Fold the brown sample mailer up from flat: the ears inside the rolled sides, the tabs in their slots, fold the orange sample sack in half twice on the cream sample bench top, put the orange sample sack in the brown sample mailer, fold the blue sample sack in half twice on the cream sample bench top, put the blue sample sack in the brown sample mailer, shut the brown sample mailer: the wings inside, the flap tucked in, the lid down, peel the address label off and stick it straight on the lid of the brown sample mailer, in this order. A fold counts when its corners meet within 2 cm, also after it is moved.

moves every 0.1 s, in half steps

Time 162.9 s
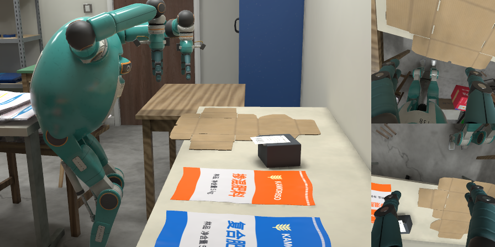C515 R471566678500600499493501600126t500425646i512574647m488574647e413526634 L497580762500600500507500400126t500575645i512426647m488426647e482537835

hold
R500492500 L500490500
R498474499501500498500e505500497 L500472500501500498500e491464501
R498456499501500496500e506488496 L500454500e481438500
R498452499e501464498 L498448499499500497500e473428499
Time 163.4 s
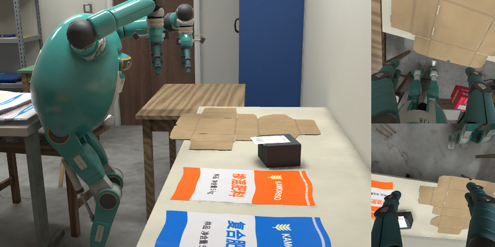C515 R470559678502600500493500600126t500425646i512574647m488574647e414526634 L497572762502600500507500400126t500575645i512426647m488426647e481529835

R498468499e496452501 L498470499e473444499
R502486501499500504500e501466503 L502492501499500502500e482468498
R504504499e508490503 L502510501501500504500
Re508508501
R500500500500500500500
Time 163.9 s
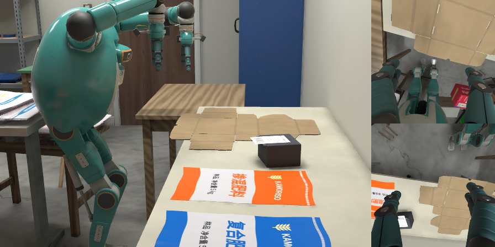C515 R471557678500600500493500600126t500425646i512574647m488574647e414520634 L497571762499600500507500400126t500575645i512426647m488426647e477522835

hold
hold
B502498498
B508493491
B517485481
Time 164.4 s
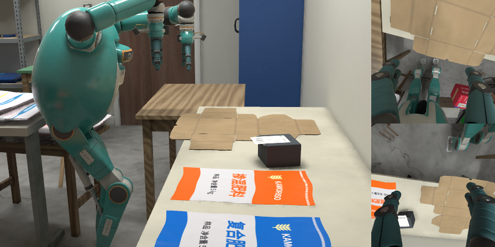C515 R470556676500600499495501600126t500425646i512574647m488574647e414520633 L498570759500600500506500400126t500575645i512426647m488426647e478522833

B526477471
B533471464
B537468460
B536467460
B533470463
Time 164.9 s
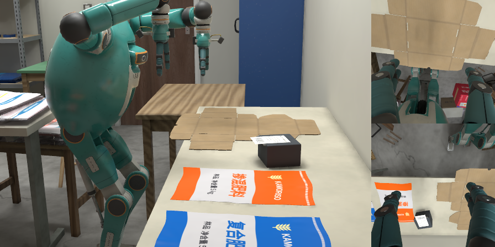C515 R476557649500600500509500600126t500425646i512574647m488574647e414520616 L515571728500600500492500400126t500575645i512426647m488426647e503522806

B527475469
B520483478
B510491489
hold
hold
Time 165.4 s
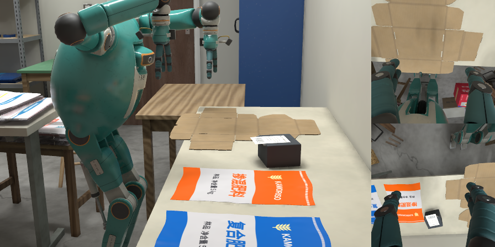C515 R477557638500600500514500599126t500425646i512574647m488574647e412520607 L520571715500600500486500401126t500575645i512426647m488426647e515522790

hold
hold
hold
hold
hold
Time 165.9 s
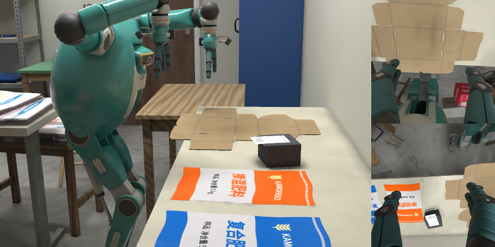C515 R476557639500600500514501599126t500425646i512574647m488574647e412520607 L520570716500600500486500401126t500575645i512426647m488426647e515522791

hold
hold
hold
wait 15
R502506507t500505500i500495500m500495500
R504510514t500512500i500488500m500488500
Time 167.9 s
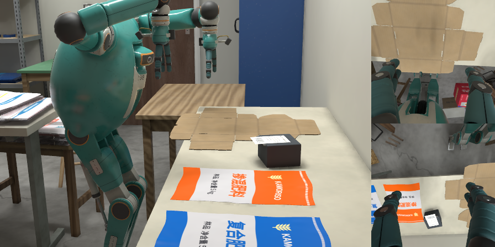C515 R476558640500600499514501599126t500428646i512571647m488571647e412519607 L520570716500600500486500401126t500575645i512426647m488426647e515522791

R502506511
Rt500510499i500489499m500489499
Rt500507499i500489499m500489499
Rt500506500i500489500m500489500
Rt500506500i500488500m500488500
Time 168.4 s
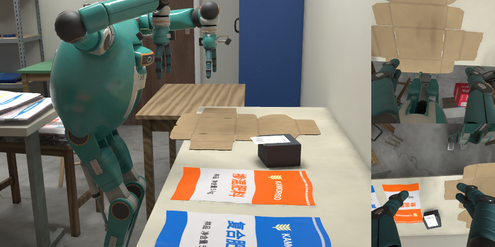C515 R477558641500600499514501599094t500442645i512553646m488553646e413518608 L520570716500600500486500401126t500575645i512426647m488426647e515522791

Rt500506500i500487497m500487497
Rt500507500i500488494m500488494 L498502499
Rt500508500i500487487m500487487 L494502498499500504500
Rt500509500i500490487m500490487 L489504496496500507500
Rt500509496i500496493m500496493 L483504494494500511500e500502506
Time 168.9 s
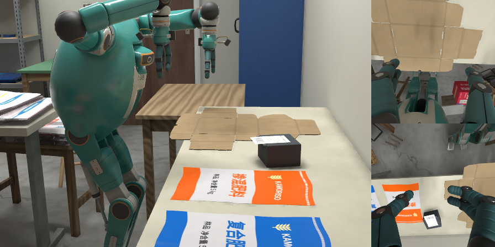C515 R477558641500600500514501599063t500453645i512533634m488533634e413518608 L518571715496600498486498401126t500575645i512426647m488426647e515523791

Rt500510492i500498495m500498495 L477506492493500515500e502500507
Rt500510488 L470506490492500518500e501502509
R500502500t500508490 L464508488488498523500e503508510
Rt500503494 L458500486487496527500e502506513
Rt500502496 L455502485485496531500e502510513
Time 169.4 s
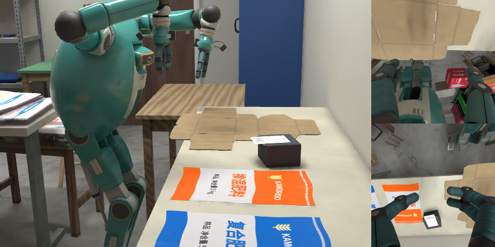C515 R477558641500600500514500599050t500465633i512532631m488532631e413518608 L509572712479597489489487401126t500575645i512426647m488426647e515524793

Rt500502499i500499500m500499500 L449496481485494533500e502510513
Rt500502502i500497499m500497499 L446490480483492537500e503510516
Rt500501499i500499500m500499500 L444486479482490540500e504512518
Rt500500498i500501500m500501500 L447476476479486544500e504512520
Rt500500497 L450468474480484546500e501514522
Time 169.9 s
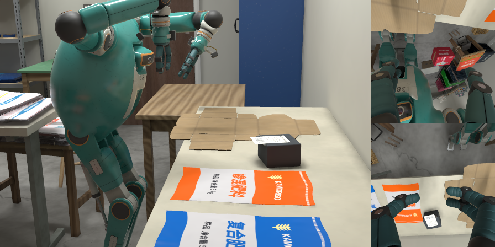C515 R477558641500600499514501599047t500467631i512531630m488531630e413519608 L493567705446579469508468406126t500575645i512426647m488426647e516526798

Ri500501500m500501500 L455460472481480549500e501516522
L462452470480476552500e501516523
L472448470481474555500e502518526
L485440470483470556500e500516525
L500440468486466559500e499520527
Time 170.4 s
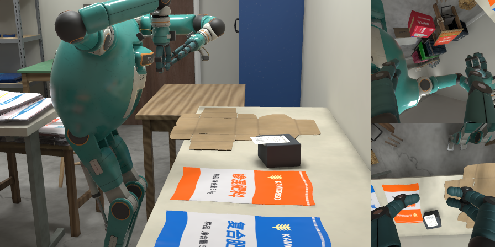C515 R477558641500600500514501599048t500467630i512532630m488532630e413518608 L485552696428539443547467418126t500575645i512426647m488426647e516530804

L515436469490462562500e499518527
L533446471493458563500e499520529
L549450472497456564500e499520529
L567460476500454563500e497518528
L580480481505452565500e496522530
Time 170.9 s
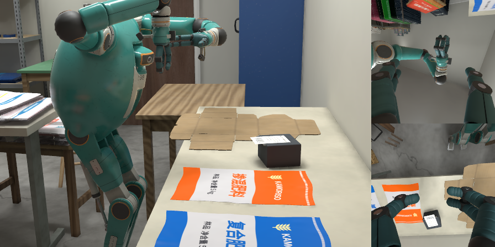C515 R477558641500600500514501599048t500467630i512532630m488532630e413518608 L498538688447499416584505447126t500575645i512426647m488426647e516534811

L590494488509452566500e495518532
L596516497515452568500e496520530
L598536504519452568500e494520532
L597556512524454567500e492518529
L593574519528454567500e493516527
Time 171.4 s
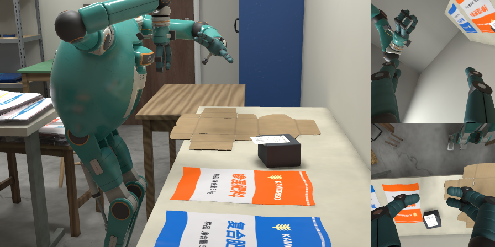C515 R477558641500600500514500599048t500467630i512532630m488532630e413518608 L525547688492496400577564491126t500575645i512426647m488426647e514539819

L585596523535454565500e495516521
L571606520543456555500e497510509
L554600516547464541500e500502494
L536586512547470529500e504498482
L525578515548478520500e506496477
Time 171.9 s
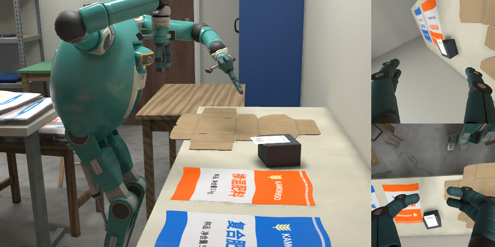C515 R477558641500600499514501599048t500467630i512532630m488532630e413518608 L540572693519533407543582538126t500575645i512426647m488426647e514540820

L519568519549480517500e506494475
L510560527550484515500e505492474
L507556536548486514500e503492478
L505548546546490513500e504492482
L506544557544492513500e502494488
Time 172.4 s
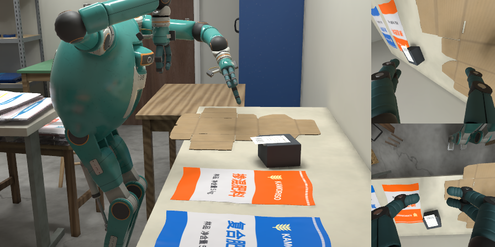C515 R477558641500600499514501599048t500467630i512532630m488532630e413518608 L544589702523572434525561575126t500575645i512426647m488426647e515539814

L504538563543492510500e501494492
L503528565541492510500e500494494
L501524566540496512500e502496494
L499518565536496512500e501496496
L496512562533498513500e501496498
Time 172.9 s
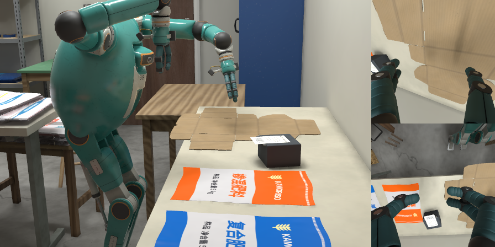C515 R477558641500600499514501599048t500467630i512532630m488532630e413518608 L544597722516594468514529594126t500575645i512426647m488426647e515538813

L493506559530500512500e501496498
L490504554528500512500e501498498
L492500548526500511500e501496498
L490498541521500511500e501498496
L490498535518500510500e501498498
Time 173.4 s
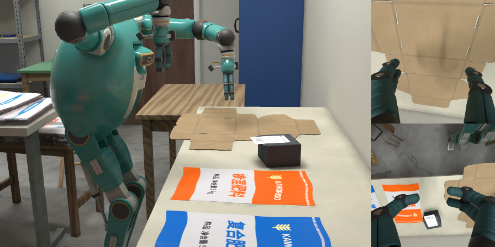C515 R477558641500600499514501599048t500467630i512532630m488532630e413518608 L541598735506599489513510599126t500575645i512426647m488426647e515537813

L492498531515500507500e501498498
L494496525513502506500e501498498
L494496519511502506500e501500498
L496498511507500504500
L498498506
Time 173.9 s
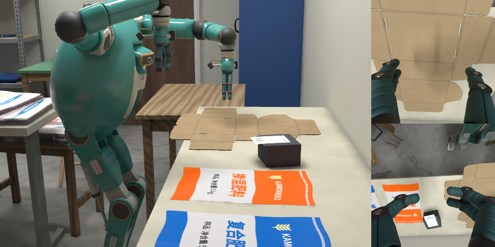C515 R477558641500600499514501599048t500467630i512532630m488532630e413519608 L539597741500600500513500599126t500575645i512426647m488426647e515537813

hold
hold
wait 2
R501504504504500501500
R501508511508500501500
R502512518515500501500
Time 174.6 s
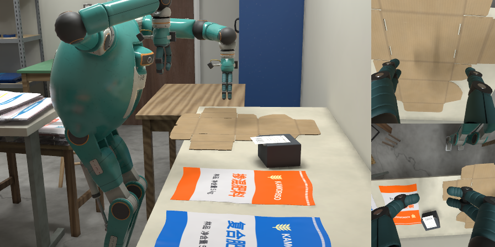C515 R477559642499600504514497599048t500467630i512532630m488532630e413519607 L539597741500600500513500599126t500575645i512426647m488426647e515537813

R502516524519500500500
R504518533525502502500
R506520540531502502500e501524496
R509518547537502502500e506532496
R511518554542504501500
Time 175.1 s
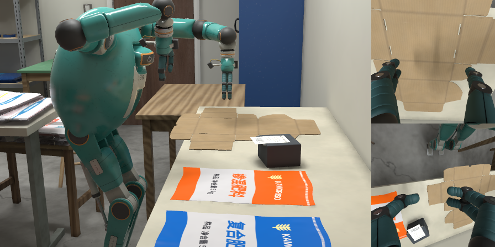C515 R478564654498595531516470594048t500467630i512532630m488532630e413524607 L539597741500600500513500599126t500575645i512426647m488426647e515537813

R513516561546506503500 L500502500
R516510566551508505500
R521504570558510505500
R526498572561514506500
R533492570563518507500e510554501
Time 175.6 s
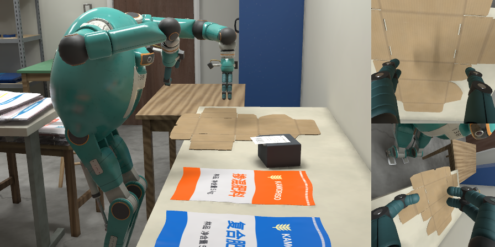C515 R484565673499568574526429565048t500467630i512532630m488532630e414535606 L539597741500600500513500599126t500575645i512426647m488426647e515537813

R543484567564522509500e514548503
R550480563565524514500e516552503
R559480556568528519500e523558508
R569482546566532522500e521560511
R576490538564536528500e523562514
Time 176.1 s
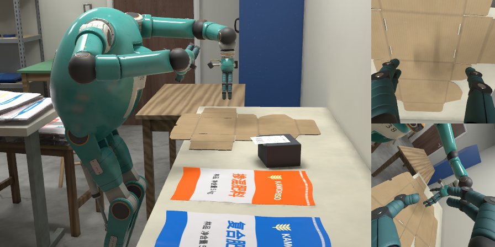C515 R500559689516515598549413505048t500467630i512532630m488532630e420549608 L539597741500600500513500599126t500575645i512426647m488426647e515537813

R584504533560536535500e528560516
R591524531557536543500e533558520
R593538531551536549500e538554524
R590558539543534555500e542548525
R585570550533532560500e551536524
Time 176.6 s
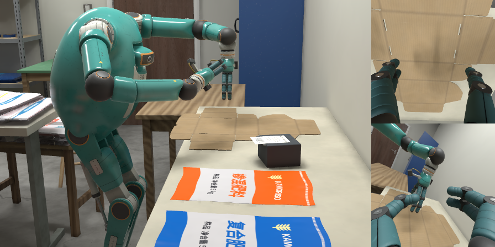C515 R522566697545484588571446454048t500467630i512532630m488532630e430564613 L539597741500600500513500599126t500575645i512426647m488426647e515537813

R574566561519526561500e563516521
R559550569506518557500e571492516
R543524567495512547500e571466509
R525502557485510537500
R512490544479508531500
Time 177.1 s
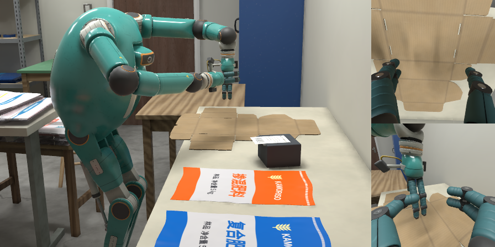C515 R537576714562506579578484440048t500467630i512532630m488532630e448561617 L539597741500600500513500599126t500575645i512426647m488426647e515537813

R503490535473508529500e554428502
R497498528470510528500e549434506
R485516525466510526500e543448510
R479528518463508523500e539462515
R470540515461504523500e538478519
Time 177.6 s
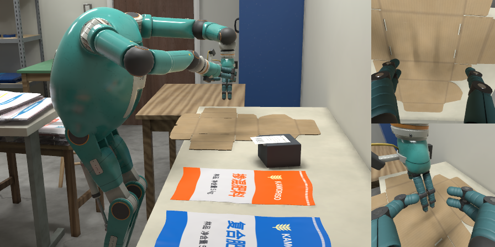C515 R535580722561546565577485438048t500467630i512532630m488532630e460546619 L539597741500600500513500599126t500575645i512426647m488426647e515537813

R465544511461502521500e537488521
R458548507459500520500e537496523
R452546505460496518500e534502524
R451542500460494518500e532504525
R448538497460492518500e531508527
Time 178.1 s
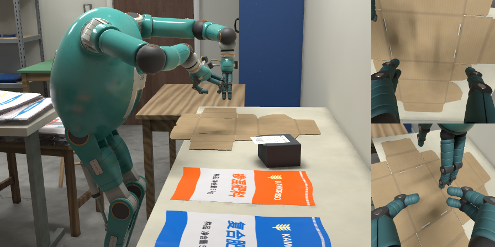C515 R522593723549575544582477447048t500467630i512532630m488532630e469546625 L539597741500600500513500599126t500575645i512426647m488426647e515537813

R448532493461490516500e529508527
R449530489463488515500e527508526
R452524486466488514500e525506525
R452516486466486512500e523506525
R457512483469486511500e521506524
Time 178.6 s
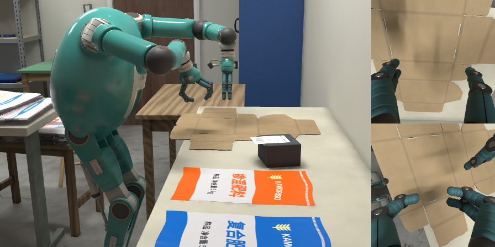C515 R508600719535591521590473465048t500467630i512532630m488532630e476548632 L539597741500600500513500599126t500575645i512426647m488426647e515537813

R461508483471488509500e518504521
R466506482472488507500e516504520
R470502482475488506500e514502520
R474502485478490507500e513504517
R477500486483492507500e512502515
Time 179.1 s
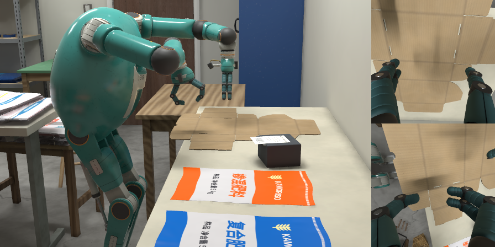C515 R500601714528596503594473481048t500467630i512532630m488532630e480549637 L539597741500600500513500599126t500575645i512426647m488426647e515537813

R483498488486492504500e509500511
R487500489488494504500e508502509
R492498493490496503500e506502508
hold
R498500499
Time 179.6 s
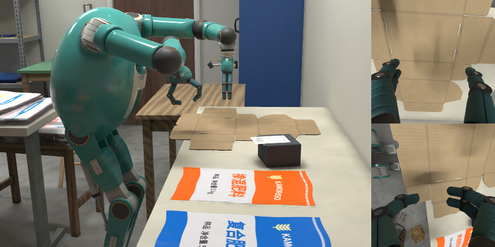C515 R497601712526597497596474487048t500467630i512532630m488532630e481549639 L539597741500600500513500599126t500575645i512426647m488426647e515537813

hold
hold
hold
R487546506498500482500 L504548508
R473590512494500466500 L508596513
R463608517495500465500 L505620510
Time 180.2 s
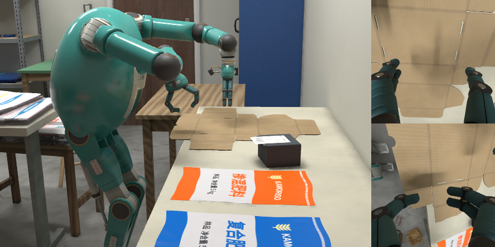C515 R495608712533594495593466487048t500467630i512532630m488532630e480557642 L540604742500600500513500599126t500575645i512426647m488426647e515543814

R467596516498500470500e480584533 L503608503500500500500
R477562511498500480500 L500580500
L500544500
L500516500
hold
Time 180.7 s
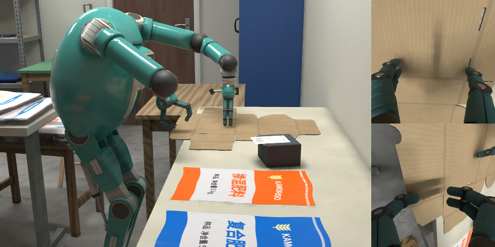C515 R490624715550586493585449488048t500467630i512532630m488532630e478569647 L540625743500600500513500599126t500575645i512426647m488426647e513552812

hold
hold
L500504500
L500516500
L500522500
L500518500
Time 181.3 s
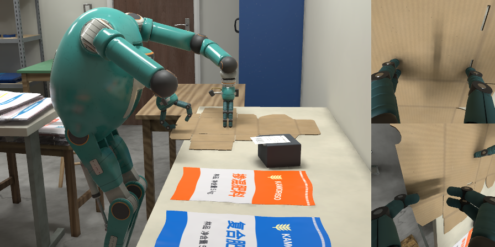C515 R490623715550586493585449488048t500467630i512532630m488532630e478569646 L540627743500600500513500599126t500576645i512426646m488426646e512553812

L509518499
L524520498
L537518498t500498501
R503500499 L539518498502502501500
L540518499
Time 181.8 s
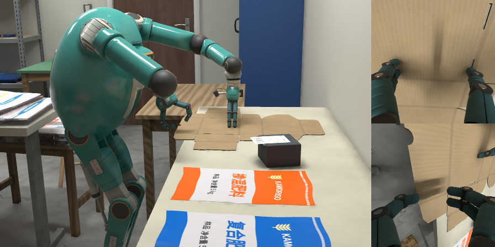C515 R489624715550586493586450488048t500467630i512532630m488532630e477569646 L546627742499600499514501599126t500577645i512425646m488425646e513553808

L543518498t500497502i500501501m500502501
L532518498i500502501
L512518502t500496501
L499518504t500496501
Lt500495501m500503501
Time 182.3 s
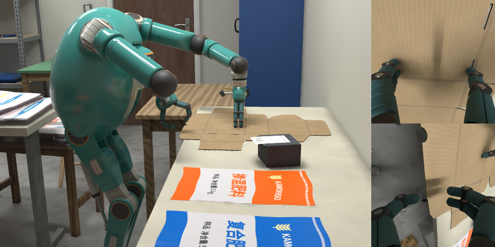C515 R489624715550586493586450488048t500467630i512532630m488532630e477569646 L551627741500600500514500599126t500577645i512425646m488424646e513553804

Lt500495502i500503501
hold
Lt500494503m500504502
R502514501 Li500504502
R503538505500502500500 Lm500505502
R504550506 Lt500493503m500505502
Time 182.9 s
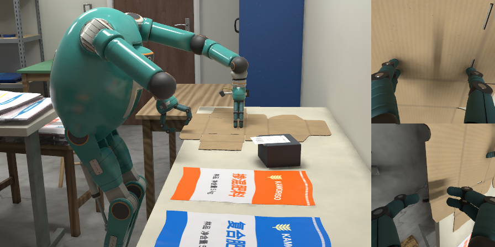C515 R490629716550586492585449487048t500467630i512532630m488532630e476571647 L551627741500600500514500599126t500577645i512425646m488425646e513553804

R510544501 Li500505502
R520530498e499498497
R531514496 Lt500493503m500505502
R538502494 Li500505502
R538498494 Lt500492503m500506503
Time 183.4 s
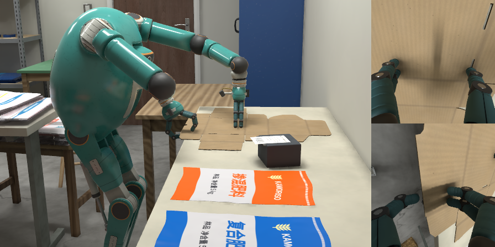C515 R496634715550586492585449487048t500467630i512532630m488532630e476571646 L551627741500600499514500599126t500576645i512425646m488425646e513553804

R534474494501502503500 L499520504
R527434496502502507500e522454491 Li500506502
R533412496502500513500e528432486 Lt500492503
R549418491502500524500e525422481 Lt500491503m500507502
R569434490504500533500t500503499
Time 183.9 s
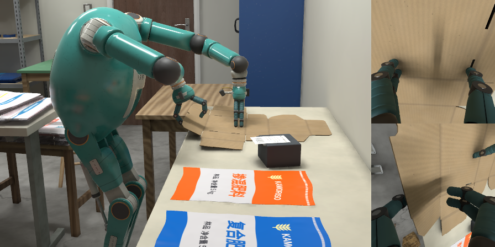C515 R504619713541591493590459486052t500463631i512532630m488532630e481558643 L551626741500600499514501599126t500576645i512424646m488427647e513553804

R584452488507500536500t500505498 L497524503
R595470488508500532500t500506498 Li500508503
R597490487506500525500t500506498
R595510488504500518500t500506498 Li500508503m500505502
R590532488502502513500t500506498 Lt500491504
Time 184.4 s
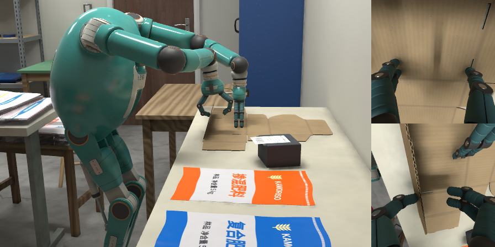C515 R528615710514599498598486485050t500465630i512532630m488532630e485549644 L552627741500600499513500599126t500575645i512426646m488426647e513553804

R569534490t500507498
R534520493499500502500t500506499 L497520503
R491502489499492502500
R451490475501478503500e476484454 L497522503
R425494460501464503500e459480433 Lm500504502
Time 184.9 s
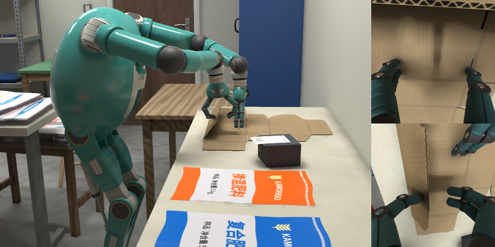C515 R527616706511599500599489495045t500470628i512532630m488532630e485550644 L552627741500600500513500599126t500575646i512426646m488426647e513553804

R417510453499456502500
R423532453499454502500t500500501
R436550453499452502500t500499501 Lt500493502i500507503
R468542464499446502500t500498501 Lm500504501
R511514485499438502500t500497500
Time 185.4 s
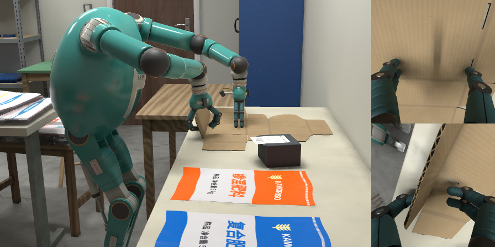C515 R513624695510599504591489541045t500469629i512532630m488532630e472549629 L552627741501600499513501599126t500575646i512426647m488426647e513553804

R539494505499432502500t500497500
R545490517500428500500
R540490526500428500500
R534490537499428502500e535488533
R528490548499430502500e538488538
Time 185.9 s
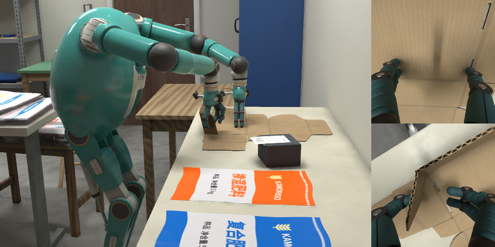C515 R522621702505599509547490588049t500466630i512532630m488532630e478546635 L552627741500600499513501599126t500575645i512426647m488427647e513553804

R521490558500436500500 Li500506502
R510490563500450500500
R503494565500466500500t500502500
R492498567500482500500 Lm500503501
R480504565
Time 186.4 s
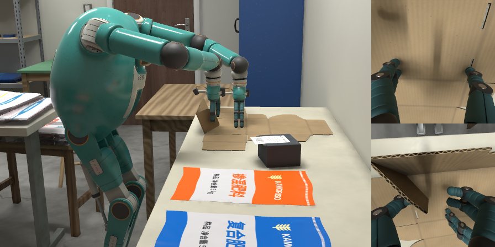C515 R523619719502599510515490598049t500466630i512532630m488532630e487546647 L552627741500600499513501599126t500575645i512426647m488426647e513553804

R469510559504502501500
R460518550506506500500
R465518535507506498500
R482510517
R498482493 Lm500503502
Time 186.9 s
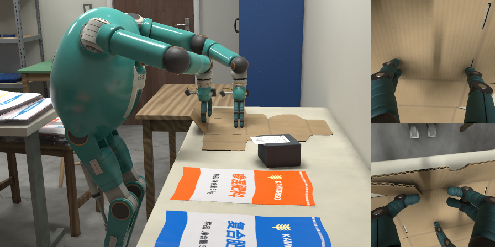C515 R515622728503599514518486597048t500467630i512532630m488532630e489551651 L552627741500600500513500599126t500575645i512426647m488426646e513553804

R505444468e493458470
R506414445e485436451 Lt500493503
R505402430499500502500
R511408417 Lm500503501
R525420407497498501500
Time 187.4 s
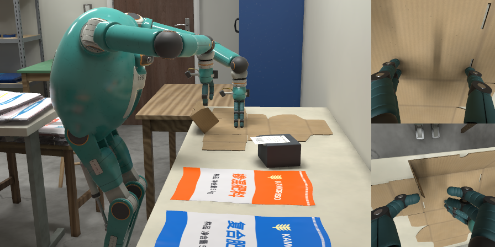C515 R517599711503599514518486597047t500467630i512532630m488532630e483536638 L552627741500600499513500599126t500575646i512426647m488426647e513553804

R544440401t500499500 Li500506502
R564458399497498501500
R585482417
R605508445497498501500
R618530470e547516554
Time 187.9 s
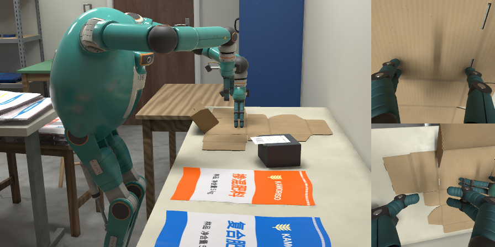C515 R538593690502599512516488598048t500467630i512532630m488532630e479531633 L552627741501600499513500599126t500575646i512426647m488426647e513553805

R621546486e557522574
R609566495496498499500e553536579 Lt500494502m500502501
R583594498e544552576
R553616499e528562562
R527626501e512566546
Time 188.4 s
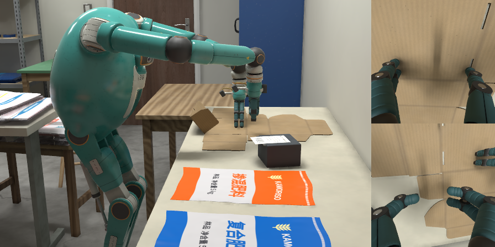C515 R559615688501599511515489598048t500467630i512532630m488532630e491542652 L552627741500600500513500599126t500575645i512426647m488426647e513553804

R508612501e504558531
R501574503
R502534501
hold
L497520503m500502500
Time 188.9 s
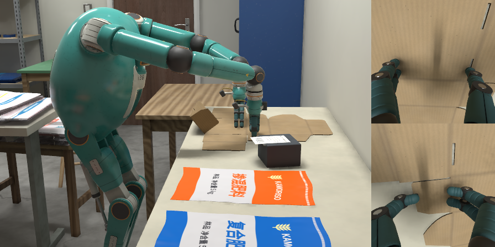C515 R560629688502599510515489598048t500467630i512532630m488532630e491551656 L552627741500600499513500599126t500575645i512426647m488426647e513553804

hold
L497522503
R502502501
Lm500502501
R504504501
R504504501
hold
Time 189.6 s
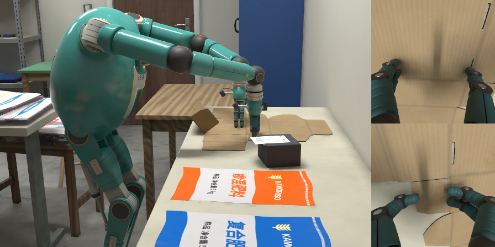C515 R560629688502599510515490598048t500467630i512532630m488532630e491551657 L552627741500600500513500599126t500575645i512426646m488426646e513553804

hold
R504502501
R508502501
R513500500
R513504500
R506508500 Lm500502502
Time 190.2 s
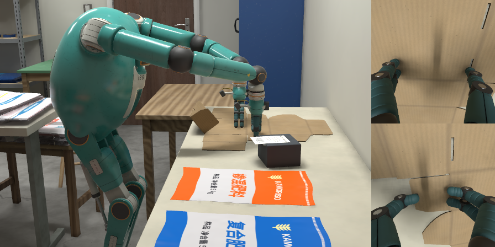C515 R562629688502599510515489598048t500467630i512532630m488532630e492551659 L552627741500600500513500599126t500575645i512426646m488426646e513553804

R503512499 Li500505503
R502514501
R502514501
R502512501 Li500506502
R502500501
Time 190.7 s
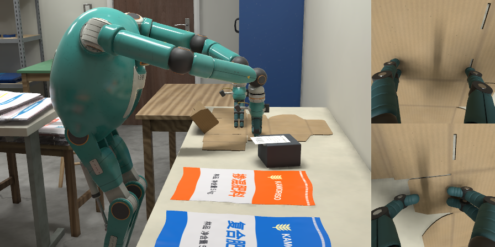C515 R562631688502599510515490598048t500467629i512532630m488532630e492552661 L552627741500600499513501599126t500575645i512426647m488426647e513553804

Rt500500501 Lm500502500
hold
hold
Li500505501
hold
R499502489
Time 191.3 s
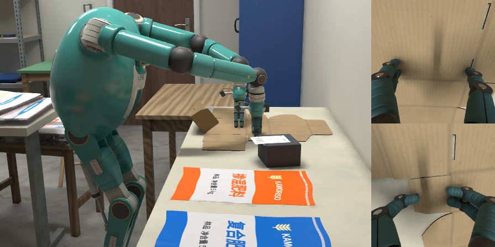C515 R562631689502599510515490598048t500467629i512532630m488532630e492552660 L552627741500600500513500599126t500575645i512426647m488426647e513553804

R497500472
R496500467 Li500506502
R500506481 Lt500495502
R501508496
hold
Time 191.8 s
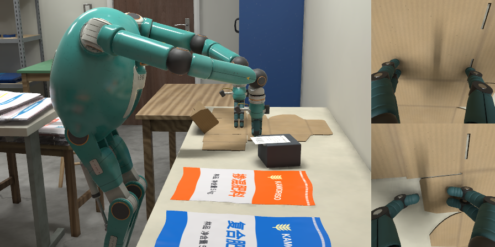C515 R561631683502599510515489598048t500467629i512532630m488532630e491552657 L552627741500600500513500599126t500575645i512426646m488426646e513553804

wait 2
Li500505503
R502504501 Lt500494503
R503504505
R503502510
R504500512
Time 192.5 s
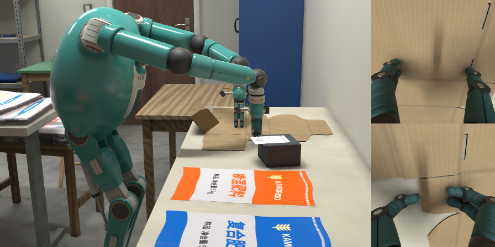C515 R561631685502599510515490598048t500467629i512532630m488532630e491552658 L552627741500600500513500599126t500575646i512426647m488426646e513553804

R504502512 Lt500495502
R504502512
R504502514
R502502501500500500500t500503499 Li500505501m500502501
Rt500505499 Lt500495501
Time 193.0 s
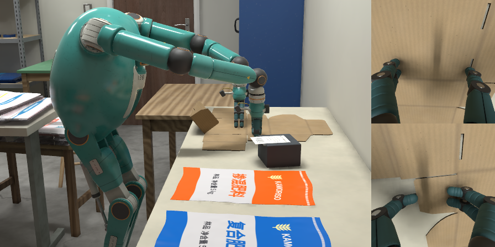C515 R561631686502600510515490598050t500465630i512532630m488532630e492552659 L552627741500600500513500599126t500575646i512426647m488426647e513553804

Rt500505499 Lt500496501
Rt500504499
Rt500504499
Rt500505499
Li500505502
R503502505502498501500
R501500509504496501500 Lt500495502
R502484513504496501500t500505499
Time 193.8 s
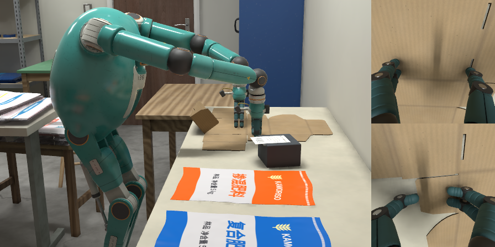C515 R561631685502599510514490598049t500466630i512532630m488532630e492552659 L552627741500600499513501599126t500575645i512426646m488426647e513553804

R502462518
R504448525
R506446534t500507498
R506452544
R508458551
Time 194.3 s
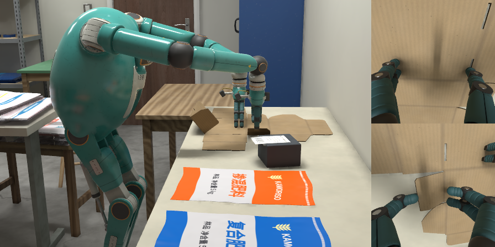C515 R562618690501599511514489598050t500465630i512532630m488532630e493546658 L552627741500600499513501599126t500575645i512426646m488426647e513553804

R508470558502498501500t500507499 Lt500494502
R509480562t500506500 Lt500494503
R510492563
R510500563t500501502 Lt500493503
R510510558t500499503
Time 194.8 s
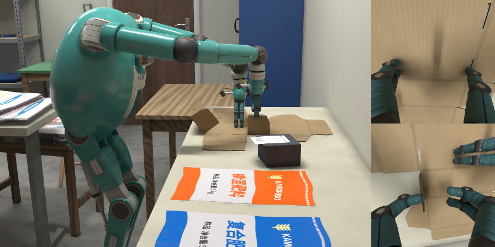C515 R564612705501599511513489599042t500472628i512532630m488532630e497544667 L552627741500600500513500599126t500575646i512426646m488426647e513553804

R509520556504500499500t500497503 Lt500494502
R509532549513500498500t500496503
R509542543522500497500t500496502e496526513 Li500505503
R507548536528500497500t500495502
R507546534529500495500
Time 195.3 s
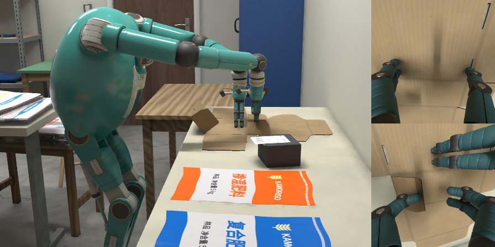C515 R565620719503597525512475596046t500469631i512532630m488532630e497550674 L552627741500600500513500599126t500575646i512426647m488426646e513553804

R505536523522500497500t500497500 Lt500495502
R503518510t500498500
R500476494504500499500
R498428474506500500500 Li500505501
R494400456506500500500
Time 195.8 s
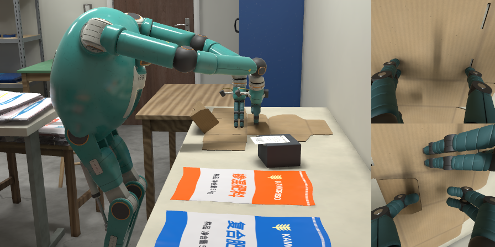C515 R566617720505593536512464592049t500466631i512532630m488532630e495551669 L552627741500600500513500599126t500575646i512426647m488426647e513553804

R486400447506500500500t500501499e484454416
R472416433508500501500e471462406 L473522506
R455438419508500501500t500501498e455476396 L439522511
R442458411508500501500e441486393 L413522515i500505502m500503501
R435470406506500500500 L403522518
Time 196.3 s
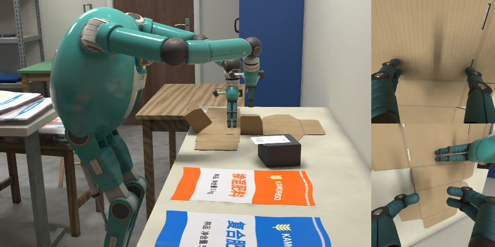C515 R556597701506591542512457590048t500467630i512532630m488532630e486543643 L542627742501600499513500599126t500575646i512426646m488426647e512554811

R435476404506500500500 L401522517
R435478406508500501500 L403520518
R429486410508500501500 L428520514
R421494416508498501500 L468520508
R411510432508498501500e405482436
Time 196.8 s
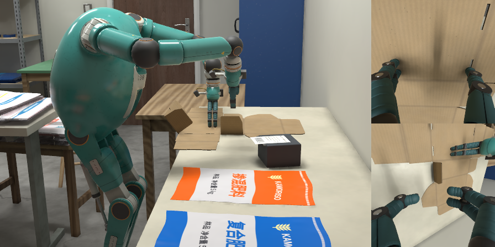C515 R539592678507588547512452587048t500467629i512532630m488532630e463540620 L525627745501600499514500599126t500575646i512426646m488426647e511555819

R403528450506500500500
R396542463506500500500 Lt500495502i500506502
R396548469508500501500
R397550474508500501500
R397548474508500501500
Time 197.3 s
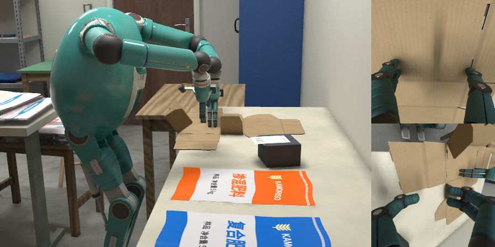C515 R509602666508584554511446583048t500467629i512532630m488532630e437535609 L525627745501600499514500599126t500575646i512426646m488426647e511555819

R397550474
R399554474504500501500
R414570479
R436588485e484508499 Lm500502501
R463574492e496522499
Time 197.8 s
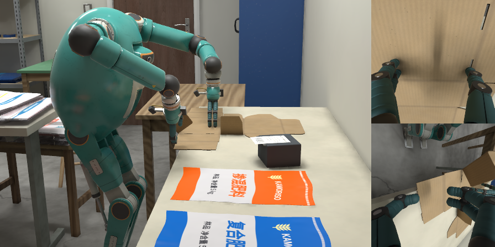C515 R485619660507582556512443582048t500467629i512532630m488532630e422529606 L525627745501600499514500599126t500575646i512426646m488426647e511555819

R487536496
hold
hold
Li500505503
hold
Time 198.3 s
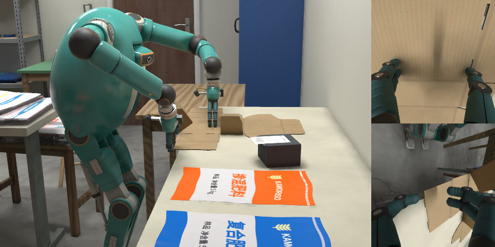C515 R483623659507582556512443582048t500467629i512532630m488532630e422530606 L525627745501600500514500599126t500575646i512426646m488426647e511555819

hold
R501498498
hold
hold
R502506501
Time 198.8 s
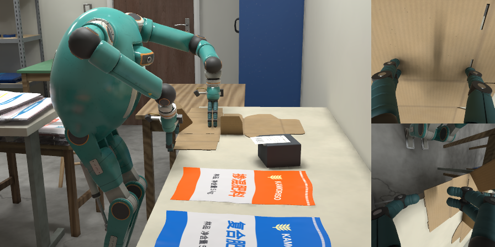C515 R483623659507583556512444582048t500467629i512532630m488532630e422530606 L525627745501600499514501599126t500575646i512426647m488426647e511555819

R511526499500498500500 Li500506502
R518546498500496500500 Li500506501
R514548503
R507538511
R505522523
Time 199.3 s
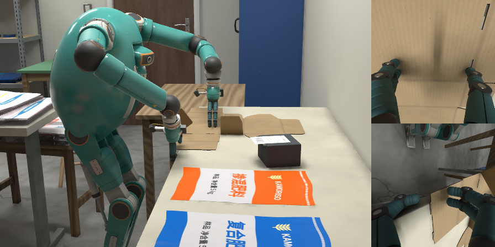C515 R486633661506582556510443582048t500467629i512532630m488532630e425540607 L525627745501600499514500599126t500575646i512426646m488426647e511555819

R506508534
R504500537
R504488531
R505446523
R507404517
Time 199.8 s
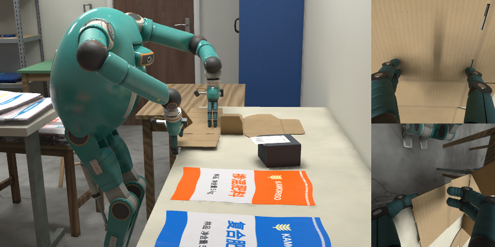C515 R487625668507583556510444582048t500467629i512532630m488532630e427540607 L525627745501600499514500599126t500575646i512426646m488426647e511555819

R511388523
R515396537e506444502
R517406550
R517412561t500501500 Lt500496502
R515424573
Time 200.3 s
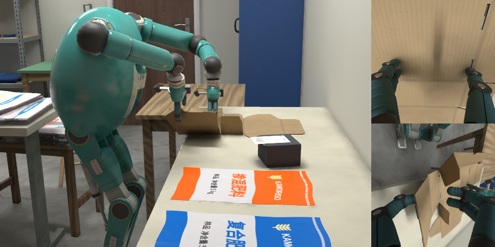C515 R490599681506583556510444582049t500466630i512532630m488532630e428526607 L525627745501600499514500599126t500575646i512426646m488426647e511555818

R514432583 Li500505503
R513444591
R513458597
R513474604500500500500t500501500
R515488606e601546538 Lt500496501
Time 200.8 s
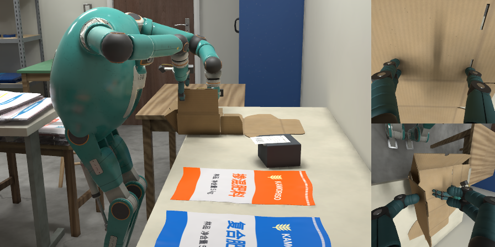C515 R494587707506583556510444582048t500467629i512532630m488532630e445534611 L525627745501600499514501599126t500575646i512426647m488426647e511555819

R515508606496500501500e607548551
R513524597494500500500e600548561 Li500505501m500502501
R509518560e560532541
R503502516e517508512
R497460478e484470484
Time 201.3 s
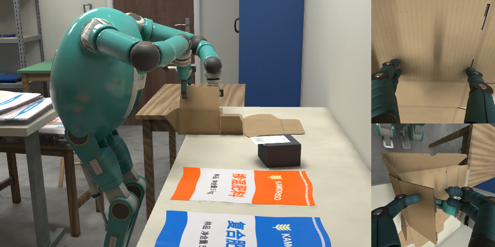C515 R496590723506584553510446584048t500467629i512532630m488532630e465543622 L525627745501600499514501599126t500575645i512426646m488426647e511555819

R496416454
R494398443
R498402442499500502500t500499504i500505506m500505506 L499520504
R528432448495500503500t500494511i500509515m500509515 L530520500501502503500
R562464455490500503500t500481515i500516514m500516514 L563520496t500495502i500505502
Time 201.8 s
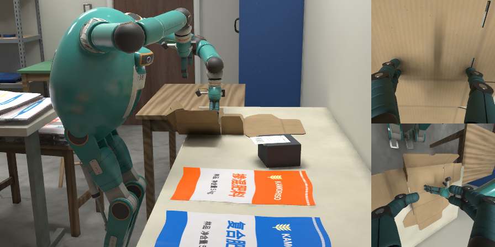C515 R498566708506586551510448585058t500464636i512539640m488539640e455528615 L528627744500600499515501599126t500576645i512426646m488426647e511555818

R584496459477500505500t500474512i500525510m500525510 L587522493
R590516459462500506500t500471506i500524504m500524504 L589522494502500501500
R592524459454502505500t500475502i500524502m500524502 L588522496502502501500t500494503
R592526459452502505500t500483500i500515500m500515500e577484560 L582522496t500493503
R593528457452502505500i500509500m500509500 L549522500
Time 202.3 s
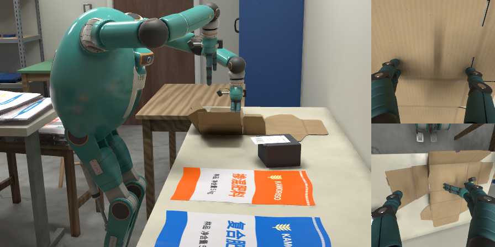C515 R521571696501598518513482597126t500427646i512572647m488572647e472526626 L550627742499600500517500599126t500576645i512426646m488425646e513554807

R586526459454502504500 L514522503
R555516474470502502500
R522506491487500500500
R505504497 Lm500504502
L501522504i500505503
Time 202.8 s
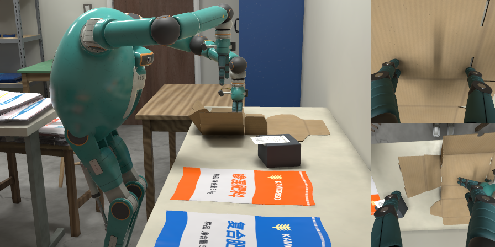C515 R530573691500600501513499599126t500425646i512574647m488574647e481525635 L550627742500600500517500599126t500575645i512426646m488425646e513554806

hold
hold
R504504499
R506504500 Lm500505502
hold
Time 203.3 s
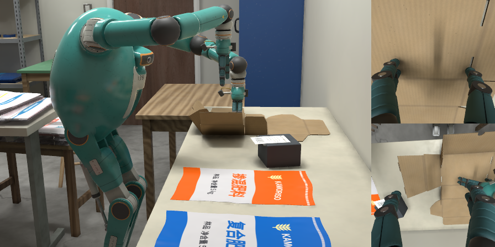C515 R531574691500600501513499599126t500425646i512574647m488574647e481525636 L550627742500600499517501599126t500575646i512426647m488425647e513554806

Li500505501m500505501
hold
hold
L502474511t500490501i500510500m500510500e504478514
L502426520t500487500i500513500m500514500e509452529
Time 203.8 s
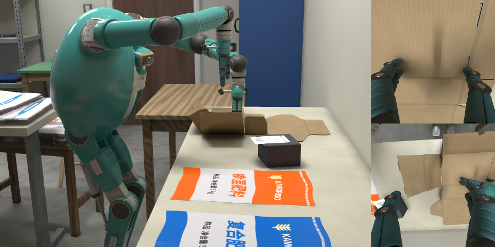C515 R531574691500600501513499599126t500425646i512574647m488574647e481525636 L550623743500600500516500599119t500568647i512432648m488432647e513553807

L504390520i500511500m500511500e511438535
R502504507 L494388523500498500500t500493498i500510499m500511499e507440536
R523518544 L481398536500486500500t500494500i500511500m500512500
R550530582 L468408552498472499500t500494500i500511500m500512500
R558548602 L448436571496458501500t500494500i500512500m500513499
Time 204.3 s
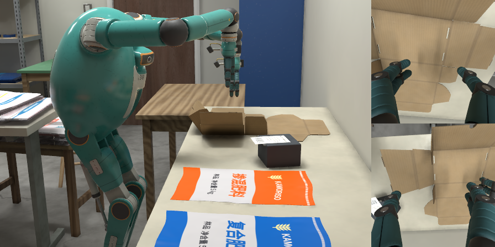C515 R538578702499600501513499599126t500425646i512574647m488574647e487526644 L545595753501600499502501600091t500557646i512449647m488450646e514538821

R555556599 L435454579496448499500t500493499i500511496m500512494
R541580579 L424468582496444499500t500492500i500511493m500513490
R527602558 L419480578496442499500t500492500i500513486m500512486
R516620535e510556539 L412508565496442501500t500491497m500504493
R510624520e503558528 L409538550496444501500t500491493i500504493m500504493e457506570
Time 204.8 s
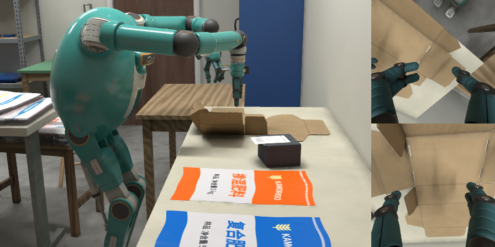C515 R546600719499600501513499599126t500425646i512574647m488574647e496538663 L527590772505600496457506590063t500547645i512466635m488467634e504534847

R505628510e497564520 L410562535496444501500t500491491i500502496m500501497
R501620504e494562519 L413574526496444501500t500491489
R500588500 L415580520496442499500t500495494i500501498
R500544500 L421572515494446498500t500497495
R498520499 L448546510496466501500t500498496
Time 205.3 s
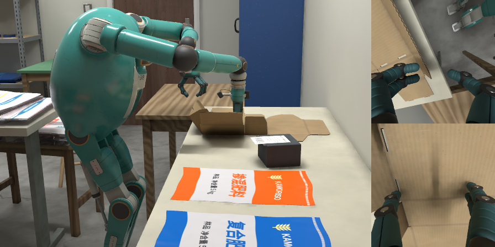C515 R547625720500600501513499599126t500425646i512574647m488574647e495551668 L503610779509599495416510554050t500535633i512468631m488468631e496543857

Lt500495500i500504499m500504499
L500502500t500501501i500500499m500500499
Lt500499500i500501500m500501500
Lt500501497i500498500m500498500
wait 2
R497498501
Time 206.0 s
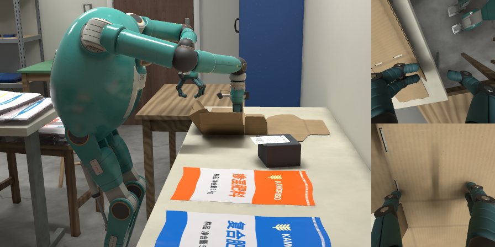C515 R547626720500600501513499599126t500425646i512574647m488574647e495552668 L502610780508600495415510552048t500533629i512468630m488468630e495544858

hold
hold
hold
R498504499
R498514499
R500522500
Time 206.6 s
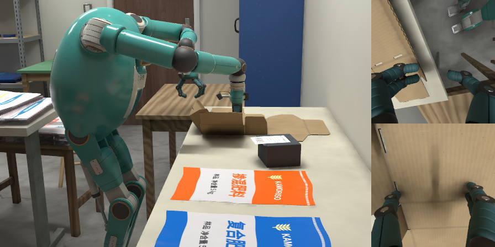C515 R546627720500600501513499599126t500425646i512574647m488574647e495552668 L502610779508600495415510552048t500533629i512468630m488468630e495544858

R500520500
R500516500
hold
hold
Ri500500499m500500499
hold
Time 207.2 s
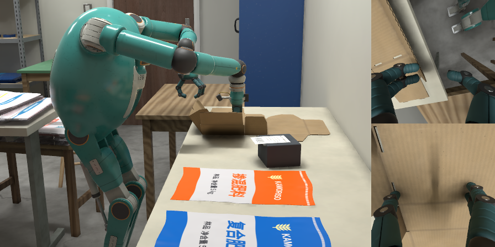C515 R546628721500600502513498599126t500424645i512574647m488574647e494553668 L502610779508600495415510552048t500533629i512468630m488468630e495545858

Rt500502501 L511510498
Rt500503501i500501500m500501500 L536542493
L560574491
L569586490
Rt500503501 L573568489501510498500
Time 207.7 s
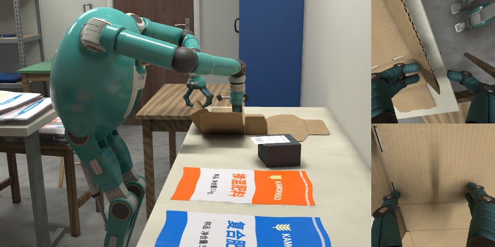C515 R546628720500600501513499599126t500424645i512574646m488574646e495553668 L512624778508600495415509552048t500533629i512468630m488468630e496552854

Rt500504502 L583514486499544497500
L584470478498574499500
L565464471498580499500
Rt500504502 L539482465500576500500t500499500e529478465
L523488457500574500500
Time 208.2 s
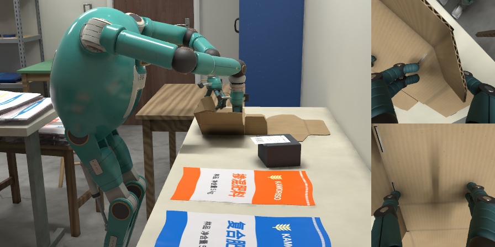C515 R546628720500600501514499599126t500424645i512574646m488574646e495553668 L529622771504599491457510590049t500534630i512468630m488468630e502548847

L515488450500572500500
L504488444500566500500t500498500
Rt500505502 L493488441500554500500
L483490437500538500500
Rm500500501 L475494437500522500500
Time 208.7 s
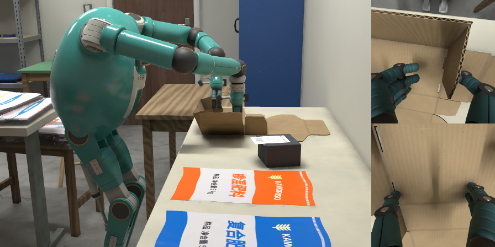C515 R546628720500600501514499599126t500424645i512574646m488574646e495553668 L528619756499600490509510599049t500534630i512468630m488468630e509548834

Ri500499501 L465502442498508499500
L455510451497500501500t500498499
Rm500499500 L450518462495494503500
L453520471494494500500
L471514486496496501500
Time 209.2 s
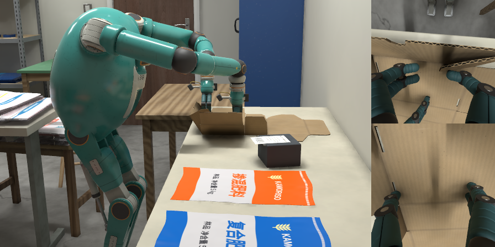C515 R546628720500600501514499599126t500424645i512574647m488574647e495553668 L517621744499599487510513599047t500532629i512468630m488468630e510552826

Rm500499500 L493494502e500490506
L511456525
L519422544498500499500
L517404563491500501500t500501500
Rt500505501 L510406577484500503500t500501501
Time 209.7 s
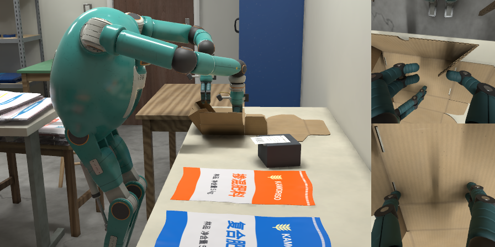C515 R546628720500600501514499599126t500424645i512574647m488574646e495553669 L518607752498599483510517598047t500532629i512468630m488468630e509543836

L503424596480502504500
R489514501i500498500 L497446609480502504500
R458514507t500506502m500498501 L494466618480502504500
R426514513 L492480624480502504500
R411514512 L487490625480502504500
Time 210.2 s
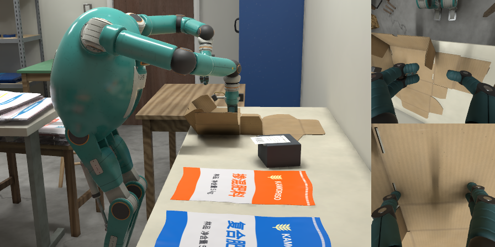C515 R539628722501600501513499599126t500425645i512575646m488575646e493553664 L517594781496593465510536593048t500533630i512468630m488468630e486531868

R410516510t500505503 L480504620480502504500
R410516510 L475532612482502502500
R421516509m500497501e489510477 L467556603482502502500
R454516504 L463576591480504504500
R485516499i500497501 L464590576482504502500
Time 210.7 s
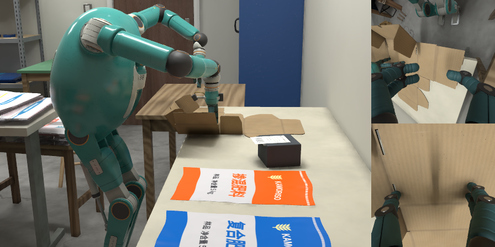C515 R521628725501600501513499599126t500425646i512574646m488575646e490555657 L510604810493585448511552584048t500533630i512468630m488468630e461520881

L473604556
Ri500497502e496510499 L481598536498500499500e508538503
L490558516
L499518504
Rm500497502
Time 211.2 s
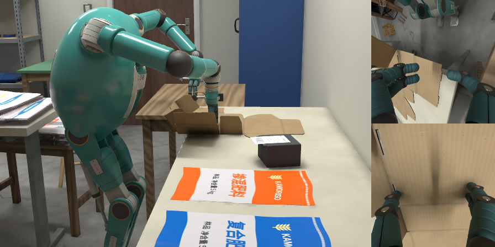C515 R521628725500600501513499599126t500425646i512574647m488574646e490555657 L505622819492583445511556582048t500533630i512468630m488468630e461526882

hold
L503506499
L507530498
L510550497
L507550492
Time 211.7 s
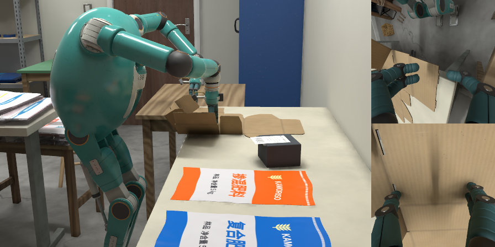C515 R521628725500600501513499599126t500425646i512574647m488574647e490555657 L506628818492583445511556582048t500533630i512468630m488468630e462531882

L503534486
L498518474
Rt500505502m500496501 L497506465
Rt500505501 L496500463
Rm500496500 L496482469
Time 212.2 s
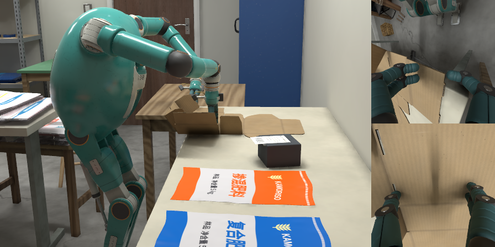C515 R521628725501600501513499599126t500425646i512574647m488574647e490555657 L506633811492583445511556582048t500533630i512468630m488468630e465536881

L499436477
Rt500506502i500497501 L505398480
Rm500497501 L505390472
L503400459t500500499
Ri500497501 L502408444
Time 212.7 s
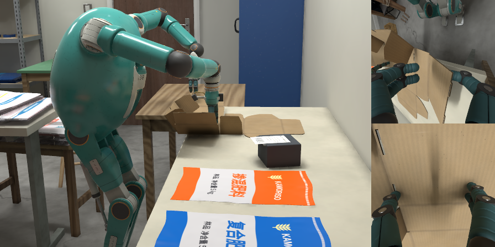C515 R521628725500600501513499599126t500425645i512574647m488573646e490555657 L506610803493583445511555582048t500533630i512468630m488468630e463524881

Rm500498502 L502416433e516478491
Rt500506503 L497426423
L493436415
L489452408
L489462401t500499500
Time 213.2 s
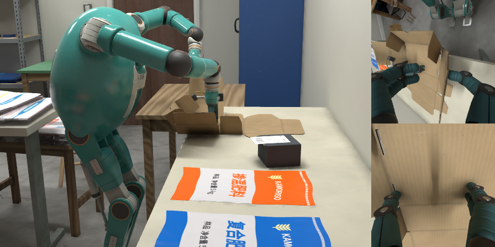C515 R521628725501600501513499599126t500425645i512574647m488574647e490555658 L504590782492583445511556582049t500534629i512468630m488468630e471523877

L489476395
L490492393500500500500e590542440
L488514397504500499500
L490526410506500500500
L494518449503498499500
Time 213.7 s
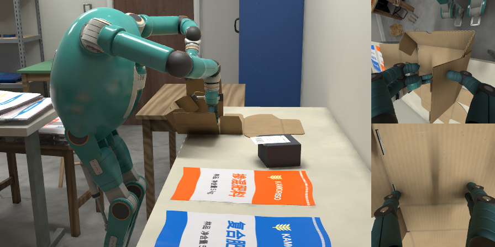C515 R521628725501600501513499599126t500425646i512574647m488574647e490555657 L501590755492585448512553584048t500533629i512468630m488468630e494535860

Rm500498500 L501494492
L506448527
L509412547500500500500
L508400558
R504516495 L520408553502500501500t500500501
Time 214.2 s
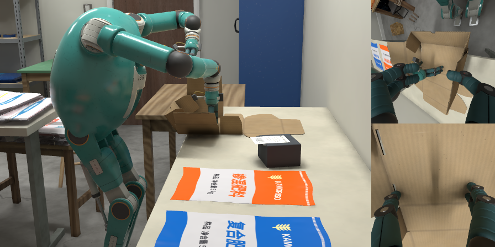C515 R521628725500600501513499599126t500425646i512574646m488574646e490555657 L502575762493585448511553584048t500533629i512468630m488468630e488525866

R532516492 L559432537508500501500
R562516485 L599462521515502499500e531486470
R578516482 L622492514517502499500
R578516482i500496501m500498501 L628508514518500498500
R575514483 L628516516518500498500
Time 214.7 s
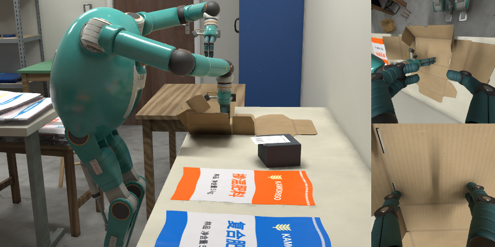C515 R536628722499600501513499599126t500425646i512574646m488574646e493554663 L526566769493590458512543590048t500533630i512468630m488468630e494522860

R566514484m500498502 L628516516516500497500
L630518516516498497500e547502436
R508514494i500497502 L628518516518498496500
R497516497 L626524515518500496500
L613544509518500496500
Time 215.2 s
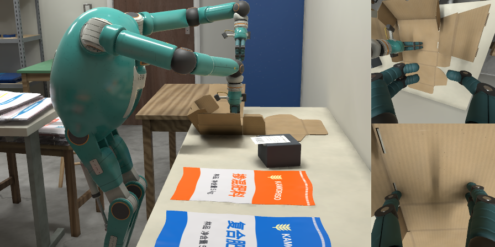C515 R544628721500600501513499599126t500426646i512574647m488575647e494553667 L559570774495596472513528595048t500533630i512468630m488468630e507524841

L583578498518500496500
Rt500504501m500497501 L549606487518500496500
L519624481518498496500e513544460
L503628480516498495500e508548471
L497630484510500495500e502556475
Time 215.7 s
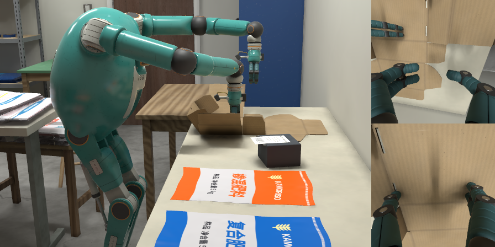C515 R544628721500600501513499599126t500425645i512574647m488574647e494554667 L570597771497599488513512598048t500533630i512468630m488468630e514534825

Ri500497501 L498626489e499560478
L499628496
L500620500
Rt500504502m500497500 L503578499500500500500
L501538498
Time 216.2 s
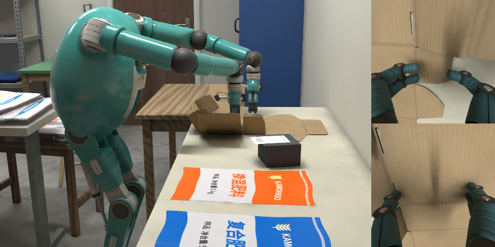C515 R544628721500600501513499599126t500425645i512574647m488574647e494554667 L570627770498599489514511598048t500533630i512468630m488468630e512550819

L502514501
Rm500497501
hold
L501500498
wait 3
L503502499
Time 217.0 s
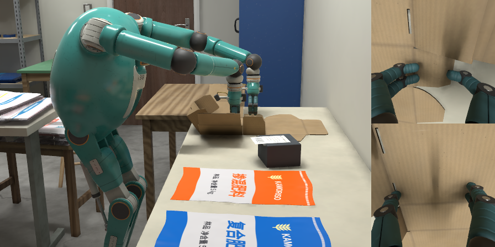C515 R544628721500600501513499599126t500425646i512574647m488574646e494553667 L570629770498599490514511599048t500533630i512468630m488468630e512551818

hold
Ri500498501
Rm500497502
hold
R497522497i500498500
R497532497t500503501
R497534497
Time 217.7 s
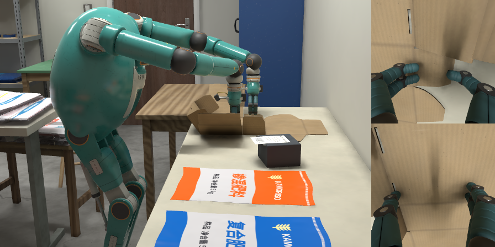C515 R544628721501600501513499599126t500424645i512573646m488574647e494554667 L570628770498599489514511598048t500533630i512468630m488468630e512551818

Rt500504502
Rm500498501
hold
Rt500505502i500499501 L504500499
hold
Rt500506502m500499501
Ri500499501 L503500499
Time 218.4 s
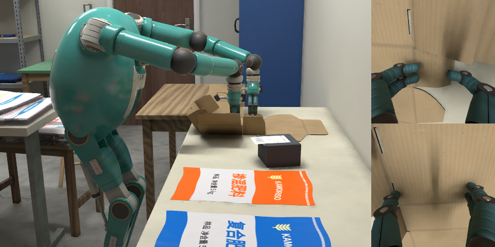C515 R544628721501600501513499599126t500424645i512573647m488574647e494554667 L570629770498599490514511599048t500533630i512468630m488468630e512551818

L498500499
R497532495i500499501 L498504499
R497530497t500506503m500499500 L502508501
L504512501
Ri500499500 L504512499
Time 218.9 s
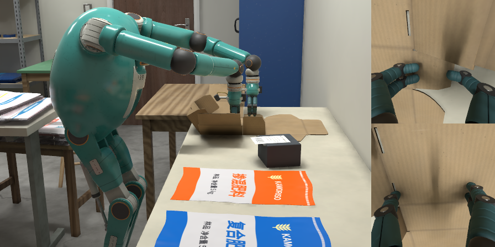C515 R544628721501600501513499599126t500424645i512574647m488574647e494554667 L569630770498599490513510599047t500532629i512468630m488468630e512552819

L503502499t500501500
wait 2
Rm500499500
Ri500500501
hold
L503502503
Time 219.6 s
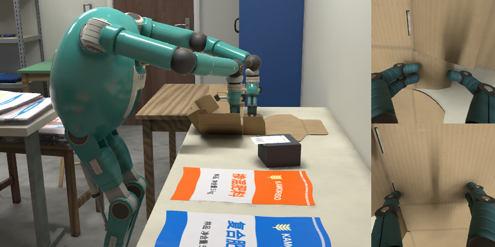C515 R544628721500600501513499599126t500425646i512574647m488574646e494554667 L569630770498599490514511599048t500533629i512468630m488468630e512552819

L506500521
L507500534
Ri500499500 L506504525
Rt500505502 L504508508
hold
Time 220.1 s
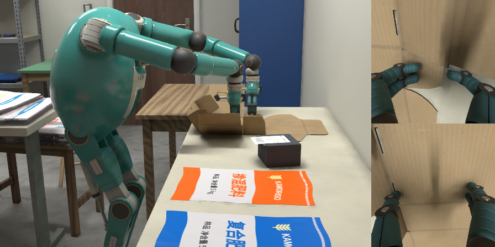C515 R544628721500600501513499599126t500425646i512574647m488574646e494554667 L570630775498599489514511598048t500533629i512468630m488468630e511552822

Rm500499501
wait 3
R497532497
L503504499
L504506499
hold
Rt500505502
Rm500498501
hold
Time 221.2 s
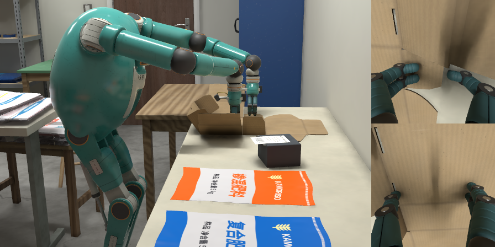C515 R544628721501600501513499599126t500424646i512574647m488574647e494554667 L570630775498599490514511599048t500533629i512468630m488468630e511552821

Rt500505501 L501502496
L501502492
L501502490
Rt500505502 L502502488
L502504488
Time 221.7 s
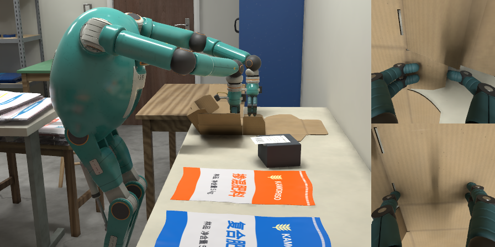C515 R544628721501600501513499599126t500424645i512574647m488574647e494554667 L570630772498599490514511599049t500534630i512468630m488468630e512552820

L502504488
Rt500506503 L500502487t500499500
L501504485
L504502499500500500500t500496499
Rm500499500 L504504501
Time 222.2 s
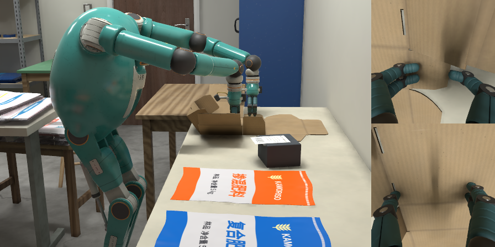C515 R544628721501600501513499599126t500424645i512574647m488574647e494554667 L569630772498600490513510599051t500536630i512468630m488468630e512552819

Rt500507503 Lt500495499
Lt500496499
Lt500495499
hold
Rt500507503
L503502492
L502500488497500501500t500495499
L501482485
L500458481
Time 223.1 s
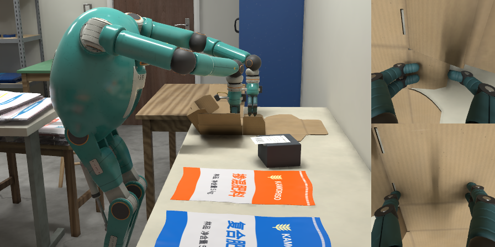C515 R544628721500600501513499599126t500424645i512574646m488574646e494554667 L570629772498599490513510599050t500535630i512468630m488468630e512552820

L499446472
L498448463t500493498
Rm500498501 L496454454t500492498
L495462446t500491499
Ri500498501 L495474439
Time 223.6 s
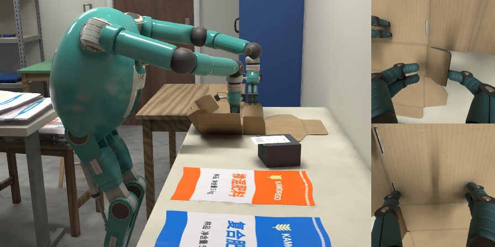C515 R544628721501600501513499599126t500424645i512574646m488574646e494554667 L569615764499599490513510599048t500533629i512468630m488468630e513545819

L494484437t500493501
L494496437
L495506439t500500503
L496516442497500501500t500503503e502504456
L496524444494500500500t500505503e499508460
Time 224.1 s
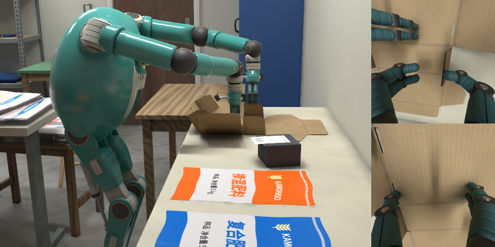C515 R544628721500600501513499599126t500424645i512574646m488574646e494554667 L566612748498599489513511598041t500526629i512468630m488468630e515544807

Rm500498502 L495534452487500502500t500505502e496522475
L497542459475500504500t500506502
L499552466471500505500
Rm500498501 L501548466471500505500t500504501
L499534477480500502500
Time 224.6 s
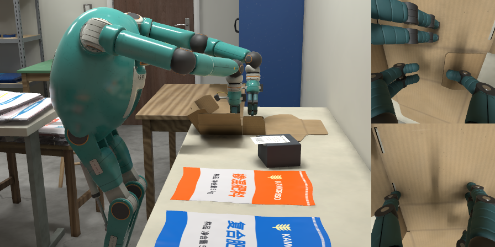C515 R544628721501600501513499599126t500424646i512574647m488574647e494554667 L565623737495595470513531594048t500533631i512468630m488468630e513553804

L501512490t500499500i500503500m500503500
L504472508505500497500t500495498i500505500m500505500
Rt500507502m500498500 L506432521519500494500
L507410528526500492500i500505500m500505500
L510412533528498493500i500501500m500501500e513428511
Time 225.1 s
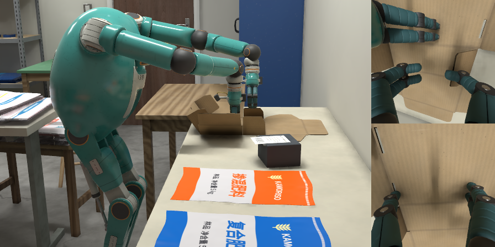C515 R544628721501600501513499599126t500424645i512574647m488574647e494554667 L565612739499597477514523596040t500529630i512473630m488472630e514546807

L519440551528498493500t500497499i500501500m500501500e509442511
L529472571526500492500t500499500i500501500m500501500e503464516
L536504586521500494500t500498500i500502500m500502500
Rm500497501 L541518586514500496500t500496499i500505499m500505499
Rt500508503 L528522560509500499500t500499500i500501500m500501500
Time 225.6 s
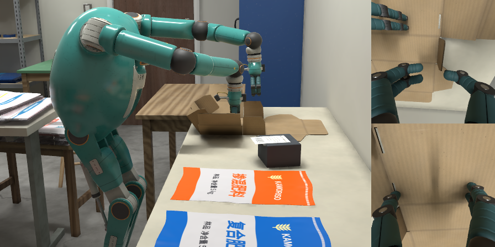C515 R544628721500600501513499599126t500424645i512574646m488574646e494554667 L572605758506600497514502599034t500527629i512475630m488475630e515538812

Lt500497499i500502499m500502499
Lt500501501i500498501m500499501
hold
L503504499
Rt500508504 L502518501
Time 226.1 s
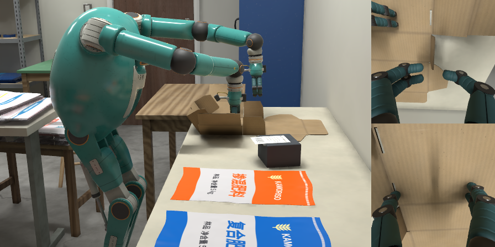C515 R544628721500600501513499599126t500424645i512574646m488574646e494554667 L574605761507600499514501599034t500526630i512475631m488475631e515539813

L501538503
Rt500509504 L502550501
L503550499
L503550497
Rm500497502 L502548494t500497500i500503500m500503500
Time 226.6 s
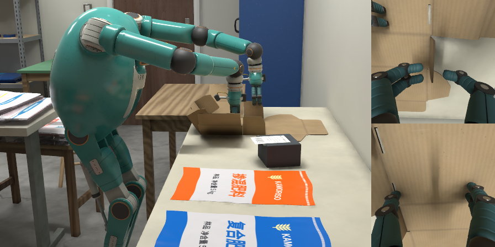C515 R544628721500600501513499599126t500425646i512574646m488574646e494554667 L573617762507600499514500599034t500526630i512475631m488475631e514545811

Ri500497501 L501532490t500494500i500511500m500510500
L501516485m500505500
L504504489i500505500m500505500
Rt500508503 Lt500498500i500504500m500504500
Lt500498500
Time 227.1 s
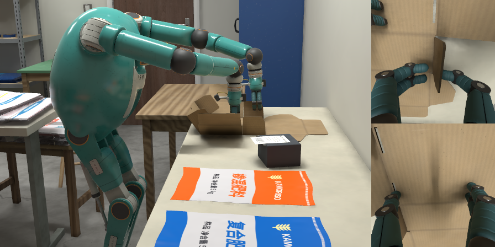C515 R544628721501600501513499599126t500425646i512574646m488574647e494554667 L573620759507600499514500599020t500520630i512484631m488482631e514547808

Lt500497500i500504500m500505500
Lt500496500i500505500m500505500
Ri500497502 Lt500495500i500505500m500505500
Rm500497501 Lt500495500i500505500m500505500
Lt500496500i500506500m500505500
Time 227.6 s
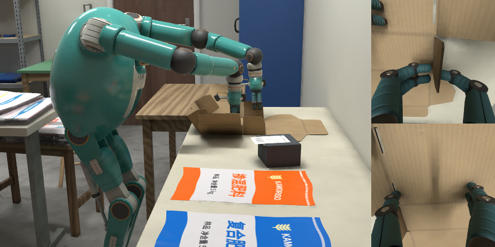C515 R544628721501600501513499599126t500425646i512574647m488574647e494554667 L573620759507600499514500599008t500515630i512490631m488489631e514547808

Lt500496500i500506500m500505500
Lt500496500m500505500
Rt500507502 Lt500495499
Ri500497501 Lt500496497i500504497m500503498
Lt500491493i500509494m500507495
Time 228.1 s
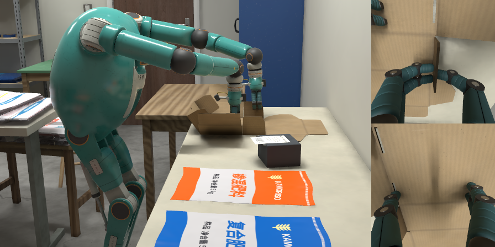C515 R544628721500600501513499599126t500424645i512574647m488574647e494554667 L573620759507600499514501599000t500511630i512494632m488494631e514547808

L502502501t500486489i500513491m500511492
Rt500508503m500497501 L485488501499498496500e501482534
L462470506499498489500t500486491i500514492m500512493
L444466510498500487500
L433474511498500487500i500514491
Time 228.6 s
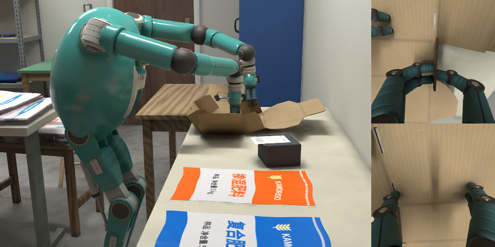C515 R544628721500600501513499599126t500424645i512574647m488574647e494554667 L567615760514599497513501599000t500510629i512495632m488495630e514542820

R497532495t500509504i500497501 L427488511498500487500t500486490i500514490
L425500510498500487500
L427516511499500489500
L431530510499500489500
Ri500497501 L451528507500500494500
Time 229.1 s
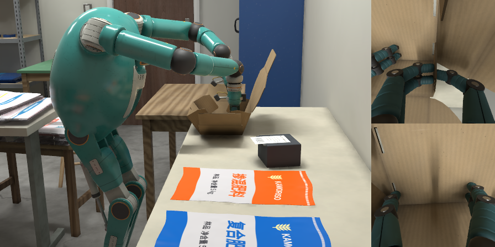C515 R544628721500600501512499599126t500424645i512574646m488574646e494554667 L550615762529596495514501599000t500510629i512496632m488495629e510542834

Rm500496501 L477518505i500514489m500511494
hold
hold
R502498501t500509502i500495501m500494501
R497484501t500507503i500495502m500494502
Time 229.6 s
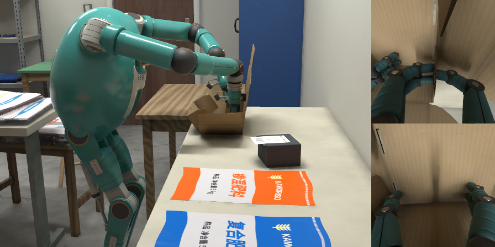C515 R544627721500600501513499599125t500430647i512572647m488571647e494553667 L547616762530595495514501599000t500510629i512496632m488495629e509543836

R489446501503508499500t500515504i500487504m500487504 Lm500510496
R479408495501514498500t500523504i500480504m500481504
R477398492504538495500t500522503m500482504
R477416494506564494500t500490497i500506498m500506498
R472430490507578492500t500481494i500514496m500514496e489468458
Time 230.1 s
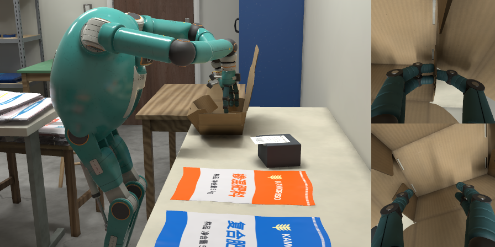C515 R539605720505600503546495589098t500443650i512559650m488558650e493545658 L547616763530595495514501599000t500510629i512496631m488496630e509542836

R462436487505580491500i500514496
R449446483505578491500
R437460481507578492500
R430474476507580492500
R426482475507580492500 Li500515488
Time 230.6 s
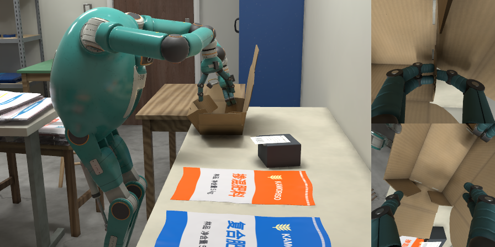C515 R523592714516599501592484535122t500430645i512569647m488569647e488540645 L547616763529595495514501599000t500510629i512496631m488496630e509542836

R424486474507580492500
R424492474507578492500
R426506475506574494500
R432528477504566495500
R457568483503540497500e481540487
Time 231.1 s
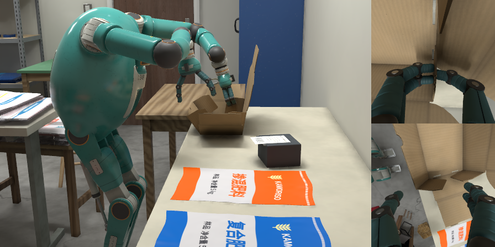C515 R504594708522597494593477472122t500430645i512569647m488569647e482544638 L547616763529595495513501599000t500510629i512496631m488496630e509542836

R489598490e480550491
R533574490e488532498
R566530491
R568502491500500500500
R553500495
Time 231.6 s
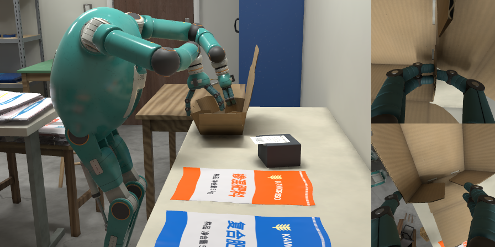C515 R514606706522597494593478470123t500429645i512569647m488569647e480550638 L547616763529595495513501599000t500510629i512496631m488496630e509542836

R546500496
R542502495t500501501
R527502496
hold
Rt500502501
hold
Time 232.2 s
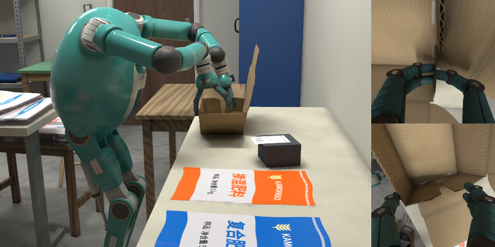C515 R522606705522597494593477470123t500429646i512569647m488569647e481549639 L547616763529595495513501599000t500510629i512496631m488496630e509542836

Li500515487m500509496
Rt500502500
hold
Rt500502500
hold
R502502501
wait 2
R506506502501498504500 L496510501
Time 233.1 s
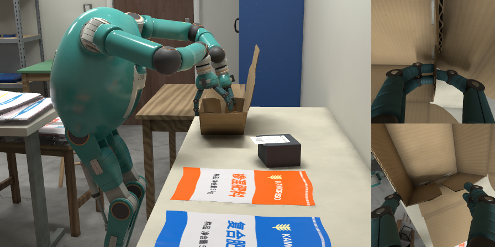C515 R522607705522597494593477470122t500430645i512569647m488569647e481549639 L547616763530595495513501599000t500510629i512496631m488495630e509542836

R509510503504496508500 L491514501
R508514503504496512500 L489516501
R504516499505498516500t500502501 L489516501
R503516499506500519500 L489516501
R502514501506498519500 L491516501
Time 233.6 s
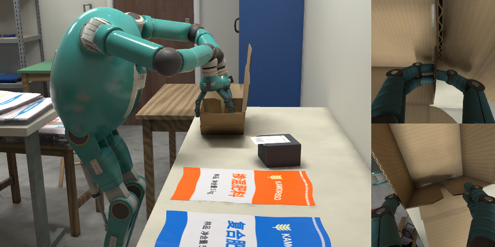C515 R523610705510600498595490471121t500430646i512569647m488569647e482551641 L546617763530595495513501599000t500510629i512496631m488495630e509543836

R503510505504490514500 Lt500486491i500516486m500509497
R503506510502484507500 L496510501
L496510501
R501502503500496500500t500501500
Rt500500501
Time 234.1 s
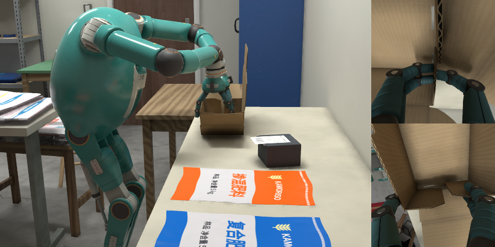C515 R523611706503600500598497479121t500431646i512569647m488569647e483551642 L545618763530595495513501599000t500510629i512495631m488495631e509543836

Rt500499500
R500502500501500503500
R497508501502500513500t500501500
R496514501505500523500
R496516501507500528500t500501500
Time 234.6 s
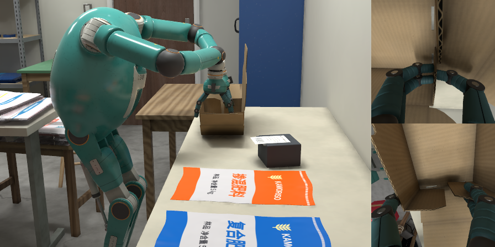C515 R522613707494600502598506479122t500430646i512569647m488569647e484552644 L545618763530595495513501599000t500510629i512495631m488495631e509543836

R496518501504502527500
R497512501490502518500
R499506502476500509500
R501502504472500503500e530484544
R503502505472500503500
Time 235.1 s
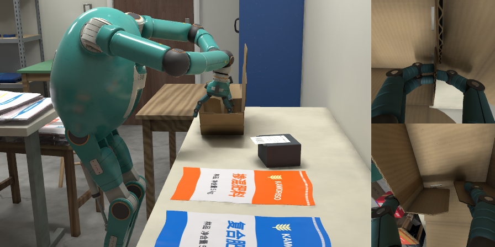C515 R521615707480597491595518476122t500430645i512569647m488569647e489552652 L545618763530595495513501599000t500510629i512495631m488495631e509543836

R502502501480500502500
hold
R499504496
Rm500499500
Lt500487492i500517485m500509496
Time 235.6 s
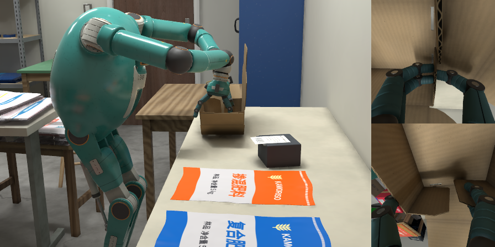C515 R521615707479597485596516475122t500430645i512569647m488569647e490551655 L545618763530595495513501599000t500510629i512495631m488495631e509543836

R501504498
R501510498
R501512498
R498512499
R499512497m500501500
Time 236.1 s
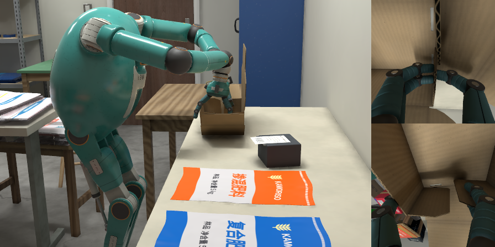C515 R521616707481597485596515476122t500430645i512569646m488568647e490551655 L545618763530595495513501599000t500510629i512496631m488496631e509543836

Rt500502500
hold
R501510498
hold
Rm500501499 Lt500490495i500512491m500506497
R501512496 L500502500t500497498i500504497m500502499
Rt500500501 L500488500t500501500i500499500m500499500
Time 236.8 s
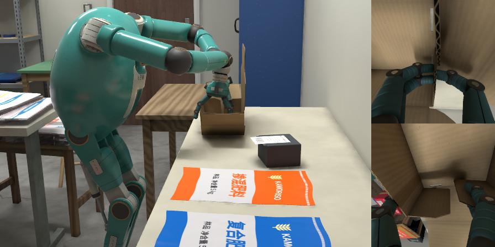C515 R521616707482597485596515475121t500431645i512569646m488569647e490552655 L545618763530595495513501599000t500510629i512496631m488496631e509543836

L496450501t500503500i500498500m500498500
R499512497 L490410503500500500500t500503500i500497500m500497500
L484390509t500504500i500495500m500495500
Rm500499500 L478392522499500502500t500512500i500485500m500485500
R499512497i500498501 L477406549496500507500t500519501i500478499m500481500
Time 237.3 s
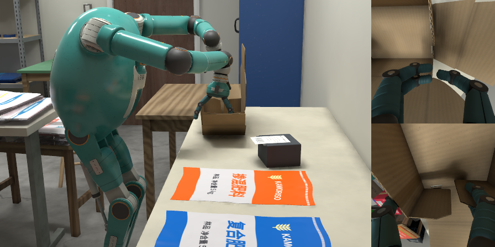C515 R522617707482597486596514476123t500430646i512570646m488570646e490552655 L541596765529596495513501599010t500517630i512489631m488489631e507532841

R499514497m500499501 L481426576491500514500t500517501m500483500
L486458599485500518500t500510501i500487500m500486500e429460596
L487486612485500520500i500494500e416470598
Rt500501500i500497502 L489498619485500520500i500497500e411476588
L489504619485500520500e414478572
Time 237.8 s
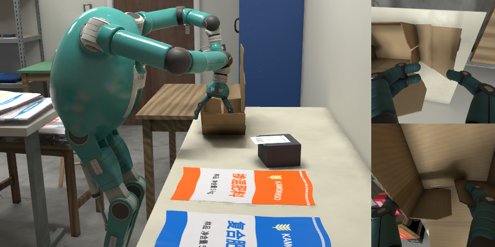C515 R522617707482597486596514476123t500430646i512570646m488569647e490552655 L536585791515597483513515598046t500533631i512470631m488470631e488522865

R499514496 L492510618485500518500t500499499
L493526609485502518500
Ri500497501 L495558583485502518500
Rm500501500 L497592552487500519500
L501612523492500512500
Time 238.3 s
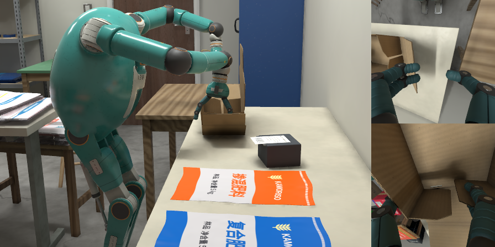C515 R522617707483597486596513476122t500430646i512570647m488568647e490552655 L534597816498595469509531595046t500532630i512469631m488469631e475522875

Ri500497501 L503618505
L501620498e523552489
Rm500501499 L499608489e524550485
Ri500497501 L498570461496500499500e522540484
L496530431487500500500e520530484
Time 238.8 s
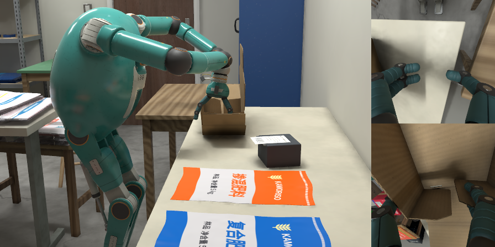C515 R522617707483597485596513476122t500430645i512569647m488568647e490552654 L533624815496595468509532594046t500532630i512469631m488469631e481536872

L495506420482500502500
Ri500496501 L494496424476500502500
L495492439470500502500
Rm500502499 L496490450465500503500
L498488455465500503500
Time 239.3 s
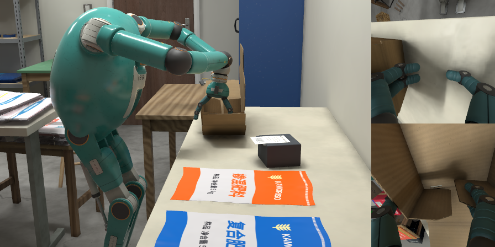C515 R522617707483597486596513476122t500430646i512570646m488568647e490552655 L531624795494584446508555583046t500532630i512469631m488469631e482542870

L498488455465500503500
Rm500502499 L498486451463500502500
Ri500495502 L498480451465498503500
Rt500499500m500503500 L496464448470498502500
Rt500499500 L498450444478500503500e506502496
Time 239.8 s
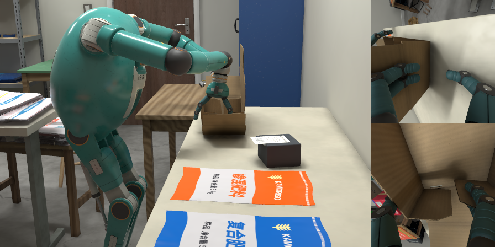C515 R522617707483597485596513476122t500430645i512570646m488569646e490552654 L530618781493563422505578562046t500532630i512469631m488469631e480551870

Rt500500501 L496446437493500502500
Rt500501500i500494502 L495450433506500500500
R497514497 L496464431520500498500
R497514497t500502500m500500499 L495482435528500497500m500499500
Rm500499500 L498496451535500497500m500498500
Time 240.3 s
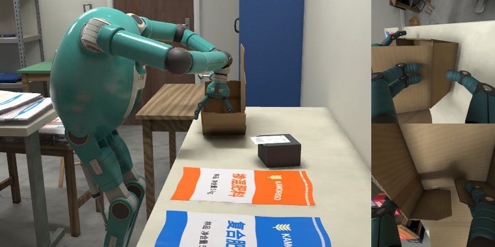C515 R522617707483597485596513475124t500430645i512570646m488572646e490552655 L529607765493569428506572569043t500532630i512471630m488472629e489543864

Rm500498500 L499508466537502498500i500498501m500496501e552460452
L500514481537502498500m500495502e546464452
Ri500492503m500497501 L499516489539500498500i500497502
L500520494539500496500i500496502m500496503
Ri500491503 L501522496539500496500
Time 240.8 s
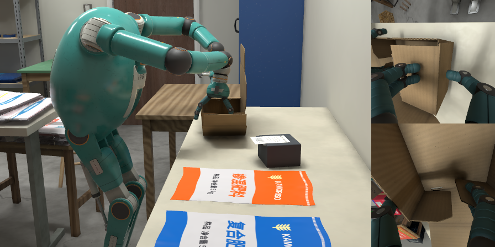C515 R522617707483597485596513475124t500430645i512571646m488570646e490552655 L528609760495589454508546588045t500532630i512470630m488469630e501535852

R496516499m500497501 L501524498539500496500m500497502
Ri500490503 L503528499539500498500m500498501
R494514498t500501501 L502532501539500498500m500499501
L501536503539500496500
Ri500490503m500497501 L503544503535500495500m500502500e529504434
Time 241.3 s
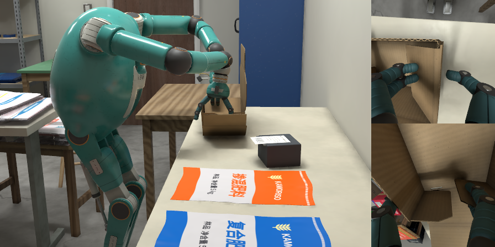C515 R522617707483597485596513475123t500430646i512570646m488569646e490552655 L528616760498599486509514599048t500532630i512466631m488466632e509533837

L503546503528500497500t500493500m500506499e522510442
Ri500489503 L503536510517500499500i500501500e510512470
L502522511i500501500m500501500
Rt500502500 L502516513t500496500m500499501
Ri500489503m500498501 L501514509t500497500
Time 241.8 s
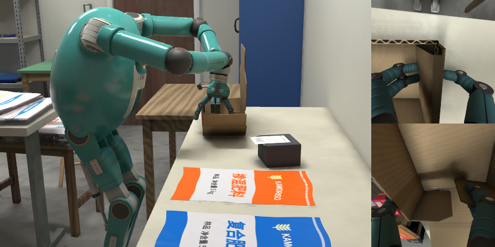C515 R522617707483597485596513475123t500430646i512570646m488569646e490552655 L529624762500600499509501600040t500525630i512467631m488468631e512536830

L501512509m500499500
Ri500488503 L502512507
L502512507
L501510509
Rt500500501m500498501 L502508513t500504500i500502500m500502500
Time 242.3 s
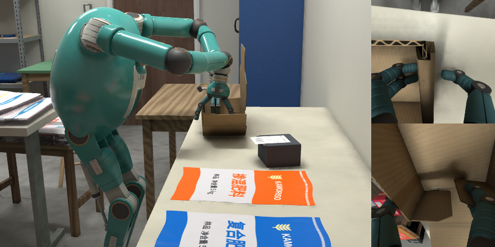C515 R522617707483597485596513475121t500431646i512570646m488569646e490552655 L529626763499600499509501600040t500523630i512465631m488466631e511537831

Ri500488504m500498502 L502506513t500500498i500507499m500506499
L501506511t500494496i500512497m500512497
Rt500501500i500488504 Lt500487493i500517495m500517495
Rt500501500 L501506509i500516495
R497514497m500498500 Lt500492497i500513495m500513495
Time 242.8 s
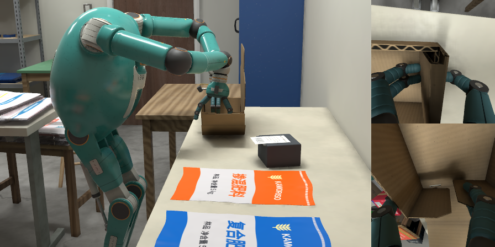C515 R522617707483598485596513475121t500430646i512567648m488568648e490552655 L529626764500600499509501600027t500516625i512472630m488472630e511537832

Ri500491502 Lt500495499i500512496m500511496
Rm500500499
Ri500492502m500502499 Lt500494499i500512496m500512496
Lt500493498i500512496m500512496
Ri500493501m500504498 Lt500493498i500512496
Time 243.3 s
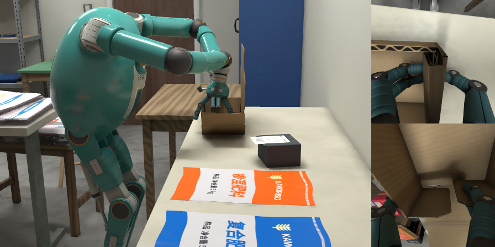C515 R522617707484598485596513476119t500430646i512567648m488566648e490552655 L529627765500600499509501600018t500512625i512477629m488477629e511537832

Rm500504498 Lt500493497m500511496
Rt500500499i500493501m500505498 Lt500493497i500511496
Ri500493502 L499502497t500493498m500509497
Ri500493502m500505498 Lt500492498i500510497m500509497
Ri500493502 Lt500492497m500508497
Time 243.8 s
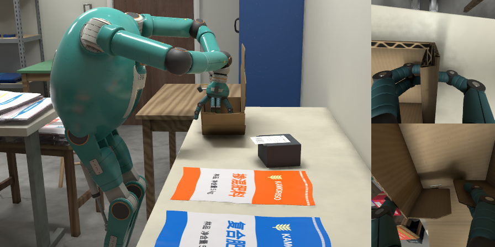C515 R522617707483598485596513476121t500430645i512568646m488568647e490552655 L529627765500600500509500600008t500509624i512484628m488484628e511537832

Lt500491497i500508497m500508497
Lt500491496i500508497
R497514497t500500501 Li500509497m500508498
Rm500503499 L500502494t500491495m500508497
Ri500492503 Lt500490495i500510496m500509497
L500502494496500501500
L501500496487500502500
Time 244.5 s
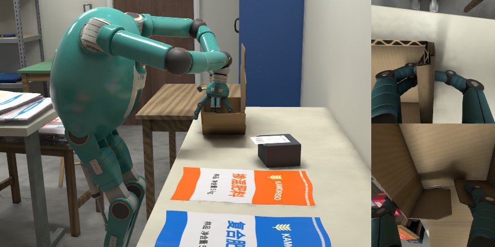C515 R522617707483597485596513475123t500429645i512570646m488570646e490552655 L529626765500600499509501600005t500507625i512485629m488486629e511537832

Rm500503500 L501500498478502501500
Rm500502500 L501498498474502502500t500489494i500511495m500510496
L501498498476500502500
hold
Rt500501500 L501498496498502499500t500488493i500513493m500511494
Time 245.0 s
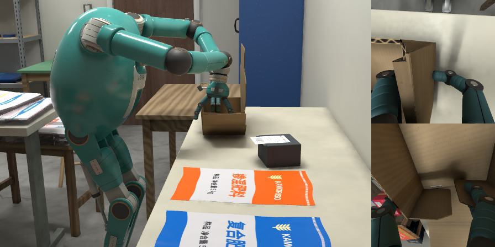C515 R522617707483597485596513476124t500429645i512569647m488571646e490552654 L529626765498598481508519598005t500507626i512484631m488485631e507539841

Rm500499500 L501500496511502499500
Ri500491503 L501502496520502498500
L501504496524500498500
L501504496523500499500
R497516497 L501504498515502499500
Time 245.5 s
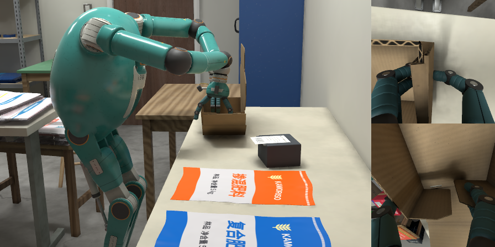C515 R522617707483598485596513476122t500430645i512569647m488569647e490552655 L529626765499600497509503600005t500507626i512485631m488485631e510537834

hold
L503506499
hold
Rt500501501
R497514497
Rm500499500 L503510499t500490494i500510495m500508496
L502522501t500492495i500508496m500506497
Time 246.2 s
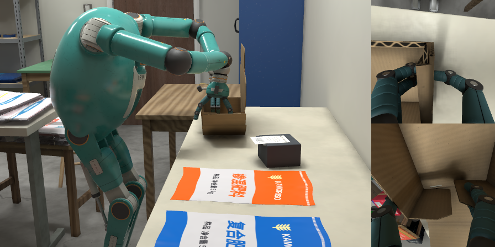C515 R522617707483598485596513476122t500430646i512569647m488569647e490552655 L529626765500600499509501600005t500507626i512485630m488486630e511537832

L502530501t500494497i500506497m500504498
Rt500501500i500491502 L501530503501500503500t500496499m500505498
Lt500497500i500505499m500504499
Rm500501500 L501518503i500504499
L501522503t500497500m500503500
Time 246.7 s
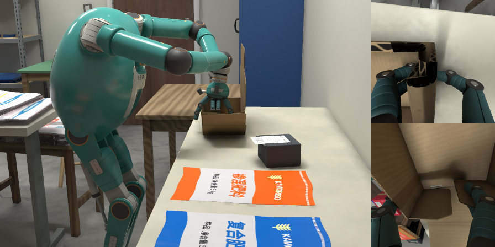C515 R522617707483598485596513476122t500430646i512569646m488568647e490552655 L529629765500600499509501600005t500508627i512486629m488486629e511539832

L501524503
R497514497 L501526503504500501500i500503500m500502500
L501528504511500499500t500498499m500502499
L501528504519500500500
R497516497 L499530504523500501500i500503499
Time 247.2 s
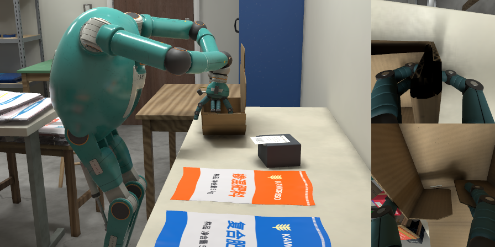C515 R522617707483597485596513475122t500430646i512570646m488570646e490552655 L529630765501600504509496600006t500508627i512484630m488485630e511540830

Ri500490503m500499500 L499532502523500501500
Lt500499500
L499530502
hold
Rm500499501 L499530502512500502500
R497514495m500498501 L499530502504500501500
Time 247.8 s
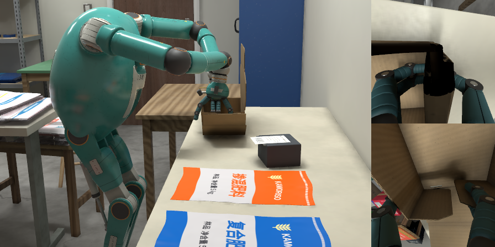C515 R522617707484598485596512475122t500430646i512570646m488570646e490552655 L529630765502600507509493599006t500508628i512484630m488485630e512540827

Rt500500499 L497528501497500503500
Ri500489504 L499528504494500504500
Rt500499500 L498530506492500504500
L498530506495500503500
hold
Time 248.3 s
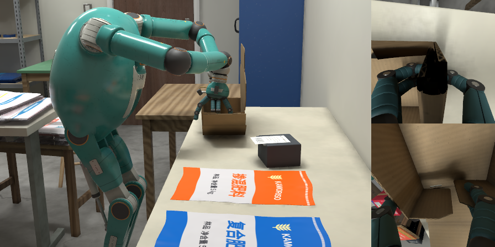C515 R522617707484598485596512476122t500430645i512569647m488569647e490552654 L529630764501600499510500600006t500510628i512487630m488487629e511540831

hold
R497508495503500510500
R498502493514498509500
R500494494518496508500i500490502
R503484497520496505500i500495501
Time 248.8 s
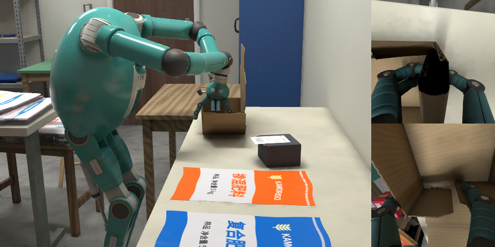C515 R521616706482598494596517479118t500430646i512561649m488568647e487553650 L529630764501600500510500600006t500510628i512487630m488487629e511540831

R511462498516498495500i500500499
R513440498511498487500i500508498m500501500
R511426499506498489500i500509498
R506424496t500505500i500502498m500497500 L497532508
R503432480t500513500i500492499m500489500
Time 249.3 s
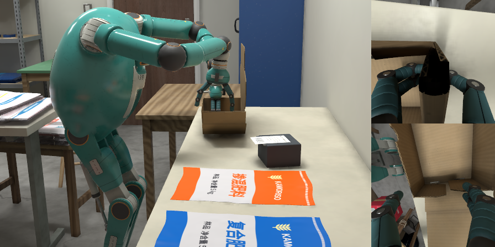C515 R523600705489599503598511482120t500430646i512566648m488568647e486546644 L529630765501600499510501600006t500510628i512487630m488487629e511540832

R501444460t500513500i500491499m500489500
R500462445503494499500t500510499i500490499m500490499
R498478438503484497500t500506499i500490499m500490499e467476453
R498494438504472495500t500504500i500489500m500489500
R500500445507460492500t500505500i500488497m500488498
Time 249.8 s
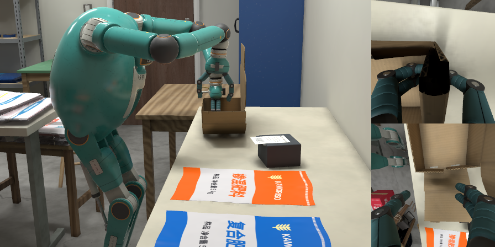C515 R522590691491600504599509493088t500445645i512550646m488552646e479539633 L529630765501600499510501600006t500510628i512487630m488487629e511540832

R499504447508454490500t500506500i500488492m500487493
R499502447508454490500t500508500i500487487m500488489
R499504447508454490500t500508498i500489487m500488486
R499504447510454491500t500509494i500496493m500496493
R499504447508454490500t500509491i500497495m500496494
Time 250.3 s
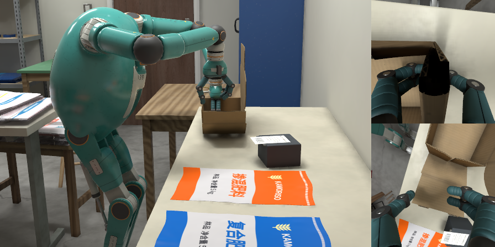C515 R522591677499600510594498535059t500456644i512532633m488533633e467538622 L529630765501600499510501600006t500510628i512487630m488487629e511540832

R499502447508454490500t500510488i500499498
R499502447508454490500t500510492i500499499m500499499
R502502446508454490500t500509499i500495498m500494498
R502504446508452490500t500499500i500499500m500499500
R499506447510452491500t500500497
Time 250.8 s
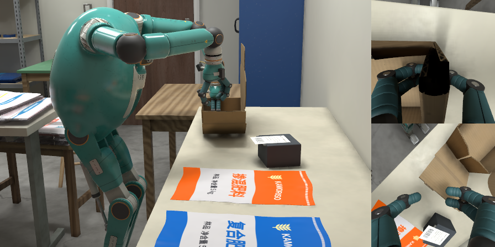C515 R521591663503598517569485570043t500469634i512529630m488529630e455536615 L529630765501600499510501600006t500510628i512487630m488487629e511540832

R499510447510454491500t500501498i500498500m500498500
R500514449508454490500t500499498i500502500m500502500
R500524456508454490500t500500498
R502536463508454488500i500502500m500502500e481506494
R501546471508452488500
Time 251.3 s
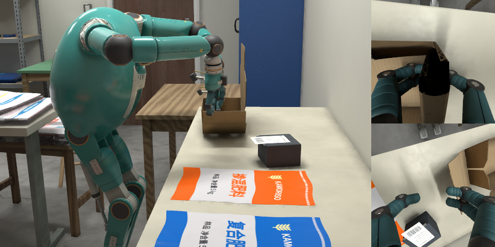C515 R520594651504596526536474590045t500468631i512531630m488531631e447536612 L529630765501600499510501600006t500510628i512487630m488487629e511540832

R502552482508454490500
R503564492506468494500
R504570499503482497500
R504576501501492498500
R504578501
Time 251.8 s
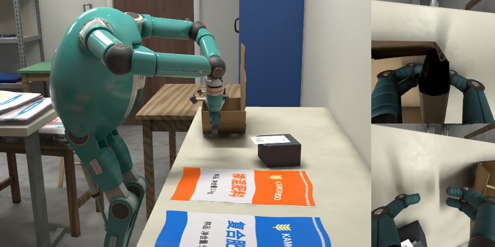C515 R520610648502595532507468594045t500468630i512531630m488531631e447545613 L529630765501600499510501600006t500510628i512487630m488487629e511540832

R502580501
R502574507
R505552535504500499500
R507526566511500499500e513522511
R508506581517500499500
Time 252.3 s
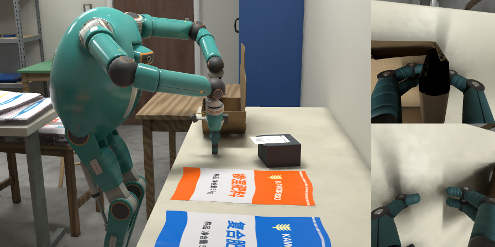C515 R520627655502593536506464593045t500468630i512531630m488531631e450554616 L529630765501600499510501600006t500510628i512487630m488487629e511540832

R508498577520500498500
R507496549513500498500
hold
R504500501502500501500
hold
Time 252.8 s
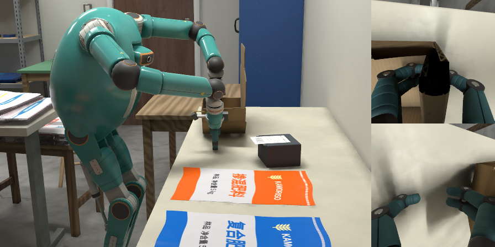C515 R521627666503589545506455589045t500468630i512531630m488531631e451557617 L529630765501600499510501600006t500510628i512487630m488487629e511540832

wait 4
R504504499
hold
R504502501
hold
hold
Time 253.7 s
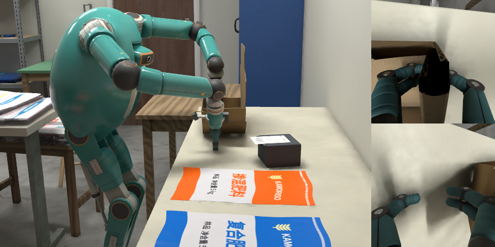C515 R521627666503589545506455589045t500468630i512531630m488531631e451557618 L529630765501600499510501600006t500510628i512487630m488487629e511540832

R504498525515500499500
R506492551530500500500
R506492557536500500500
R505490553537500498500
R505490553537500498500
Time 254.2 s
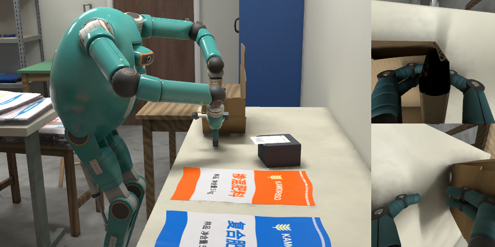C515 R522624677504576565505435576045t500468629i512531630m488531631e450563620 L529630765501600499510501600006t500510628i512487630m488487629e511540832

R505486553537500498500
R505468553530500498500e499520510
R507450555522500499500e503504503 L498532506
R507444561e513490500
R507452568496500501500
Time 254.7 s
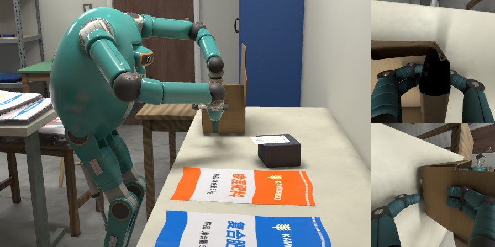C515 R523614693505559580504420559045t500468629i512531630m488531631e451567622 L529630765501600499510501600006t500510628i512487630m488487629e511540832

R509464566481500500500
R508480564472500503500
R505498559467500504500i500505503m500505503
R504512552465500505500m500510506
R504520531461500504500i500511506m500511506
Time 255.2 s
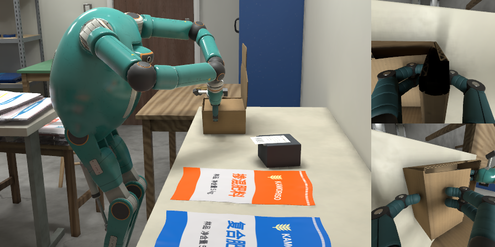C515 R524609707504579561506439579045t500468629i512530630m488530630e462559625 L529630764501600499510501600006t500511629i512487629m488488629e511540832

R504518512459500503500i500507504m500508504
R504518508461500504500m500505502
R504520508463500504500t500500501i500499499m500499499
R503524505463500502500t500503501i500495497m500494497
R503528503463500502500t500503501e544484538
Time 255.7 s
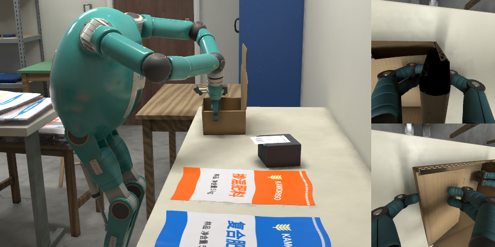C515 R524613708502595531506469595048t500467630i512532630m488532631e473554632 L529630765501600500510500600006t500511629i512487629m488488629e511540831

R503530503461500504500i500496499m500496499
R504532501463500504500i500498500
R504542501465500503500t500503499i500499501
R503550499470500502500
R502542494t500503498m500499501
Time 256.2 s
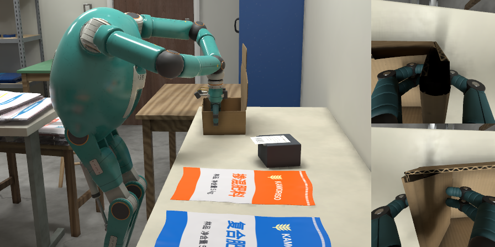C515 R524622707500600502507498600044t500469630i512530630m488530630e483553644 L529630765501600500510500600006t500511629i512487629m488488629e511540831

R501530490493500502500t500505498i500497501m500497501
R502520488t500505498i500496500m500496500
R501516490t500503499i500495499m500495499
R503514491500500500500t500502500i500495499m500495499
R503514492t500502500m500496499
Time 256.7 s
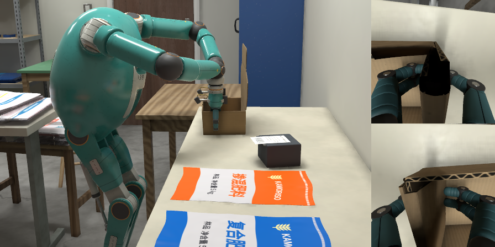C515 R524626705500600501507499600036t500473628i512526630m488526630e483555644 L529630765501600500510500600006t500511629i512487629m488488629e511540831

R503512492t500502500i500497499m500496499
R503510492t500503500i500497500m500496500
Rt500504499i500496499m500496499
R501506496t500504499i500495499m500495499
R503502499500500500500t500504499i500495499m500494499 L497532508
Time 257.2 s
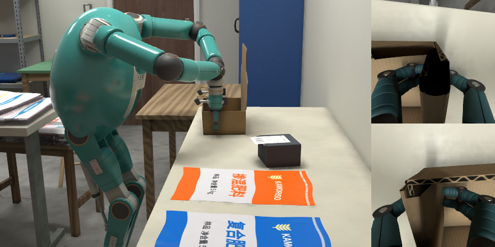C515 R524627704500600501506499600028t500478627i512523629m488523629e482555643 L529630764501600500510500600006t500511629i512487629m488488629e511540831

Rt500503499i500494499m500494499
Rt500504499i500494499m500494499
Rt500505499i500493499m500493499
Rt500505498i500493498m500493498
Rt500506498i500492498m500492498
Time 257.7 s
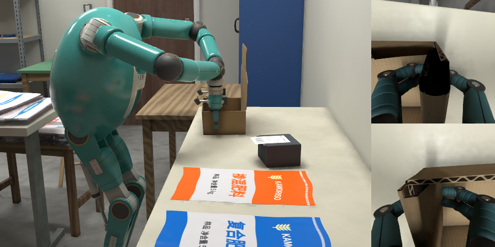C515 R524627705501600501506499600025t500479628i512521630m488522630e482555643 L529630764501600500510500600006t500511629i512487629m488488629e511540831

Rt500507497m500491497
R504504489497502501500t500508497i500491497
R503502484497502503500m500490496
R503502484t500508496i500490496
Ri500489495m500489495
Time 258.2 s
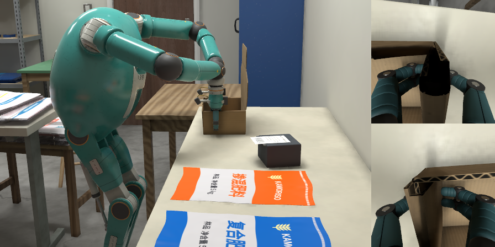C515 R524627704500600501507499600021t500483627i512521630m488521630e482555643 L529630765501600500510500600006t500511629i512487629m488488629e511540831

Rt500507496
Rm500489496
R503504491t500508497i500489496m500488496
Ri500489496m500488496
Rt500509496i500489496m500488496
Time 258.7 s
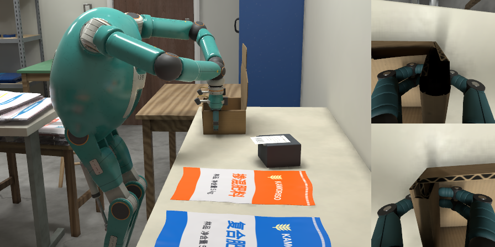C515 R524627703500600501507500600014t500485627i512516629m488517629e482555643 L529630765501600500510500600006t500511629i512487629m488488629e511540831

Rt500509496i500489496m500488496
Rt500510495i500489496m500489496
Rt500510495i500490496m500489496
Rt500510496i500491497
R503502503t500510495i500490496m500490496
Rt500511494m500489495
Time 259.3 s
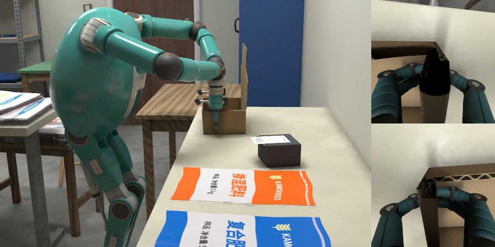C515 R524627702500600500507500600004t500489627i512511629m488511629e482555642 L529630765501600500510500600006t500511629i512487629m488488629e511540831

R503502505500500500500t500512494i500489495m500488495
Rm500488494
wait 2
R503508503t500510494i500491495m500490494
R504520501t500508496i500493496m500492496
R504528501t500506497i500495497m500494497
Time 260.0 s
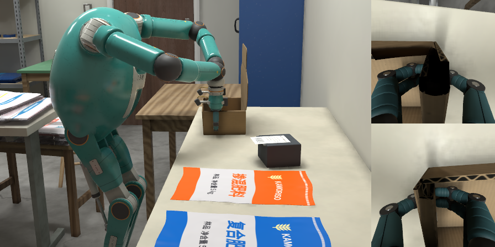C515 R524628702500600500507500600004t500488627i512510629m488510629e482555643 L529630764501600500510500600006t500511629i512487629m488488629e511540831

R502530501t500505498i500496498m500495498
R502528501t500504499i500497500m500496499 L497534508
R500522500i500498500m500497499
R500524500
R500528500t500503500m500498500
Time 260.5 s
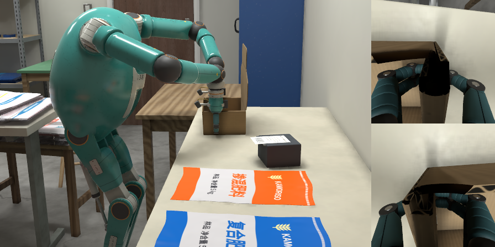C515 R524630703501600500507500600005t500488627i512509629m488510629e482556643 L529630764501600500510500600006t500511629i512487629m488488629e511540831

R500530500495500503500
R501530498489500502500
R501530498484500505500
R500530500479500506500
R500532500480500504500
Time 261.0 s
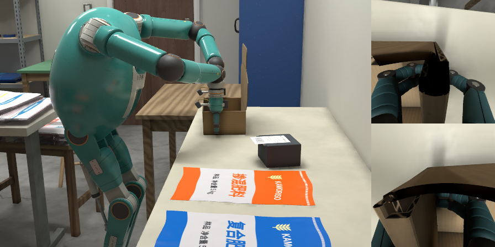C515 R524631702500599490507510599006t500487628i512510629m488510629e484556647 L529630765501600500510500600006t500511629i512487629m488488629e511540831

R498530499486500504500
R499526496
R499528496 L497532508
R499530496499502502500
R498532493506502502500
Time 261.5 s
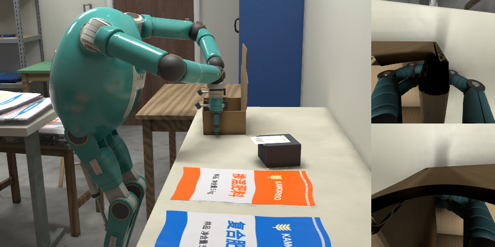C515 R524632703500599489507511599005t500486629i512508627m488508628e485557649 L529630765501600500510500600006t500511629i512487629m488488629e511540831

R498532493512500502500
R498530493516500501500
R499530491518502502500
hold
Rt500508497
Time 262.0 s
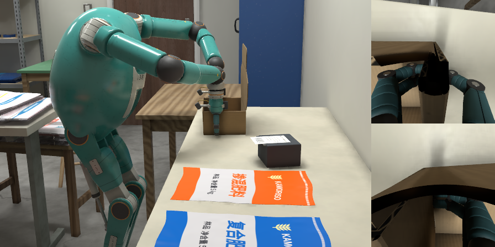C515 R525632704501600494507506600007t500483630i512507627m488507628e484557647 L529630765501600500510500600006t500511629i512487629m488488629e511540831

hold
hold
R498512487t500509497 L497512508t500495498i500502499
R500498487t500511495i500499500m500499500 L504494508t500493497i500503499m500503499
R522496486 L528492503t500493496i500504498
R542498487515504501500m500497498 L552496501497502501500i500506497m500505498
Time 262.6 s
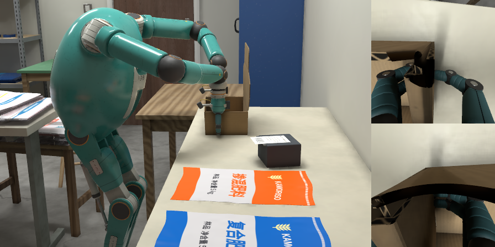C515 R526631702500600494507506600005t500485630i512507628m488507629e484557646 L532628764500600500510500600005t500508628i512486630m488486630e512540831

R552500490513506500500t500510494i500497499m500496498 L561504500499504502500t500495497i500507497
R554502491511506499500 L566508499500504500500m500506497
R556502490508506501500 L566510497500504500500
R554502489 L564510498500504500500
R554504491506504500500 L564510498500504500500
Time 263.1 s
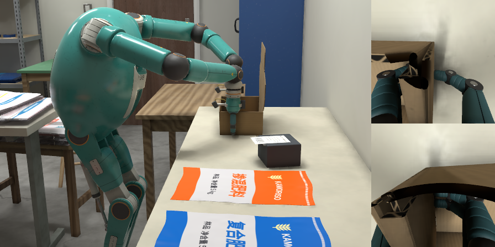C515 R542630700499600497511503599005t500485631i512507629m488507629e487556652 L550627762500600499514501599005t500508628i512486630m488486630e513542824

R549504491506506500500 L559510499502504501500
R530504493i500496498 L535510501
R506504496t500508495i500497498m500497498 L507508504t500496498i500505497m500505498e501498492
Rt500503499i500499500m500499500 Lt500499499i500502499m500502499
Rt500499500i500501500m500501500 Lt500501500i500499500m500499500
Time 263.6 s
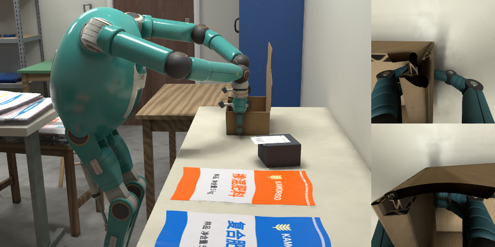C515 R547630699499600498514502599006t500485632i512507629m488508629e489556656 L556628761500600499516501599006t500508629i512485630m488486630e514542819

Rt500498500i500503500m500502500 Lt500502500i500498500m500498500
R499506497504500499500t500497499i500504500m500504500 Lt500504500i500497500m500497500
Rt500496499i500505500m500505500 Lt500505500i500496500m500496500
Rt500489500i500513501m500513501 Lt500515501i500489500m500488500
Rt500491499i500514501m500513501 Lt500514501i500488499m500487500
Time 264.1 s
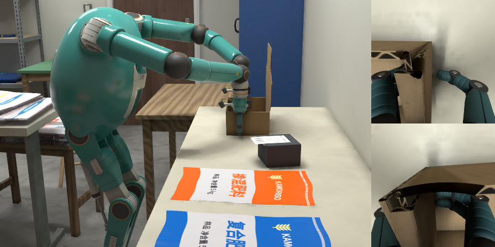C515 R547630699500600499513501599022t500477631i512516630m488516630e489556656 L556628762500600499516501599023t500518629i512477631m488478630e514543819

Rt500494499m500511501 Li500491500m500490500
Li500498500m500499500
Rm500503500 Lt500502500i500503500m500503500
hold
Rt500501500
hold
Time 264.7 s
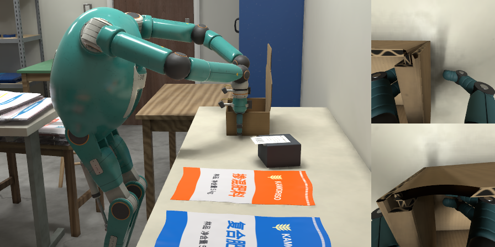C515 R547630699500600500514500599034t500473630i512525631m488525631e489556655 L556628762500600500516501599035t500526629i512474631m488474630e514543819

R498498499 L500494500
R498462499 L500458500
R498420499 L500418500
R500396500e506444481 L500398500
R497398501e509444486 L499398502
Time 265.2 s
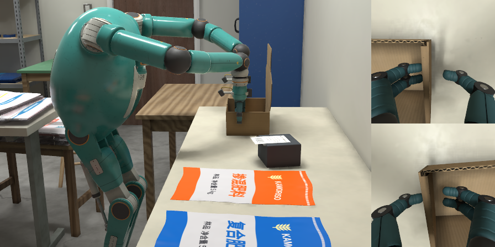C515 R547619699500600500514500599033t500474630i512525631m488525631e489549652 L556616762500600499516501599034t500526629i512474631m488475630e514535822

R499400502e508446490 L499398502
R500406500 L500406500
R500440500 L500442500
R500480500 L500482500
hold
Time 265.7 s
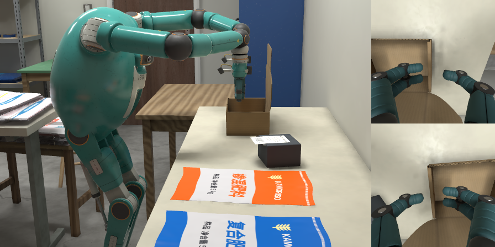C515 R546597699500600500514500599033t500474630i512525631m488525631e490539650 L555595762499600499516501599034t500526629i512474631m488475630e514525824

hold
hold
hold
R497502501
L497500501
hold
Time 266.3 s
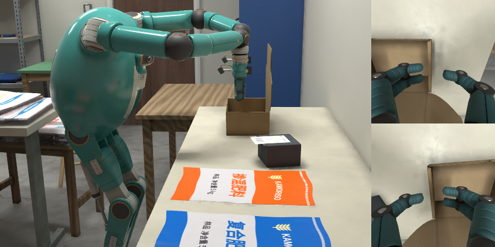C515 R546597699500600500514500599033t500474630i512525631m488525631e490539650 L555595762499600499516501599034t500526629i512474631m488475630e514525824

hold
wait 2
Lt500506506i500495506m500495506
Lt500519515i500480515m500480515
Lt500538517i500463517m500462517
Lt500538511i500458510m500458510
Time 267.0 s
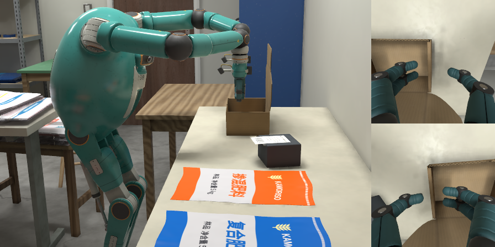C515 R546597699500600500514500599033t500474630i512525631m488525631e490539650 L555594762499600499516501599070t500543643i512456645m488456644e514525825

Lt500531502
Lt500517498m500485498
Lm500495499
hold
Ri500501500
Rt500494506i500506506m500506506
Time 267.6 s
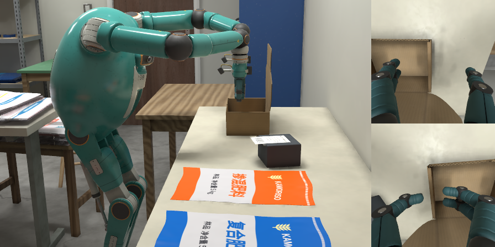C515 R546597699500600500514500599034t500474630i512525631m488525631e490539650 L555595762499600499516501599126t500576645i512426647m488426646e514525825

Rt500482513i500521514m500521514
Rt500462516i500538516m500538516
Rt500462511i500542510m500542510
Rt500469503
Rt500483499
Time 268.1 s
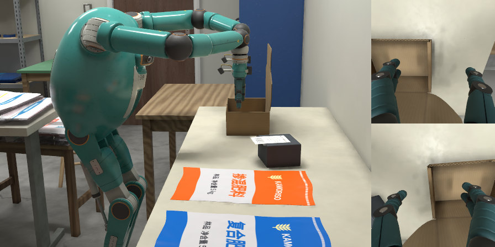C515 R546597699500600500514500599120t500433647i512570647m488570647e490539650 L555595762499600499516501599126t500576645i512426647m488426646e514525825

Ri500504499m500504499
hold
R497500501500496500500t500505500i500496500m500496500 L498500499500504500500t500495500i500504500m500505500
R489494509500476500500t500512500i500488500m500488500 L488498492500526500500t500487500i500512500m500512500e500492500
R478490516500452500500i500488500m500488500 L476494483500550500500m500512500e500490500
R475490519501438503500t500510499i500489500m500489500 L474492483498566499500t500489500i500510500m500511500e500494500
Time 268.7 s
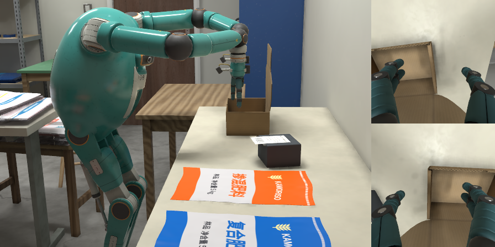C515 R544596701500600500496500600111t500435646i512563647m488563647e490539649 L553594761499600500534501594112t500565646i512436647m488436647e514524824

R478490516501432503500t500507500i500489500m500489500 L477494486497570501500t500493500i500510500m500511500e498498499
R480492514502430501500t500506500i500488500m500488500 L479496487499572502500t500494500i500511500m500511500
R481494513502430501500t500505500i500489500m500488500 L479496487500572500500t500495500i500510500m500511500
R481494513501430503500t500506500i500489500m500489500 L479496487500574500500t500494500i500510500m500511500
R482490515499430502500t500507500i500488500m500488500 L479494487497572501500t500493500i500511500m500512500
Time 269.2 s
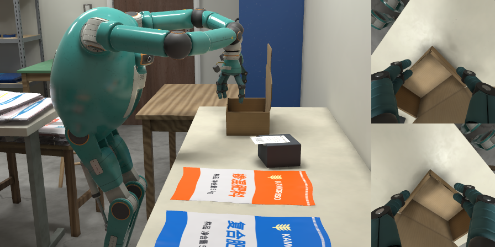C515 R538594705499600501437499577086t500444646i512548647m488547647e490537649 L547593757499600500585501553088t500556646i512450647m488451647e513524824

R482492517500430500500t500508500i500488500m500488500 L480494485497572501500t500492500i500511500m500512500
R480494514502430501500t500509500i500488500m500488500 L479496487500572500500t500492500i500511500m500512500e502496494
R481492513501430503500t500509500i500488500m500488500 L481496487500572500500t500491500i500512500m500512500e503492492
R484492511501434503500t500509500i500488500m500488500 L481496487499568502500t500491500i500512500m500512500
R489494509502458501500t500509500i500489500m500489500 L488496492499544502500t500491500i500512500m500512500
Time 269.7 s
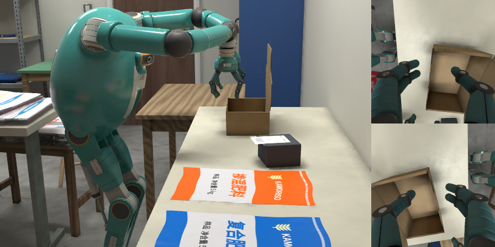C515 R533592709498600500403498523057t500456646i512531647m488531647e490536649 L541591753498600500599502489059t500544646i512466647m488468647e514524823

Rt500511500i500495500m500495500 Lt500490500i500507500m500505500
Rt500512500i500495500m500496500 Lt500488500i500506500m500505500
Rt500512500 Lt500488500i500505500m500503500
Rt500503499i500496499m500496499 Lt500498499i500503499m500502499
Rt500504500i500499500m500499500 Lt500493498i500508498m500508498
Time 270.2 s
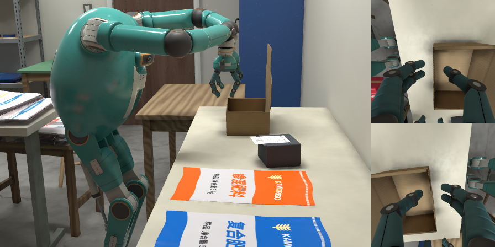C515 R533591709498600501402498517035t500471646i512523647m488523647e490536649 L541591753498600500598502482036t500529646i512476647m488476647e514524822

Rt500505498i500497499m500497499 Lt500497500i500502500m500501500 B500499500
Rt500512497i500493498m500493498 Lt500490498i500506499m500506499 B500497500
Rt500501500i500499500m500499500 Lt500499501i500497501m500497501 B500494500
Rt500504499i500497499m500497499 Lt500499500 B501492500
Rt500497501i500505501m500504501 Lt500501501 B501490500
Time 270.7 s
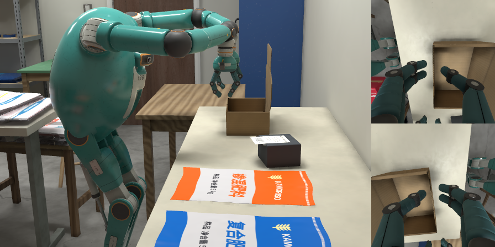C515 R533591707498600500402498517025t500477645i512519646m488519646e490536647 L541591751498600500598502482028t500524645i512479647m488479646e514524820

Rt500499501i500504501 B501488500
B501486500
B501483500
B501481500
B501479500
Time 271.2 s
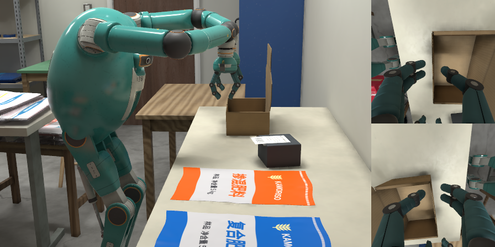C515 R532591699498600500402498517029t500476645i512523647m488522646e489536638 L540591743498600500598502482030t500524645i512477647m488477647e513524812

B501478500
B501476500
B501474500
B501472500
B502470500
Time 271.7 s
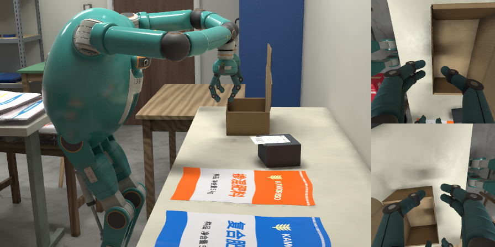C515 R531591686498600500402498517029t500476645i512523647m488522646e488536625 L539591729498600500598502482030t500524645i512477647m488477647e512524799

B502469500
B502467500
B502466500
B502465500
B502464500
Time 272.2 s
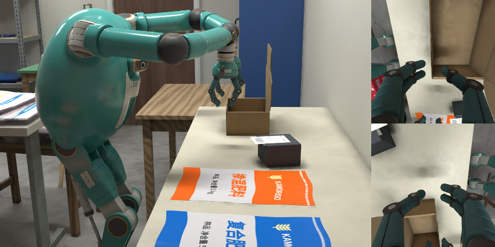C515 R530591668498600500402498518029t500476645i512523647m488522646e487536607 L538591711498600500598502482030t500524645i512477647m488477647e511524781

B502463500
B502462499
B502461499
B502460500
B502460500
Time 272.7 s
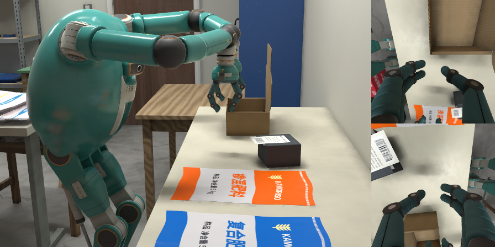C515 R528591647498600500402498518029t500476645i512523647m488522646e485536586 L536591690498600500598502482030t500524645i512477647m488477647e509524760

B502460500
B502459500
B502459500
B503459500
B503459500
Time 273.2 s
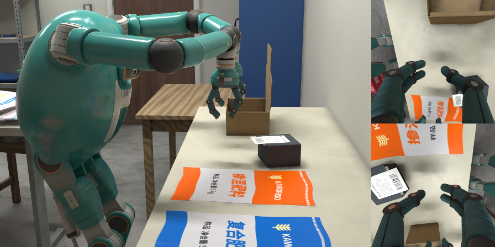C515 R526591627498600501402498518029t500476645i512523647m488522646e483536564 L534591671498600500598502482030t500524645i512477647m488477647e507524738

B502459500
B502460500
B502461500
B502461500
B502462500
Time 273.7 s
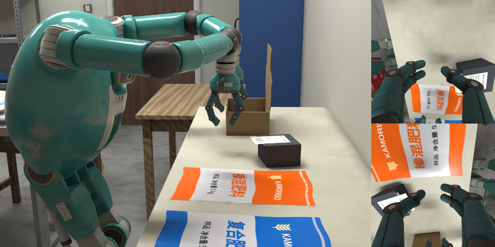C515 R524591603498600500402498518029t500476645i512523647m488522646e481536543 L532591647498600500598502482030t500524645i512477647m488477647e506524717

B502463500
B502464500
B502464500
B502466500
B502467499
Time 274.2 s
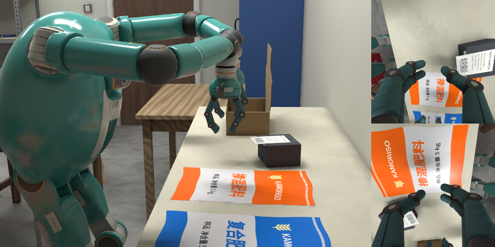C515 R523591584498600501402498518029t500476645i512523647m488522646e480536523 L531591627498600500598502482030t500524645i512477647m488477647e504524697

B502469499
B502470500
B501472500
B501474500
R499500502 B501475500
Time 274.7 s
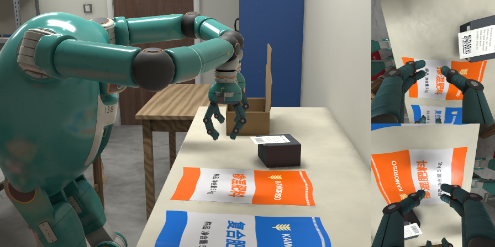C515 R522591568498600501402498518029t500476645i512523647m488522646e478536508 L530591611498600500598502482030t500524645i512477647m488477647e503524681

B502477500
B501479500
B501481500
B501483500
B501486500
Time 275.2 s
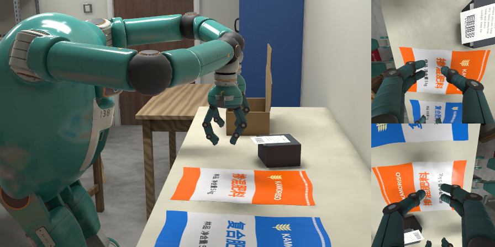C515 R521591557498600501402498518029t500476645i512523647m488522646e478536497 L529591600498600500598502482030t500524645i512477647m488477647e502524670

B501488500
B501490500
B500492500
B500494500
B500496500
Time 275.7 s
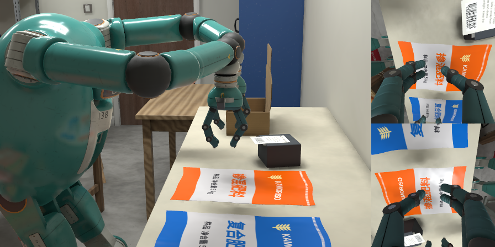C515 R520591552498600501402498518029t500476645i512523647m488522646e477536492 L528591595498600500598502482030t500524645i512477647m488477647e502524665

hold
hold
hold
hold
hold
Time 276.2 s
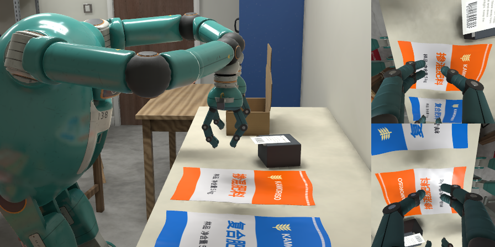C515 R520591552498600500402498518029t500476645i512523647m488522646e477536491 L528591595498600500598502482030t500524645i512477647m488477647e502524665

R520544498500498500500 L516544501500498500500
R540588499500494500500 L533588503500494500500
R549610500500494500500 L541612503500492500500
R549602500499494497500 L542604501501494498500
R539606498 L531606502e500554470
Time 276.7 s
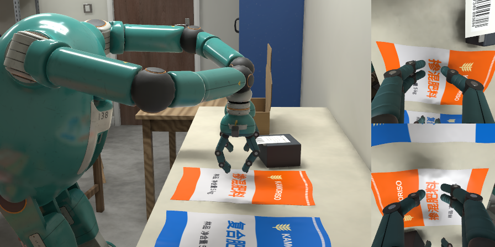C515 R530612551498600500401498514029t500476645i512523647m488522646e479547498 L536612595497600500599503487030t500524645i512477647m488477647e503536660

R526602498 L521600501
R515564499 L513562500
R504522499 L504524499
R500500500 L502500501499498497500
hold
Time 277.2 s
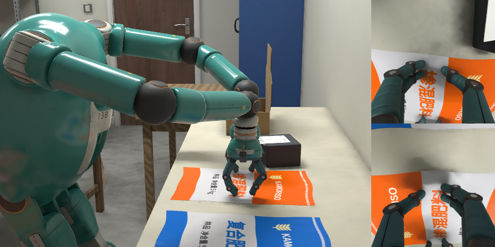C515 R533626551498600500401498513029t500476645i512523647m488522646e479554503 L539626595498600500599502487030t500524645i512477647m488477647e502544656

hold
hold
hold
R503498499 L500498500
hold
R502498501 L502498501
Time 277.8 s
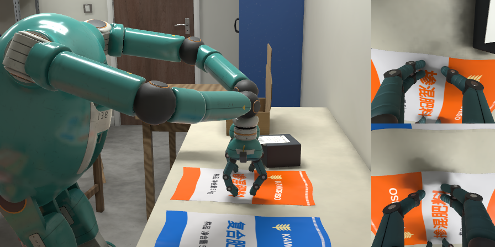C515 R533626551498600500401498513029t500476645i512523647m488522646e479554503 L539626596498600500599502487030t500524645i512477647m488477647e502544656

hold
hold
hold
R498504499 L498504499
R498514499 L498514499
R500518500 L500518500
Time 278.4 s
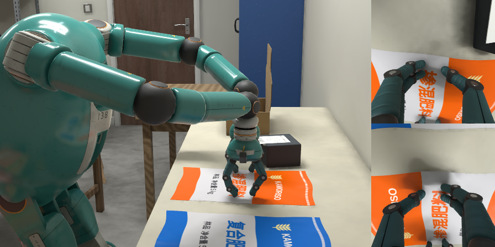C515 R533627551498600500401498513029t500476645i512523647m488522646e479554503 L539627596498600500599502488030t500524645i512477647m488477647e502544656

R502514501 L500514500
R500512500
L500512500
R499510502t500504500i500495500m500496500 L500510500t500496501i500505500m500505500
R499508502 L500508500
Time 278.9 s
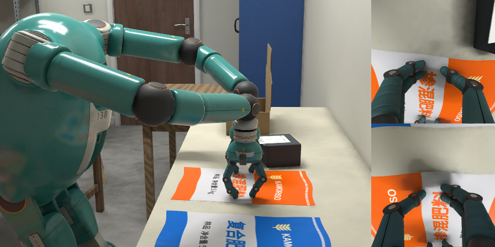C515 R533628551499600500401499514028t500477645i512523646m488522646e479555503 L540627596499600500599501488028t500523645i512477647m488477647e502544656

hold
R498506499t500503500i500496500m500496500 L497506501t500496500i500505500m500505500
Rt500503501i500496501m500496501 Lt500496500i500505500m500505500
Rt500503501i500496501 Lt500496500i500505500m500505500
Rt500503501i500496500m500496500 Lt500496500i500505500m500505500
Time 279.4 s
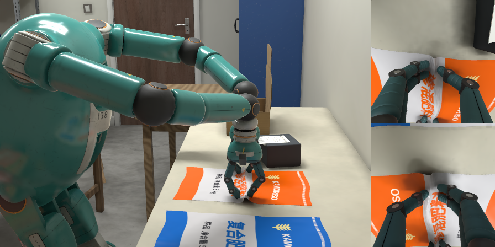C515 R533628551499600500401499513016t500483645i512516647m488516647e479555503 L539627595499600500599501488013t500516645i512485646m488485647e502544656

R500506500t500504500i500494500m500495500 Lt500496500i500505500m500505500
Rt500505500i500494500m500495500 Li500505500m500505500
Ri500495500m500495500 Lt500497501i500505500m500505500
Rt500504500i500494500m500495500 L499508502t500497501i500505500m500505500
Rt500504500i500494500m500495500 Lt500497500i500504500m500505500
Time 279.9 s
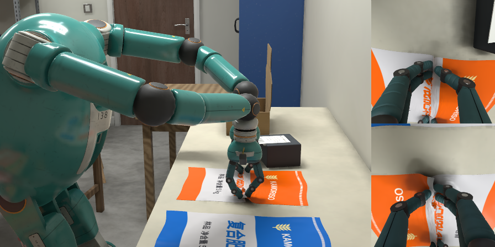C515 R533628551499600500401499513004t500489645i512508647m488510647e479555503 L540627595499600500599501488001t500510645i512492646m488492646e502544656

Rt500504500m500495500 Lt500496500i500505500m500505500
R501508498t500504500i500494500m500495500 Lt500496500i500505500m500505500
Rt500504501i500494500m500495500 Lt500501500i500505500m500505500
Rt500505500i500497500m500495500 Li500506500m500506500
Rt500500499i500499499m500494500 Lt500494498i500505498m500505498
Rt500506497i500493497m500495497 Lt500486495i500509496m500509496
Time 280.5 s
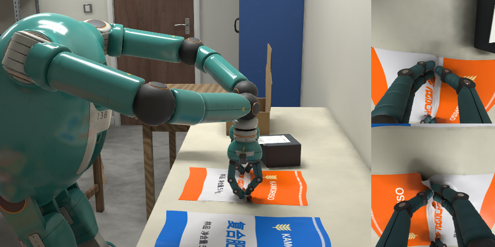C515 R533627551499600500401499513000t500491647i512505648m488506648e479554503 L539626595499600500599501488000t500513646i512496647m488496648e502544656

Rt500513494i500488495m500490495 L502508501t500480491i500513493m500513493
R501508498t500520491i500483493m500486493 Lt500479490i500514492m500514492
Rt500521490i500482492m500484493
hold
Rm500485492
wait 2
R500494500 L498496499
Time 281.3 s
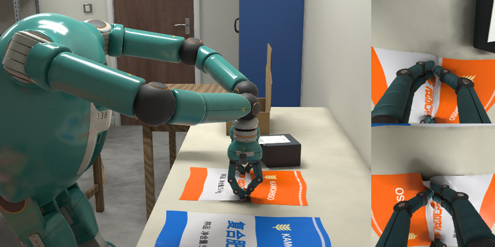C515 R533627551499600500401499513000t500491646i512505648m488505647e479554503 L540627595499600500599501488000t500510646i512495647m488496647e502544656

R499476502 L498480499
R501436503 L503440499
R500410500 L500410500
R498434499 L497434501
R498480499 L497480501
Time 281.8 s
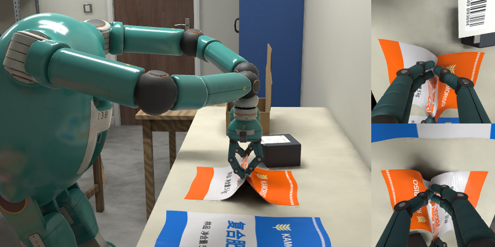C515 R533612552499600500401499513000t500492646i512504648m488502645e480547501 L539612595499600500599501488000t500510646i512495646m488495647e503537659

R500502500
hold
L500500500
hold
R498504499
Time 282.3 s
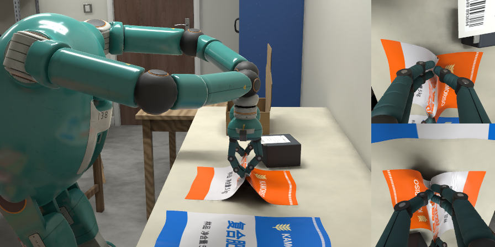C515 R533612552499600500401499513000t500492646i512504648m488502645e480547501 L539612595499600500599501487000t500510645i512495646m488495647e503537659

L499504502
R498504499
hold
hold
L500502500
R504480499500498494500 L503482499500500494500
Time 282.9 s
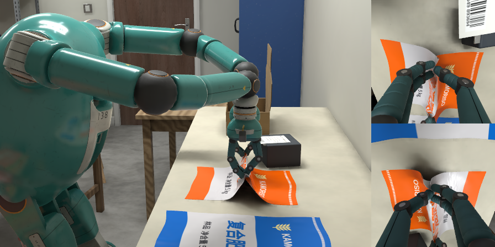C515 R533613552498600500401498513000t500492646i512504648m488502645e480548501 L539612595498600500599502487000t500510645i512495646m488495647e503537659

R511444498498498482500 L510446497498500482500e501460517
R516416495496500473500 L516416495496500473500e498442525
R517412493497500472500 L516410495497500472500e497442522
R524416491497500472500 L524414491497500472500
R538422488497500472500 L537422489497500472500
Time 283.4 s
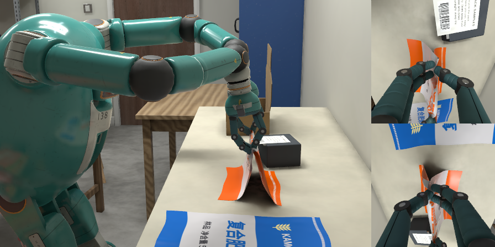C515 R537595551518598498402518512000t500492646i512504648m488502645e479538494 L543595594518598498598482487000t500510645i512495646m488495647e502524664

R552432484495500471500 L553432486497500472500
R565448482494500473500 L566450480497500472500
R558468484497500478500 L556468483497500478500
R530488491 L530486493498498489500
R490510499e493498489 L491510501
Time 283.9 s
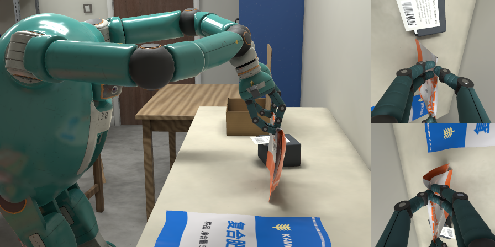C515 R552581547540591495409540511000t500492646i512504648m488501645e479533494 L557580590540591495591460489000t500509645i512496646m488495647e502520661

R454534505499500497500 L454534505501500498500
R434552507 L434550509
R428558507 L427558511
R428554507501500498500 L427556511499500497500e496516524
R425554509 L427552511
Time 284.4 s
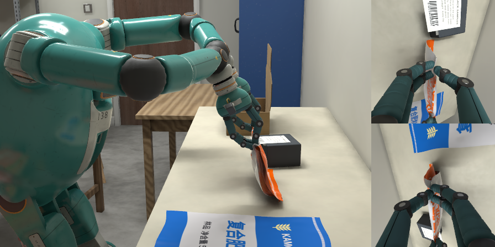C515 R536593549542591495410542511000t500492646i512504648m488501645e474538487 L541593592542591495590458489000t500509645i512496646m488495647e501524667

R425554509 L425552510
R427552509498500499500 L425550510
R425552509 L425552510500500500500
R425552509501500498500 L425550510
R425550509 L425550510501500498500
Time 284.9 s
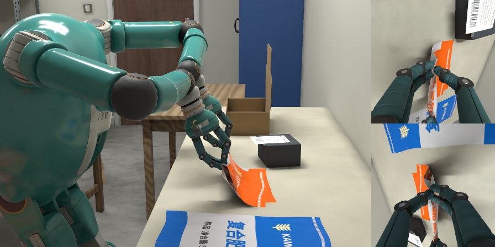C515 R516607551543590495411544511000t500492646i512504648m488501645e470547483 L521606595543590494589457489000t500509645i512496646m488495647e501531670

R425550509 L425550509
R425550509498500499500 L423550510
R425550509 L425548510
R423548510499500497500 L423548510501500498500
R421546509 L422546512
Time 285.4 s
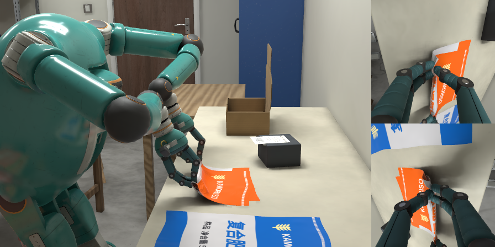C515 R495620554545589494411545510000t500492646i512504648m488501645e466559483 L501620597545589495589455489000t500509645i512496646m488495647e500544667

R439536507t500516492i500486493m500492496 L438534509t500484492i500511495m500512494
R471518505t500502497i500500497m500505500 L472514503498498499500t500497496i500498498m500499497
R494504500t500486499i500516499m500519501 L495504503t500512499i500484500m500484499
Rt500480500i500518499m500521501 Lt500518500i500480500m500480500
Rt500479501i500522500m500521501 Lt500519502i500480501m500479501
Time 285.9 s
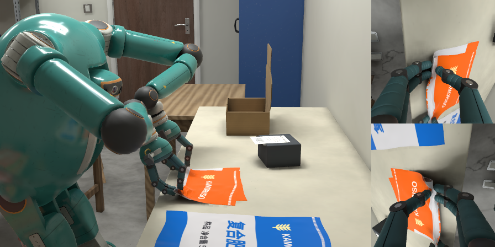C515 R487624555545589494411545510013t500483645i512514646m488514646e464564484 L493624598545589494588454490015t500517644i512485646m488485646e499550666

Rt500489501i500513500 Lt500511501i500488501m500488501
Rm500506500 Lt500504500i500495500m500495500
Ri500502500
R506482502502508501500t500497500i500504500m500504500 L501484498499492504500t500503500i500496500m500496500
R511448504507522504500 L499460496496476507500
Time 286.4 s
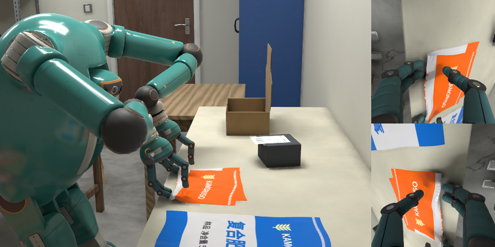C515 R487624555545589494411545511037t500472646i512526646m488526646e465563484 L493624598545589495589455490037t500528645i512474646m488474646e499549666

R525436506510538508500t500497500 L499446491492458512500
R543448510513552511500 L498450487489446515500
R556466515517560512500 L496458480489440515500t500501500
R564476515519562513500e528478530 L494464475488438517500
R567478514517564512500e530474531 L496470469488438517500
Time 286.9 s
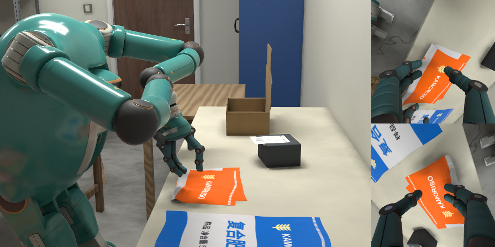C515 R499611557530595488425532558043t500469646i512530646m488529646e471559490 L491611594532595504586469540043t500531645i512471647m488470647e500548662

R567478514517564512500 L500474464488440517500
R561484519518562515500e523488533 L506482462486440516500
R562482523519562513500e526476536 L514484458486438516500
R561484531517562512500e525484544 L518488460488438517500
R557488536517562512500 L522490461488440517500
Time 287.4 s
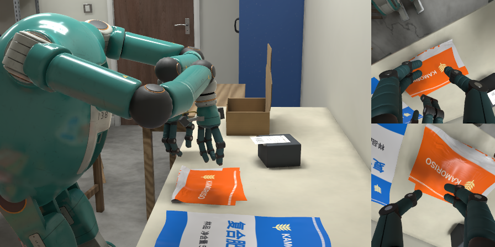C515 R514606562513599491463514592043t500469646i512530646m488529646e478555501 L492606585515599506558487581043t500531645i512471647m488470647e500552655

R556490540517562512500 L522494461486440516500
R554490539518562510500 L524494462487440514500
R540492531514548509500 L518496470490452511500
R518496515507524504500 L509496486494476504500
R505500504 L501498496
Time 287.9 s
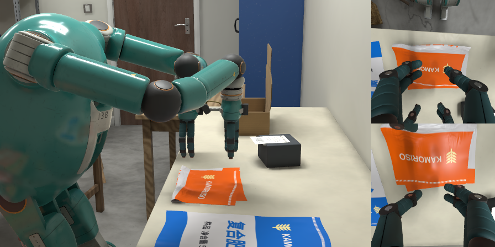C515 R527604572499600502512499599043t500469646i512530646m488529646e482555513 L497604575500600499513501599043t500531645i512471647m488470647e500556651

hold
hold
hold
hold
R501498498
hold
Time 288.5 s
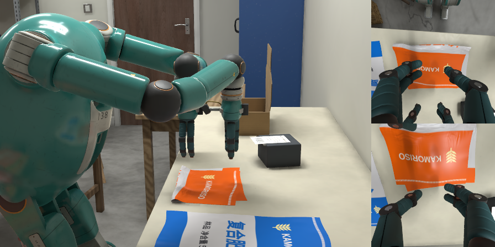C515 R527604572500600502513498599043t500469646i512530646m488529646e482555512 L497604575500600499512501599043t500531645i512471647m488470647e500556651

hold
R502500501
hold
R499500496500496500500t500505500i500496500m500496500 L503502505499504502500t500496500i500504500m500504500
R499504477500478500500i500495500 L512506527499520502500i500505500m500505500
R500508458500458500500t500505500m500496500 L521510549500540500500t500496500
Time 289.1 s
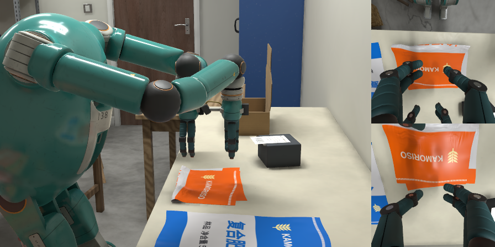C515 R527604570500600502506498600038t500472646i512527646m488527646e481555511 L498604578499600498519502598039t500528645i512473647m488473646e499555654

R498510451500444500500t500501500i500499500m500499500 L526510555500558500500i500501500m500501500
R496510454500436500500t500505499i500497500m500497500 L529512546500570500500t500495499i500503499m500503499e499478546
R493512458500434500500t500502500 L537514536500574500500t500497500i500502500m500503500
R492516461499432502500t500505499 L544514527500574500500t500495499i500504499m500504499
R489518465499432502500t500499500 L546518520500574500500t500500501i500501501m500501501
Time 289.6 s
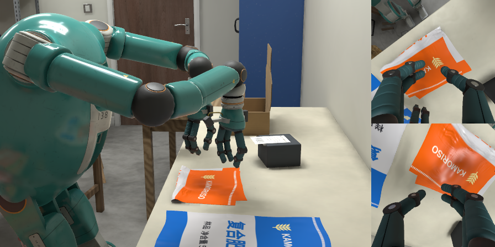C515 R526607558499600501451498587030t500477645i512523646m488524646e478554500 L507608589499600499572502569030t500524645i512477646m488477646e499551665

R486520468500432500500t500499500 L549518512500576500500t500496500i500503500m500502500
R482524471500430500500 L551518507500576500500t500501501i500499501m500500501
R481528475499430502500 L549520504500574500500
R484534480499434502500 L547524505500574500500i500499500m500499500
R485540482500440500500 L545532505501572498500
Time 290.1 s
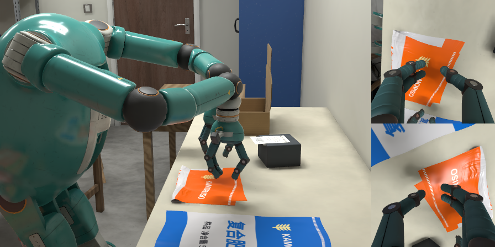C515 R521614551498600500409498541030t500476645i512523646m488523646e474555493 L521613591498600500600502508029t500523646i512477647m488477647e500550664

R488554485500454500500 L537554504501550498500t500501500
R491562490500470500500 L527572503500524500500
R495542496500484500500 L514552503500508500500
L504518499
R500500500
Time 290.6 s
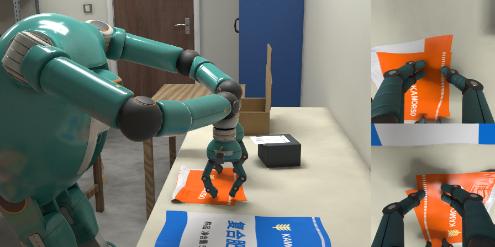C515 R519625548498600500401499516030t500476645i512523646m488523646e472559492 L527625592498600501599502484030t500524646i512477646m488477646e499555661

hold
hold
hold
hold
L502498501
hold
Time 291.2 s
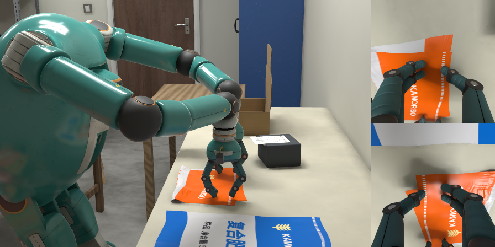C515 R519625548498600500401499516030t500476645i512523646m488523646e472560492 L527625592498600501599502484030t500524646i512477646m488477646e499555661

hold
hold
R500504500 L500506500
R500514500 L500514500
R500518500 L498518499
R500514500 L500514500
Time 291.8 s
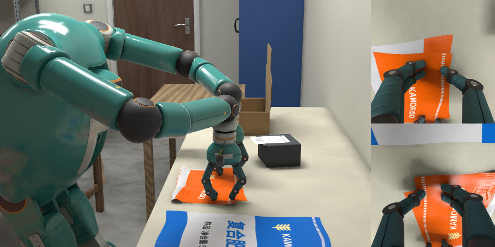C515 R519627548499600500401499517030t500476645i512523646m488523646e472560492 L527627592499600501599501484029t500523645i512477646m488477646e499555660

R500510500 L498512499
hold
Rt500504500i500496500m500496500 L497510501t500496500i500504500m500504500
Rm500496501 L497508501
R500508500 Li500504500m500504500
R501506498t500504501i500496501m500497501 Lt500497500i500504500m500504500
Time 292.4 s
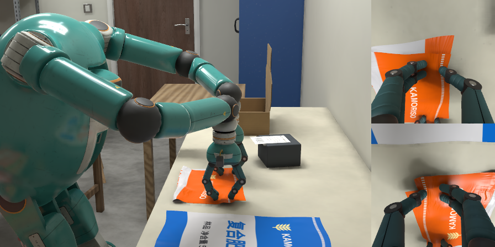C515 R519627549499600500401499516023t500480645i512520646m488520646e472561493 L527627592499600500599501484022t500520645i512480646m488480646e499556660

Rt500504501i500496501m500496501 L499506502t500497501i500504501m500504501
R501506498i500496500m500496500
Rt500505500i500495500m500495500 Lt500497501i500504500m500504500
R501506498t500505500i500495500m500495500 L499506502t500496500i500506500m500506500
Rt500505500i500495500m500495500 Lt500495500i500506500m500506500
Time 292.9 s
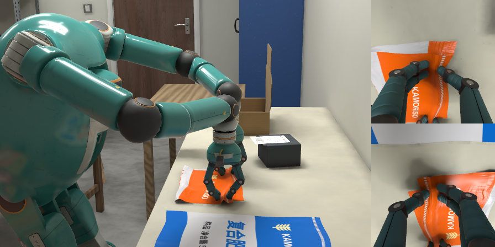C515 R520627549499600500401499516012t500485646i512514647m488515646e472561492 L527627592499600500599501484014t500516645i512485647m488484647e499555660

Rt500505500i500495500m500495500 Lt500495500i500505500m500505500
Rt500505500i500495500m500495500 Lt500495500i500506500m500506500
Rt500505500i500495500m500495500 Lt500495500i500506500m500506500
R499506497t500505500i500495500m500495500 Lt500495500i500506500m500506500
Rt500505500i500495500m500495500 Lt500495500i500506499m500506499
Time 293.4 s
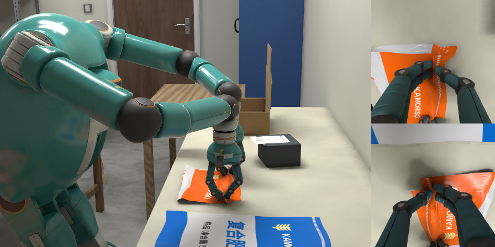C515 R520627549499600500401499516001t500491646i512508647m488510647e472560492 L527627592499600500599501484002t500511646i512492647m488490647e499555660

R499508497t500502500i500494500m500495500 Lt500499499i500507499m500507499
Rt500501499i500493499m500494499 Lt500500499i500507499m500507499
Rt500504499i500497499m500497499 L497508501m500506499
Rt500511495i500492496m500493497 Lt500498499i500502499m500501499
R501508498t500518491i500488493m500488494 Lt500490496i500506496m500505497
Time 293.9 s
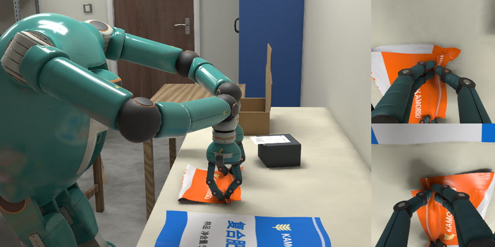C515 R519627549499600500401499516000t500491647i512505647m488508647e472560492 L527627592499600500599502484000t500512646i512496647m488496647e499555660

Rt500522489i500485492m500485493 Lt500484493i500511494m500510495
Lt500480490i500515492m500514493
R499506497t500520490 Lt500481491
hold
hold
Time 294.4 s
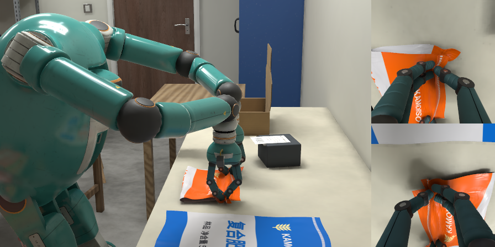C515 R520627549499600500401499516000t500493646i512505647m488507646e472560492 L527627592499600500599501484000t500510645i512496647m488496646e499555660

hold
hold
R498492499 L497492501
R497476501 L496478501
R490458505 L490462505
R480452508 L482454511
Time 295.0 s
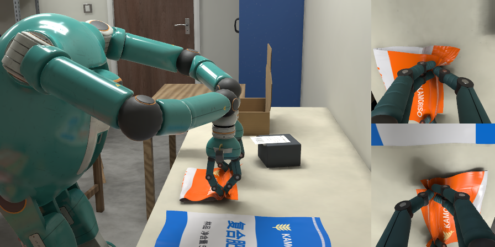C515 R519624549499600500401499516000t500494646i512505647m488506646e472558491 L526623592498600501599502484000t500508645i512497646m488497646e499553662

R477452511 L475450513
R477456511 L477454511
R485472508 L487474508
L495492503
hold
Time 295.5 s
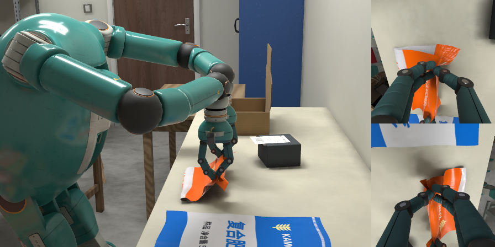C515 R514613551499600500401499516000t500494646i512505647m488506646e472555490 L522613595498600501599502484000t500508645i512497646m488497646e499549666

hold
hold
R505504504 L514516496
R511508506 L528530493
R513510504 L532540492
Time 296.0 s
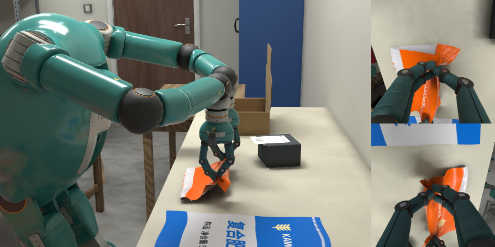C515 R515614552498600500401498517000t500494646i512505647m488506646e473555491 L524616594498600501599502484000t500508645i512497646m488497646e499551664

R513508504 L528540493
R513508506 L517546493
R511508506 L508546496t500484492i500513494m500512494
R508506503 L501530498t500492495i500504497m500504497
Lt500507499i500489500m500489500
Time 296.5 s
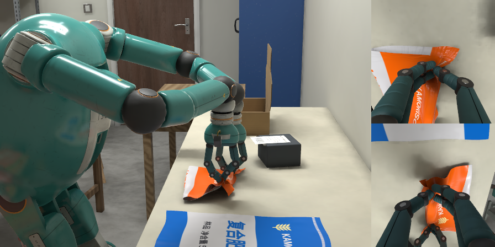C515 R518616553498600500401498517000t500494646i512505647m488506646e474556493 L529626592498600501599502484000t500508645i512497646m488497646e499556660

R500500500 Lt500518501i500480501m500480501
L500502500t500520502i500477501m500477501
Lm500480501
Lt500506500i500491500m500485500
Li500497500m500490500
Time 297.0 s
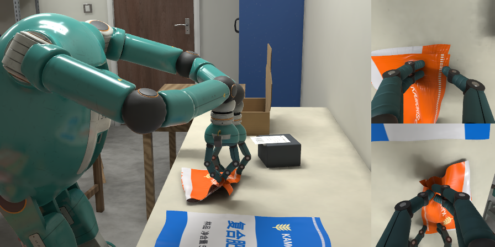C515 R518616553499600500401499516000t500494646i512505647m488506646e474556493 L529627592498600501599502484036t500527646i512475647m488473646e499556660

Lm500495500
Lt500499500m500499500
Lt500496499i500503499m500505499
Lt500500501i500499500m500503500
Lt500501500i500499500m500504500
Lt500500501i500500501m500500501
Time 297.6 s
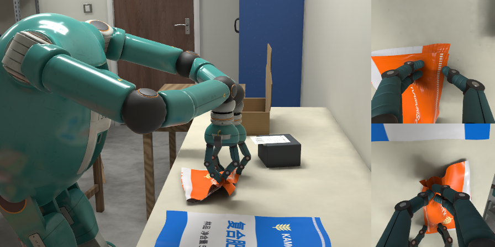C515 R518616553498600500401499516000t500494646i512505647m488506646e474556493 L529627592498600501599502484036t500526646i512474647m488472647e499556660

Lt500501500i500499500m500503500
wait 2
Lm500501500
hold
R503508497
R510526484
R512542477
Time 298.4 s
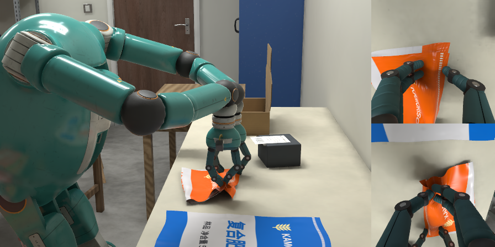C515 R520620551498600500401498517000t500494646i512505647m488506646e474557493 L529627592498600501599502484036t500527646i512474646m488474646e499556660

R511552479
R506546487t500517490i500487493m500488494
R502526494t500505495i500498497m500498497
Rt500489499i500513500m500512500
Rt500481500i500520500m500518500
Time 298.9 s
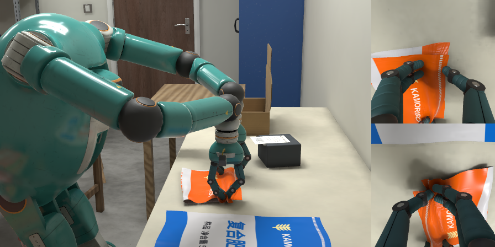C515 R521627548498600500401498516000t500493644i512507646m488508645e472560493 L529627592498600501599502484036t500527646i512474646m488474646e499556660

Rt500479501i500521501m500520501
Rt500487501i500513500m500512501
Ri500505500m500505500
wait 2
Rt500501500
Rt500502500i500499500m500499500
Rt500505499i500496500m500497500
Rt500505499m500496500
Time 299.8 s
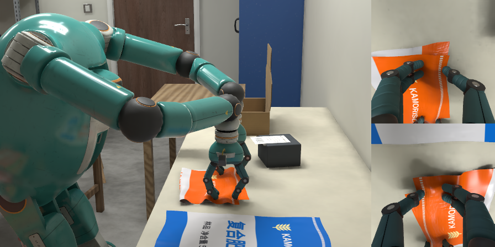C515 R521627548498600500401499516034t500474645i512525646m488525646e472560493 L529627592498600501599502484036t500527646i512474646m488474646e499556660

Rt500499500i500501500m500500501
hold
hold
R500488500t500500501i500499500m500499500 L500492500
R501476498500496500500 L498484499
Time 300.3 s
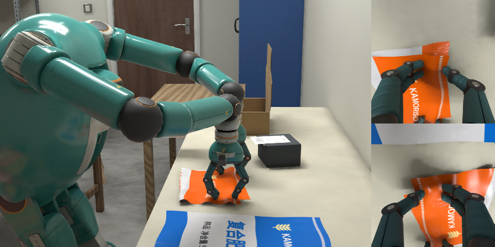C515 R521626548498600500401498516033t500475645i512525646m488524647e472560493 L529626592498600501599502484036t500527646i512474646m488474646e499555660

R505480485500482500500 L489486501500496500500
R508496471502466501500t500501500 L480496502500492500500
R508502465501456503500 L487506502
R507502467499458502500 L496512501
R506508481500474500500
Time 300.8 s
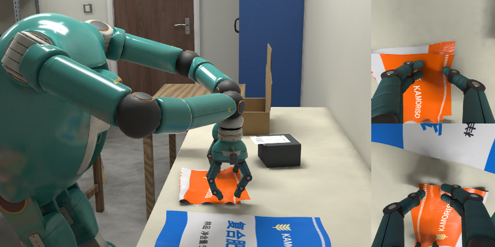C515 R522624542498600500401498487030t500476646i512523646m488523647e471557489 L526625592498600501599502487036t500527646i512474646m488474646e498556661

R503516492
R501514498
hold
hold
hold
R499504502 L500506500
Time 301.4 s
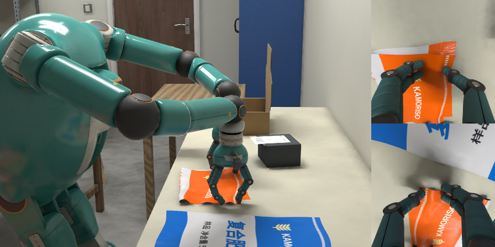C515 R523626541498600500401498484030t500476646i512523646m488523647e471558489 L526626592498600501599502487036t500527646i512474646m488474646e498556661

R500512506 L500514500
R500516506 L500516500
R501514504 L498516499
R499512502500498500500 L498512499
R499510502t500499500 L498510499
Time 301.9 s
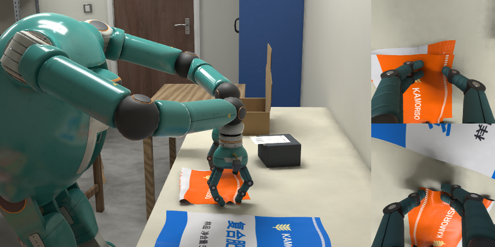C515 R523628542499600500401499483029t500477645i512523646m488522646e471558490 L526627592499600500599501487035t500526645i512474646m488474646e498556661

Rt500504500i500496500m500496500 L500508500t500502501i500500501
R499508502
R498506499i500496500 L500506500m500500501
R498504499t500504500i500496500m500496500
Rt500504500i500496500m500496500 L500504500
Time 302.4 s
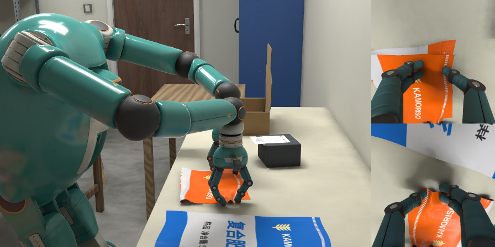C515 R523628542499600500401499483022t500479645i512519646m488519646e471559490 L526627592499600500599501487035t500527645i512474647m488474647e498556661

Rt500504500i500496500 Lt500502501
R498506499t500504500i500496500m500496500
Rt500504500i500496500m500496500 Lt500502501
Rt500504500i500496500
Rt500504500i500496500m500496500 L500506500
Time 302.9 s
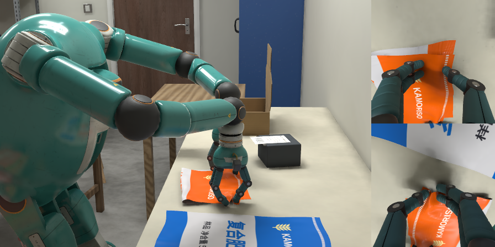C515 R523628542499600500401499483012t500484645i512513646m488513646e471558490 L526627592499600500599502487035t500527645i512474647m488474647e498556661

Rt500504500i500496500m500496500
R498508499t500505500i500496500
Ri500496500m500496500 L500508500
Rt500505500i500495500m500496500
Rt500505500i500495500 Lt500503501
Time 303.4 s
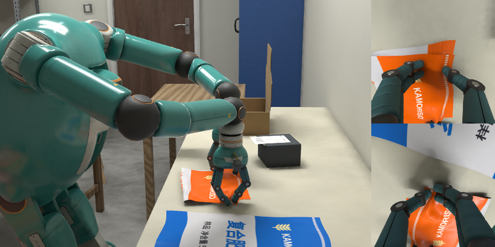C515 R523628542499600500401499483002t500489645i512508646m488508646e471558490 L526627592499600500599501487035t500527646i512474647m488474647e498556661

Ri500495500m500496500
Rt500505500i500495500m500496500
Rt500505500i500495500 L500506500
Rt500505500m500496500
Rt500506500m500495500
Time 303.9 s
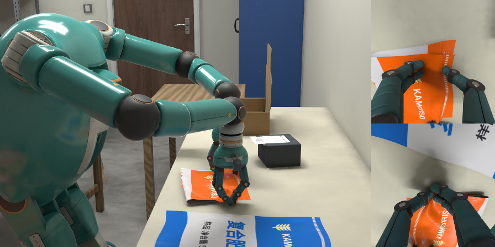C515 R524627542499600500401499483000t500492646i512502647m488506647e471558490 L526627592499600500599501487036t500527646i512474647m488474647e498556661

Rt500507499
R496508499t500509496i500493497m500494497
Rt500516491i500488494m500488494 L500508500
Rt500522487i500484491m500483491
Rt500521488i500485492
R498506499t500520489 Lm500500499
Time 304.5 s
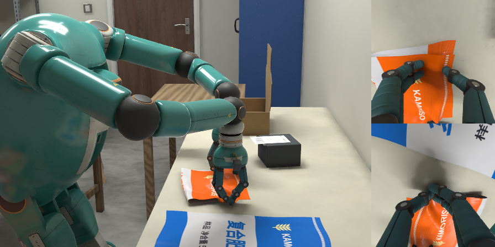C515 R523627542499600500401499483000t500494646i512499646m488505647e471558490 L526627592499600500599501487036t500527646i512474647m488474647e498556661

Li500500499
Lt500503500
Lm500499500
hold
Lt500503501i500500501m500500501
R502498501
R501490504
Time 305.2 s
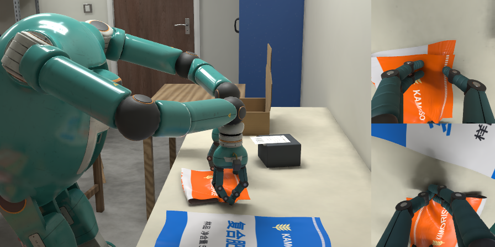C515 R523627542498600500401498483000t500494646i512499646m488505647e471558490 L526627592499600500599501487036t500527645i512474646m488474646e498556661

R500482506
R500478506 Lm500499500
R501476509
R502472518
R502474518
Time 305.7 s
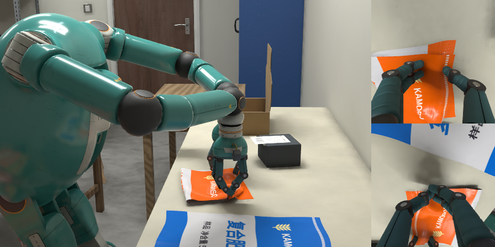C515 R523621544498600500401498483000t500494646i512499646m488505647e473556491 L526627592499600500599501487036t500528645i512474647m488474647e498556661

R502486511 L499508502t500502501i500499500
hold
hold
hold
R513506504500502500500
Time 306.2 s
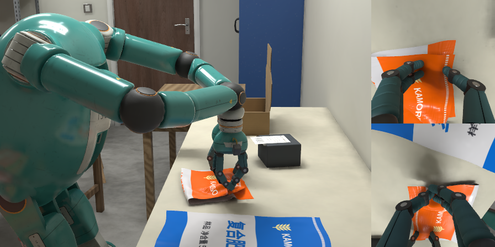C515 R523619546498600500401498483000t500494646i512499646m488505647e474555492 L526627592499600500599501487036t500527645i512474647m488474646e498556661

R527508509500504500500
R530512512500504500500
R526518511500504500500 Lt500502501
R521526507500506500500
R514528503
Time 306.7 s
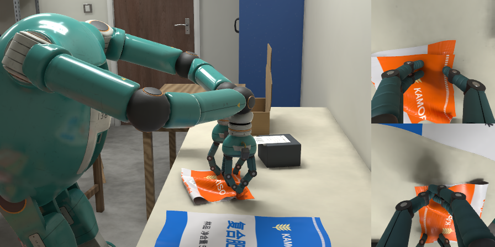C515 R529622548498600500401498486000t500494646i512499646m488505647e476556498 L526627592499600500599501487036t500527646i512474647m488474646e498556661

R506520502500502500500
Lt500502501
hold
Lm500499501
R501504498
R498514499
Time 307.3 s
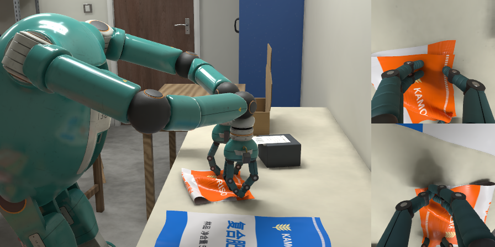C515 R531626548498600500401498488000t500494646i512499646m488505647e476558499 L526627592499600500599501487036t500527646i512474647m488474647e498556661

R497522501
R497522501 Lm500499500
R498520499
R498518499 Lt500501500
R498516499
R498514499
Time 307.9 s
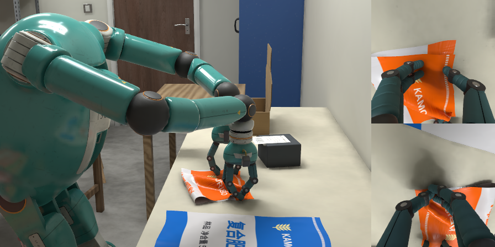C515 R530628548499600500401499488000t500495646i512499646m488505646e476559499 L526627592499600500599501487037t500528646i512474647m488474647e498556661

Li500501500
hold
hold
L502504501
R500512500 L502502501t500500501m500499500
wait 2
R498510499 L500502506500498500500i500499500
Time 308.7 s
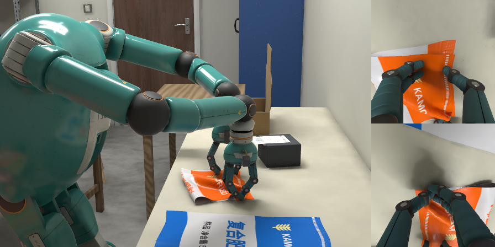C515 R530627549498600500401498488000t500495646i512499646m488505646e476559499 L526626592499600500599501487036t500528646i512475647m488473647e498556661

L501502515500494500500m500501500
L503504522499490502500t500500499
R498512499 L502504524499490502500
L500504525500490500500
L500502525502490501500
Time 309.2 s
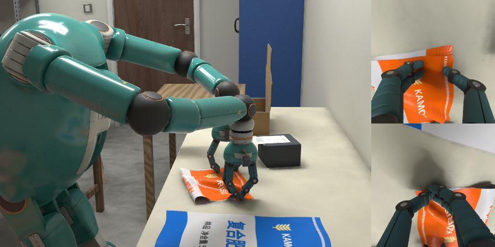C515 R530627549498600500401498488000t500495646i512499646m488505646e476559499 L526627598499600500600501496036t500527645i512474647m488474647e497556666

L502502524502492501500
L502504524500492500500
L502504518500492500500
hold
hold
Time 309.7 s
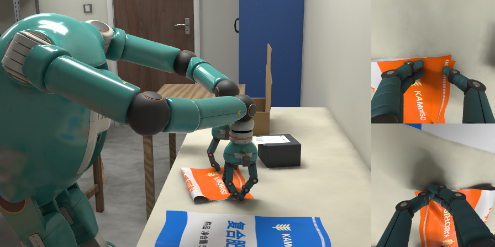C515 R530627549498600500401498488000t500495646i512499646m488505646e476559499 L526627602499600500600501502036t500527645i512474647m488474647e496556670

Lm500499500
Lt500500501
R498506499
R500496500
R500492500t500516491i500491495m500487494 Li500501500
Rt500503497i500504499m500499498 L499504502
Rt500487500i500517501m500513500
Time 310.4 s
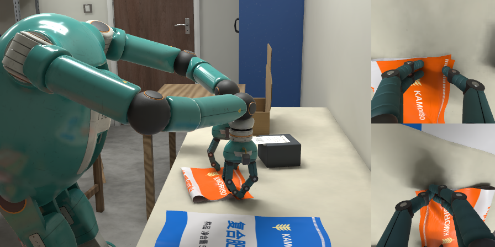C515 R530626549498600500401498488000t500494645i512501646m488506646e476558499 L526627602499600500600501502035t500527646i512474647m488474646e496556670

R501500498t500484500i500523501m500517500 Lt500501500i500499500
Rt500479500i500519501m500519500 Li500499500
R500500500t500488500i500513500m500510500
Rt500495500
Ri500503500
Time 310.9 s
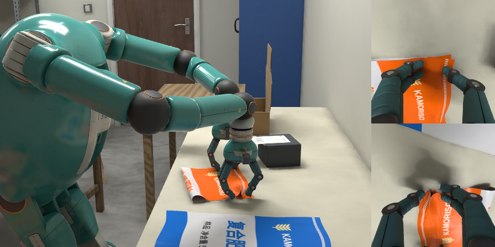C515 R530626548498600500401498488031t500475645i512522646m488523646e476558499 L526627602499600500600501502036t500527646i512474647m488474646e496556670

R497492503 L494494498t500501500
R492476510 L484478492
R489464515 L477464488
R488460517 L474460489
R489470513 L480470491
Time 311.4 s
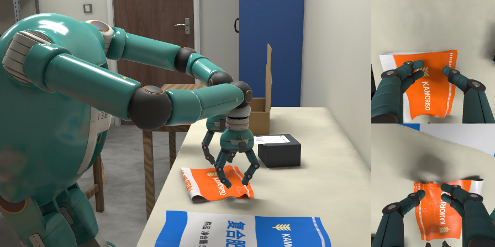C515 R528618552498600500401498488030t500476645i512523646m488523646e477555498 L522619600499600500600501502037t500528646i512474647m488474646e497554671

L491486497
hold
hold
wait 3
L499502497
hold
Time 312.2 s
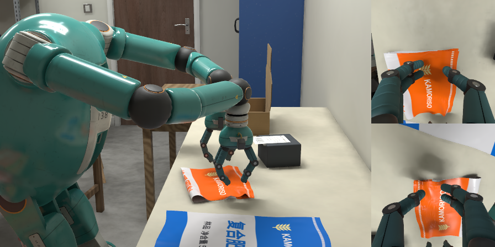C515 R528617552498600500401498488030t500476645i512523646m488523646e477555498 L521618600498600500600502502037t500528646i512474647m488474646e497553671

hold
R500500500 L500502500
hold
R501500503500504500500t500495500i500505500m500505500 L498500499500496500500t500503500i500496500m500496500
R513496513500526500500t500493500i500507500m500507500 L485494489500472500500
R524490523500548500500t500494500 L472488478500444500500t500503500i500497500
R530486529500560500500 L467484474500432500500
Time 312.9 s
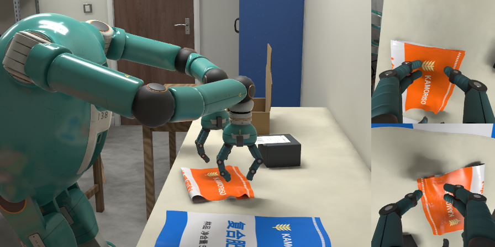C515 R530616554498600500400498506041t500470645i512528646m488529646e478555502 L518617598499600500597501522043t500530646i512470647m488470647e497554670

R530486529501562498500 L465484471500430500500
R528488530499562497500 L465486471500430500500
R523488533498560499500 L467490468500428500500
R517490537500560500500 L469494466500428500500
R512492538500560500500 L472498463500430500500
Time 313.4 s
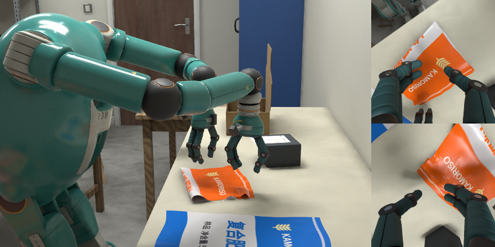C515 R537613564498600501423498564044t500469645i512530646m488530646e482554513 L508614588499600499559501581044t500531646i512470647m488470647e497558665

R504494539501562498500 L475502462500430500500
R495496540501562498500 L477508461500428500500
R488500542500560500500 L479514461500428500500
R486500542500560500500e502504524 L481522462498434499500e493524466
R484500541500562500500 L486546468498450499500
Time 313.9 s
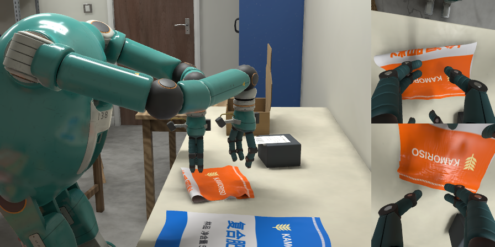C515 R536612574499600502464498593044t500469645i512530646m488530646e483556521 L503617579500600499505501600044t500531646i512470647m488470647e496565655

R483500537500558500500 L487564475500470500500
R488502523500536500500 L492548487500486500500
hold
hold
R500500500500500500500
hold
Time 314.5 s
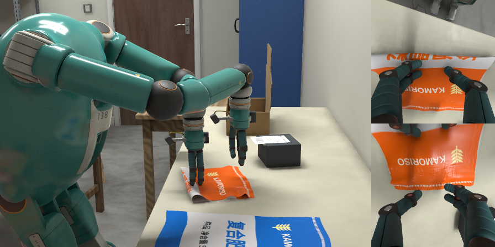C515 R533612579500600502491498600044t500469645i512530646m488530646e483557524 L501626576500600498491502600044t500531646i512470647m488470647e493570652

hold
L500502500
L501506496
L500510494
L500514494
L501518498
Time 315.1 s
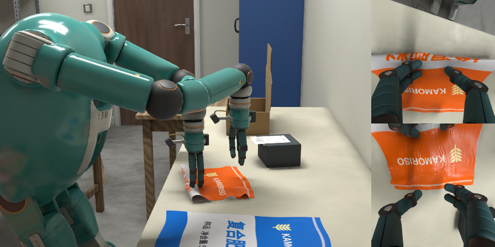C515 R533612579500600502491498600044t500469645i512530646m488530646e483557524 L501627575500600499491501600045t500532645i512470646m488470646e493570651

hold
L500512500
L499510502
L499508502t500496500i500503500m500504500
L499506502i500504500
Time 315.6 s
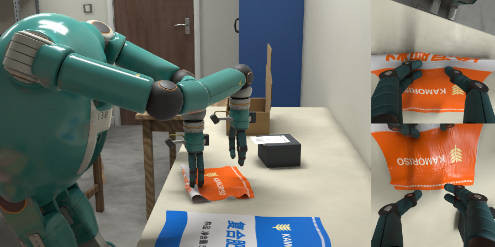C515 R533612579500600502491498600044t500469645i512530646m488530646e483557524 L501627575500600499491501600043t500531645i512471646m488471646e493570651

Lt500496500
Lt500496500i500504500m500504500
Lt500496500i500504500m500504500
Lt500496500i500504500m500504500
Lt500496500i500504500m500504500
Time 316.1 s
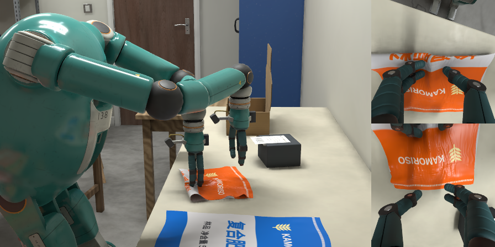C515 R533612579500600502491498600044t500469645i512530646m488530646e483557524 L501627575500600499491501600033t500527645i512477646m488477646e493570651

Lt500496500i500504500m500504500
Lt500496500i500504500m500504500
Lt500496500i500504500m500504500
Lt500496500i500504500m500504500
L500508500i500504500m500504500
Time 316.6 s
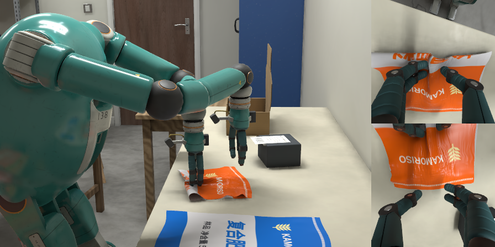C515 R533612579500600502491498600044t500469645i512530646m488530646e483557524 L501627575500600499491501600023t500522645i512482646m488482646e493570651

Lt500497501i500504501m500504501
Lt500497501i500504501m500504501
Lt500497500i500504500m500504500
L501508503t500496500i500505500m500506500
Lt500496500i500505500m500506500
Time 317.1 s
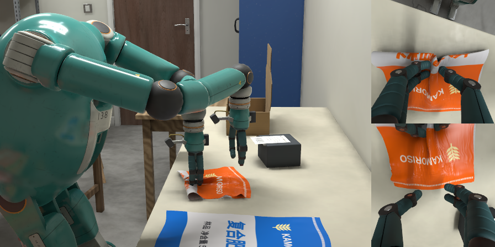C515 R533612579500600502491498600044t500469645i512530646m488530646e483557524 L501627574500600498491502600014t500518645i512488646m488487647e493570651

L499506502i500505500
Lt500496500i500505500m500505500
Lt500495500i500505500m500506500
L499508502t500499500i500505500
Li500506500m500507500
Li500506500m500502499
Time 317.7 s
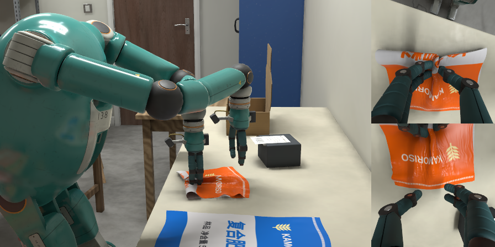C515 R533612579500600502491498600044t500469645i512530646m488530646e483557524 L501627574501600498491502600008t500518646i512493647m488492648e493570651

L501508504t500498499i500502499m500503498
Lt500490497i500506497m500508497
Lt500484494i500511494m500513494
Lt500480492i500514493m500516493
hold
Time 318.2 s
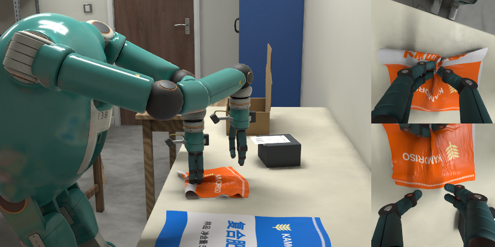C515 R533612579500600502491498600044t500469645i512530646m488530646e483557524 L501627574500600498491502600001t500514645i512497646m488495646e493570651

Lt500483492
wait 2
L499478502
L499456502
L502444501
L501448503
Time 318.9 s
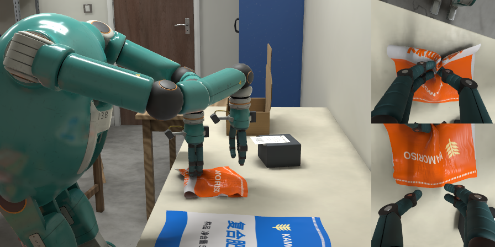C515 R533612579500600502491498600044t500469645i512530646m488530646e483557524 L501619575500600498491502600000t500514645i512497646m488496646e495567651

L499466502
L500488500
hold
hold
hold
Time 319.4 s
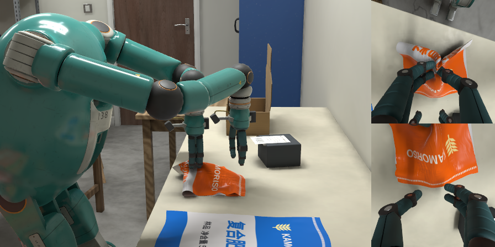C515 R533612579500600502491498600044t500469645i512530646m488530646e483557524 L501615575500600498491502600000t500514645i512497646m488496646e496565651

R490506503497494514500t500495500i500505500m500504500 L500498500
R481510506495490526500t500492500i500508500m500508500 L500496500
R476514509495488532500 L500494500
R477518507496488530500 L500496500
R477524505497490522500
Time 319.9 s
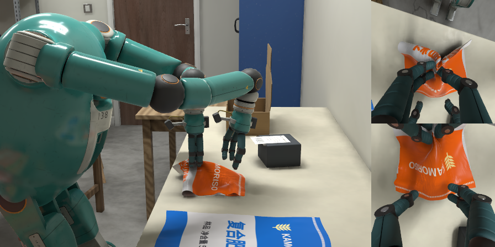C515 R528615581477597497482499598058t500462645i512537646m488537646e484555534 L501614575500600498491502600000t500514645i512497646m488496646e496565651

R478534501497494514500
R482544498 L500500500
R484546497
R490528499500500500500
R498510499
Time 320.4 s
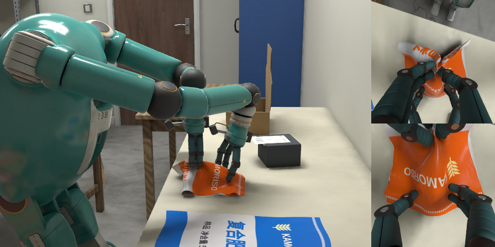C515 R523624581473596496480499598059t500461645i512537646m488538646e482560536 L501614575500600498491502600000t500514645i512497646m488496646e496565651

hold
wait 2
R500502500
R500504500t500504500i500496500m500496500
Rt500505500i500495500m500495500
R500502500
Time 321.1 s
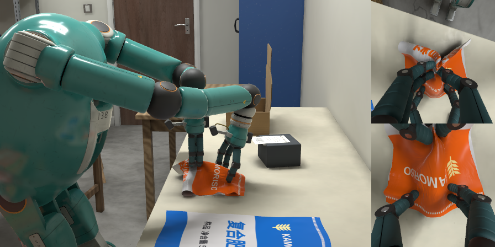C515 R524625581473596496480499598054t500464645i512535646m488536646e482560536 L501614575500600498491502600000t500514645i512497646m488496646e496565651

Rt500505500i500495500m500495500
Rt500505500i500495500m500495500
Rt500505500i500495500m500495500
Rt500505500i500495500m500495500
Rt500505500i500495500m500495500
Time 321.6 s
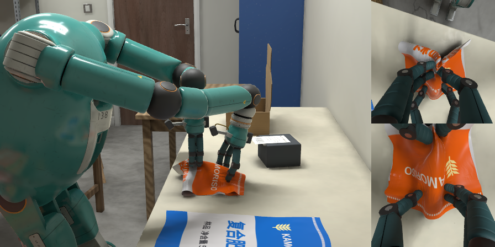C515 R524625581473596496480499598041t500471646i512529646m488529646e482560536 L501614575500600498491502600000t500514645i512497646m488496646e496565651

Rt500505500i500495500m500495500
Rt500505500i500495500m500495500
Rt500505500i500495500m500495500
Rt500505500i500495500m500495500
Rt500505500i500495500m500495500
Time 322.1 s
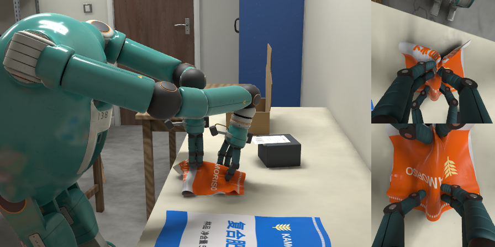C515 R524625581473596496480499598027t500478645i512522646m488522646e482560536 L501614575500600498491502600000t500514645i512497646m488496646e496565651

Rt500505500i500495500m500495500
Rt500505500i500495500m500495500
Rt500505500i500495500m500495500
Rt500505500i500495500m500495500
Rt500505500i500495500m500495500
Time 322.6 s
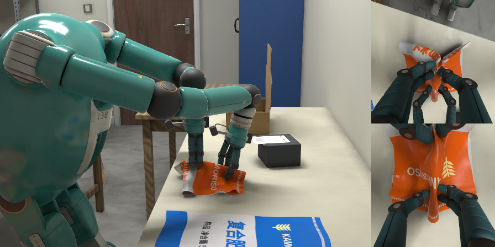C515 R524625581473596496480499598014t500484645i512516647m488516646e482560536 L501614575500600498491502600000t500514645i512497646m488496646e496565651

Rt500505500i500495500m500495500
Rt500505500i500495500m500495500
Rt500505500i500495500m500495500
Rt500505500i500495500m500495500
Rt500505500i500494500m500495500
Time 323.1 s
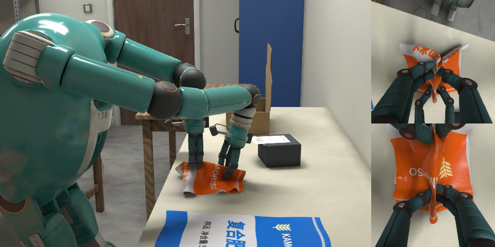C515 R524625581473596496480499598001t500491647i512509648m488509647e482560536 L501614575500600498491502600000t500514645i512497646m488496646e496565651

Rt500506499i500494499m500494499
Rt500502499i500493499m500493499
Ri500492499m500492499
hold
Rt500508497i500494497m500495497
Rt500517493i500489494m500490495
Rt500523489i500485492m500485492
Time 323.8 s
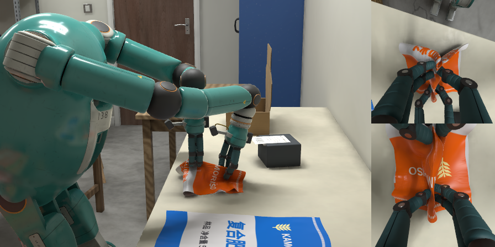C515 R524625581473596496480499598000t500489647i512506648m488506648e482560536 L501614575500600498491502600000t500514645i512497646m488496646e496565651

Rt500524488i500483491m500483492
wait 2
R502466501 L500484500
R504430501 L500466500
R504412499 L500458500e515466499
R502422501 L498464499e516456501
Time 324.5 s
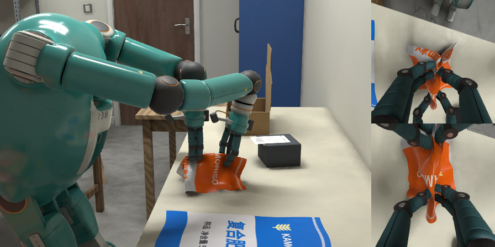C515 R524613581473596496480499598000t500490647i512507648m488507648e484555534 L501608575500600498491502600000t500514645i512497646m488496646e498561651

R502452501 L500478500e510468501
R502480501 L500492500
hold
hold
hold
hold
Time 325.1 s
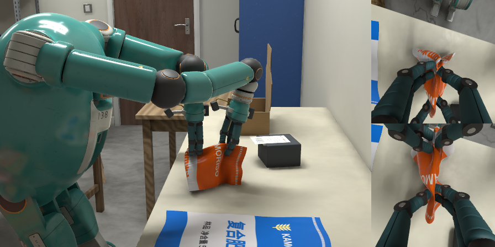C515 R525607581473596496480499598000t500490647i512507648m488507648e484552534 L501605575500600498491502600000t500514645i512497646m488496646e499557651

R501466498500506500500e509472486 L499472504500508500500
R501434492500516500500e513448473 L500446506500516500500e515456505
R503430484500532500500e512446460 L500442513500532500500e517438512
R505452479500548500500e507460454 L502456518502546501500e511450518
R511476474500554500500e500480456 L513476519501552503500
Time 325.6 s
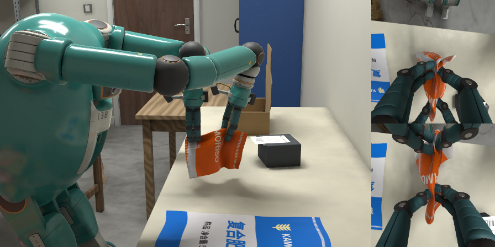C515 R525595578473596502502499600000t500491647i512507648m488507648e487542526 L501595577500600499513501599000t500514645i512497646m488497646e502547653

R518488472502554501500e496494461 L523490518499554502500
R518498470501554503500 L528500518500554500500
R518500472499554502500 L530500517500554500500
R515498474500554500500 L533498515500554500500
R513496475501554498500 L535498514501554498500
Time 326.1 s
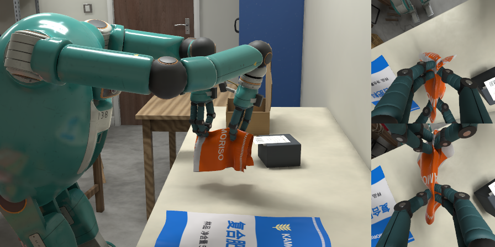C515 R530593571477596515551499586000t500491647i512507648m488507648e485543516 L509593582499600498559502581000t500514645i512497646m488497646e502544658

R508498475501552492500 L536500512500554494500
R507494479501550485500 L536502512500552487500
R503494480500550481500 L534504512502550482500
R501494484501550479500 L535504510503550478500
R501494485503548478500 L538504506504550476500
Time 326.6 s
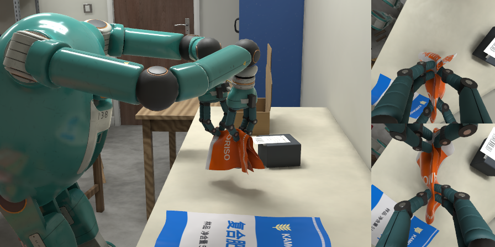C515 R532591566499597522584488553000t500491647i512507648m488507648e480546501 L519593585511599498589491544000t500514645i512497646m488497646e502541661

R501496485506548477500 L539502505506548477500
R498500487510548476500 L539500505508548477500
R498502489510548476500 L539498503510548476500
R499508491512548477500 L538500500513546475500
R500514494513546475500 L539504498513544475500
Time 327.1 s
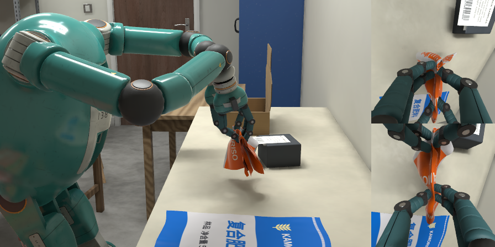C515 R533591563531592523593466511000t500491647i512507648m488507648e473551489 L530593586532595496595468500000t500514645i512497646m488497646e502538663

R506520494513538473500 L542508495512540472500
R513518494512530470500 L540508494510530470500
R510512497507518479500 L522506497507516479500
R498508499 L503506499503506492500
R475526504500500500500 L478526503
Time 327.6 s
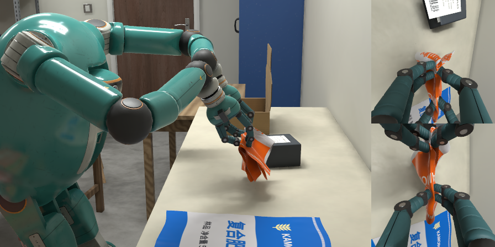C515 R534595561553582521585449487000t500491647i512507648m488507648e467559485 L538595585548587495584452476000t500514645i512497646m488497645e502538663

R454552505 L453552507499500502500
R441562507499500504500 L438562509499500504500
R436558508 L436558508501500504500
R434556509501500503500 L434554509
R432554509501500503500 L430554508501500503500
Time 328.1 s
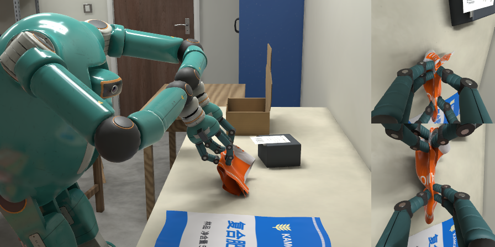C515 R519610564551583521586450487000t500491647i512507648m488507648e460569483 L522610587546589495585454476000t500514645i512497646m488497645e500547665

R430550508501500504500 L430550508501500504500
R428550507 L429548510
R427548509501500504500 L427548509
R432544509t500522489e472530497 L432544509499498502500
R458526505t500513492i500491494m500492494 L458526505t500490495i500504496m500503497e496518494
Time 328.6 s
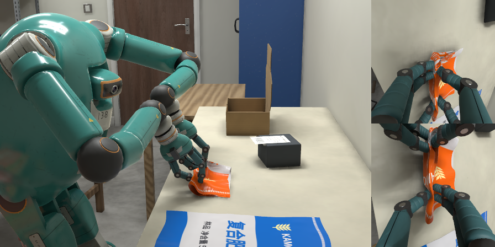C515 R500622566549585521587453487000t500491647i512507648m488507648e451579482 L503623589544589495586456476000t500514645i512497646m488497645e497558664

Rt500495497i500507498m500507498 L487508502501500503500t500503499i500489500m500488500
R500500500t500483499i500518499m500518499 Lt500512500i500480500m500479501
Rt500481500i500519499m500520500 L500502500t500515501i500477501m500477501
Rt500484501i500516500 Li500484501
Rt500493500i500507500m500507500 Lt500505501m500492501
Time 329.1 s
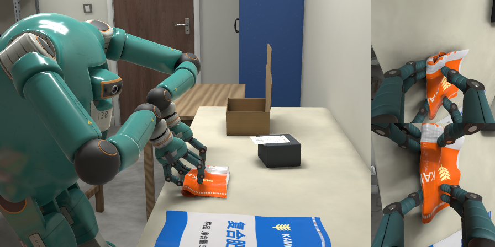C515 R498624566549585521587453487033t500474646i512524646m488525647e450579482 L501624589543590495587457476033t500526645i512476646m488476646e497558664

Rt500498500 Li500498500
R500494500t500496500i500504500m500504500 L500496500t500505500i500495500m500495500
R497472497496500507500t500494500i500507500m500506500 L498476499500498506500t500507500i500493500m500494500
R494450492491502514500t500494500i500506500m500506500 L496456499500496513500
R493450489489504521500 L496454501500494519500
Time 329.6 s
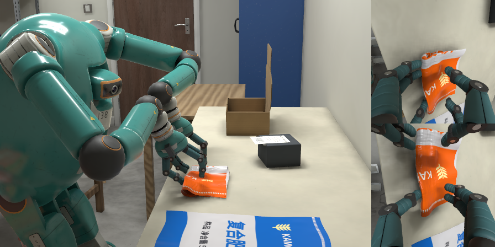C515 R498618565545587519589457488047t500467646i512531647m488531647e454576482 L501619589539592496589461477047t500533645i512469647m488469647e498555664

R489464488485506526500 L494466500501492523500
R488472485482506530500 L492472499501490528500
R486476485483504532500 L490476499501490528500
R485480482483504532500e540460518 L488478498501490528500
R487484483484504528500e540450512 L485480499502492526500
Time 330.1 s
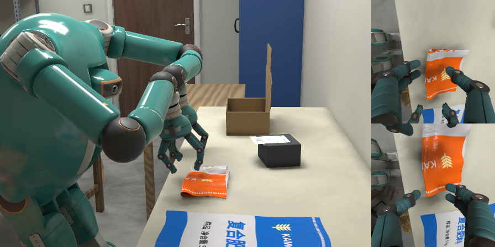C515 R493611561520598503597481488049t500466646i512532647m488533647e465568488 L498611589516599499598484485050t500534645i512467647m488467647e499550665

R492490487490504518500e525466506 L490486499501494517500
Re508488503
hold
hold
R506526494499500508500 L507528492501500509500
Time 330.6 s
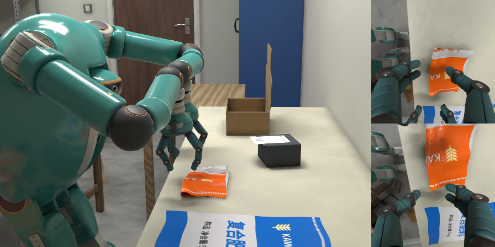C515 R492610559512599499598488487049t500466646i512533647m488533647e468563488 L496610589509600499599491488050t500534645i512467647m488467647e500550665

R511552485501500515500 L517552482501500515500
R511564485503500516500 L517564482501500515500
R508560488503500510500 L511560487501502509500
R502538494501500504500 L504538495501500504500
L501514498
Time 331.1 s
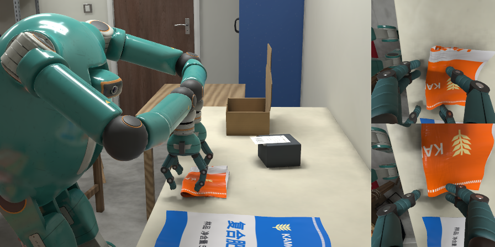C515 R494623556501600500599499487049t500466646i512533647m488533647e464569487 L499623586498600501599502488050t500534645i512467647m488467647e498557661

hold
L500500500
hold
hold
L500498500
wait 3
R500508500 L500506500
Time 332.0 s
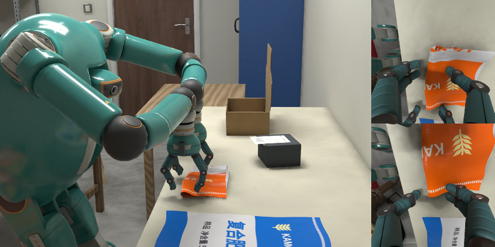C515 R494623556501600500599499487049t500466646i512533647m488533647e464569487 L499623585498600500599502488050t500534645i512467647m488467647e498557661

R502522501 L500520500
R500526500 L500526500
R500518500 L500518500
R500510500 L500510500
hold
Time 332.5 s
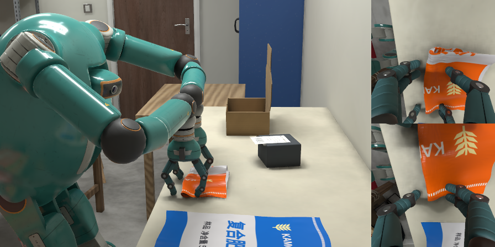C515 R494627556502600500599498487049t500466646i512532646m488533647e463570488 L499627585499600500599501488049t500533645i512467647m488467647e497559660

R501508498t500502500i500499501m500499500 L499508502t500499501i500501500m500501500
R504506499t500507499i500495500m500495499 L504508501t500494499i500505499m500505499
R507506498t500505500i500496501m500495500 L506506500t500496501i500505500m500505500
R507506498t500502500i500499501m500498500 L506506500t500501501i500501500m500501500
R505504497t500506499i500496500m500495500 L504506499t500496500i500503500m500503500
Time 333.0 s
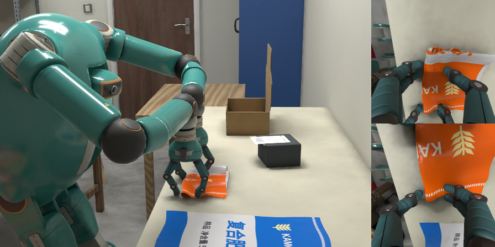C515 R495627556502600500599498487041t500471645i512528645m488529646e464570488 L500627585499600500599501488041t500529645i512471646m488471646e498559660

R505504497t500513497i500491499m500490498 L504506499t500489497i500509498m500509498
R507504498t500513497i500491499m500490498 L506506500t500483495i500515496m500515496
R507504498t500515495i500487498m500487497 L506504500t500484496i500514497m500514497
R506504500t500513496i500488498m500489498 L506504500t500488497i500511498m500511498
R506504500t500511497i500489498m500490498 L506502500t500491499i500508499m500508499
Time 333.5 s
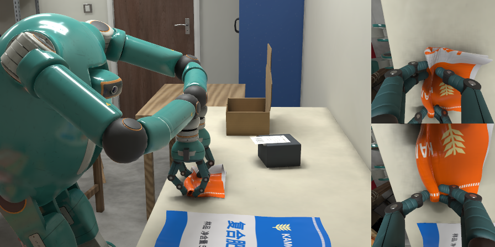C515 R497628556502600500599498487012t500487641i512516644m488515644e464570488 L502627585499600501599502488010t500512640i512485643m488485643e498559660

R506504500t500508498i500491498m500492498 L506502500t500493499i500507499m500508499
R507504498t500507499i500492499m500494499 L509504499t500494499i500507499m500507499
R507504498t500506499i500492499m500494499 L509506499t500494499i500507499m500507499
R507506498t500506498i500492498 L506506500t500494498i500508498m500508498
R507506498t500507498i500491498m500495499 L508506501t500493498
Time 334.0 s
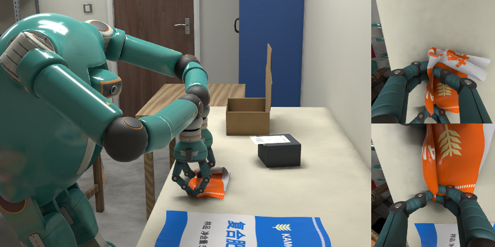C515 R499628556502600500599498487000t500492641i512511644m488507643e464570489 L503628585498600500599502488001t500507641i512489644m488489644e498559659

R507506498t500508497m500495499 L508508501t500493497i500509497m500509497
L508508501
R503508499i500491497m500495498 Lt500493497
R503508499t500509496m500495498 L504506501
hold
hold
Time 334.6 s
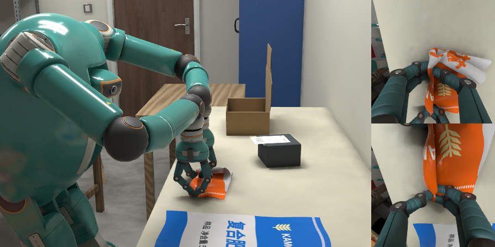C515 R500628556502600500599498487000t500492641i512510644m488507643e465570489 L504628585498600500599502488000t500507641i512489644m488489644e498559659

L502506501500500500500t500492497
hold
R501500498 L502500501
R501490498 L502490501m500509497
R515466499i500490497 L518466498i500509497m500510497
R541434497t500509496m500494498 L542434495t500492497
R557414494t500510496 L557416494
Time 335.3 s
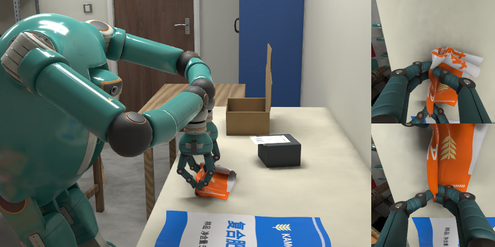C515 R504620555502600500599498487000t500492642i512509644m488507644e468566490 L509620584498600500599502488000t500507641i512491644m488490645e499554659

R559408495 L557410494t500491496i500509497m500510496
R549406500i500491496m500493497e533440513 L547406499t500490496
R534400505500498500500t500511495i500490496m500492497e533420509 L534400505
R517396512e530406506 L519398513m500511496
R500396519e525406508 L502396520500498500500t500490495i500510496
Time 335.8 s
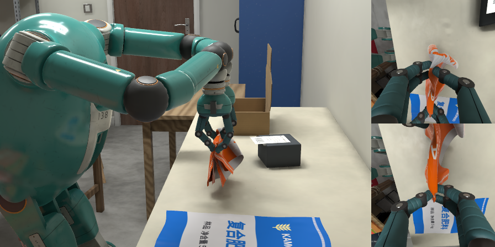C515 R515593556502600500599498488000t500493642i512510645m488508644e476546492 L519593585498600500599502488000t500506642i512491645m488490645e502539658

R487398525e520408511 L487400525
R482398528i500489496m500491496e515404511 L480398527t500489495
R484422522e509420511 L484422522m500512495
R492462510 L492464510
L497494501502500501500i500511496
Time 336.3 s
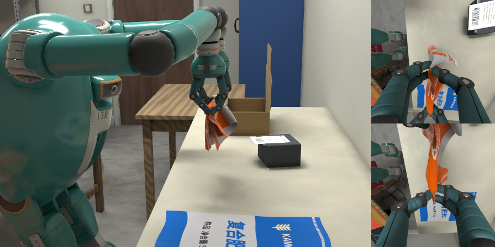C515 R511572561502600499599498488000t500493642i512509645m488507644e479526495 L516572590498600500599502488000t500506642i512491645m488490646e502528663

hold
hold
hold
hold
Rt500512495 L502502501t500488494i500511495
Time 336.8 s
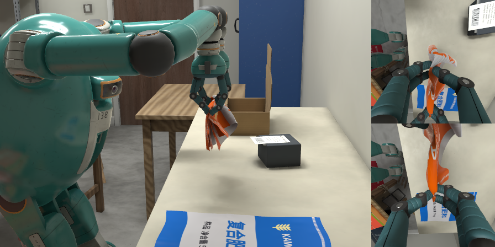C515 R512572561502600500599498488000t500493642i512509645m488507644e479526495 L516572590498600500599502488000t500506643i512491646m488490646e502528663

hold
hold
Ri500488495
Rm500490496
Rt500512494
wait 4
B500501500
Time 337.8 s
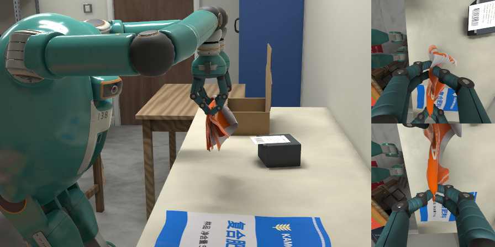C515 R512572561502600500599498488000t500493643i512510646m488508645e479526495 L516572590498600501599502488000t500506643i512491646m488490646e502528663

B500504501
B501508502
B501511503
B501514503
B501517504
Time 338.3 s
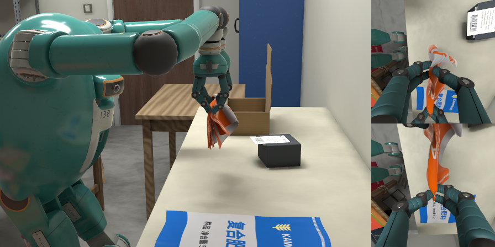C515 R513572566502600500599498489000t500493643i512510646m488508645e481526500 L517572595498600501599502489000t500506643i512491646m488490646e503528668

B501520505
B501522506
B502525506
B502528507
B502530507
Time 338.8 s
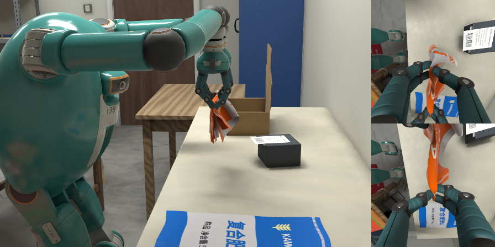C515 R515572579502600500600498491000t500493643i512510646m488508645e486526514 L519572608498600501600502491000t500506643i512491646m488490646e503528682

B502532508
B502534508
B502535509
B502536509
B502538510
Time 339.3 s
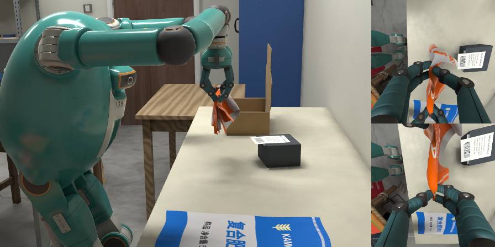C515 R519572603502600500600498494000t500493643i512510646m488508645e491526535 L522572632498600500600502494000t500506643i512491646m488490646e504528704

B503539510
B503540510
B502540509
B502539509
B502539510
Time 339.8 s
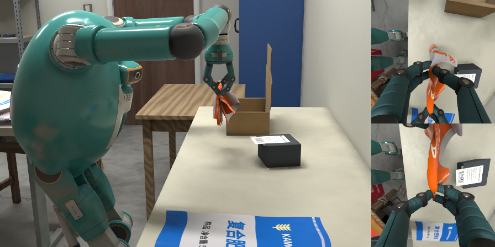C515 R523572628502600500600498498000t500493643i512510646m488507645e497526559 L525572658498600500600502498000t500506643i512491646m488490646e504528728

B503539510
B503539510
B502537509
B502536509
B502535508
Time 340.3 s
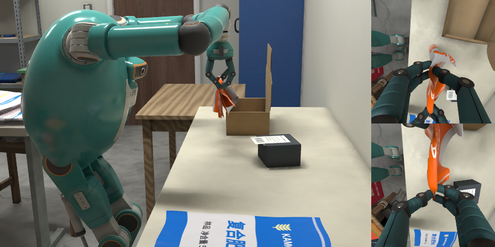C515 R525572651501600500600499501000t500493643i512510646m488507645e502526583 L526572680498600500600502501000t500506643i512491646m488490646e503528752

B502533508
B502531508
B502529507
B502526506
B502523506
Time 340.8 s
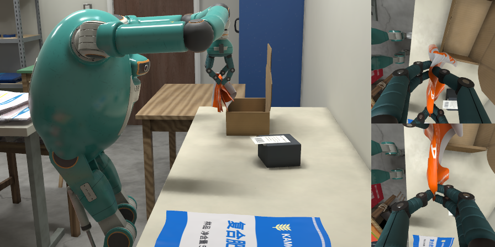C515 R527572672502600500600498504000t500493643i512510646m488507645e506526601 L526572702498600500600502504000t500506643i512491646m488490646e501528771

B501521506
B501519505
B501516504
B501512503
B501509502
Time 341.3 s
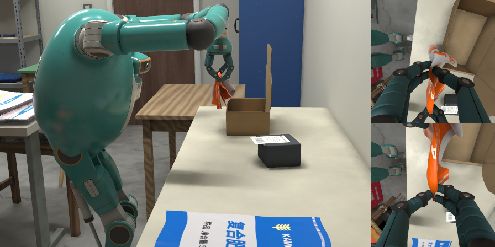C515 R527572684502600500600498506000t500493643i512510646m488507645e507526613 L526572713498600500600502506000t500506643i512491646m488490646e500528782

B500506501
Lm500512495
hold
hold
hold
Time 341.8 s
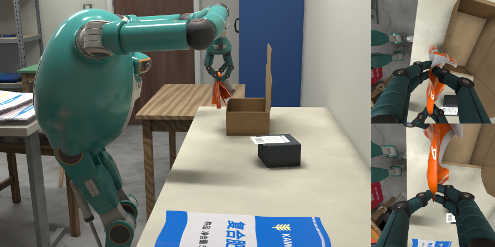C515 R527572685502600500600498506000t500493643i512510646m488507645e507526614 L526572714498600500600502506000t500506643i512491646m488490646e500528783

hold
hold
hold
hold
hold
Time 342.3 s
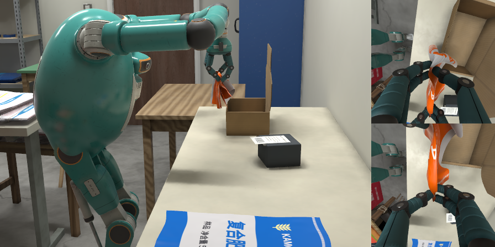C515 R527572685502600500600498506000t500493643i512510646m488507645e507526614 L526572714498600500600502506000t500506643i512491646m488490646e500528783

hold
hold
R526502517499502485500 L528502518499504485500
R552504534500506468500 L556504534500506470500
R561504544500508462500 L567504544498506463500
R559506543498508461500 L568506542498508461500
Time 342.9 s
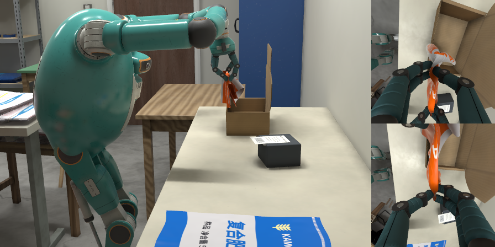C515 R535573690516599500599484503000t500493643i512510646m488507645e509526619 L535573719512599500599488504000t500506643i512491645m488491646e497528789

R560504541498508461500 L568506542498508461500
R560504541498508461500 L568506542500508462500
R562506542498506461500 L568506542500508462500
R562506542498506461500 L568506542498508461500
R562508542500508462500 L569506540498506463500m500511495
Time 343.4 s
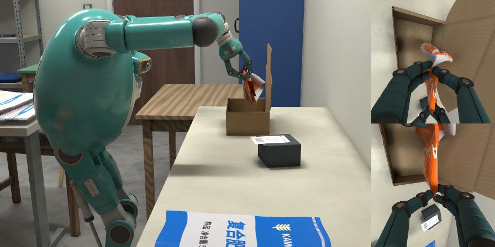C515 R553574702551586495586448497000t500493643i512510646m488507645e510526632 L556574732549587496587451496000t500506643i512492645m488492645e491531800

R562514540500506464500i500487495e502508549 L567512540499506466500
R562538534499504477500e500518549 L566536535499504477500
R560564529 L562562529499502491500
R544588515 L544586515
R522604503 L520604503
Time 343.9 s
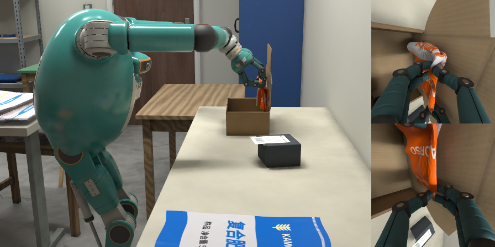C515 R569586711565576492576435494000t500493643i512510646m488507645e510533644 L573586740562578493578438494000t500506643i512492645m488492645e489540802

R509612499e492560510 L505610497
R501606498e490554511 L500602500500500500500
R491578501502500511500e493538508 L493578502500500513500
R485550501504500527500 L484550503502500524500
R481534500504500533500 L480532502504500531500
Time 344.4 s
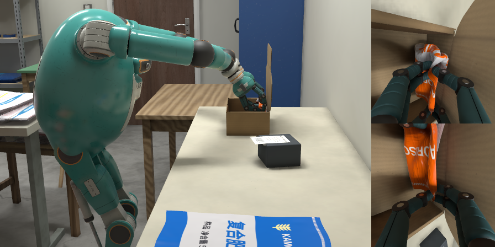C515 R568610711558581493581442494000t500493643i512510646m488507645e508545647 L572610740555583494583445494000t500506643i512492645m488492645e489550799

R480530502504500533500 L480528502504500533500
R478532501504500531500 L480530502504500533500
R476532502504498531500 L478532503504500531500
R476528502504500531500 L476530502504500531500
R476526502504500533500 L475528504504498533500
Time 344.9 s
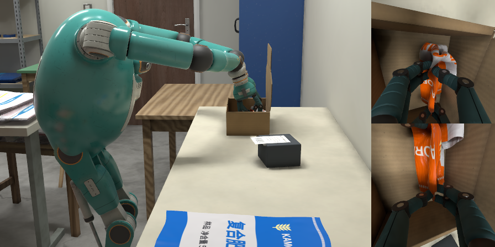C515 R562618711532595497594468492000t500493643i512510646m488507645e507549649 L565618740528596497596472492000t500506642i512492645m488492645e493550792

R474528502504500533500 L475526504504498533500
R476526502503500528500 L476524502503500528500t500489495
R484514503501500517500t500506497i500493497m500496498 L485514501502500518500t500495497i500505497m500505497
R494504500500500506500t500494500i500503499m500506500 L494504500500500506500t500507501i500495500m500495500
Rt500486502i500511500m500513501 Lt500515503i500488501m500488501
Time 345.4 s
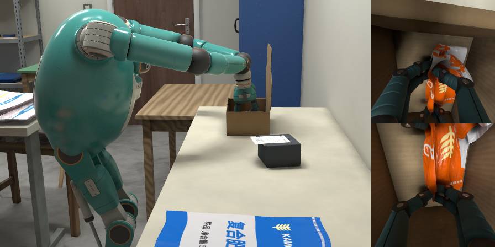C515 R556623712512599499599488492000t500492643i512510646m488508645e505552654 L560623741508600499599492492000t500506642i512491645m488491645e496551786

Rt500484503i500512501m500514502 Lt500517504i500487502m500487502
Rt500488502 L500500500t500512502
Rt500495501m500505501 Li500496501m500495501
Rt500499500i500501500m500501500 Lt500501500m500499500
R500494500 L500494500
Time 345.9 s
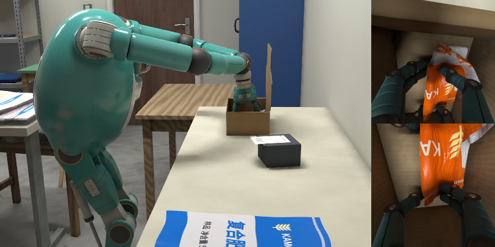C515 R556623712512599499599488492027t500477645i512521647m488521647e506552653 L560623741508600499599491492026t500522645i512479647m488479647e495551787

R496464501501500504500 L496466501501500504500
R491432501501500509500 L491434501502500507500
R490416503501500509500e511452491 L491416501501500509500e509450505
R489418501501500509500 L491416501501500511500
R491418501501500511500 L493416502501500511500
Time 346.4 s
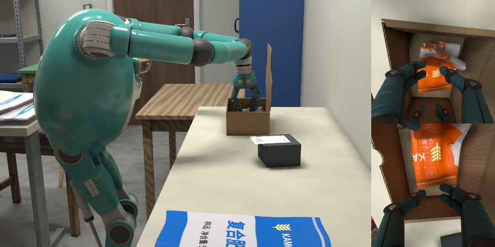C515 R554607712506600500599494492026t500477645i512521647m488521646e508543651 L558607741502600500600498492026t500522646i512479647m488479647e497542788

R494424500501500511500 L496424501501500509500
R497450501 L498452499
L498484499501500503500
L500500500
hold
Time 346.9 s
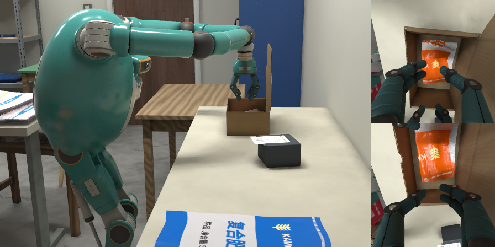C515 R553596712502600500600498492026t500477645i512521647m488521646e509538652 L557596741498600501600502492026t500522646i512479647m488479647e498537787

R497498495 L501504498
R488490473 L508526488499502496500
R477482448 L518550477498504493500
R474478434 L519562475499504491500
R474480439e502490425 L517564480499504491500
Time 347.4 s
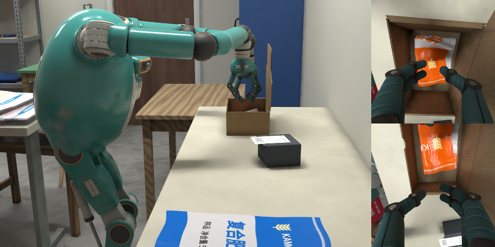C515 R549593703502600500600498492026t500477645i512521647m488521646e510538639 L560605737502600500599498490026t500522646i512479647m488479647e499542784

R483488463e500490456 L513566492498502493500
L511564504
L509554530
L509536554
L509528562
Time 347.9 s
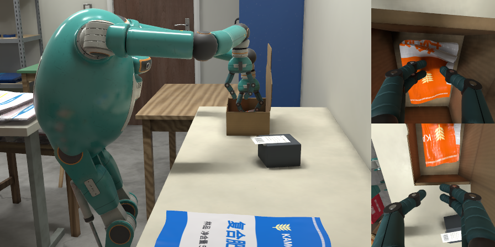C515 R547591698502600500600498492026t500477645i512521647m488521646e510537633 L563619742505600499599495489026t500522646i512479647m488479647e497549783

L504530556
R500500500 L503520535
hold
L500500500
hold
hold
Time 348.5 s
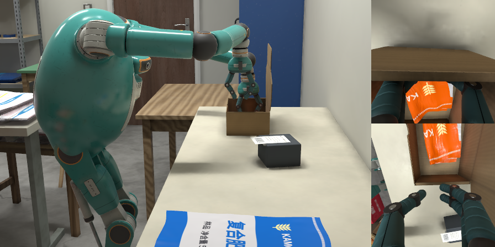C515 R547591698502600500600498492026t500477645i512521647m488521646e510537633 L564624750505600499599495489026t500522646i512479647m488479647e496551786

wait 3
L500504500
L500516500
L500522500
L500516500
L500514500i500499500
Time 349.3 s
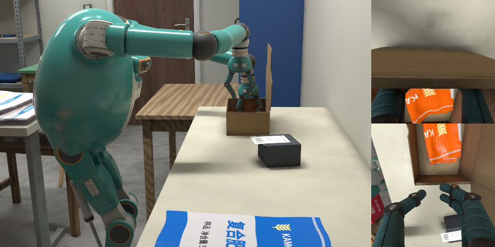C515 R547591698502600500600498492026t500477645i512521647m488521646e510537633 L564626750505600499599495489025t500522646i512480646m488479646e495552785

hold
L502510501
hold
hold
L500510500t500501500i500499501m500500501
hold
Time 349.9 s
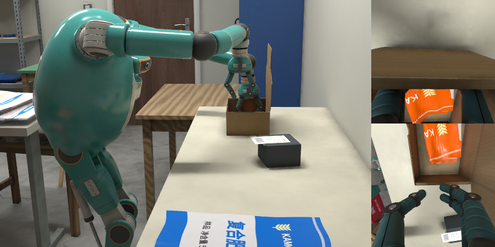C515 R547591698502600500600498492026t500477645i512521647m488521646e510537633 L564626750505600499599495489025t500522645i512479646m488479646e496552785

L498482499500500500500
L493446496501500503500
L491416490501500504500
L482404483500500506500
L477404480502500507500i500501500
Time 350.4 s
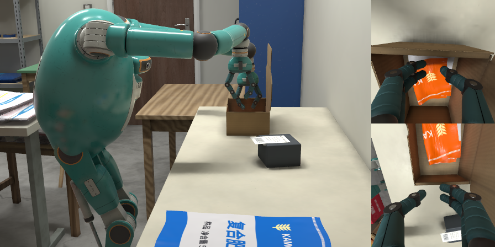C515 R547591698502600500600498492026t500477645i512521647m488521646e510537633 L561610748502600499599498489027t500523645i512478647m488479647e496545788

L474406476502500507500
L479430480
L491466490
L498494499499500502500
hold
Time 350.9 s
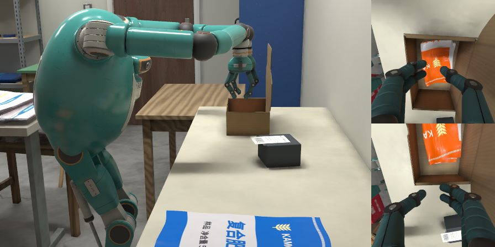C515 R547591698502600500600498492026t500477645i512521647m488521646e510537633 L557596744499600500599501489026t500523645i512479647m488479647e497538789

L500502500
R505500504495496496500t500505500i500495500m500495500 L507498511
R516504514487488489500 L521494530
R521506524480482483500t500505500 L531490546
R525506527477480480500t500505500i500495500m500495500 L534490549
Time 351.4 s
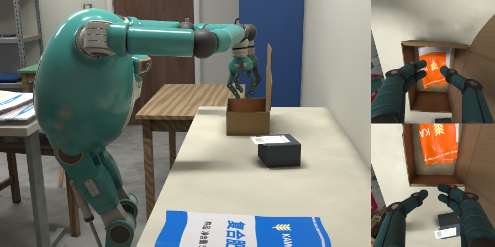C515 R550592701509599492600491500018t500482645i512517647m488517646e510535639 L561595750498600500599502489026t500523645i512479647m488479647e497538789

R523508525479480480500t500505500i500495500m500495500 L525492538
R524510523479480480500t500505500i500495500 L513496517
R525512521479478480500t500505500i500495500m500495500 L503498503
R523514520479478482500t500504499i500497499m500497499
R520520517479480482500t500502500i500498500m500497500
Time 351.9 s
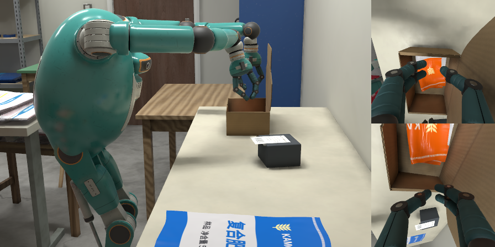C515 R556594706527594478595477520006t500488645i512511647m488511647e509534653 L564593755498600500599502489026t500523645i512479647m488479647e497537788

R519526513479480480500t500504499i500496499m500497499
R515532507479480480500t500500501i500500501m500499501
R511534504479480480500
R510538501482482483500
R511546499486486487500t500499500
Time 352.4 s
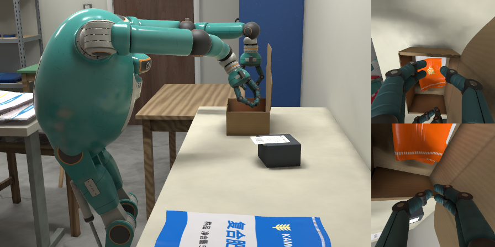C515 R561603708549580467583467544002t500490646i512509647m488509647e506538660 L564593755499600500599501489026t500523645i512479647m488479647e497537788

R511558498491490490500
R511568498e488536517
R510572497e485538520
R506574500e482544521
R504560501
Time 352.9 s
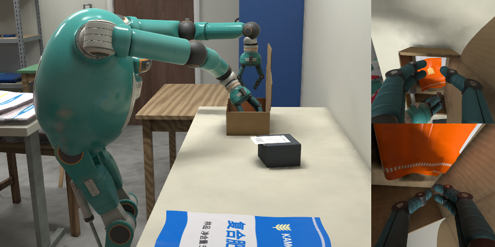C515 R564621708554577466580466549003t500489646i512510647m488509647e503548665 L564593755499600500599501489026t500523645i512479647m488479647e497537788

R502530501
hold
hold
hold
R500504500
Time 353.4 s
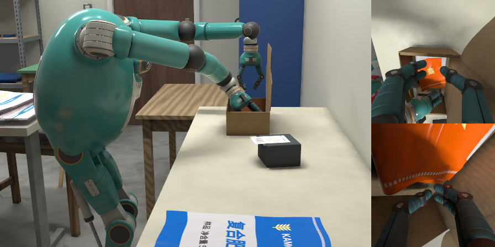C515 R564624708554577466580466549003t500489646i512510647m488509647e502551666 L564593755499600500599501489026t500523645i512479647m488479647e497537788

R498510499
R498512499
hold
R500502500
hold
R501502503
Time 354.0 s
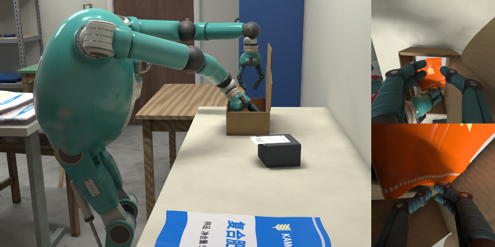C515 R564626708554577466580466549003t500489646i512510647m488509647e501552666 L564593755499600500599501489026t500523645i512479647m488479647e497537788

R503502503
R505504504
R508502503
R507502504
R509502505
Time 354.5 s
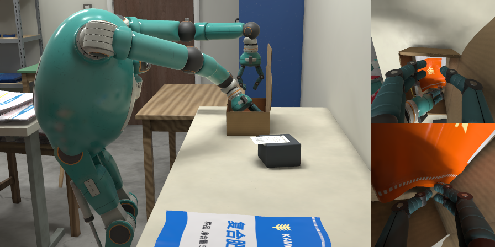C515 R566626709554577466580466549002t500490645i512510647m488509647e500553669 L564593755499600500599501489026t500523645i512479647m488479647e497537788

R509502505
R508500503
R506500502
hold
Rt500499501
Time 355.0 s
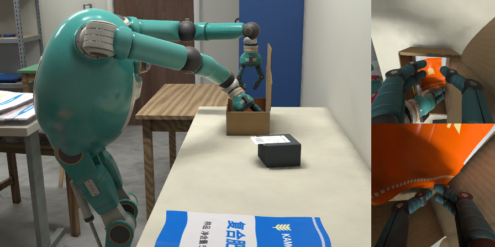C515 R567626709554577466580466549002t500490645i512510647m488509647e499553671 L564593755498600500599502489026t500523645i512479647m488479647e497537788

hold
hold
R501494498
R499484496
R492468491
R486458487 L500500500
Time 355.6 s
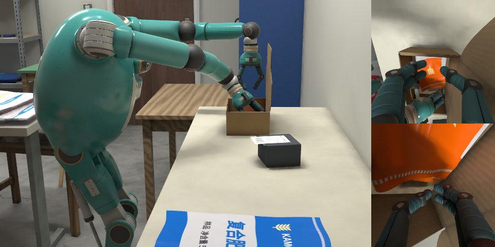C515 R566622708554577466580465549003t500489646i512510647m488509647e501551667 L564593755499600500599501489026t500523645i512479647m488479647e497537788

R489470490
hold
hold
hold
R497512503 L493514515
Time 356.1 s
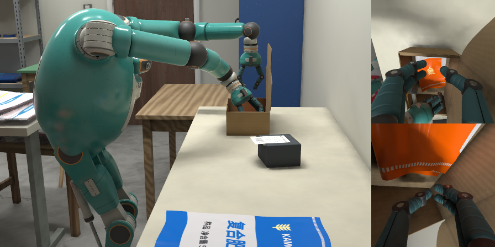C515 R565619707554577466580465549003t500489646i512510647m488509647e503548664 L564593755498600500599502489026t500523645i512479647m488479647e497537788

R496526505 L486532529
R496532505 L485546531501498498500
R497526503 L492544518499500497500
R500516500 L497528509
L499510502
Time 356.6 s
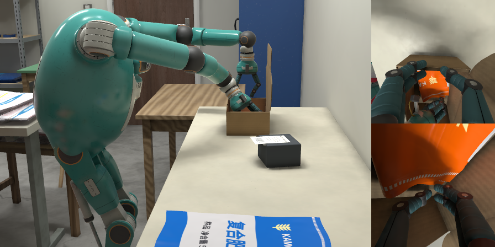C515 R564625708554577466580465549003t500489646i512510647m488509647e501552666 L562603760500600500599500489026t500523645i512479647m488479647e494541793

hold
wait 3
L501504498
L501514498
L500518500
L499520502t500500501
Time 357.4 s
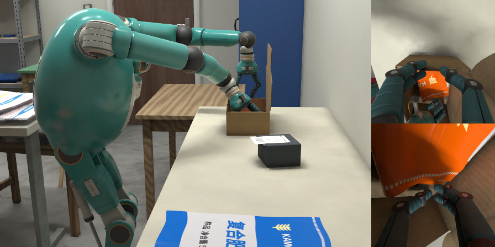C515 R564625708554577466580465549003t500489646i512510647m488509647e501552666 L562603760500600499599500489026t500522645i512479647m488478646e494542793

L499518502
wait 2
Lm500502500
hold
R502502501
R502510501 L497516501
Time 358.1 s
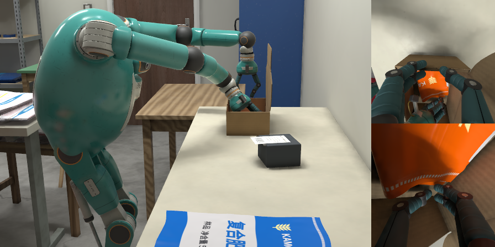C515 R564626708554577466580465549003t500489646i512510647m488509647e501552666 L562603760501600499599499489026t500521645i512479647m488478646e494542793

R502514501 L497514501
R502510501 L499512502t500501500m500503500
R504508501t500499500
R504504501
hold
Rt500498501 L500510500
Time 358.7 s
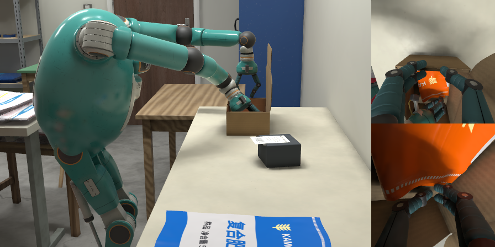C515 R564627708554577466580466549002t500490645i512509647m488509647e501553667 L562603760500600499599500489026t500522645i512479647m488479646e494542793

Rt500498501i500500499 Lt500501501
hold
Rt500498501 Lm500501501
R503504503
R509504505t500497501i500500501
R511504506
R513504506 Lt500500501
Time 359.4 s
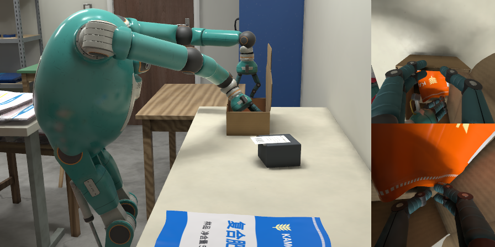C515 R565626709554577466580466549003t500489645i512509647m488509647e500553668 L562603760500600499599500489026t500522646i512479647m488480647e494542793

R513506506
R513506506t500499501
R509506505 Lm500499500
Lt500501500
hold
hold
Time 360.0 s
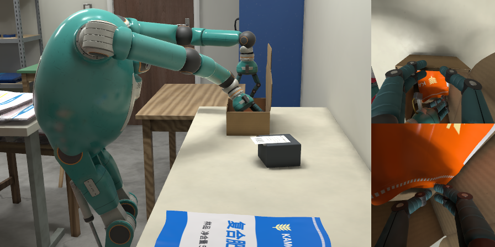C515 R567626710554577466580466549003t500489646i512509647m488509647e498554671 L562603760500600500599500489025t500522646i512479647m488480647e494542793

Rt500499501
R502498501500500500500
R502494501 Lm500499500
R502492501497496503500
R501494498492486510500t500501500 L497512501
R499496497489480515500t500501499
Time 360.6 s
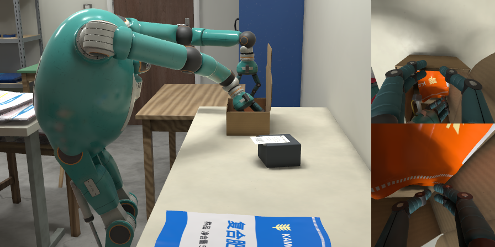C515 R567625710553577466579470554004t500488646i512509647m488509647e499553670 L562603760500600499599500489025t500522645i512479647m488479646e494542794

R499496497486480516500
R499496497486480516500
R499496497486478516500
R499496497487478514500 Lt500502501
R499496497487480514500
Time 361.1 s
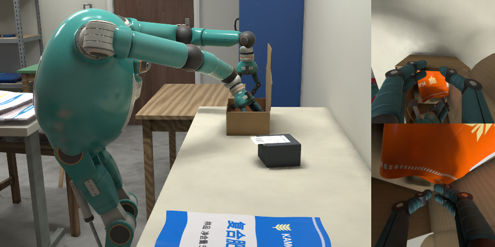C515 R566624709549580466569488571003t500489645i512509647m488509647e500551670 L562603760501600499599499489025t500522645i512479647m488479646e494542794

R497502497487484513500 Lm500499501
R496508499
R497510501
R499506502
Lm500498501
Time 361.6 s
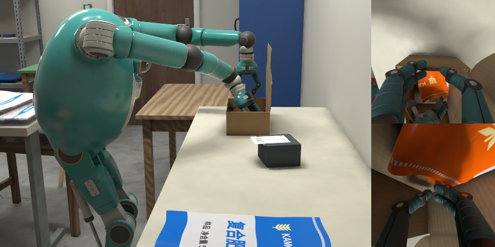C515 R566624708547581465564496577003t500489645i512509647m488509647e499551671 L562603760501600499599499489025t500522645i512479647m488480646e494542794

hold
hold
R500506500
R500512500
R502514501
R502508501
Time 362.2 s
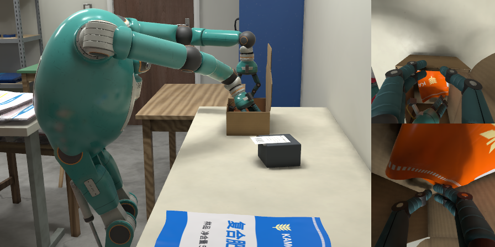C515 R566626709547581465564496577002t500489645i512508646m488509647e499552671 L562603760500600499599499489025t500522645i512479647m488480647e494542794

R500508500i500501500 Lm500497501
Ri500502501
R502506501
R506504502i500503501
R509504505
R511504506
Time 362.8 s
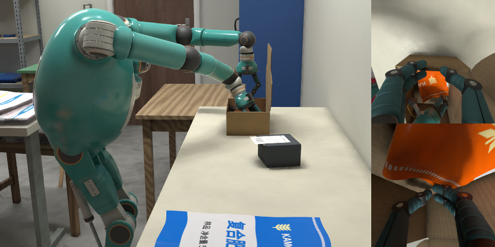C515 R566626709547581465564496577002t500489645i512506645m488509647e498553673 L562603760501600499599499489025t500522645i512479647m488480647e494542794

R513502506i500506503
R513502506
R509502505i500507503 Lm500496501
R506504502i500507503
Ri500507503
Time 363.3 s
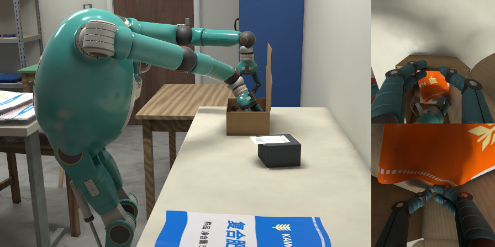C515 R569626710547581465564496577002t500489645i512507645m488509647e494554679 L562603760501600499599499489026t500522645i512479647m488480646e494542794

Ri500508503
hold
R502500501i500508504
R501492498i500509504
R497478497 L494502498t500504501i500498500m500493501
R491458495i500501500 L485486493501500503500t500505501
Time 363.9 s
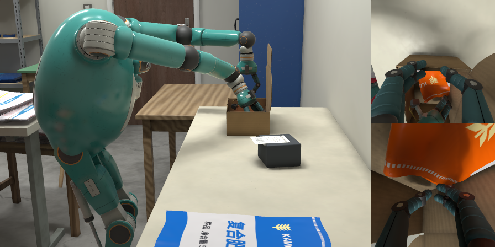C515 R568623710547581465564496577006t500489645i512516649m488509647e497552675 L561603760500600500599500489030t500524646i512479647m488476647e494542794

R479448499502496507500t500492500i500503498m500508500 L479466487
R471446505505486516500t500487500i500508497m500514499 L477454486t500501500m500501500
R470454509509476524500i500508498m500513500 L477456486501500503500t500498499m500503499
R473458510511470531500 L479458487
R480458508511468535500 L484466490
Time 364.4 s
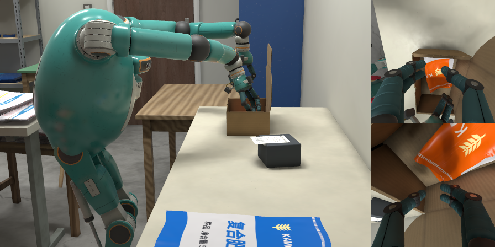C515 R562610712538589477551501586028t500477646i512522647m488522647e506542661 L556592757499600501599501489031t500525646i512477647m488476647e493537797

R483458507511468535500 L493484496499500502500m500501500
R485458506511468535500 Lm500501500
R490456505514466534500
R492454504514466534500
R493454502511468535500
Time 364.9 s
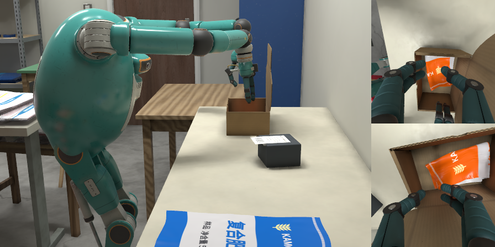C515 R558597714509600497519501598029t500476645i512523647m488523647e508536655 L555590756498600500599502489030t500524645i512477647m488477647e493536797

R493466502510474527500
R495486503
R500498500
R502500501499500502500
hold
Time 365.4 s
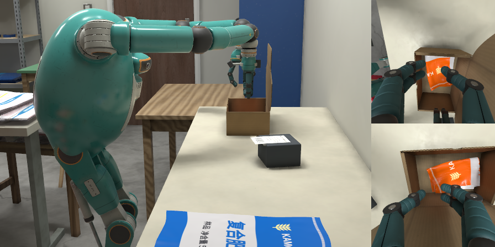C515 R557593714500600501511499599029t500476645i512523647m488523647e508534657 L555590756498600500599502489030t500524645i512477647m488477647e493536797

R500502500
hold
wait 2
R501502498498500499500
hold
hold
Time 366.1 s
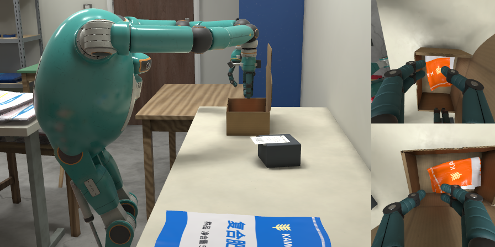C515 R557594714500600500511500599029t500476645i512523647m488523647e507534658 L555590756498600500599502489030t500524645i512477647m488477647e493536797

R497500453500484500500e514496439 L493502459500496500500
R495498408500466500500e521496387 L485502421500494500500
R495498389501446503500 L483500401500492500500
R494500399501428503500 L485500402500488500500
R495498408501420503500 L483502406500486500500
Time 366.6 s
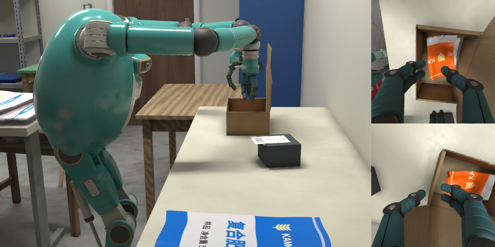C515 R556593693500600500473500596029t500476645i512523647m488523647e510534634 L552590737498600500600502495030t500524645i512477647m488477647e497538788

R495496410499420502500 L483502408500484500500
R495496408499420502500 L483502406500484500500e522500442
R496498406501420503500 L484502404500484500500e519498439
R496498406501420503500 L484502404500484500500
R497496408499420502500e478488429 L483500406498484499500
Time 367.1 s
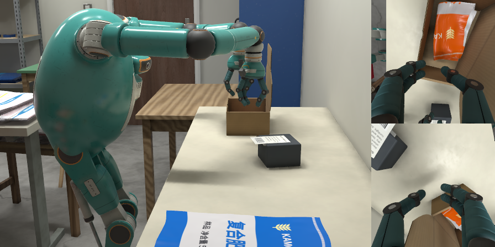C515 R555592668499600501415499553029t500476645i512523647m488523647e506533611 L547591712498600500599502510030t500524645i512477647m488477647e503538772

R495498408499420502500e474488432 L483502406498486499500
R495498408499420502500e471490435 L485502406500486500500
R495496408500418500500 L483500406500484500500
R495498414501424503500 L483502412500486500500
R497498446501452503500 L491502444498492499500
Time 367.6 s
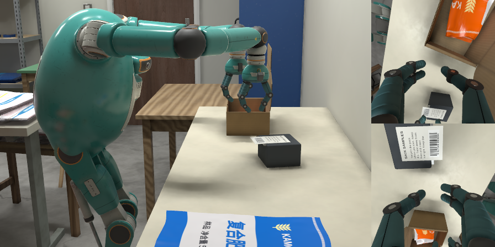C515 R553591644498600500402498482029t500476645i512523647m488523647e499531594 L542591687498600500597502524030t500524645i512477647m488477647e505539751

R500500481500482500500 L498500480
hold
L499500502500500500500
hold
R500500500 L500500500
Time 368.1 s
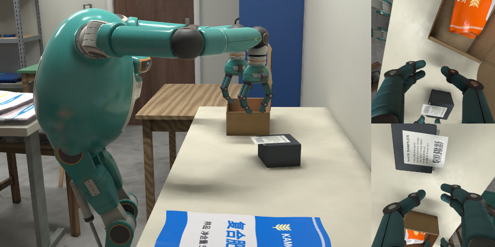C515 R553591641498600500403498474029t500476645i512523647m488523647e498531593 L542591684498600500597502525030t500524645i512477647m488477647e504539749

R499498502
hold
hold
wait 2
B500499499
B500496498
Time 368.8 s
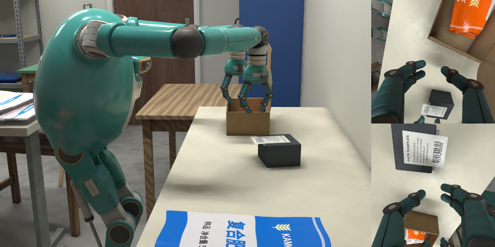C515 R553591641498600499403498475029t500476645i512523647m488523647e498531593 L542591684498600500597502525030t500524645i512477647m488477647e505539749

R500500500 B501493497
B501490495
B501487494
B501484493
B502482491
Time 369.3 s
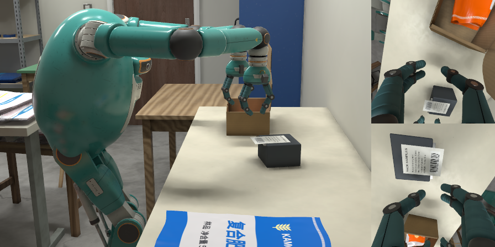C515 R553591633498600499403498476029t500476645i512523647m488523647e497531585 L542591676498600500597502523030t500524645i512477647m488477647e506539742

B502479490
B502477489
B502474488
B502472486
B502470485
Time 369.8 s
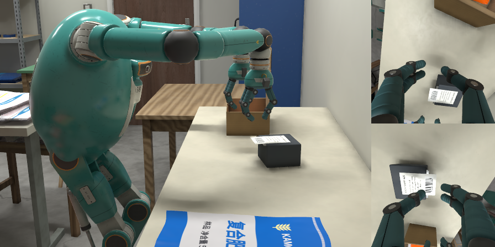C515 R552591614498600500402498481029t500476645i512523647m488523647e493531569 L543591657498600500598502519030t500524645i512477647m488477647e510539725

B502468485
B502467484
B503465483
B503464482
B503462482
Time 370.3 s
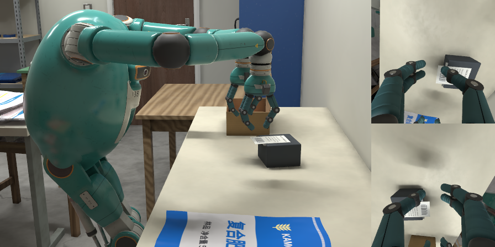C515 R548591587498600500401498487029t500476645i512523647m488523647e487531546 L542591631498600500599502513030t500524645i512477647m488477647e513539700

B502461482
B503461481
B503461481
B503460481
B503460481
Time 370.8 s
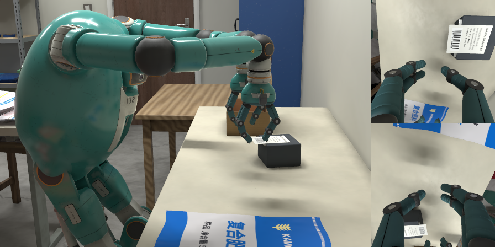C515 R543591560498600500400498493029t500476645i512523647m488523647e478531520 L540591604498600500600502507030t500524645i512477647m488477647e515539672

B503460480
B502460480
B502461481
B503462482
B503463482
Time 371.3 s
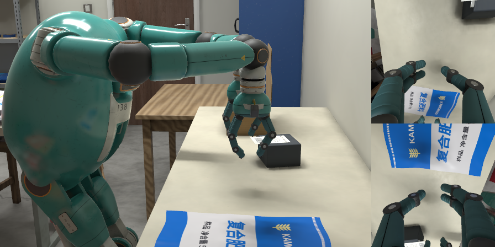C515 R534591527498600500400498501029t500476645i512523647m488523647e468531495 L534591571498600500600502499030t500524645i512477647m488477647e516539644

B503463483
B503465483
B502467484
B502469485
B502470486
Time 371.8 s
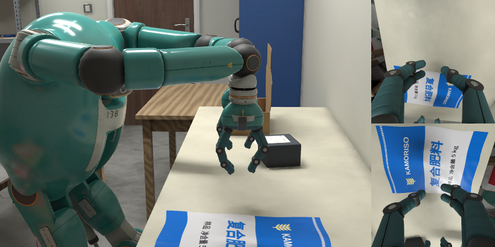C515 R526591503498600500400498507029t500476645i512523647m488523647e457531473 L529591547498600500600502493030t500524645i512477647m488477647e514539619

B502472486
B502474487
B502477489
B502480491
B502482492
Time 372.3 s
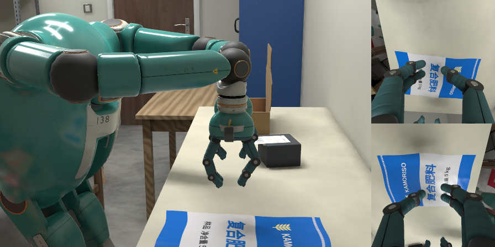C515 R518591483498600500401498512029t500476645i512523647m488523647e448531458 L523591527498600500599502488030t500524645i512477647m488477647e512539601

B501485492
B501488493
B501490495
B501493497
B500496499
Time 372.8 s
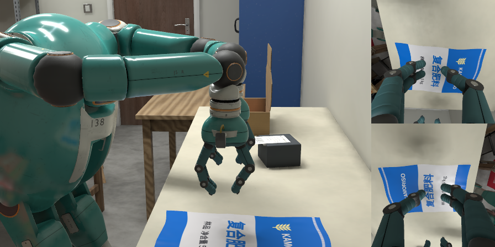C515 R514591474498600500401498514029t500476645i512523647m488523647e444531451 L520591518498600500599502486030t500524645i512477647m488477647e511539593

hold
hold
hold
hold
hold
hold
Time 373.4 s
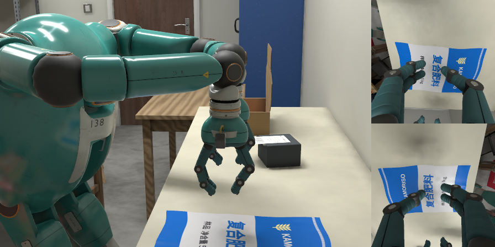C515 R514591474498600500401498514029t500476645i512523647m488523647e444531451 L520591518498600500599502486030t500524645i512477647m488477647e511539593

hold
R511544498 L511544498
R525590494500502500500 L525590496
R530614491 L529612495
R530606491 L529604495500502500500
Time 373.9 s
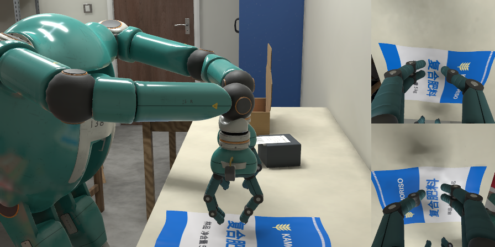C515 R519609473498600501401498515029t500476645i512523647m488523647e448539454 L525609517498600501599502486030t500524645i512477647m488477647e509546591

R521606494 L520606496
R514600496 L513602498
R508564496 L507562498
L503522499
R502500501
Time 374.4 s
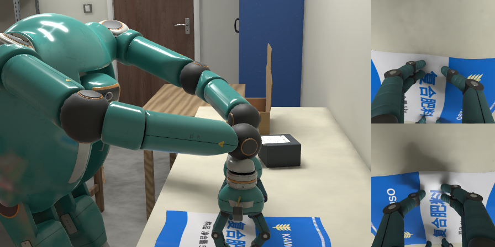C515 R522626472498600500401498515029t500476645i512523647m488523647e451550460 L528626517498600501599502485030t500524645i512477647m488477647e503555586

R499500502
hold
hold
hold
L501498498
hold
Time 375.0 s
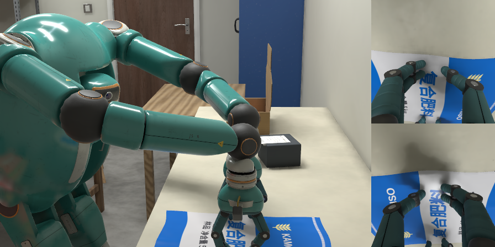C515 R522626472498600500401498515029t500476645i512523647m488523647e451550460 L528626517498600501599502485030t500524645i512477647m488477647e503555586

hold
hold
R498504499 L500504500
R496514501 L500512500
R496518501 L499518502
R498514499 L500514500
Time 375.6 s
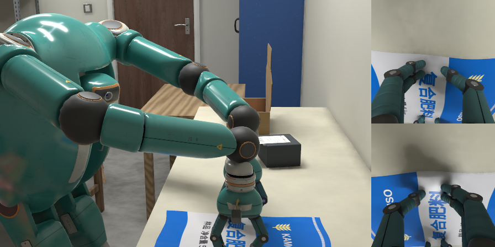C515 R521628472498600500401498515029t500476645i512523647m488523647e451550460 L528627516499600500599501485030t500524645i512477647m488477647e502555586

R500512500 L499514502
L499512502
Rt500504500i500495500m500495500 L499510502t500496500i500505500m500505500
R500510500 L500508500
R500508500t500504500
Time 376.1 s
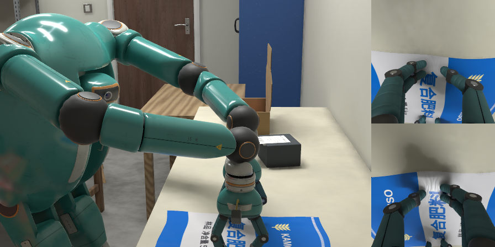C515 R521628472499600500401499515025t500478645i512520646m488520646e451551460 L528627516499600500599501485025t500522645i512480646m488480646e502555585

Rt500504500i500495500m500496500 Lt500497500i500505500m500504500
R498506499t500504500i500496500m500496500 L499506502t500497500i500504500m500504500
Rt500504500i500496500m500496500 L501504503t500497501i500504500m500504500
Rt500504500i500496500m500496500 Lt500497501i500504500m500504500
Rt500504500i500496500m500496500 Lt500497501i500504501m500504501
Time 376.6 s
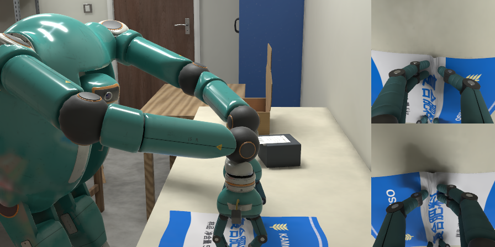C515 R522628472499600500401499515015t500482645i512515646m488515646e451551460 L528627516499600500599501485015t500517645i512486646m488485646e503556586

Rt500504500i500496500m500496500 L499506502t500496500i500504500m500504500
R498508499t500504500i500496500m500496500 Lt500496500i500505500m500505500
Rt500504500i500496500m500496500 Lt500496500i500505500m500505500
Rt500504500i500496500m500496500 L500508500t500496501i500505500m500505500
Rt500504500i500496500m500496500 Lt500497501i500505500m500505500
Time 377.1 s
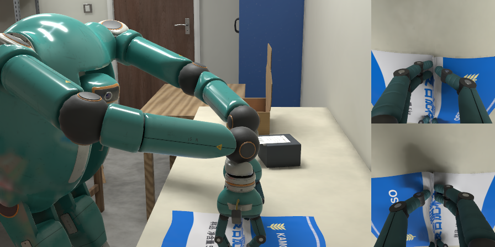C515 R522628472499600500401499515005t500487645i512509646m488509646e451551460 L528627516499600500599501485002t500511645i512492646m488491646e502555586

R498510499t500504500i500496500m500496500 Lt500497500i500505500m500505500
Rt500504500i500496500m500496500 L499508502t500496500i500505500m500505500
Rt500504500i500496500m500496500 Lt500500501i500506500m500505500
Rt500505500i500496500m500496500 Li500501500m500506500
Ri500495500m500495500 Lt500492497i500507497m500506497
Rt500501500i500494500m500495500 L502508501t500485493i500512494m500511494
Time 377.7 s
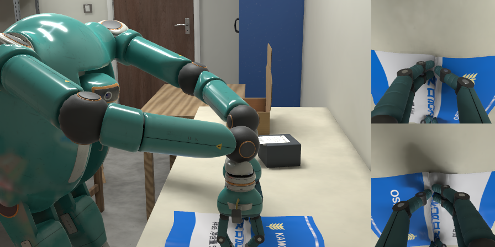C515 R522627472499600500401499515000t500489647i512505647m488505647e451551460 L528627516499600500599501485000t500511646i512495647m488496647e502555586

Rt500506497i500495498m500496498 Lt500479489i500517491m500515491
R496510499t500514493i500490495m500490495 Lt500480490i500516492m500515492
Rt500521489i500486492m500486492
R498508499t500522489i500485492m500485492
hold
Rm500485493
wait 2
R497494501 L499496502
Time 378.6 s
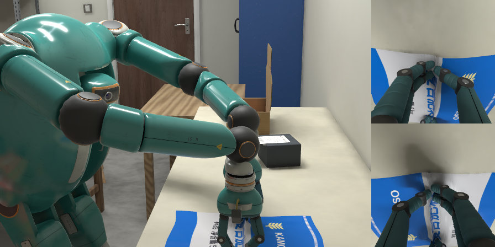C515 R522628472499600500401499515000t500489646i512503647m488504647e451551460 L528627516499600500599501485000t500510645i512495647m488496647e502555585

R497476501 L500480500
R500434500 L501438498
R499410502 L500410500
R500434500 L499434502
R498480499 L499480502
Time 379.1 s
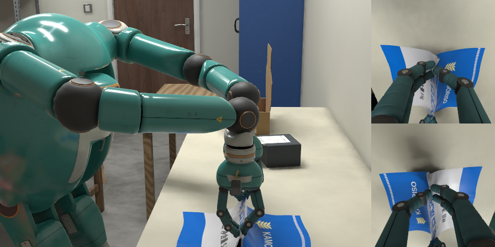C515 R521612473499600500401499515000t500490646i512503646m488504647e450543457 L528612516499600500599501485000t500509645i512496647m488496647e506549588

hold
hold
hold
R511462516499500491500 L511462518499500491500
R526422534498500482500 L524420536498500480500
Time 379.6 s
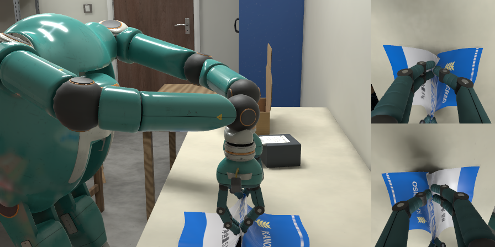C515 R522610474501600500401501515000t500490646i512503646m488504647e450542456 L529609517501600500599500485000t500509645i512496647m488496647e508548590

R531400544498500476500 L531400546498498476500
R531408546497500478500e503456497 L530410548497498478500e533450560
R540418551497498478500 L536418555497498478500
R548432563497498478500 L546432564499498478500
R557454574498498476500 L555454576499498478500
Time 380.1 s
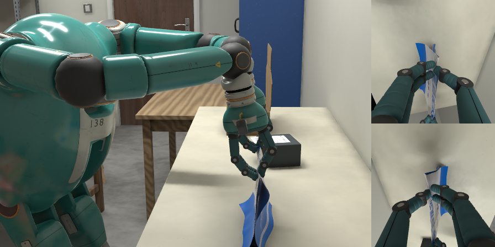C515 R533586488522597497403522514000t500490646i512503646m488504647e453532458 L539586531522597497596477487000t500509645i512496647m488496647e517536607

R565472583498498476500 L560472584498500476500
R566484586497500478500 L563484587498500476500
R562488580497500478500 L561490582499498478500
R538494549 L538494551
R509504516500500494500 L507504517
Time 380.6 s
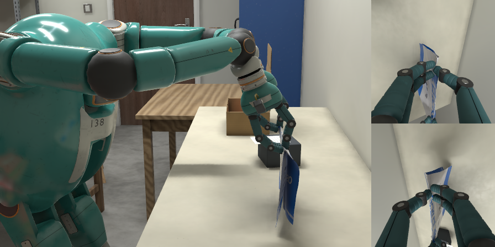C515 R549581508540592495409540512000t500490646i512503647m488505647e463532469 L554580551540592496591460488000t500508645i512496647m488496647e519533628

R470524500 L470522502501500498500
R441548501 L441544505
R429556505e462522457 L427556509501500498500
R428554507499500497500 L427556509
R426554507 L425554509
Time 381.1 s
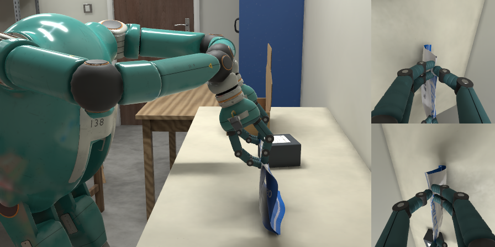C515 R535591509542591495410542512000t500490646i512503647m488505647e456537461 L540591552542591496590458488000t500508645i512496647m488496647e519540631

R424556506 L425554509500500500500
R425554504500500500500 L425550509
R424554506501500498500 L425550509501500498500
R424552506 L425552509
R424552506500500500500 L425552509
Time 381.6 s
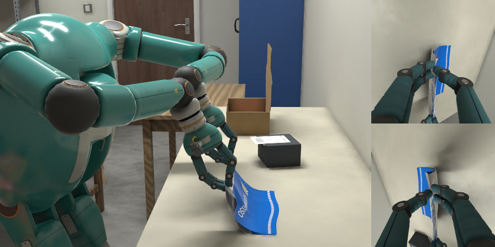C515 R515605511543590496411544512000t500490646i512503647m488505647e446545454 L520605555543590496589457488000t500508645i512496647m488496647e517550630

R426552507 L425550510500500500500
R426552507498500499500 L425550510499500497500
R424550506499500497500 L423548508
R422550505 L423548508
R422548507 L423546510e483540469
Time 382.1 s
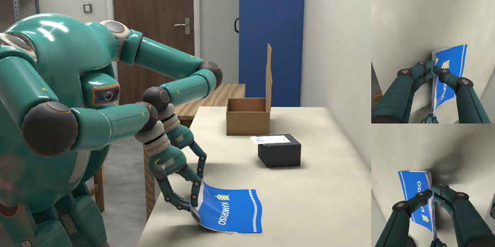C515 R497617513545589495411545511000t500490646i512503647m488505647e436553450 L502617557545589495589455488000t500508645i512496647m488496647e513562624

R428542507t500520490i500486493 L427542509500498500500m500514493e488518460
R454526504t500512494i500494496m500493496 L454526505t500491495i500506496m500506496e496502469
R485508499t500495498i500510499m500509499 Lt500506499i500490499m500490499
R498504499500500500500t500484500i500519500m500519500 L499502502t500517500i500481500m500481500
Rt500481500i500522500m500521499 Lt500520501i500478500m500478500
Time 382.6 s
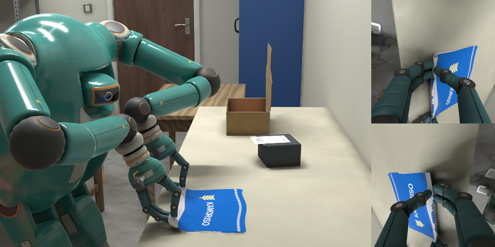C515 R484624515545589495412545512006t500487644i512510646m488511646e432558449 L490624558545589495588455489006t500513644i512490646m488490646e512564619

Rt500485501m500517500 Lm500483501
Rt500494500i500509500m500508500 Lt500507500i500492500m500492500
Ri500503500 Lt500501500
R502494501500502500500t500496500i500504500m500504500 L501496498500498500500t500504500i500496500m500496500
R508466503503514503500 L501474498497484503500e508476488
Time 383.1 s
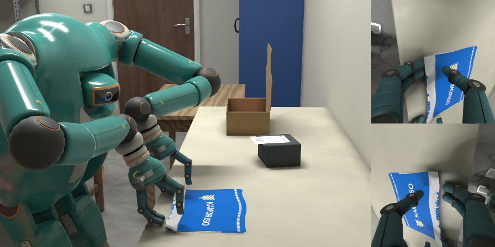C515 R484624515545589495412545512037t500472645i512527646m488527646e432558449 L490624558545589496589455489037t500528645i512474646m488474646e512564619

R517438506508528507500t500497500 L500450494493466508500t500503500e516450478
R535438508511544510500 L499444489489450513500e518438472
R552458514515556511500 L497454484488440517500e517438470
R562472517516562514500 L495464477486438516500e513436468
R564476515516562514500 L493466470486438516500e507450473
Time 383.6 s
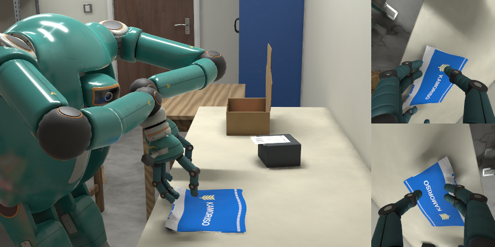C515 R495611517533594489422533552043t500469645i512530646m488530646e444556456 L489611555534594504588467534043t500531645i512470646m488471646e516549611

R564478515517562512500 L497470465486438516500e499480483
R564482517517562512500 L502478463488438517500
R564482522516562514500 L512482460486438516500
R562484527516562514500 L518486460486438516500
R558486534517562512500 L522490461486438516500
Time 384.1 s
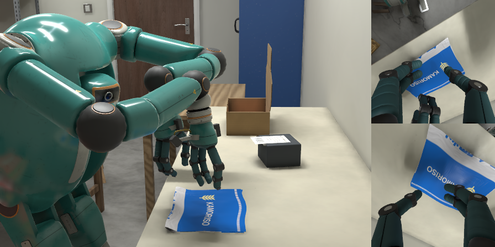C515 R511607523513599491462513591043t500469645i512530646m488530646e457557470 L490605545515599506557486581043t500531645i512470646m488471646e515548609

R556488540517562512500 L522492461486438516500
R554490541517562512500 L524494462486438516500
R549490538515556511500 L522494465487442514500
R530496525508536507500 L513496479490464509500
L505498491
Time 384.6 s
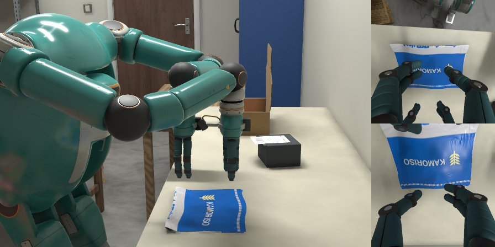C515 R523604532500600501509499600043t500469645i512530646m488530646e467557485 L494604536500600499513501599043t500531645i512470646m488471646e514553609

R500500500
hold
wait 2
L499500502
hold
L499502502
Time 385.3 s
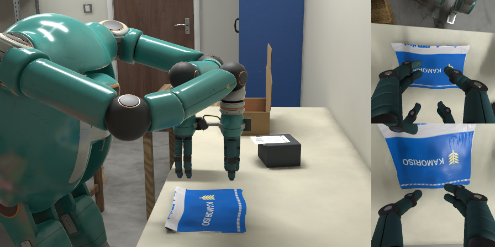C515 R524604533500600501511499599043t500469645i512530646m488530646e467557485 L495604535500600498511502599043t500531645i512470646m488471646e514553609

hold
hold
hold
R500516500500498500500 L499540496500496500500
R499534502500494500500 L498582493500492500500
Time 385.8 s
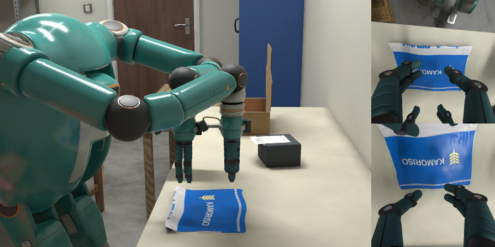C515 R524606533500600501510499600043t500469645i512530646m488530646e467557485 L494610535499600499509502600043t500531645i512470646m488471646e513554609

R499544504500494500500 L496602492500492500500
R501536503500494500500 L498592493
R499522502 L499558497500498500500
L500520500
R500500500
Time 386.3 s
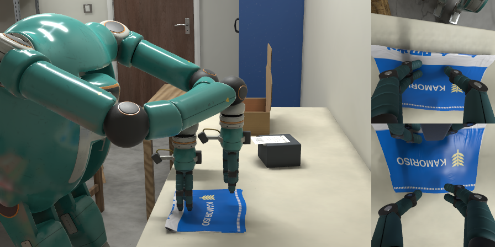C515 R523613533500600501506499600043t500469645i512530646m488530646e466561486 L494625534500600499506501600043t500531645i512470646m488471646e510564609

hold
L500502500
L500510500
L500514500
hold
L500504500
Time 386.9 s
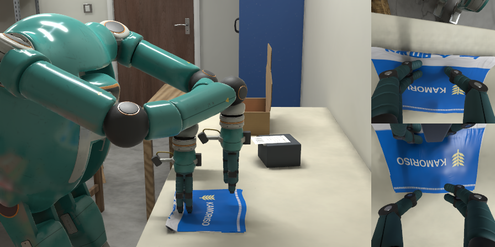C515 R523613533500600501506499600043t500469645i512530646m488530646e466561486 L494627534500600499506501600043t500531645i512471646m488471646e509565609

Lm500499500
hold
R502500501 Li500499500
R513500500 Li500499501m500499501
R523500499
R517500499 Lm500498501
R507500498
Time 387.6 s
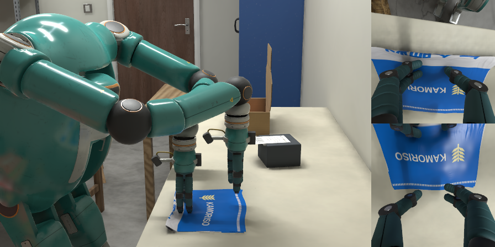C515 R527613533500600501506499600043t500469645i512530646m488530646e467560488 L494627534500600499506501600043t500531645i512471647m488471647e509565609

Li500498500
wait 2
L499506502
hold
L500508500t500501501m500497501
Lt500496500i500503500m500503500
Li500504500m500505500
L499506502t500495500i500505500
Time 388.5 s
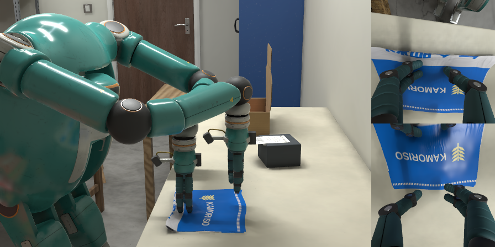C515 R527613533500600501506499600043t500469645i512530646m488530646e467560488 L494627534500600498506502600041t500529645i512471646m488472647e509565609

Lt500495500m500505500
Lt500495500i500504500m500505500
Lt500495500i500504500m500505500
Lt500495500i500504500m500505500
L500508500t500496500i500504500m500504500
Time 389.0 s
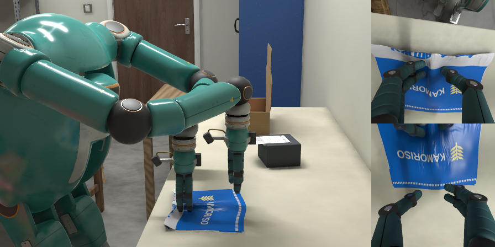C515 R527613533500600501506499600043t500469645i512530646m488530646e467560488 L494627534500600498506502600028t500523645i512477646m488478646e509565609

Lt500496500i500504500m500504500
Lt500496500i500504500m500504500
L499506502t500496500i500504500m500504500
Lt500496501i500504501m500504501
Lt500496501i500504501m500504501
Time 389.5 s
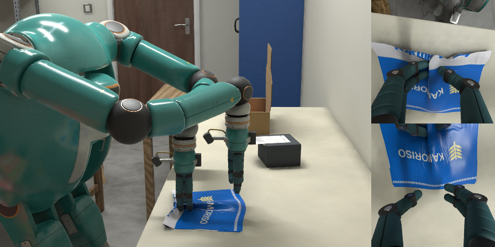C515 R527613533500600501506499600043t500469645i512530646m488530646e467560488 L494627534500600498506502600018t500517645i512482646m488483646e509565609

Lt500496500i500504500m500504500
L501508503t500495500i500505500m500505500
Lt500495500i500505500m500505500
Lt500495500m500505500
Lt500499500i500505500m500505500
L499508502i500506500m500506500
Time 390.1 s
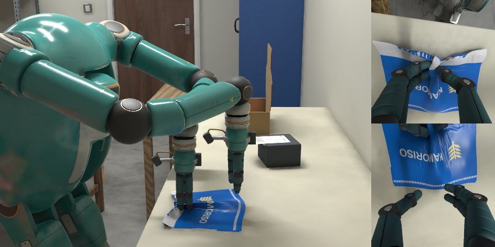C515 R527613533500600501506499600043t500469645i512530646m488530646e467560488 L494627534500600498506502600008t500513646i512488647m488487647e509565609

Lm500501500
Lt500500499i500506499
Li500507499m500500499
L501506504t500498499i500502499m500502499
Lt500491497i500506498m500507498
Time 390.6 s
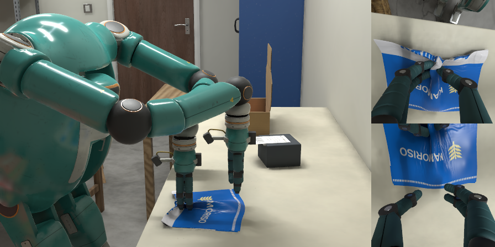C515 R527613533500600501506499600043t500469645i512530646m488530646e467560488 L494627534500600498506502600007t500515646i512492647m488489647e509565609

L499508502t500484494i500510495m500512496
L499508502t500480491i500514493m500515494
hold
hold
hold
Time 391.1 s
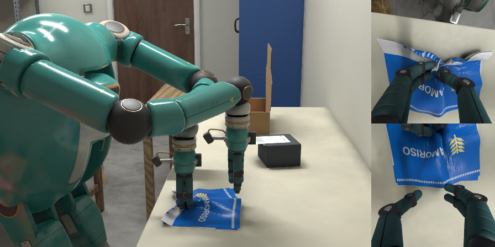C515 R527613533500600501506499600043t500469645i512530646m488530646e467560488 L494627534500600499506501600000t500510644i512496645m488494644e509565609

hold
hold
hold
L500478500
L499456502
L501442503
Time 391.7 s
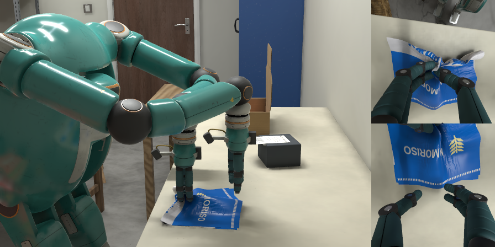C515 R527613533500600501506499600043t500469645i512530646m488530646e467560488 L494621534500600499506501600000t500509644i512496645m488495644e510563609

L499446502
L500464500
L500488500500500500500
hold
hold
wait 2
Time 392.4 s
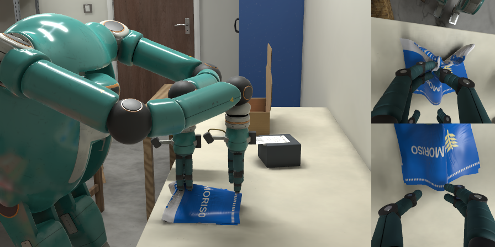C515 R527613533500600501506499600043t500469645i512530646m488530646e467560488 L494615534500600498506502600000t500509644i512496645m488495644e512559609

Re504478489
Re510452482
Re513440481
Re511440487
Re511440491
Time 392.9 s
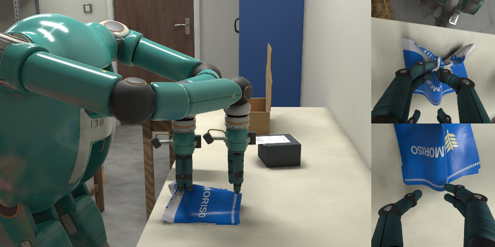C515 R527613533500600501506499600043t500469645i512530646m488530646e470549484 L494615534500600499506501600000t500509644i512496645m488495644e512560609

Re510436497
R500500500e509440503
Re508438507
Re509442511
Re508442515
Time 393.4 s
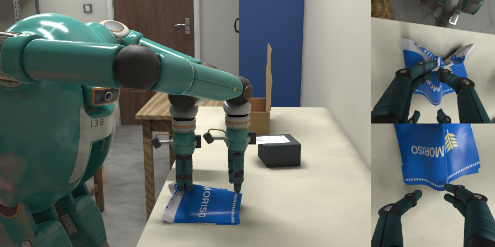C515 R527613533500600501506499600043t500469645i512530646m488530646e472532486 L494615534500600499506501600000t500509644i512496645m488495644e512559609

Re508442520
Re506444525
Re505448529
Re504450531
Re504458533
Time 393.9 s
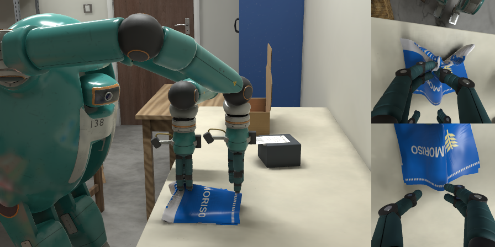C515 R527613533500600501506499600043t500469645i512530646m488530646e474518493 L494615534500600499506501600000t500509644i512496645m488495644e512559609

R500500500e502458537
R501500503500498500500e503464541
R497514514492492504500e509492549
R494526525485486508500e514516558
R493534527480482508500
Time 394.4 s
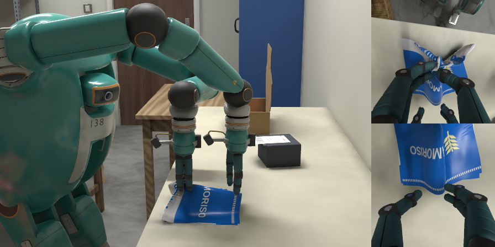C515 R526617536496600494499506600043t500469645i512530646m488530646e476513505 L494615534500600499506501600000t500509644i512496645m488495644e511559609

R494538523480482508500
R496538518485486508500
R496540511490490505500e506536540
R499526504e502518526
R499508502e501504509
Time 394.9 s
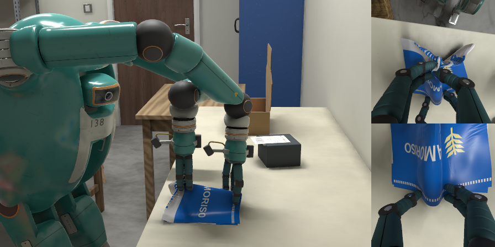C515 R525625539493598483488516598043t500469645i512530646m488530646e479522517 L494615534500600498506502600000t500509644i512496645m488495644e512559609

hold
Rt500505500i500496500m500496500
hold
Ri500496500m500496500
Rt500505500i500496500m500496500
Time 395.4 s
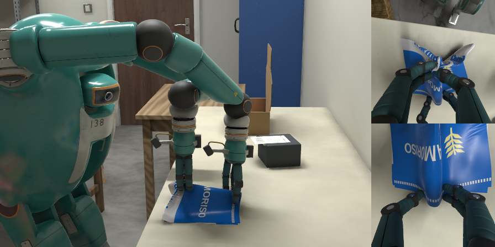C515 R525625539493598484488516598036t500473645i512526646m488526646e479522517 L494615534500600498506502600000t500509644i512496645m488495644e512559609

Rt500505500i500496500m500496500
Ri500496500m500496500
Rt500505500i500496500m500496500
Rt500504500i500496500m500496500
Rt500504500i500496500m500496500
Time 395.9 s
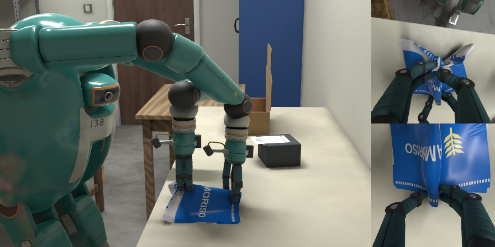C515 R525625539493598484489515598023t500481645i512520646m488520646e479522517 L494615534500600498506502600000t500509644i512496645m488495644e512559609

Rt500504500i500496500m500496500
Rt500504500i500496500m500496500
Rt500504500i500496500m500496500
Rt500504500i500496500m500496500
Rt500504500i500496500m500496500
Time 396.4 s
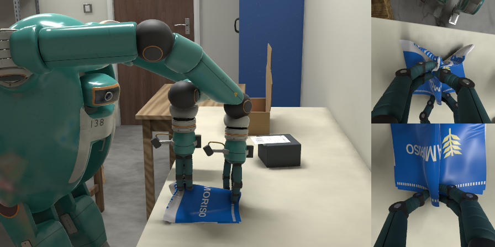C515 R525625539493598484489515598012t500486645i512515646m488515646e479522517 L494615534500600498506502600000t500509644i512496645m488495644e512559609

Rt500504500i500496500m500496500
Rt500504500i500496500m500496500
Rt500504500i500496500m500496500
Rt500504500i500496500m500496500
Rt500505500i500496500m500496500
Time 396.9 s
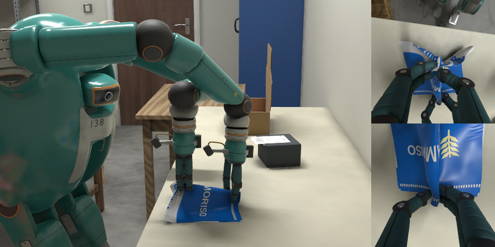C515 R525625539493598484489515598003t500491646i512511647m488511646e479522517 L494615534500600498506502600000t500509644i512496645m488495644e512559609

Rt500505500i500495500m500495500
Rt500506500i500494500m500495500
Rt500501499i500493499m500494499
Ri500492499m500492499
Rt500502498i500491499m500492499
Rm500492499
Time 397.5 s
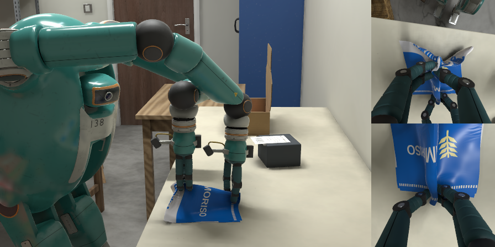C515 R525625539493598484489515598001t500488647i512506649m488507648e479522517 L494615534500600498506502600000t500509644i512496645m488495644e512559609

Rt500509496i500494497m500494497
Rt500517493i500489494m500489494
Rt500524489i500484491m500484491
Rt500524488i500483491m500483491
hold
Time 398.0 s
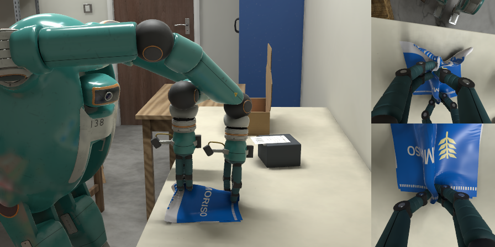C515 R525625539493598484489515598000t500490647i512506648m488507648e479522517 L494615534500600498506502600000t500509644i512496645m488495644e512559609

hold
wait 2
R499462489508508496500e495470458 L500482500
R499426478518518491500 L500464500
R500408468523522489500 L501456498
R496420469524522491500 L498464499
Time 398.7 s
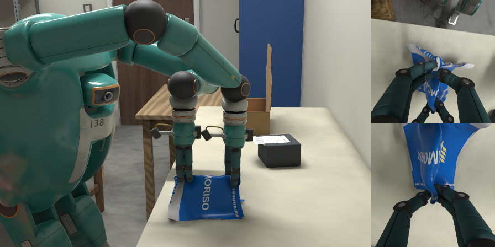C515 R525610535498600497502503600000t500491646i512506648m488507648e476511504 L494608534500600498506502600000t500509644i512496645m488495644e513556609

R498450480516514495500 L500476500
hold
R500500500500500500500
hold
hold
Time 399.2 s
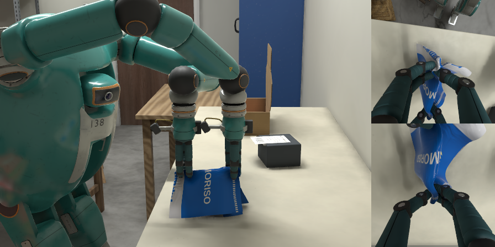C515 R525606533500600502506498600000t500491646i512506648m488507648e473506497 L494606534500600498506502600000t500509644i512496645m488495644e513555608

hold
R500502500
hold
R500502500
R500502500
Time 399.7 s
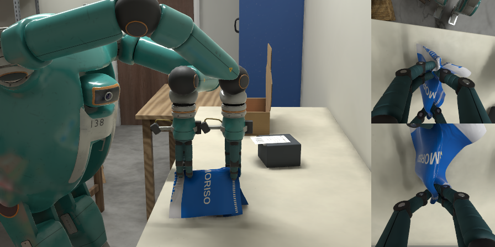C515 R525606533500600501506499600000t500491646i512506648m488507648e473506497 L494606534500600498506502600000t500509644i512496645m488495644e513555608

hold
hold
hold
R499466496500510500500e492472499 L501466504500508500500
R499436489500520500500e483452494 L502436511500520500500
R503432480500536500500e480452491 L509434518500536500500
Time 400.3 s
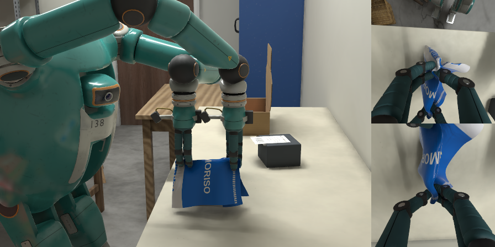C515 R525598532501600501516499599000t500491646i512506648m488507648e471501496 L495597536500600498516502599000t500509644i512496645m488495644e514551609

R505458474502550501500e484470490 L517458525500550500500
R512478470500556500500 L531480527500556500500
R517492470500558500500e498504487 L540492524502558501500
R514500471500558500500e501510485 L547498522502558501500
R512498470501558498500e498506482 L550498521501558498500
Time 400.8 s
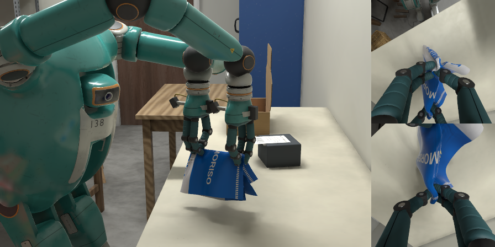C515 R528594524501600501564498577000t500491646i512506648m488507648e469498493 L505593542499600499563501577000t500509644i512496645m488495644e517546616

R511490474499554491500e489492482 L549498519501556492500
R505494479499552483500e484476486 L547504518501554484500
R502490482502552475500e476464483 L548504514501552477500
R499494483503552473500e476466483 L547506512505550474500
R499496485505550472500e479476480 L548502508507550473500
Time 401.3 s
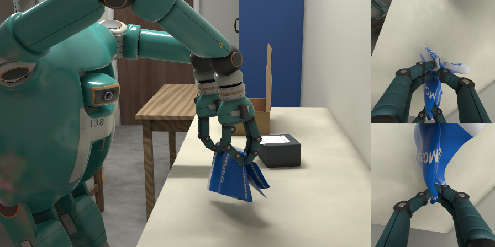C515 R529592519517598499589485543000t500491646i512506648m488507648e465492489 L517594546514599498590488543000t500509644i512496645m488495644e518541622

R498500487508550471500e481484477 L551502507508550471500
R497504490512550470500e484494473 L551498505510550470500
R498514493514548471500e491506476 L548504501514548471500
R506518494513542467500e497522472 L551506498513540468500
R514518496510534465500e503532473 L547506497512532466500
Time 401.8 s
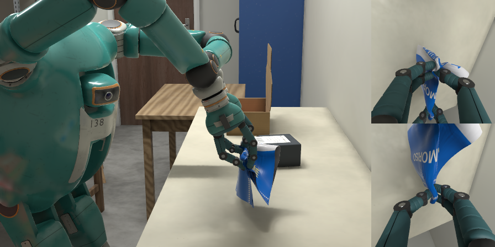C515 R530594517545589495589455497000t500491646i512506648m488507648e461492482 L532594546542590496590457496000t500509644i512496645m488495644e519537623

R511512498508520477500e501520484 L528506499506518477500
R503508499503506491500 L506506500
R478526503 L478526503500500500500
R452554505499500502500 L451554507
R439562505 L439562507501500504500
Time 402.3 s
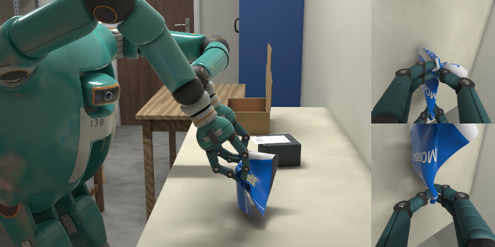C515 R525603517550586494586449491000t500491646i512506648m488507648e462498479 L528602547548588495587452490000t500509644i512496645m488495644e519540623

R435558505501500503500 L435558505
R432554507e503538484 L432554509
R430552506501500504500 L430552508499498504500
R428552507 L430550508501498504500
R428550507 L427550509
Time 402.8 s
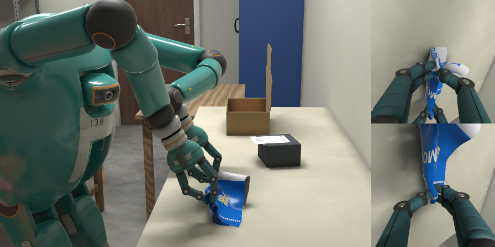C515 R506617519548588495587452491000t500491646i512506648m488507648e463509474 L510616549545589496589454491000t500509644i512496645m488495644e516551619

R428548507499500502500e504546489 L427548509501500503500
R432542507m500483492e504542493 L432542509499500504500i500510496
R456526504501500503500t500512493i500492495m500491495 L456526504t500493496i500502498m500501499
Rt500495498i500508498m500507498 L485510501t500507499i500488501m500489501
Rt500483499i500518499m500518499 L500500500t500517501i500479502m500480502
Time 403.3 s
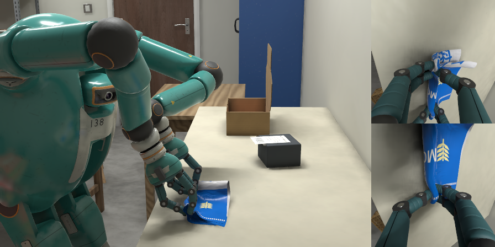C515 R494624520547588495588453490001t500490645i512509646m488508646e464518471 L498624550544590495589456491002t500511643i512492645m488491644e513559615

R500502500t500481500i500520500m500520500 Lt500519502i500478502m500479502
Rt500484501 Lt500514502
Rt500493500i500508500m500507500 Lt500506501i500493501m500493501
Rt500499500i500502500 Lt500501500i500498500m500498500
R500494500499500502500t500497500i500504500m500504500 L500496500501500503500t500504500i500496500m500496500
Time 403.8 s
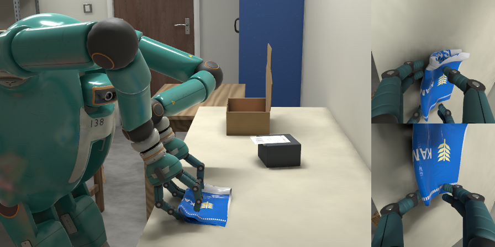C515 R494624520547588495588453490037t500472645i512526647m488526647e464518471 L498624550544590496589456491037t500527646i512474647m488474646e513559615

R498472499499500510500t500494500i500507500m500507500 L498472499501500509500t500507500i500493500m500493500
R496450501502500520500 L496448501502500518500m500494500
R493446502503500528500 L493446502503500528500t500504500i500496500
R489458502503500535500t500498500 L489458501503500535500
R487466502504500537500e490444518 L487468502504500537500
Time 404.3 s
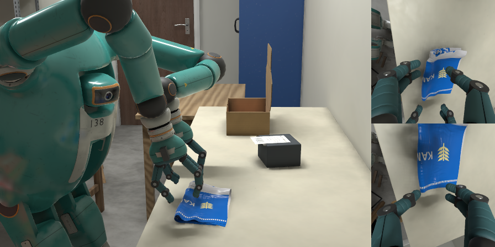C515 R492613521526597497596474490049t500466645i512533647m488533647e461502475 L495613551522598498597478490049t500534646i512467647m488467646e516553619

R484470503505500535500e489464507 L485472501505500535500
R487482502505502523500e493482502 L489482501503500522500
R493494502e498498499
R497500501499500502500 L498500499
hold
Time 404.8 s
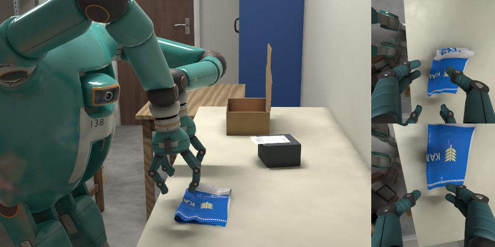C515 R490610521512599499599487489050t500466645i512533647m488533647e460498475 L493610551509600500599491490049t500534646i512467647m488467646e516552621

R500506500499500502500 L503504499
R503526499501500509500 L515526499499500508500
R505550497501500515500 L525550496501500515500
R507564498501500515500 L525564496501500515500
R504560499501500511500 L516560495501500511500
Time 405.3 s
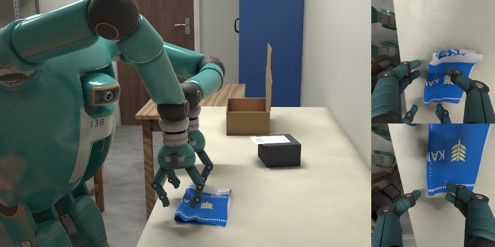C515 R491621521503600499599497489050t500466645i512533647m488533647e464505476 L497620550499600500599501490049t500534646i512467647m488467646e515556623

R500536500 L509538499
R500512500
hold
hold
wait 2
R500498500
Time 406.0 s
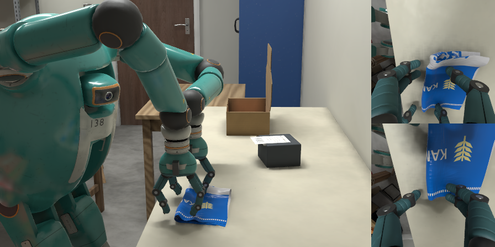C515 R491624521502600499599498489050t500466645i512533647m488533647e465510477 L498623550499600500599502490049t500534646i512467647m488467646e514558624

hold
R500498500
hold
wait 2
R500508500 L500508500
R500522500 L500522500
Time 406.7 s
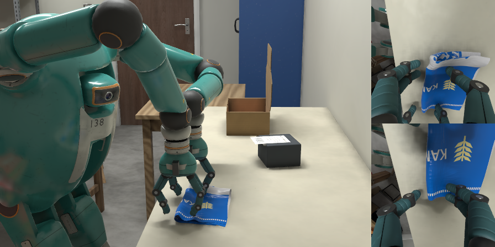C515 R491625521502600499599498489050t500466645i512533647m488533647e465510477 L498625550499600500599501490049t500534646i512467647m488467646e514559624

R500526500 L500526500
R500516500 L500518500
R500508500 L498510499
L498508499
R501506498t500502500i500499500m500499500 L500506500t500498500i500502500m500501500
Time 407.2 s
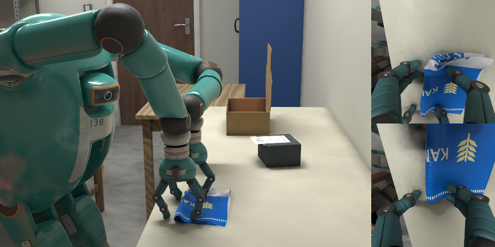C515 R491627521503600499599497489049t500466645i512532646m488532646e466512477 L498627550500600500599500490049t500534645i512467647m488467646e513560624

R504506499t500507499i500495500m500495500 L504506499t500493499i500505499m500505499
R507504498t500505500 L507506498t500496500i500505500m500505500
R507504498t500501500i500500501m500499500 L507504498t500500501i500501500m500501500
R504504499t500505499i500497500m500496499 L504504499t500496500i500504499m500503500
R504504499t500512497i500492499m500492498 L506504500t500499501i500503500m500502500
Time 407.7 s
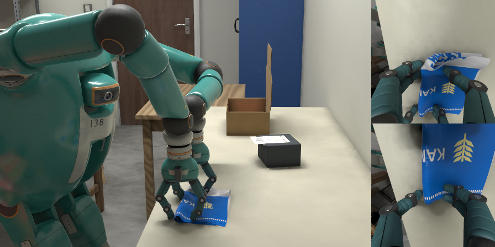C515 R492627521502600499599498489037t500472645i512527645m488527646e467513477 L499627550499600500599501490039t500528644i512472646m488471646e514560624

R507504498t500504500i500497501m500497501 L507504498t500497501i500505500m500504500
R507504498t500502501i500497501m500498501 L507504498t500497501m500504500
R504504499t500501502i500498502m500498502 L507504498t500498501i500504500m500504500
R507504498i500498501m500497501 L506504500t500497501i500505500m500504500
R507506498t500504500i500498501m500497501 L506504500t500497501m500504500
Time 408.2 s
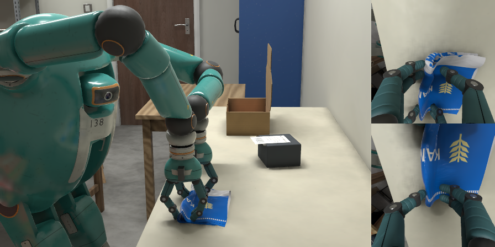C515 R494627521502600500599498489024t500479645i512520645m488519646e467513478 L501627549499600500599501490028t500522645i512478646m488476646e514560624

R507506498t500504500i500497501m500496501 L509506499t500497501i500504500m500504500
R507506498t500505500m500497501 L509506499t500497501i500505500m500510500
R507506498t500505500i500498501m500496501 L506506500t500497501m500504500
R507506498t500505500i500498501m500496500 L506504500t500497501i500505500m500510500
R507506498t500506499i500498501m500496500 L509506499t500497501i500505500m500506500
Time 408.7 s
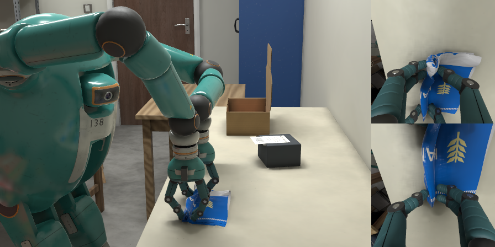C515 R496627521502600500599498489014t500482646i512515645m488514646e467514478 L503627549499600500599501489017t500516645i512483647m488482647e514559624

Ri500498501m500496500 Lt500496501i500505500
Rt500506499i500497501m500496500 Lt500496500i500505500m500507499
R501506498t500501499i500497501m500496500 Lt500496500i500506499m500507499
Ri500497501m500495500 Lt500495500i500506499
R501506498t500501499i500496500m500495500 L499506502t500501500i500506499m500506499
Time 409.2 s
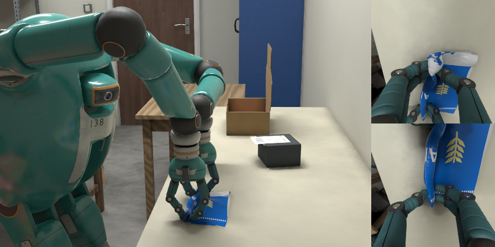C515 R496627521502600500599498489012t500482646i512512646m488510647e467514478 L504627549499600500599501489007t500512646i512488647m488488647e514559624

R499506497i500496500m500495500 Lt500501500i500506500m500507499
Rt500501500i500495500m500494500 Li500506500
Rm500495500 Li500506499m500507499
Ri500495500m500494500 Li500507499m500507499
Rt500502499i500499500m500496499 Li500507499m500507499
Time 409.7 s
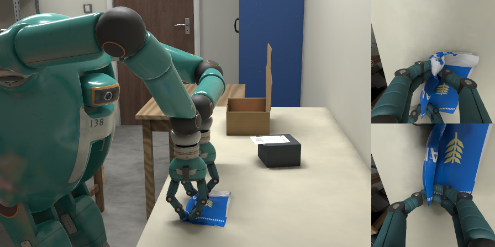C515 R497627521503600500599497489007t500482646i512508647m488504647e467514478 L503627549499600500599501489005t500514646i512493647m488492648e514559624

Rt500510497i500494498m500494497 Lm500502499
Rt500517493i500489495m500489494 L504506501m500503499
Rt500520491i500486494m500487493 Lt500491497i500507497m500508497
Lt500485494i500512494m500514494
Lt500481491i500515492m500517492
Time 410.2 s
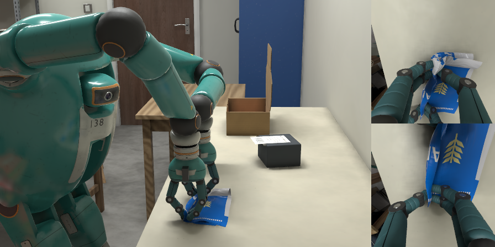C515 R496627520502600500599498489000t500486645i512504645m488502646e467514478 L503627549499600500599501489001t500512645i512496647m488494647e514559624

L501506503
R501506498
L501508503
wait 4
R500494500 L502496501
R504478499 L506480500
R528450497 L528452497
R550424496 L550426496
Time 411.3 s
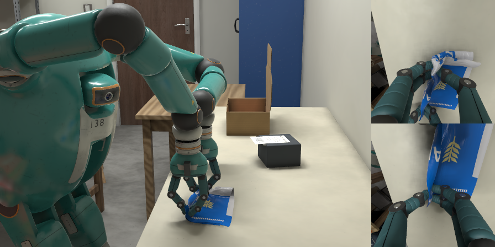C515 R499622520502600499599498489000t500487644i512503645m488502646e466511477 L506622549499600500599501490000t500512645i512495647m488495647e515557624

R556412496502502501500 L559412495500502500500
R551410498502504501500e489460502 L556410496502504501500
R539406505500506500500 L546406501502506501500
R524400510500508500500 L532400505500508500500
R506398515500508500500 L514398513500508500500
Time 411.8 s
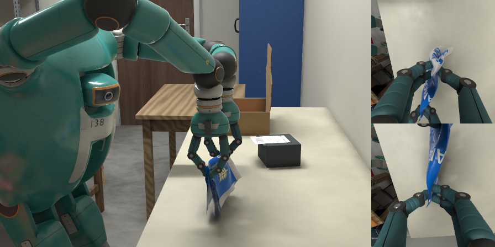C515 R510597520502600500599498485000t500487644i512503645m488502646e462500477 L519596549498600500599502485000t500512645i512495647m488495647e519542624

R491398520500508500500e475440506 L501396517500510500500
R482398523499508502500e473436512 L491398520500510500500
R480406523499508502500e474448508 L489406520500508500500e502438513
R486442516500506500500 L492442512e501454509
R496482505 Le499482502
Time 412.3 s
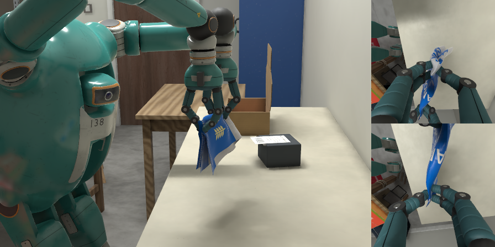C515 R507572526502600499598498478000t500487644i512503645m488502646e455486478 L518572553499600500598501478000t500512645i512496647m488495647e519527628

hold
hold
hold
hold
L500500500
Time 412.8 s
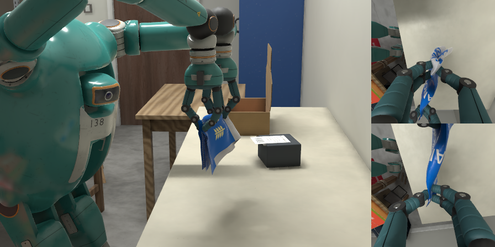C515 R507572526502600499597498478000t500487644i512503645m488502646e455486478 L518572553499600500598502479000t500512645i512496647m488495647e519527627

hold
hold
hold
hold
hold
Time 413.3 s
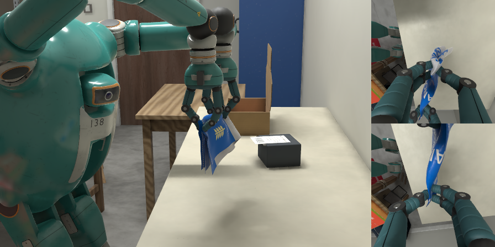C515 R507573526502600499597498478000t500487644i512503645m488502646e455486478 L518572553498600500598502478000t500512645i512496647m488495647e519527627

B500501500
B500503501
B499505501
R499500502 B499508502
B498510502
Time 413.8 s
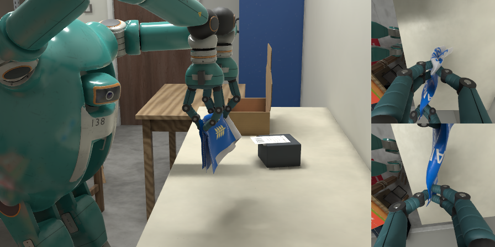C515 R508573528502600500598498478000t500487644i512503645m488502646e456486480 L518572555498600500598502479000t500512645i512496647m488495647e520527630

B498512503
B498514503
B498516503
B497518504
B497520505
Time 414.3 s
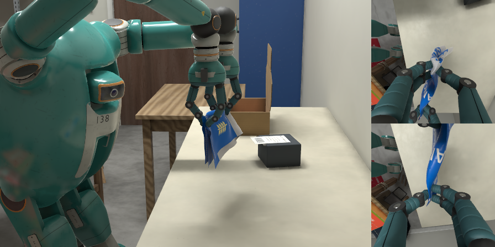C515 R510573537502600500598498479000t500487644i512503645m488502646e459486489 L520572564498600500598502480000t500512645i512496647m488495647e521527639

B497522505
B497524505
B496525506
B496527506
B496529506
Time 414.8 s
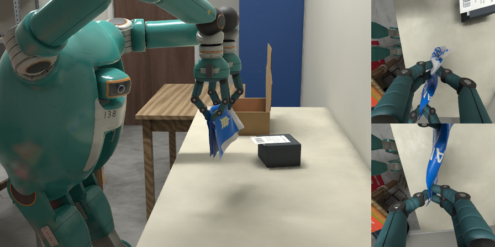C515 R513573552502600500598498481000t500487644i512503645m488502646e463486503 L523572580498600500598502482000t500512645i512496647m488495647e522527654

B495530507
B495532507
B495533507
B495534508
B495535508
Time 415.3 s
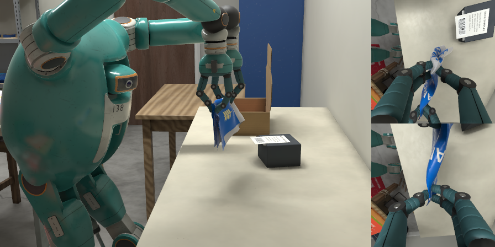C515 R517573572502600500599498484000t500487644i512503645m488502646e469486522 L526572600498600500599502485000t500512645i512495647m488495647e523527675

B494537508
B494538508
B494539509
B494539509
B494539509
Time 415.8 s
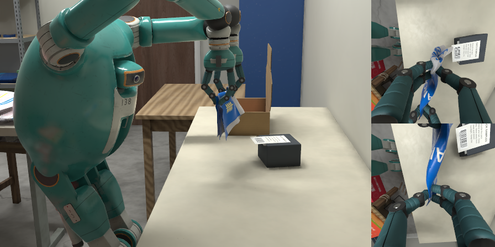C515 R521573596502600500599498487000t500487644i512503645m488502646e474486544 L529572624498600500599502488000t500512645i512495647m488495647e524527699

B494540509
B494541509
B494541509
B494541509
B494541509
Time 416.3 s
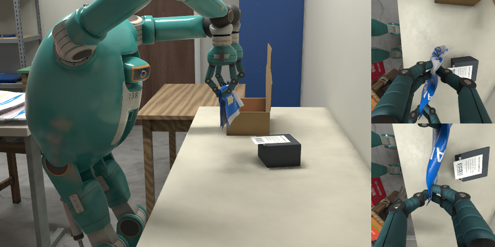C515 R525573622502600500600498491000t500487644i512503645m488502646e480486568 L532572650498600500600502491000t500512645i512495647m488495647e524527724

B494541509
B494540509
B494540509
B494540509
B494539509
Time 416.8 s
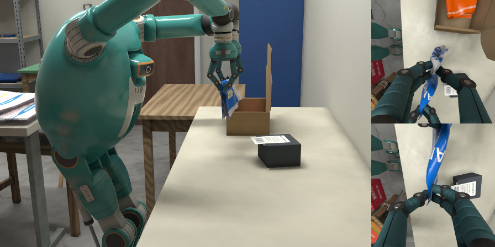C515 R528573647502600500600498494000t500487644i512503645m488502646e484486592 L534572676498600500600502495000t500512645i512495647m488495647e523527750

B494538509
B494538508
B494537508
B494536508
B495535508
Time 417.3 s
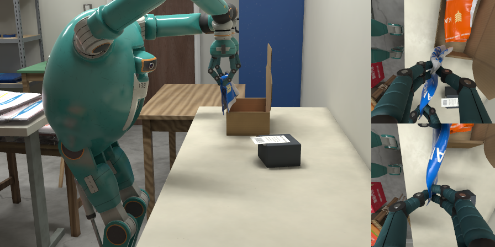C515 R529573669502600500600498497000t500487644i512503645m488502646e488486615 L534572698498600500600502497000t500512645i512496647m488495647e522527774

B495533507
B495532507
B495531507
B496529507
B496527506
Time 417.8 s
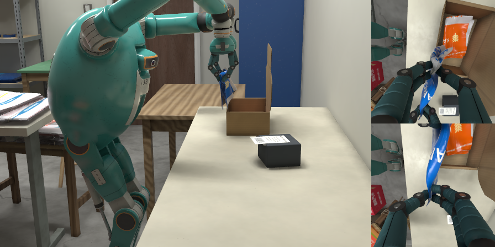C515 R530573692502600500600498500000t500487644i512503645m488502646e490486634 L534572721498600500600502500000t500512645i512496647m488495647e520527794

B496526506
B497524505
B497522505
B497520505
B497519504
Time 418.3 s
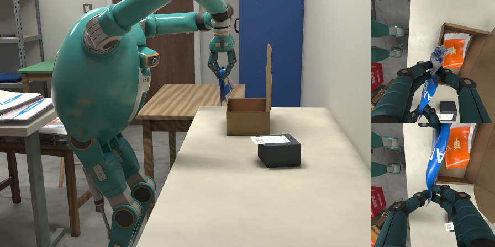C515 R531573707502600500600498502000t500487644i512503645m488502646e491486648 L534572736498600500600502502000t500512645i512496647m488495647e518527808

B498517503
B498514503
B498512503
B498510502
B499508502
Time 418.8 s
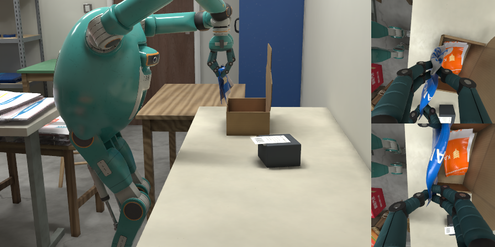C515 R530573715502600500600498503000t500487644i512503645m488502646e492486656 L534572744498600500600502503000t500512645i512496647m488495647e517527817

B499506502
B500504501
hold
hold
hold
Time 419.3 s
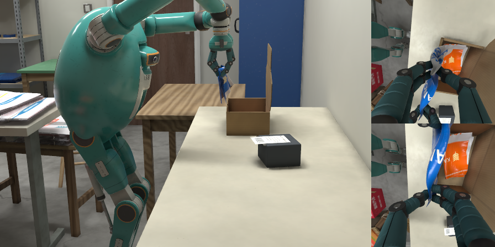C515 R531573717502600500600498503000t500487644i512503645m488502646e492486658 L534572747498600500600502504000t500512645i512496647m488495647e517527819

hold
hold
hold
R523502495499500485500 L523502495499500485500
R546502490497500472500 L547504491497500472500
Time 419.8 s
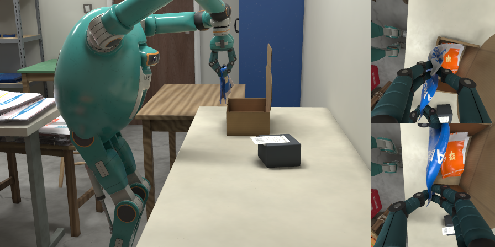C515 R533573717506600500600494503000t500487644i512503645m488502646e492486658 L536572746503600500600497504000t500512645i512496647m488495647e517527819

R557502488497500465500 L557504488497500465500
R557506488497500465500 L557504488497500465500
R557506488495502465500e496488511 L555504487495502465500
R556504490495502465500e498488518 L556506490495502465500
R556504490497500465500e501492517 L556506490495500465500
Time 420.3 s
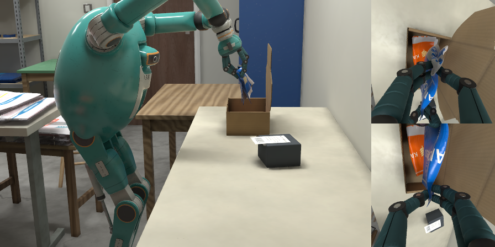C515 R550574714540591496592460503000t500487644i512503645m488502646e491483661 L554573743537593496593463504000t500513645i512496647m488495647e517527819

R555508487497500465500e506498515 L555508487497500465500
R556510485495500465500e508508513 L555510487497500465500e503510497
R557508488495500465500 L557508488495500465500
R554530491498500474500 L554530489496502473500
R551556492499500483500 L551558492499500485500
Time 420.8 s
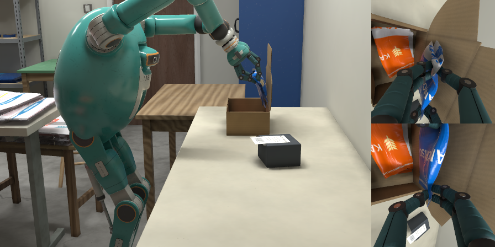C515 R564578711562578494578438505000t500487644i512503645m488502646e495487664 L568577740560580493580440505000t500513645i512496646m488495647e517531818

R541576493 L538578494
R523592495e534566518 L520592496499500497500
R509598499e530566518 L508600501
R502594501500500500500e526568515 L500594500500500500500
R492574499500500513500 L491572501500500513500
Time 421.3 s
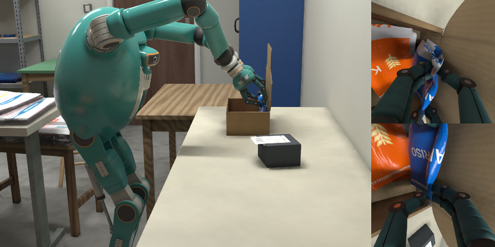C515 R569604710564577493577436505000t500487644i512503645m488502646e503504668 L573603739561579494579439505000t500513645i512496646m488495647e517544815

R485548499502500524500 L485548501502500526500
R482528502505500529500 L482528502502500530500
R478534503504500533500 L478532501504500531500
R478532503504500533500 L478534503504500531500
R478530503504500533500 L480532504504500533500
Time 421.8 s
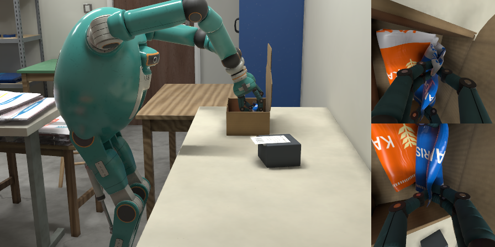C515 R564613710540591496592460503000t500487644i512503645m488502646e505509669 L567613740537593496593463504000t500513645i512496647m488495647e517547811

R476528502504500533500e504526499 L478528503504500533500
R475528504504500531500 L474526502502500532500
R473526504504500531500 L474526502502500530500
R472528503502498530500t500516493i500492496 L474528502503500528500i500514493m500514493
R484514503502498520500t500510496i500498498m500495497 L485514501502500518500t500489495i500507496m500507496
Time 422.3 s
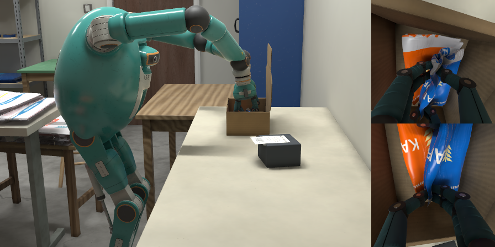C515 R557620711514599499599487502000t500487644i512503645m488502646e506518668 L560620740510599498599490503000t500512645i512495647m488495647e516550806

Rt500500499i500509501m500509500 Lt500500499i500494499m500494499
R498500499t500492501i500516502m500518501 Lt500509501i500485500m500485500
Rt500490501i500517502m500519501 Lt500511501i500483500m500484500
Ri500512501m500514501 Lt500511501m500486500
Rt500496501m500506500 Lt500505500i500494500m500494500
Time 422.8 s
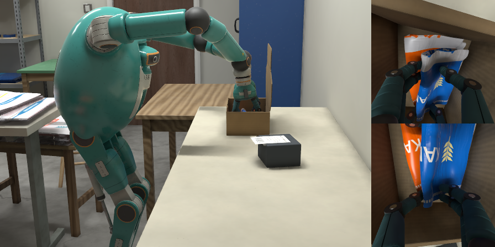C515 R556620711512599499599488503025t500478645i512521647m488521647e506519668 L560620740509600499600491503026t500522646i512479646m488479646e516550805

Ri500501500 Lt500501500
R500492500 L500492500499500502500
R493454502501500504500 L494454500500500506500
R487412502502500511500e489446484 L487410502501500511500
R487388502502500513500 L487388502502500513500
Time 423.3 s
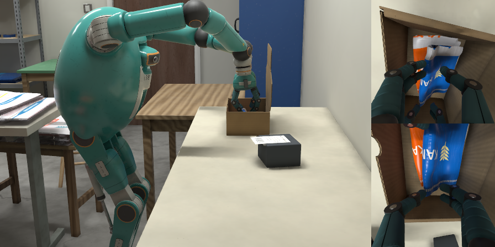C515 R555608711508600500600492502026t500478646i512521647m488521646e505513666 L558607740504600499600496503027t500522646i512479646m488479646e517545806

R487396502501500515500 L491398501502502513500
R493434502 L497434501501500509500
hold
hold
R502500501
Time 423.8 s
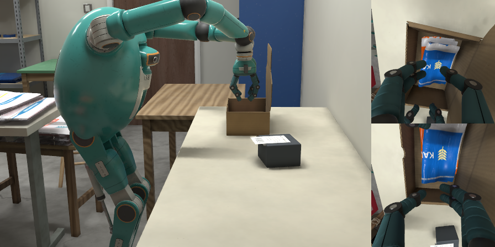C515 R553596712502600500600498502026t500478646i512521647m488521646e503507664 L557596741498600500600502503027t500522646i512479646m488479646e519539806

hold
hold
L501500498
hold
hold
hold
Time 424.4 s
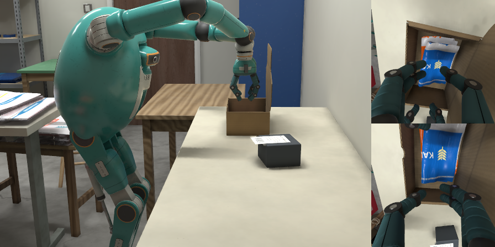C515 R553596712502600500600498502026t500478646i512521647m488521646e503507664 L557596740499600500600502503027t500522646i512479646m488479646e519538805

Rt500492500i500509500m500508500 L504470531500504494500t500502500i500498500m500498500
R499500502500496500500t500483500i500517500m500517500 L510440565501508485500
R501502515499472502500t500483500i500517500m500517500 L515426581499508483500e488454585
R501510528497446503500 L514430578499508483500e484456579
R504516531496432505500 L516430577499510483500e479460575
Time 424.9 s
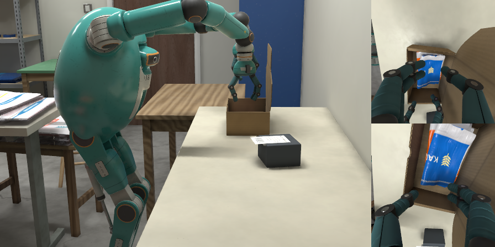C515 R553598715501600499596499529059t500461646i512537647m488538646e504509666 L560580757512599499599488497030t500524646i512477647m488477646e516530821

R505516529497430503500 L522430573499510483500e476462566
R505520529497430503500 L540434562499508483500
R506522527497430503500e508526532 L560436548499506483500
R505528523497430503500e509526530 L578448531501506490500
R506528519497430503500e508526526 L583456516500504494500
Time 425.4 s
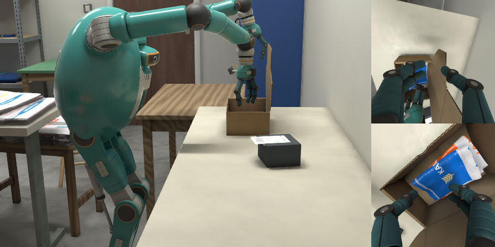C515 R555603722499600496559504581061t500460646i512538647m488539646e506516674 L576564771525597497596475490030t500524646i512477647m488477646e513522830

R503532516497430503500e507532523 L556476504
R504534514497434503500e504530520
R501548511497456501500
R498568506
R501542503501496498500
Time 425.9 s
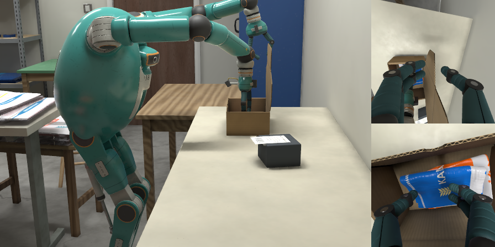C515 R555616725499600494523506597061t500460646i512538647m488539646e508526680 L580562771526597497596474490030t500524646i512477647m488477646e514521827

R500514500
R500500500500500500500 L500500500
hold
R500500500
hold
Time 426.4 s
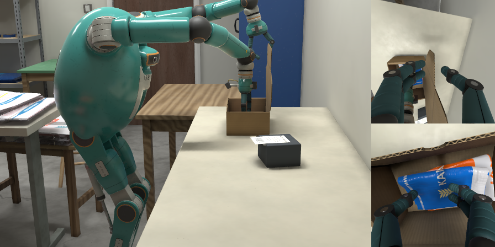C515 R555617725499600494523506597061t500460646i512538647m488539646e508527680 L580562771526597497596474490030t500524646i512477647m488477646e514520827

hold
hold
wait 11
R497510501
R496518501
R496524501
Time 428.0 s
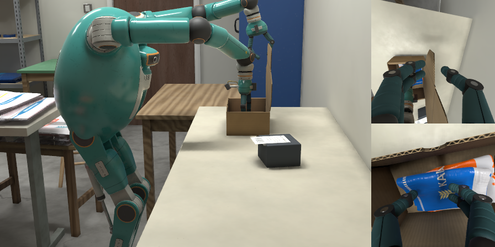C515 R555619725499600494523506597061t500460646i512538647m488539646e508528680 L580562771526597497596474490030t500524646i512477647m488477646e514521827

R496520501
R491514501
R489504501
R487500500
R489498501
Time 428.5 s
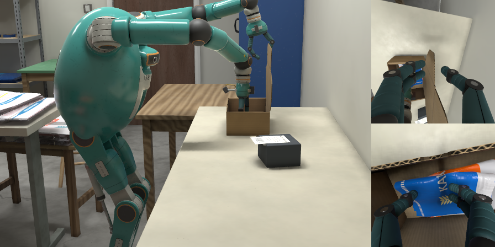C515 R552622725499600494523506597061t500460646i512538647m488539646e508529679 L580562771526597497596474490030t500524646i512477647m488477646e514520827

R489500502
R489500502
R491500501
hold
hold
hold
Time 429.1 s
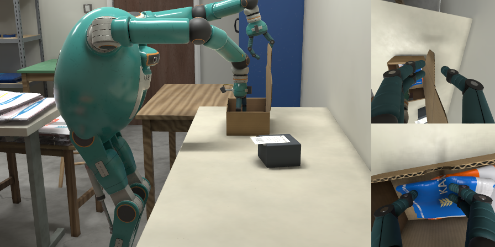C515 R550621726499600494523506597061t500460646i512538647m488539646e508528678 L580562771526597497596474490030t500524646i512477647m488477646e514520827

R500506500503500503500
R498512499506500506500
R499514497508500509500
R501512498506500508500
R496508501504500506500
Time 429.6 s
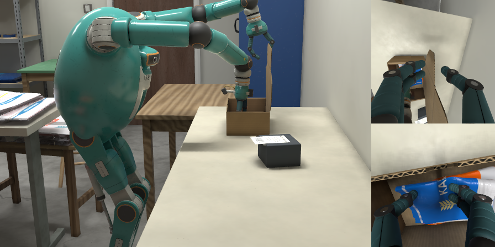C515 R550624725494600498523503597061t500460646i512539647m488539646e508532677 L580562771526597497596474490030t500524646i512477647m488477646e514520827

R493504502e500496500
R494500500
R491500501
R491502501
R494500500i500501500
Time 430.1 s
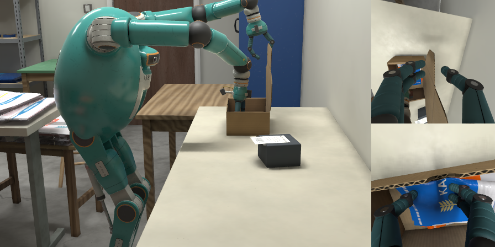C515 R548625726493600499523502597061t500460646i512539647m488539646e508531677 L580562771526597497596474490030t500524646i512477647m488477646e514520827

R496500501
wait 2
R500500500
hold
R500498500
R500488500
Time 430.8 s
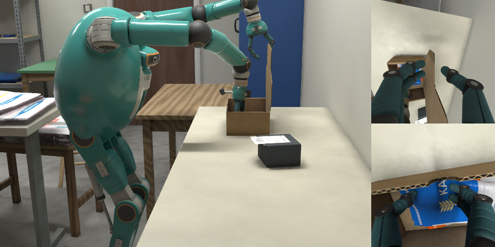C515 R547624726493600499523502597062t500460646i512539647m488539646e508531676 L580562771526597497596474490030t500524646i512477647m488477646e514520827

R500476500
R500470500
R501466498
R508452494
R518440485501498498500
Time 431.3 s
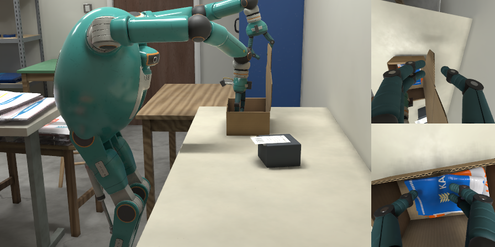C515 R548614725493600499523502597062t500460646i512539647m488539646e507526674 L580562771526597497596474490030t500524646i512477647m488477646e514520827

R524440472499492496500e494460479
R529446459500488494500e493462472
R532452456503486492500
R531456458503486492500
R520472473500490494500
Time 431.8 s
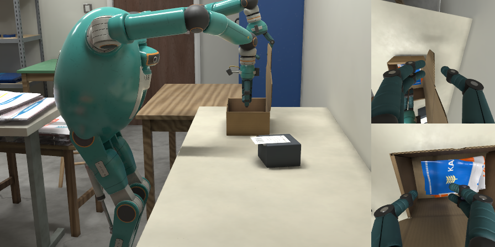C515 R556600715500600500512500599062t500460646i512539647m488539646e506517666 L580562771526597497596474490030t500524646i512477647m488477646e514520827

hold
hold
hold
R511506516502498488500t500496500i500504500m500504500
R522510535503496473500t500487500i500512500m500513500
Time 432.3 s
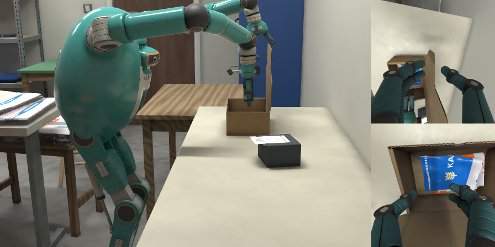C515 R558601717507600501510499600065t500458646i512541647m488540646e505516666 L580562771526597497596474490030t500524646i512477647m488477646e514520827

R525512544503496467500t500484500i500516500m500516500
R527512545503496467500e502488520
R528516543505496468500e502492524
R528516541505496468500
R528522535504496470500
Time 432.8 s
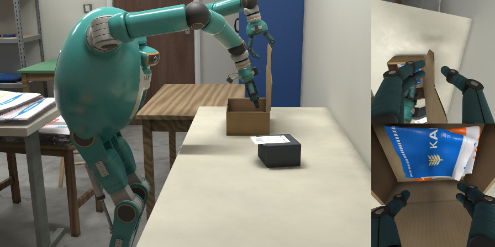C515 R566604729536593505505493600094t500444646i512555647m488555646e506515671 L580561771526597497596474490030t500524646i512477647m488477646e514520827

R527536526502496475500
R527546513503498486500
R525550502
R520556496
R513554498
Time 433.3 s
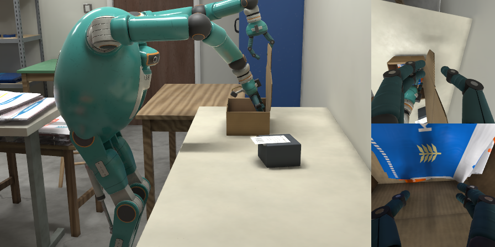C515 R573618731543590506503491600094t500444646i512555647m488555646e508525676 L580562771526597497596474490030t500524646i512477647m488477646e514520826

R506532500
R502510501
hold
hold
R500502500
R500512500
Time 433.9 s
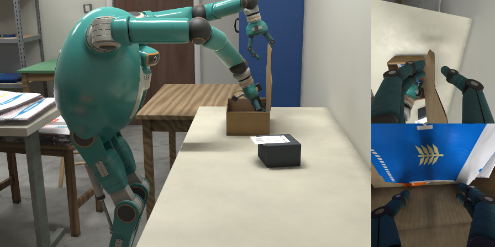C515 R573620731543590506503491600094t500444646i512555647m488555646e508528677 L580562771526597497596474490030t500524646i512477647m488477646e514520826

R502522501498500499500
R503528499
R504526501
R502518501
R500508500
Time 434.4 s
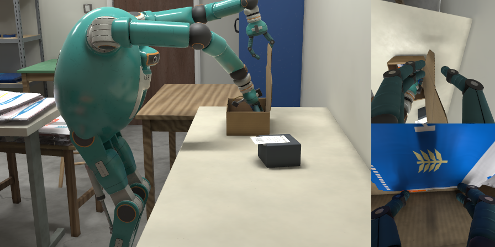C515 R574626731544590506503492600095t500443646i512556647m488555646e508533679 L580562771526597497596474490030t500524646i512477647m488477646e514520826

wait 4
Ri500499500
Rt500500499
hold
hold
R500504500
Rt500498500i500501500m500502500
R499504497500500500500
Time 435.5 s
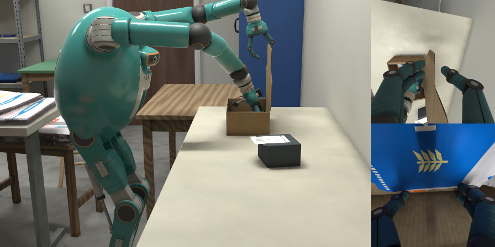C515 R574626731544590506503492600096t500443645i512556646m488556646e508533679 L580562771526597497596474490030t500524646i512477647m488477646e514520826

R499504496t500496501i500503501m500504500
R500504494500502500500t500495501i500504501
R498504493t500494500i500504501m500503500
R498506493499504502500t500493500i500505500m500503500
R498506493t500493499
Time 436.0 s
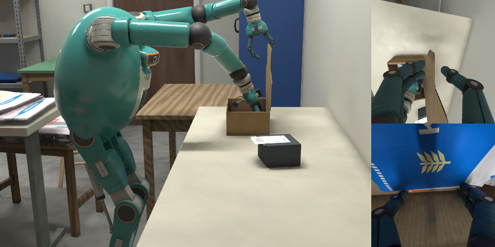C515 R574626730544590505504492600103t500440646i512560647m488559647e508533678 L580562771526597497596474490030t500524646i512477647m488477646e514520826

R497506495500502500500t500494499
R499506496
Rt500494499
hold
hold
hold
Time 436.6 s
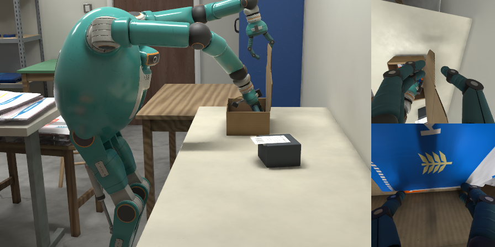C515 R573626730544590505505492600110t500435645i512562647m488561647e508533678 L580562771526597497596474490030t500524646i512477647m488477646e514520826

R499494497t500499500
R499484497t500501500i500500499
R498476499t500502500i500500499m500499500
R497472501t500507502i500497501m500496501
R496472501t500503500i500499500m500501500
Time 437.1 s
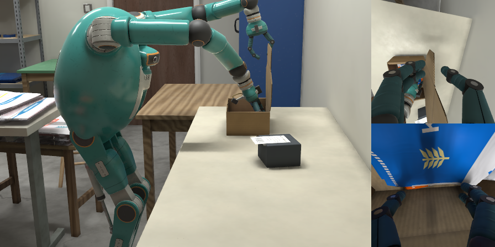C515 R573622729544590505505492600108t500436645i512562646m488560647e508530677 L580561771526597497596474490030t500524646i512477647m488477646e514520826

R496474501t500502500m500501500
R498486499
R500496500
hold
hold
Rt500504500i500495500m500496500
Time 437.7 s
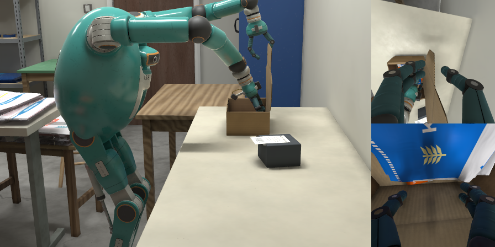C515 R573618729544590505505492600106t500438645i512561646m488561647e508527676 L580562771526597497596474490030t500524646i512477647m488477646e514520826

R501508503500498500500m500495500
R504514508t500504500i500494500
R506518508502496501500t500503500i500496500m500496500
R506516508m500497500
R503516503t500502500
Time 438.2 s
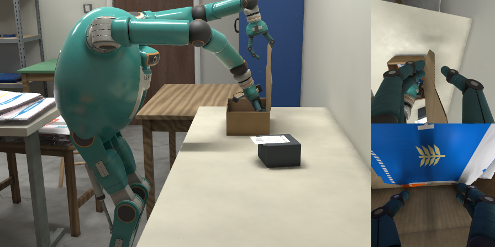C515 R574622731544590507503491600094t500443645i512555646m488555647e508530677 L580562771526597497596474490030t500524646i512477647m488477646e514520826

R501518503t500500501i500497500m500498500
R500520500t500505501i500494501m500495501
R500520500t500501500i500498500m500498500
R500514500t500501500i500501500m500501500
R501508498i500503500
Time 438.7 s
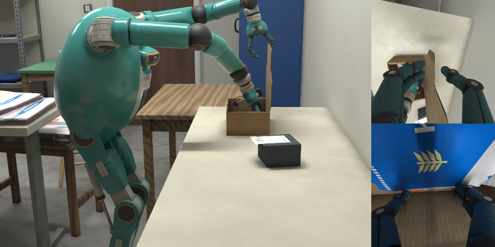C515 R574626731544590507503491600089t500445646i512551647m488552647e508534678 L580562771526597497596474490030t500524646i512477647m488477646e514520826

R501506498
Ri500502500
Ri500502500
Rt500499499
Ri500502500
hold
Ri500502500
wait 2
R499504497t500497500i500505499m500503499
R497504495t500494500i500507499m500505499
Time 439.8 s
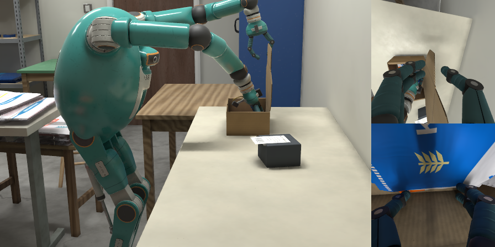C515 R574626731544590507502491600091t500445645i512554647m488554647e508534678 L580562771526597497596474490030t500524646i512477647m488477646e514520826

R498504493i500507500m500504500
R498504493t500493500i500506500
R498504493498502499500t500492500i500506500m500502501
R498504493t500492500i500505500m500502501
R498504493499502502500t500492499i500505499m500503500
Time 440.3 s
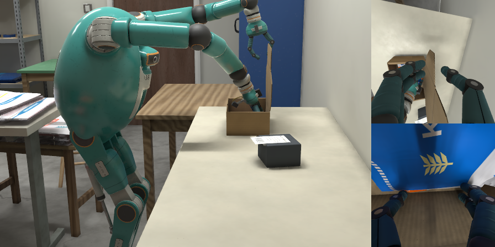C515 R574626730544589506503492600106t500438646i512562646m488560647e508533677 L580562771526597497596474490030t500524646i512477647m488477646e514520826

R499504491i500504500
R497504495
Ri500501500
Rt500499500i500499500
Rt500501500i500498500
Rt500506501i500497501m500498500
Rt500511502i500494502m500495501
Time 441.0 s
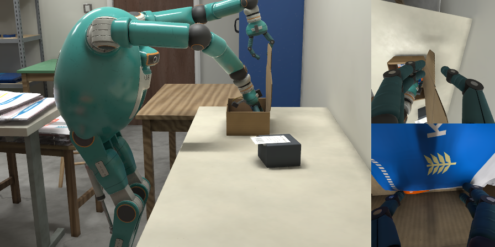C515 R573626729544590505504492600113t500433644i512565646m488561647e507533677 L580562771526597497596474490030t500524646i512477647m488477646e514520826

R500502500t500514502i500492502m500492501
R499494502t500512502i500492502
R498484499t500505501i500496501m500498500
R491466489t500498500i500501500m500502500
R486456480t500494499i500504499m500505499
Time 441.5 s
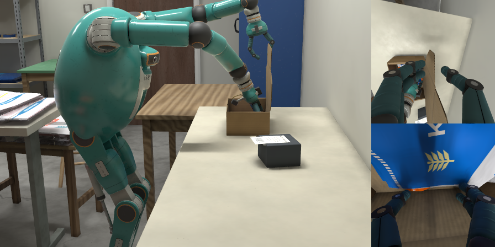C515 R572623728544590505504492600096t500444647i512559648m488555647e507530674 L580562771526597497596474490030t500524646i512477647m488477646e514520827

R488468485t500493499i500503499m500507499
R493490496i500501499m500505499
hold
hold
hold
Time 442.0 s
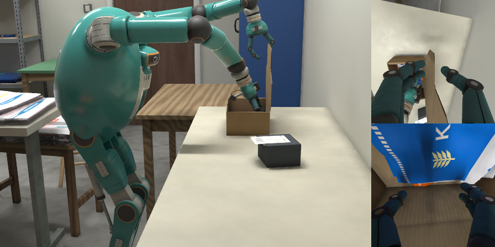C515 R571619726544590505504492600107t500438646i512561647m488561646e507527671 L580562771526597497596474490030t500524646i512477647m488477646e514520827

R499502497502500501500
R500506494511502506500
R501510490517506512500
R502512488519508513500
R501514492518506510500
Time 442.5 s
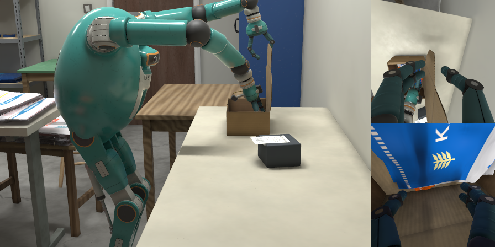C515 R571621724537592514509481598107t500437646i512561647m488561646e506530667 L580562771526597497596474490030t500524646i512477647m488477646e514520826

R500522494511502506500
R501524498
R500516500
R500506500
hold
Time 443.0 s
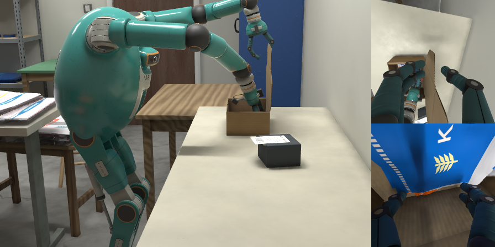C515 R571624724536592517510478597107t500437645i512562647m488561646e506533665 L580561771526597497596474490030t500524646i512477647m488477646e514520826

hold
hold
R495504496
R491504495
R490504492
R490504492
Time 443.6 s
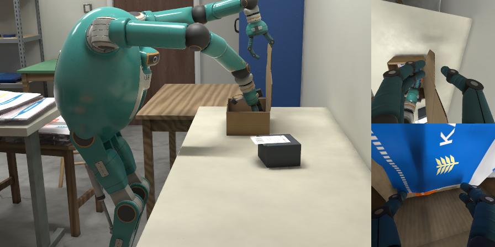C515 R570624723536592517510479597106t500438646i512562647m488561646e506533664 L580562771526597497596474490030t500524646i512477647m488477646e514520826

R489504494
R491504495
R493504496
hold
hold
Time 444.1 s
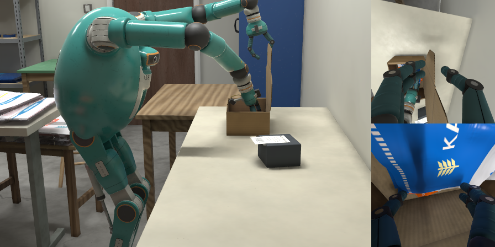C515 R568624722536592517509478597106t500438646i512562647m488561646e505532663 L580562771526597497596474490030t500524646i512477647m488477646e514520826

Rt500498499
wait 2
R498494499
R500482500
R509466505
R513458511t500500501
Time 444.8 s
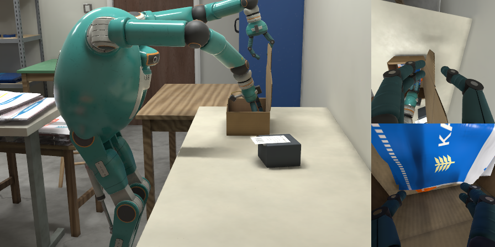C515 R569620722536592517510478597108t500436645i512561647m488561646e505530662 L580561771526597497596474490030t500524646i512477647m488477646e514520826

R511470510t500501501
hold
hold
R500500500
R500502500
R498518493
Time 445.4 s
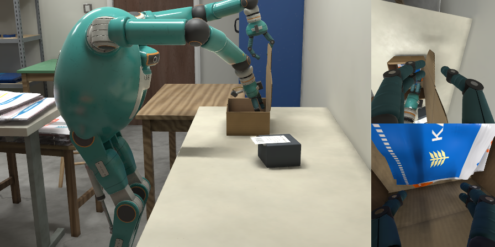C515 R570616724536592517510478597107t500437646i512562647m488561646e506528663 L580562771526597497596474490030t500524646i512477647m488477646e514520826

R496536486
R496534488
R499520496e501506504
R500514500
R499512502
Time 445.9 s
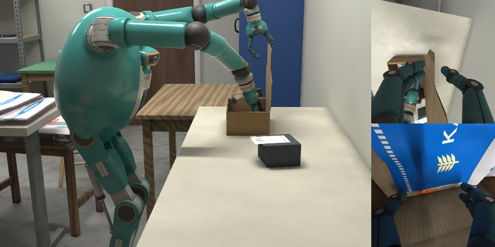C515 R570623722536592517510478597107t500437646i512562647m488561646e506532663 L580561771526597497596474490030t500524646i512477647m488477646e514520826

R498510499
hold
R497504497
R495504496
R491502495
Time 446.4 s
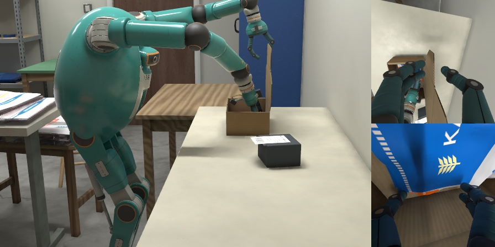C515 R569624722536592517510479597106t500438646i512562647m488561646e505532663 L580562771526597497596474490030t500524646i512477647m488477646e514520826

R489502494
R491502495t500499499
R492504497
R494502498t500498499
hold
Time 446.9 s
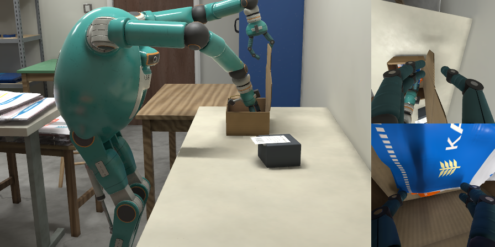C515 R567624721536592517509479597106t500438645i512562647m488561646e505531661 L580562771526597497596474490030t500524646i512477647m488477646e514520826

R498492499
R500482500t500498500
R508474507t500499500
R514474515t500500501
R517474518
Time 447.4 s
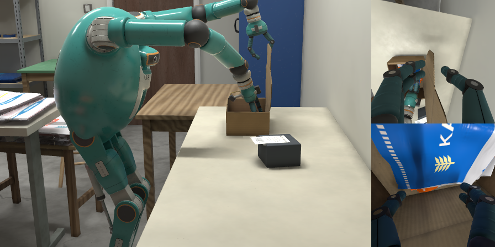C515 R568619722536592517510478597108t500436645i512562647m488561646e505529662 L580561771526597497596474490030t500524646i512477647m488477646e514520826

R518476517
R511486510t500501500
hold
R500500500
hold
R500504500500498500500
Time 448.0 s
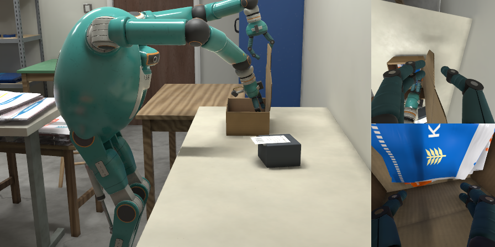C515 R571616724536592517510478597107t500437646i512562647m488561646e506528664 L580562771526597497596474490030t500524646i512477647m488477646e514520826

R499522502497490497500
R501540503496480492500
R502536501496484494500
R502520501499494497500
R499514502e502502507
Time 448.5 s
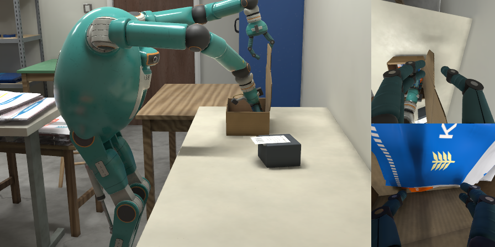C515 R571623725537591519499480598107t500437646i512562647m488561646e506533665 L580562771526597497596474490030t500524646i512477647m488477646e514520826

R497514501
R500508500
hold
R502504501
R505504504
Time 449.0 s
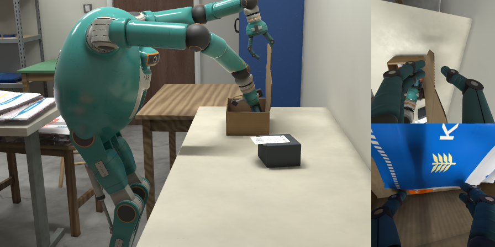C515 R571624725537591518499481598108t500437645i512562647m488561646e506533666 L580562771526597497596474490030t500524646i512477647m488477646e514520827

R507504504
R507504504
R507504504
R507504504
R505504504t500502501
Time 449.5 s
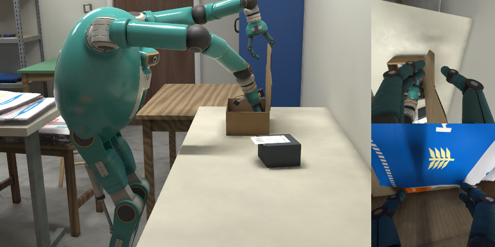C515 R573624726537591518499481598109t500436645i512562647m488561646e506534668 L580562771526597497596474490030t500524646i512477647m488477646e514520826

R501502503t500503501
R500494500
R500484500
R493474496t500501500
R485472493
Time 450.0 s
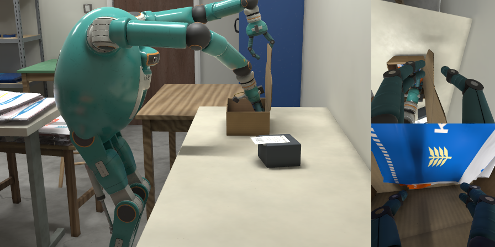C515 R572620726537591519499480598106t500438646i512562647m488561646e506532666 L580561771526597497596474490030t500524646i512477647m488477646e514520827

R482474492t500499500
R484476492
R489486494
hold
R500500500
hold
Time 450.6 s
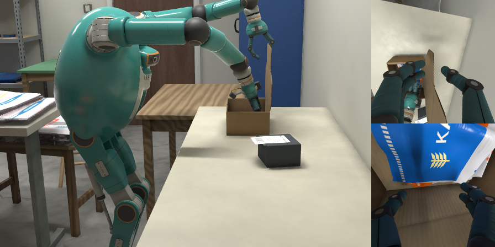C515 R569616724537591519499480598107t500437646i512562647m488561646e505528662 L580562771526597497596474490030t500524646i512477647m488477646e514520827

R502504501
R505520504
R508538507
R504534506
R502520501
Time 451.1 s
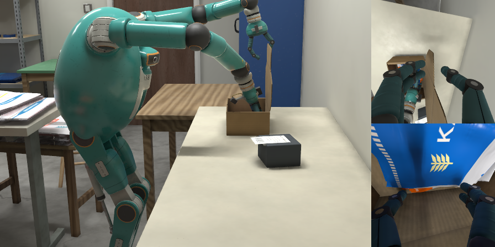C515 R570622725537591519499480598107t500437646i512562647m488561646e506532664 L580562771526597497596474490030t500524646i512477647m488477646e514521826

R500514500
R500514500
hold
hold
hold
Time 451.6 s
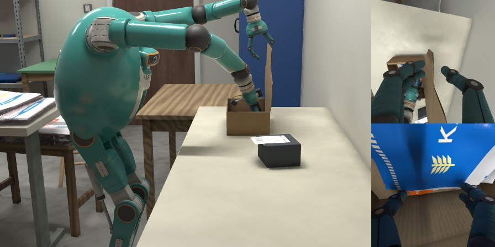C515 R570624725537591518499481598107t500437646i512562647m488561646e506534665 L580562771526597497596474490030t500524646i512477647m488477646e514520827

Rt500500499
hold
hold
R502504501
R505504504
R509504505t500500501
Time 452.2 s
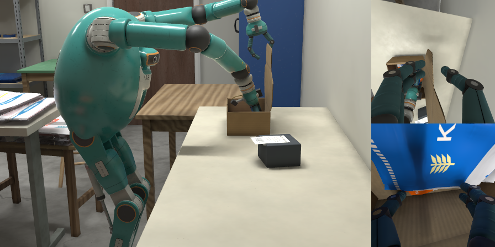C515 R571624726537591518499481598108t500436645i512562647m488561646e506534666 L580561771526597497596474490030t500524646i512477647m488477646e514520826

R511502506
R509502505e501500509
R507504504t500502501
R506504502t500503501
hold
R502504501t500504501
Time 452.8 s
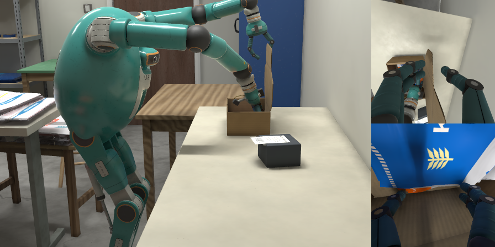C515 R573624727537591518500481598108t500436645i512562647m488561646e506534668 L580562771526597497596474490030t500524646i512477647m488477646e514520826

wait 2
Rt500504501
hold
R500496500
R498488499t500504501
R499482497t500502500
R497480501t500499499
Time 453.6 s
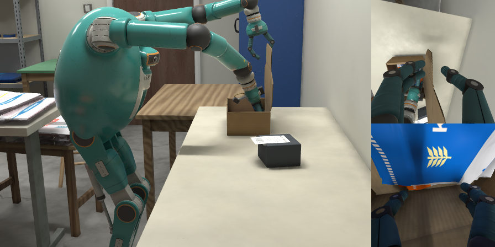C515 R573621726537591519499480598104t500440646i512562647m488561646e506533667 L580561771526597497596474490030t500524646i512477647m488477646e514520827

R497482520511496499500t500498499
R498484537520492498500
R499498527515494499500
R501508511t500499500
R501512503
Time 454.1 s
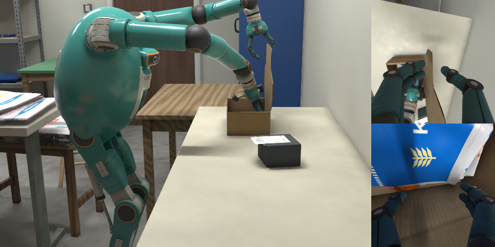C515 R572620732537588529495471596107t500438645i512562647m488561646e506534665 L580562771526597497596474490030t500524646i512477647m488477646e514520826

R502512501
R500514500
R500514500
hold
R501502498
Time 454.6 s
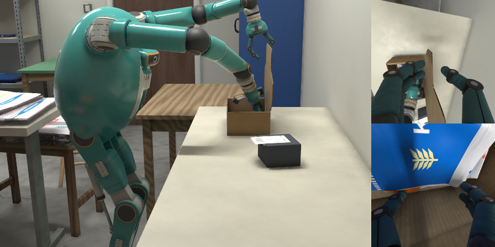C515 R572622732537588528496471596107t500437645i512562647m488561646e506536666 L580561771526597497596474490030t500524646i512477647m488477646e514520826

R499502496
R499502491
R498502489
R498502489
R498502489
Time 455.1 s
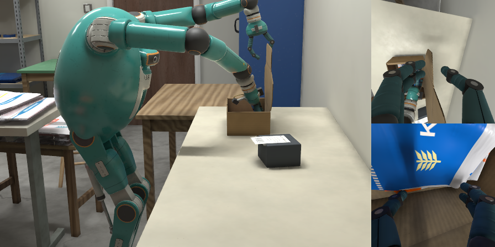C515 R572622730537588528495471596106t500438646i512562647m488561646e506536664 L580562771526597497596474490030t500524646i512477647m488477646e514520826

R499502489
R499502489t500498500e498494493
R498502489e498494493
Re500498494
hold
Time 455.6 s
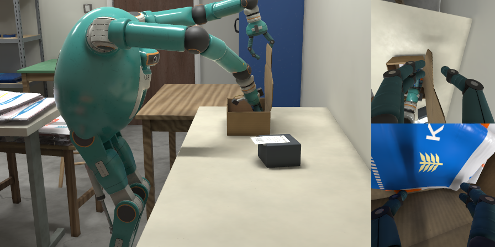C515 R572622728537588528495471596106t500438646i512562647m488561646e505535663 L580562771526597497596474490030t500524646i512477647m488477646e514520826

Rt500497499
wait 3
R500506500
R501510498
hold
R499510497502500501500
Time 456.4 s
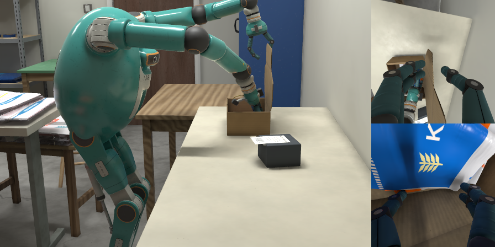C515 R572623728538588528495472596107t500438645i512562647m488561646e505535663 L580561771526597497596474490030t500524646i512477647m488477646e514520827

R499510497t500497500
hold
R499510496
R497510495
Rt500496500
hold
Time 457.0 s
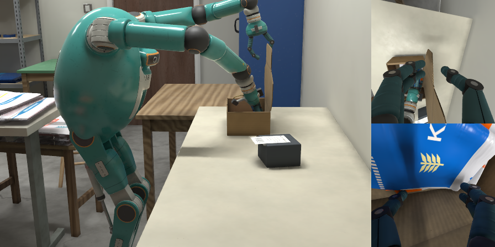C515 R571623727538588528495472596105t500439646i512562647m488561646e505535662 L580562771526597497596474490030t500524646i512477647m488477646e514521827

R497510495t500495500
hold
Rt500494499
R497512495
Rt500493499
R496512492
Rt500492498
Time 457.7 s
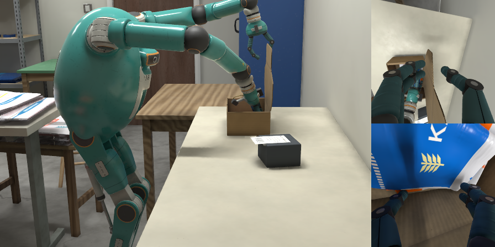C515 R571623727538588528495472596105t500440647i512562647m488561646e505535662 L580562771526597497596474490030t500524646i512477647m488477646e514521827

R496512492
Rt500491498
R496512492t500491498
Rt500491498
hold
R496512492t500491498
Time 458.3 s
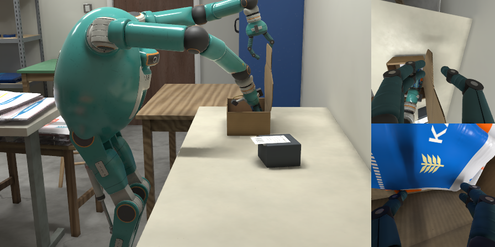C515 R571623726538588528494472596106t500438646i512562647m488561646e505535661 L580562771526597497596474490030t500524646i512477647m488477646e514521827

Rt500491498
hold
hold
Rt500492498
Rt500494498
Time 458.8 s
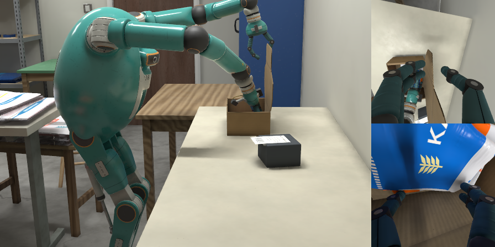C515 R571623726538588528495472596110t500435645i512562647m488561646e505534661 L580561771526597497596474490030t500524646i512477647m488477646e514521827

hold
Rt500497499
Rt500498500
Rt500499500
Rt500500501
Rt500501501
R499510497t500502501
R499504497t500502501
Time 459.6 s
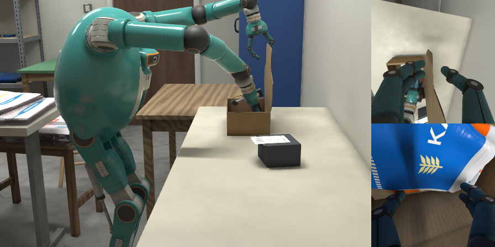C515 R571623725538589527495473596110t500434645i512562647m488561646e505534661 L580561771526597497596474490030t500524646i512477647m488477646e514520827

R499496497t500502501
R498488499t500502501
R498482499503500503500t500502500
R484482497499502515500
R470488494497502527500
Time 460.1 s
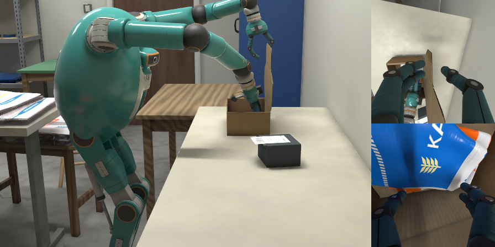C515 R568619724531591527498472596107t500437646i512562647m488561646e505533659 L580561771526597497596474490030t500524646i512477647m488477646e514520827

R463490496495502532500
R463494496495502532500e502494511
R475504498497500520500
R487516500
R494526500
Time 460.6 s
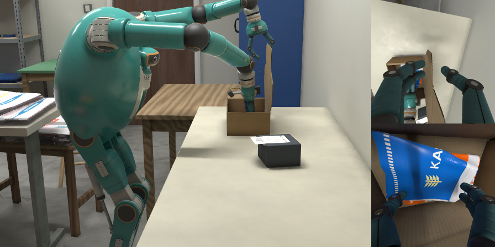C515 R561620724515596525503474597107t500437645i512562647m488561646e505532661 L580561771526597497596474490030t500524646i512477647m488477646e514520827

R496524501
R498516499
hold
R503506505
R506506508
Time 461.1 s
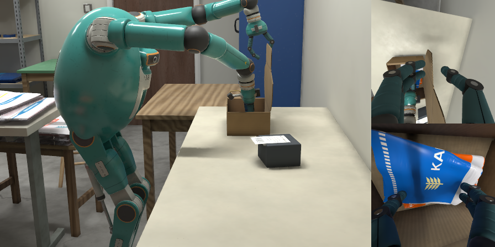C515 R561622724515596524504475597107t500437645i512562647m488561646e505534661 L580561771526597497596474490030t500524646i512477647m488477646e514520827

R509504510
R511504510
R511504512
R511504512t500502501
R511504512
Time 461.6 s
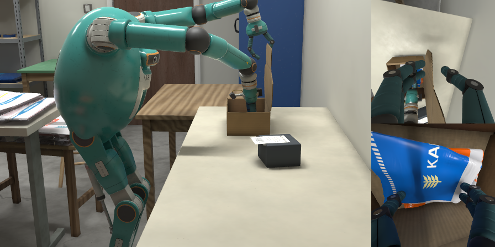C515 R564622726515596524504476597109t500435645i512562647m488561646e506536665 L580561771526597497596474490030t500524646i512477647m488477646e514520826

R511504510t500503501
Rt500504501
hold
hold
R500490500t500504501
R503478499503500499500t500505501
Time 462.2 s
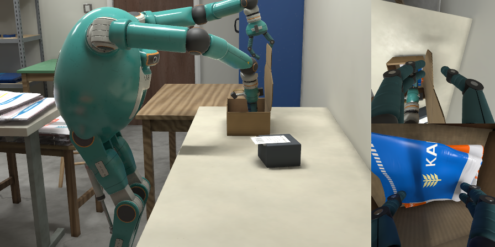C515 R565622727515596524504476597108t500436645i512562647m488561646e506536666 L580561771526597497596474490030t500524646i512477647m488477646e514521827

R511472499502500488500t500503501
R518476498501500477500t500499500
R520480496501500471500e496468482
R520480498503498473500t500498499e496470486
R511486499501498484500
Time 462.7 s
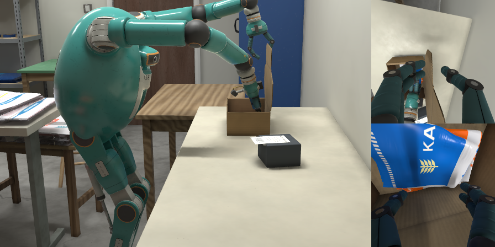C515 R570615727532591525498474596106t500438646i512562647m488561646e505529662 L580561771526597497596474490030t500524646i512477647m488477646e514520827

hold
Rt500499500
hold
hold
R510520497
R518536496
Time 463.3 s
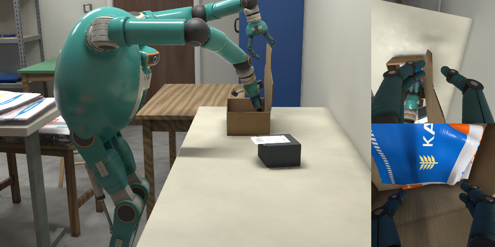C515 R571616727534590525497474596107t500437645i512562647m488561646e505529662 L580561771526597497596474490030t500524646i512477647m488477646e514520826

R513536498
R506522500
R502516501
R499516502
hold
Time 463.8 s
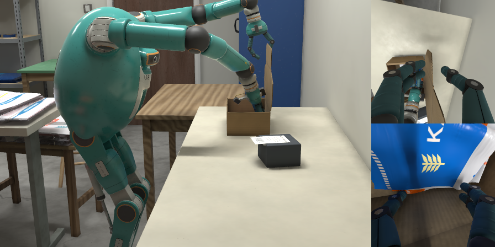C515 R573623726534590526497474596107t500437645i512562647m488561646e506535664 L580561771526597497596474490030t500524646i512477647m488477646e514520826

R500502500
R498490499t500501500
R491476501501500503500
R475472504502500513500
R456478511503500528500
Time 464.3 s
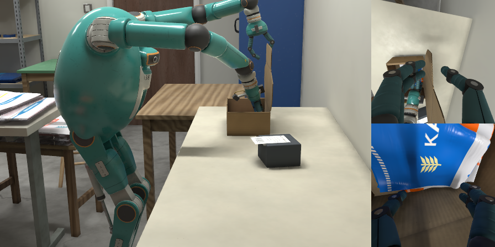C515 R570619727531592526499473596107t500437645i512562647m488561646e505532663 L580562771526597497596474490030t500524646i512477647m488477646e514520826

R449484512503500535500e503492505
R452486511501500534500
R470490509501500522500
hold
R498502499499500502500
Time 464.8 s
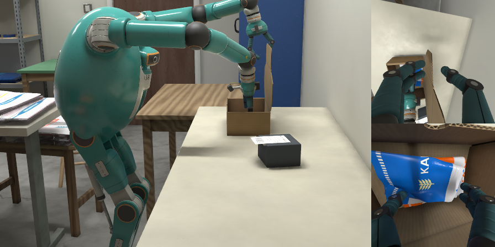C515 R560616729510596527505472596107t500437645i512562647m488561646e506532664 L580562771526597497596474490030t500524646i512477647m488477646e514520826

hold
hold
R510498497500500494500
R521496494498500489500
R523496493498500487500
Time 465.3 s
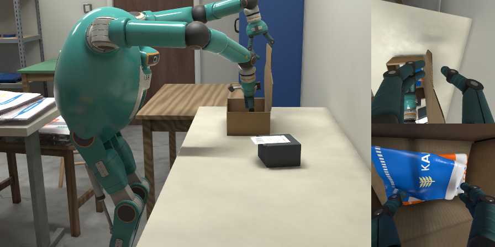C515 R562616728513596526504473596107t500437645i512562647m488561646e506531664 L580562771526597497596474490030t500524646i512477647m488477646e514520826

R523496495499500485500
R521490494499500485500
R521480494498500487500
R520478496498500487500
R518480498498500487500
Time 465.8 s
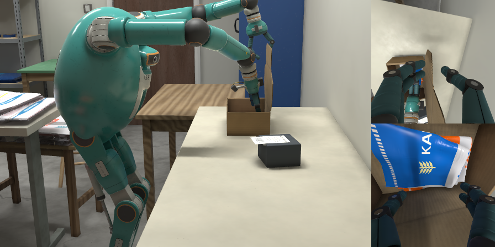C515 R568612727524594525500474597107t500437645i512562647m488561646e506528663 L580562771526597497596474490030t500524646i512477647m488477646e514520826

R511488499499500491500
hold
hold
hold
hold
R484460490488474498500t500508500i500492500m500491500
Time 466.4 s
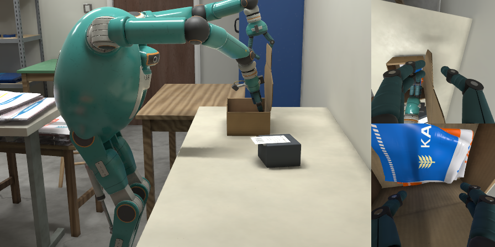C515 R569610727529593524497476597107t500438645i512561647m488561646e505527663 L580562771526597497596474490030t500524646i512477647m488477646e514520826

R470422482476448496500t500512500i500488500m500487500e489438477
R466406469472438495500i500488500m500487500e484428471
R464416458472438495500t500507500i500488500m500487500e480438466
R469424443472438495500t500504500i500488500m500487500
R473432430472438497500t500504500i500488500m500488500
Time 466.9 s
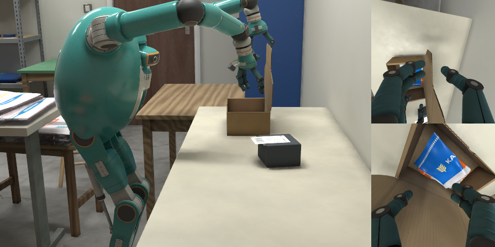C515 R561587715524596514444501583076t500450646i512544647m488542646e501511654 L580561771526597497596474490030t500524646i512477647m488477646e514520827

R476442420472438497500t500506500i500488500m500488500
R480444417470436494500t500508500i500488500m500488500
R480448417470436494500t500509500i500488500m500488500e463464454
R486446417472438497500t500509500i500488500m500489500e463464460
R507446422472438497500t500512500i500495500m500495500e472474471
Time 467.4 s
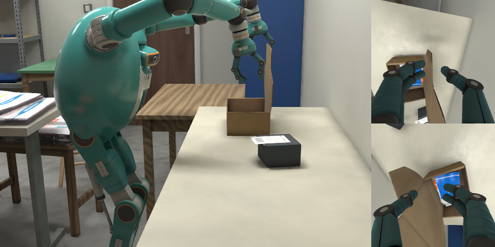C515 R556574695524597503411520541051t500460646i512528647m488527646e491501641 L580561771526597497596474490030t500524646i512477647m488477646e514520826

R532446431472442495500t500512500i500495500m500496500e484484486
R562450447482462496500t500512500i500497500e505494510
R579454466t500501500m500497500
R554476483497496501500t500506498i500492498m500493498
R521490494t500502500i500499500m500499500
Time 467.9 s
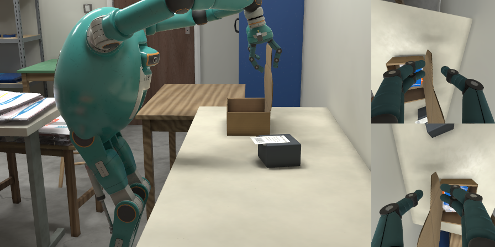C515 R570562682525597497404525510031t500473645i512521646m488520646e492500643 L580562771526597497596474490030t500524646i512477647m488477646e514521827

Rt500509498i500495499m500497499
Rt500501501i500503501m500503501
R502506501t500501501 L500506500
R511534499500500506500 L504536499501498509500
R519566500501498515500 L509566499501498515500
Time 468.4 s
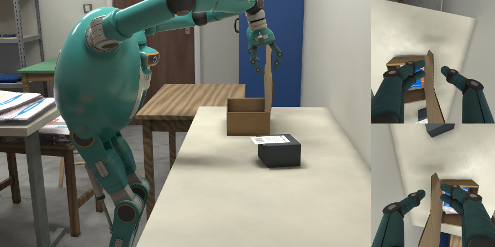C515 R571567682522597497403522510029t500476646i512522647m488522646e494502644 L580566771522598497597478490030t500524646i512477647m488477646e515522826

R523582499502496518500 L513582498502496518500
R522576499503496516500t500505500i500495500m500496500e530548536 L511574498501496517500t500495500i500504500m500504500
R511546499501498511500t500506500 L504546499501498511500i500505500
Rt500506500i500494500m500495500 L500514500t500495500m500504500
Rt500506500i500494500m500495500 Lt500495500i500505500m500504500
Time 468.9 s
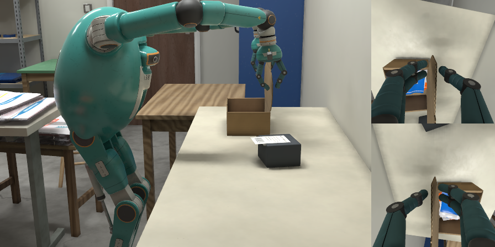C515 R574579682512599499401512508020t500481646i512518647m488519646e500512651 L582579771512599499599488492022t500520646i512481647m488480646e517528819

R500500500t500506500i500495500m500496500 L500502500t500495500i500505500m500504500
Rt500506500i500494500m500495500 Lt500495500i500505500m500504500
Rt500506500i500494500m500495500 Lt500495500i500505500m500504500
Rt500506500i500494500m500495500 Lt500495500i500505500m500504500
Rt500506500i500494500m500495500 Lt500495500i500505500m500504500
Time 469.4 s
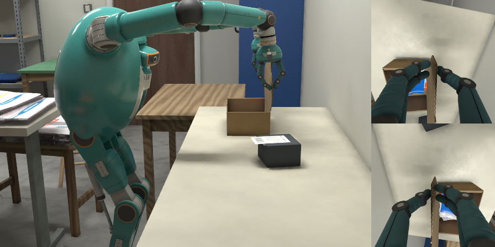C515 R574580682512599499401512508005t500489646i512510647m488512647e500512651 L582579771512599499599488492009t500513646i512487647m488485646e517528819

Rt500505500i500494500m500495500 Lt500495500i500505500m500504500
Rt500501499i500499499m500495500 Lt500495500i500505500m500505500
Rt500500499m500495500 Lt500495500i500505500
Rt500508496i500493497m500496498 Lt500500499i500501500m500505500
Rt500518492i500486495m500490495 Lm500505500
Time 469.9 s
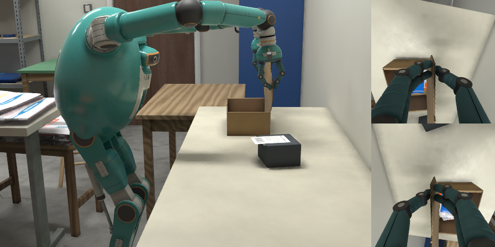C515 R574579682512599499401512508000t500491646i512508647m488508647e500512651 L582579771512599499599488492001t500509646i512491648m488491647e517528819

Rt500527485i500480491m500484491 Lt500497499i500503499m500501500
Rt500527484i500479489m500482490 Lt500487495i500509496m500506497
Ri500478489 Lt500477489i500516492m500512493
Lt500472484i500522489m500519490
R498500499501504498500 L498500499500496500500t500474484
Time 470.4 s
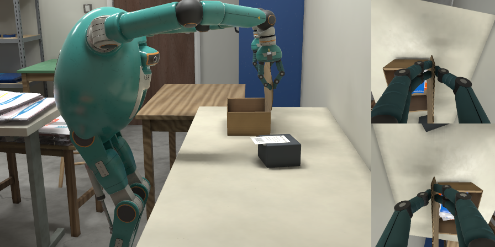C515 R574579682512599499401512509000t500493645i512507647m488508646e500512651 L582579771512599499599488492000t500506645i512492647m488492646e517528819

R487500502504528499500 L485500499496472501500
R473500506506552500500 L472500497494448500500t500475485m500519490
R466500512509564499500 L466498495492436499500
R467500516509566499500e486478485 L466498488491434501500
R470500521509566499500e490476492 L465500484491434501500
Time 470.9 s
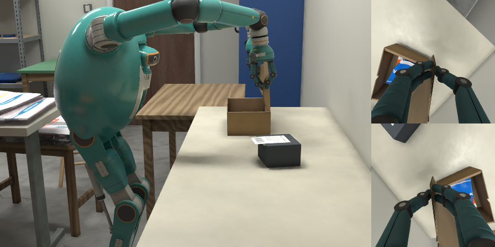C515 R567580684512599498418511556000t500493645i512506646m488508646e497508647 L575579770512599499590489541000t500506645i512494646m488491646e515530824

R474500527510566497500e493480496 L467500478490434499500e497498509
R475502532510568497500e494486498 L468500475490432499500
R476498534510568497500e497484503 L472496470490432499500
R480504535511566498500e499486508 L475502468490434499500
R483502537512566496500 L477502467488436498500
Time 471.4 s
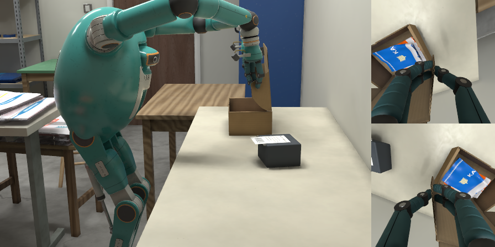C515 R561580691514599499466506594000t500493645i512506646m488508646e496504647 L567580764514599499549494587000t500506645i512493647m488492646e515531825

R485502539510566495500 L480500466489434496500
R487508540510566495500 L481506464489434496500
R492506537511564493500e504486518 L486504461487434496500
R492508535512560489500e502482518 L486506466487440494500
R477522524507538479500e494482500 L471520480491462482500
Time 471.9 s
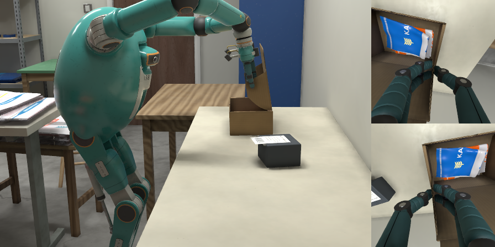C515 R558582700520598498523497597000t500493645i512506647m488508646e496500651 L563582755520598498494503600000t500506645i512493647m488492646e516534822

R460534512500514468500 L458532494493486470500
R452546505497502465500 L451544502495498465500
R456550506497500465500 L454546504497500465500
R463556504497500465500 L461552502497500465500
R468560502497500465500 L468556500497502465500
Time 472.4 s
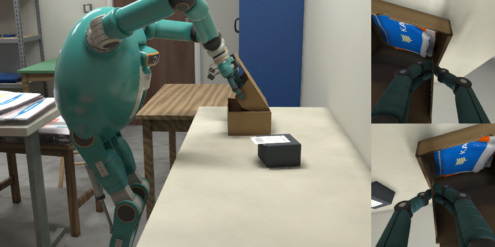C515 R547594702550586495523492597000t500493645i512507647m488508646e494499648 L552594756550586496493509599000t500506645i512493647m488493646e511542832

R475564500497500465500 L473558499496502467500e485542514
R481560500498500468500 L479554499498500470500
R489540501500500481500 L487534500498500480500t500476485i500522487
Rt500525485i500478487
hold
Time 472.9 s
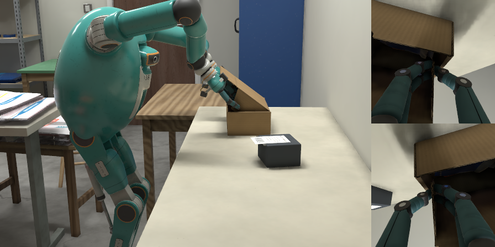C515 R544602702566575495521488597000t500493645i512507647m488508645e498510648 L549603756566575494495512599000t500507645i512493647m488493645e508551834

R503506499
Lt500475485m500517492
Lt500481489i500517491m500513494
Lt500493497i500506497m500505498
Lt500501500i500499500m500499500
Lt500502500i500498500m500498500
Lt500503500i500497500m500497500
Lt500503499i500496500m500496500
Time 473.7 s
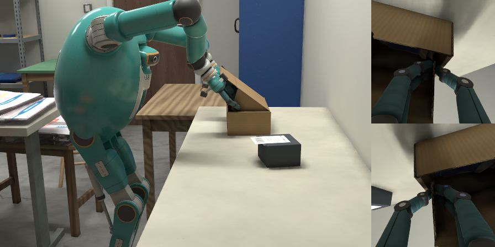C515 R544602702566575495521488597000t500493645i512507647m488508645e498510648 L549603756565575494495512599002t500510646i512491647m488491646e508551834

Lt500511499i500490500m500489501
Lt500512499m500492501
Lt500511499m500494501
Rt500525486i500477487m500483493 Li500497499
L496498501m500499500
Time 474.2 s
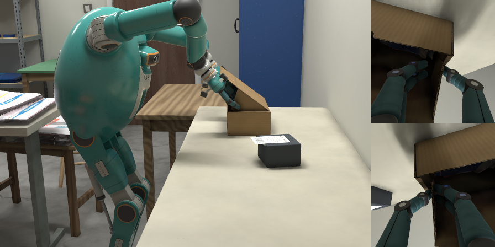C515 R544602702566575495521488597000t500493645i512507647m488508645e498510648 L549602756565576494495512599025t500524645i512481647m488482646e508550834

L474480502t500497500m500499500
L453460507t500496500
L452456524
L462464544t500497500
L481482563
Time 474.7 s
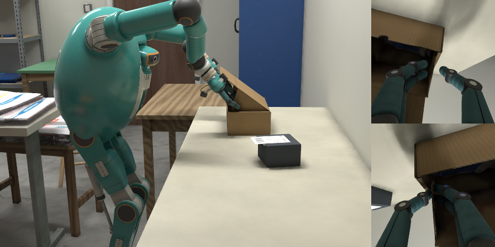C515 R544602702566575495521488597000t500493645i512507647m488508646e498510648 L539594761565576494495512599023t500521645i512481646m488481647e507546839

L502494577t500505500i500494500m500494500
L523500588502500507500t500514500i500486500m500486500
L547500592502502513500t500522500i500478500m500478500e443442574
L582498564504502525500t500526500i500474500m500474500e479444531
Ri500476486 L612494525507504536500t500522500i500477500m500477500
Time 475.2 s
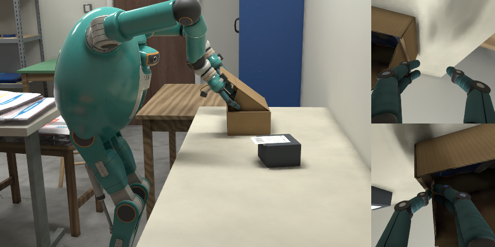C515 R544602703566575495521488597000t500493645i512507647m488508646e498510648 L549593782557582495495510599060t500540645i512462647m488462647e495535857

L618492500506504540500
L612492494504504539500t500507500
L597494488503504535500
L582494481503502528500
L573496476504502527500
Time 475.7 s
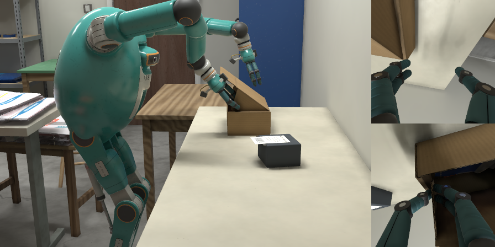C515 R544603703566575495521488597000t500493645i512506647m488508646e498510648 L575592779527596497496505600089t500554645i512448647m488448647e509533838

L559498457505502523500
L534500419503502516500
L510502389502500507500
L496502380
L494502380e511494398
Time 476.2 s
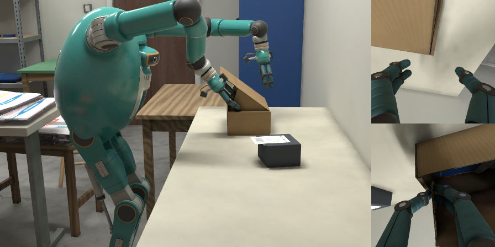C515 R544603702566575495521488597000t500493645i512506647m488508646e498510648 L582592757514599498497502600089t500554646i512447647m488448647e519534809

L494502380500500500500
L495510401
L496530450
L499542489
L501548503
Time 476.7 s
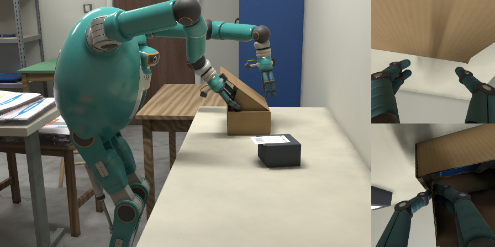C515 R544603702566575495521488597000t500493645i512506647m488508646e498510648 L580597737513599499497502600089t500554646i512447647m488448647e519536790

Rt500524486i500475485m500483493 L502540501
L500520500
hold
hold
hold
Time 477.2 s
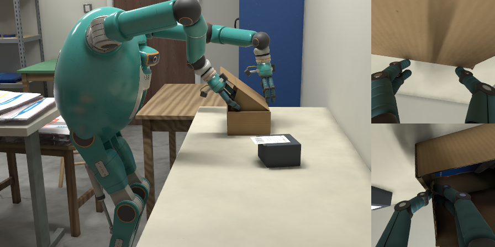C515 R544602703566575495521488597000t500493645i512506647m488508646e498510648 L580602737514599498497502600089t500554646i512447647m488448647e518539790

hold
L498500506500498500500
L499500510
L499500510
hold
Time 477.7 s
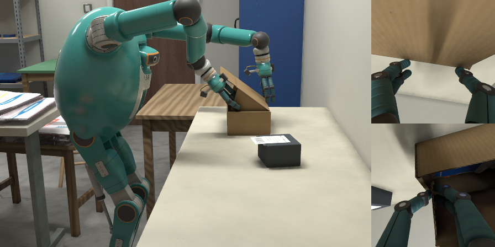C515 R544602703566575495521488597000t500493645i512506647m488508646e498510648 L580602739514599499496502600089t500554645i512447647m488448647e518539792

hold
hold
L503508499t500501500
L503518499
L503524499
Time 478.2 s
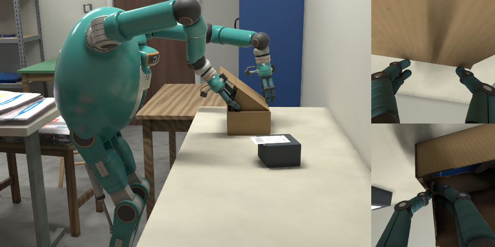C515 R544602702566575495521488597000t500493645i512506647m488508646e498510648 L581602738514599499497501600090t500555645i512447647m488448647e518539791

L500524500
L497522501
hold
Ri500475484m500484493 Lt500498501
hold
hold
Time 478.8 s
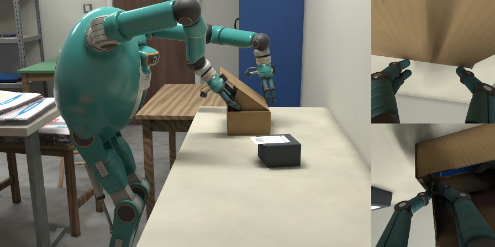C515 R544603702566575495521488597000t500493645i512506647m488508646e498510648 L581603738515599499498501600091t500555645i512447646m488448647e518539790

R502500501500500500500 Lt500498501
Li500500501
Lt500498500
hold
Rt500515492i500484491m500490496 L496518501
Rt500503499i500497499m500498500 L496522499
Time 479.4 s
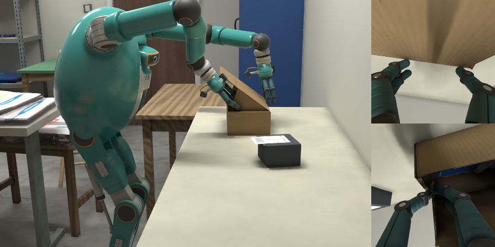C515 R544602703566575496520487597000t500493646i512506647m488508646e498510648 L581603739514599498498502600090t500555645i512447646m488448647e518540791

Rt500499500i500501500m500501500 L498524499t500497501i500501502
Rt500498500i500503500m500503500 L498526499t500497501
Rt500497500i500504500m500504500
Rt500494499i500507500m500507500 L497528501
Rt500488499i500510500m500510500 Lt500496501i500500501
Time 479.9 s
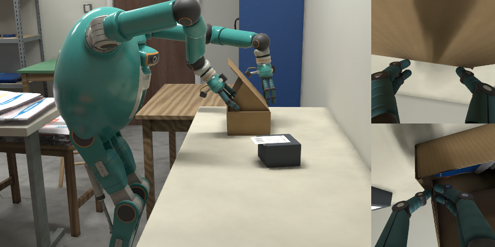C515 R544603703566575496521488597006t500488646i512510647m488512646e498510648 L581603738514599498498503600091t500555645i512447647m488448647e518540791

Rt500488499m500507501
Rt500490499
Rt500497500 Lt500496501
R491490501t500502500
R460464506
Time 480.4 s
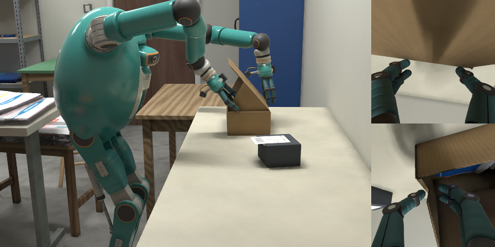C515 R543602703566575495521488597025t500477645i512519647m488519647e498510648 L581603739514599498498502600090t500555646i512447647m488448647e518540791

R434442520497502501500t500503500
R429434541e499450534
R435440560500500500500e507452555 Lt500495501
R440444571
R445450568509508499500t500498500i500503499m500503499
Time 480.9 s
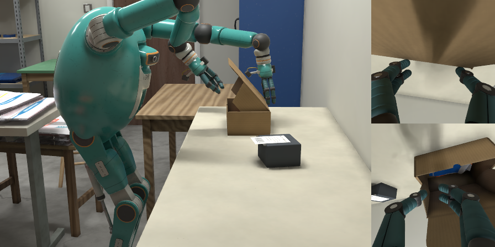C515 R525586715566575495521488597022t500480645i512519647m488519647e498499658 L581603739514599498498502600090t500555646i512447647m488448647e518540790

R456458555527528494500 L498530499t500495500
R469464540545546492500i500503500
R485462533551552492500m500501500e507508517
R499456527552552490500e503502510
R518452517552552490500e498502493
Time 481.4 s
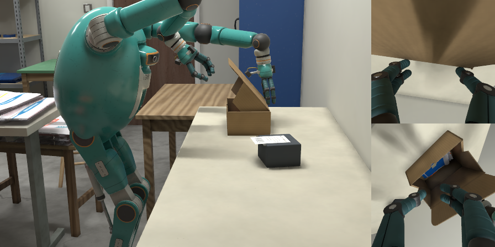C515 R517574726569572497552453572027t500478645i512522647m488522646e500499665 L581603739514599498498502600090t500555645i512447647m488448647e518540790

R532454506554554491500e497504478 Lt500495501i500501501
R540454501554554491500
R543454498552552490500
R542454500552552490500
R534462499543544491500 Li500501501
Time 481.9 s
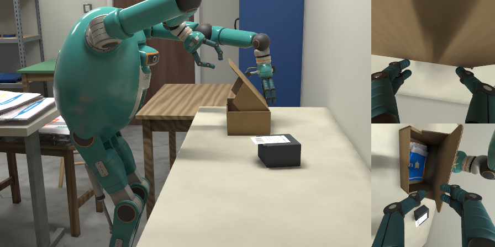C515 R526561727573568495568427510027t500478645i512522647m488522646e500501659 L581603739514599498498502600090t500555645i512447646m488448647e518540790

R520480498523524495500
Lt500494501
hold
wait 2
Li500502501
R506502500
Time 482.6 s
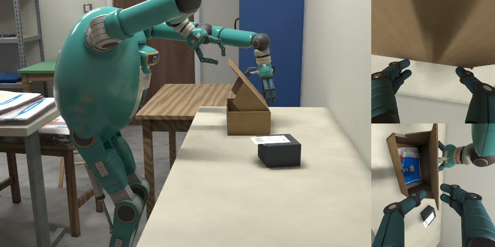C515 R528558727574567494567426495027t500478645i512522647m488522646e500501659 L581603739514599498498502600090t500555645i512447646m488448647e518540790

R508504501
R506504500
hold
hold
R524500498 Lt500493502i500502502
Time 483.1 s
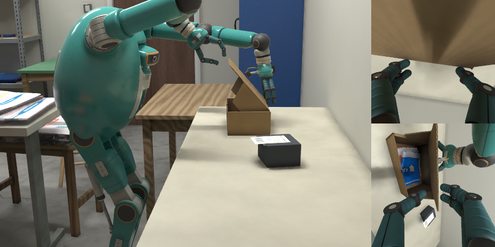C515 R529559727574567494567426495027t500478645i512522647m488522646e500501659 L581603739514599498498502600090t500555645i512447646m488448647e518540790

R544504496e498500489
R548516495
R542524495 Lt500493501
R526520498
hold
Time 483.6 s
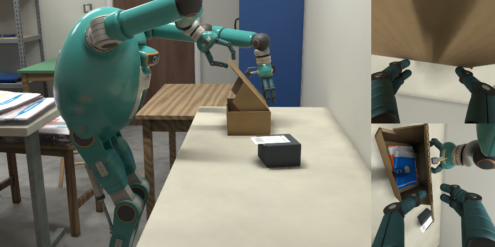C515 R538562726574567494567426495027t500478645i512522647m488522646e500504657 L581603739514599498498502600090t500554646i512447647m488448647e518540790

Lt500493500
R503502499
Rt500504500i500496500m500496500 Li500503501
Ri500495500 Lt500494500
Rt500504500i500495500m500496500
Rt500504500i500495500m500495500
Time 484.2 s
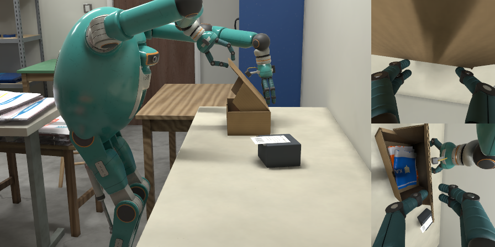C515 R538562726574567494567426495020t500481645i512518647m488518646e500504657 L581603739514599498498502600090t500554645i512447647m488448647e518540791

Rt500504500i500495500 Li500503501
Rt500504500i500495500m500495500
Rt500504500i500495500m500495500
Rt500504500i500495500m500495500
Rt500504500i500495500m500495500 Li500503501
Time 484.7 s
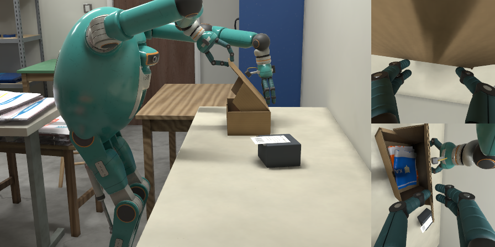C515 R538562726574567494567426495009t500486645i512512647m488513646e500504657 L581603739514599498498502600090t500555645i512447647m488448647e518540791

Rt500504500i500495500m500495500
Rt500504500i500494500m500495500 Lt500494501
Rt500504500m500495500
Rt500502499i500498499m500499499
Rt500507497i500494497m500496498
Rt500511494i500491495m500492496
Rt500512494i500490495m500491496
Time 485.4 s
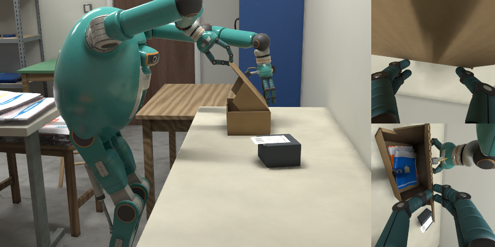C515 R538562726574567494567426495000t500491645i512507647m488507646e500504657 L581603739514599498498502600090t500555645i512447646m488448647e518540791

R501504498t500512494i500489495m500490496 Lt500493502i500503501
R489514501m500491496
R477526501
R470534502 Lt500493501
R472534501
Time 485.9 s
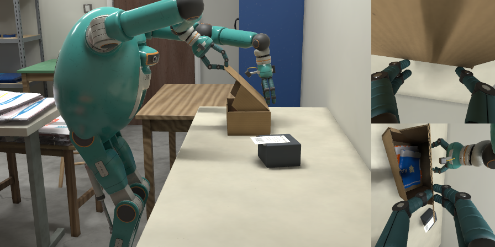C515 R533567726574567494567426495000t500491645i512506647m488506646e501507658 L581603738514599499498502600090t500555646i512447646m488448647e518540790

R480528502
R487520502
R491518501
R492518499
R494518500e503504505 Li500504502
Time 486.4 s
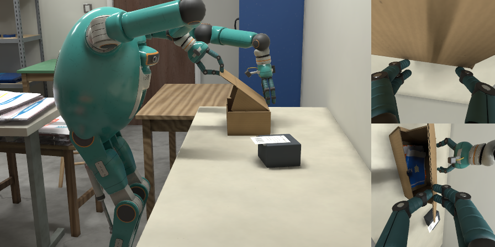C515 R529572727574567494567426495000t500491645i512506647m488506646e503510660 L581603738514599499498502600090t500554646i512447646m488448647e518540790

R494522500 Lt500494500
R491538501
R489560501
R502570501501500504500
R522572499501500509500i500492497m500494498e505540497 L496532499
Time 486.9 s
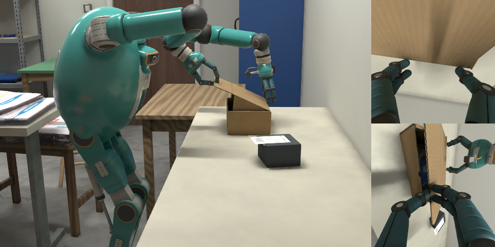C515 R525584727573568495568427495000t500489646i512504645m488504644e505517663 L582603739515599498497502600090t500554645i512446647m488448647e518540790

R542566495502500518500e499526483 Li500505501
R557558494502500526500i500495499m500497500e496518475
R570546492502502532500e494510473
R568534491501502534500t500512495i500496499m500498500e493502477 L494534498
R526518492502500524500t500504498i500498499m500499499e495500484 Lt500496501i500506501
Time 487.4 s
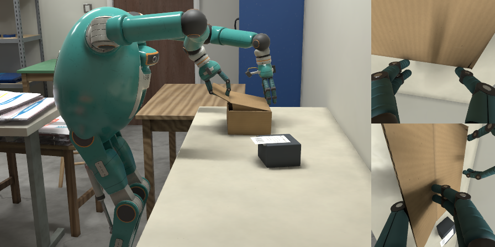C515 R536596726554584496584446494000t500488646i512505645m488505645e504521659 L582603739515599498497502600089t500553645i512446647m488448647e518540790

R477506494502500513500t500499500i500500499m500500499e496496488
R447500495t500498500i500501499m500501499e497496495
R438494496499500508500t500496500i500500499m500500499e499492497
R448480497500500513500t500496500i500499498m500499498e496484492 L497530503
R463464498501500515500t500489499i500509499m500509499e494472487
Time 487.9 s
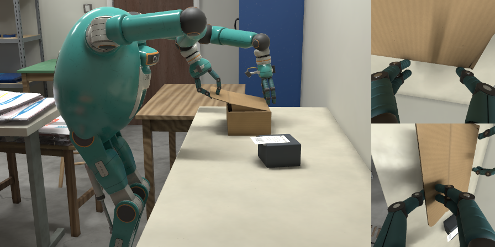C515 R523592726548588497587452494012t500482646i512511646m488511646e503519657 L581603738514599498497502600090t500555646i512447646m488448647e518540790

R474454495501500515500t500480498i500519499m500520499e491464484 Li500504501
R479454495501500517500t500476499i500529500m500527501e489466484
R492448493502500520500t500477500i500528501m500528501e484464478
R506442489503500522500t500487500i500519500
R513442487502502524500i500510500m500511500 L497532501
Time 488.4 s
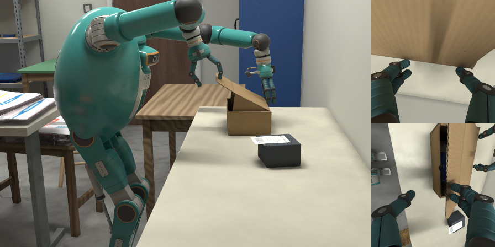C515 R519578723533594498594467493072t500454646i512543647m488543647e500510652 L581603738514599498497502600090t500555646i512447646m488448647e518540790

R517444487500500525500 Li500504502
R530458487500500525500
R545474486502500524500
R551482486502500524500
R554484484503500522500
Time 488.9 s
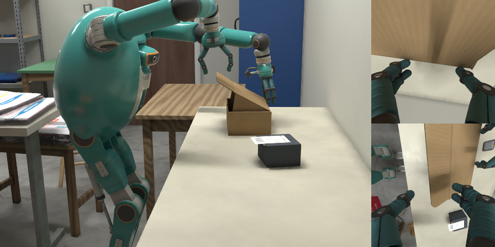C515 R528568720511599500599489493075t500453645i512545646m488545646e498507649 L581603738514599498497502600090t500555646i512447647m488448647e518540790

R556492485501500517500
R558504484500500513500
R561508483501500509500
R558506486499500508500
R539504492e507500517
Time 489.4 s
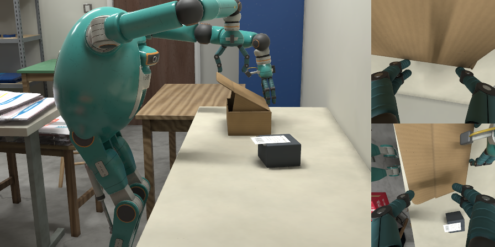C515 R542569716500600500600500493075t500453645i512545646m488545646e500511653 L581603738514599498497502600090t500555646i512447647m488448647e518540790

R516504497 Li500503501
hold
hold
R507520498
R509540499
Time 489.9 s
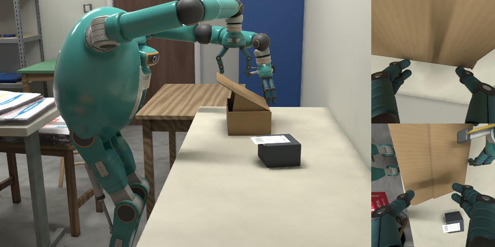C515 R543571716500600500600500493075t500453645i512545646m488545646e501511654 L581603738514599498497502600090t500555646i512447647m488448647e518540790

R510550497
R508550496502498501500
R494552500
R480558502
R476562502
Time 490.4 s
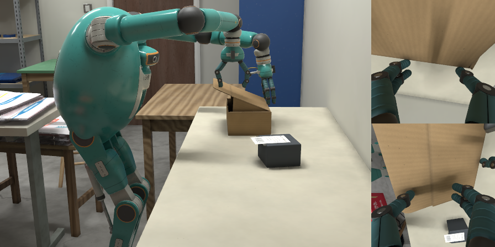C515 R541585716500600500600500494074t500454645i512545646m488545646e502518652 L581603738514599498497502600090t500555646i512447647m488448647e518540790

R478564501e501522492
R483566501
R485564499499500497500
R488556498499500485500
R492546499498500474500t500498500 L497530501
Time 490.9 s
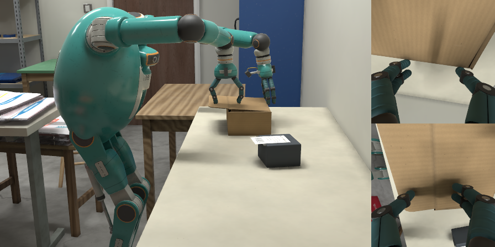C515 R536599716505600500600495494074t500454645i512545646m488545646e501525650 L581603738514599498497502600090t500555646i512447647m488448647e518540791

R494532500498500470500
R496522501497500472500t500498501
R498516499499500472500
R500516500499500472500
R503516499499500472500 L497532501
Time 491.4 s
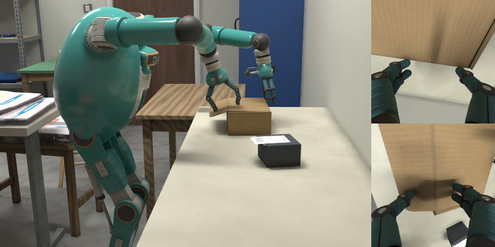C515 R535604716531595498595469494075t500454646i512545646m488545646e500526647 L581603738514599498497502600090t500554646i512447647m488448647e518540791

R504516499499500472500 Li500502501
R506514500498502474500e501510504
R509512499496502473500e504510508
R511510499498500474500t500499500
R513510500499500478500
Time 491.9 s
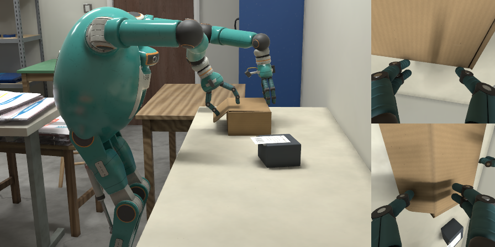C515 R536606716553585497584447495076t500452646i512545646m488545646e500529648 L581603738514599498497502600090t500554646i512447646m488448647e518540790

R511506499498500487500 Li500503501
R511504499t500501500
Rt500502500
Rt500503500
hold
R511500498499502491500t500504500
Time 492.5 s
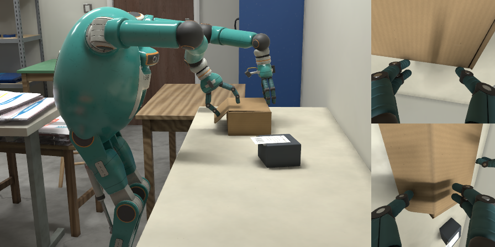C515 R536606716556582497582443495077t500451645i512545646m488545646e501530648 L581603738515599498497502600090t500554646i512447646m488448647e518540790

R514494496498502487500
R520488496t500506500 Lt500496501
R527482496501500498500
R529478495500500506500t500507500
R527476496501502511500t500508500
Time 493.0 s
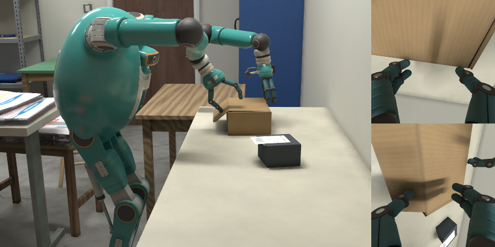C515 R539601716557582497582443495077t500452645i512545646m488545646e500528647 L581603738515599498497502600090t500554646i512447646m488448647e518540790

R527476496500502513500
R527476496499500515500e499468502
R526476498500500519500
R523476499501500522500
R523476499503500522500t500500501
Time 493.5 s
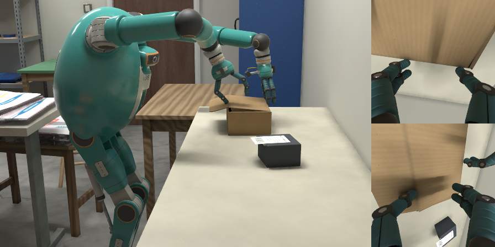C515 R544595715543590497590457495070t500458645i512545646m488545646e500520648 L581603738514599499497502600090t500554646i512447646m488448647e518540790

R523478499503500522500t500498501
R524480498501500523500t500496500
R523482499501500523500
R516490501 Li500503502
R508498501501500504500 Lt500496500
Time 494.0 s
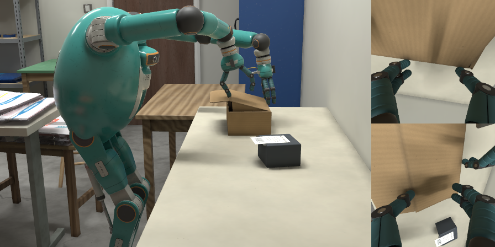C515 R549590715527596498596473494074t500454645i512545646m488545646e501518650 L581603738514599498497502600090t500554646i512447646m488448647e518540790

hold
hold
R503504499
hold
R503504497 Li500503501
R503504497
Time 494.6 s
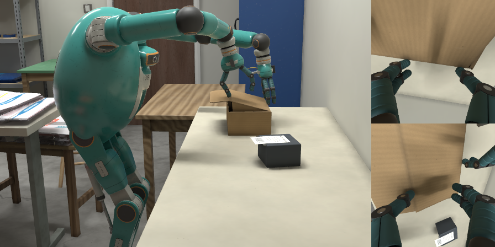C515 R549590715527596498596473494074t500454645i512545646m488545646e501518650 L581603738514599498497503600090t500554645i512447647m488448647e518540791

Lt500496501
hold
Rt500499500
hold
R498486499499500496500t500509500i500491500m500491500
R489456501499500485500t500512500i500488500m500488500
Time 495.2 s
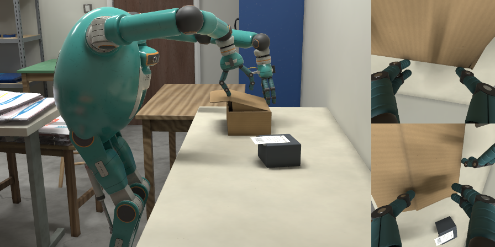C515 R548589715528596498596472494073t500455645i512544646m488544646e500518650 L581603738514599498497503600090t500555645i512447647m488448647e518540791

R478436503499500477500t500512500i500488500m500488500e482454483 L497532501t500496502
R463438509498500474500t500512500i500488500m500488500
R449454512498500474500t500512500i500488500m500488500
R437474517498500474500t500512500i500488500m500488500
R430486521498500474500t500502500i500499500m500499500
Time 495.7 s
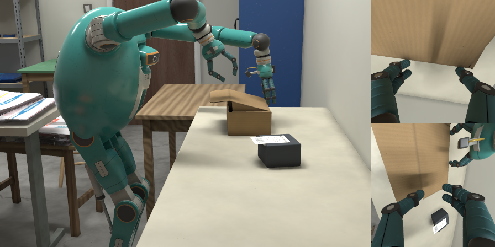C515 R535574718553585497585447495032t500475645i512525647m488525647e497508646 L581603738514599499497502600090t500555646i512448647m488448647e518540790

R425494521498500474500t500506498i500496499m500495499 Li500502501
R427508517498500474500t500501500i500499500m500499500e518498542 Lt500496500
R430522514498502476500t500506499i500495499m500495499e526510555
R442540510499500478500t500509498i500493499m500493499e529532558
R458558505499500485500t500499500i500500501m500500501e528550554 L497530501i500502501
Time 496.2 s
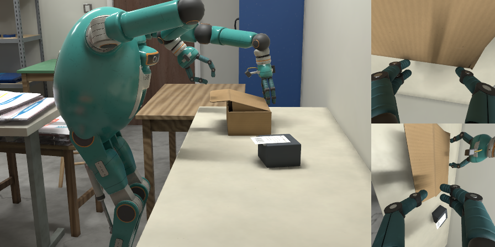C515 R516579722570571496571430496021t500482644i512520646m488520646e502510657 L581603738514599498497502600090t500554646i512447646m488448647e518540790

R476554502499500491500t500503500i500497500m500497500 L497530501
R491528501t500497502i500500501m500500501
Rt500502500i500498499m500498499
Rt500498501i500500501m500500501
R504502499
Ri500501501m500501501 L497532501
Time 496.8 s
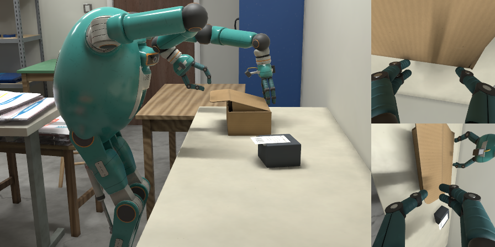C515 R514584722572569496569428496023t500480645i512520647m488520647e505516663 L581603738514599498497502600090t500554646i512447646m488448647e518540791

hold
R506502500
hold
Li500502501
hold
hold
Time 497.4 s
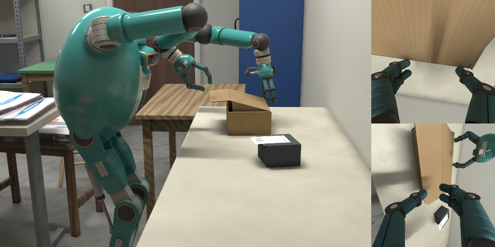C515 R514584722572569496569428496024t500479645i512520647m488520647e504516662 L581603738514599498497502600090t500554645i512447646m488448647e518540790

R503520497501500503500
R506538496501500504500
R506548494501500504500
R508546494501500504500e501524496
R516542495500500506500
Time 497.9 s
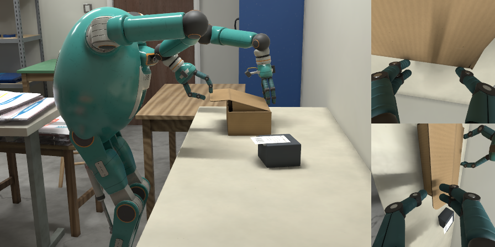C515 R515594721570572496572430496024t500479645i512520647m488520647e505522661 L581603738514599498497502600090t500554645i512447646m488448647e518540790

R525534496
R518522496
R509508499 Li500502502
hold
hold
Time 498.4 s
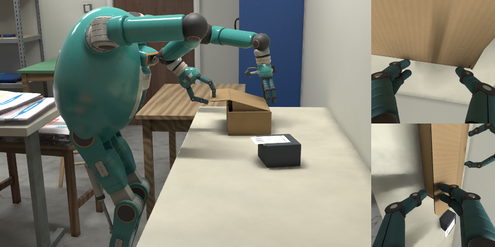C515 R518598720569573496572431496024t500479645i512520647m488520647e505524660 L581603738514599498497502600090t500554645i512447647m488448647e518540790

hold
hold
hold
R502500501 Li500501501
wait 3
Rt500505500i500494500m500494500
hold
Rt500505500i500494500m500494500
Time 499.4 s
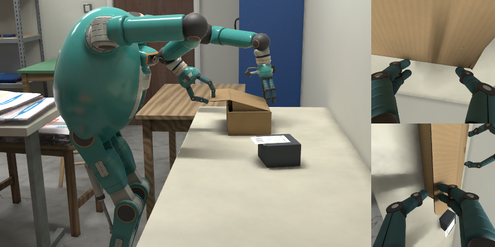C515 R518597720569573496572431496020t500481646i512518647m488518647e505524660 L581603738514599498497503600090t500554645i512447647m488448647e518540791

Rt500505500i500498499m500498499
Rt500505500
Rt500505500 Li500501500
Rt500505500
Rt500505500
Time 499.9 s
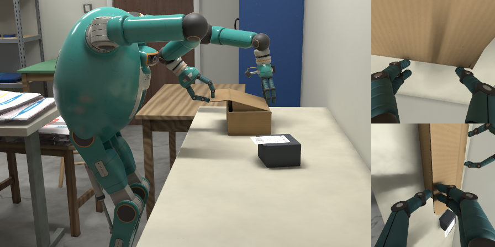C515 R518597720569573496572431496009t500489646i512515646m488515647e505524660 L581603738514599498497502600090t500554645i512447646m488448647e518540790

Rt500505500
Rt500504498i500497499m500497499
Rt500504498i500496499m500496499
Rt500505498i500494499m500494499
R509506499501500498500i500495499 Li500502502
R517514499500500494500
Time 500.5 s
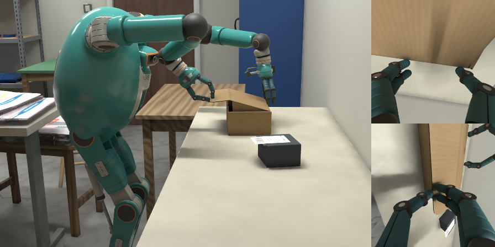C515 R518598720570572496572430496004t500492646i512513646m488513646e505524660 L581603738515599499496502600090t500554645i512447646m488448647e518540790

R526510498499500489500t500505497i500497499m500497499 Lt500497501
R530494498498500487500
R530480498499502489500t500508497i500499500
R528476499501502492500t500507497i500498500
R528474497500500494500e497474495
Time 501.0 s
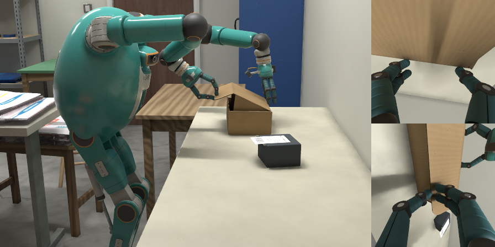C515 R522595720575566496566425496005t500489646i512512646m488512646e505524660 L582603738515599498497502600090t500554646i512446647m488448647e518540790

R530474498499500496500e496472494
R532476498499500496500e494476492 L494534500
R532478498 Lt500498501
R532480498499502496500
R534480499
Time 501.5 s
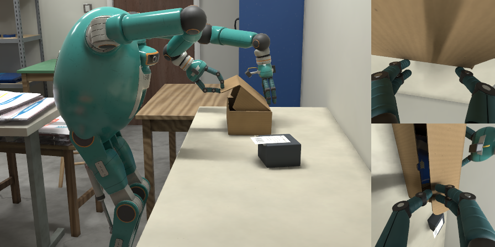C515 R528588720578562496562422496005t500490646i512512646m488512646e504518658 L582603738515599498497502600090t500554646i512447647m488448647e518540790

R530486498499500497500
R520494498
Li500503501
Lt500498500
hold
R513510498499500497500
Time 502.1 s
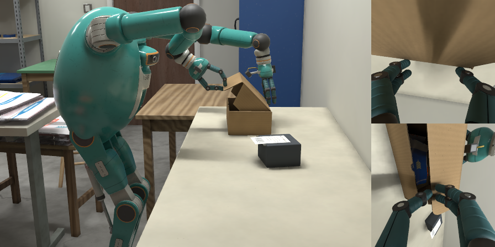C515 R531586720579561496561421497005t500490646i512512646m488512646e503517657 L582603738515599498497502600090t500555645i512447647m488448647e518540790

R520522498499500491500 Li500502501
R524532498
R524536498500502500500e503520503
R524532498501502509500t500505498m500498499e501508498
R524528498501500517500t500504498i500498499e498498489
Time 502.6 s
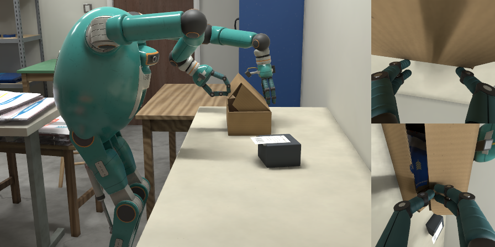C515 R535592719580560495560420496000t500494644i512510645m488510645e504521658 L581603738515599498497502600090t500555645i512447646m488448647e518540790

R525524496501500523500m500498499e495490484
R527518496501500528500t500503499i500499500m500499500e491484482
R507510498503500528500t500498500i500504501m500503501e491482482 L497532503t500497501
R473502499502502526500t500482504i500517504m500517504e493482489
R447500501501502523500t500468504i500532503m500529503e496484492
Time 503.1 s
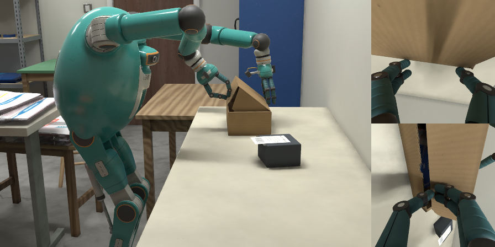C515 R533596719563578496578437495008t500489645i512514646m488514646e502517655 L581603738514599498497502600090t500555645i512447646m488448647e518540790

R441496499501500523500t500465503m500534502e495484490
R449490500502500524500t500471499i500526500m500530499e493480489
R466474499501500522500t500482499i500524498m500524498
R480464497501500522500t500491499i500514499m500518498 Lt500497501
R484462497501500523500i500510499m500505500
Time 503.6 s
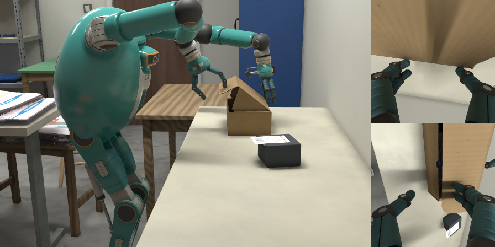C515 R522589719546589498588454495079t500454646i512549646m488553646e500511651 L581603738514599498497502600090t500554645i512447646m488448647e518540790

R491464497502502524500i500502500m500496501
R503468497502500524500i500497500m500493501
R512470496501500523500i500495501
R514472496501500523500m500497500
R522476497502500524500
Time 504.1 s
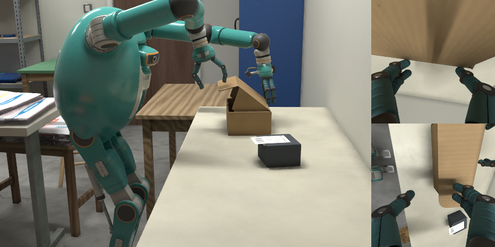C515 R522581718526596499596474494075t500454646i512546647m488547647e496505648 L581603738514599498497502600090t500554646i512447646m488448647e518540790

R534482494502500524500
R542486493501500522500m500499500 Li500502501
R545488492501500522500e505502510
R547494493501500517500e508504513
R551500494500500513500e510510514
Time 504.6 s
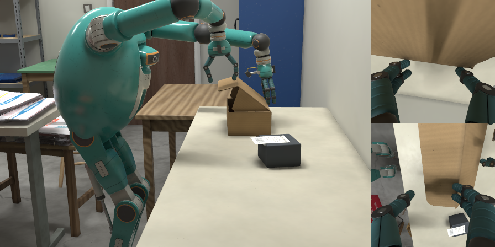C515 R532577716508600500599492494075t500454646i512546647m488546647e497505649 L581603738514599498497502600090t500554646i512447646m488448647e518540790

R551508492499500508500e512516515
R553506493500500506500e511514518
R540506494
R522502499501500503500
hold
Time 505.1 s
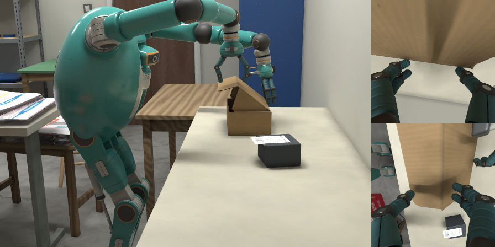C515 R541578715503600500600497494075t500454646i512546647m488546647e500509653 L581603738514599498497502600090t500554646i512447646m488448647e518540790

Li500502502
hold
R506514500499500502500
R515534499500500506500
R515546499500500500500
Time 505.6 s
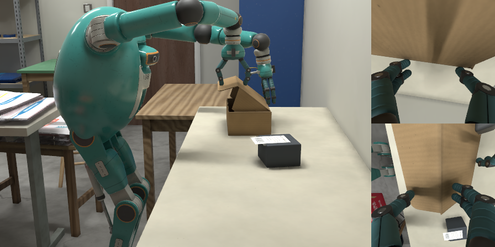C515 R543583715501600500600499494075t500454646i512546647m488546647e501511654 L581603738514599498497502600090t500554646i512447647m488448647e518540790

R507542498498500482500
R503534499499500472500
R506528500498500474500 Li500501501
R520524498499500485500 L497532501
R534518499500500500500e507508511
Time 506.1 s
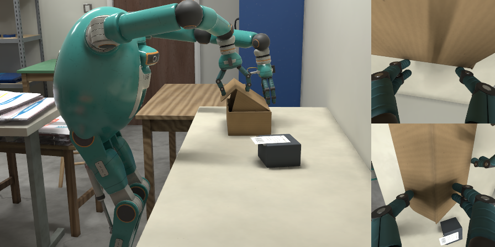C515 R545590715518598499598482494077t500451646i512546647m488546647e500513651 L581603738514599498497502600090t500554646i512447647m488448647e518540790

R543516498502500511500e513514523
R545518498502500518500t500504500
R535514497501500515500
R520508498t500507500 Li500502500
R508504501499500502500
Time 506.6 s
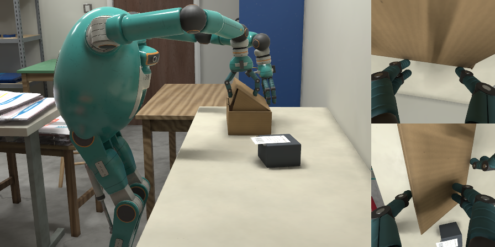C515 R552593714508600500600492494079t500450645i512546647m488546647e503517657 L581603738515599498497502600090t500554646i512447647m488448647e518540790

Rt500508500
R504502499t500508500
R503508499499500496500t500509500 Lt500498500
R498518499500500487500
R494526500500500481500t500508500
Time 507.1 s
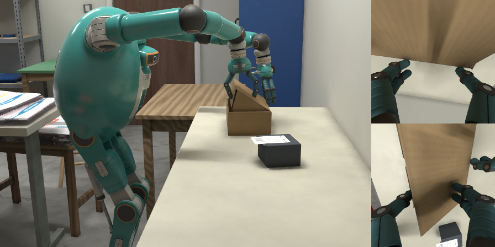C515 R551595715513599499599487494075t500453645i512546647m488546647e503517656 L581603738515599499497502600090t500554645i512447646m488448647e518540790

R494526500498500480500t500507500
R494526498498500480500
R496524499498500480500 L497532501i500502502
R498520499499500485500
R500512500
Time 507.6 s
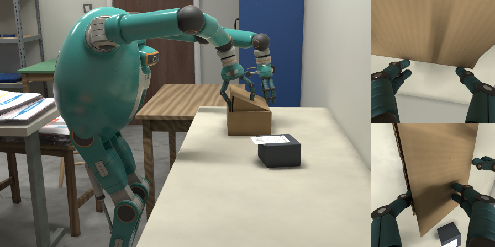C515 R549600715528596498596472495074t500455645i512546647m488546647e502518653 L581603738515599498497502600090t500555645i512447646m488448647e518540790

R504506499501500498500 Lt500497501
Rt500504500
Rt500503500
hold
R503504499500500506500t500497500i500505499m500505500
R496504499500500519500t500495500
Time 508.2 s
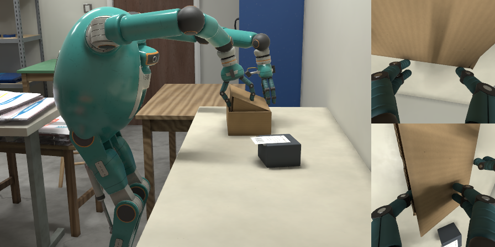C515 R548600715525597499597475495078t500453645i512548647m488548647e502518653 L581603738514599498497502600090t500555645i512447647m488448647e518540790

R490506499501500528500t500495500i500505500e504504512 Lt500497502
R487508500502500532500t500497500m500502500e508508515
R487514502503500535500e509516518
R489518501504500533500 Lt500496501i500501501
R493518502502500524500i500497500
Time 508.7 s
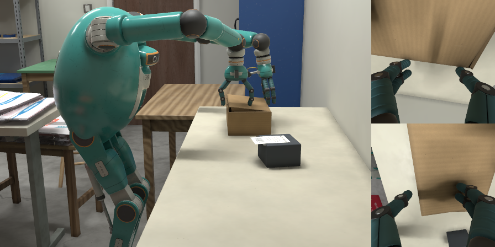C515 R545602715501600500600499494087t500449645i512554647m488553646e503521656 L581603738514599499497502600090t500555646i512448647m488448647e518540790

R493524502500500513500m500497500 L499532504
R496522501i500496500 Lt500496500
Ri500496500 Li500501501
Ri500495501m500498501 Li500501501
Rm500498501
Ri500495501
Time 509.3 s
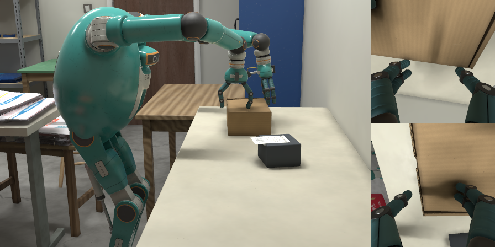C515 R544604715497600500600503494086t500449645i512552646m488551647e504523657 L581603738514599498497502600090t500554646i512447647m488448647e518540790

R500498500t500495500i500500501m500503501 L497518501t500500501i500498501m500497500
R500480500i500502501m500504501 L497494501t500501501
R499460478t500508500i500492500m500491500 L486478510494514506500t500491500i500509500m500508500
R493448441501500496500t500514500i500489499m500490499 L468470527484540516500t500488500m500511500
R487462407501498485500i500490499 L449476544477556524500t500489499m500511500
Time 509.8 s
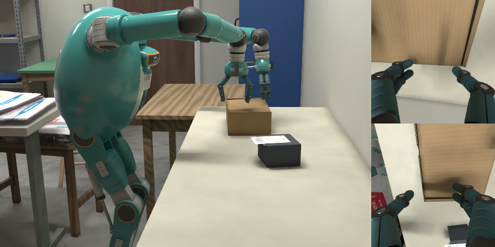C515 R543595707499600501600501495073t500455646i512544647m488545647e501519651 L576598742505599489515510598075t500545646i512453647m488454647e519539798

R485488387501496473500t500508500i500489500m500489500e437470392 L441482550475558525500i500511500m500511500
R483508380501494466500i500488500m500488500e422478387 L455486540481544519500t500497500i500512500m500512500
R482512378502494463500t500502500i500488500m500488500e409488389 L477496518t500497500i500512500m500512500
R482514378500494462500t500507500i500488500m500488500 L493502502t500494500i500512500m500512500
R484514378500494462500t500512500i500495500m500494500 Lt500489500i500512500m500512500
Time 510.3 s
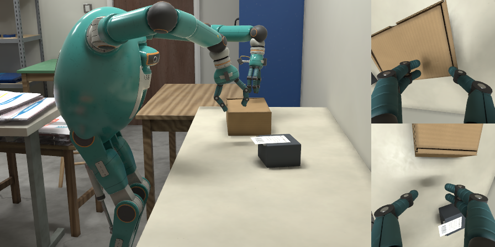C515 R540596675532595502595468500050t500463646i512529647m488531647e479514622 L568596748491597479537523590053t500539646i512468647m488469647e518540811

R484514378501492460500t500512500i500495500m500495500 Lt500488500i500512500m500513500
R484514378501492460500t500501500i500499500m500499500 Lt500488500i500513500m500513500
R484514378501494460500t500505499i500492499m500492499 Lt500487500i500513500m500513500
R487512377503496461500t500503500i500498500m500497500 Lt500487500i500512500m500506500
R488512391501494465500t500508498i500496499m500496499 Lt500487500i500506500m500506500
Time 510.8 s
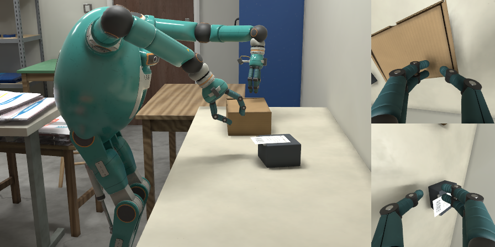C515 R537598642564577506577436504034t500473645i512524646m488524646e447515605 L568596748491597479537523590017t500520646i512486647m488485647e518540811

R491510415499494472500t500502500i500501500m500501500 Lt500495498i500505498m500505498
R492508430499496477500 Lt500486494i500512495m500514495
R495506435501498477500 L500504500t500497499i500503499m500503499
R503514440500498481500 Lt500490497i500506498m500506498
R514524448501496485500 Lt500505503i500495502m500495502
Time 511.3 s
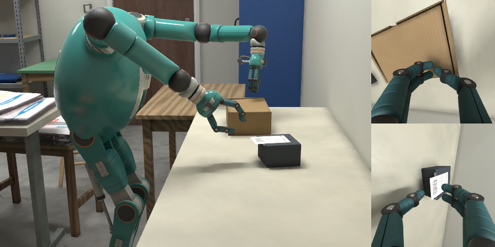C515 R536600624578563509562422506034t500474645i512524646m488525646e435516602 L568596748491597479537523590000t500508643i512493645m488493645e518540811

R520530452501496485500 Lt500501501i500499501m500499501
R519528458500498487500 Lt500497499i500503499m500503499
R509518473 Lt500501501i500498501m500497501
Li500497501m500497501
hold
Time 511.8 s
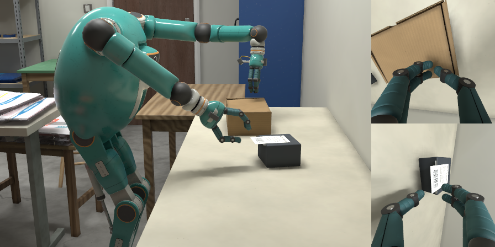C515 R539605616581557510557418507034t500474645i512524646m488525646e434524601 L568596748491597479537523590003t500511645i512491646m488490646e518541811

Lt500502501
hold
hold
R497502501
L500504500
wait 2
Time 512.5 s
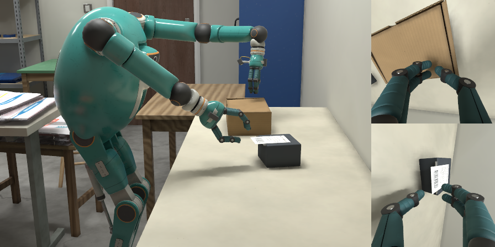C515 R539605617581557510557418507034t500474645i512524646m488525646e434524601 L568596748491597479537523590005t500512645i512489646m488489646e518541811

hold
R515510507t500504500i500496500m500496500
R529520514500502500500
R537526517t500504500e542522506
R538528513500502500500i500499500m500499500
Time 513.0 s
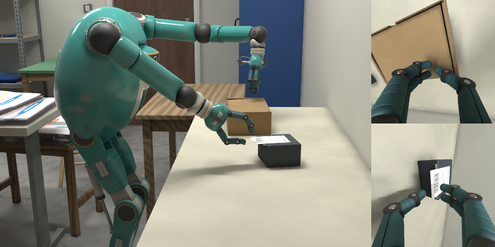C515 R543608619581557510557418506028t500477645i512522646m488522646e439527601 L568596748491597479537523590005t500512645i512489646m488489646e517541811

R539526509t500507498i500495499m500495499
R532530505499502502500t500501500i500499500m500499500
R522514503t500506498i500496499m500495499 L500500500500502500500
Rt500498501i500501501m500500501
Rt500498501
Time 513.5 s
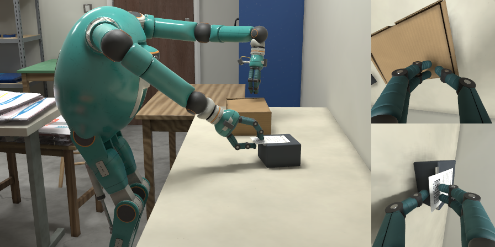C515 R551613621581557508557418506019t500482644i512518646m488518646e446532603 L568596748490597479538523590005t500512645i512489646m488489646e517540810

Rt500501502i500498501m500498501
Rt500503501i500496500m500496500
Rt500504500i500495500m500495500
Rt500506500i500495500m500495500
Rt500505500i500495500m500495500
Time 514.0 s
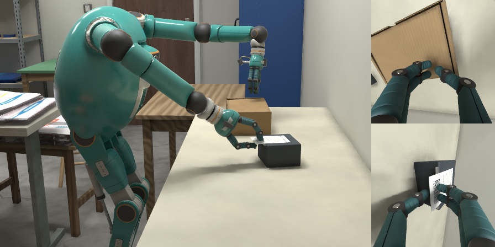C515 R551613621581557508557418506014t500484646i512515647m488515647e446532603 L568596748490597479538523590005t500512645i512489646m488489646e517540810

Rt500505500i500495500m500495500
Rt500505500i500500499m500499500
Rt500505500i500501500
Rt500505500
Rt500502499i500497499m500496499
Rt500504497i500494498m500493497
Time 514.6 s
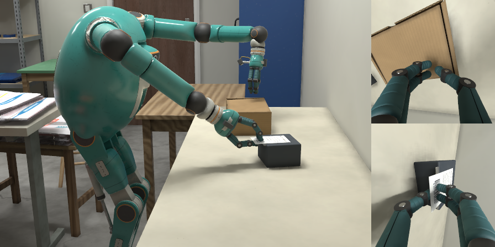C515 R550613621581557508557418506005t500492646i512515647m488514647e446532603 L568596748490597479538523590005t500512645i512489646m488489646e517540810

Ri500493498m500492498
Rt500504498
Rt500504498i500494498m500493498
Rt500505498m500493497
Rt500506498i500494498m500492497
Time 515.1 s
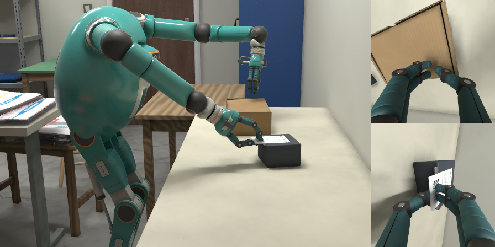C515 R551613621582557508557418506002t500493644i512512646m488512647e446532603 L568596748490597479538523590005t500512645i512489646m488489646e517540810

Rt500507498i500493498m500491497
R501500498t500507497i500492497
R504478499t500507496i500491497m500490496
R511454499t500508496m500489496
R517440499t500508496i500491497m500490496
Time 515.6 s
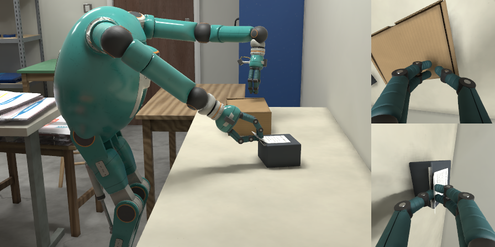C515 R552608621581557509557418506000t500496643i512509646m488509646e447528603 L568596748490597479538523590005t500512645i512489646m488489646e517540810

R521438501t500509496
R525442502m500491496
R532446505t500510495i500491496m500490496
R537448504t500511495i500490496
R535448510t500512494i500489495m500489495
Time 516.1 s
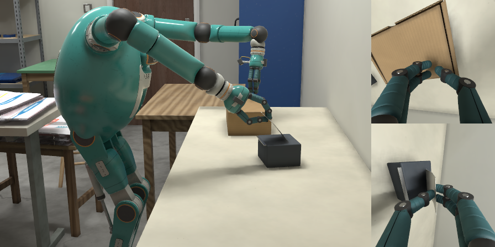C515 R559593621582557508557418506000t500496643i512509646m488508646e451516606 L568596748490597479538523590005t500512645i512489646m488489646e517540810

R518446542
R499446578500502500500t500513493i500488494m500487494
R489466606500504500500e515470511
R486488618500506500500t500514492i500486494m500486494e531488515
R486498622500506500500e546498520
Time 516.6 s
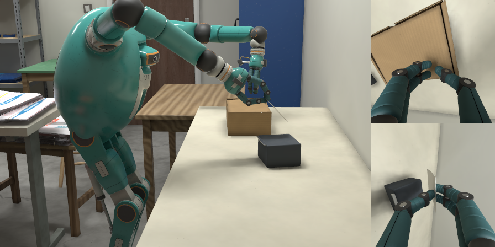C515 R560583642581558506557418505000t500496643i512509646m488508646e457508609 L568597748490597479537523590005t500512645i512489646m488489646e518541811

R488492623501506498500t500516491i500485493m500485493e556496527
R487498625500504500500
R487498625500506500500t500518490i500484492m500484492
R486500622500506500500e584504558
R486498622500506500500t500519489i500483492m500482491e586502569
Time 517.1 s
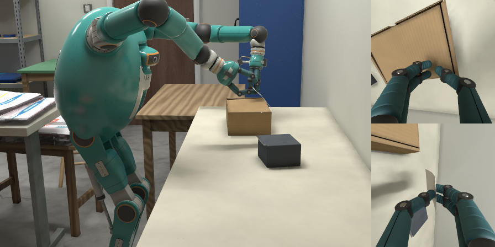C515 R556582676582557502557418501000t500497643i512509646m488508646e475508620 L568596748490597479538523590005t500512645i512489646m488489646e518541811

R490496623500506500500e587504580
R490500623500506500500t500519488i500482491m500481491e585508592
R494502623500506500500e580510605
R501502623500506500500e572512613
R504506624e561516613
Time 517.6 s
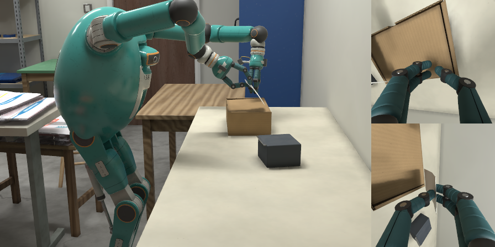C515 R554582705582557498557418498000t500497643i512508646m488508646e497511646 L568596748490597479538523590005t500512645i512489646m488489646e518541811

R505504616500502500500e546518606
R503504573e526512566
hold
hold
hold
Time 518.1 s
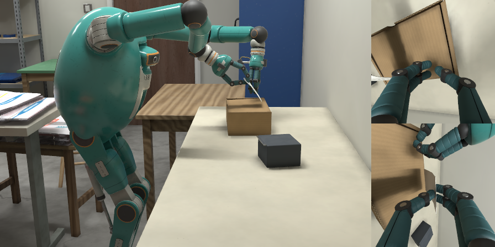C515 R555583724582557496557418497000t500497643i512508646m488508646e504513661 L568596748490597479538523590005t500512645i512489646m488489646e518541811

R500500500
hold
R502506501
R505516497
R509524499
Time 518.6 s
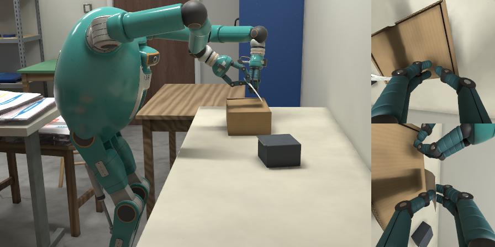C515 R555584724582557497557418498000t500497643i512508646m488508646e504514661 L568596748490597479538523590005t500512645i512489646m488489646e518541811

R509526499
R498528499499498502500
R480530502501498504500
R470534502501500509500e503512505
R470536502501500511500
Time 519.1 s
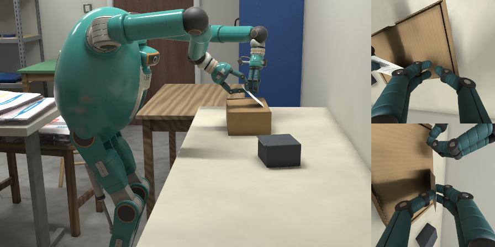C515 R553592724580560497560420498000t500497643i512508646m488508646e505519661 L568596748490597479538523590005t500512645i512489646m488489646e518541811

R474538502499500508500 L499500485
R478544501499500508500 L499500460
R485536499501500509500 L498498438
R494516500501500504500 L498496432
R498504499 L498498432
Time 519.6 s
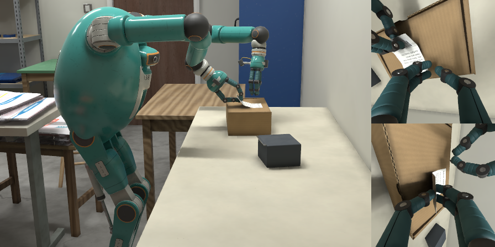C515 R548601725575566497566425497000t500497643i512508646m488508646e505524662 L568596737490597480538523590005t500512645i512489646m488489646e518541801

L500500432
R500500500 L499514441500498500500
Rt500518489i500481490m500481490 L500532456
L501536473
L499520489
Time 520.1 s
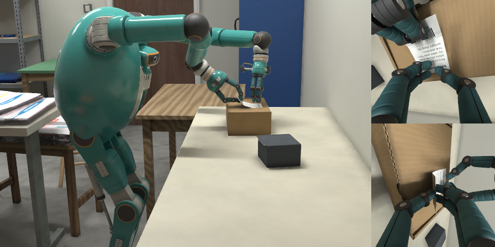C515 R548601725575566497565424498000t500497643i512508646m488508646e505524662 L567600724490597480537523590005t500512645i512489646m488489646e517542786

hold
hold
L500502500
L500510500
L500522500
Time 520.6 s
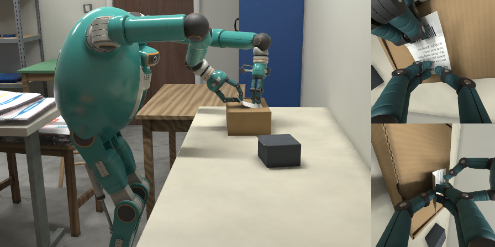C515 R548601725576565497565424498000t500497643i512508646m488508646e505524662 L567602723490597479537523590005t500512645i512489646m488489646e517543786

L500526500
L499526497
Lt500505503
hold
Lt500509505
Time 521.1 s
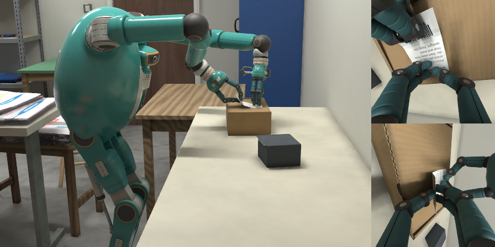C515 R548601725576565497565424498000t500497643i512508646m488508646e505524662 L568604724491598480537522590000t500506642i512489646m488489646e517543785

Lt500506504i500501500m500501500
Lt500502502i500504499m500504499
Lt500501501
hold
Rt500509495i500490495m500490495 Lt500503502
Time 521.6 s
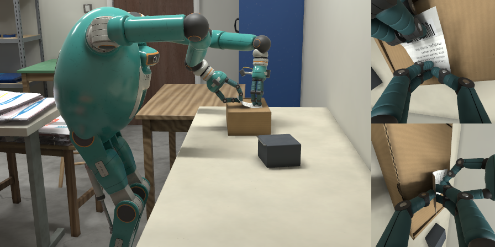C515 R548601725576565497565424498000t500497643i512508646m488508646e505524662 L568604723491597479537523590000t500505641i512493645m488493645e517544785

Rt500501500i500499500m500499500 Lt500504503m500500501
Rt500498500i500502500m500501500 L500518500i500499500
Rt500497500i500503500m500503500 Lm500499501
Rt500496500i500504500m500504500 Lt500505503
Rt500490500i500507500m500508500 Lm500499501
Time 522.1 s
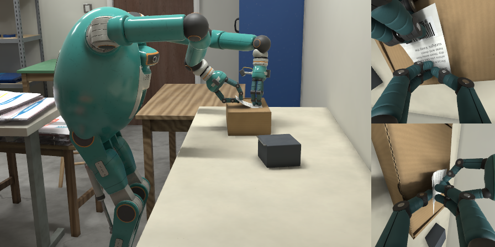C515 R547601725576565497565424498002t500493644i512512646m488511646e505524662 L568604723491597479537523590000t500504641i512492645m488493645e517544785

Rt500488501i500505500m500506500 L498520499t500506503
Rt500487501
Rt500490501i500502501m500502500
Rt500493501
R498500499 Lt500505503
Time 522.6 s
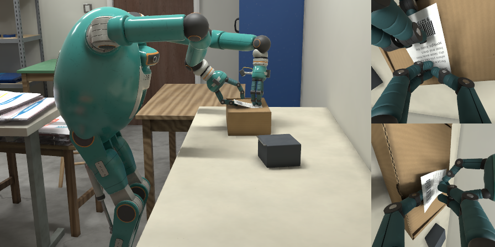C515 R548601725576565497565424498022t500477646i512517647m488516646e505524662 L568604723491597479537523590000t500505641i512492645m488493645e517544785

R492500499501500504500t500499500
R487498500500502506500e499488502
R485498501501502509500t500502500e499486504
R483498501501500509500t500502500
R485500501499500508500t500503500 L499520504
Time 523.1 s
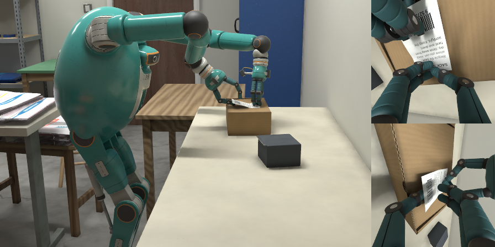C515 R545600725572569497569428497021t500479646i512517647m488517646e505522662 L568604723491597479537523590000t500504641i512492645m488493644e516544785

R483498501499502510500
R478494501501502515500t500502499 L499522504
R478494503501500515500t500502499 Lt500505503
R487496502 Lm500500501
hold
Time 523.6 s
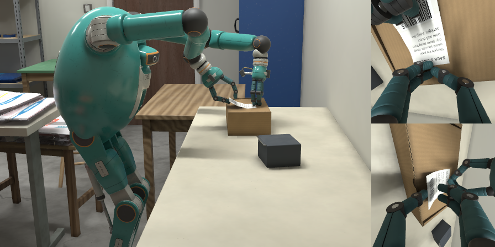C515 R540599725566575497575434496018t500482645i512517647m488517646e504520661 L568604723491597478537523590000t500504641i512492645m488493644e516544785

hold
hold
R503500499
R503502499501500496500
R503506499499500489500
R503510499498500487500
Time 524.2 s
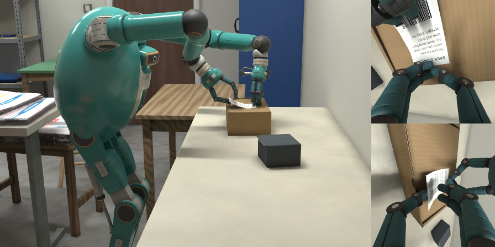C515 R541600725569572496572430496018t500482645i512517647m488517646e505521661 L568604723491597478537523590000t500504641i512492645m488493644e516544785

R502510501499500485500
R502508501500500487500
R502506501
hold
hold
Rt500504500i500494500m500495500
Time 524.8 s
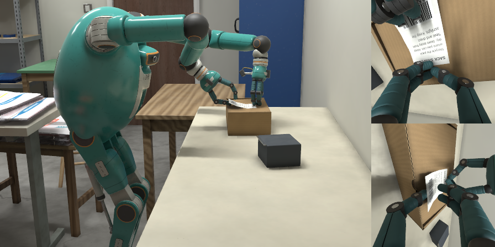C515 R541601725574567496567426496018t500482645i512517647m488517646e505524663 L568604723491597478537523590000t500504641i512492645m488493644e516544785

hold
Rt500504500
Rt500504500i500494499m500495500
Rt500504500i500494500m500495500
Rt500504500m500495500
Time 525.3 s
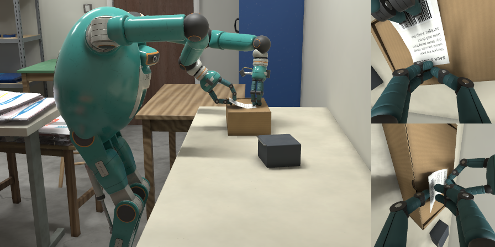C515 R541601725574567496567426496006t500487645i512510647m488511647e505524663 L568604723491597478537523590000t500504641i512492645m488493644e516544785

Rt500504500i500495500m500495500
Rt500504500m500495500
Rt500505500i500499499
Rt500504498i500495498m500497498
Rt500514493i500488494m500490494
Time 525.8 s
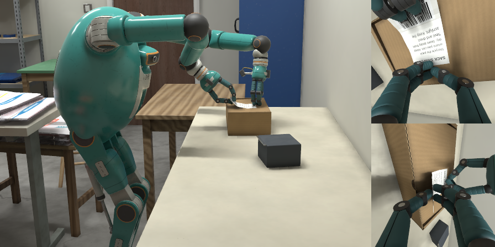C515 R541601725574567496567426496000t500491646i512507647m488506647e505524663 L568604723491597478537523590000t500504641i512492645m488493644e516544785

Rt500522487i500480490m500482490
Rt500524485i500479489m500481490
Ri500479489m500481490
L502498501500500500500
L499486508502500501500
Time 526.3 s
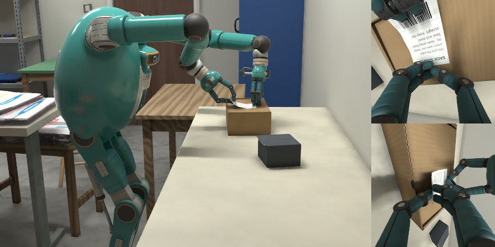C515 R541601725574567496567426496000t500493644i512505646m488504646e505524663 L568604723491597478537523590000t500505641i512492645m488493645e517544785

L498474518m500499501
L497478541t500505502i500497501m500497501
Rt500522487 L498492561t500504502
L501502547501500503500m500497501
hold
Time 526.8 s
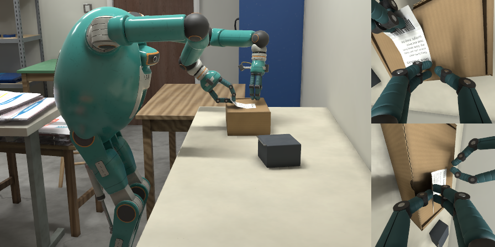C515 R541601725574567496567426496000t500493644i512505646m488504646e505524663 L568600733491597479537523590005t500512645i512490646m488490646e518543797

hold
R501500498 L500500530
R500500500 L504500563
L506514570
L503526554
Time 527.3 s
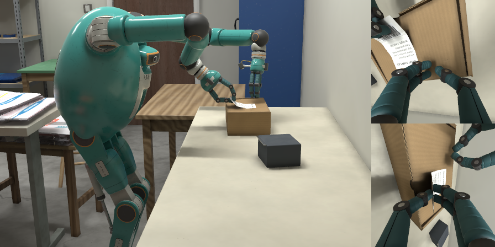C515 R541601725574567496567426496000t500493644i512505646m488504646e505524663 L569600743491597479537523590006t500512645i512489646m488489647e517544805

L500522530
L501508511
hold
hold
L498504499
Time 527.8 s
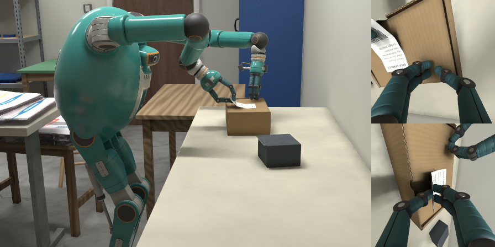C515 R541601725574567496567426496000t500493644i512505646m488504646e505524663 L569603747490597479537523590005t500511645i512489646m488489647e517545808

L498512499
L500520500
L499522497t500502501
L499518496t500504502
L497516495t500506503
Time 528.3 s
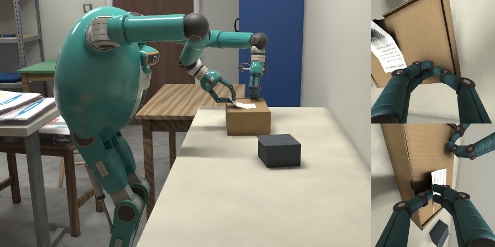C515 R541601725574567496567426496000t500493644i512505646m488504646e505524663 L569604748491597480537522590002t500508643i512489646m488489647e517546808

Lt500507504
Lt500508504
Lt500508505
R503498499 Lt500509505
R509484499501500504500 Lt500509505
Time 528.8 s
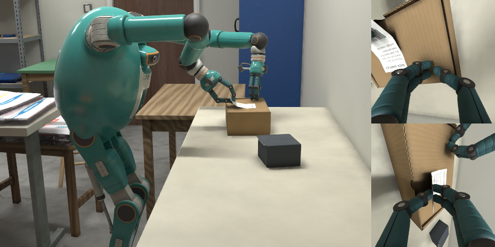C515 R541601725574567496567426496000t500493644i512505646m488504646e505524663 L569603747491598480537522590003t500509644i512489646m488489647e517546808

R517470499501500509500 L497516495t500510505
R524464498501500511500
R528468499500500513500 L499514497t500510504
R532470498500500513500 L499514497t500510504
R537474498502500513500e494470494 Lt500510504
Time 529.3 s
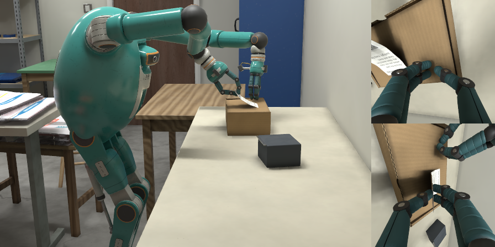C515 R546594725568573496573432496000t500493644i512505646m488504646e504517660 L569603747491597480537522590004t500510645i512489646m488489647e517546808

R539478496502500511500 L499514497t500511504
R537482498501500511500
R523492499
R510498501 L500514500
hold
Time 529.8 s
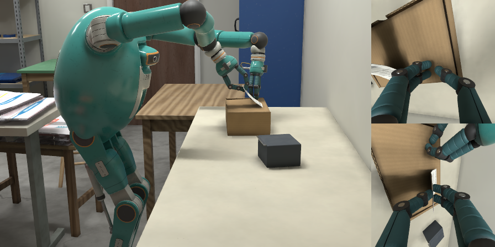C515 R553589725562578497578438496000t500493644i512505646m488504646e503513659 L569603747491597480537522590005t500512646i512489646m488489647e517546808

R503500499i500479488m500482491 Lt500511503
R501504498 L501510498
R494516500500500494500 L500496494
R487530500498498487500 L503480486
R485536501499498483500 L503474472t500506502
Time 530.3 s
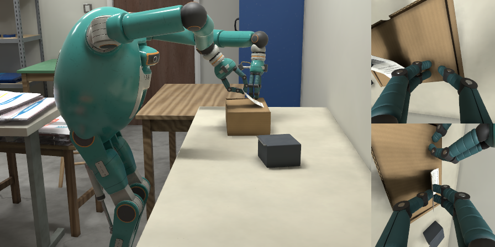C515 R552592725566575497575434496000t500493644i512504646m488505646e504516659 L569601745490597480537522590014t500520648i512489646m488489647e517545807

R483536501499498483500 L501476458t500496499
R483536501499498483500e506530513 L501486454t500492497
R487536500499500485500 L503494453t500491497
R493524502499500489500 L505496453
L503496453
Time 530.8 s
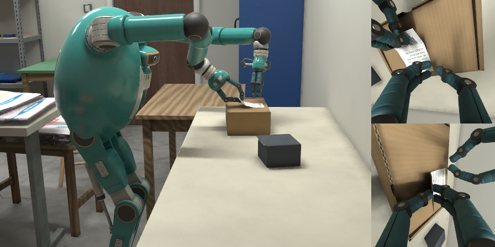C515 R549600725576565497565424497000t500493644i512504646m488505646e505524662 L569597734490597480537523590007t500513646i512489646m488489647e518542795

L503496453
L503502454
L502516463
L503530473
L503524486
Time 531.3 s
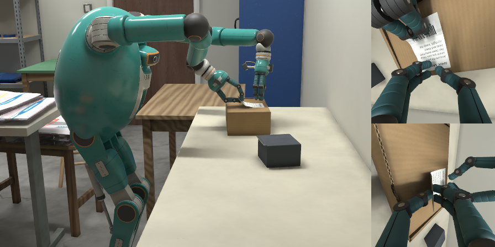C515 R549600725576565497565424497000t500493644i512504646m488505646e505524662 L570599723490597480537523590006t500512646i512489646m488489647e516541781

hold
hold
hold
L499504502
L500516500
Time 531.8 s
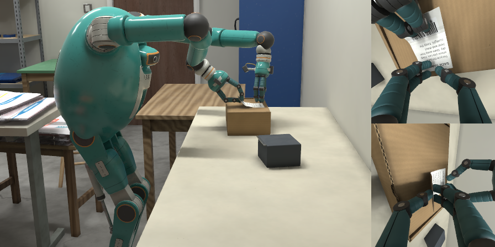C515 R549600725576565497565424497000t500493644i512504646m488505646e505524662 L570600722490597480537523590006t500512646i512489646m488489647e516541780

L500528500
L498526499
L498522499
L497522497t500503502
L497520497t500505503
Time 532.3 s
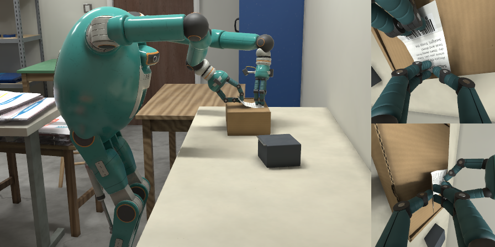C515 R549601725576565497565424497000t500493644i512505646m488504646e505524662 L571603723491598480537522590001t500507643i512489646m488489647e515542779

Lt500507504
Lt500508504
Lt500510505
Lt500511505
Rt500517491i500484492m500486493 Lt500512506
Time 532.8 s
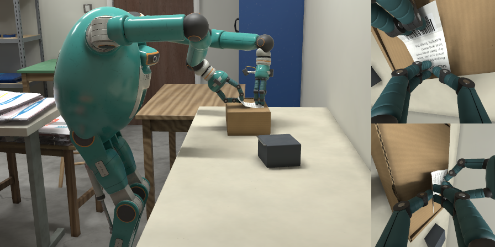C515 R549601725576565497565424497000t500493644i512505646m488504646e505524662 L571603723491598480537522590001t500507643i512489646m488489647e515542779

Rt500506498i500494498m500495498 L496520494t500512506
Rt500499500i500501500m500501500 Lt500513506
Rt500498500i500502500m500502500 Lt500513506
Rt500497500i500503500m500503500 Lt500514506
Rt500496500i500504500m500504500 Lt500515506
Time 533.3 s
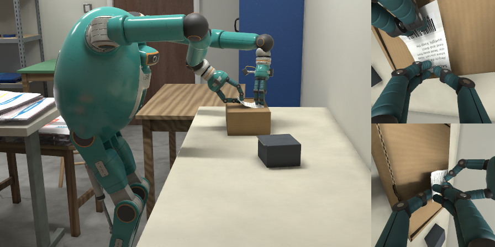C515 R549601725576565497565424497000t500491645i512507647m488506646e505524662 L570603723491598480537522590003t500509644i512489646m488489647e515542779

Rt500490500i500510500m500510500 Lt500515506
Rt500488500 L497522497t500515506
Rt500489500 Lt500516506
Rt500492500 L498522499t500516506
R501500498 L498522499t500516506
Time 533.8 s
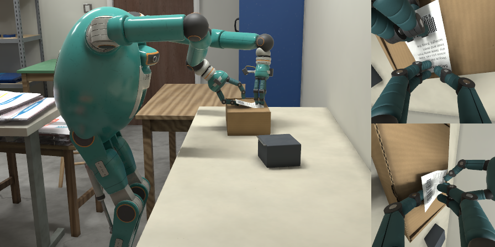C515 R549601725576565497565424497021t500478645i512516647m488516646e505524662 L570603723491598480537522590004t500510645i512489646m488489647e515542779

R496500499501500503500i500501500m500501500 Lt500517506
R492498499501500504500t500499500 L498522499
R489500501500502506500t500501500 L498520499
R487500500499502508500t500502500 Lt500517505
R485498501t500502500
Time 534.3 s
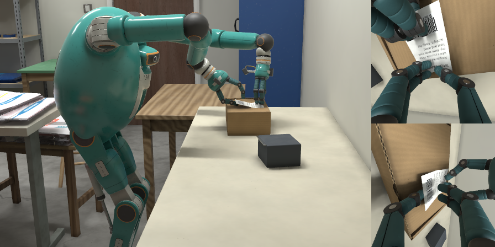C515 R548600725574567496567426496022t500478646i512517647m488517646e505524662 L570603722491597480537522590005t500511646i512489646m488489647e515542779

R483498501500500506500t500502500
Lt500516505
Lt500515504
Rt500502500
hold
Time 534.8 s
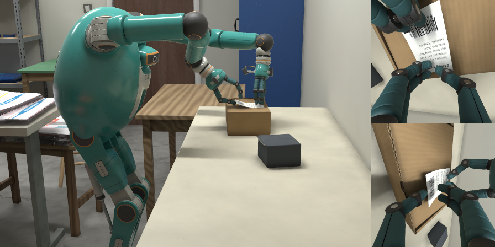C515 R546600725572569496569428496020t500480646i512517647m488517646e505523662 L570603722491597480537522590006t500512645i512489646m488489647e515542779

hold
L499522504t500513504
R504500499
hold
R504502499 L499522502t500513505
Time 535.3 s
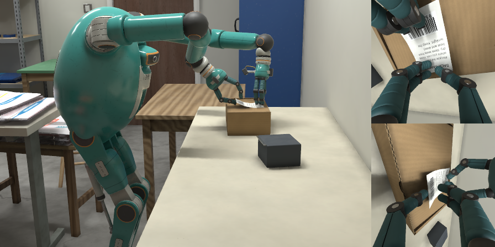C515 R546600725572569496569428496018t500481646i512517647m488517646e505523662 L570603722491597479537522590005t500512644i512489646m488489647e515542779

hold
Lt500513505
hold
R497500501501500503500
R491498501501500509500 Lt500512505
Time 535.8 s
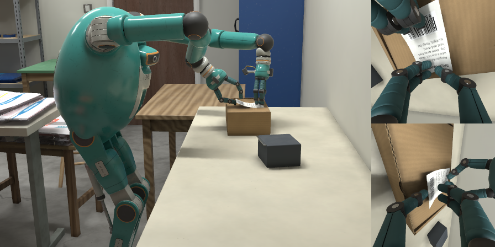C515 R546600725572570496569428496018t500481646i512517647m488517646e505523661 L570603722491597480537522590005t500511644i512489646m488489647e515542779

R487496500501500511500
R485496499501500511500
R487498500501500509500
R496500501500500506500
hold
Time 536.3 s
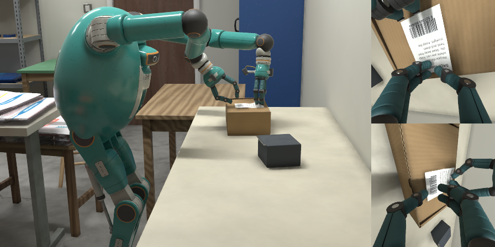C515 R542599725566575497575434496018t500481646i512517647m488517646e504521660 L570603722491598480537522590005t500511645i512489646m488489647e515542779

hold
hold
R495480454500500519500e480462453 L496518499
R487460409502500539500e456432407 L494516498502502501500t500513505m500499500
R488450391504500546500e439428393 L492516497506520496500
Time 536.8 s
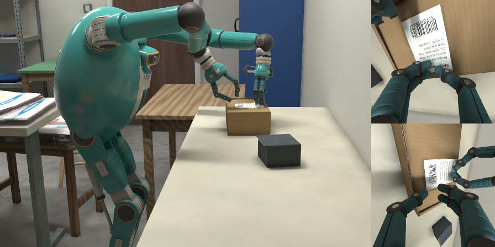C515 R541595716555583497583445496018t500481646i512517647m488517646e500513651 L570603722492598480538522590006t500512645i512489646m488489647e516542779

R493456390504500546500 L492518497509540492500t500513504i500499500
R503458391504500546500 L490518499510550491500m500499500
R506464388504500546500 L492520499511550491500i500498501m500499500
R509466387502500532500 L493520502513550492500m500499500
R508468395501500517500 L493520502513552494500i500498500m500498500
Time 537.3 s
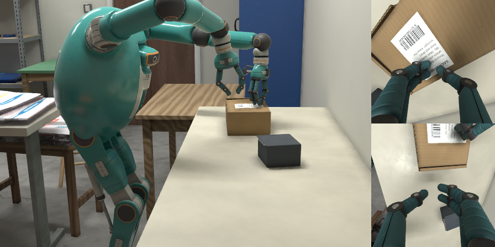C515 R540584686521598499598479495018t500481646i512517647m488517646e484505629 L568603722495600492572509568010t500515646i512488647m488488647e515541776

R503482434499500508500 L493520502510552495500t500510503
R501496477e488492492 L492520504508552496500i500498500
L494520504505554497500t500509502i500499500m500499500
L494520506501554498500i500499500m500499500
L494520504501554498500i500499500m500499500
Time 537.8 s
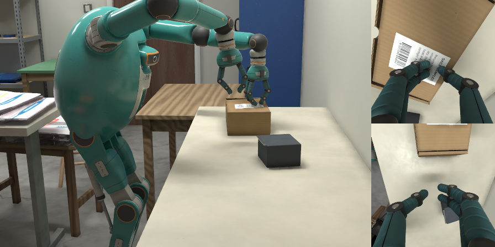C515 R540581678518598499598482495018t500481646i512517647m488517646e480504626 L567603723500600500596500528015t500518646i512486647m488486647e515541777

R503502499 L496520505501550498500t500507502
L497520503500534500500t500505502
hold
L496518499t500504501
Lt500503501
hold
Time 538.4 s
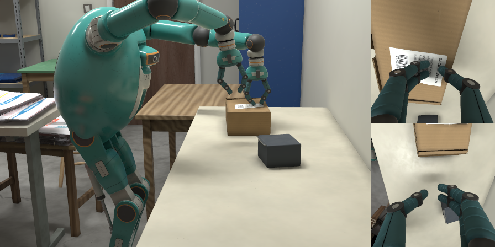C515 R540581678518598499598482495018t500481646i512517647m488517646e480504626 L567603724503600500600497504017t500519646i512485647m488485647e516542781

L496520499499500497500t500502502
L494522498499500491500t500504502i500497500m500497500
L492522497t500504501m500496500
L492522497t500506501i500493501m500493501
L492522499501502504500t500507500i500491501m500491501
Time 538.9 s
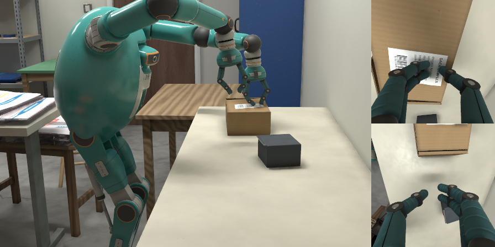C515 R540581678518598499598482495018t500481646i512517647m488517646e480504626 L567603724509600500600491504017t500520646i512486645m488486645e517543784

L490522499500502506500t500507501i500489502m500489502
L488522498t500509501i500486502m500486502
L488522498t500509501i500485502m500485502
L490524499501500504500t500510500i500483502m500483502
L490524499i500483502m500483502
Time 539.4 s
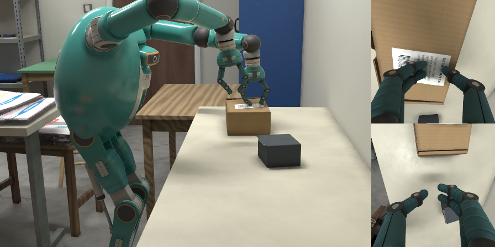C515 R540582678518598499598482495018t500481646i512517647m488517646e480504626 L565604724507600499600493504029t500526645i512480645m488480645e517543785

Li500483503m500484503
L494522500501502504500t500504501i500489503m500490503
Lt500495500i500501502m500501502
Lt500486498i500508500m500508500
Lt500478494i500514497m500514497
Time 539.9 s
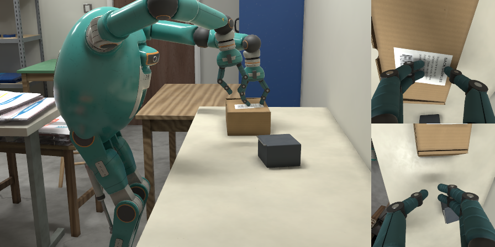C515 R540582678518598499598482495018t500481646i512517647m488517646e480504626 L564604723505600499600495503036t500529645i512476645m488476645e516543784

Li500513497
L501520503t500489496i500509498m500509498
L502516507t500501500i500500501m500500501
L503514510t500511505i500492504m500492504
L501514511t500521506i500482505m500482505
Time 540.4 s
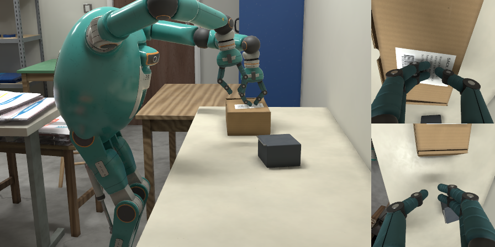C515 R540581677518598499598482495018t500481646i512517647m488517646e480504626 L563605723505600499600495503009t500513640i512486642m488486642e517544785

L497516509t500516505i500487505m500487505
L494518506t500524504i500478504m500477504
L492520504t500515503i500485503m500485503
L490522503t500523501i500475502m500475502
L489524502t500514501i500481502m500481502
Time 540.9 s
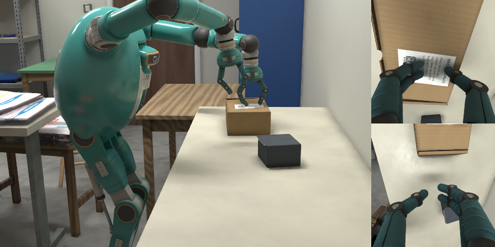C515 R540582678518598499598482495018t500481646i512517647m488517646e480504626 L562604724506600499600494503040t500531645i512474645m488474645e517544787

L490524503t500521500i500473501m500473501
L487524502t500504500i500476501m500476501
L485524501t500501500i500471500m500471500
L485524501501500498500t500498500i500473499m500473499
L487522502i500477498m500477498
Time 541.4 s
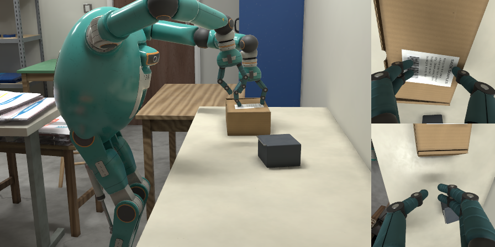C515 R540582678517598499598482495018t500481646i512517647m488517646e480504626 L561604724504600499600496504080t500547646i512450646m488449646e517544788

L489522502t500503500i500480498m500481498
L489520501t500503500i500488499m500493499
L491520501t500497500i500500501m500502501
L493518502t500489500i500515503m500515503
Lt500475498i500524503m500524503
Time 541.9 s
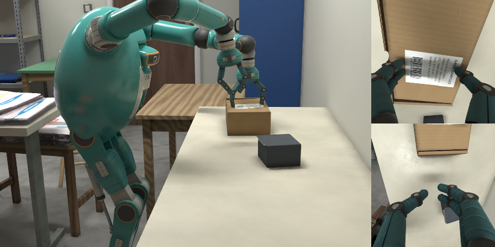C515 R540581678518598499598482495018t500481646i512517647m488517646e480504626 L559604724506600499600494504101t500553645i512435644m488434645e517545789

Lt500464495i500532502m500532502
hold
Li500525501m500525501
hold
hold
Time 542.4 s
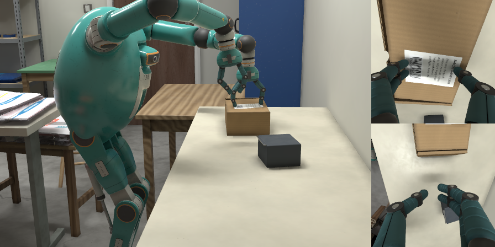C515 R540582678518598499598482495018t500481646i512517647m488517646e480504626 L559604724504600499600496503090t500550646i512444646m488443646e517545789

L500498500
L497490501t500469495i500521501m500521501
L497470501t500472496i500519501m500519501
L499456502i500519501
L500466500t500474497i500519501
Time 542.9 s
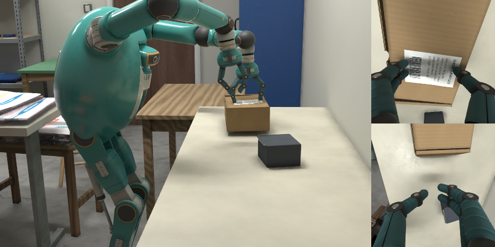C515 R540581678518598499598482495018t500481646i512517647m488517646e480504626 L558598724506600499600495504089t500549646i512444647m488442646e518542790

Lm500519502
hold
Lm500520501
Lt500472496i500521501m500521501
Lt500470495i500523500m500523500
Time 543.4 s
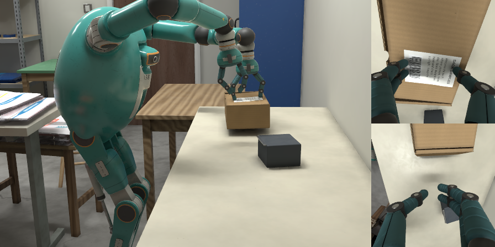C515 R540581678518598499598482495018t500481646i512517647m488517646e480504626 L559597724506600499600494504089t500549646i512443647m488442647e518541790

L500512500
L500522500
L500526500
L500522500
L498518499
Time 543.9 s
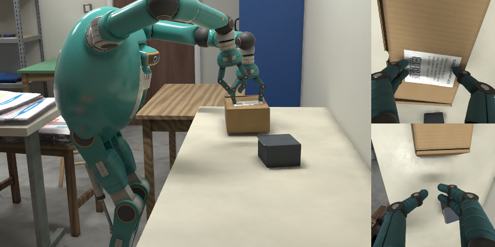C515 R540582678518598499598482495018t500481646i512517647m488517646e480504626 L559601724506600499600494504089t500549646i512443647m488442647e517543790

L498514499
L500510500
L500508500
L500508500
L498510499t500471495i500522500
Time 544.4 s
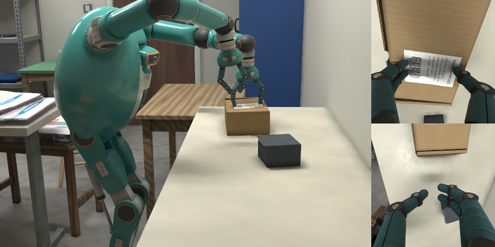C515 R540581678518598499598482495018t500481646i512517647m488517646e480504626 L559604724505600499600495504089t500549646i512443647m488442647e517545790

L498510499t500480498i500516501m500517501
Lt500498501i500505501m500506501
Lt500511500i500497500m500499500
Lt500513500i500496500m500497500
Lt500513499i500494500
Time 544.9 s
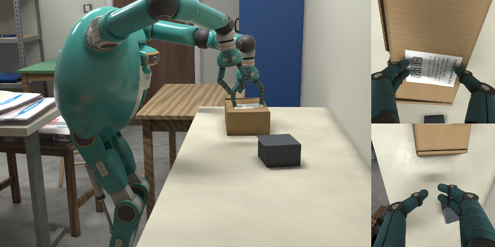C515 R540582678517598499598483495018t500481646i512517647m488517646e480504626 L559604724504600499600496503095t500556646i512445647m488443647e517545789

Lt500510498i500493499m500495499
Lt500502499i500492499
Lt500499500i500491499m500499500
Lt500497500m500501500
Li500493500
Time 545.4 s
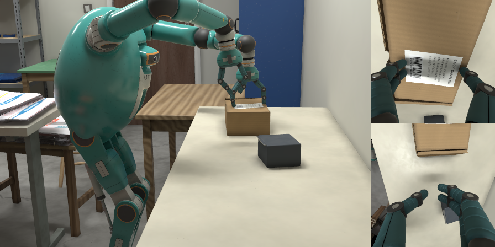C515 R540582678517598499598482495018t500481646i512517647m488517646e480504626 L559604724505600499600495503106t500562645i512439646m488439646e517545789

Lt500499500i500496500
Li500502500
Li500505501m500501501
hold
Li500504500
Li500504501
L500504500i500504501m500501501
L500496500
L500486500i500504500
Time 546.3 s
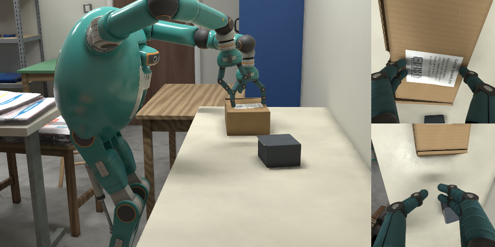C515 R540582678517598499598482495018t500481646i512517647m488517646e480504626 L558604724504600499600496503105t500561645i512439647m488440647e517545789

L502484501i500501500
Lm500500499
Li500498499
hold
Lt500495500i500503500m500503500
L500500500t500487500i500512500m500512500
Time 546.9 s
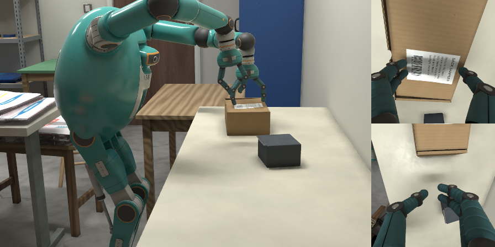C515 R540582678518598499598482495018t500481646i512517647m488517646e480504626 L559602724505600499600495504100t500559645i512442646m488442646e517544790

L502496501i500513500m500513500
L504494499500502500500t500491500i500512500m500512500
L506496500t500495500i500512500m500512500
L505496497t500497500i500513500m500512500
L505496497500502500500t500495500i500512500m500512500
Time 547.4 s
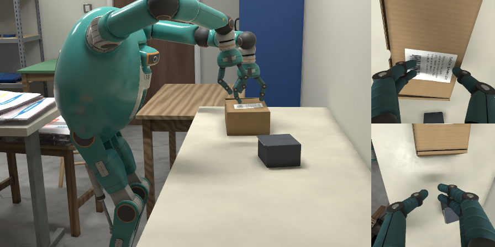C515 R540582678517598499598482495018t500481646i512517647m488517646e480504626 L560600724505600499600495503069t500547645i512461646m488461646e517543789

L507496498t500493500i500512500m500512500
L506498500t500491500i500512500m500512500
L507498498500502500500t500488500i500512500m500512500
L507500498t500488500i500512500m500512500
L507500498t500488500i500512500m500512500
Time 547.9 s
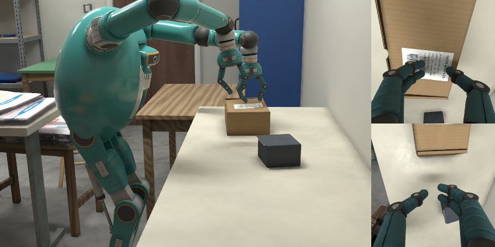C515 R540582678517598499598482495018t500481646i512517647m488517646e480504626 L561600724505600499600495501038t500533645i512478647m488477647e517542787

L506500500t500488500i500512500m500512500
L509500499500502500500t500488500i500505500m500507500
L509500499t500488500i500505500m500505500
L507500498t500488500i500504500m500504500
L507500498503502499500t500495498i500506498m500506498
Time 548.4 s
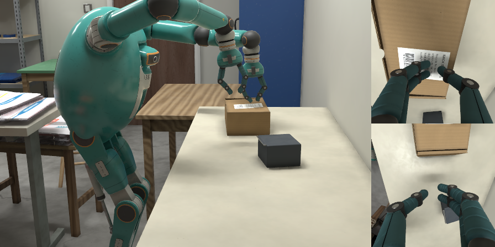C515 R540582678517598499598482495018t500481646i512517647m488517646e480504626 L564600723505600500600495500011t500515645i512488647m488488647e517542786

L507500498t500498500i500502500m500502500
L506500500500502500500t500496499i500503499m500503499
L506500500t500489496i500507497m500507497
L507500498500502500500t500500501i500500501m500501500
L507500498t500496499i500504499m500504499
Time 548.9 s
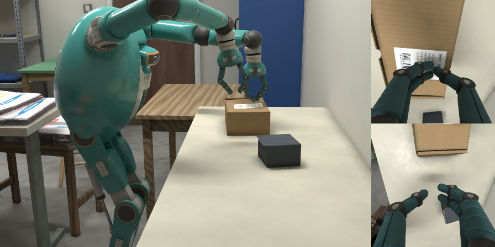C515 R540582678517598499598482495018t500481646i512517647m488517646e480504626 L565600723505600500600495498000t500510644i512493645m488493645e517541784

L507500498t500504503i500496502m500495502
L507500498500502500500i500497501
L507500498
L507500498m500498501
L509502499500502500500
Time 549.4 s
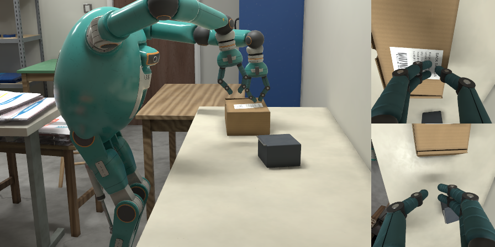C515 R540582678517598499598482495018t500481646i512517647m488517646e480504626 L567600723505600500600495497005t500512646i512490646m488489647e516540781

L507502498
L507502498
L505504497500502500500
L504506499
L502512501
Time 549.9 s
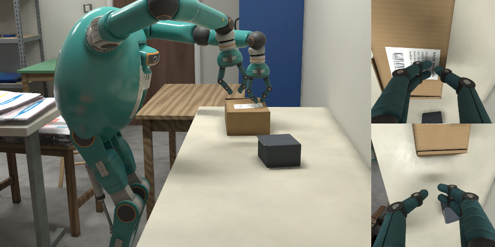C515 R540582678517598499598482495018t500481646i512517647m488517646e480504626 L569601722505600500600495495006t500512646i512490647m488489647e516540779

L502516501
L500512500
hold
hold
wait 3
L500498500
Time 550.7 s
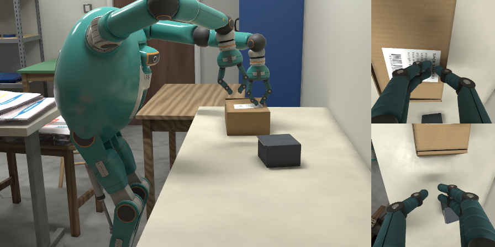C515 R540582678517598499598482495018t500481646i512517647m488517646e480504626 L569603722505600500600495495006t500512646i512490647m488489647e515541778

hold
hold
hold
L500502500
L497510501
L496520501
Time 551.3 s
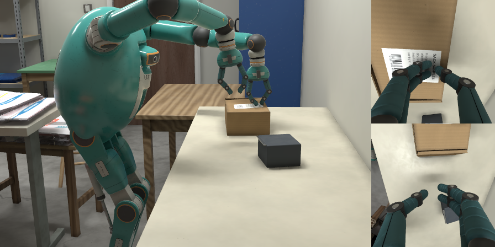C515 R540582678518598499598482495018t500481646i512517647m488517646e480504626 L569603722506600500600494495006t500512646i512490647m488489646e515542779

L496522501
L497524501
hold
Lt500499500i500498501
L497522501m500499501
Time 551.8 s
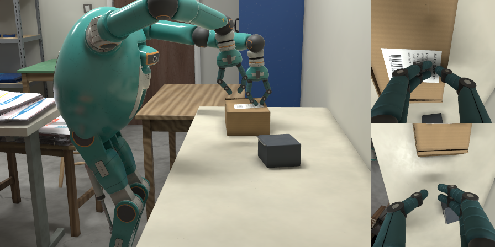C515 R540582678517598499598483495018t500481646i512517647m488517646e480504626 L568603722506600500600494495006t500513645i512490646m488490646e515542779

hold
hold
L500502500500500500500m500498501
L498500499501500503500t500504500i500492501m500493501
L498488499t500513500i500483501m500483501
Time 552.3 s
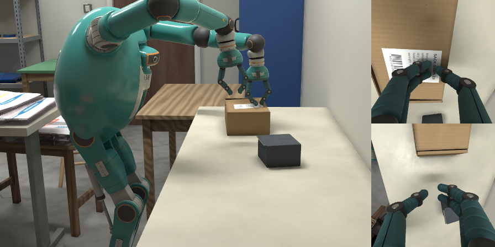C515 R540582678517598499598483495018t500481646i512517647m488517646e480504626 L568603722505600500600495495009t500514645i512487646m488488646e516542780

L497476501t500515500i500481501m500481501
L499476502t500509500i500490500m500490500
Lt500502500i500499500m500498500
L500502500500500500500i500503499m500503499
hold
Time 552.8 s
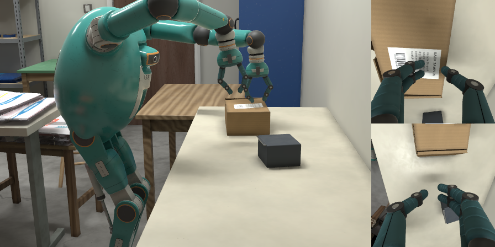C515 R540582678518598499598482495018t500481646i512517647m488517646e480504626 L568600722506600500600494495032t500524646i512476647m488476647e516540780

Lm500502500
L499492502t500505500i500496500m500496500
L496452511t500510500i500490500m500490500
L487414525i500491500m500491500
L473416554
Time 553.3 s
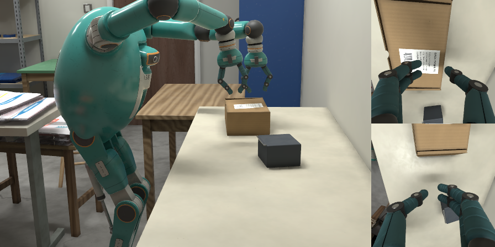C515 R540581677518598499598482495018t500481646i512517647m488517646e480504626 L566587726506600500600494495047t500533646i512469646m488469647e518536785

L461444584
L453468602e501496627
L448478609
L446484610
L446486610
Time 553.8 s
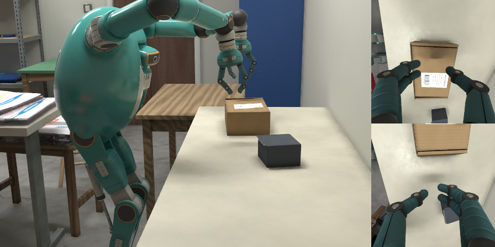C515 R540582678517598499598483495018t500481646i512517647m488517646e480504626 L554579754507600499600493495050t500534646i512467646m488468647e517535817

L448484611
L450484605
L466490569501500503500
L487496525
L499502502
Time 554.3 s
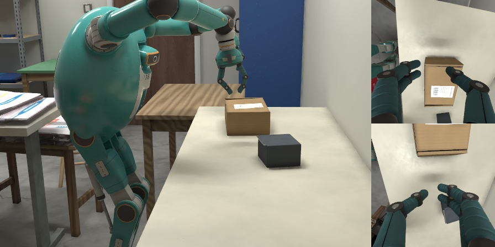C515 R540582678518598499598482495018t500481646i512517647m488517646e480504626 L545576772506600500600494495050t500534646i512467646m488468647e509534838

hold
hold
hold
hold
hold
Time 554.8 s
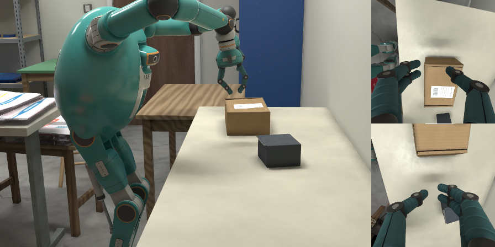C515 R540582678518598499598482495018t500481646i512517647m488517646e480504626 L545576772505600500600495495050t500534646i512467646m488468647e509534838

hold
hold
hold
hold
hold
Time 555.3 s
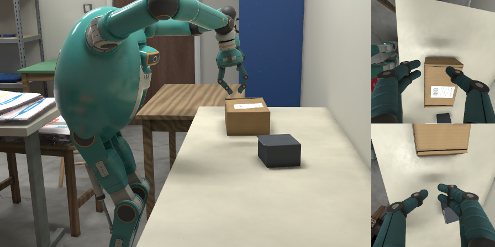C515 R540582678518598499598482495018t500481646i512517647m488517646e480504626 L545576772505600500600495495050t500534646i512467646m488468647e509534838

done
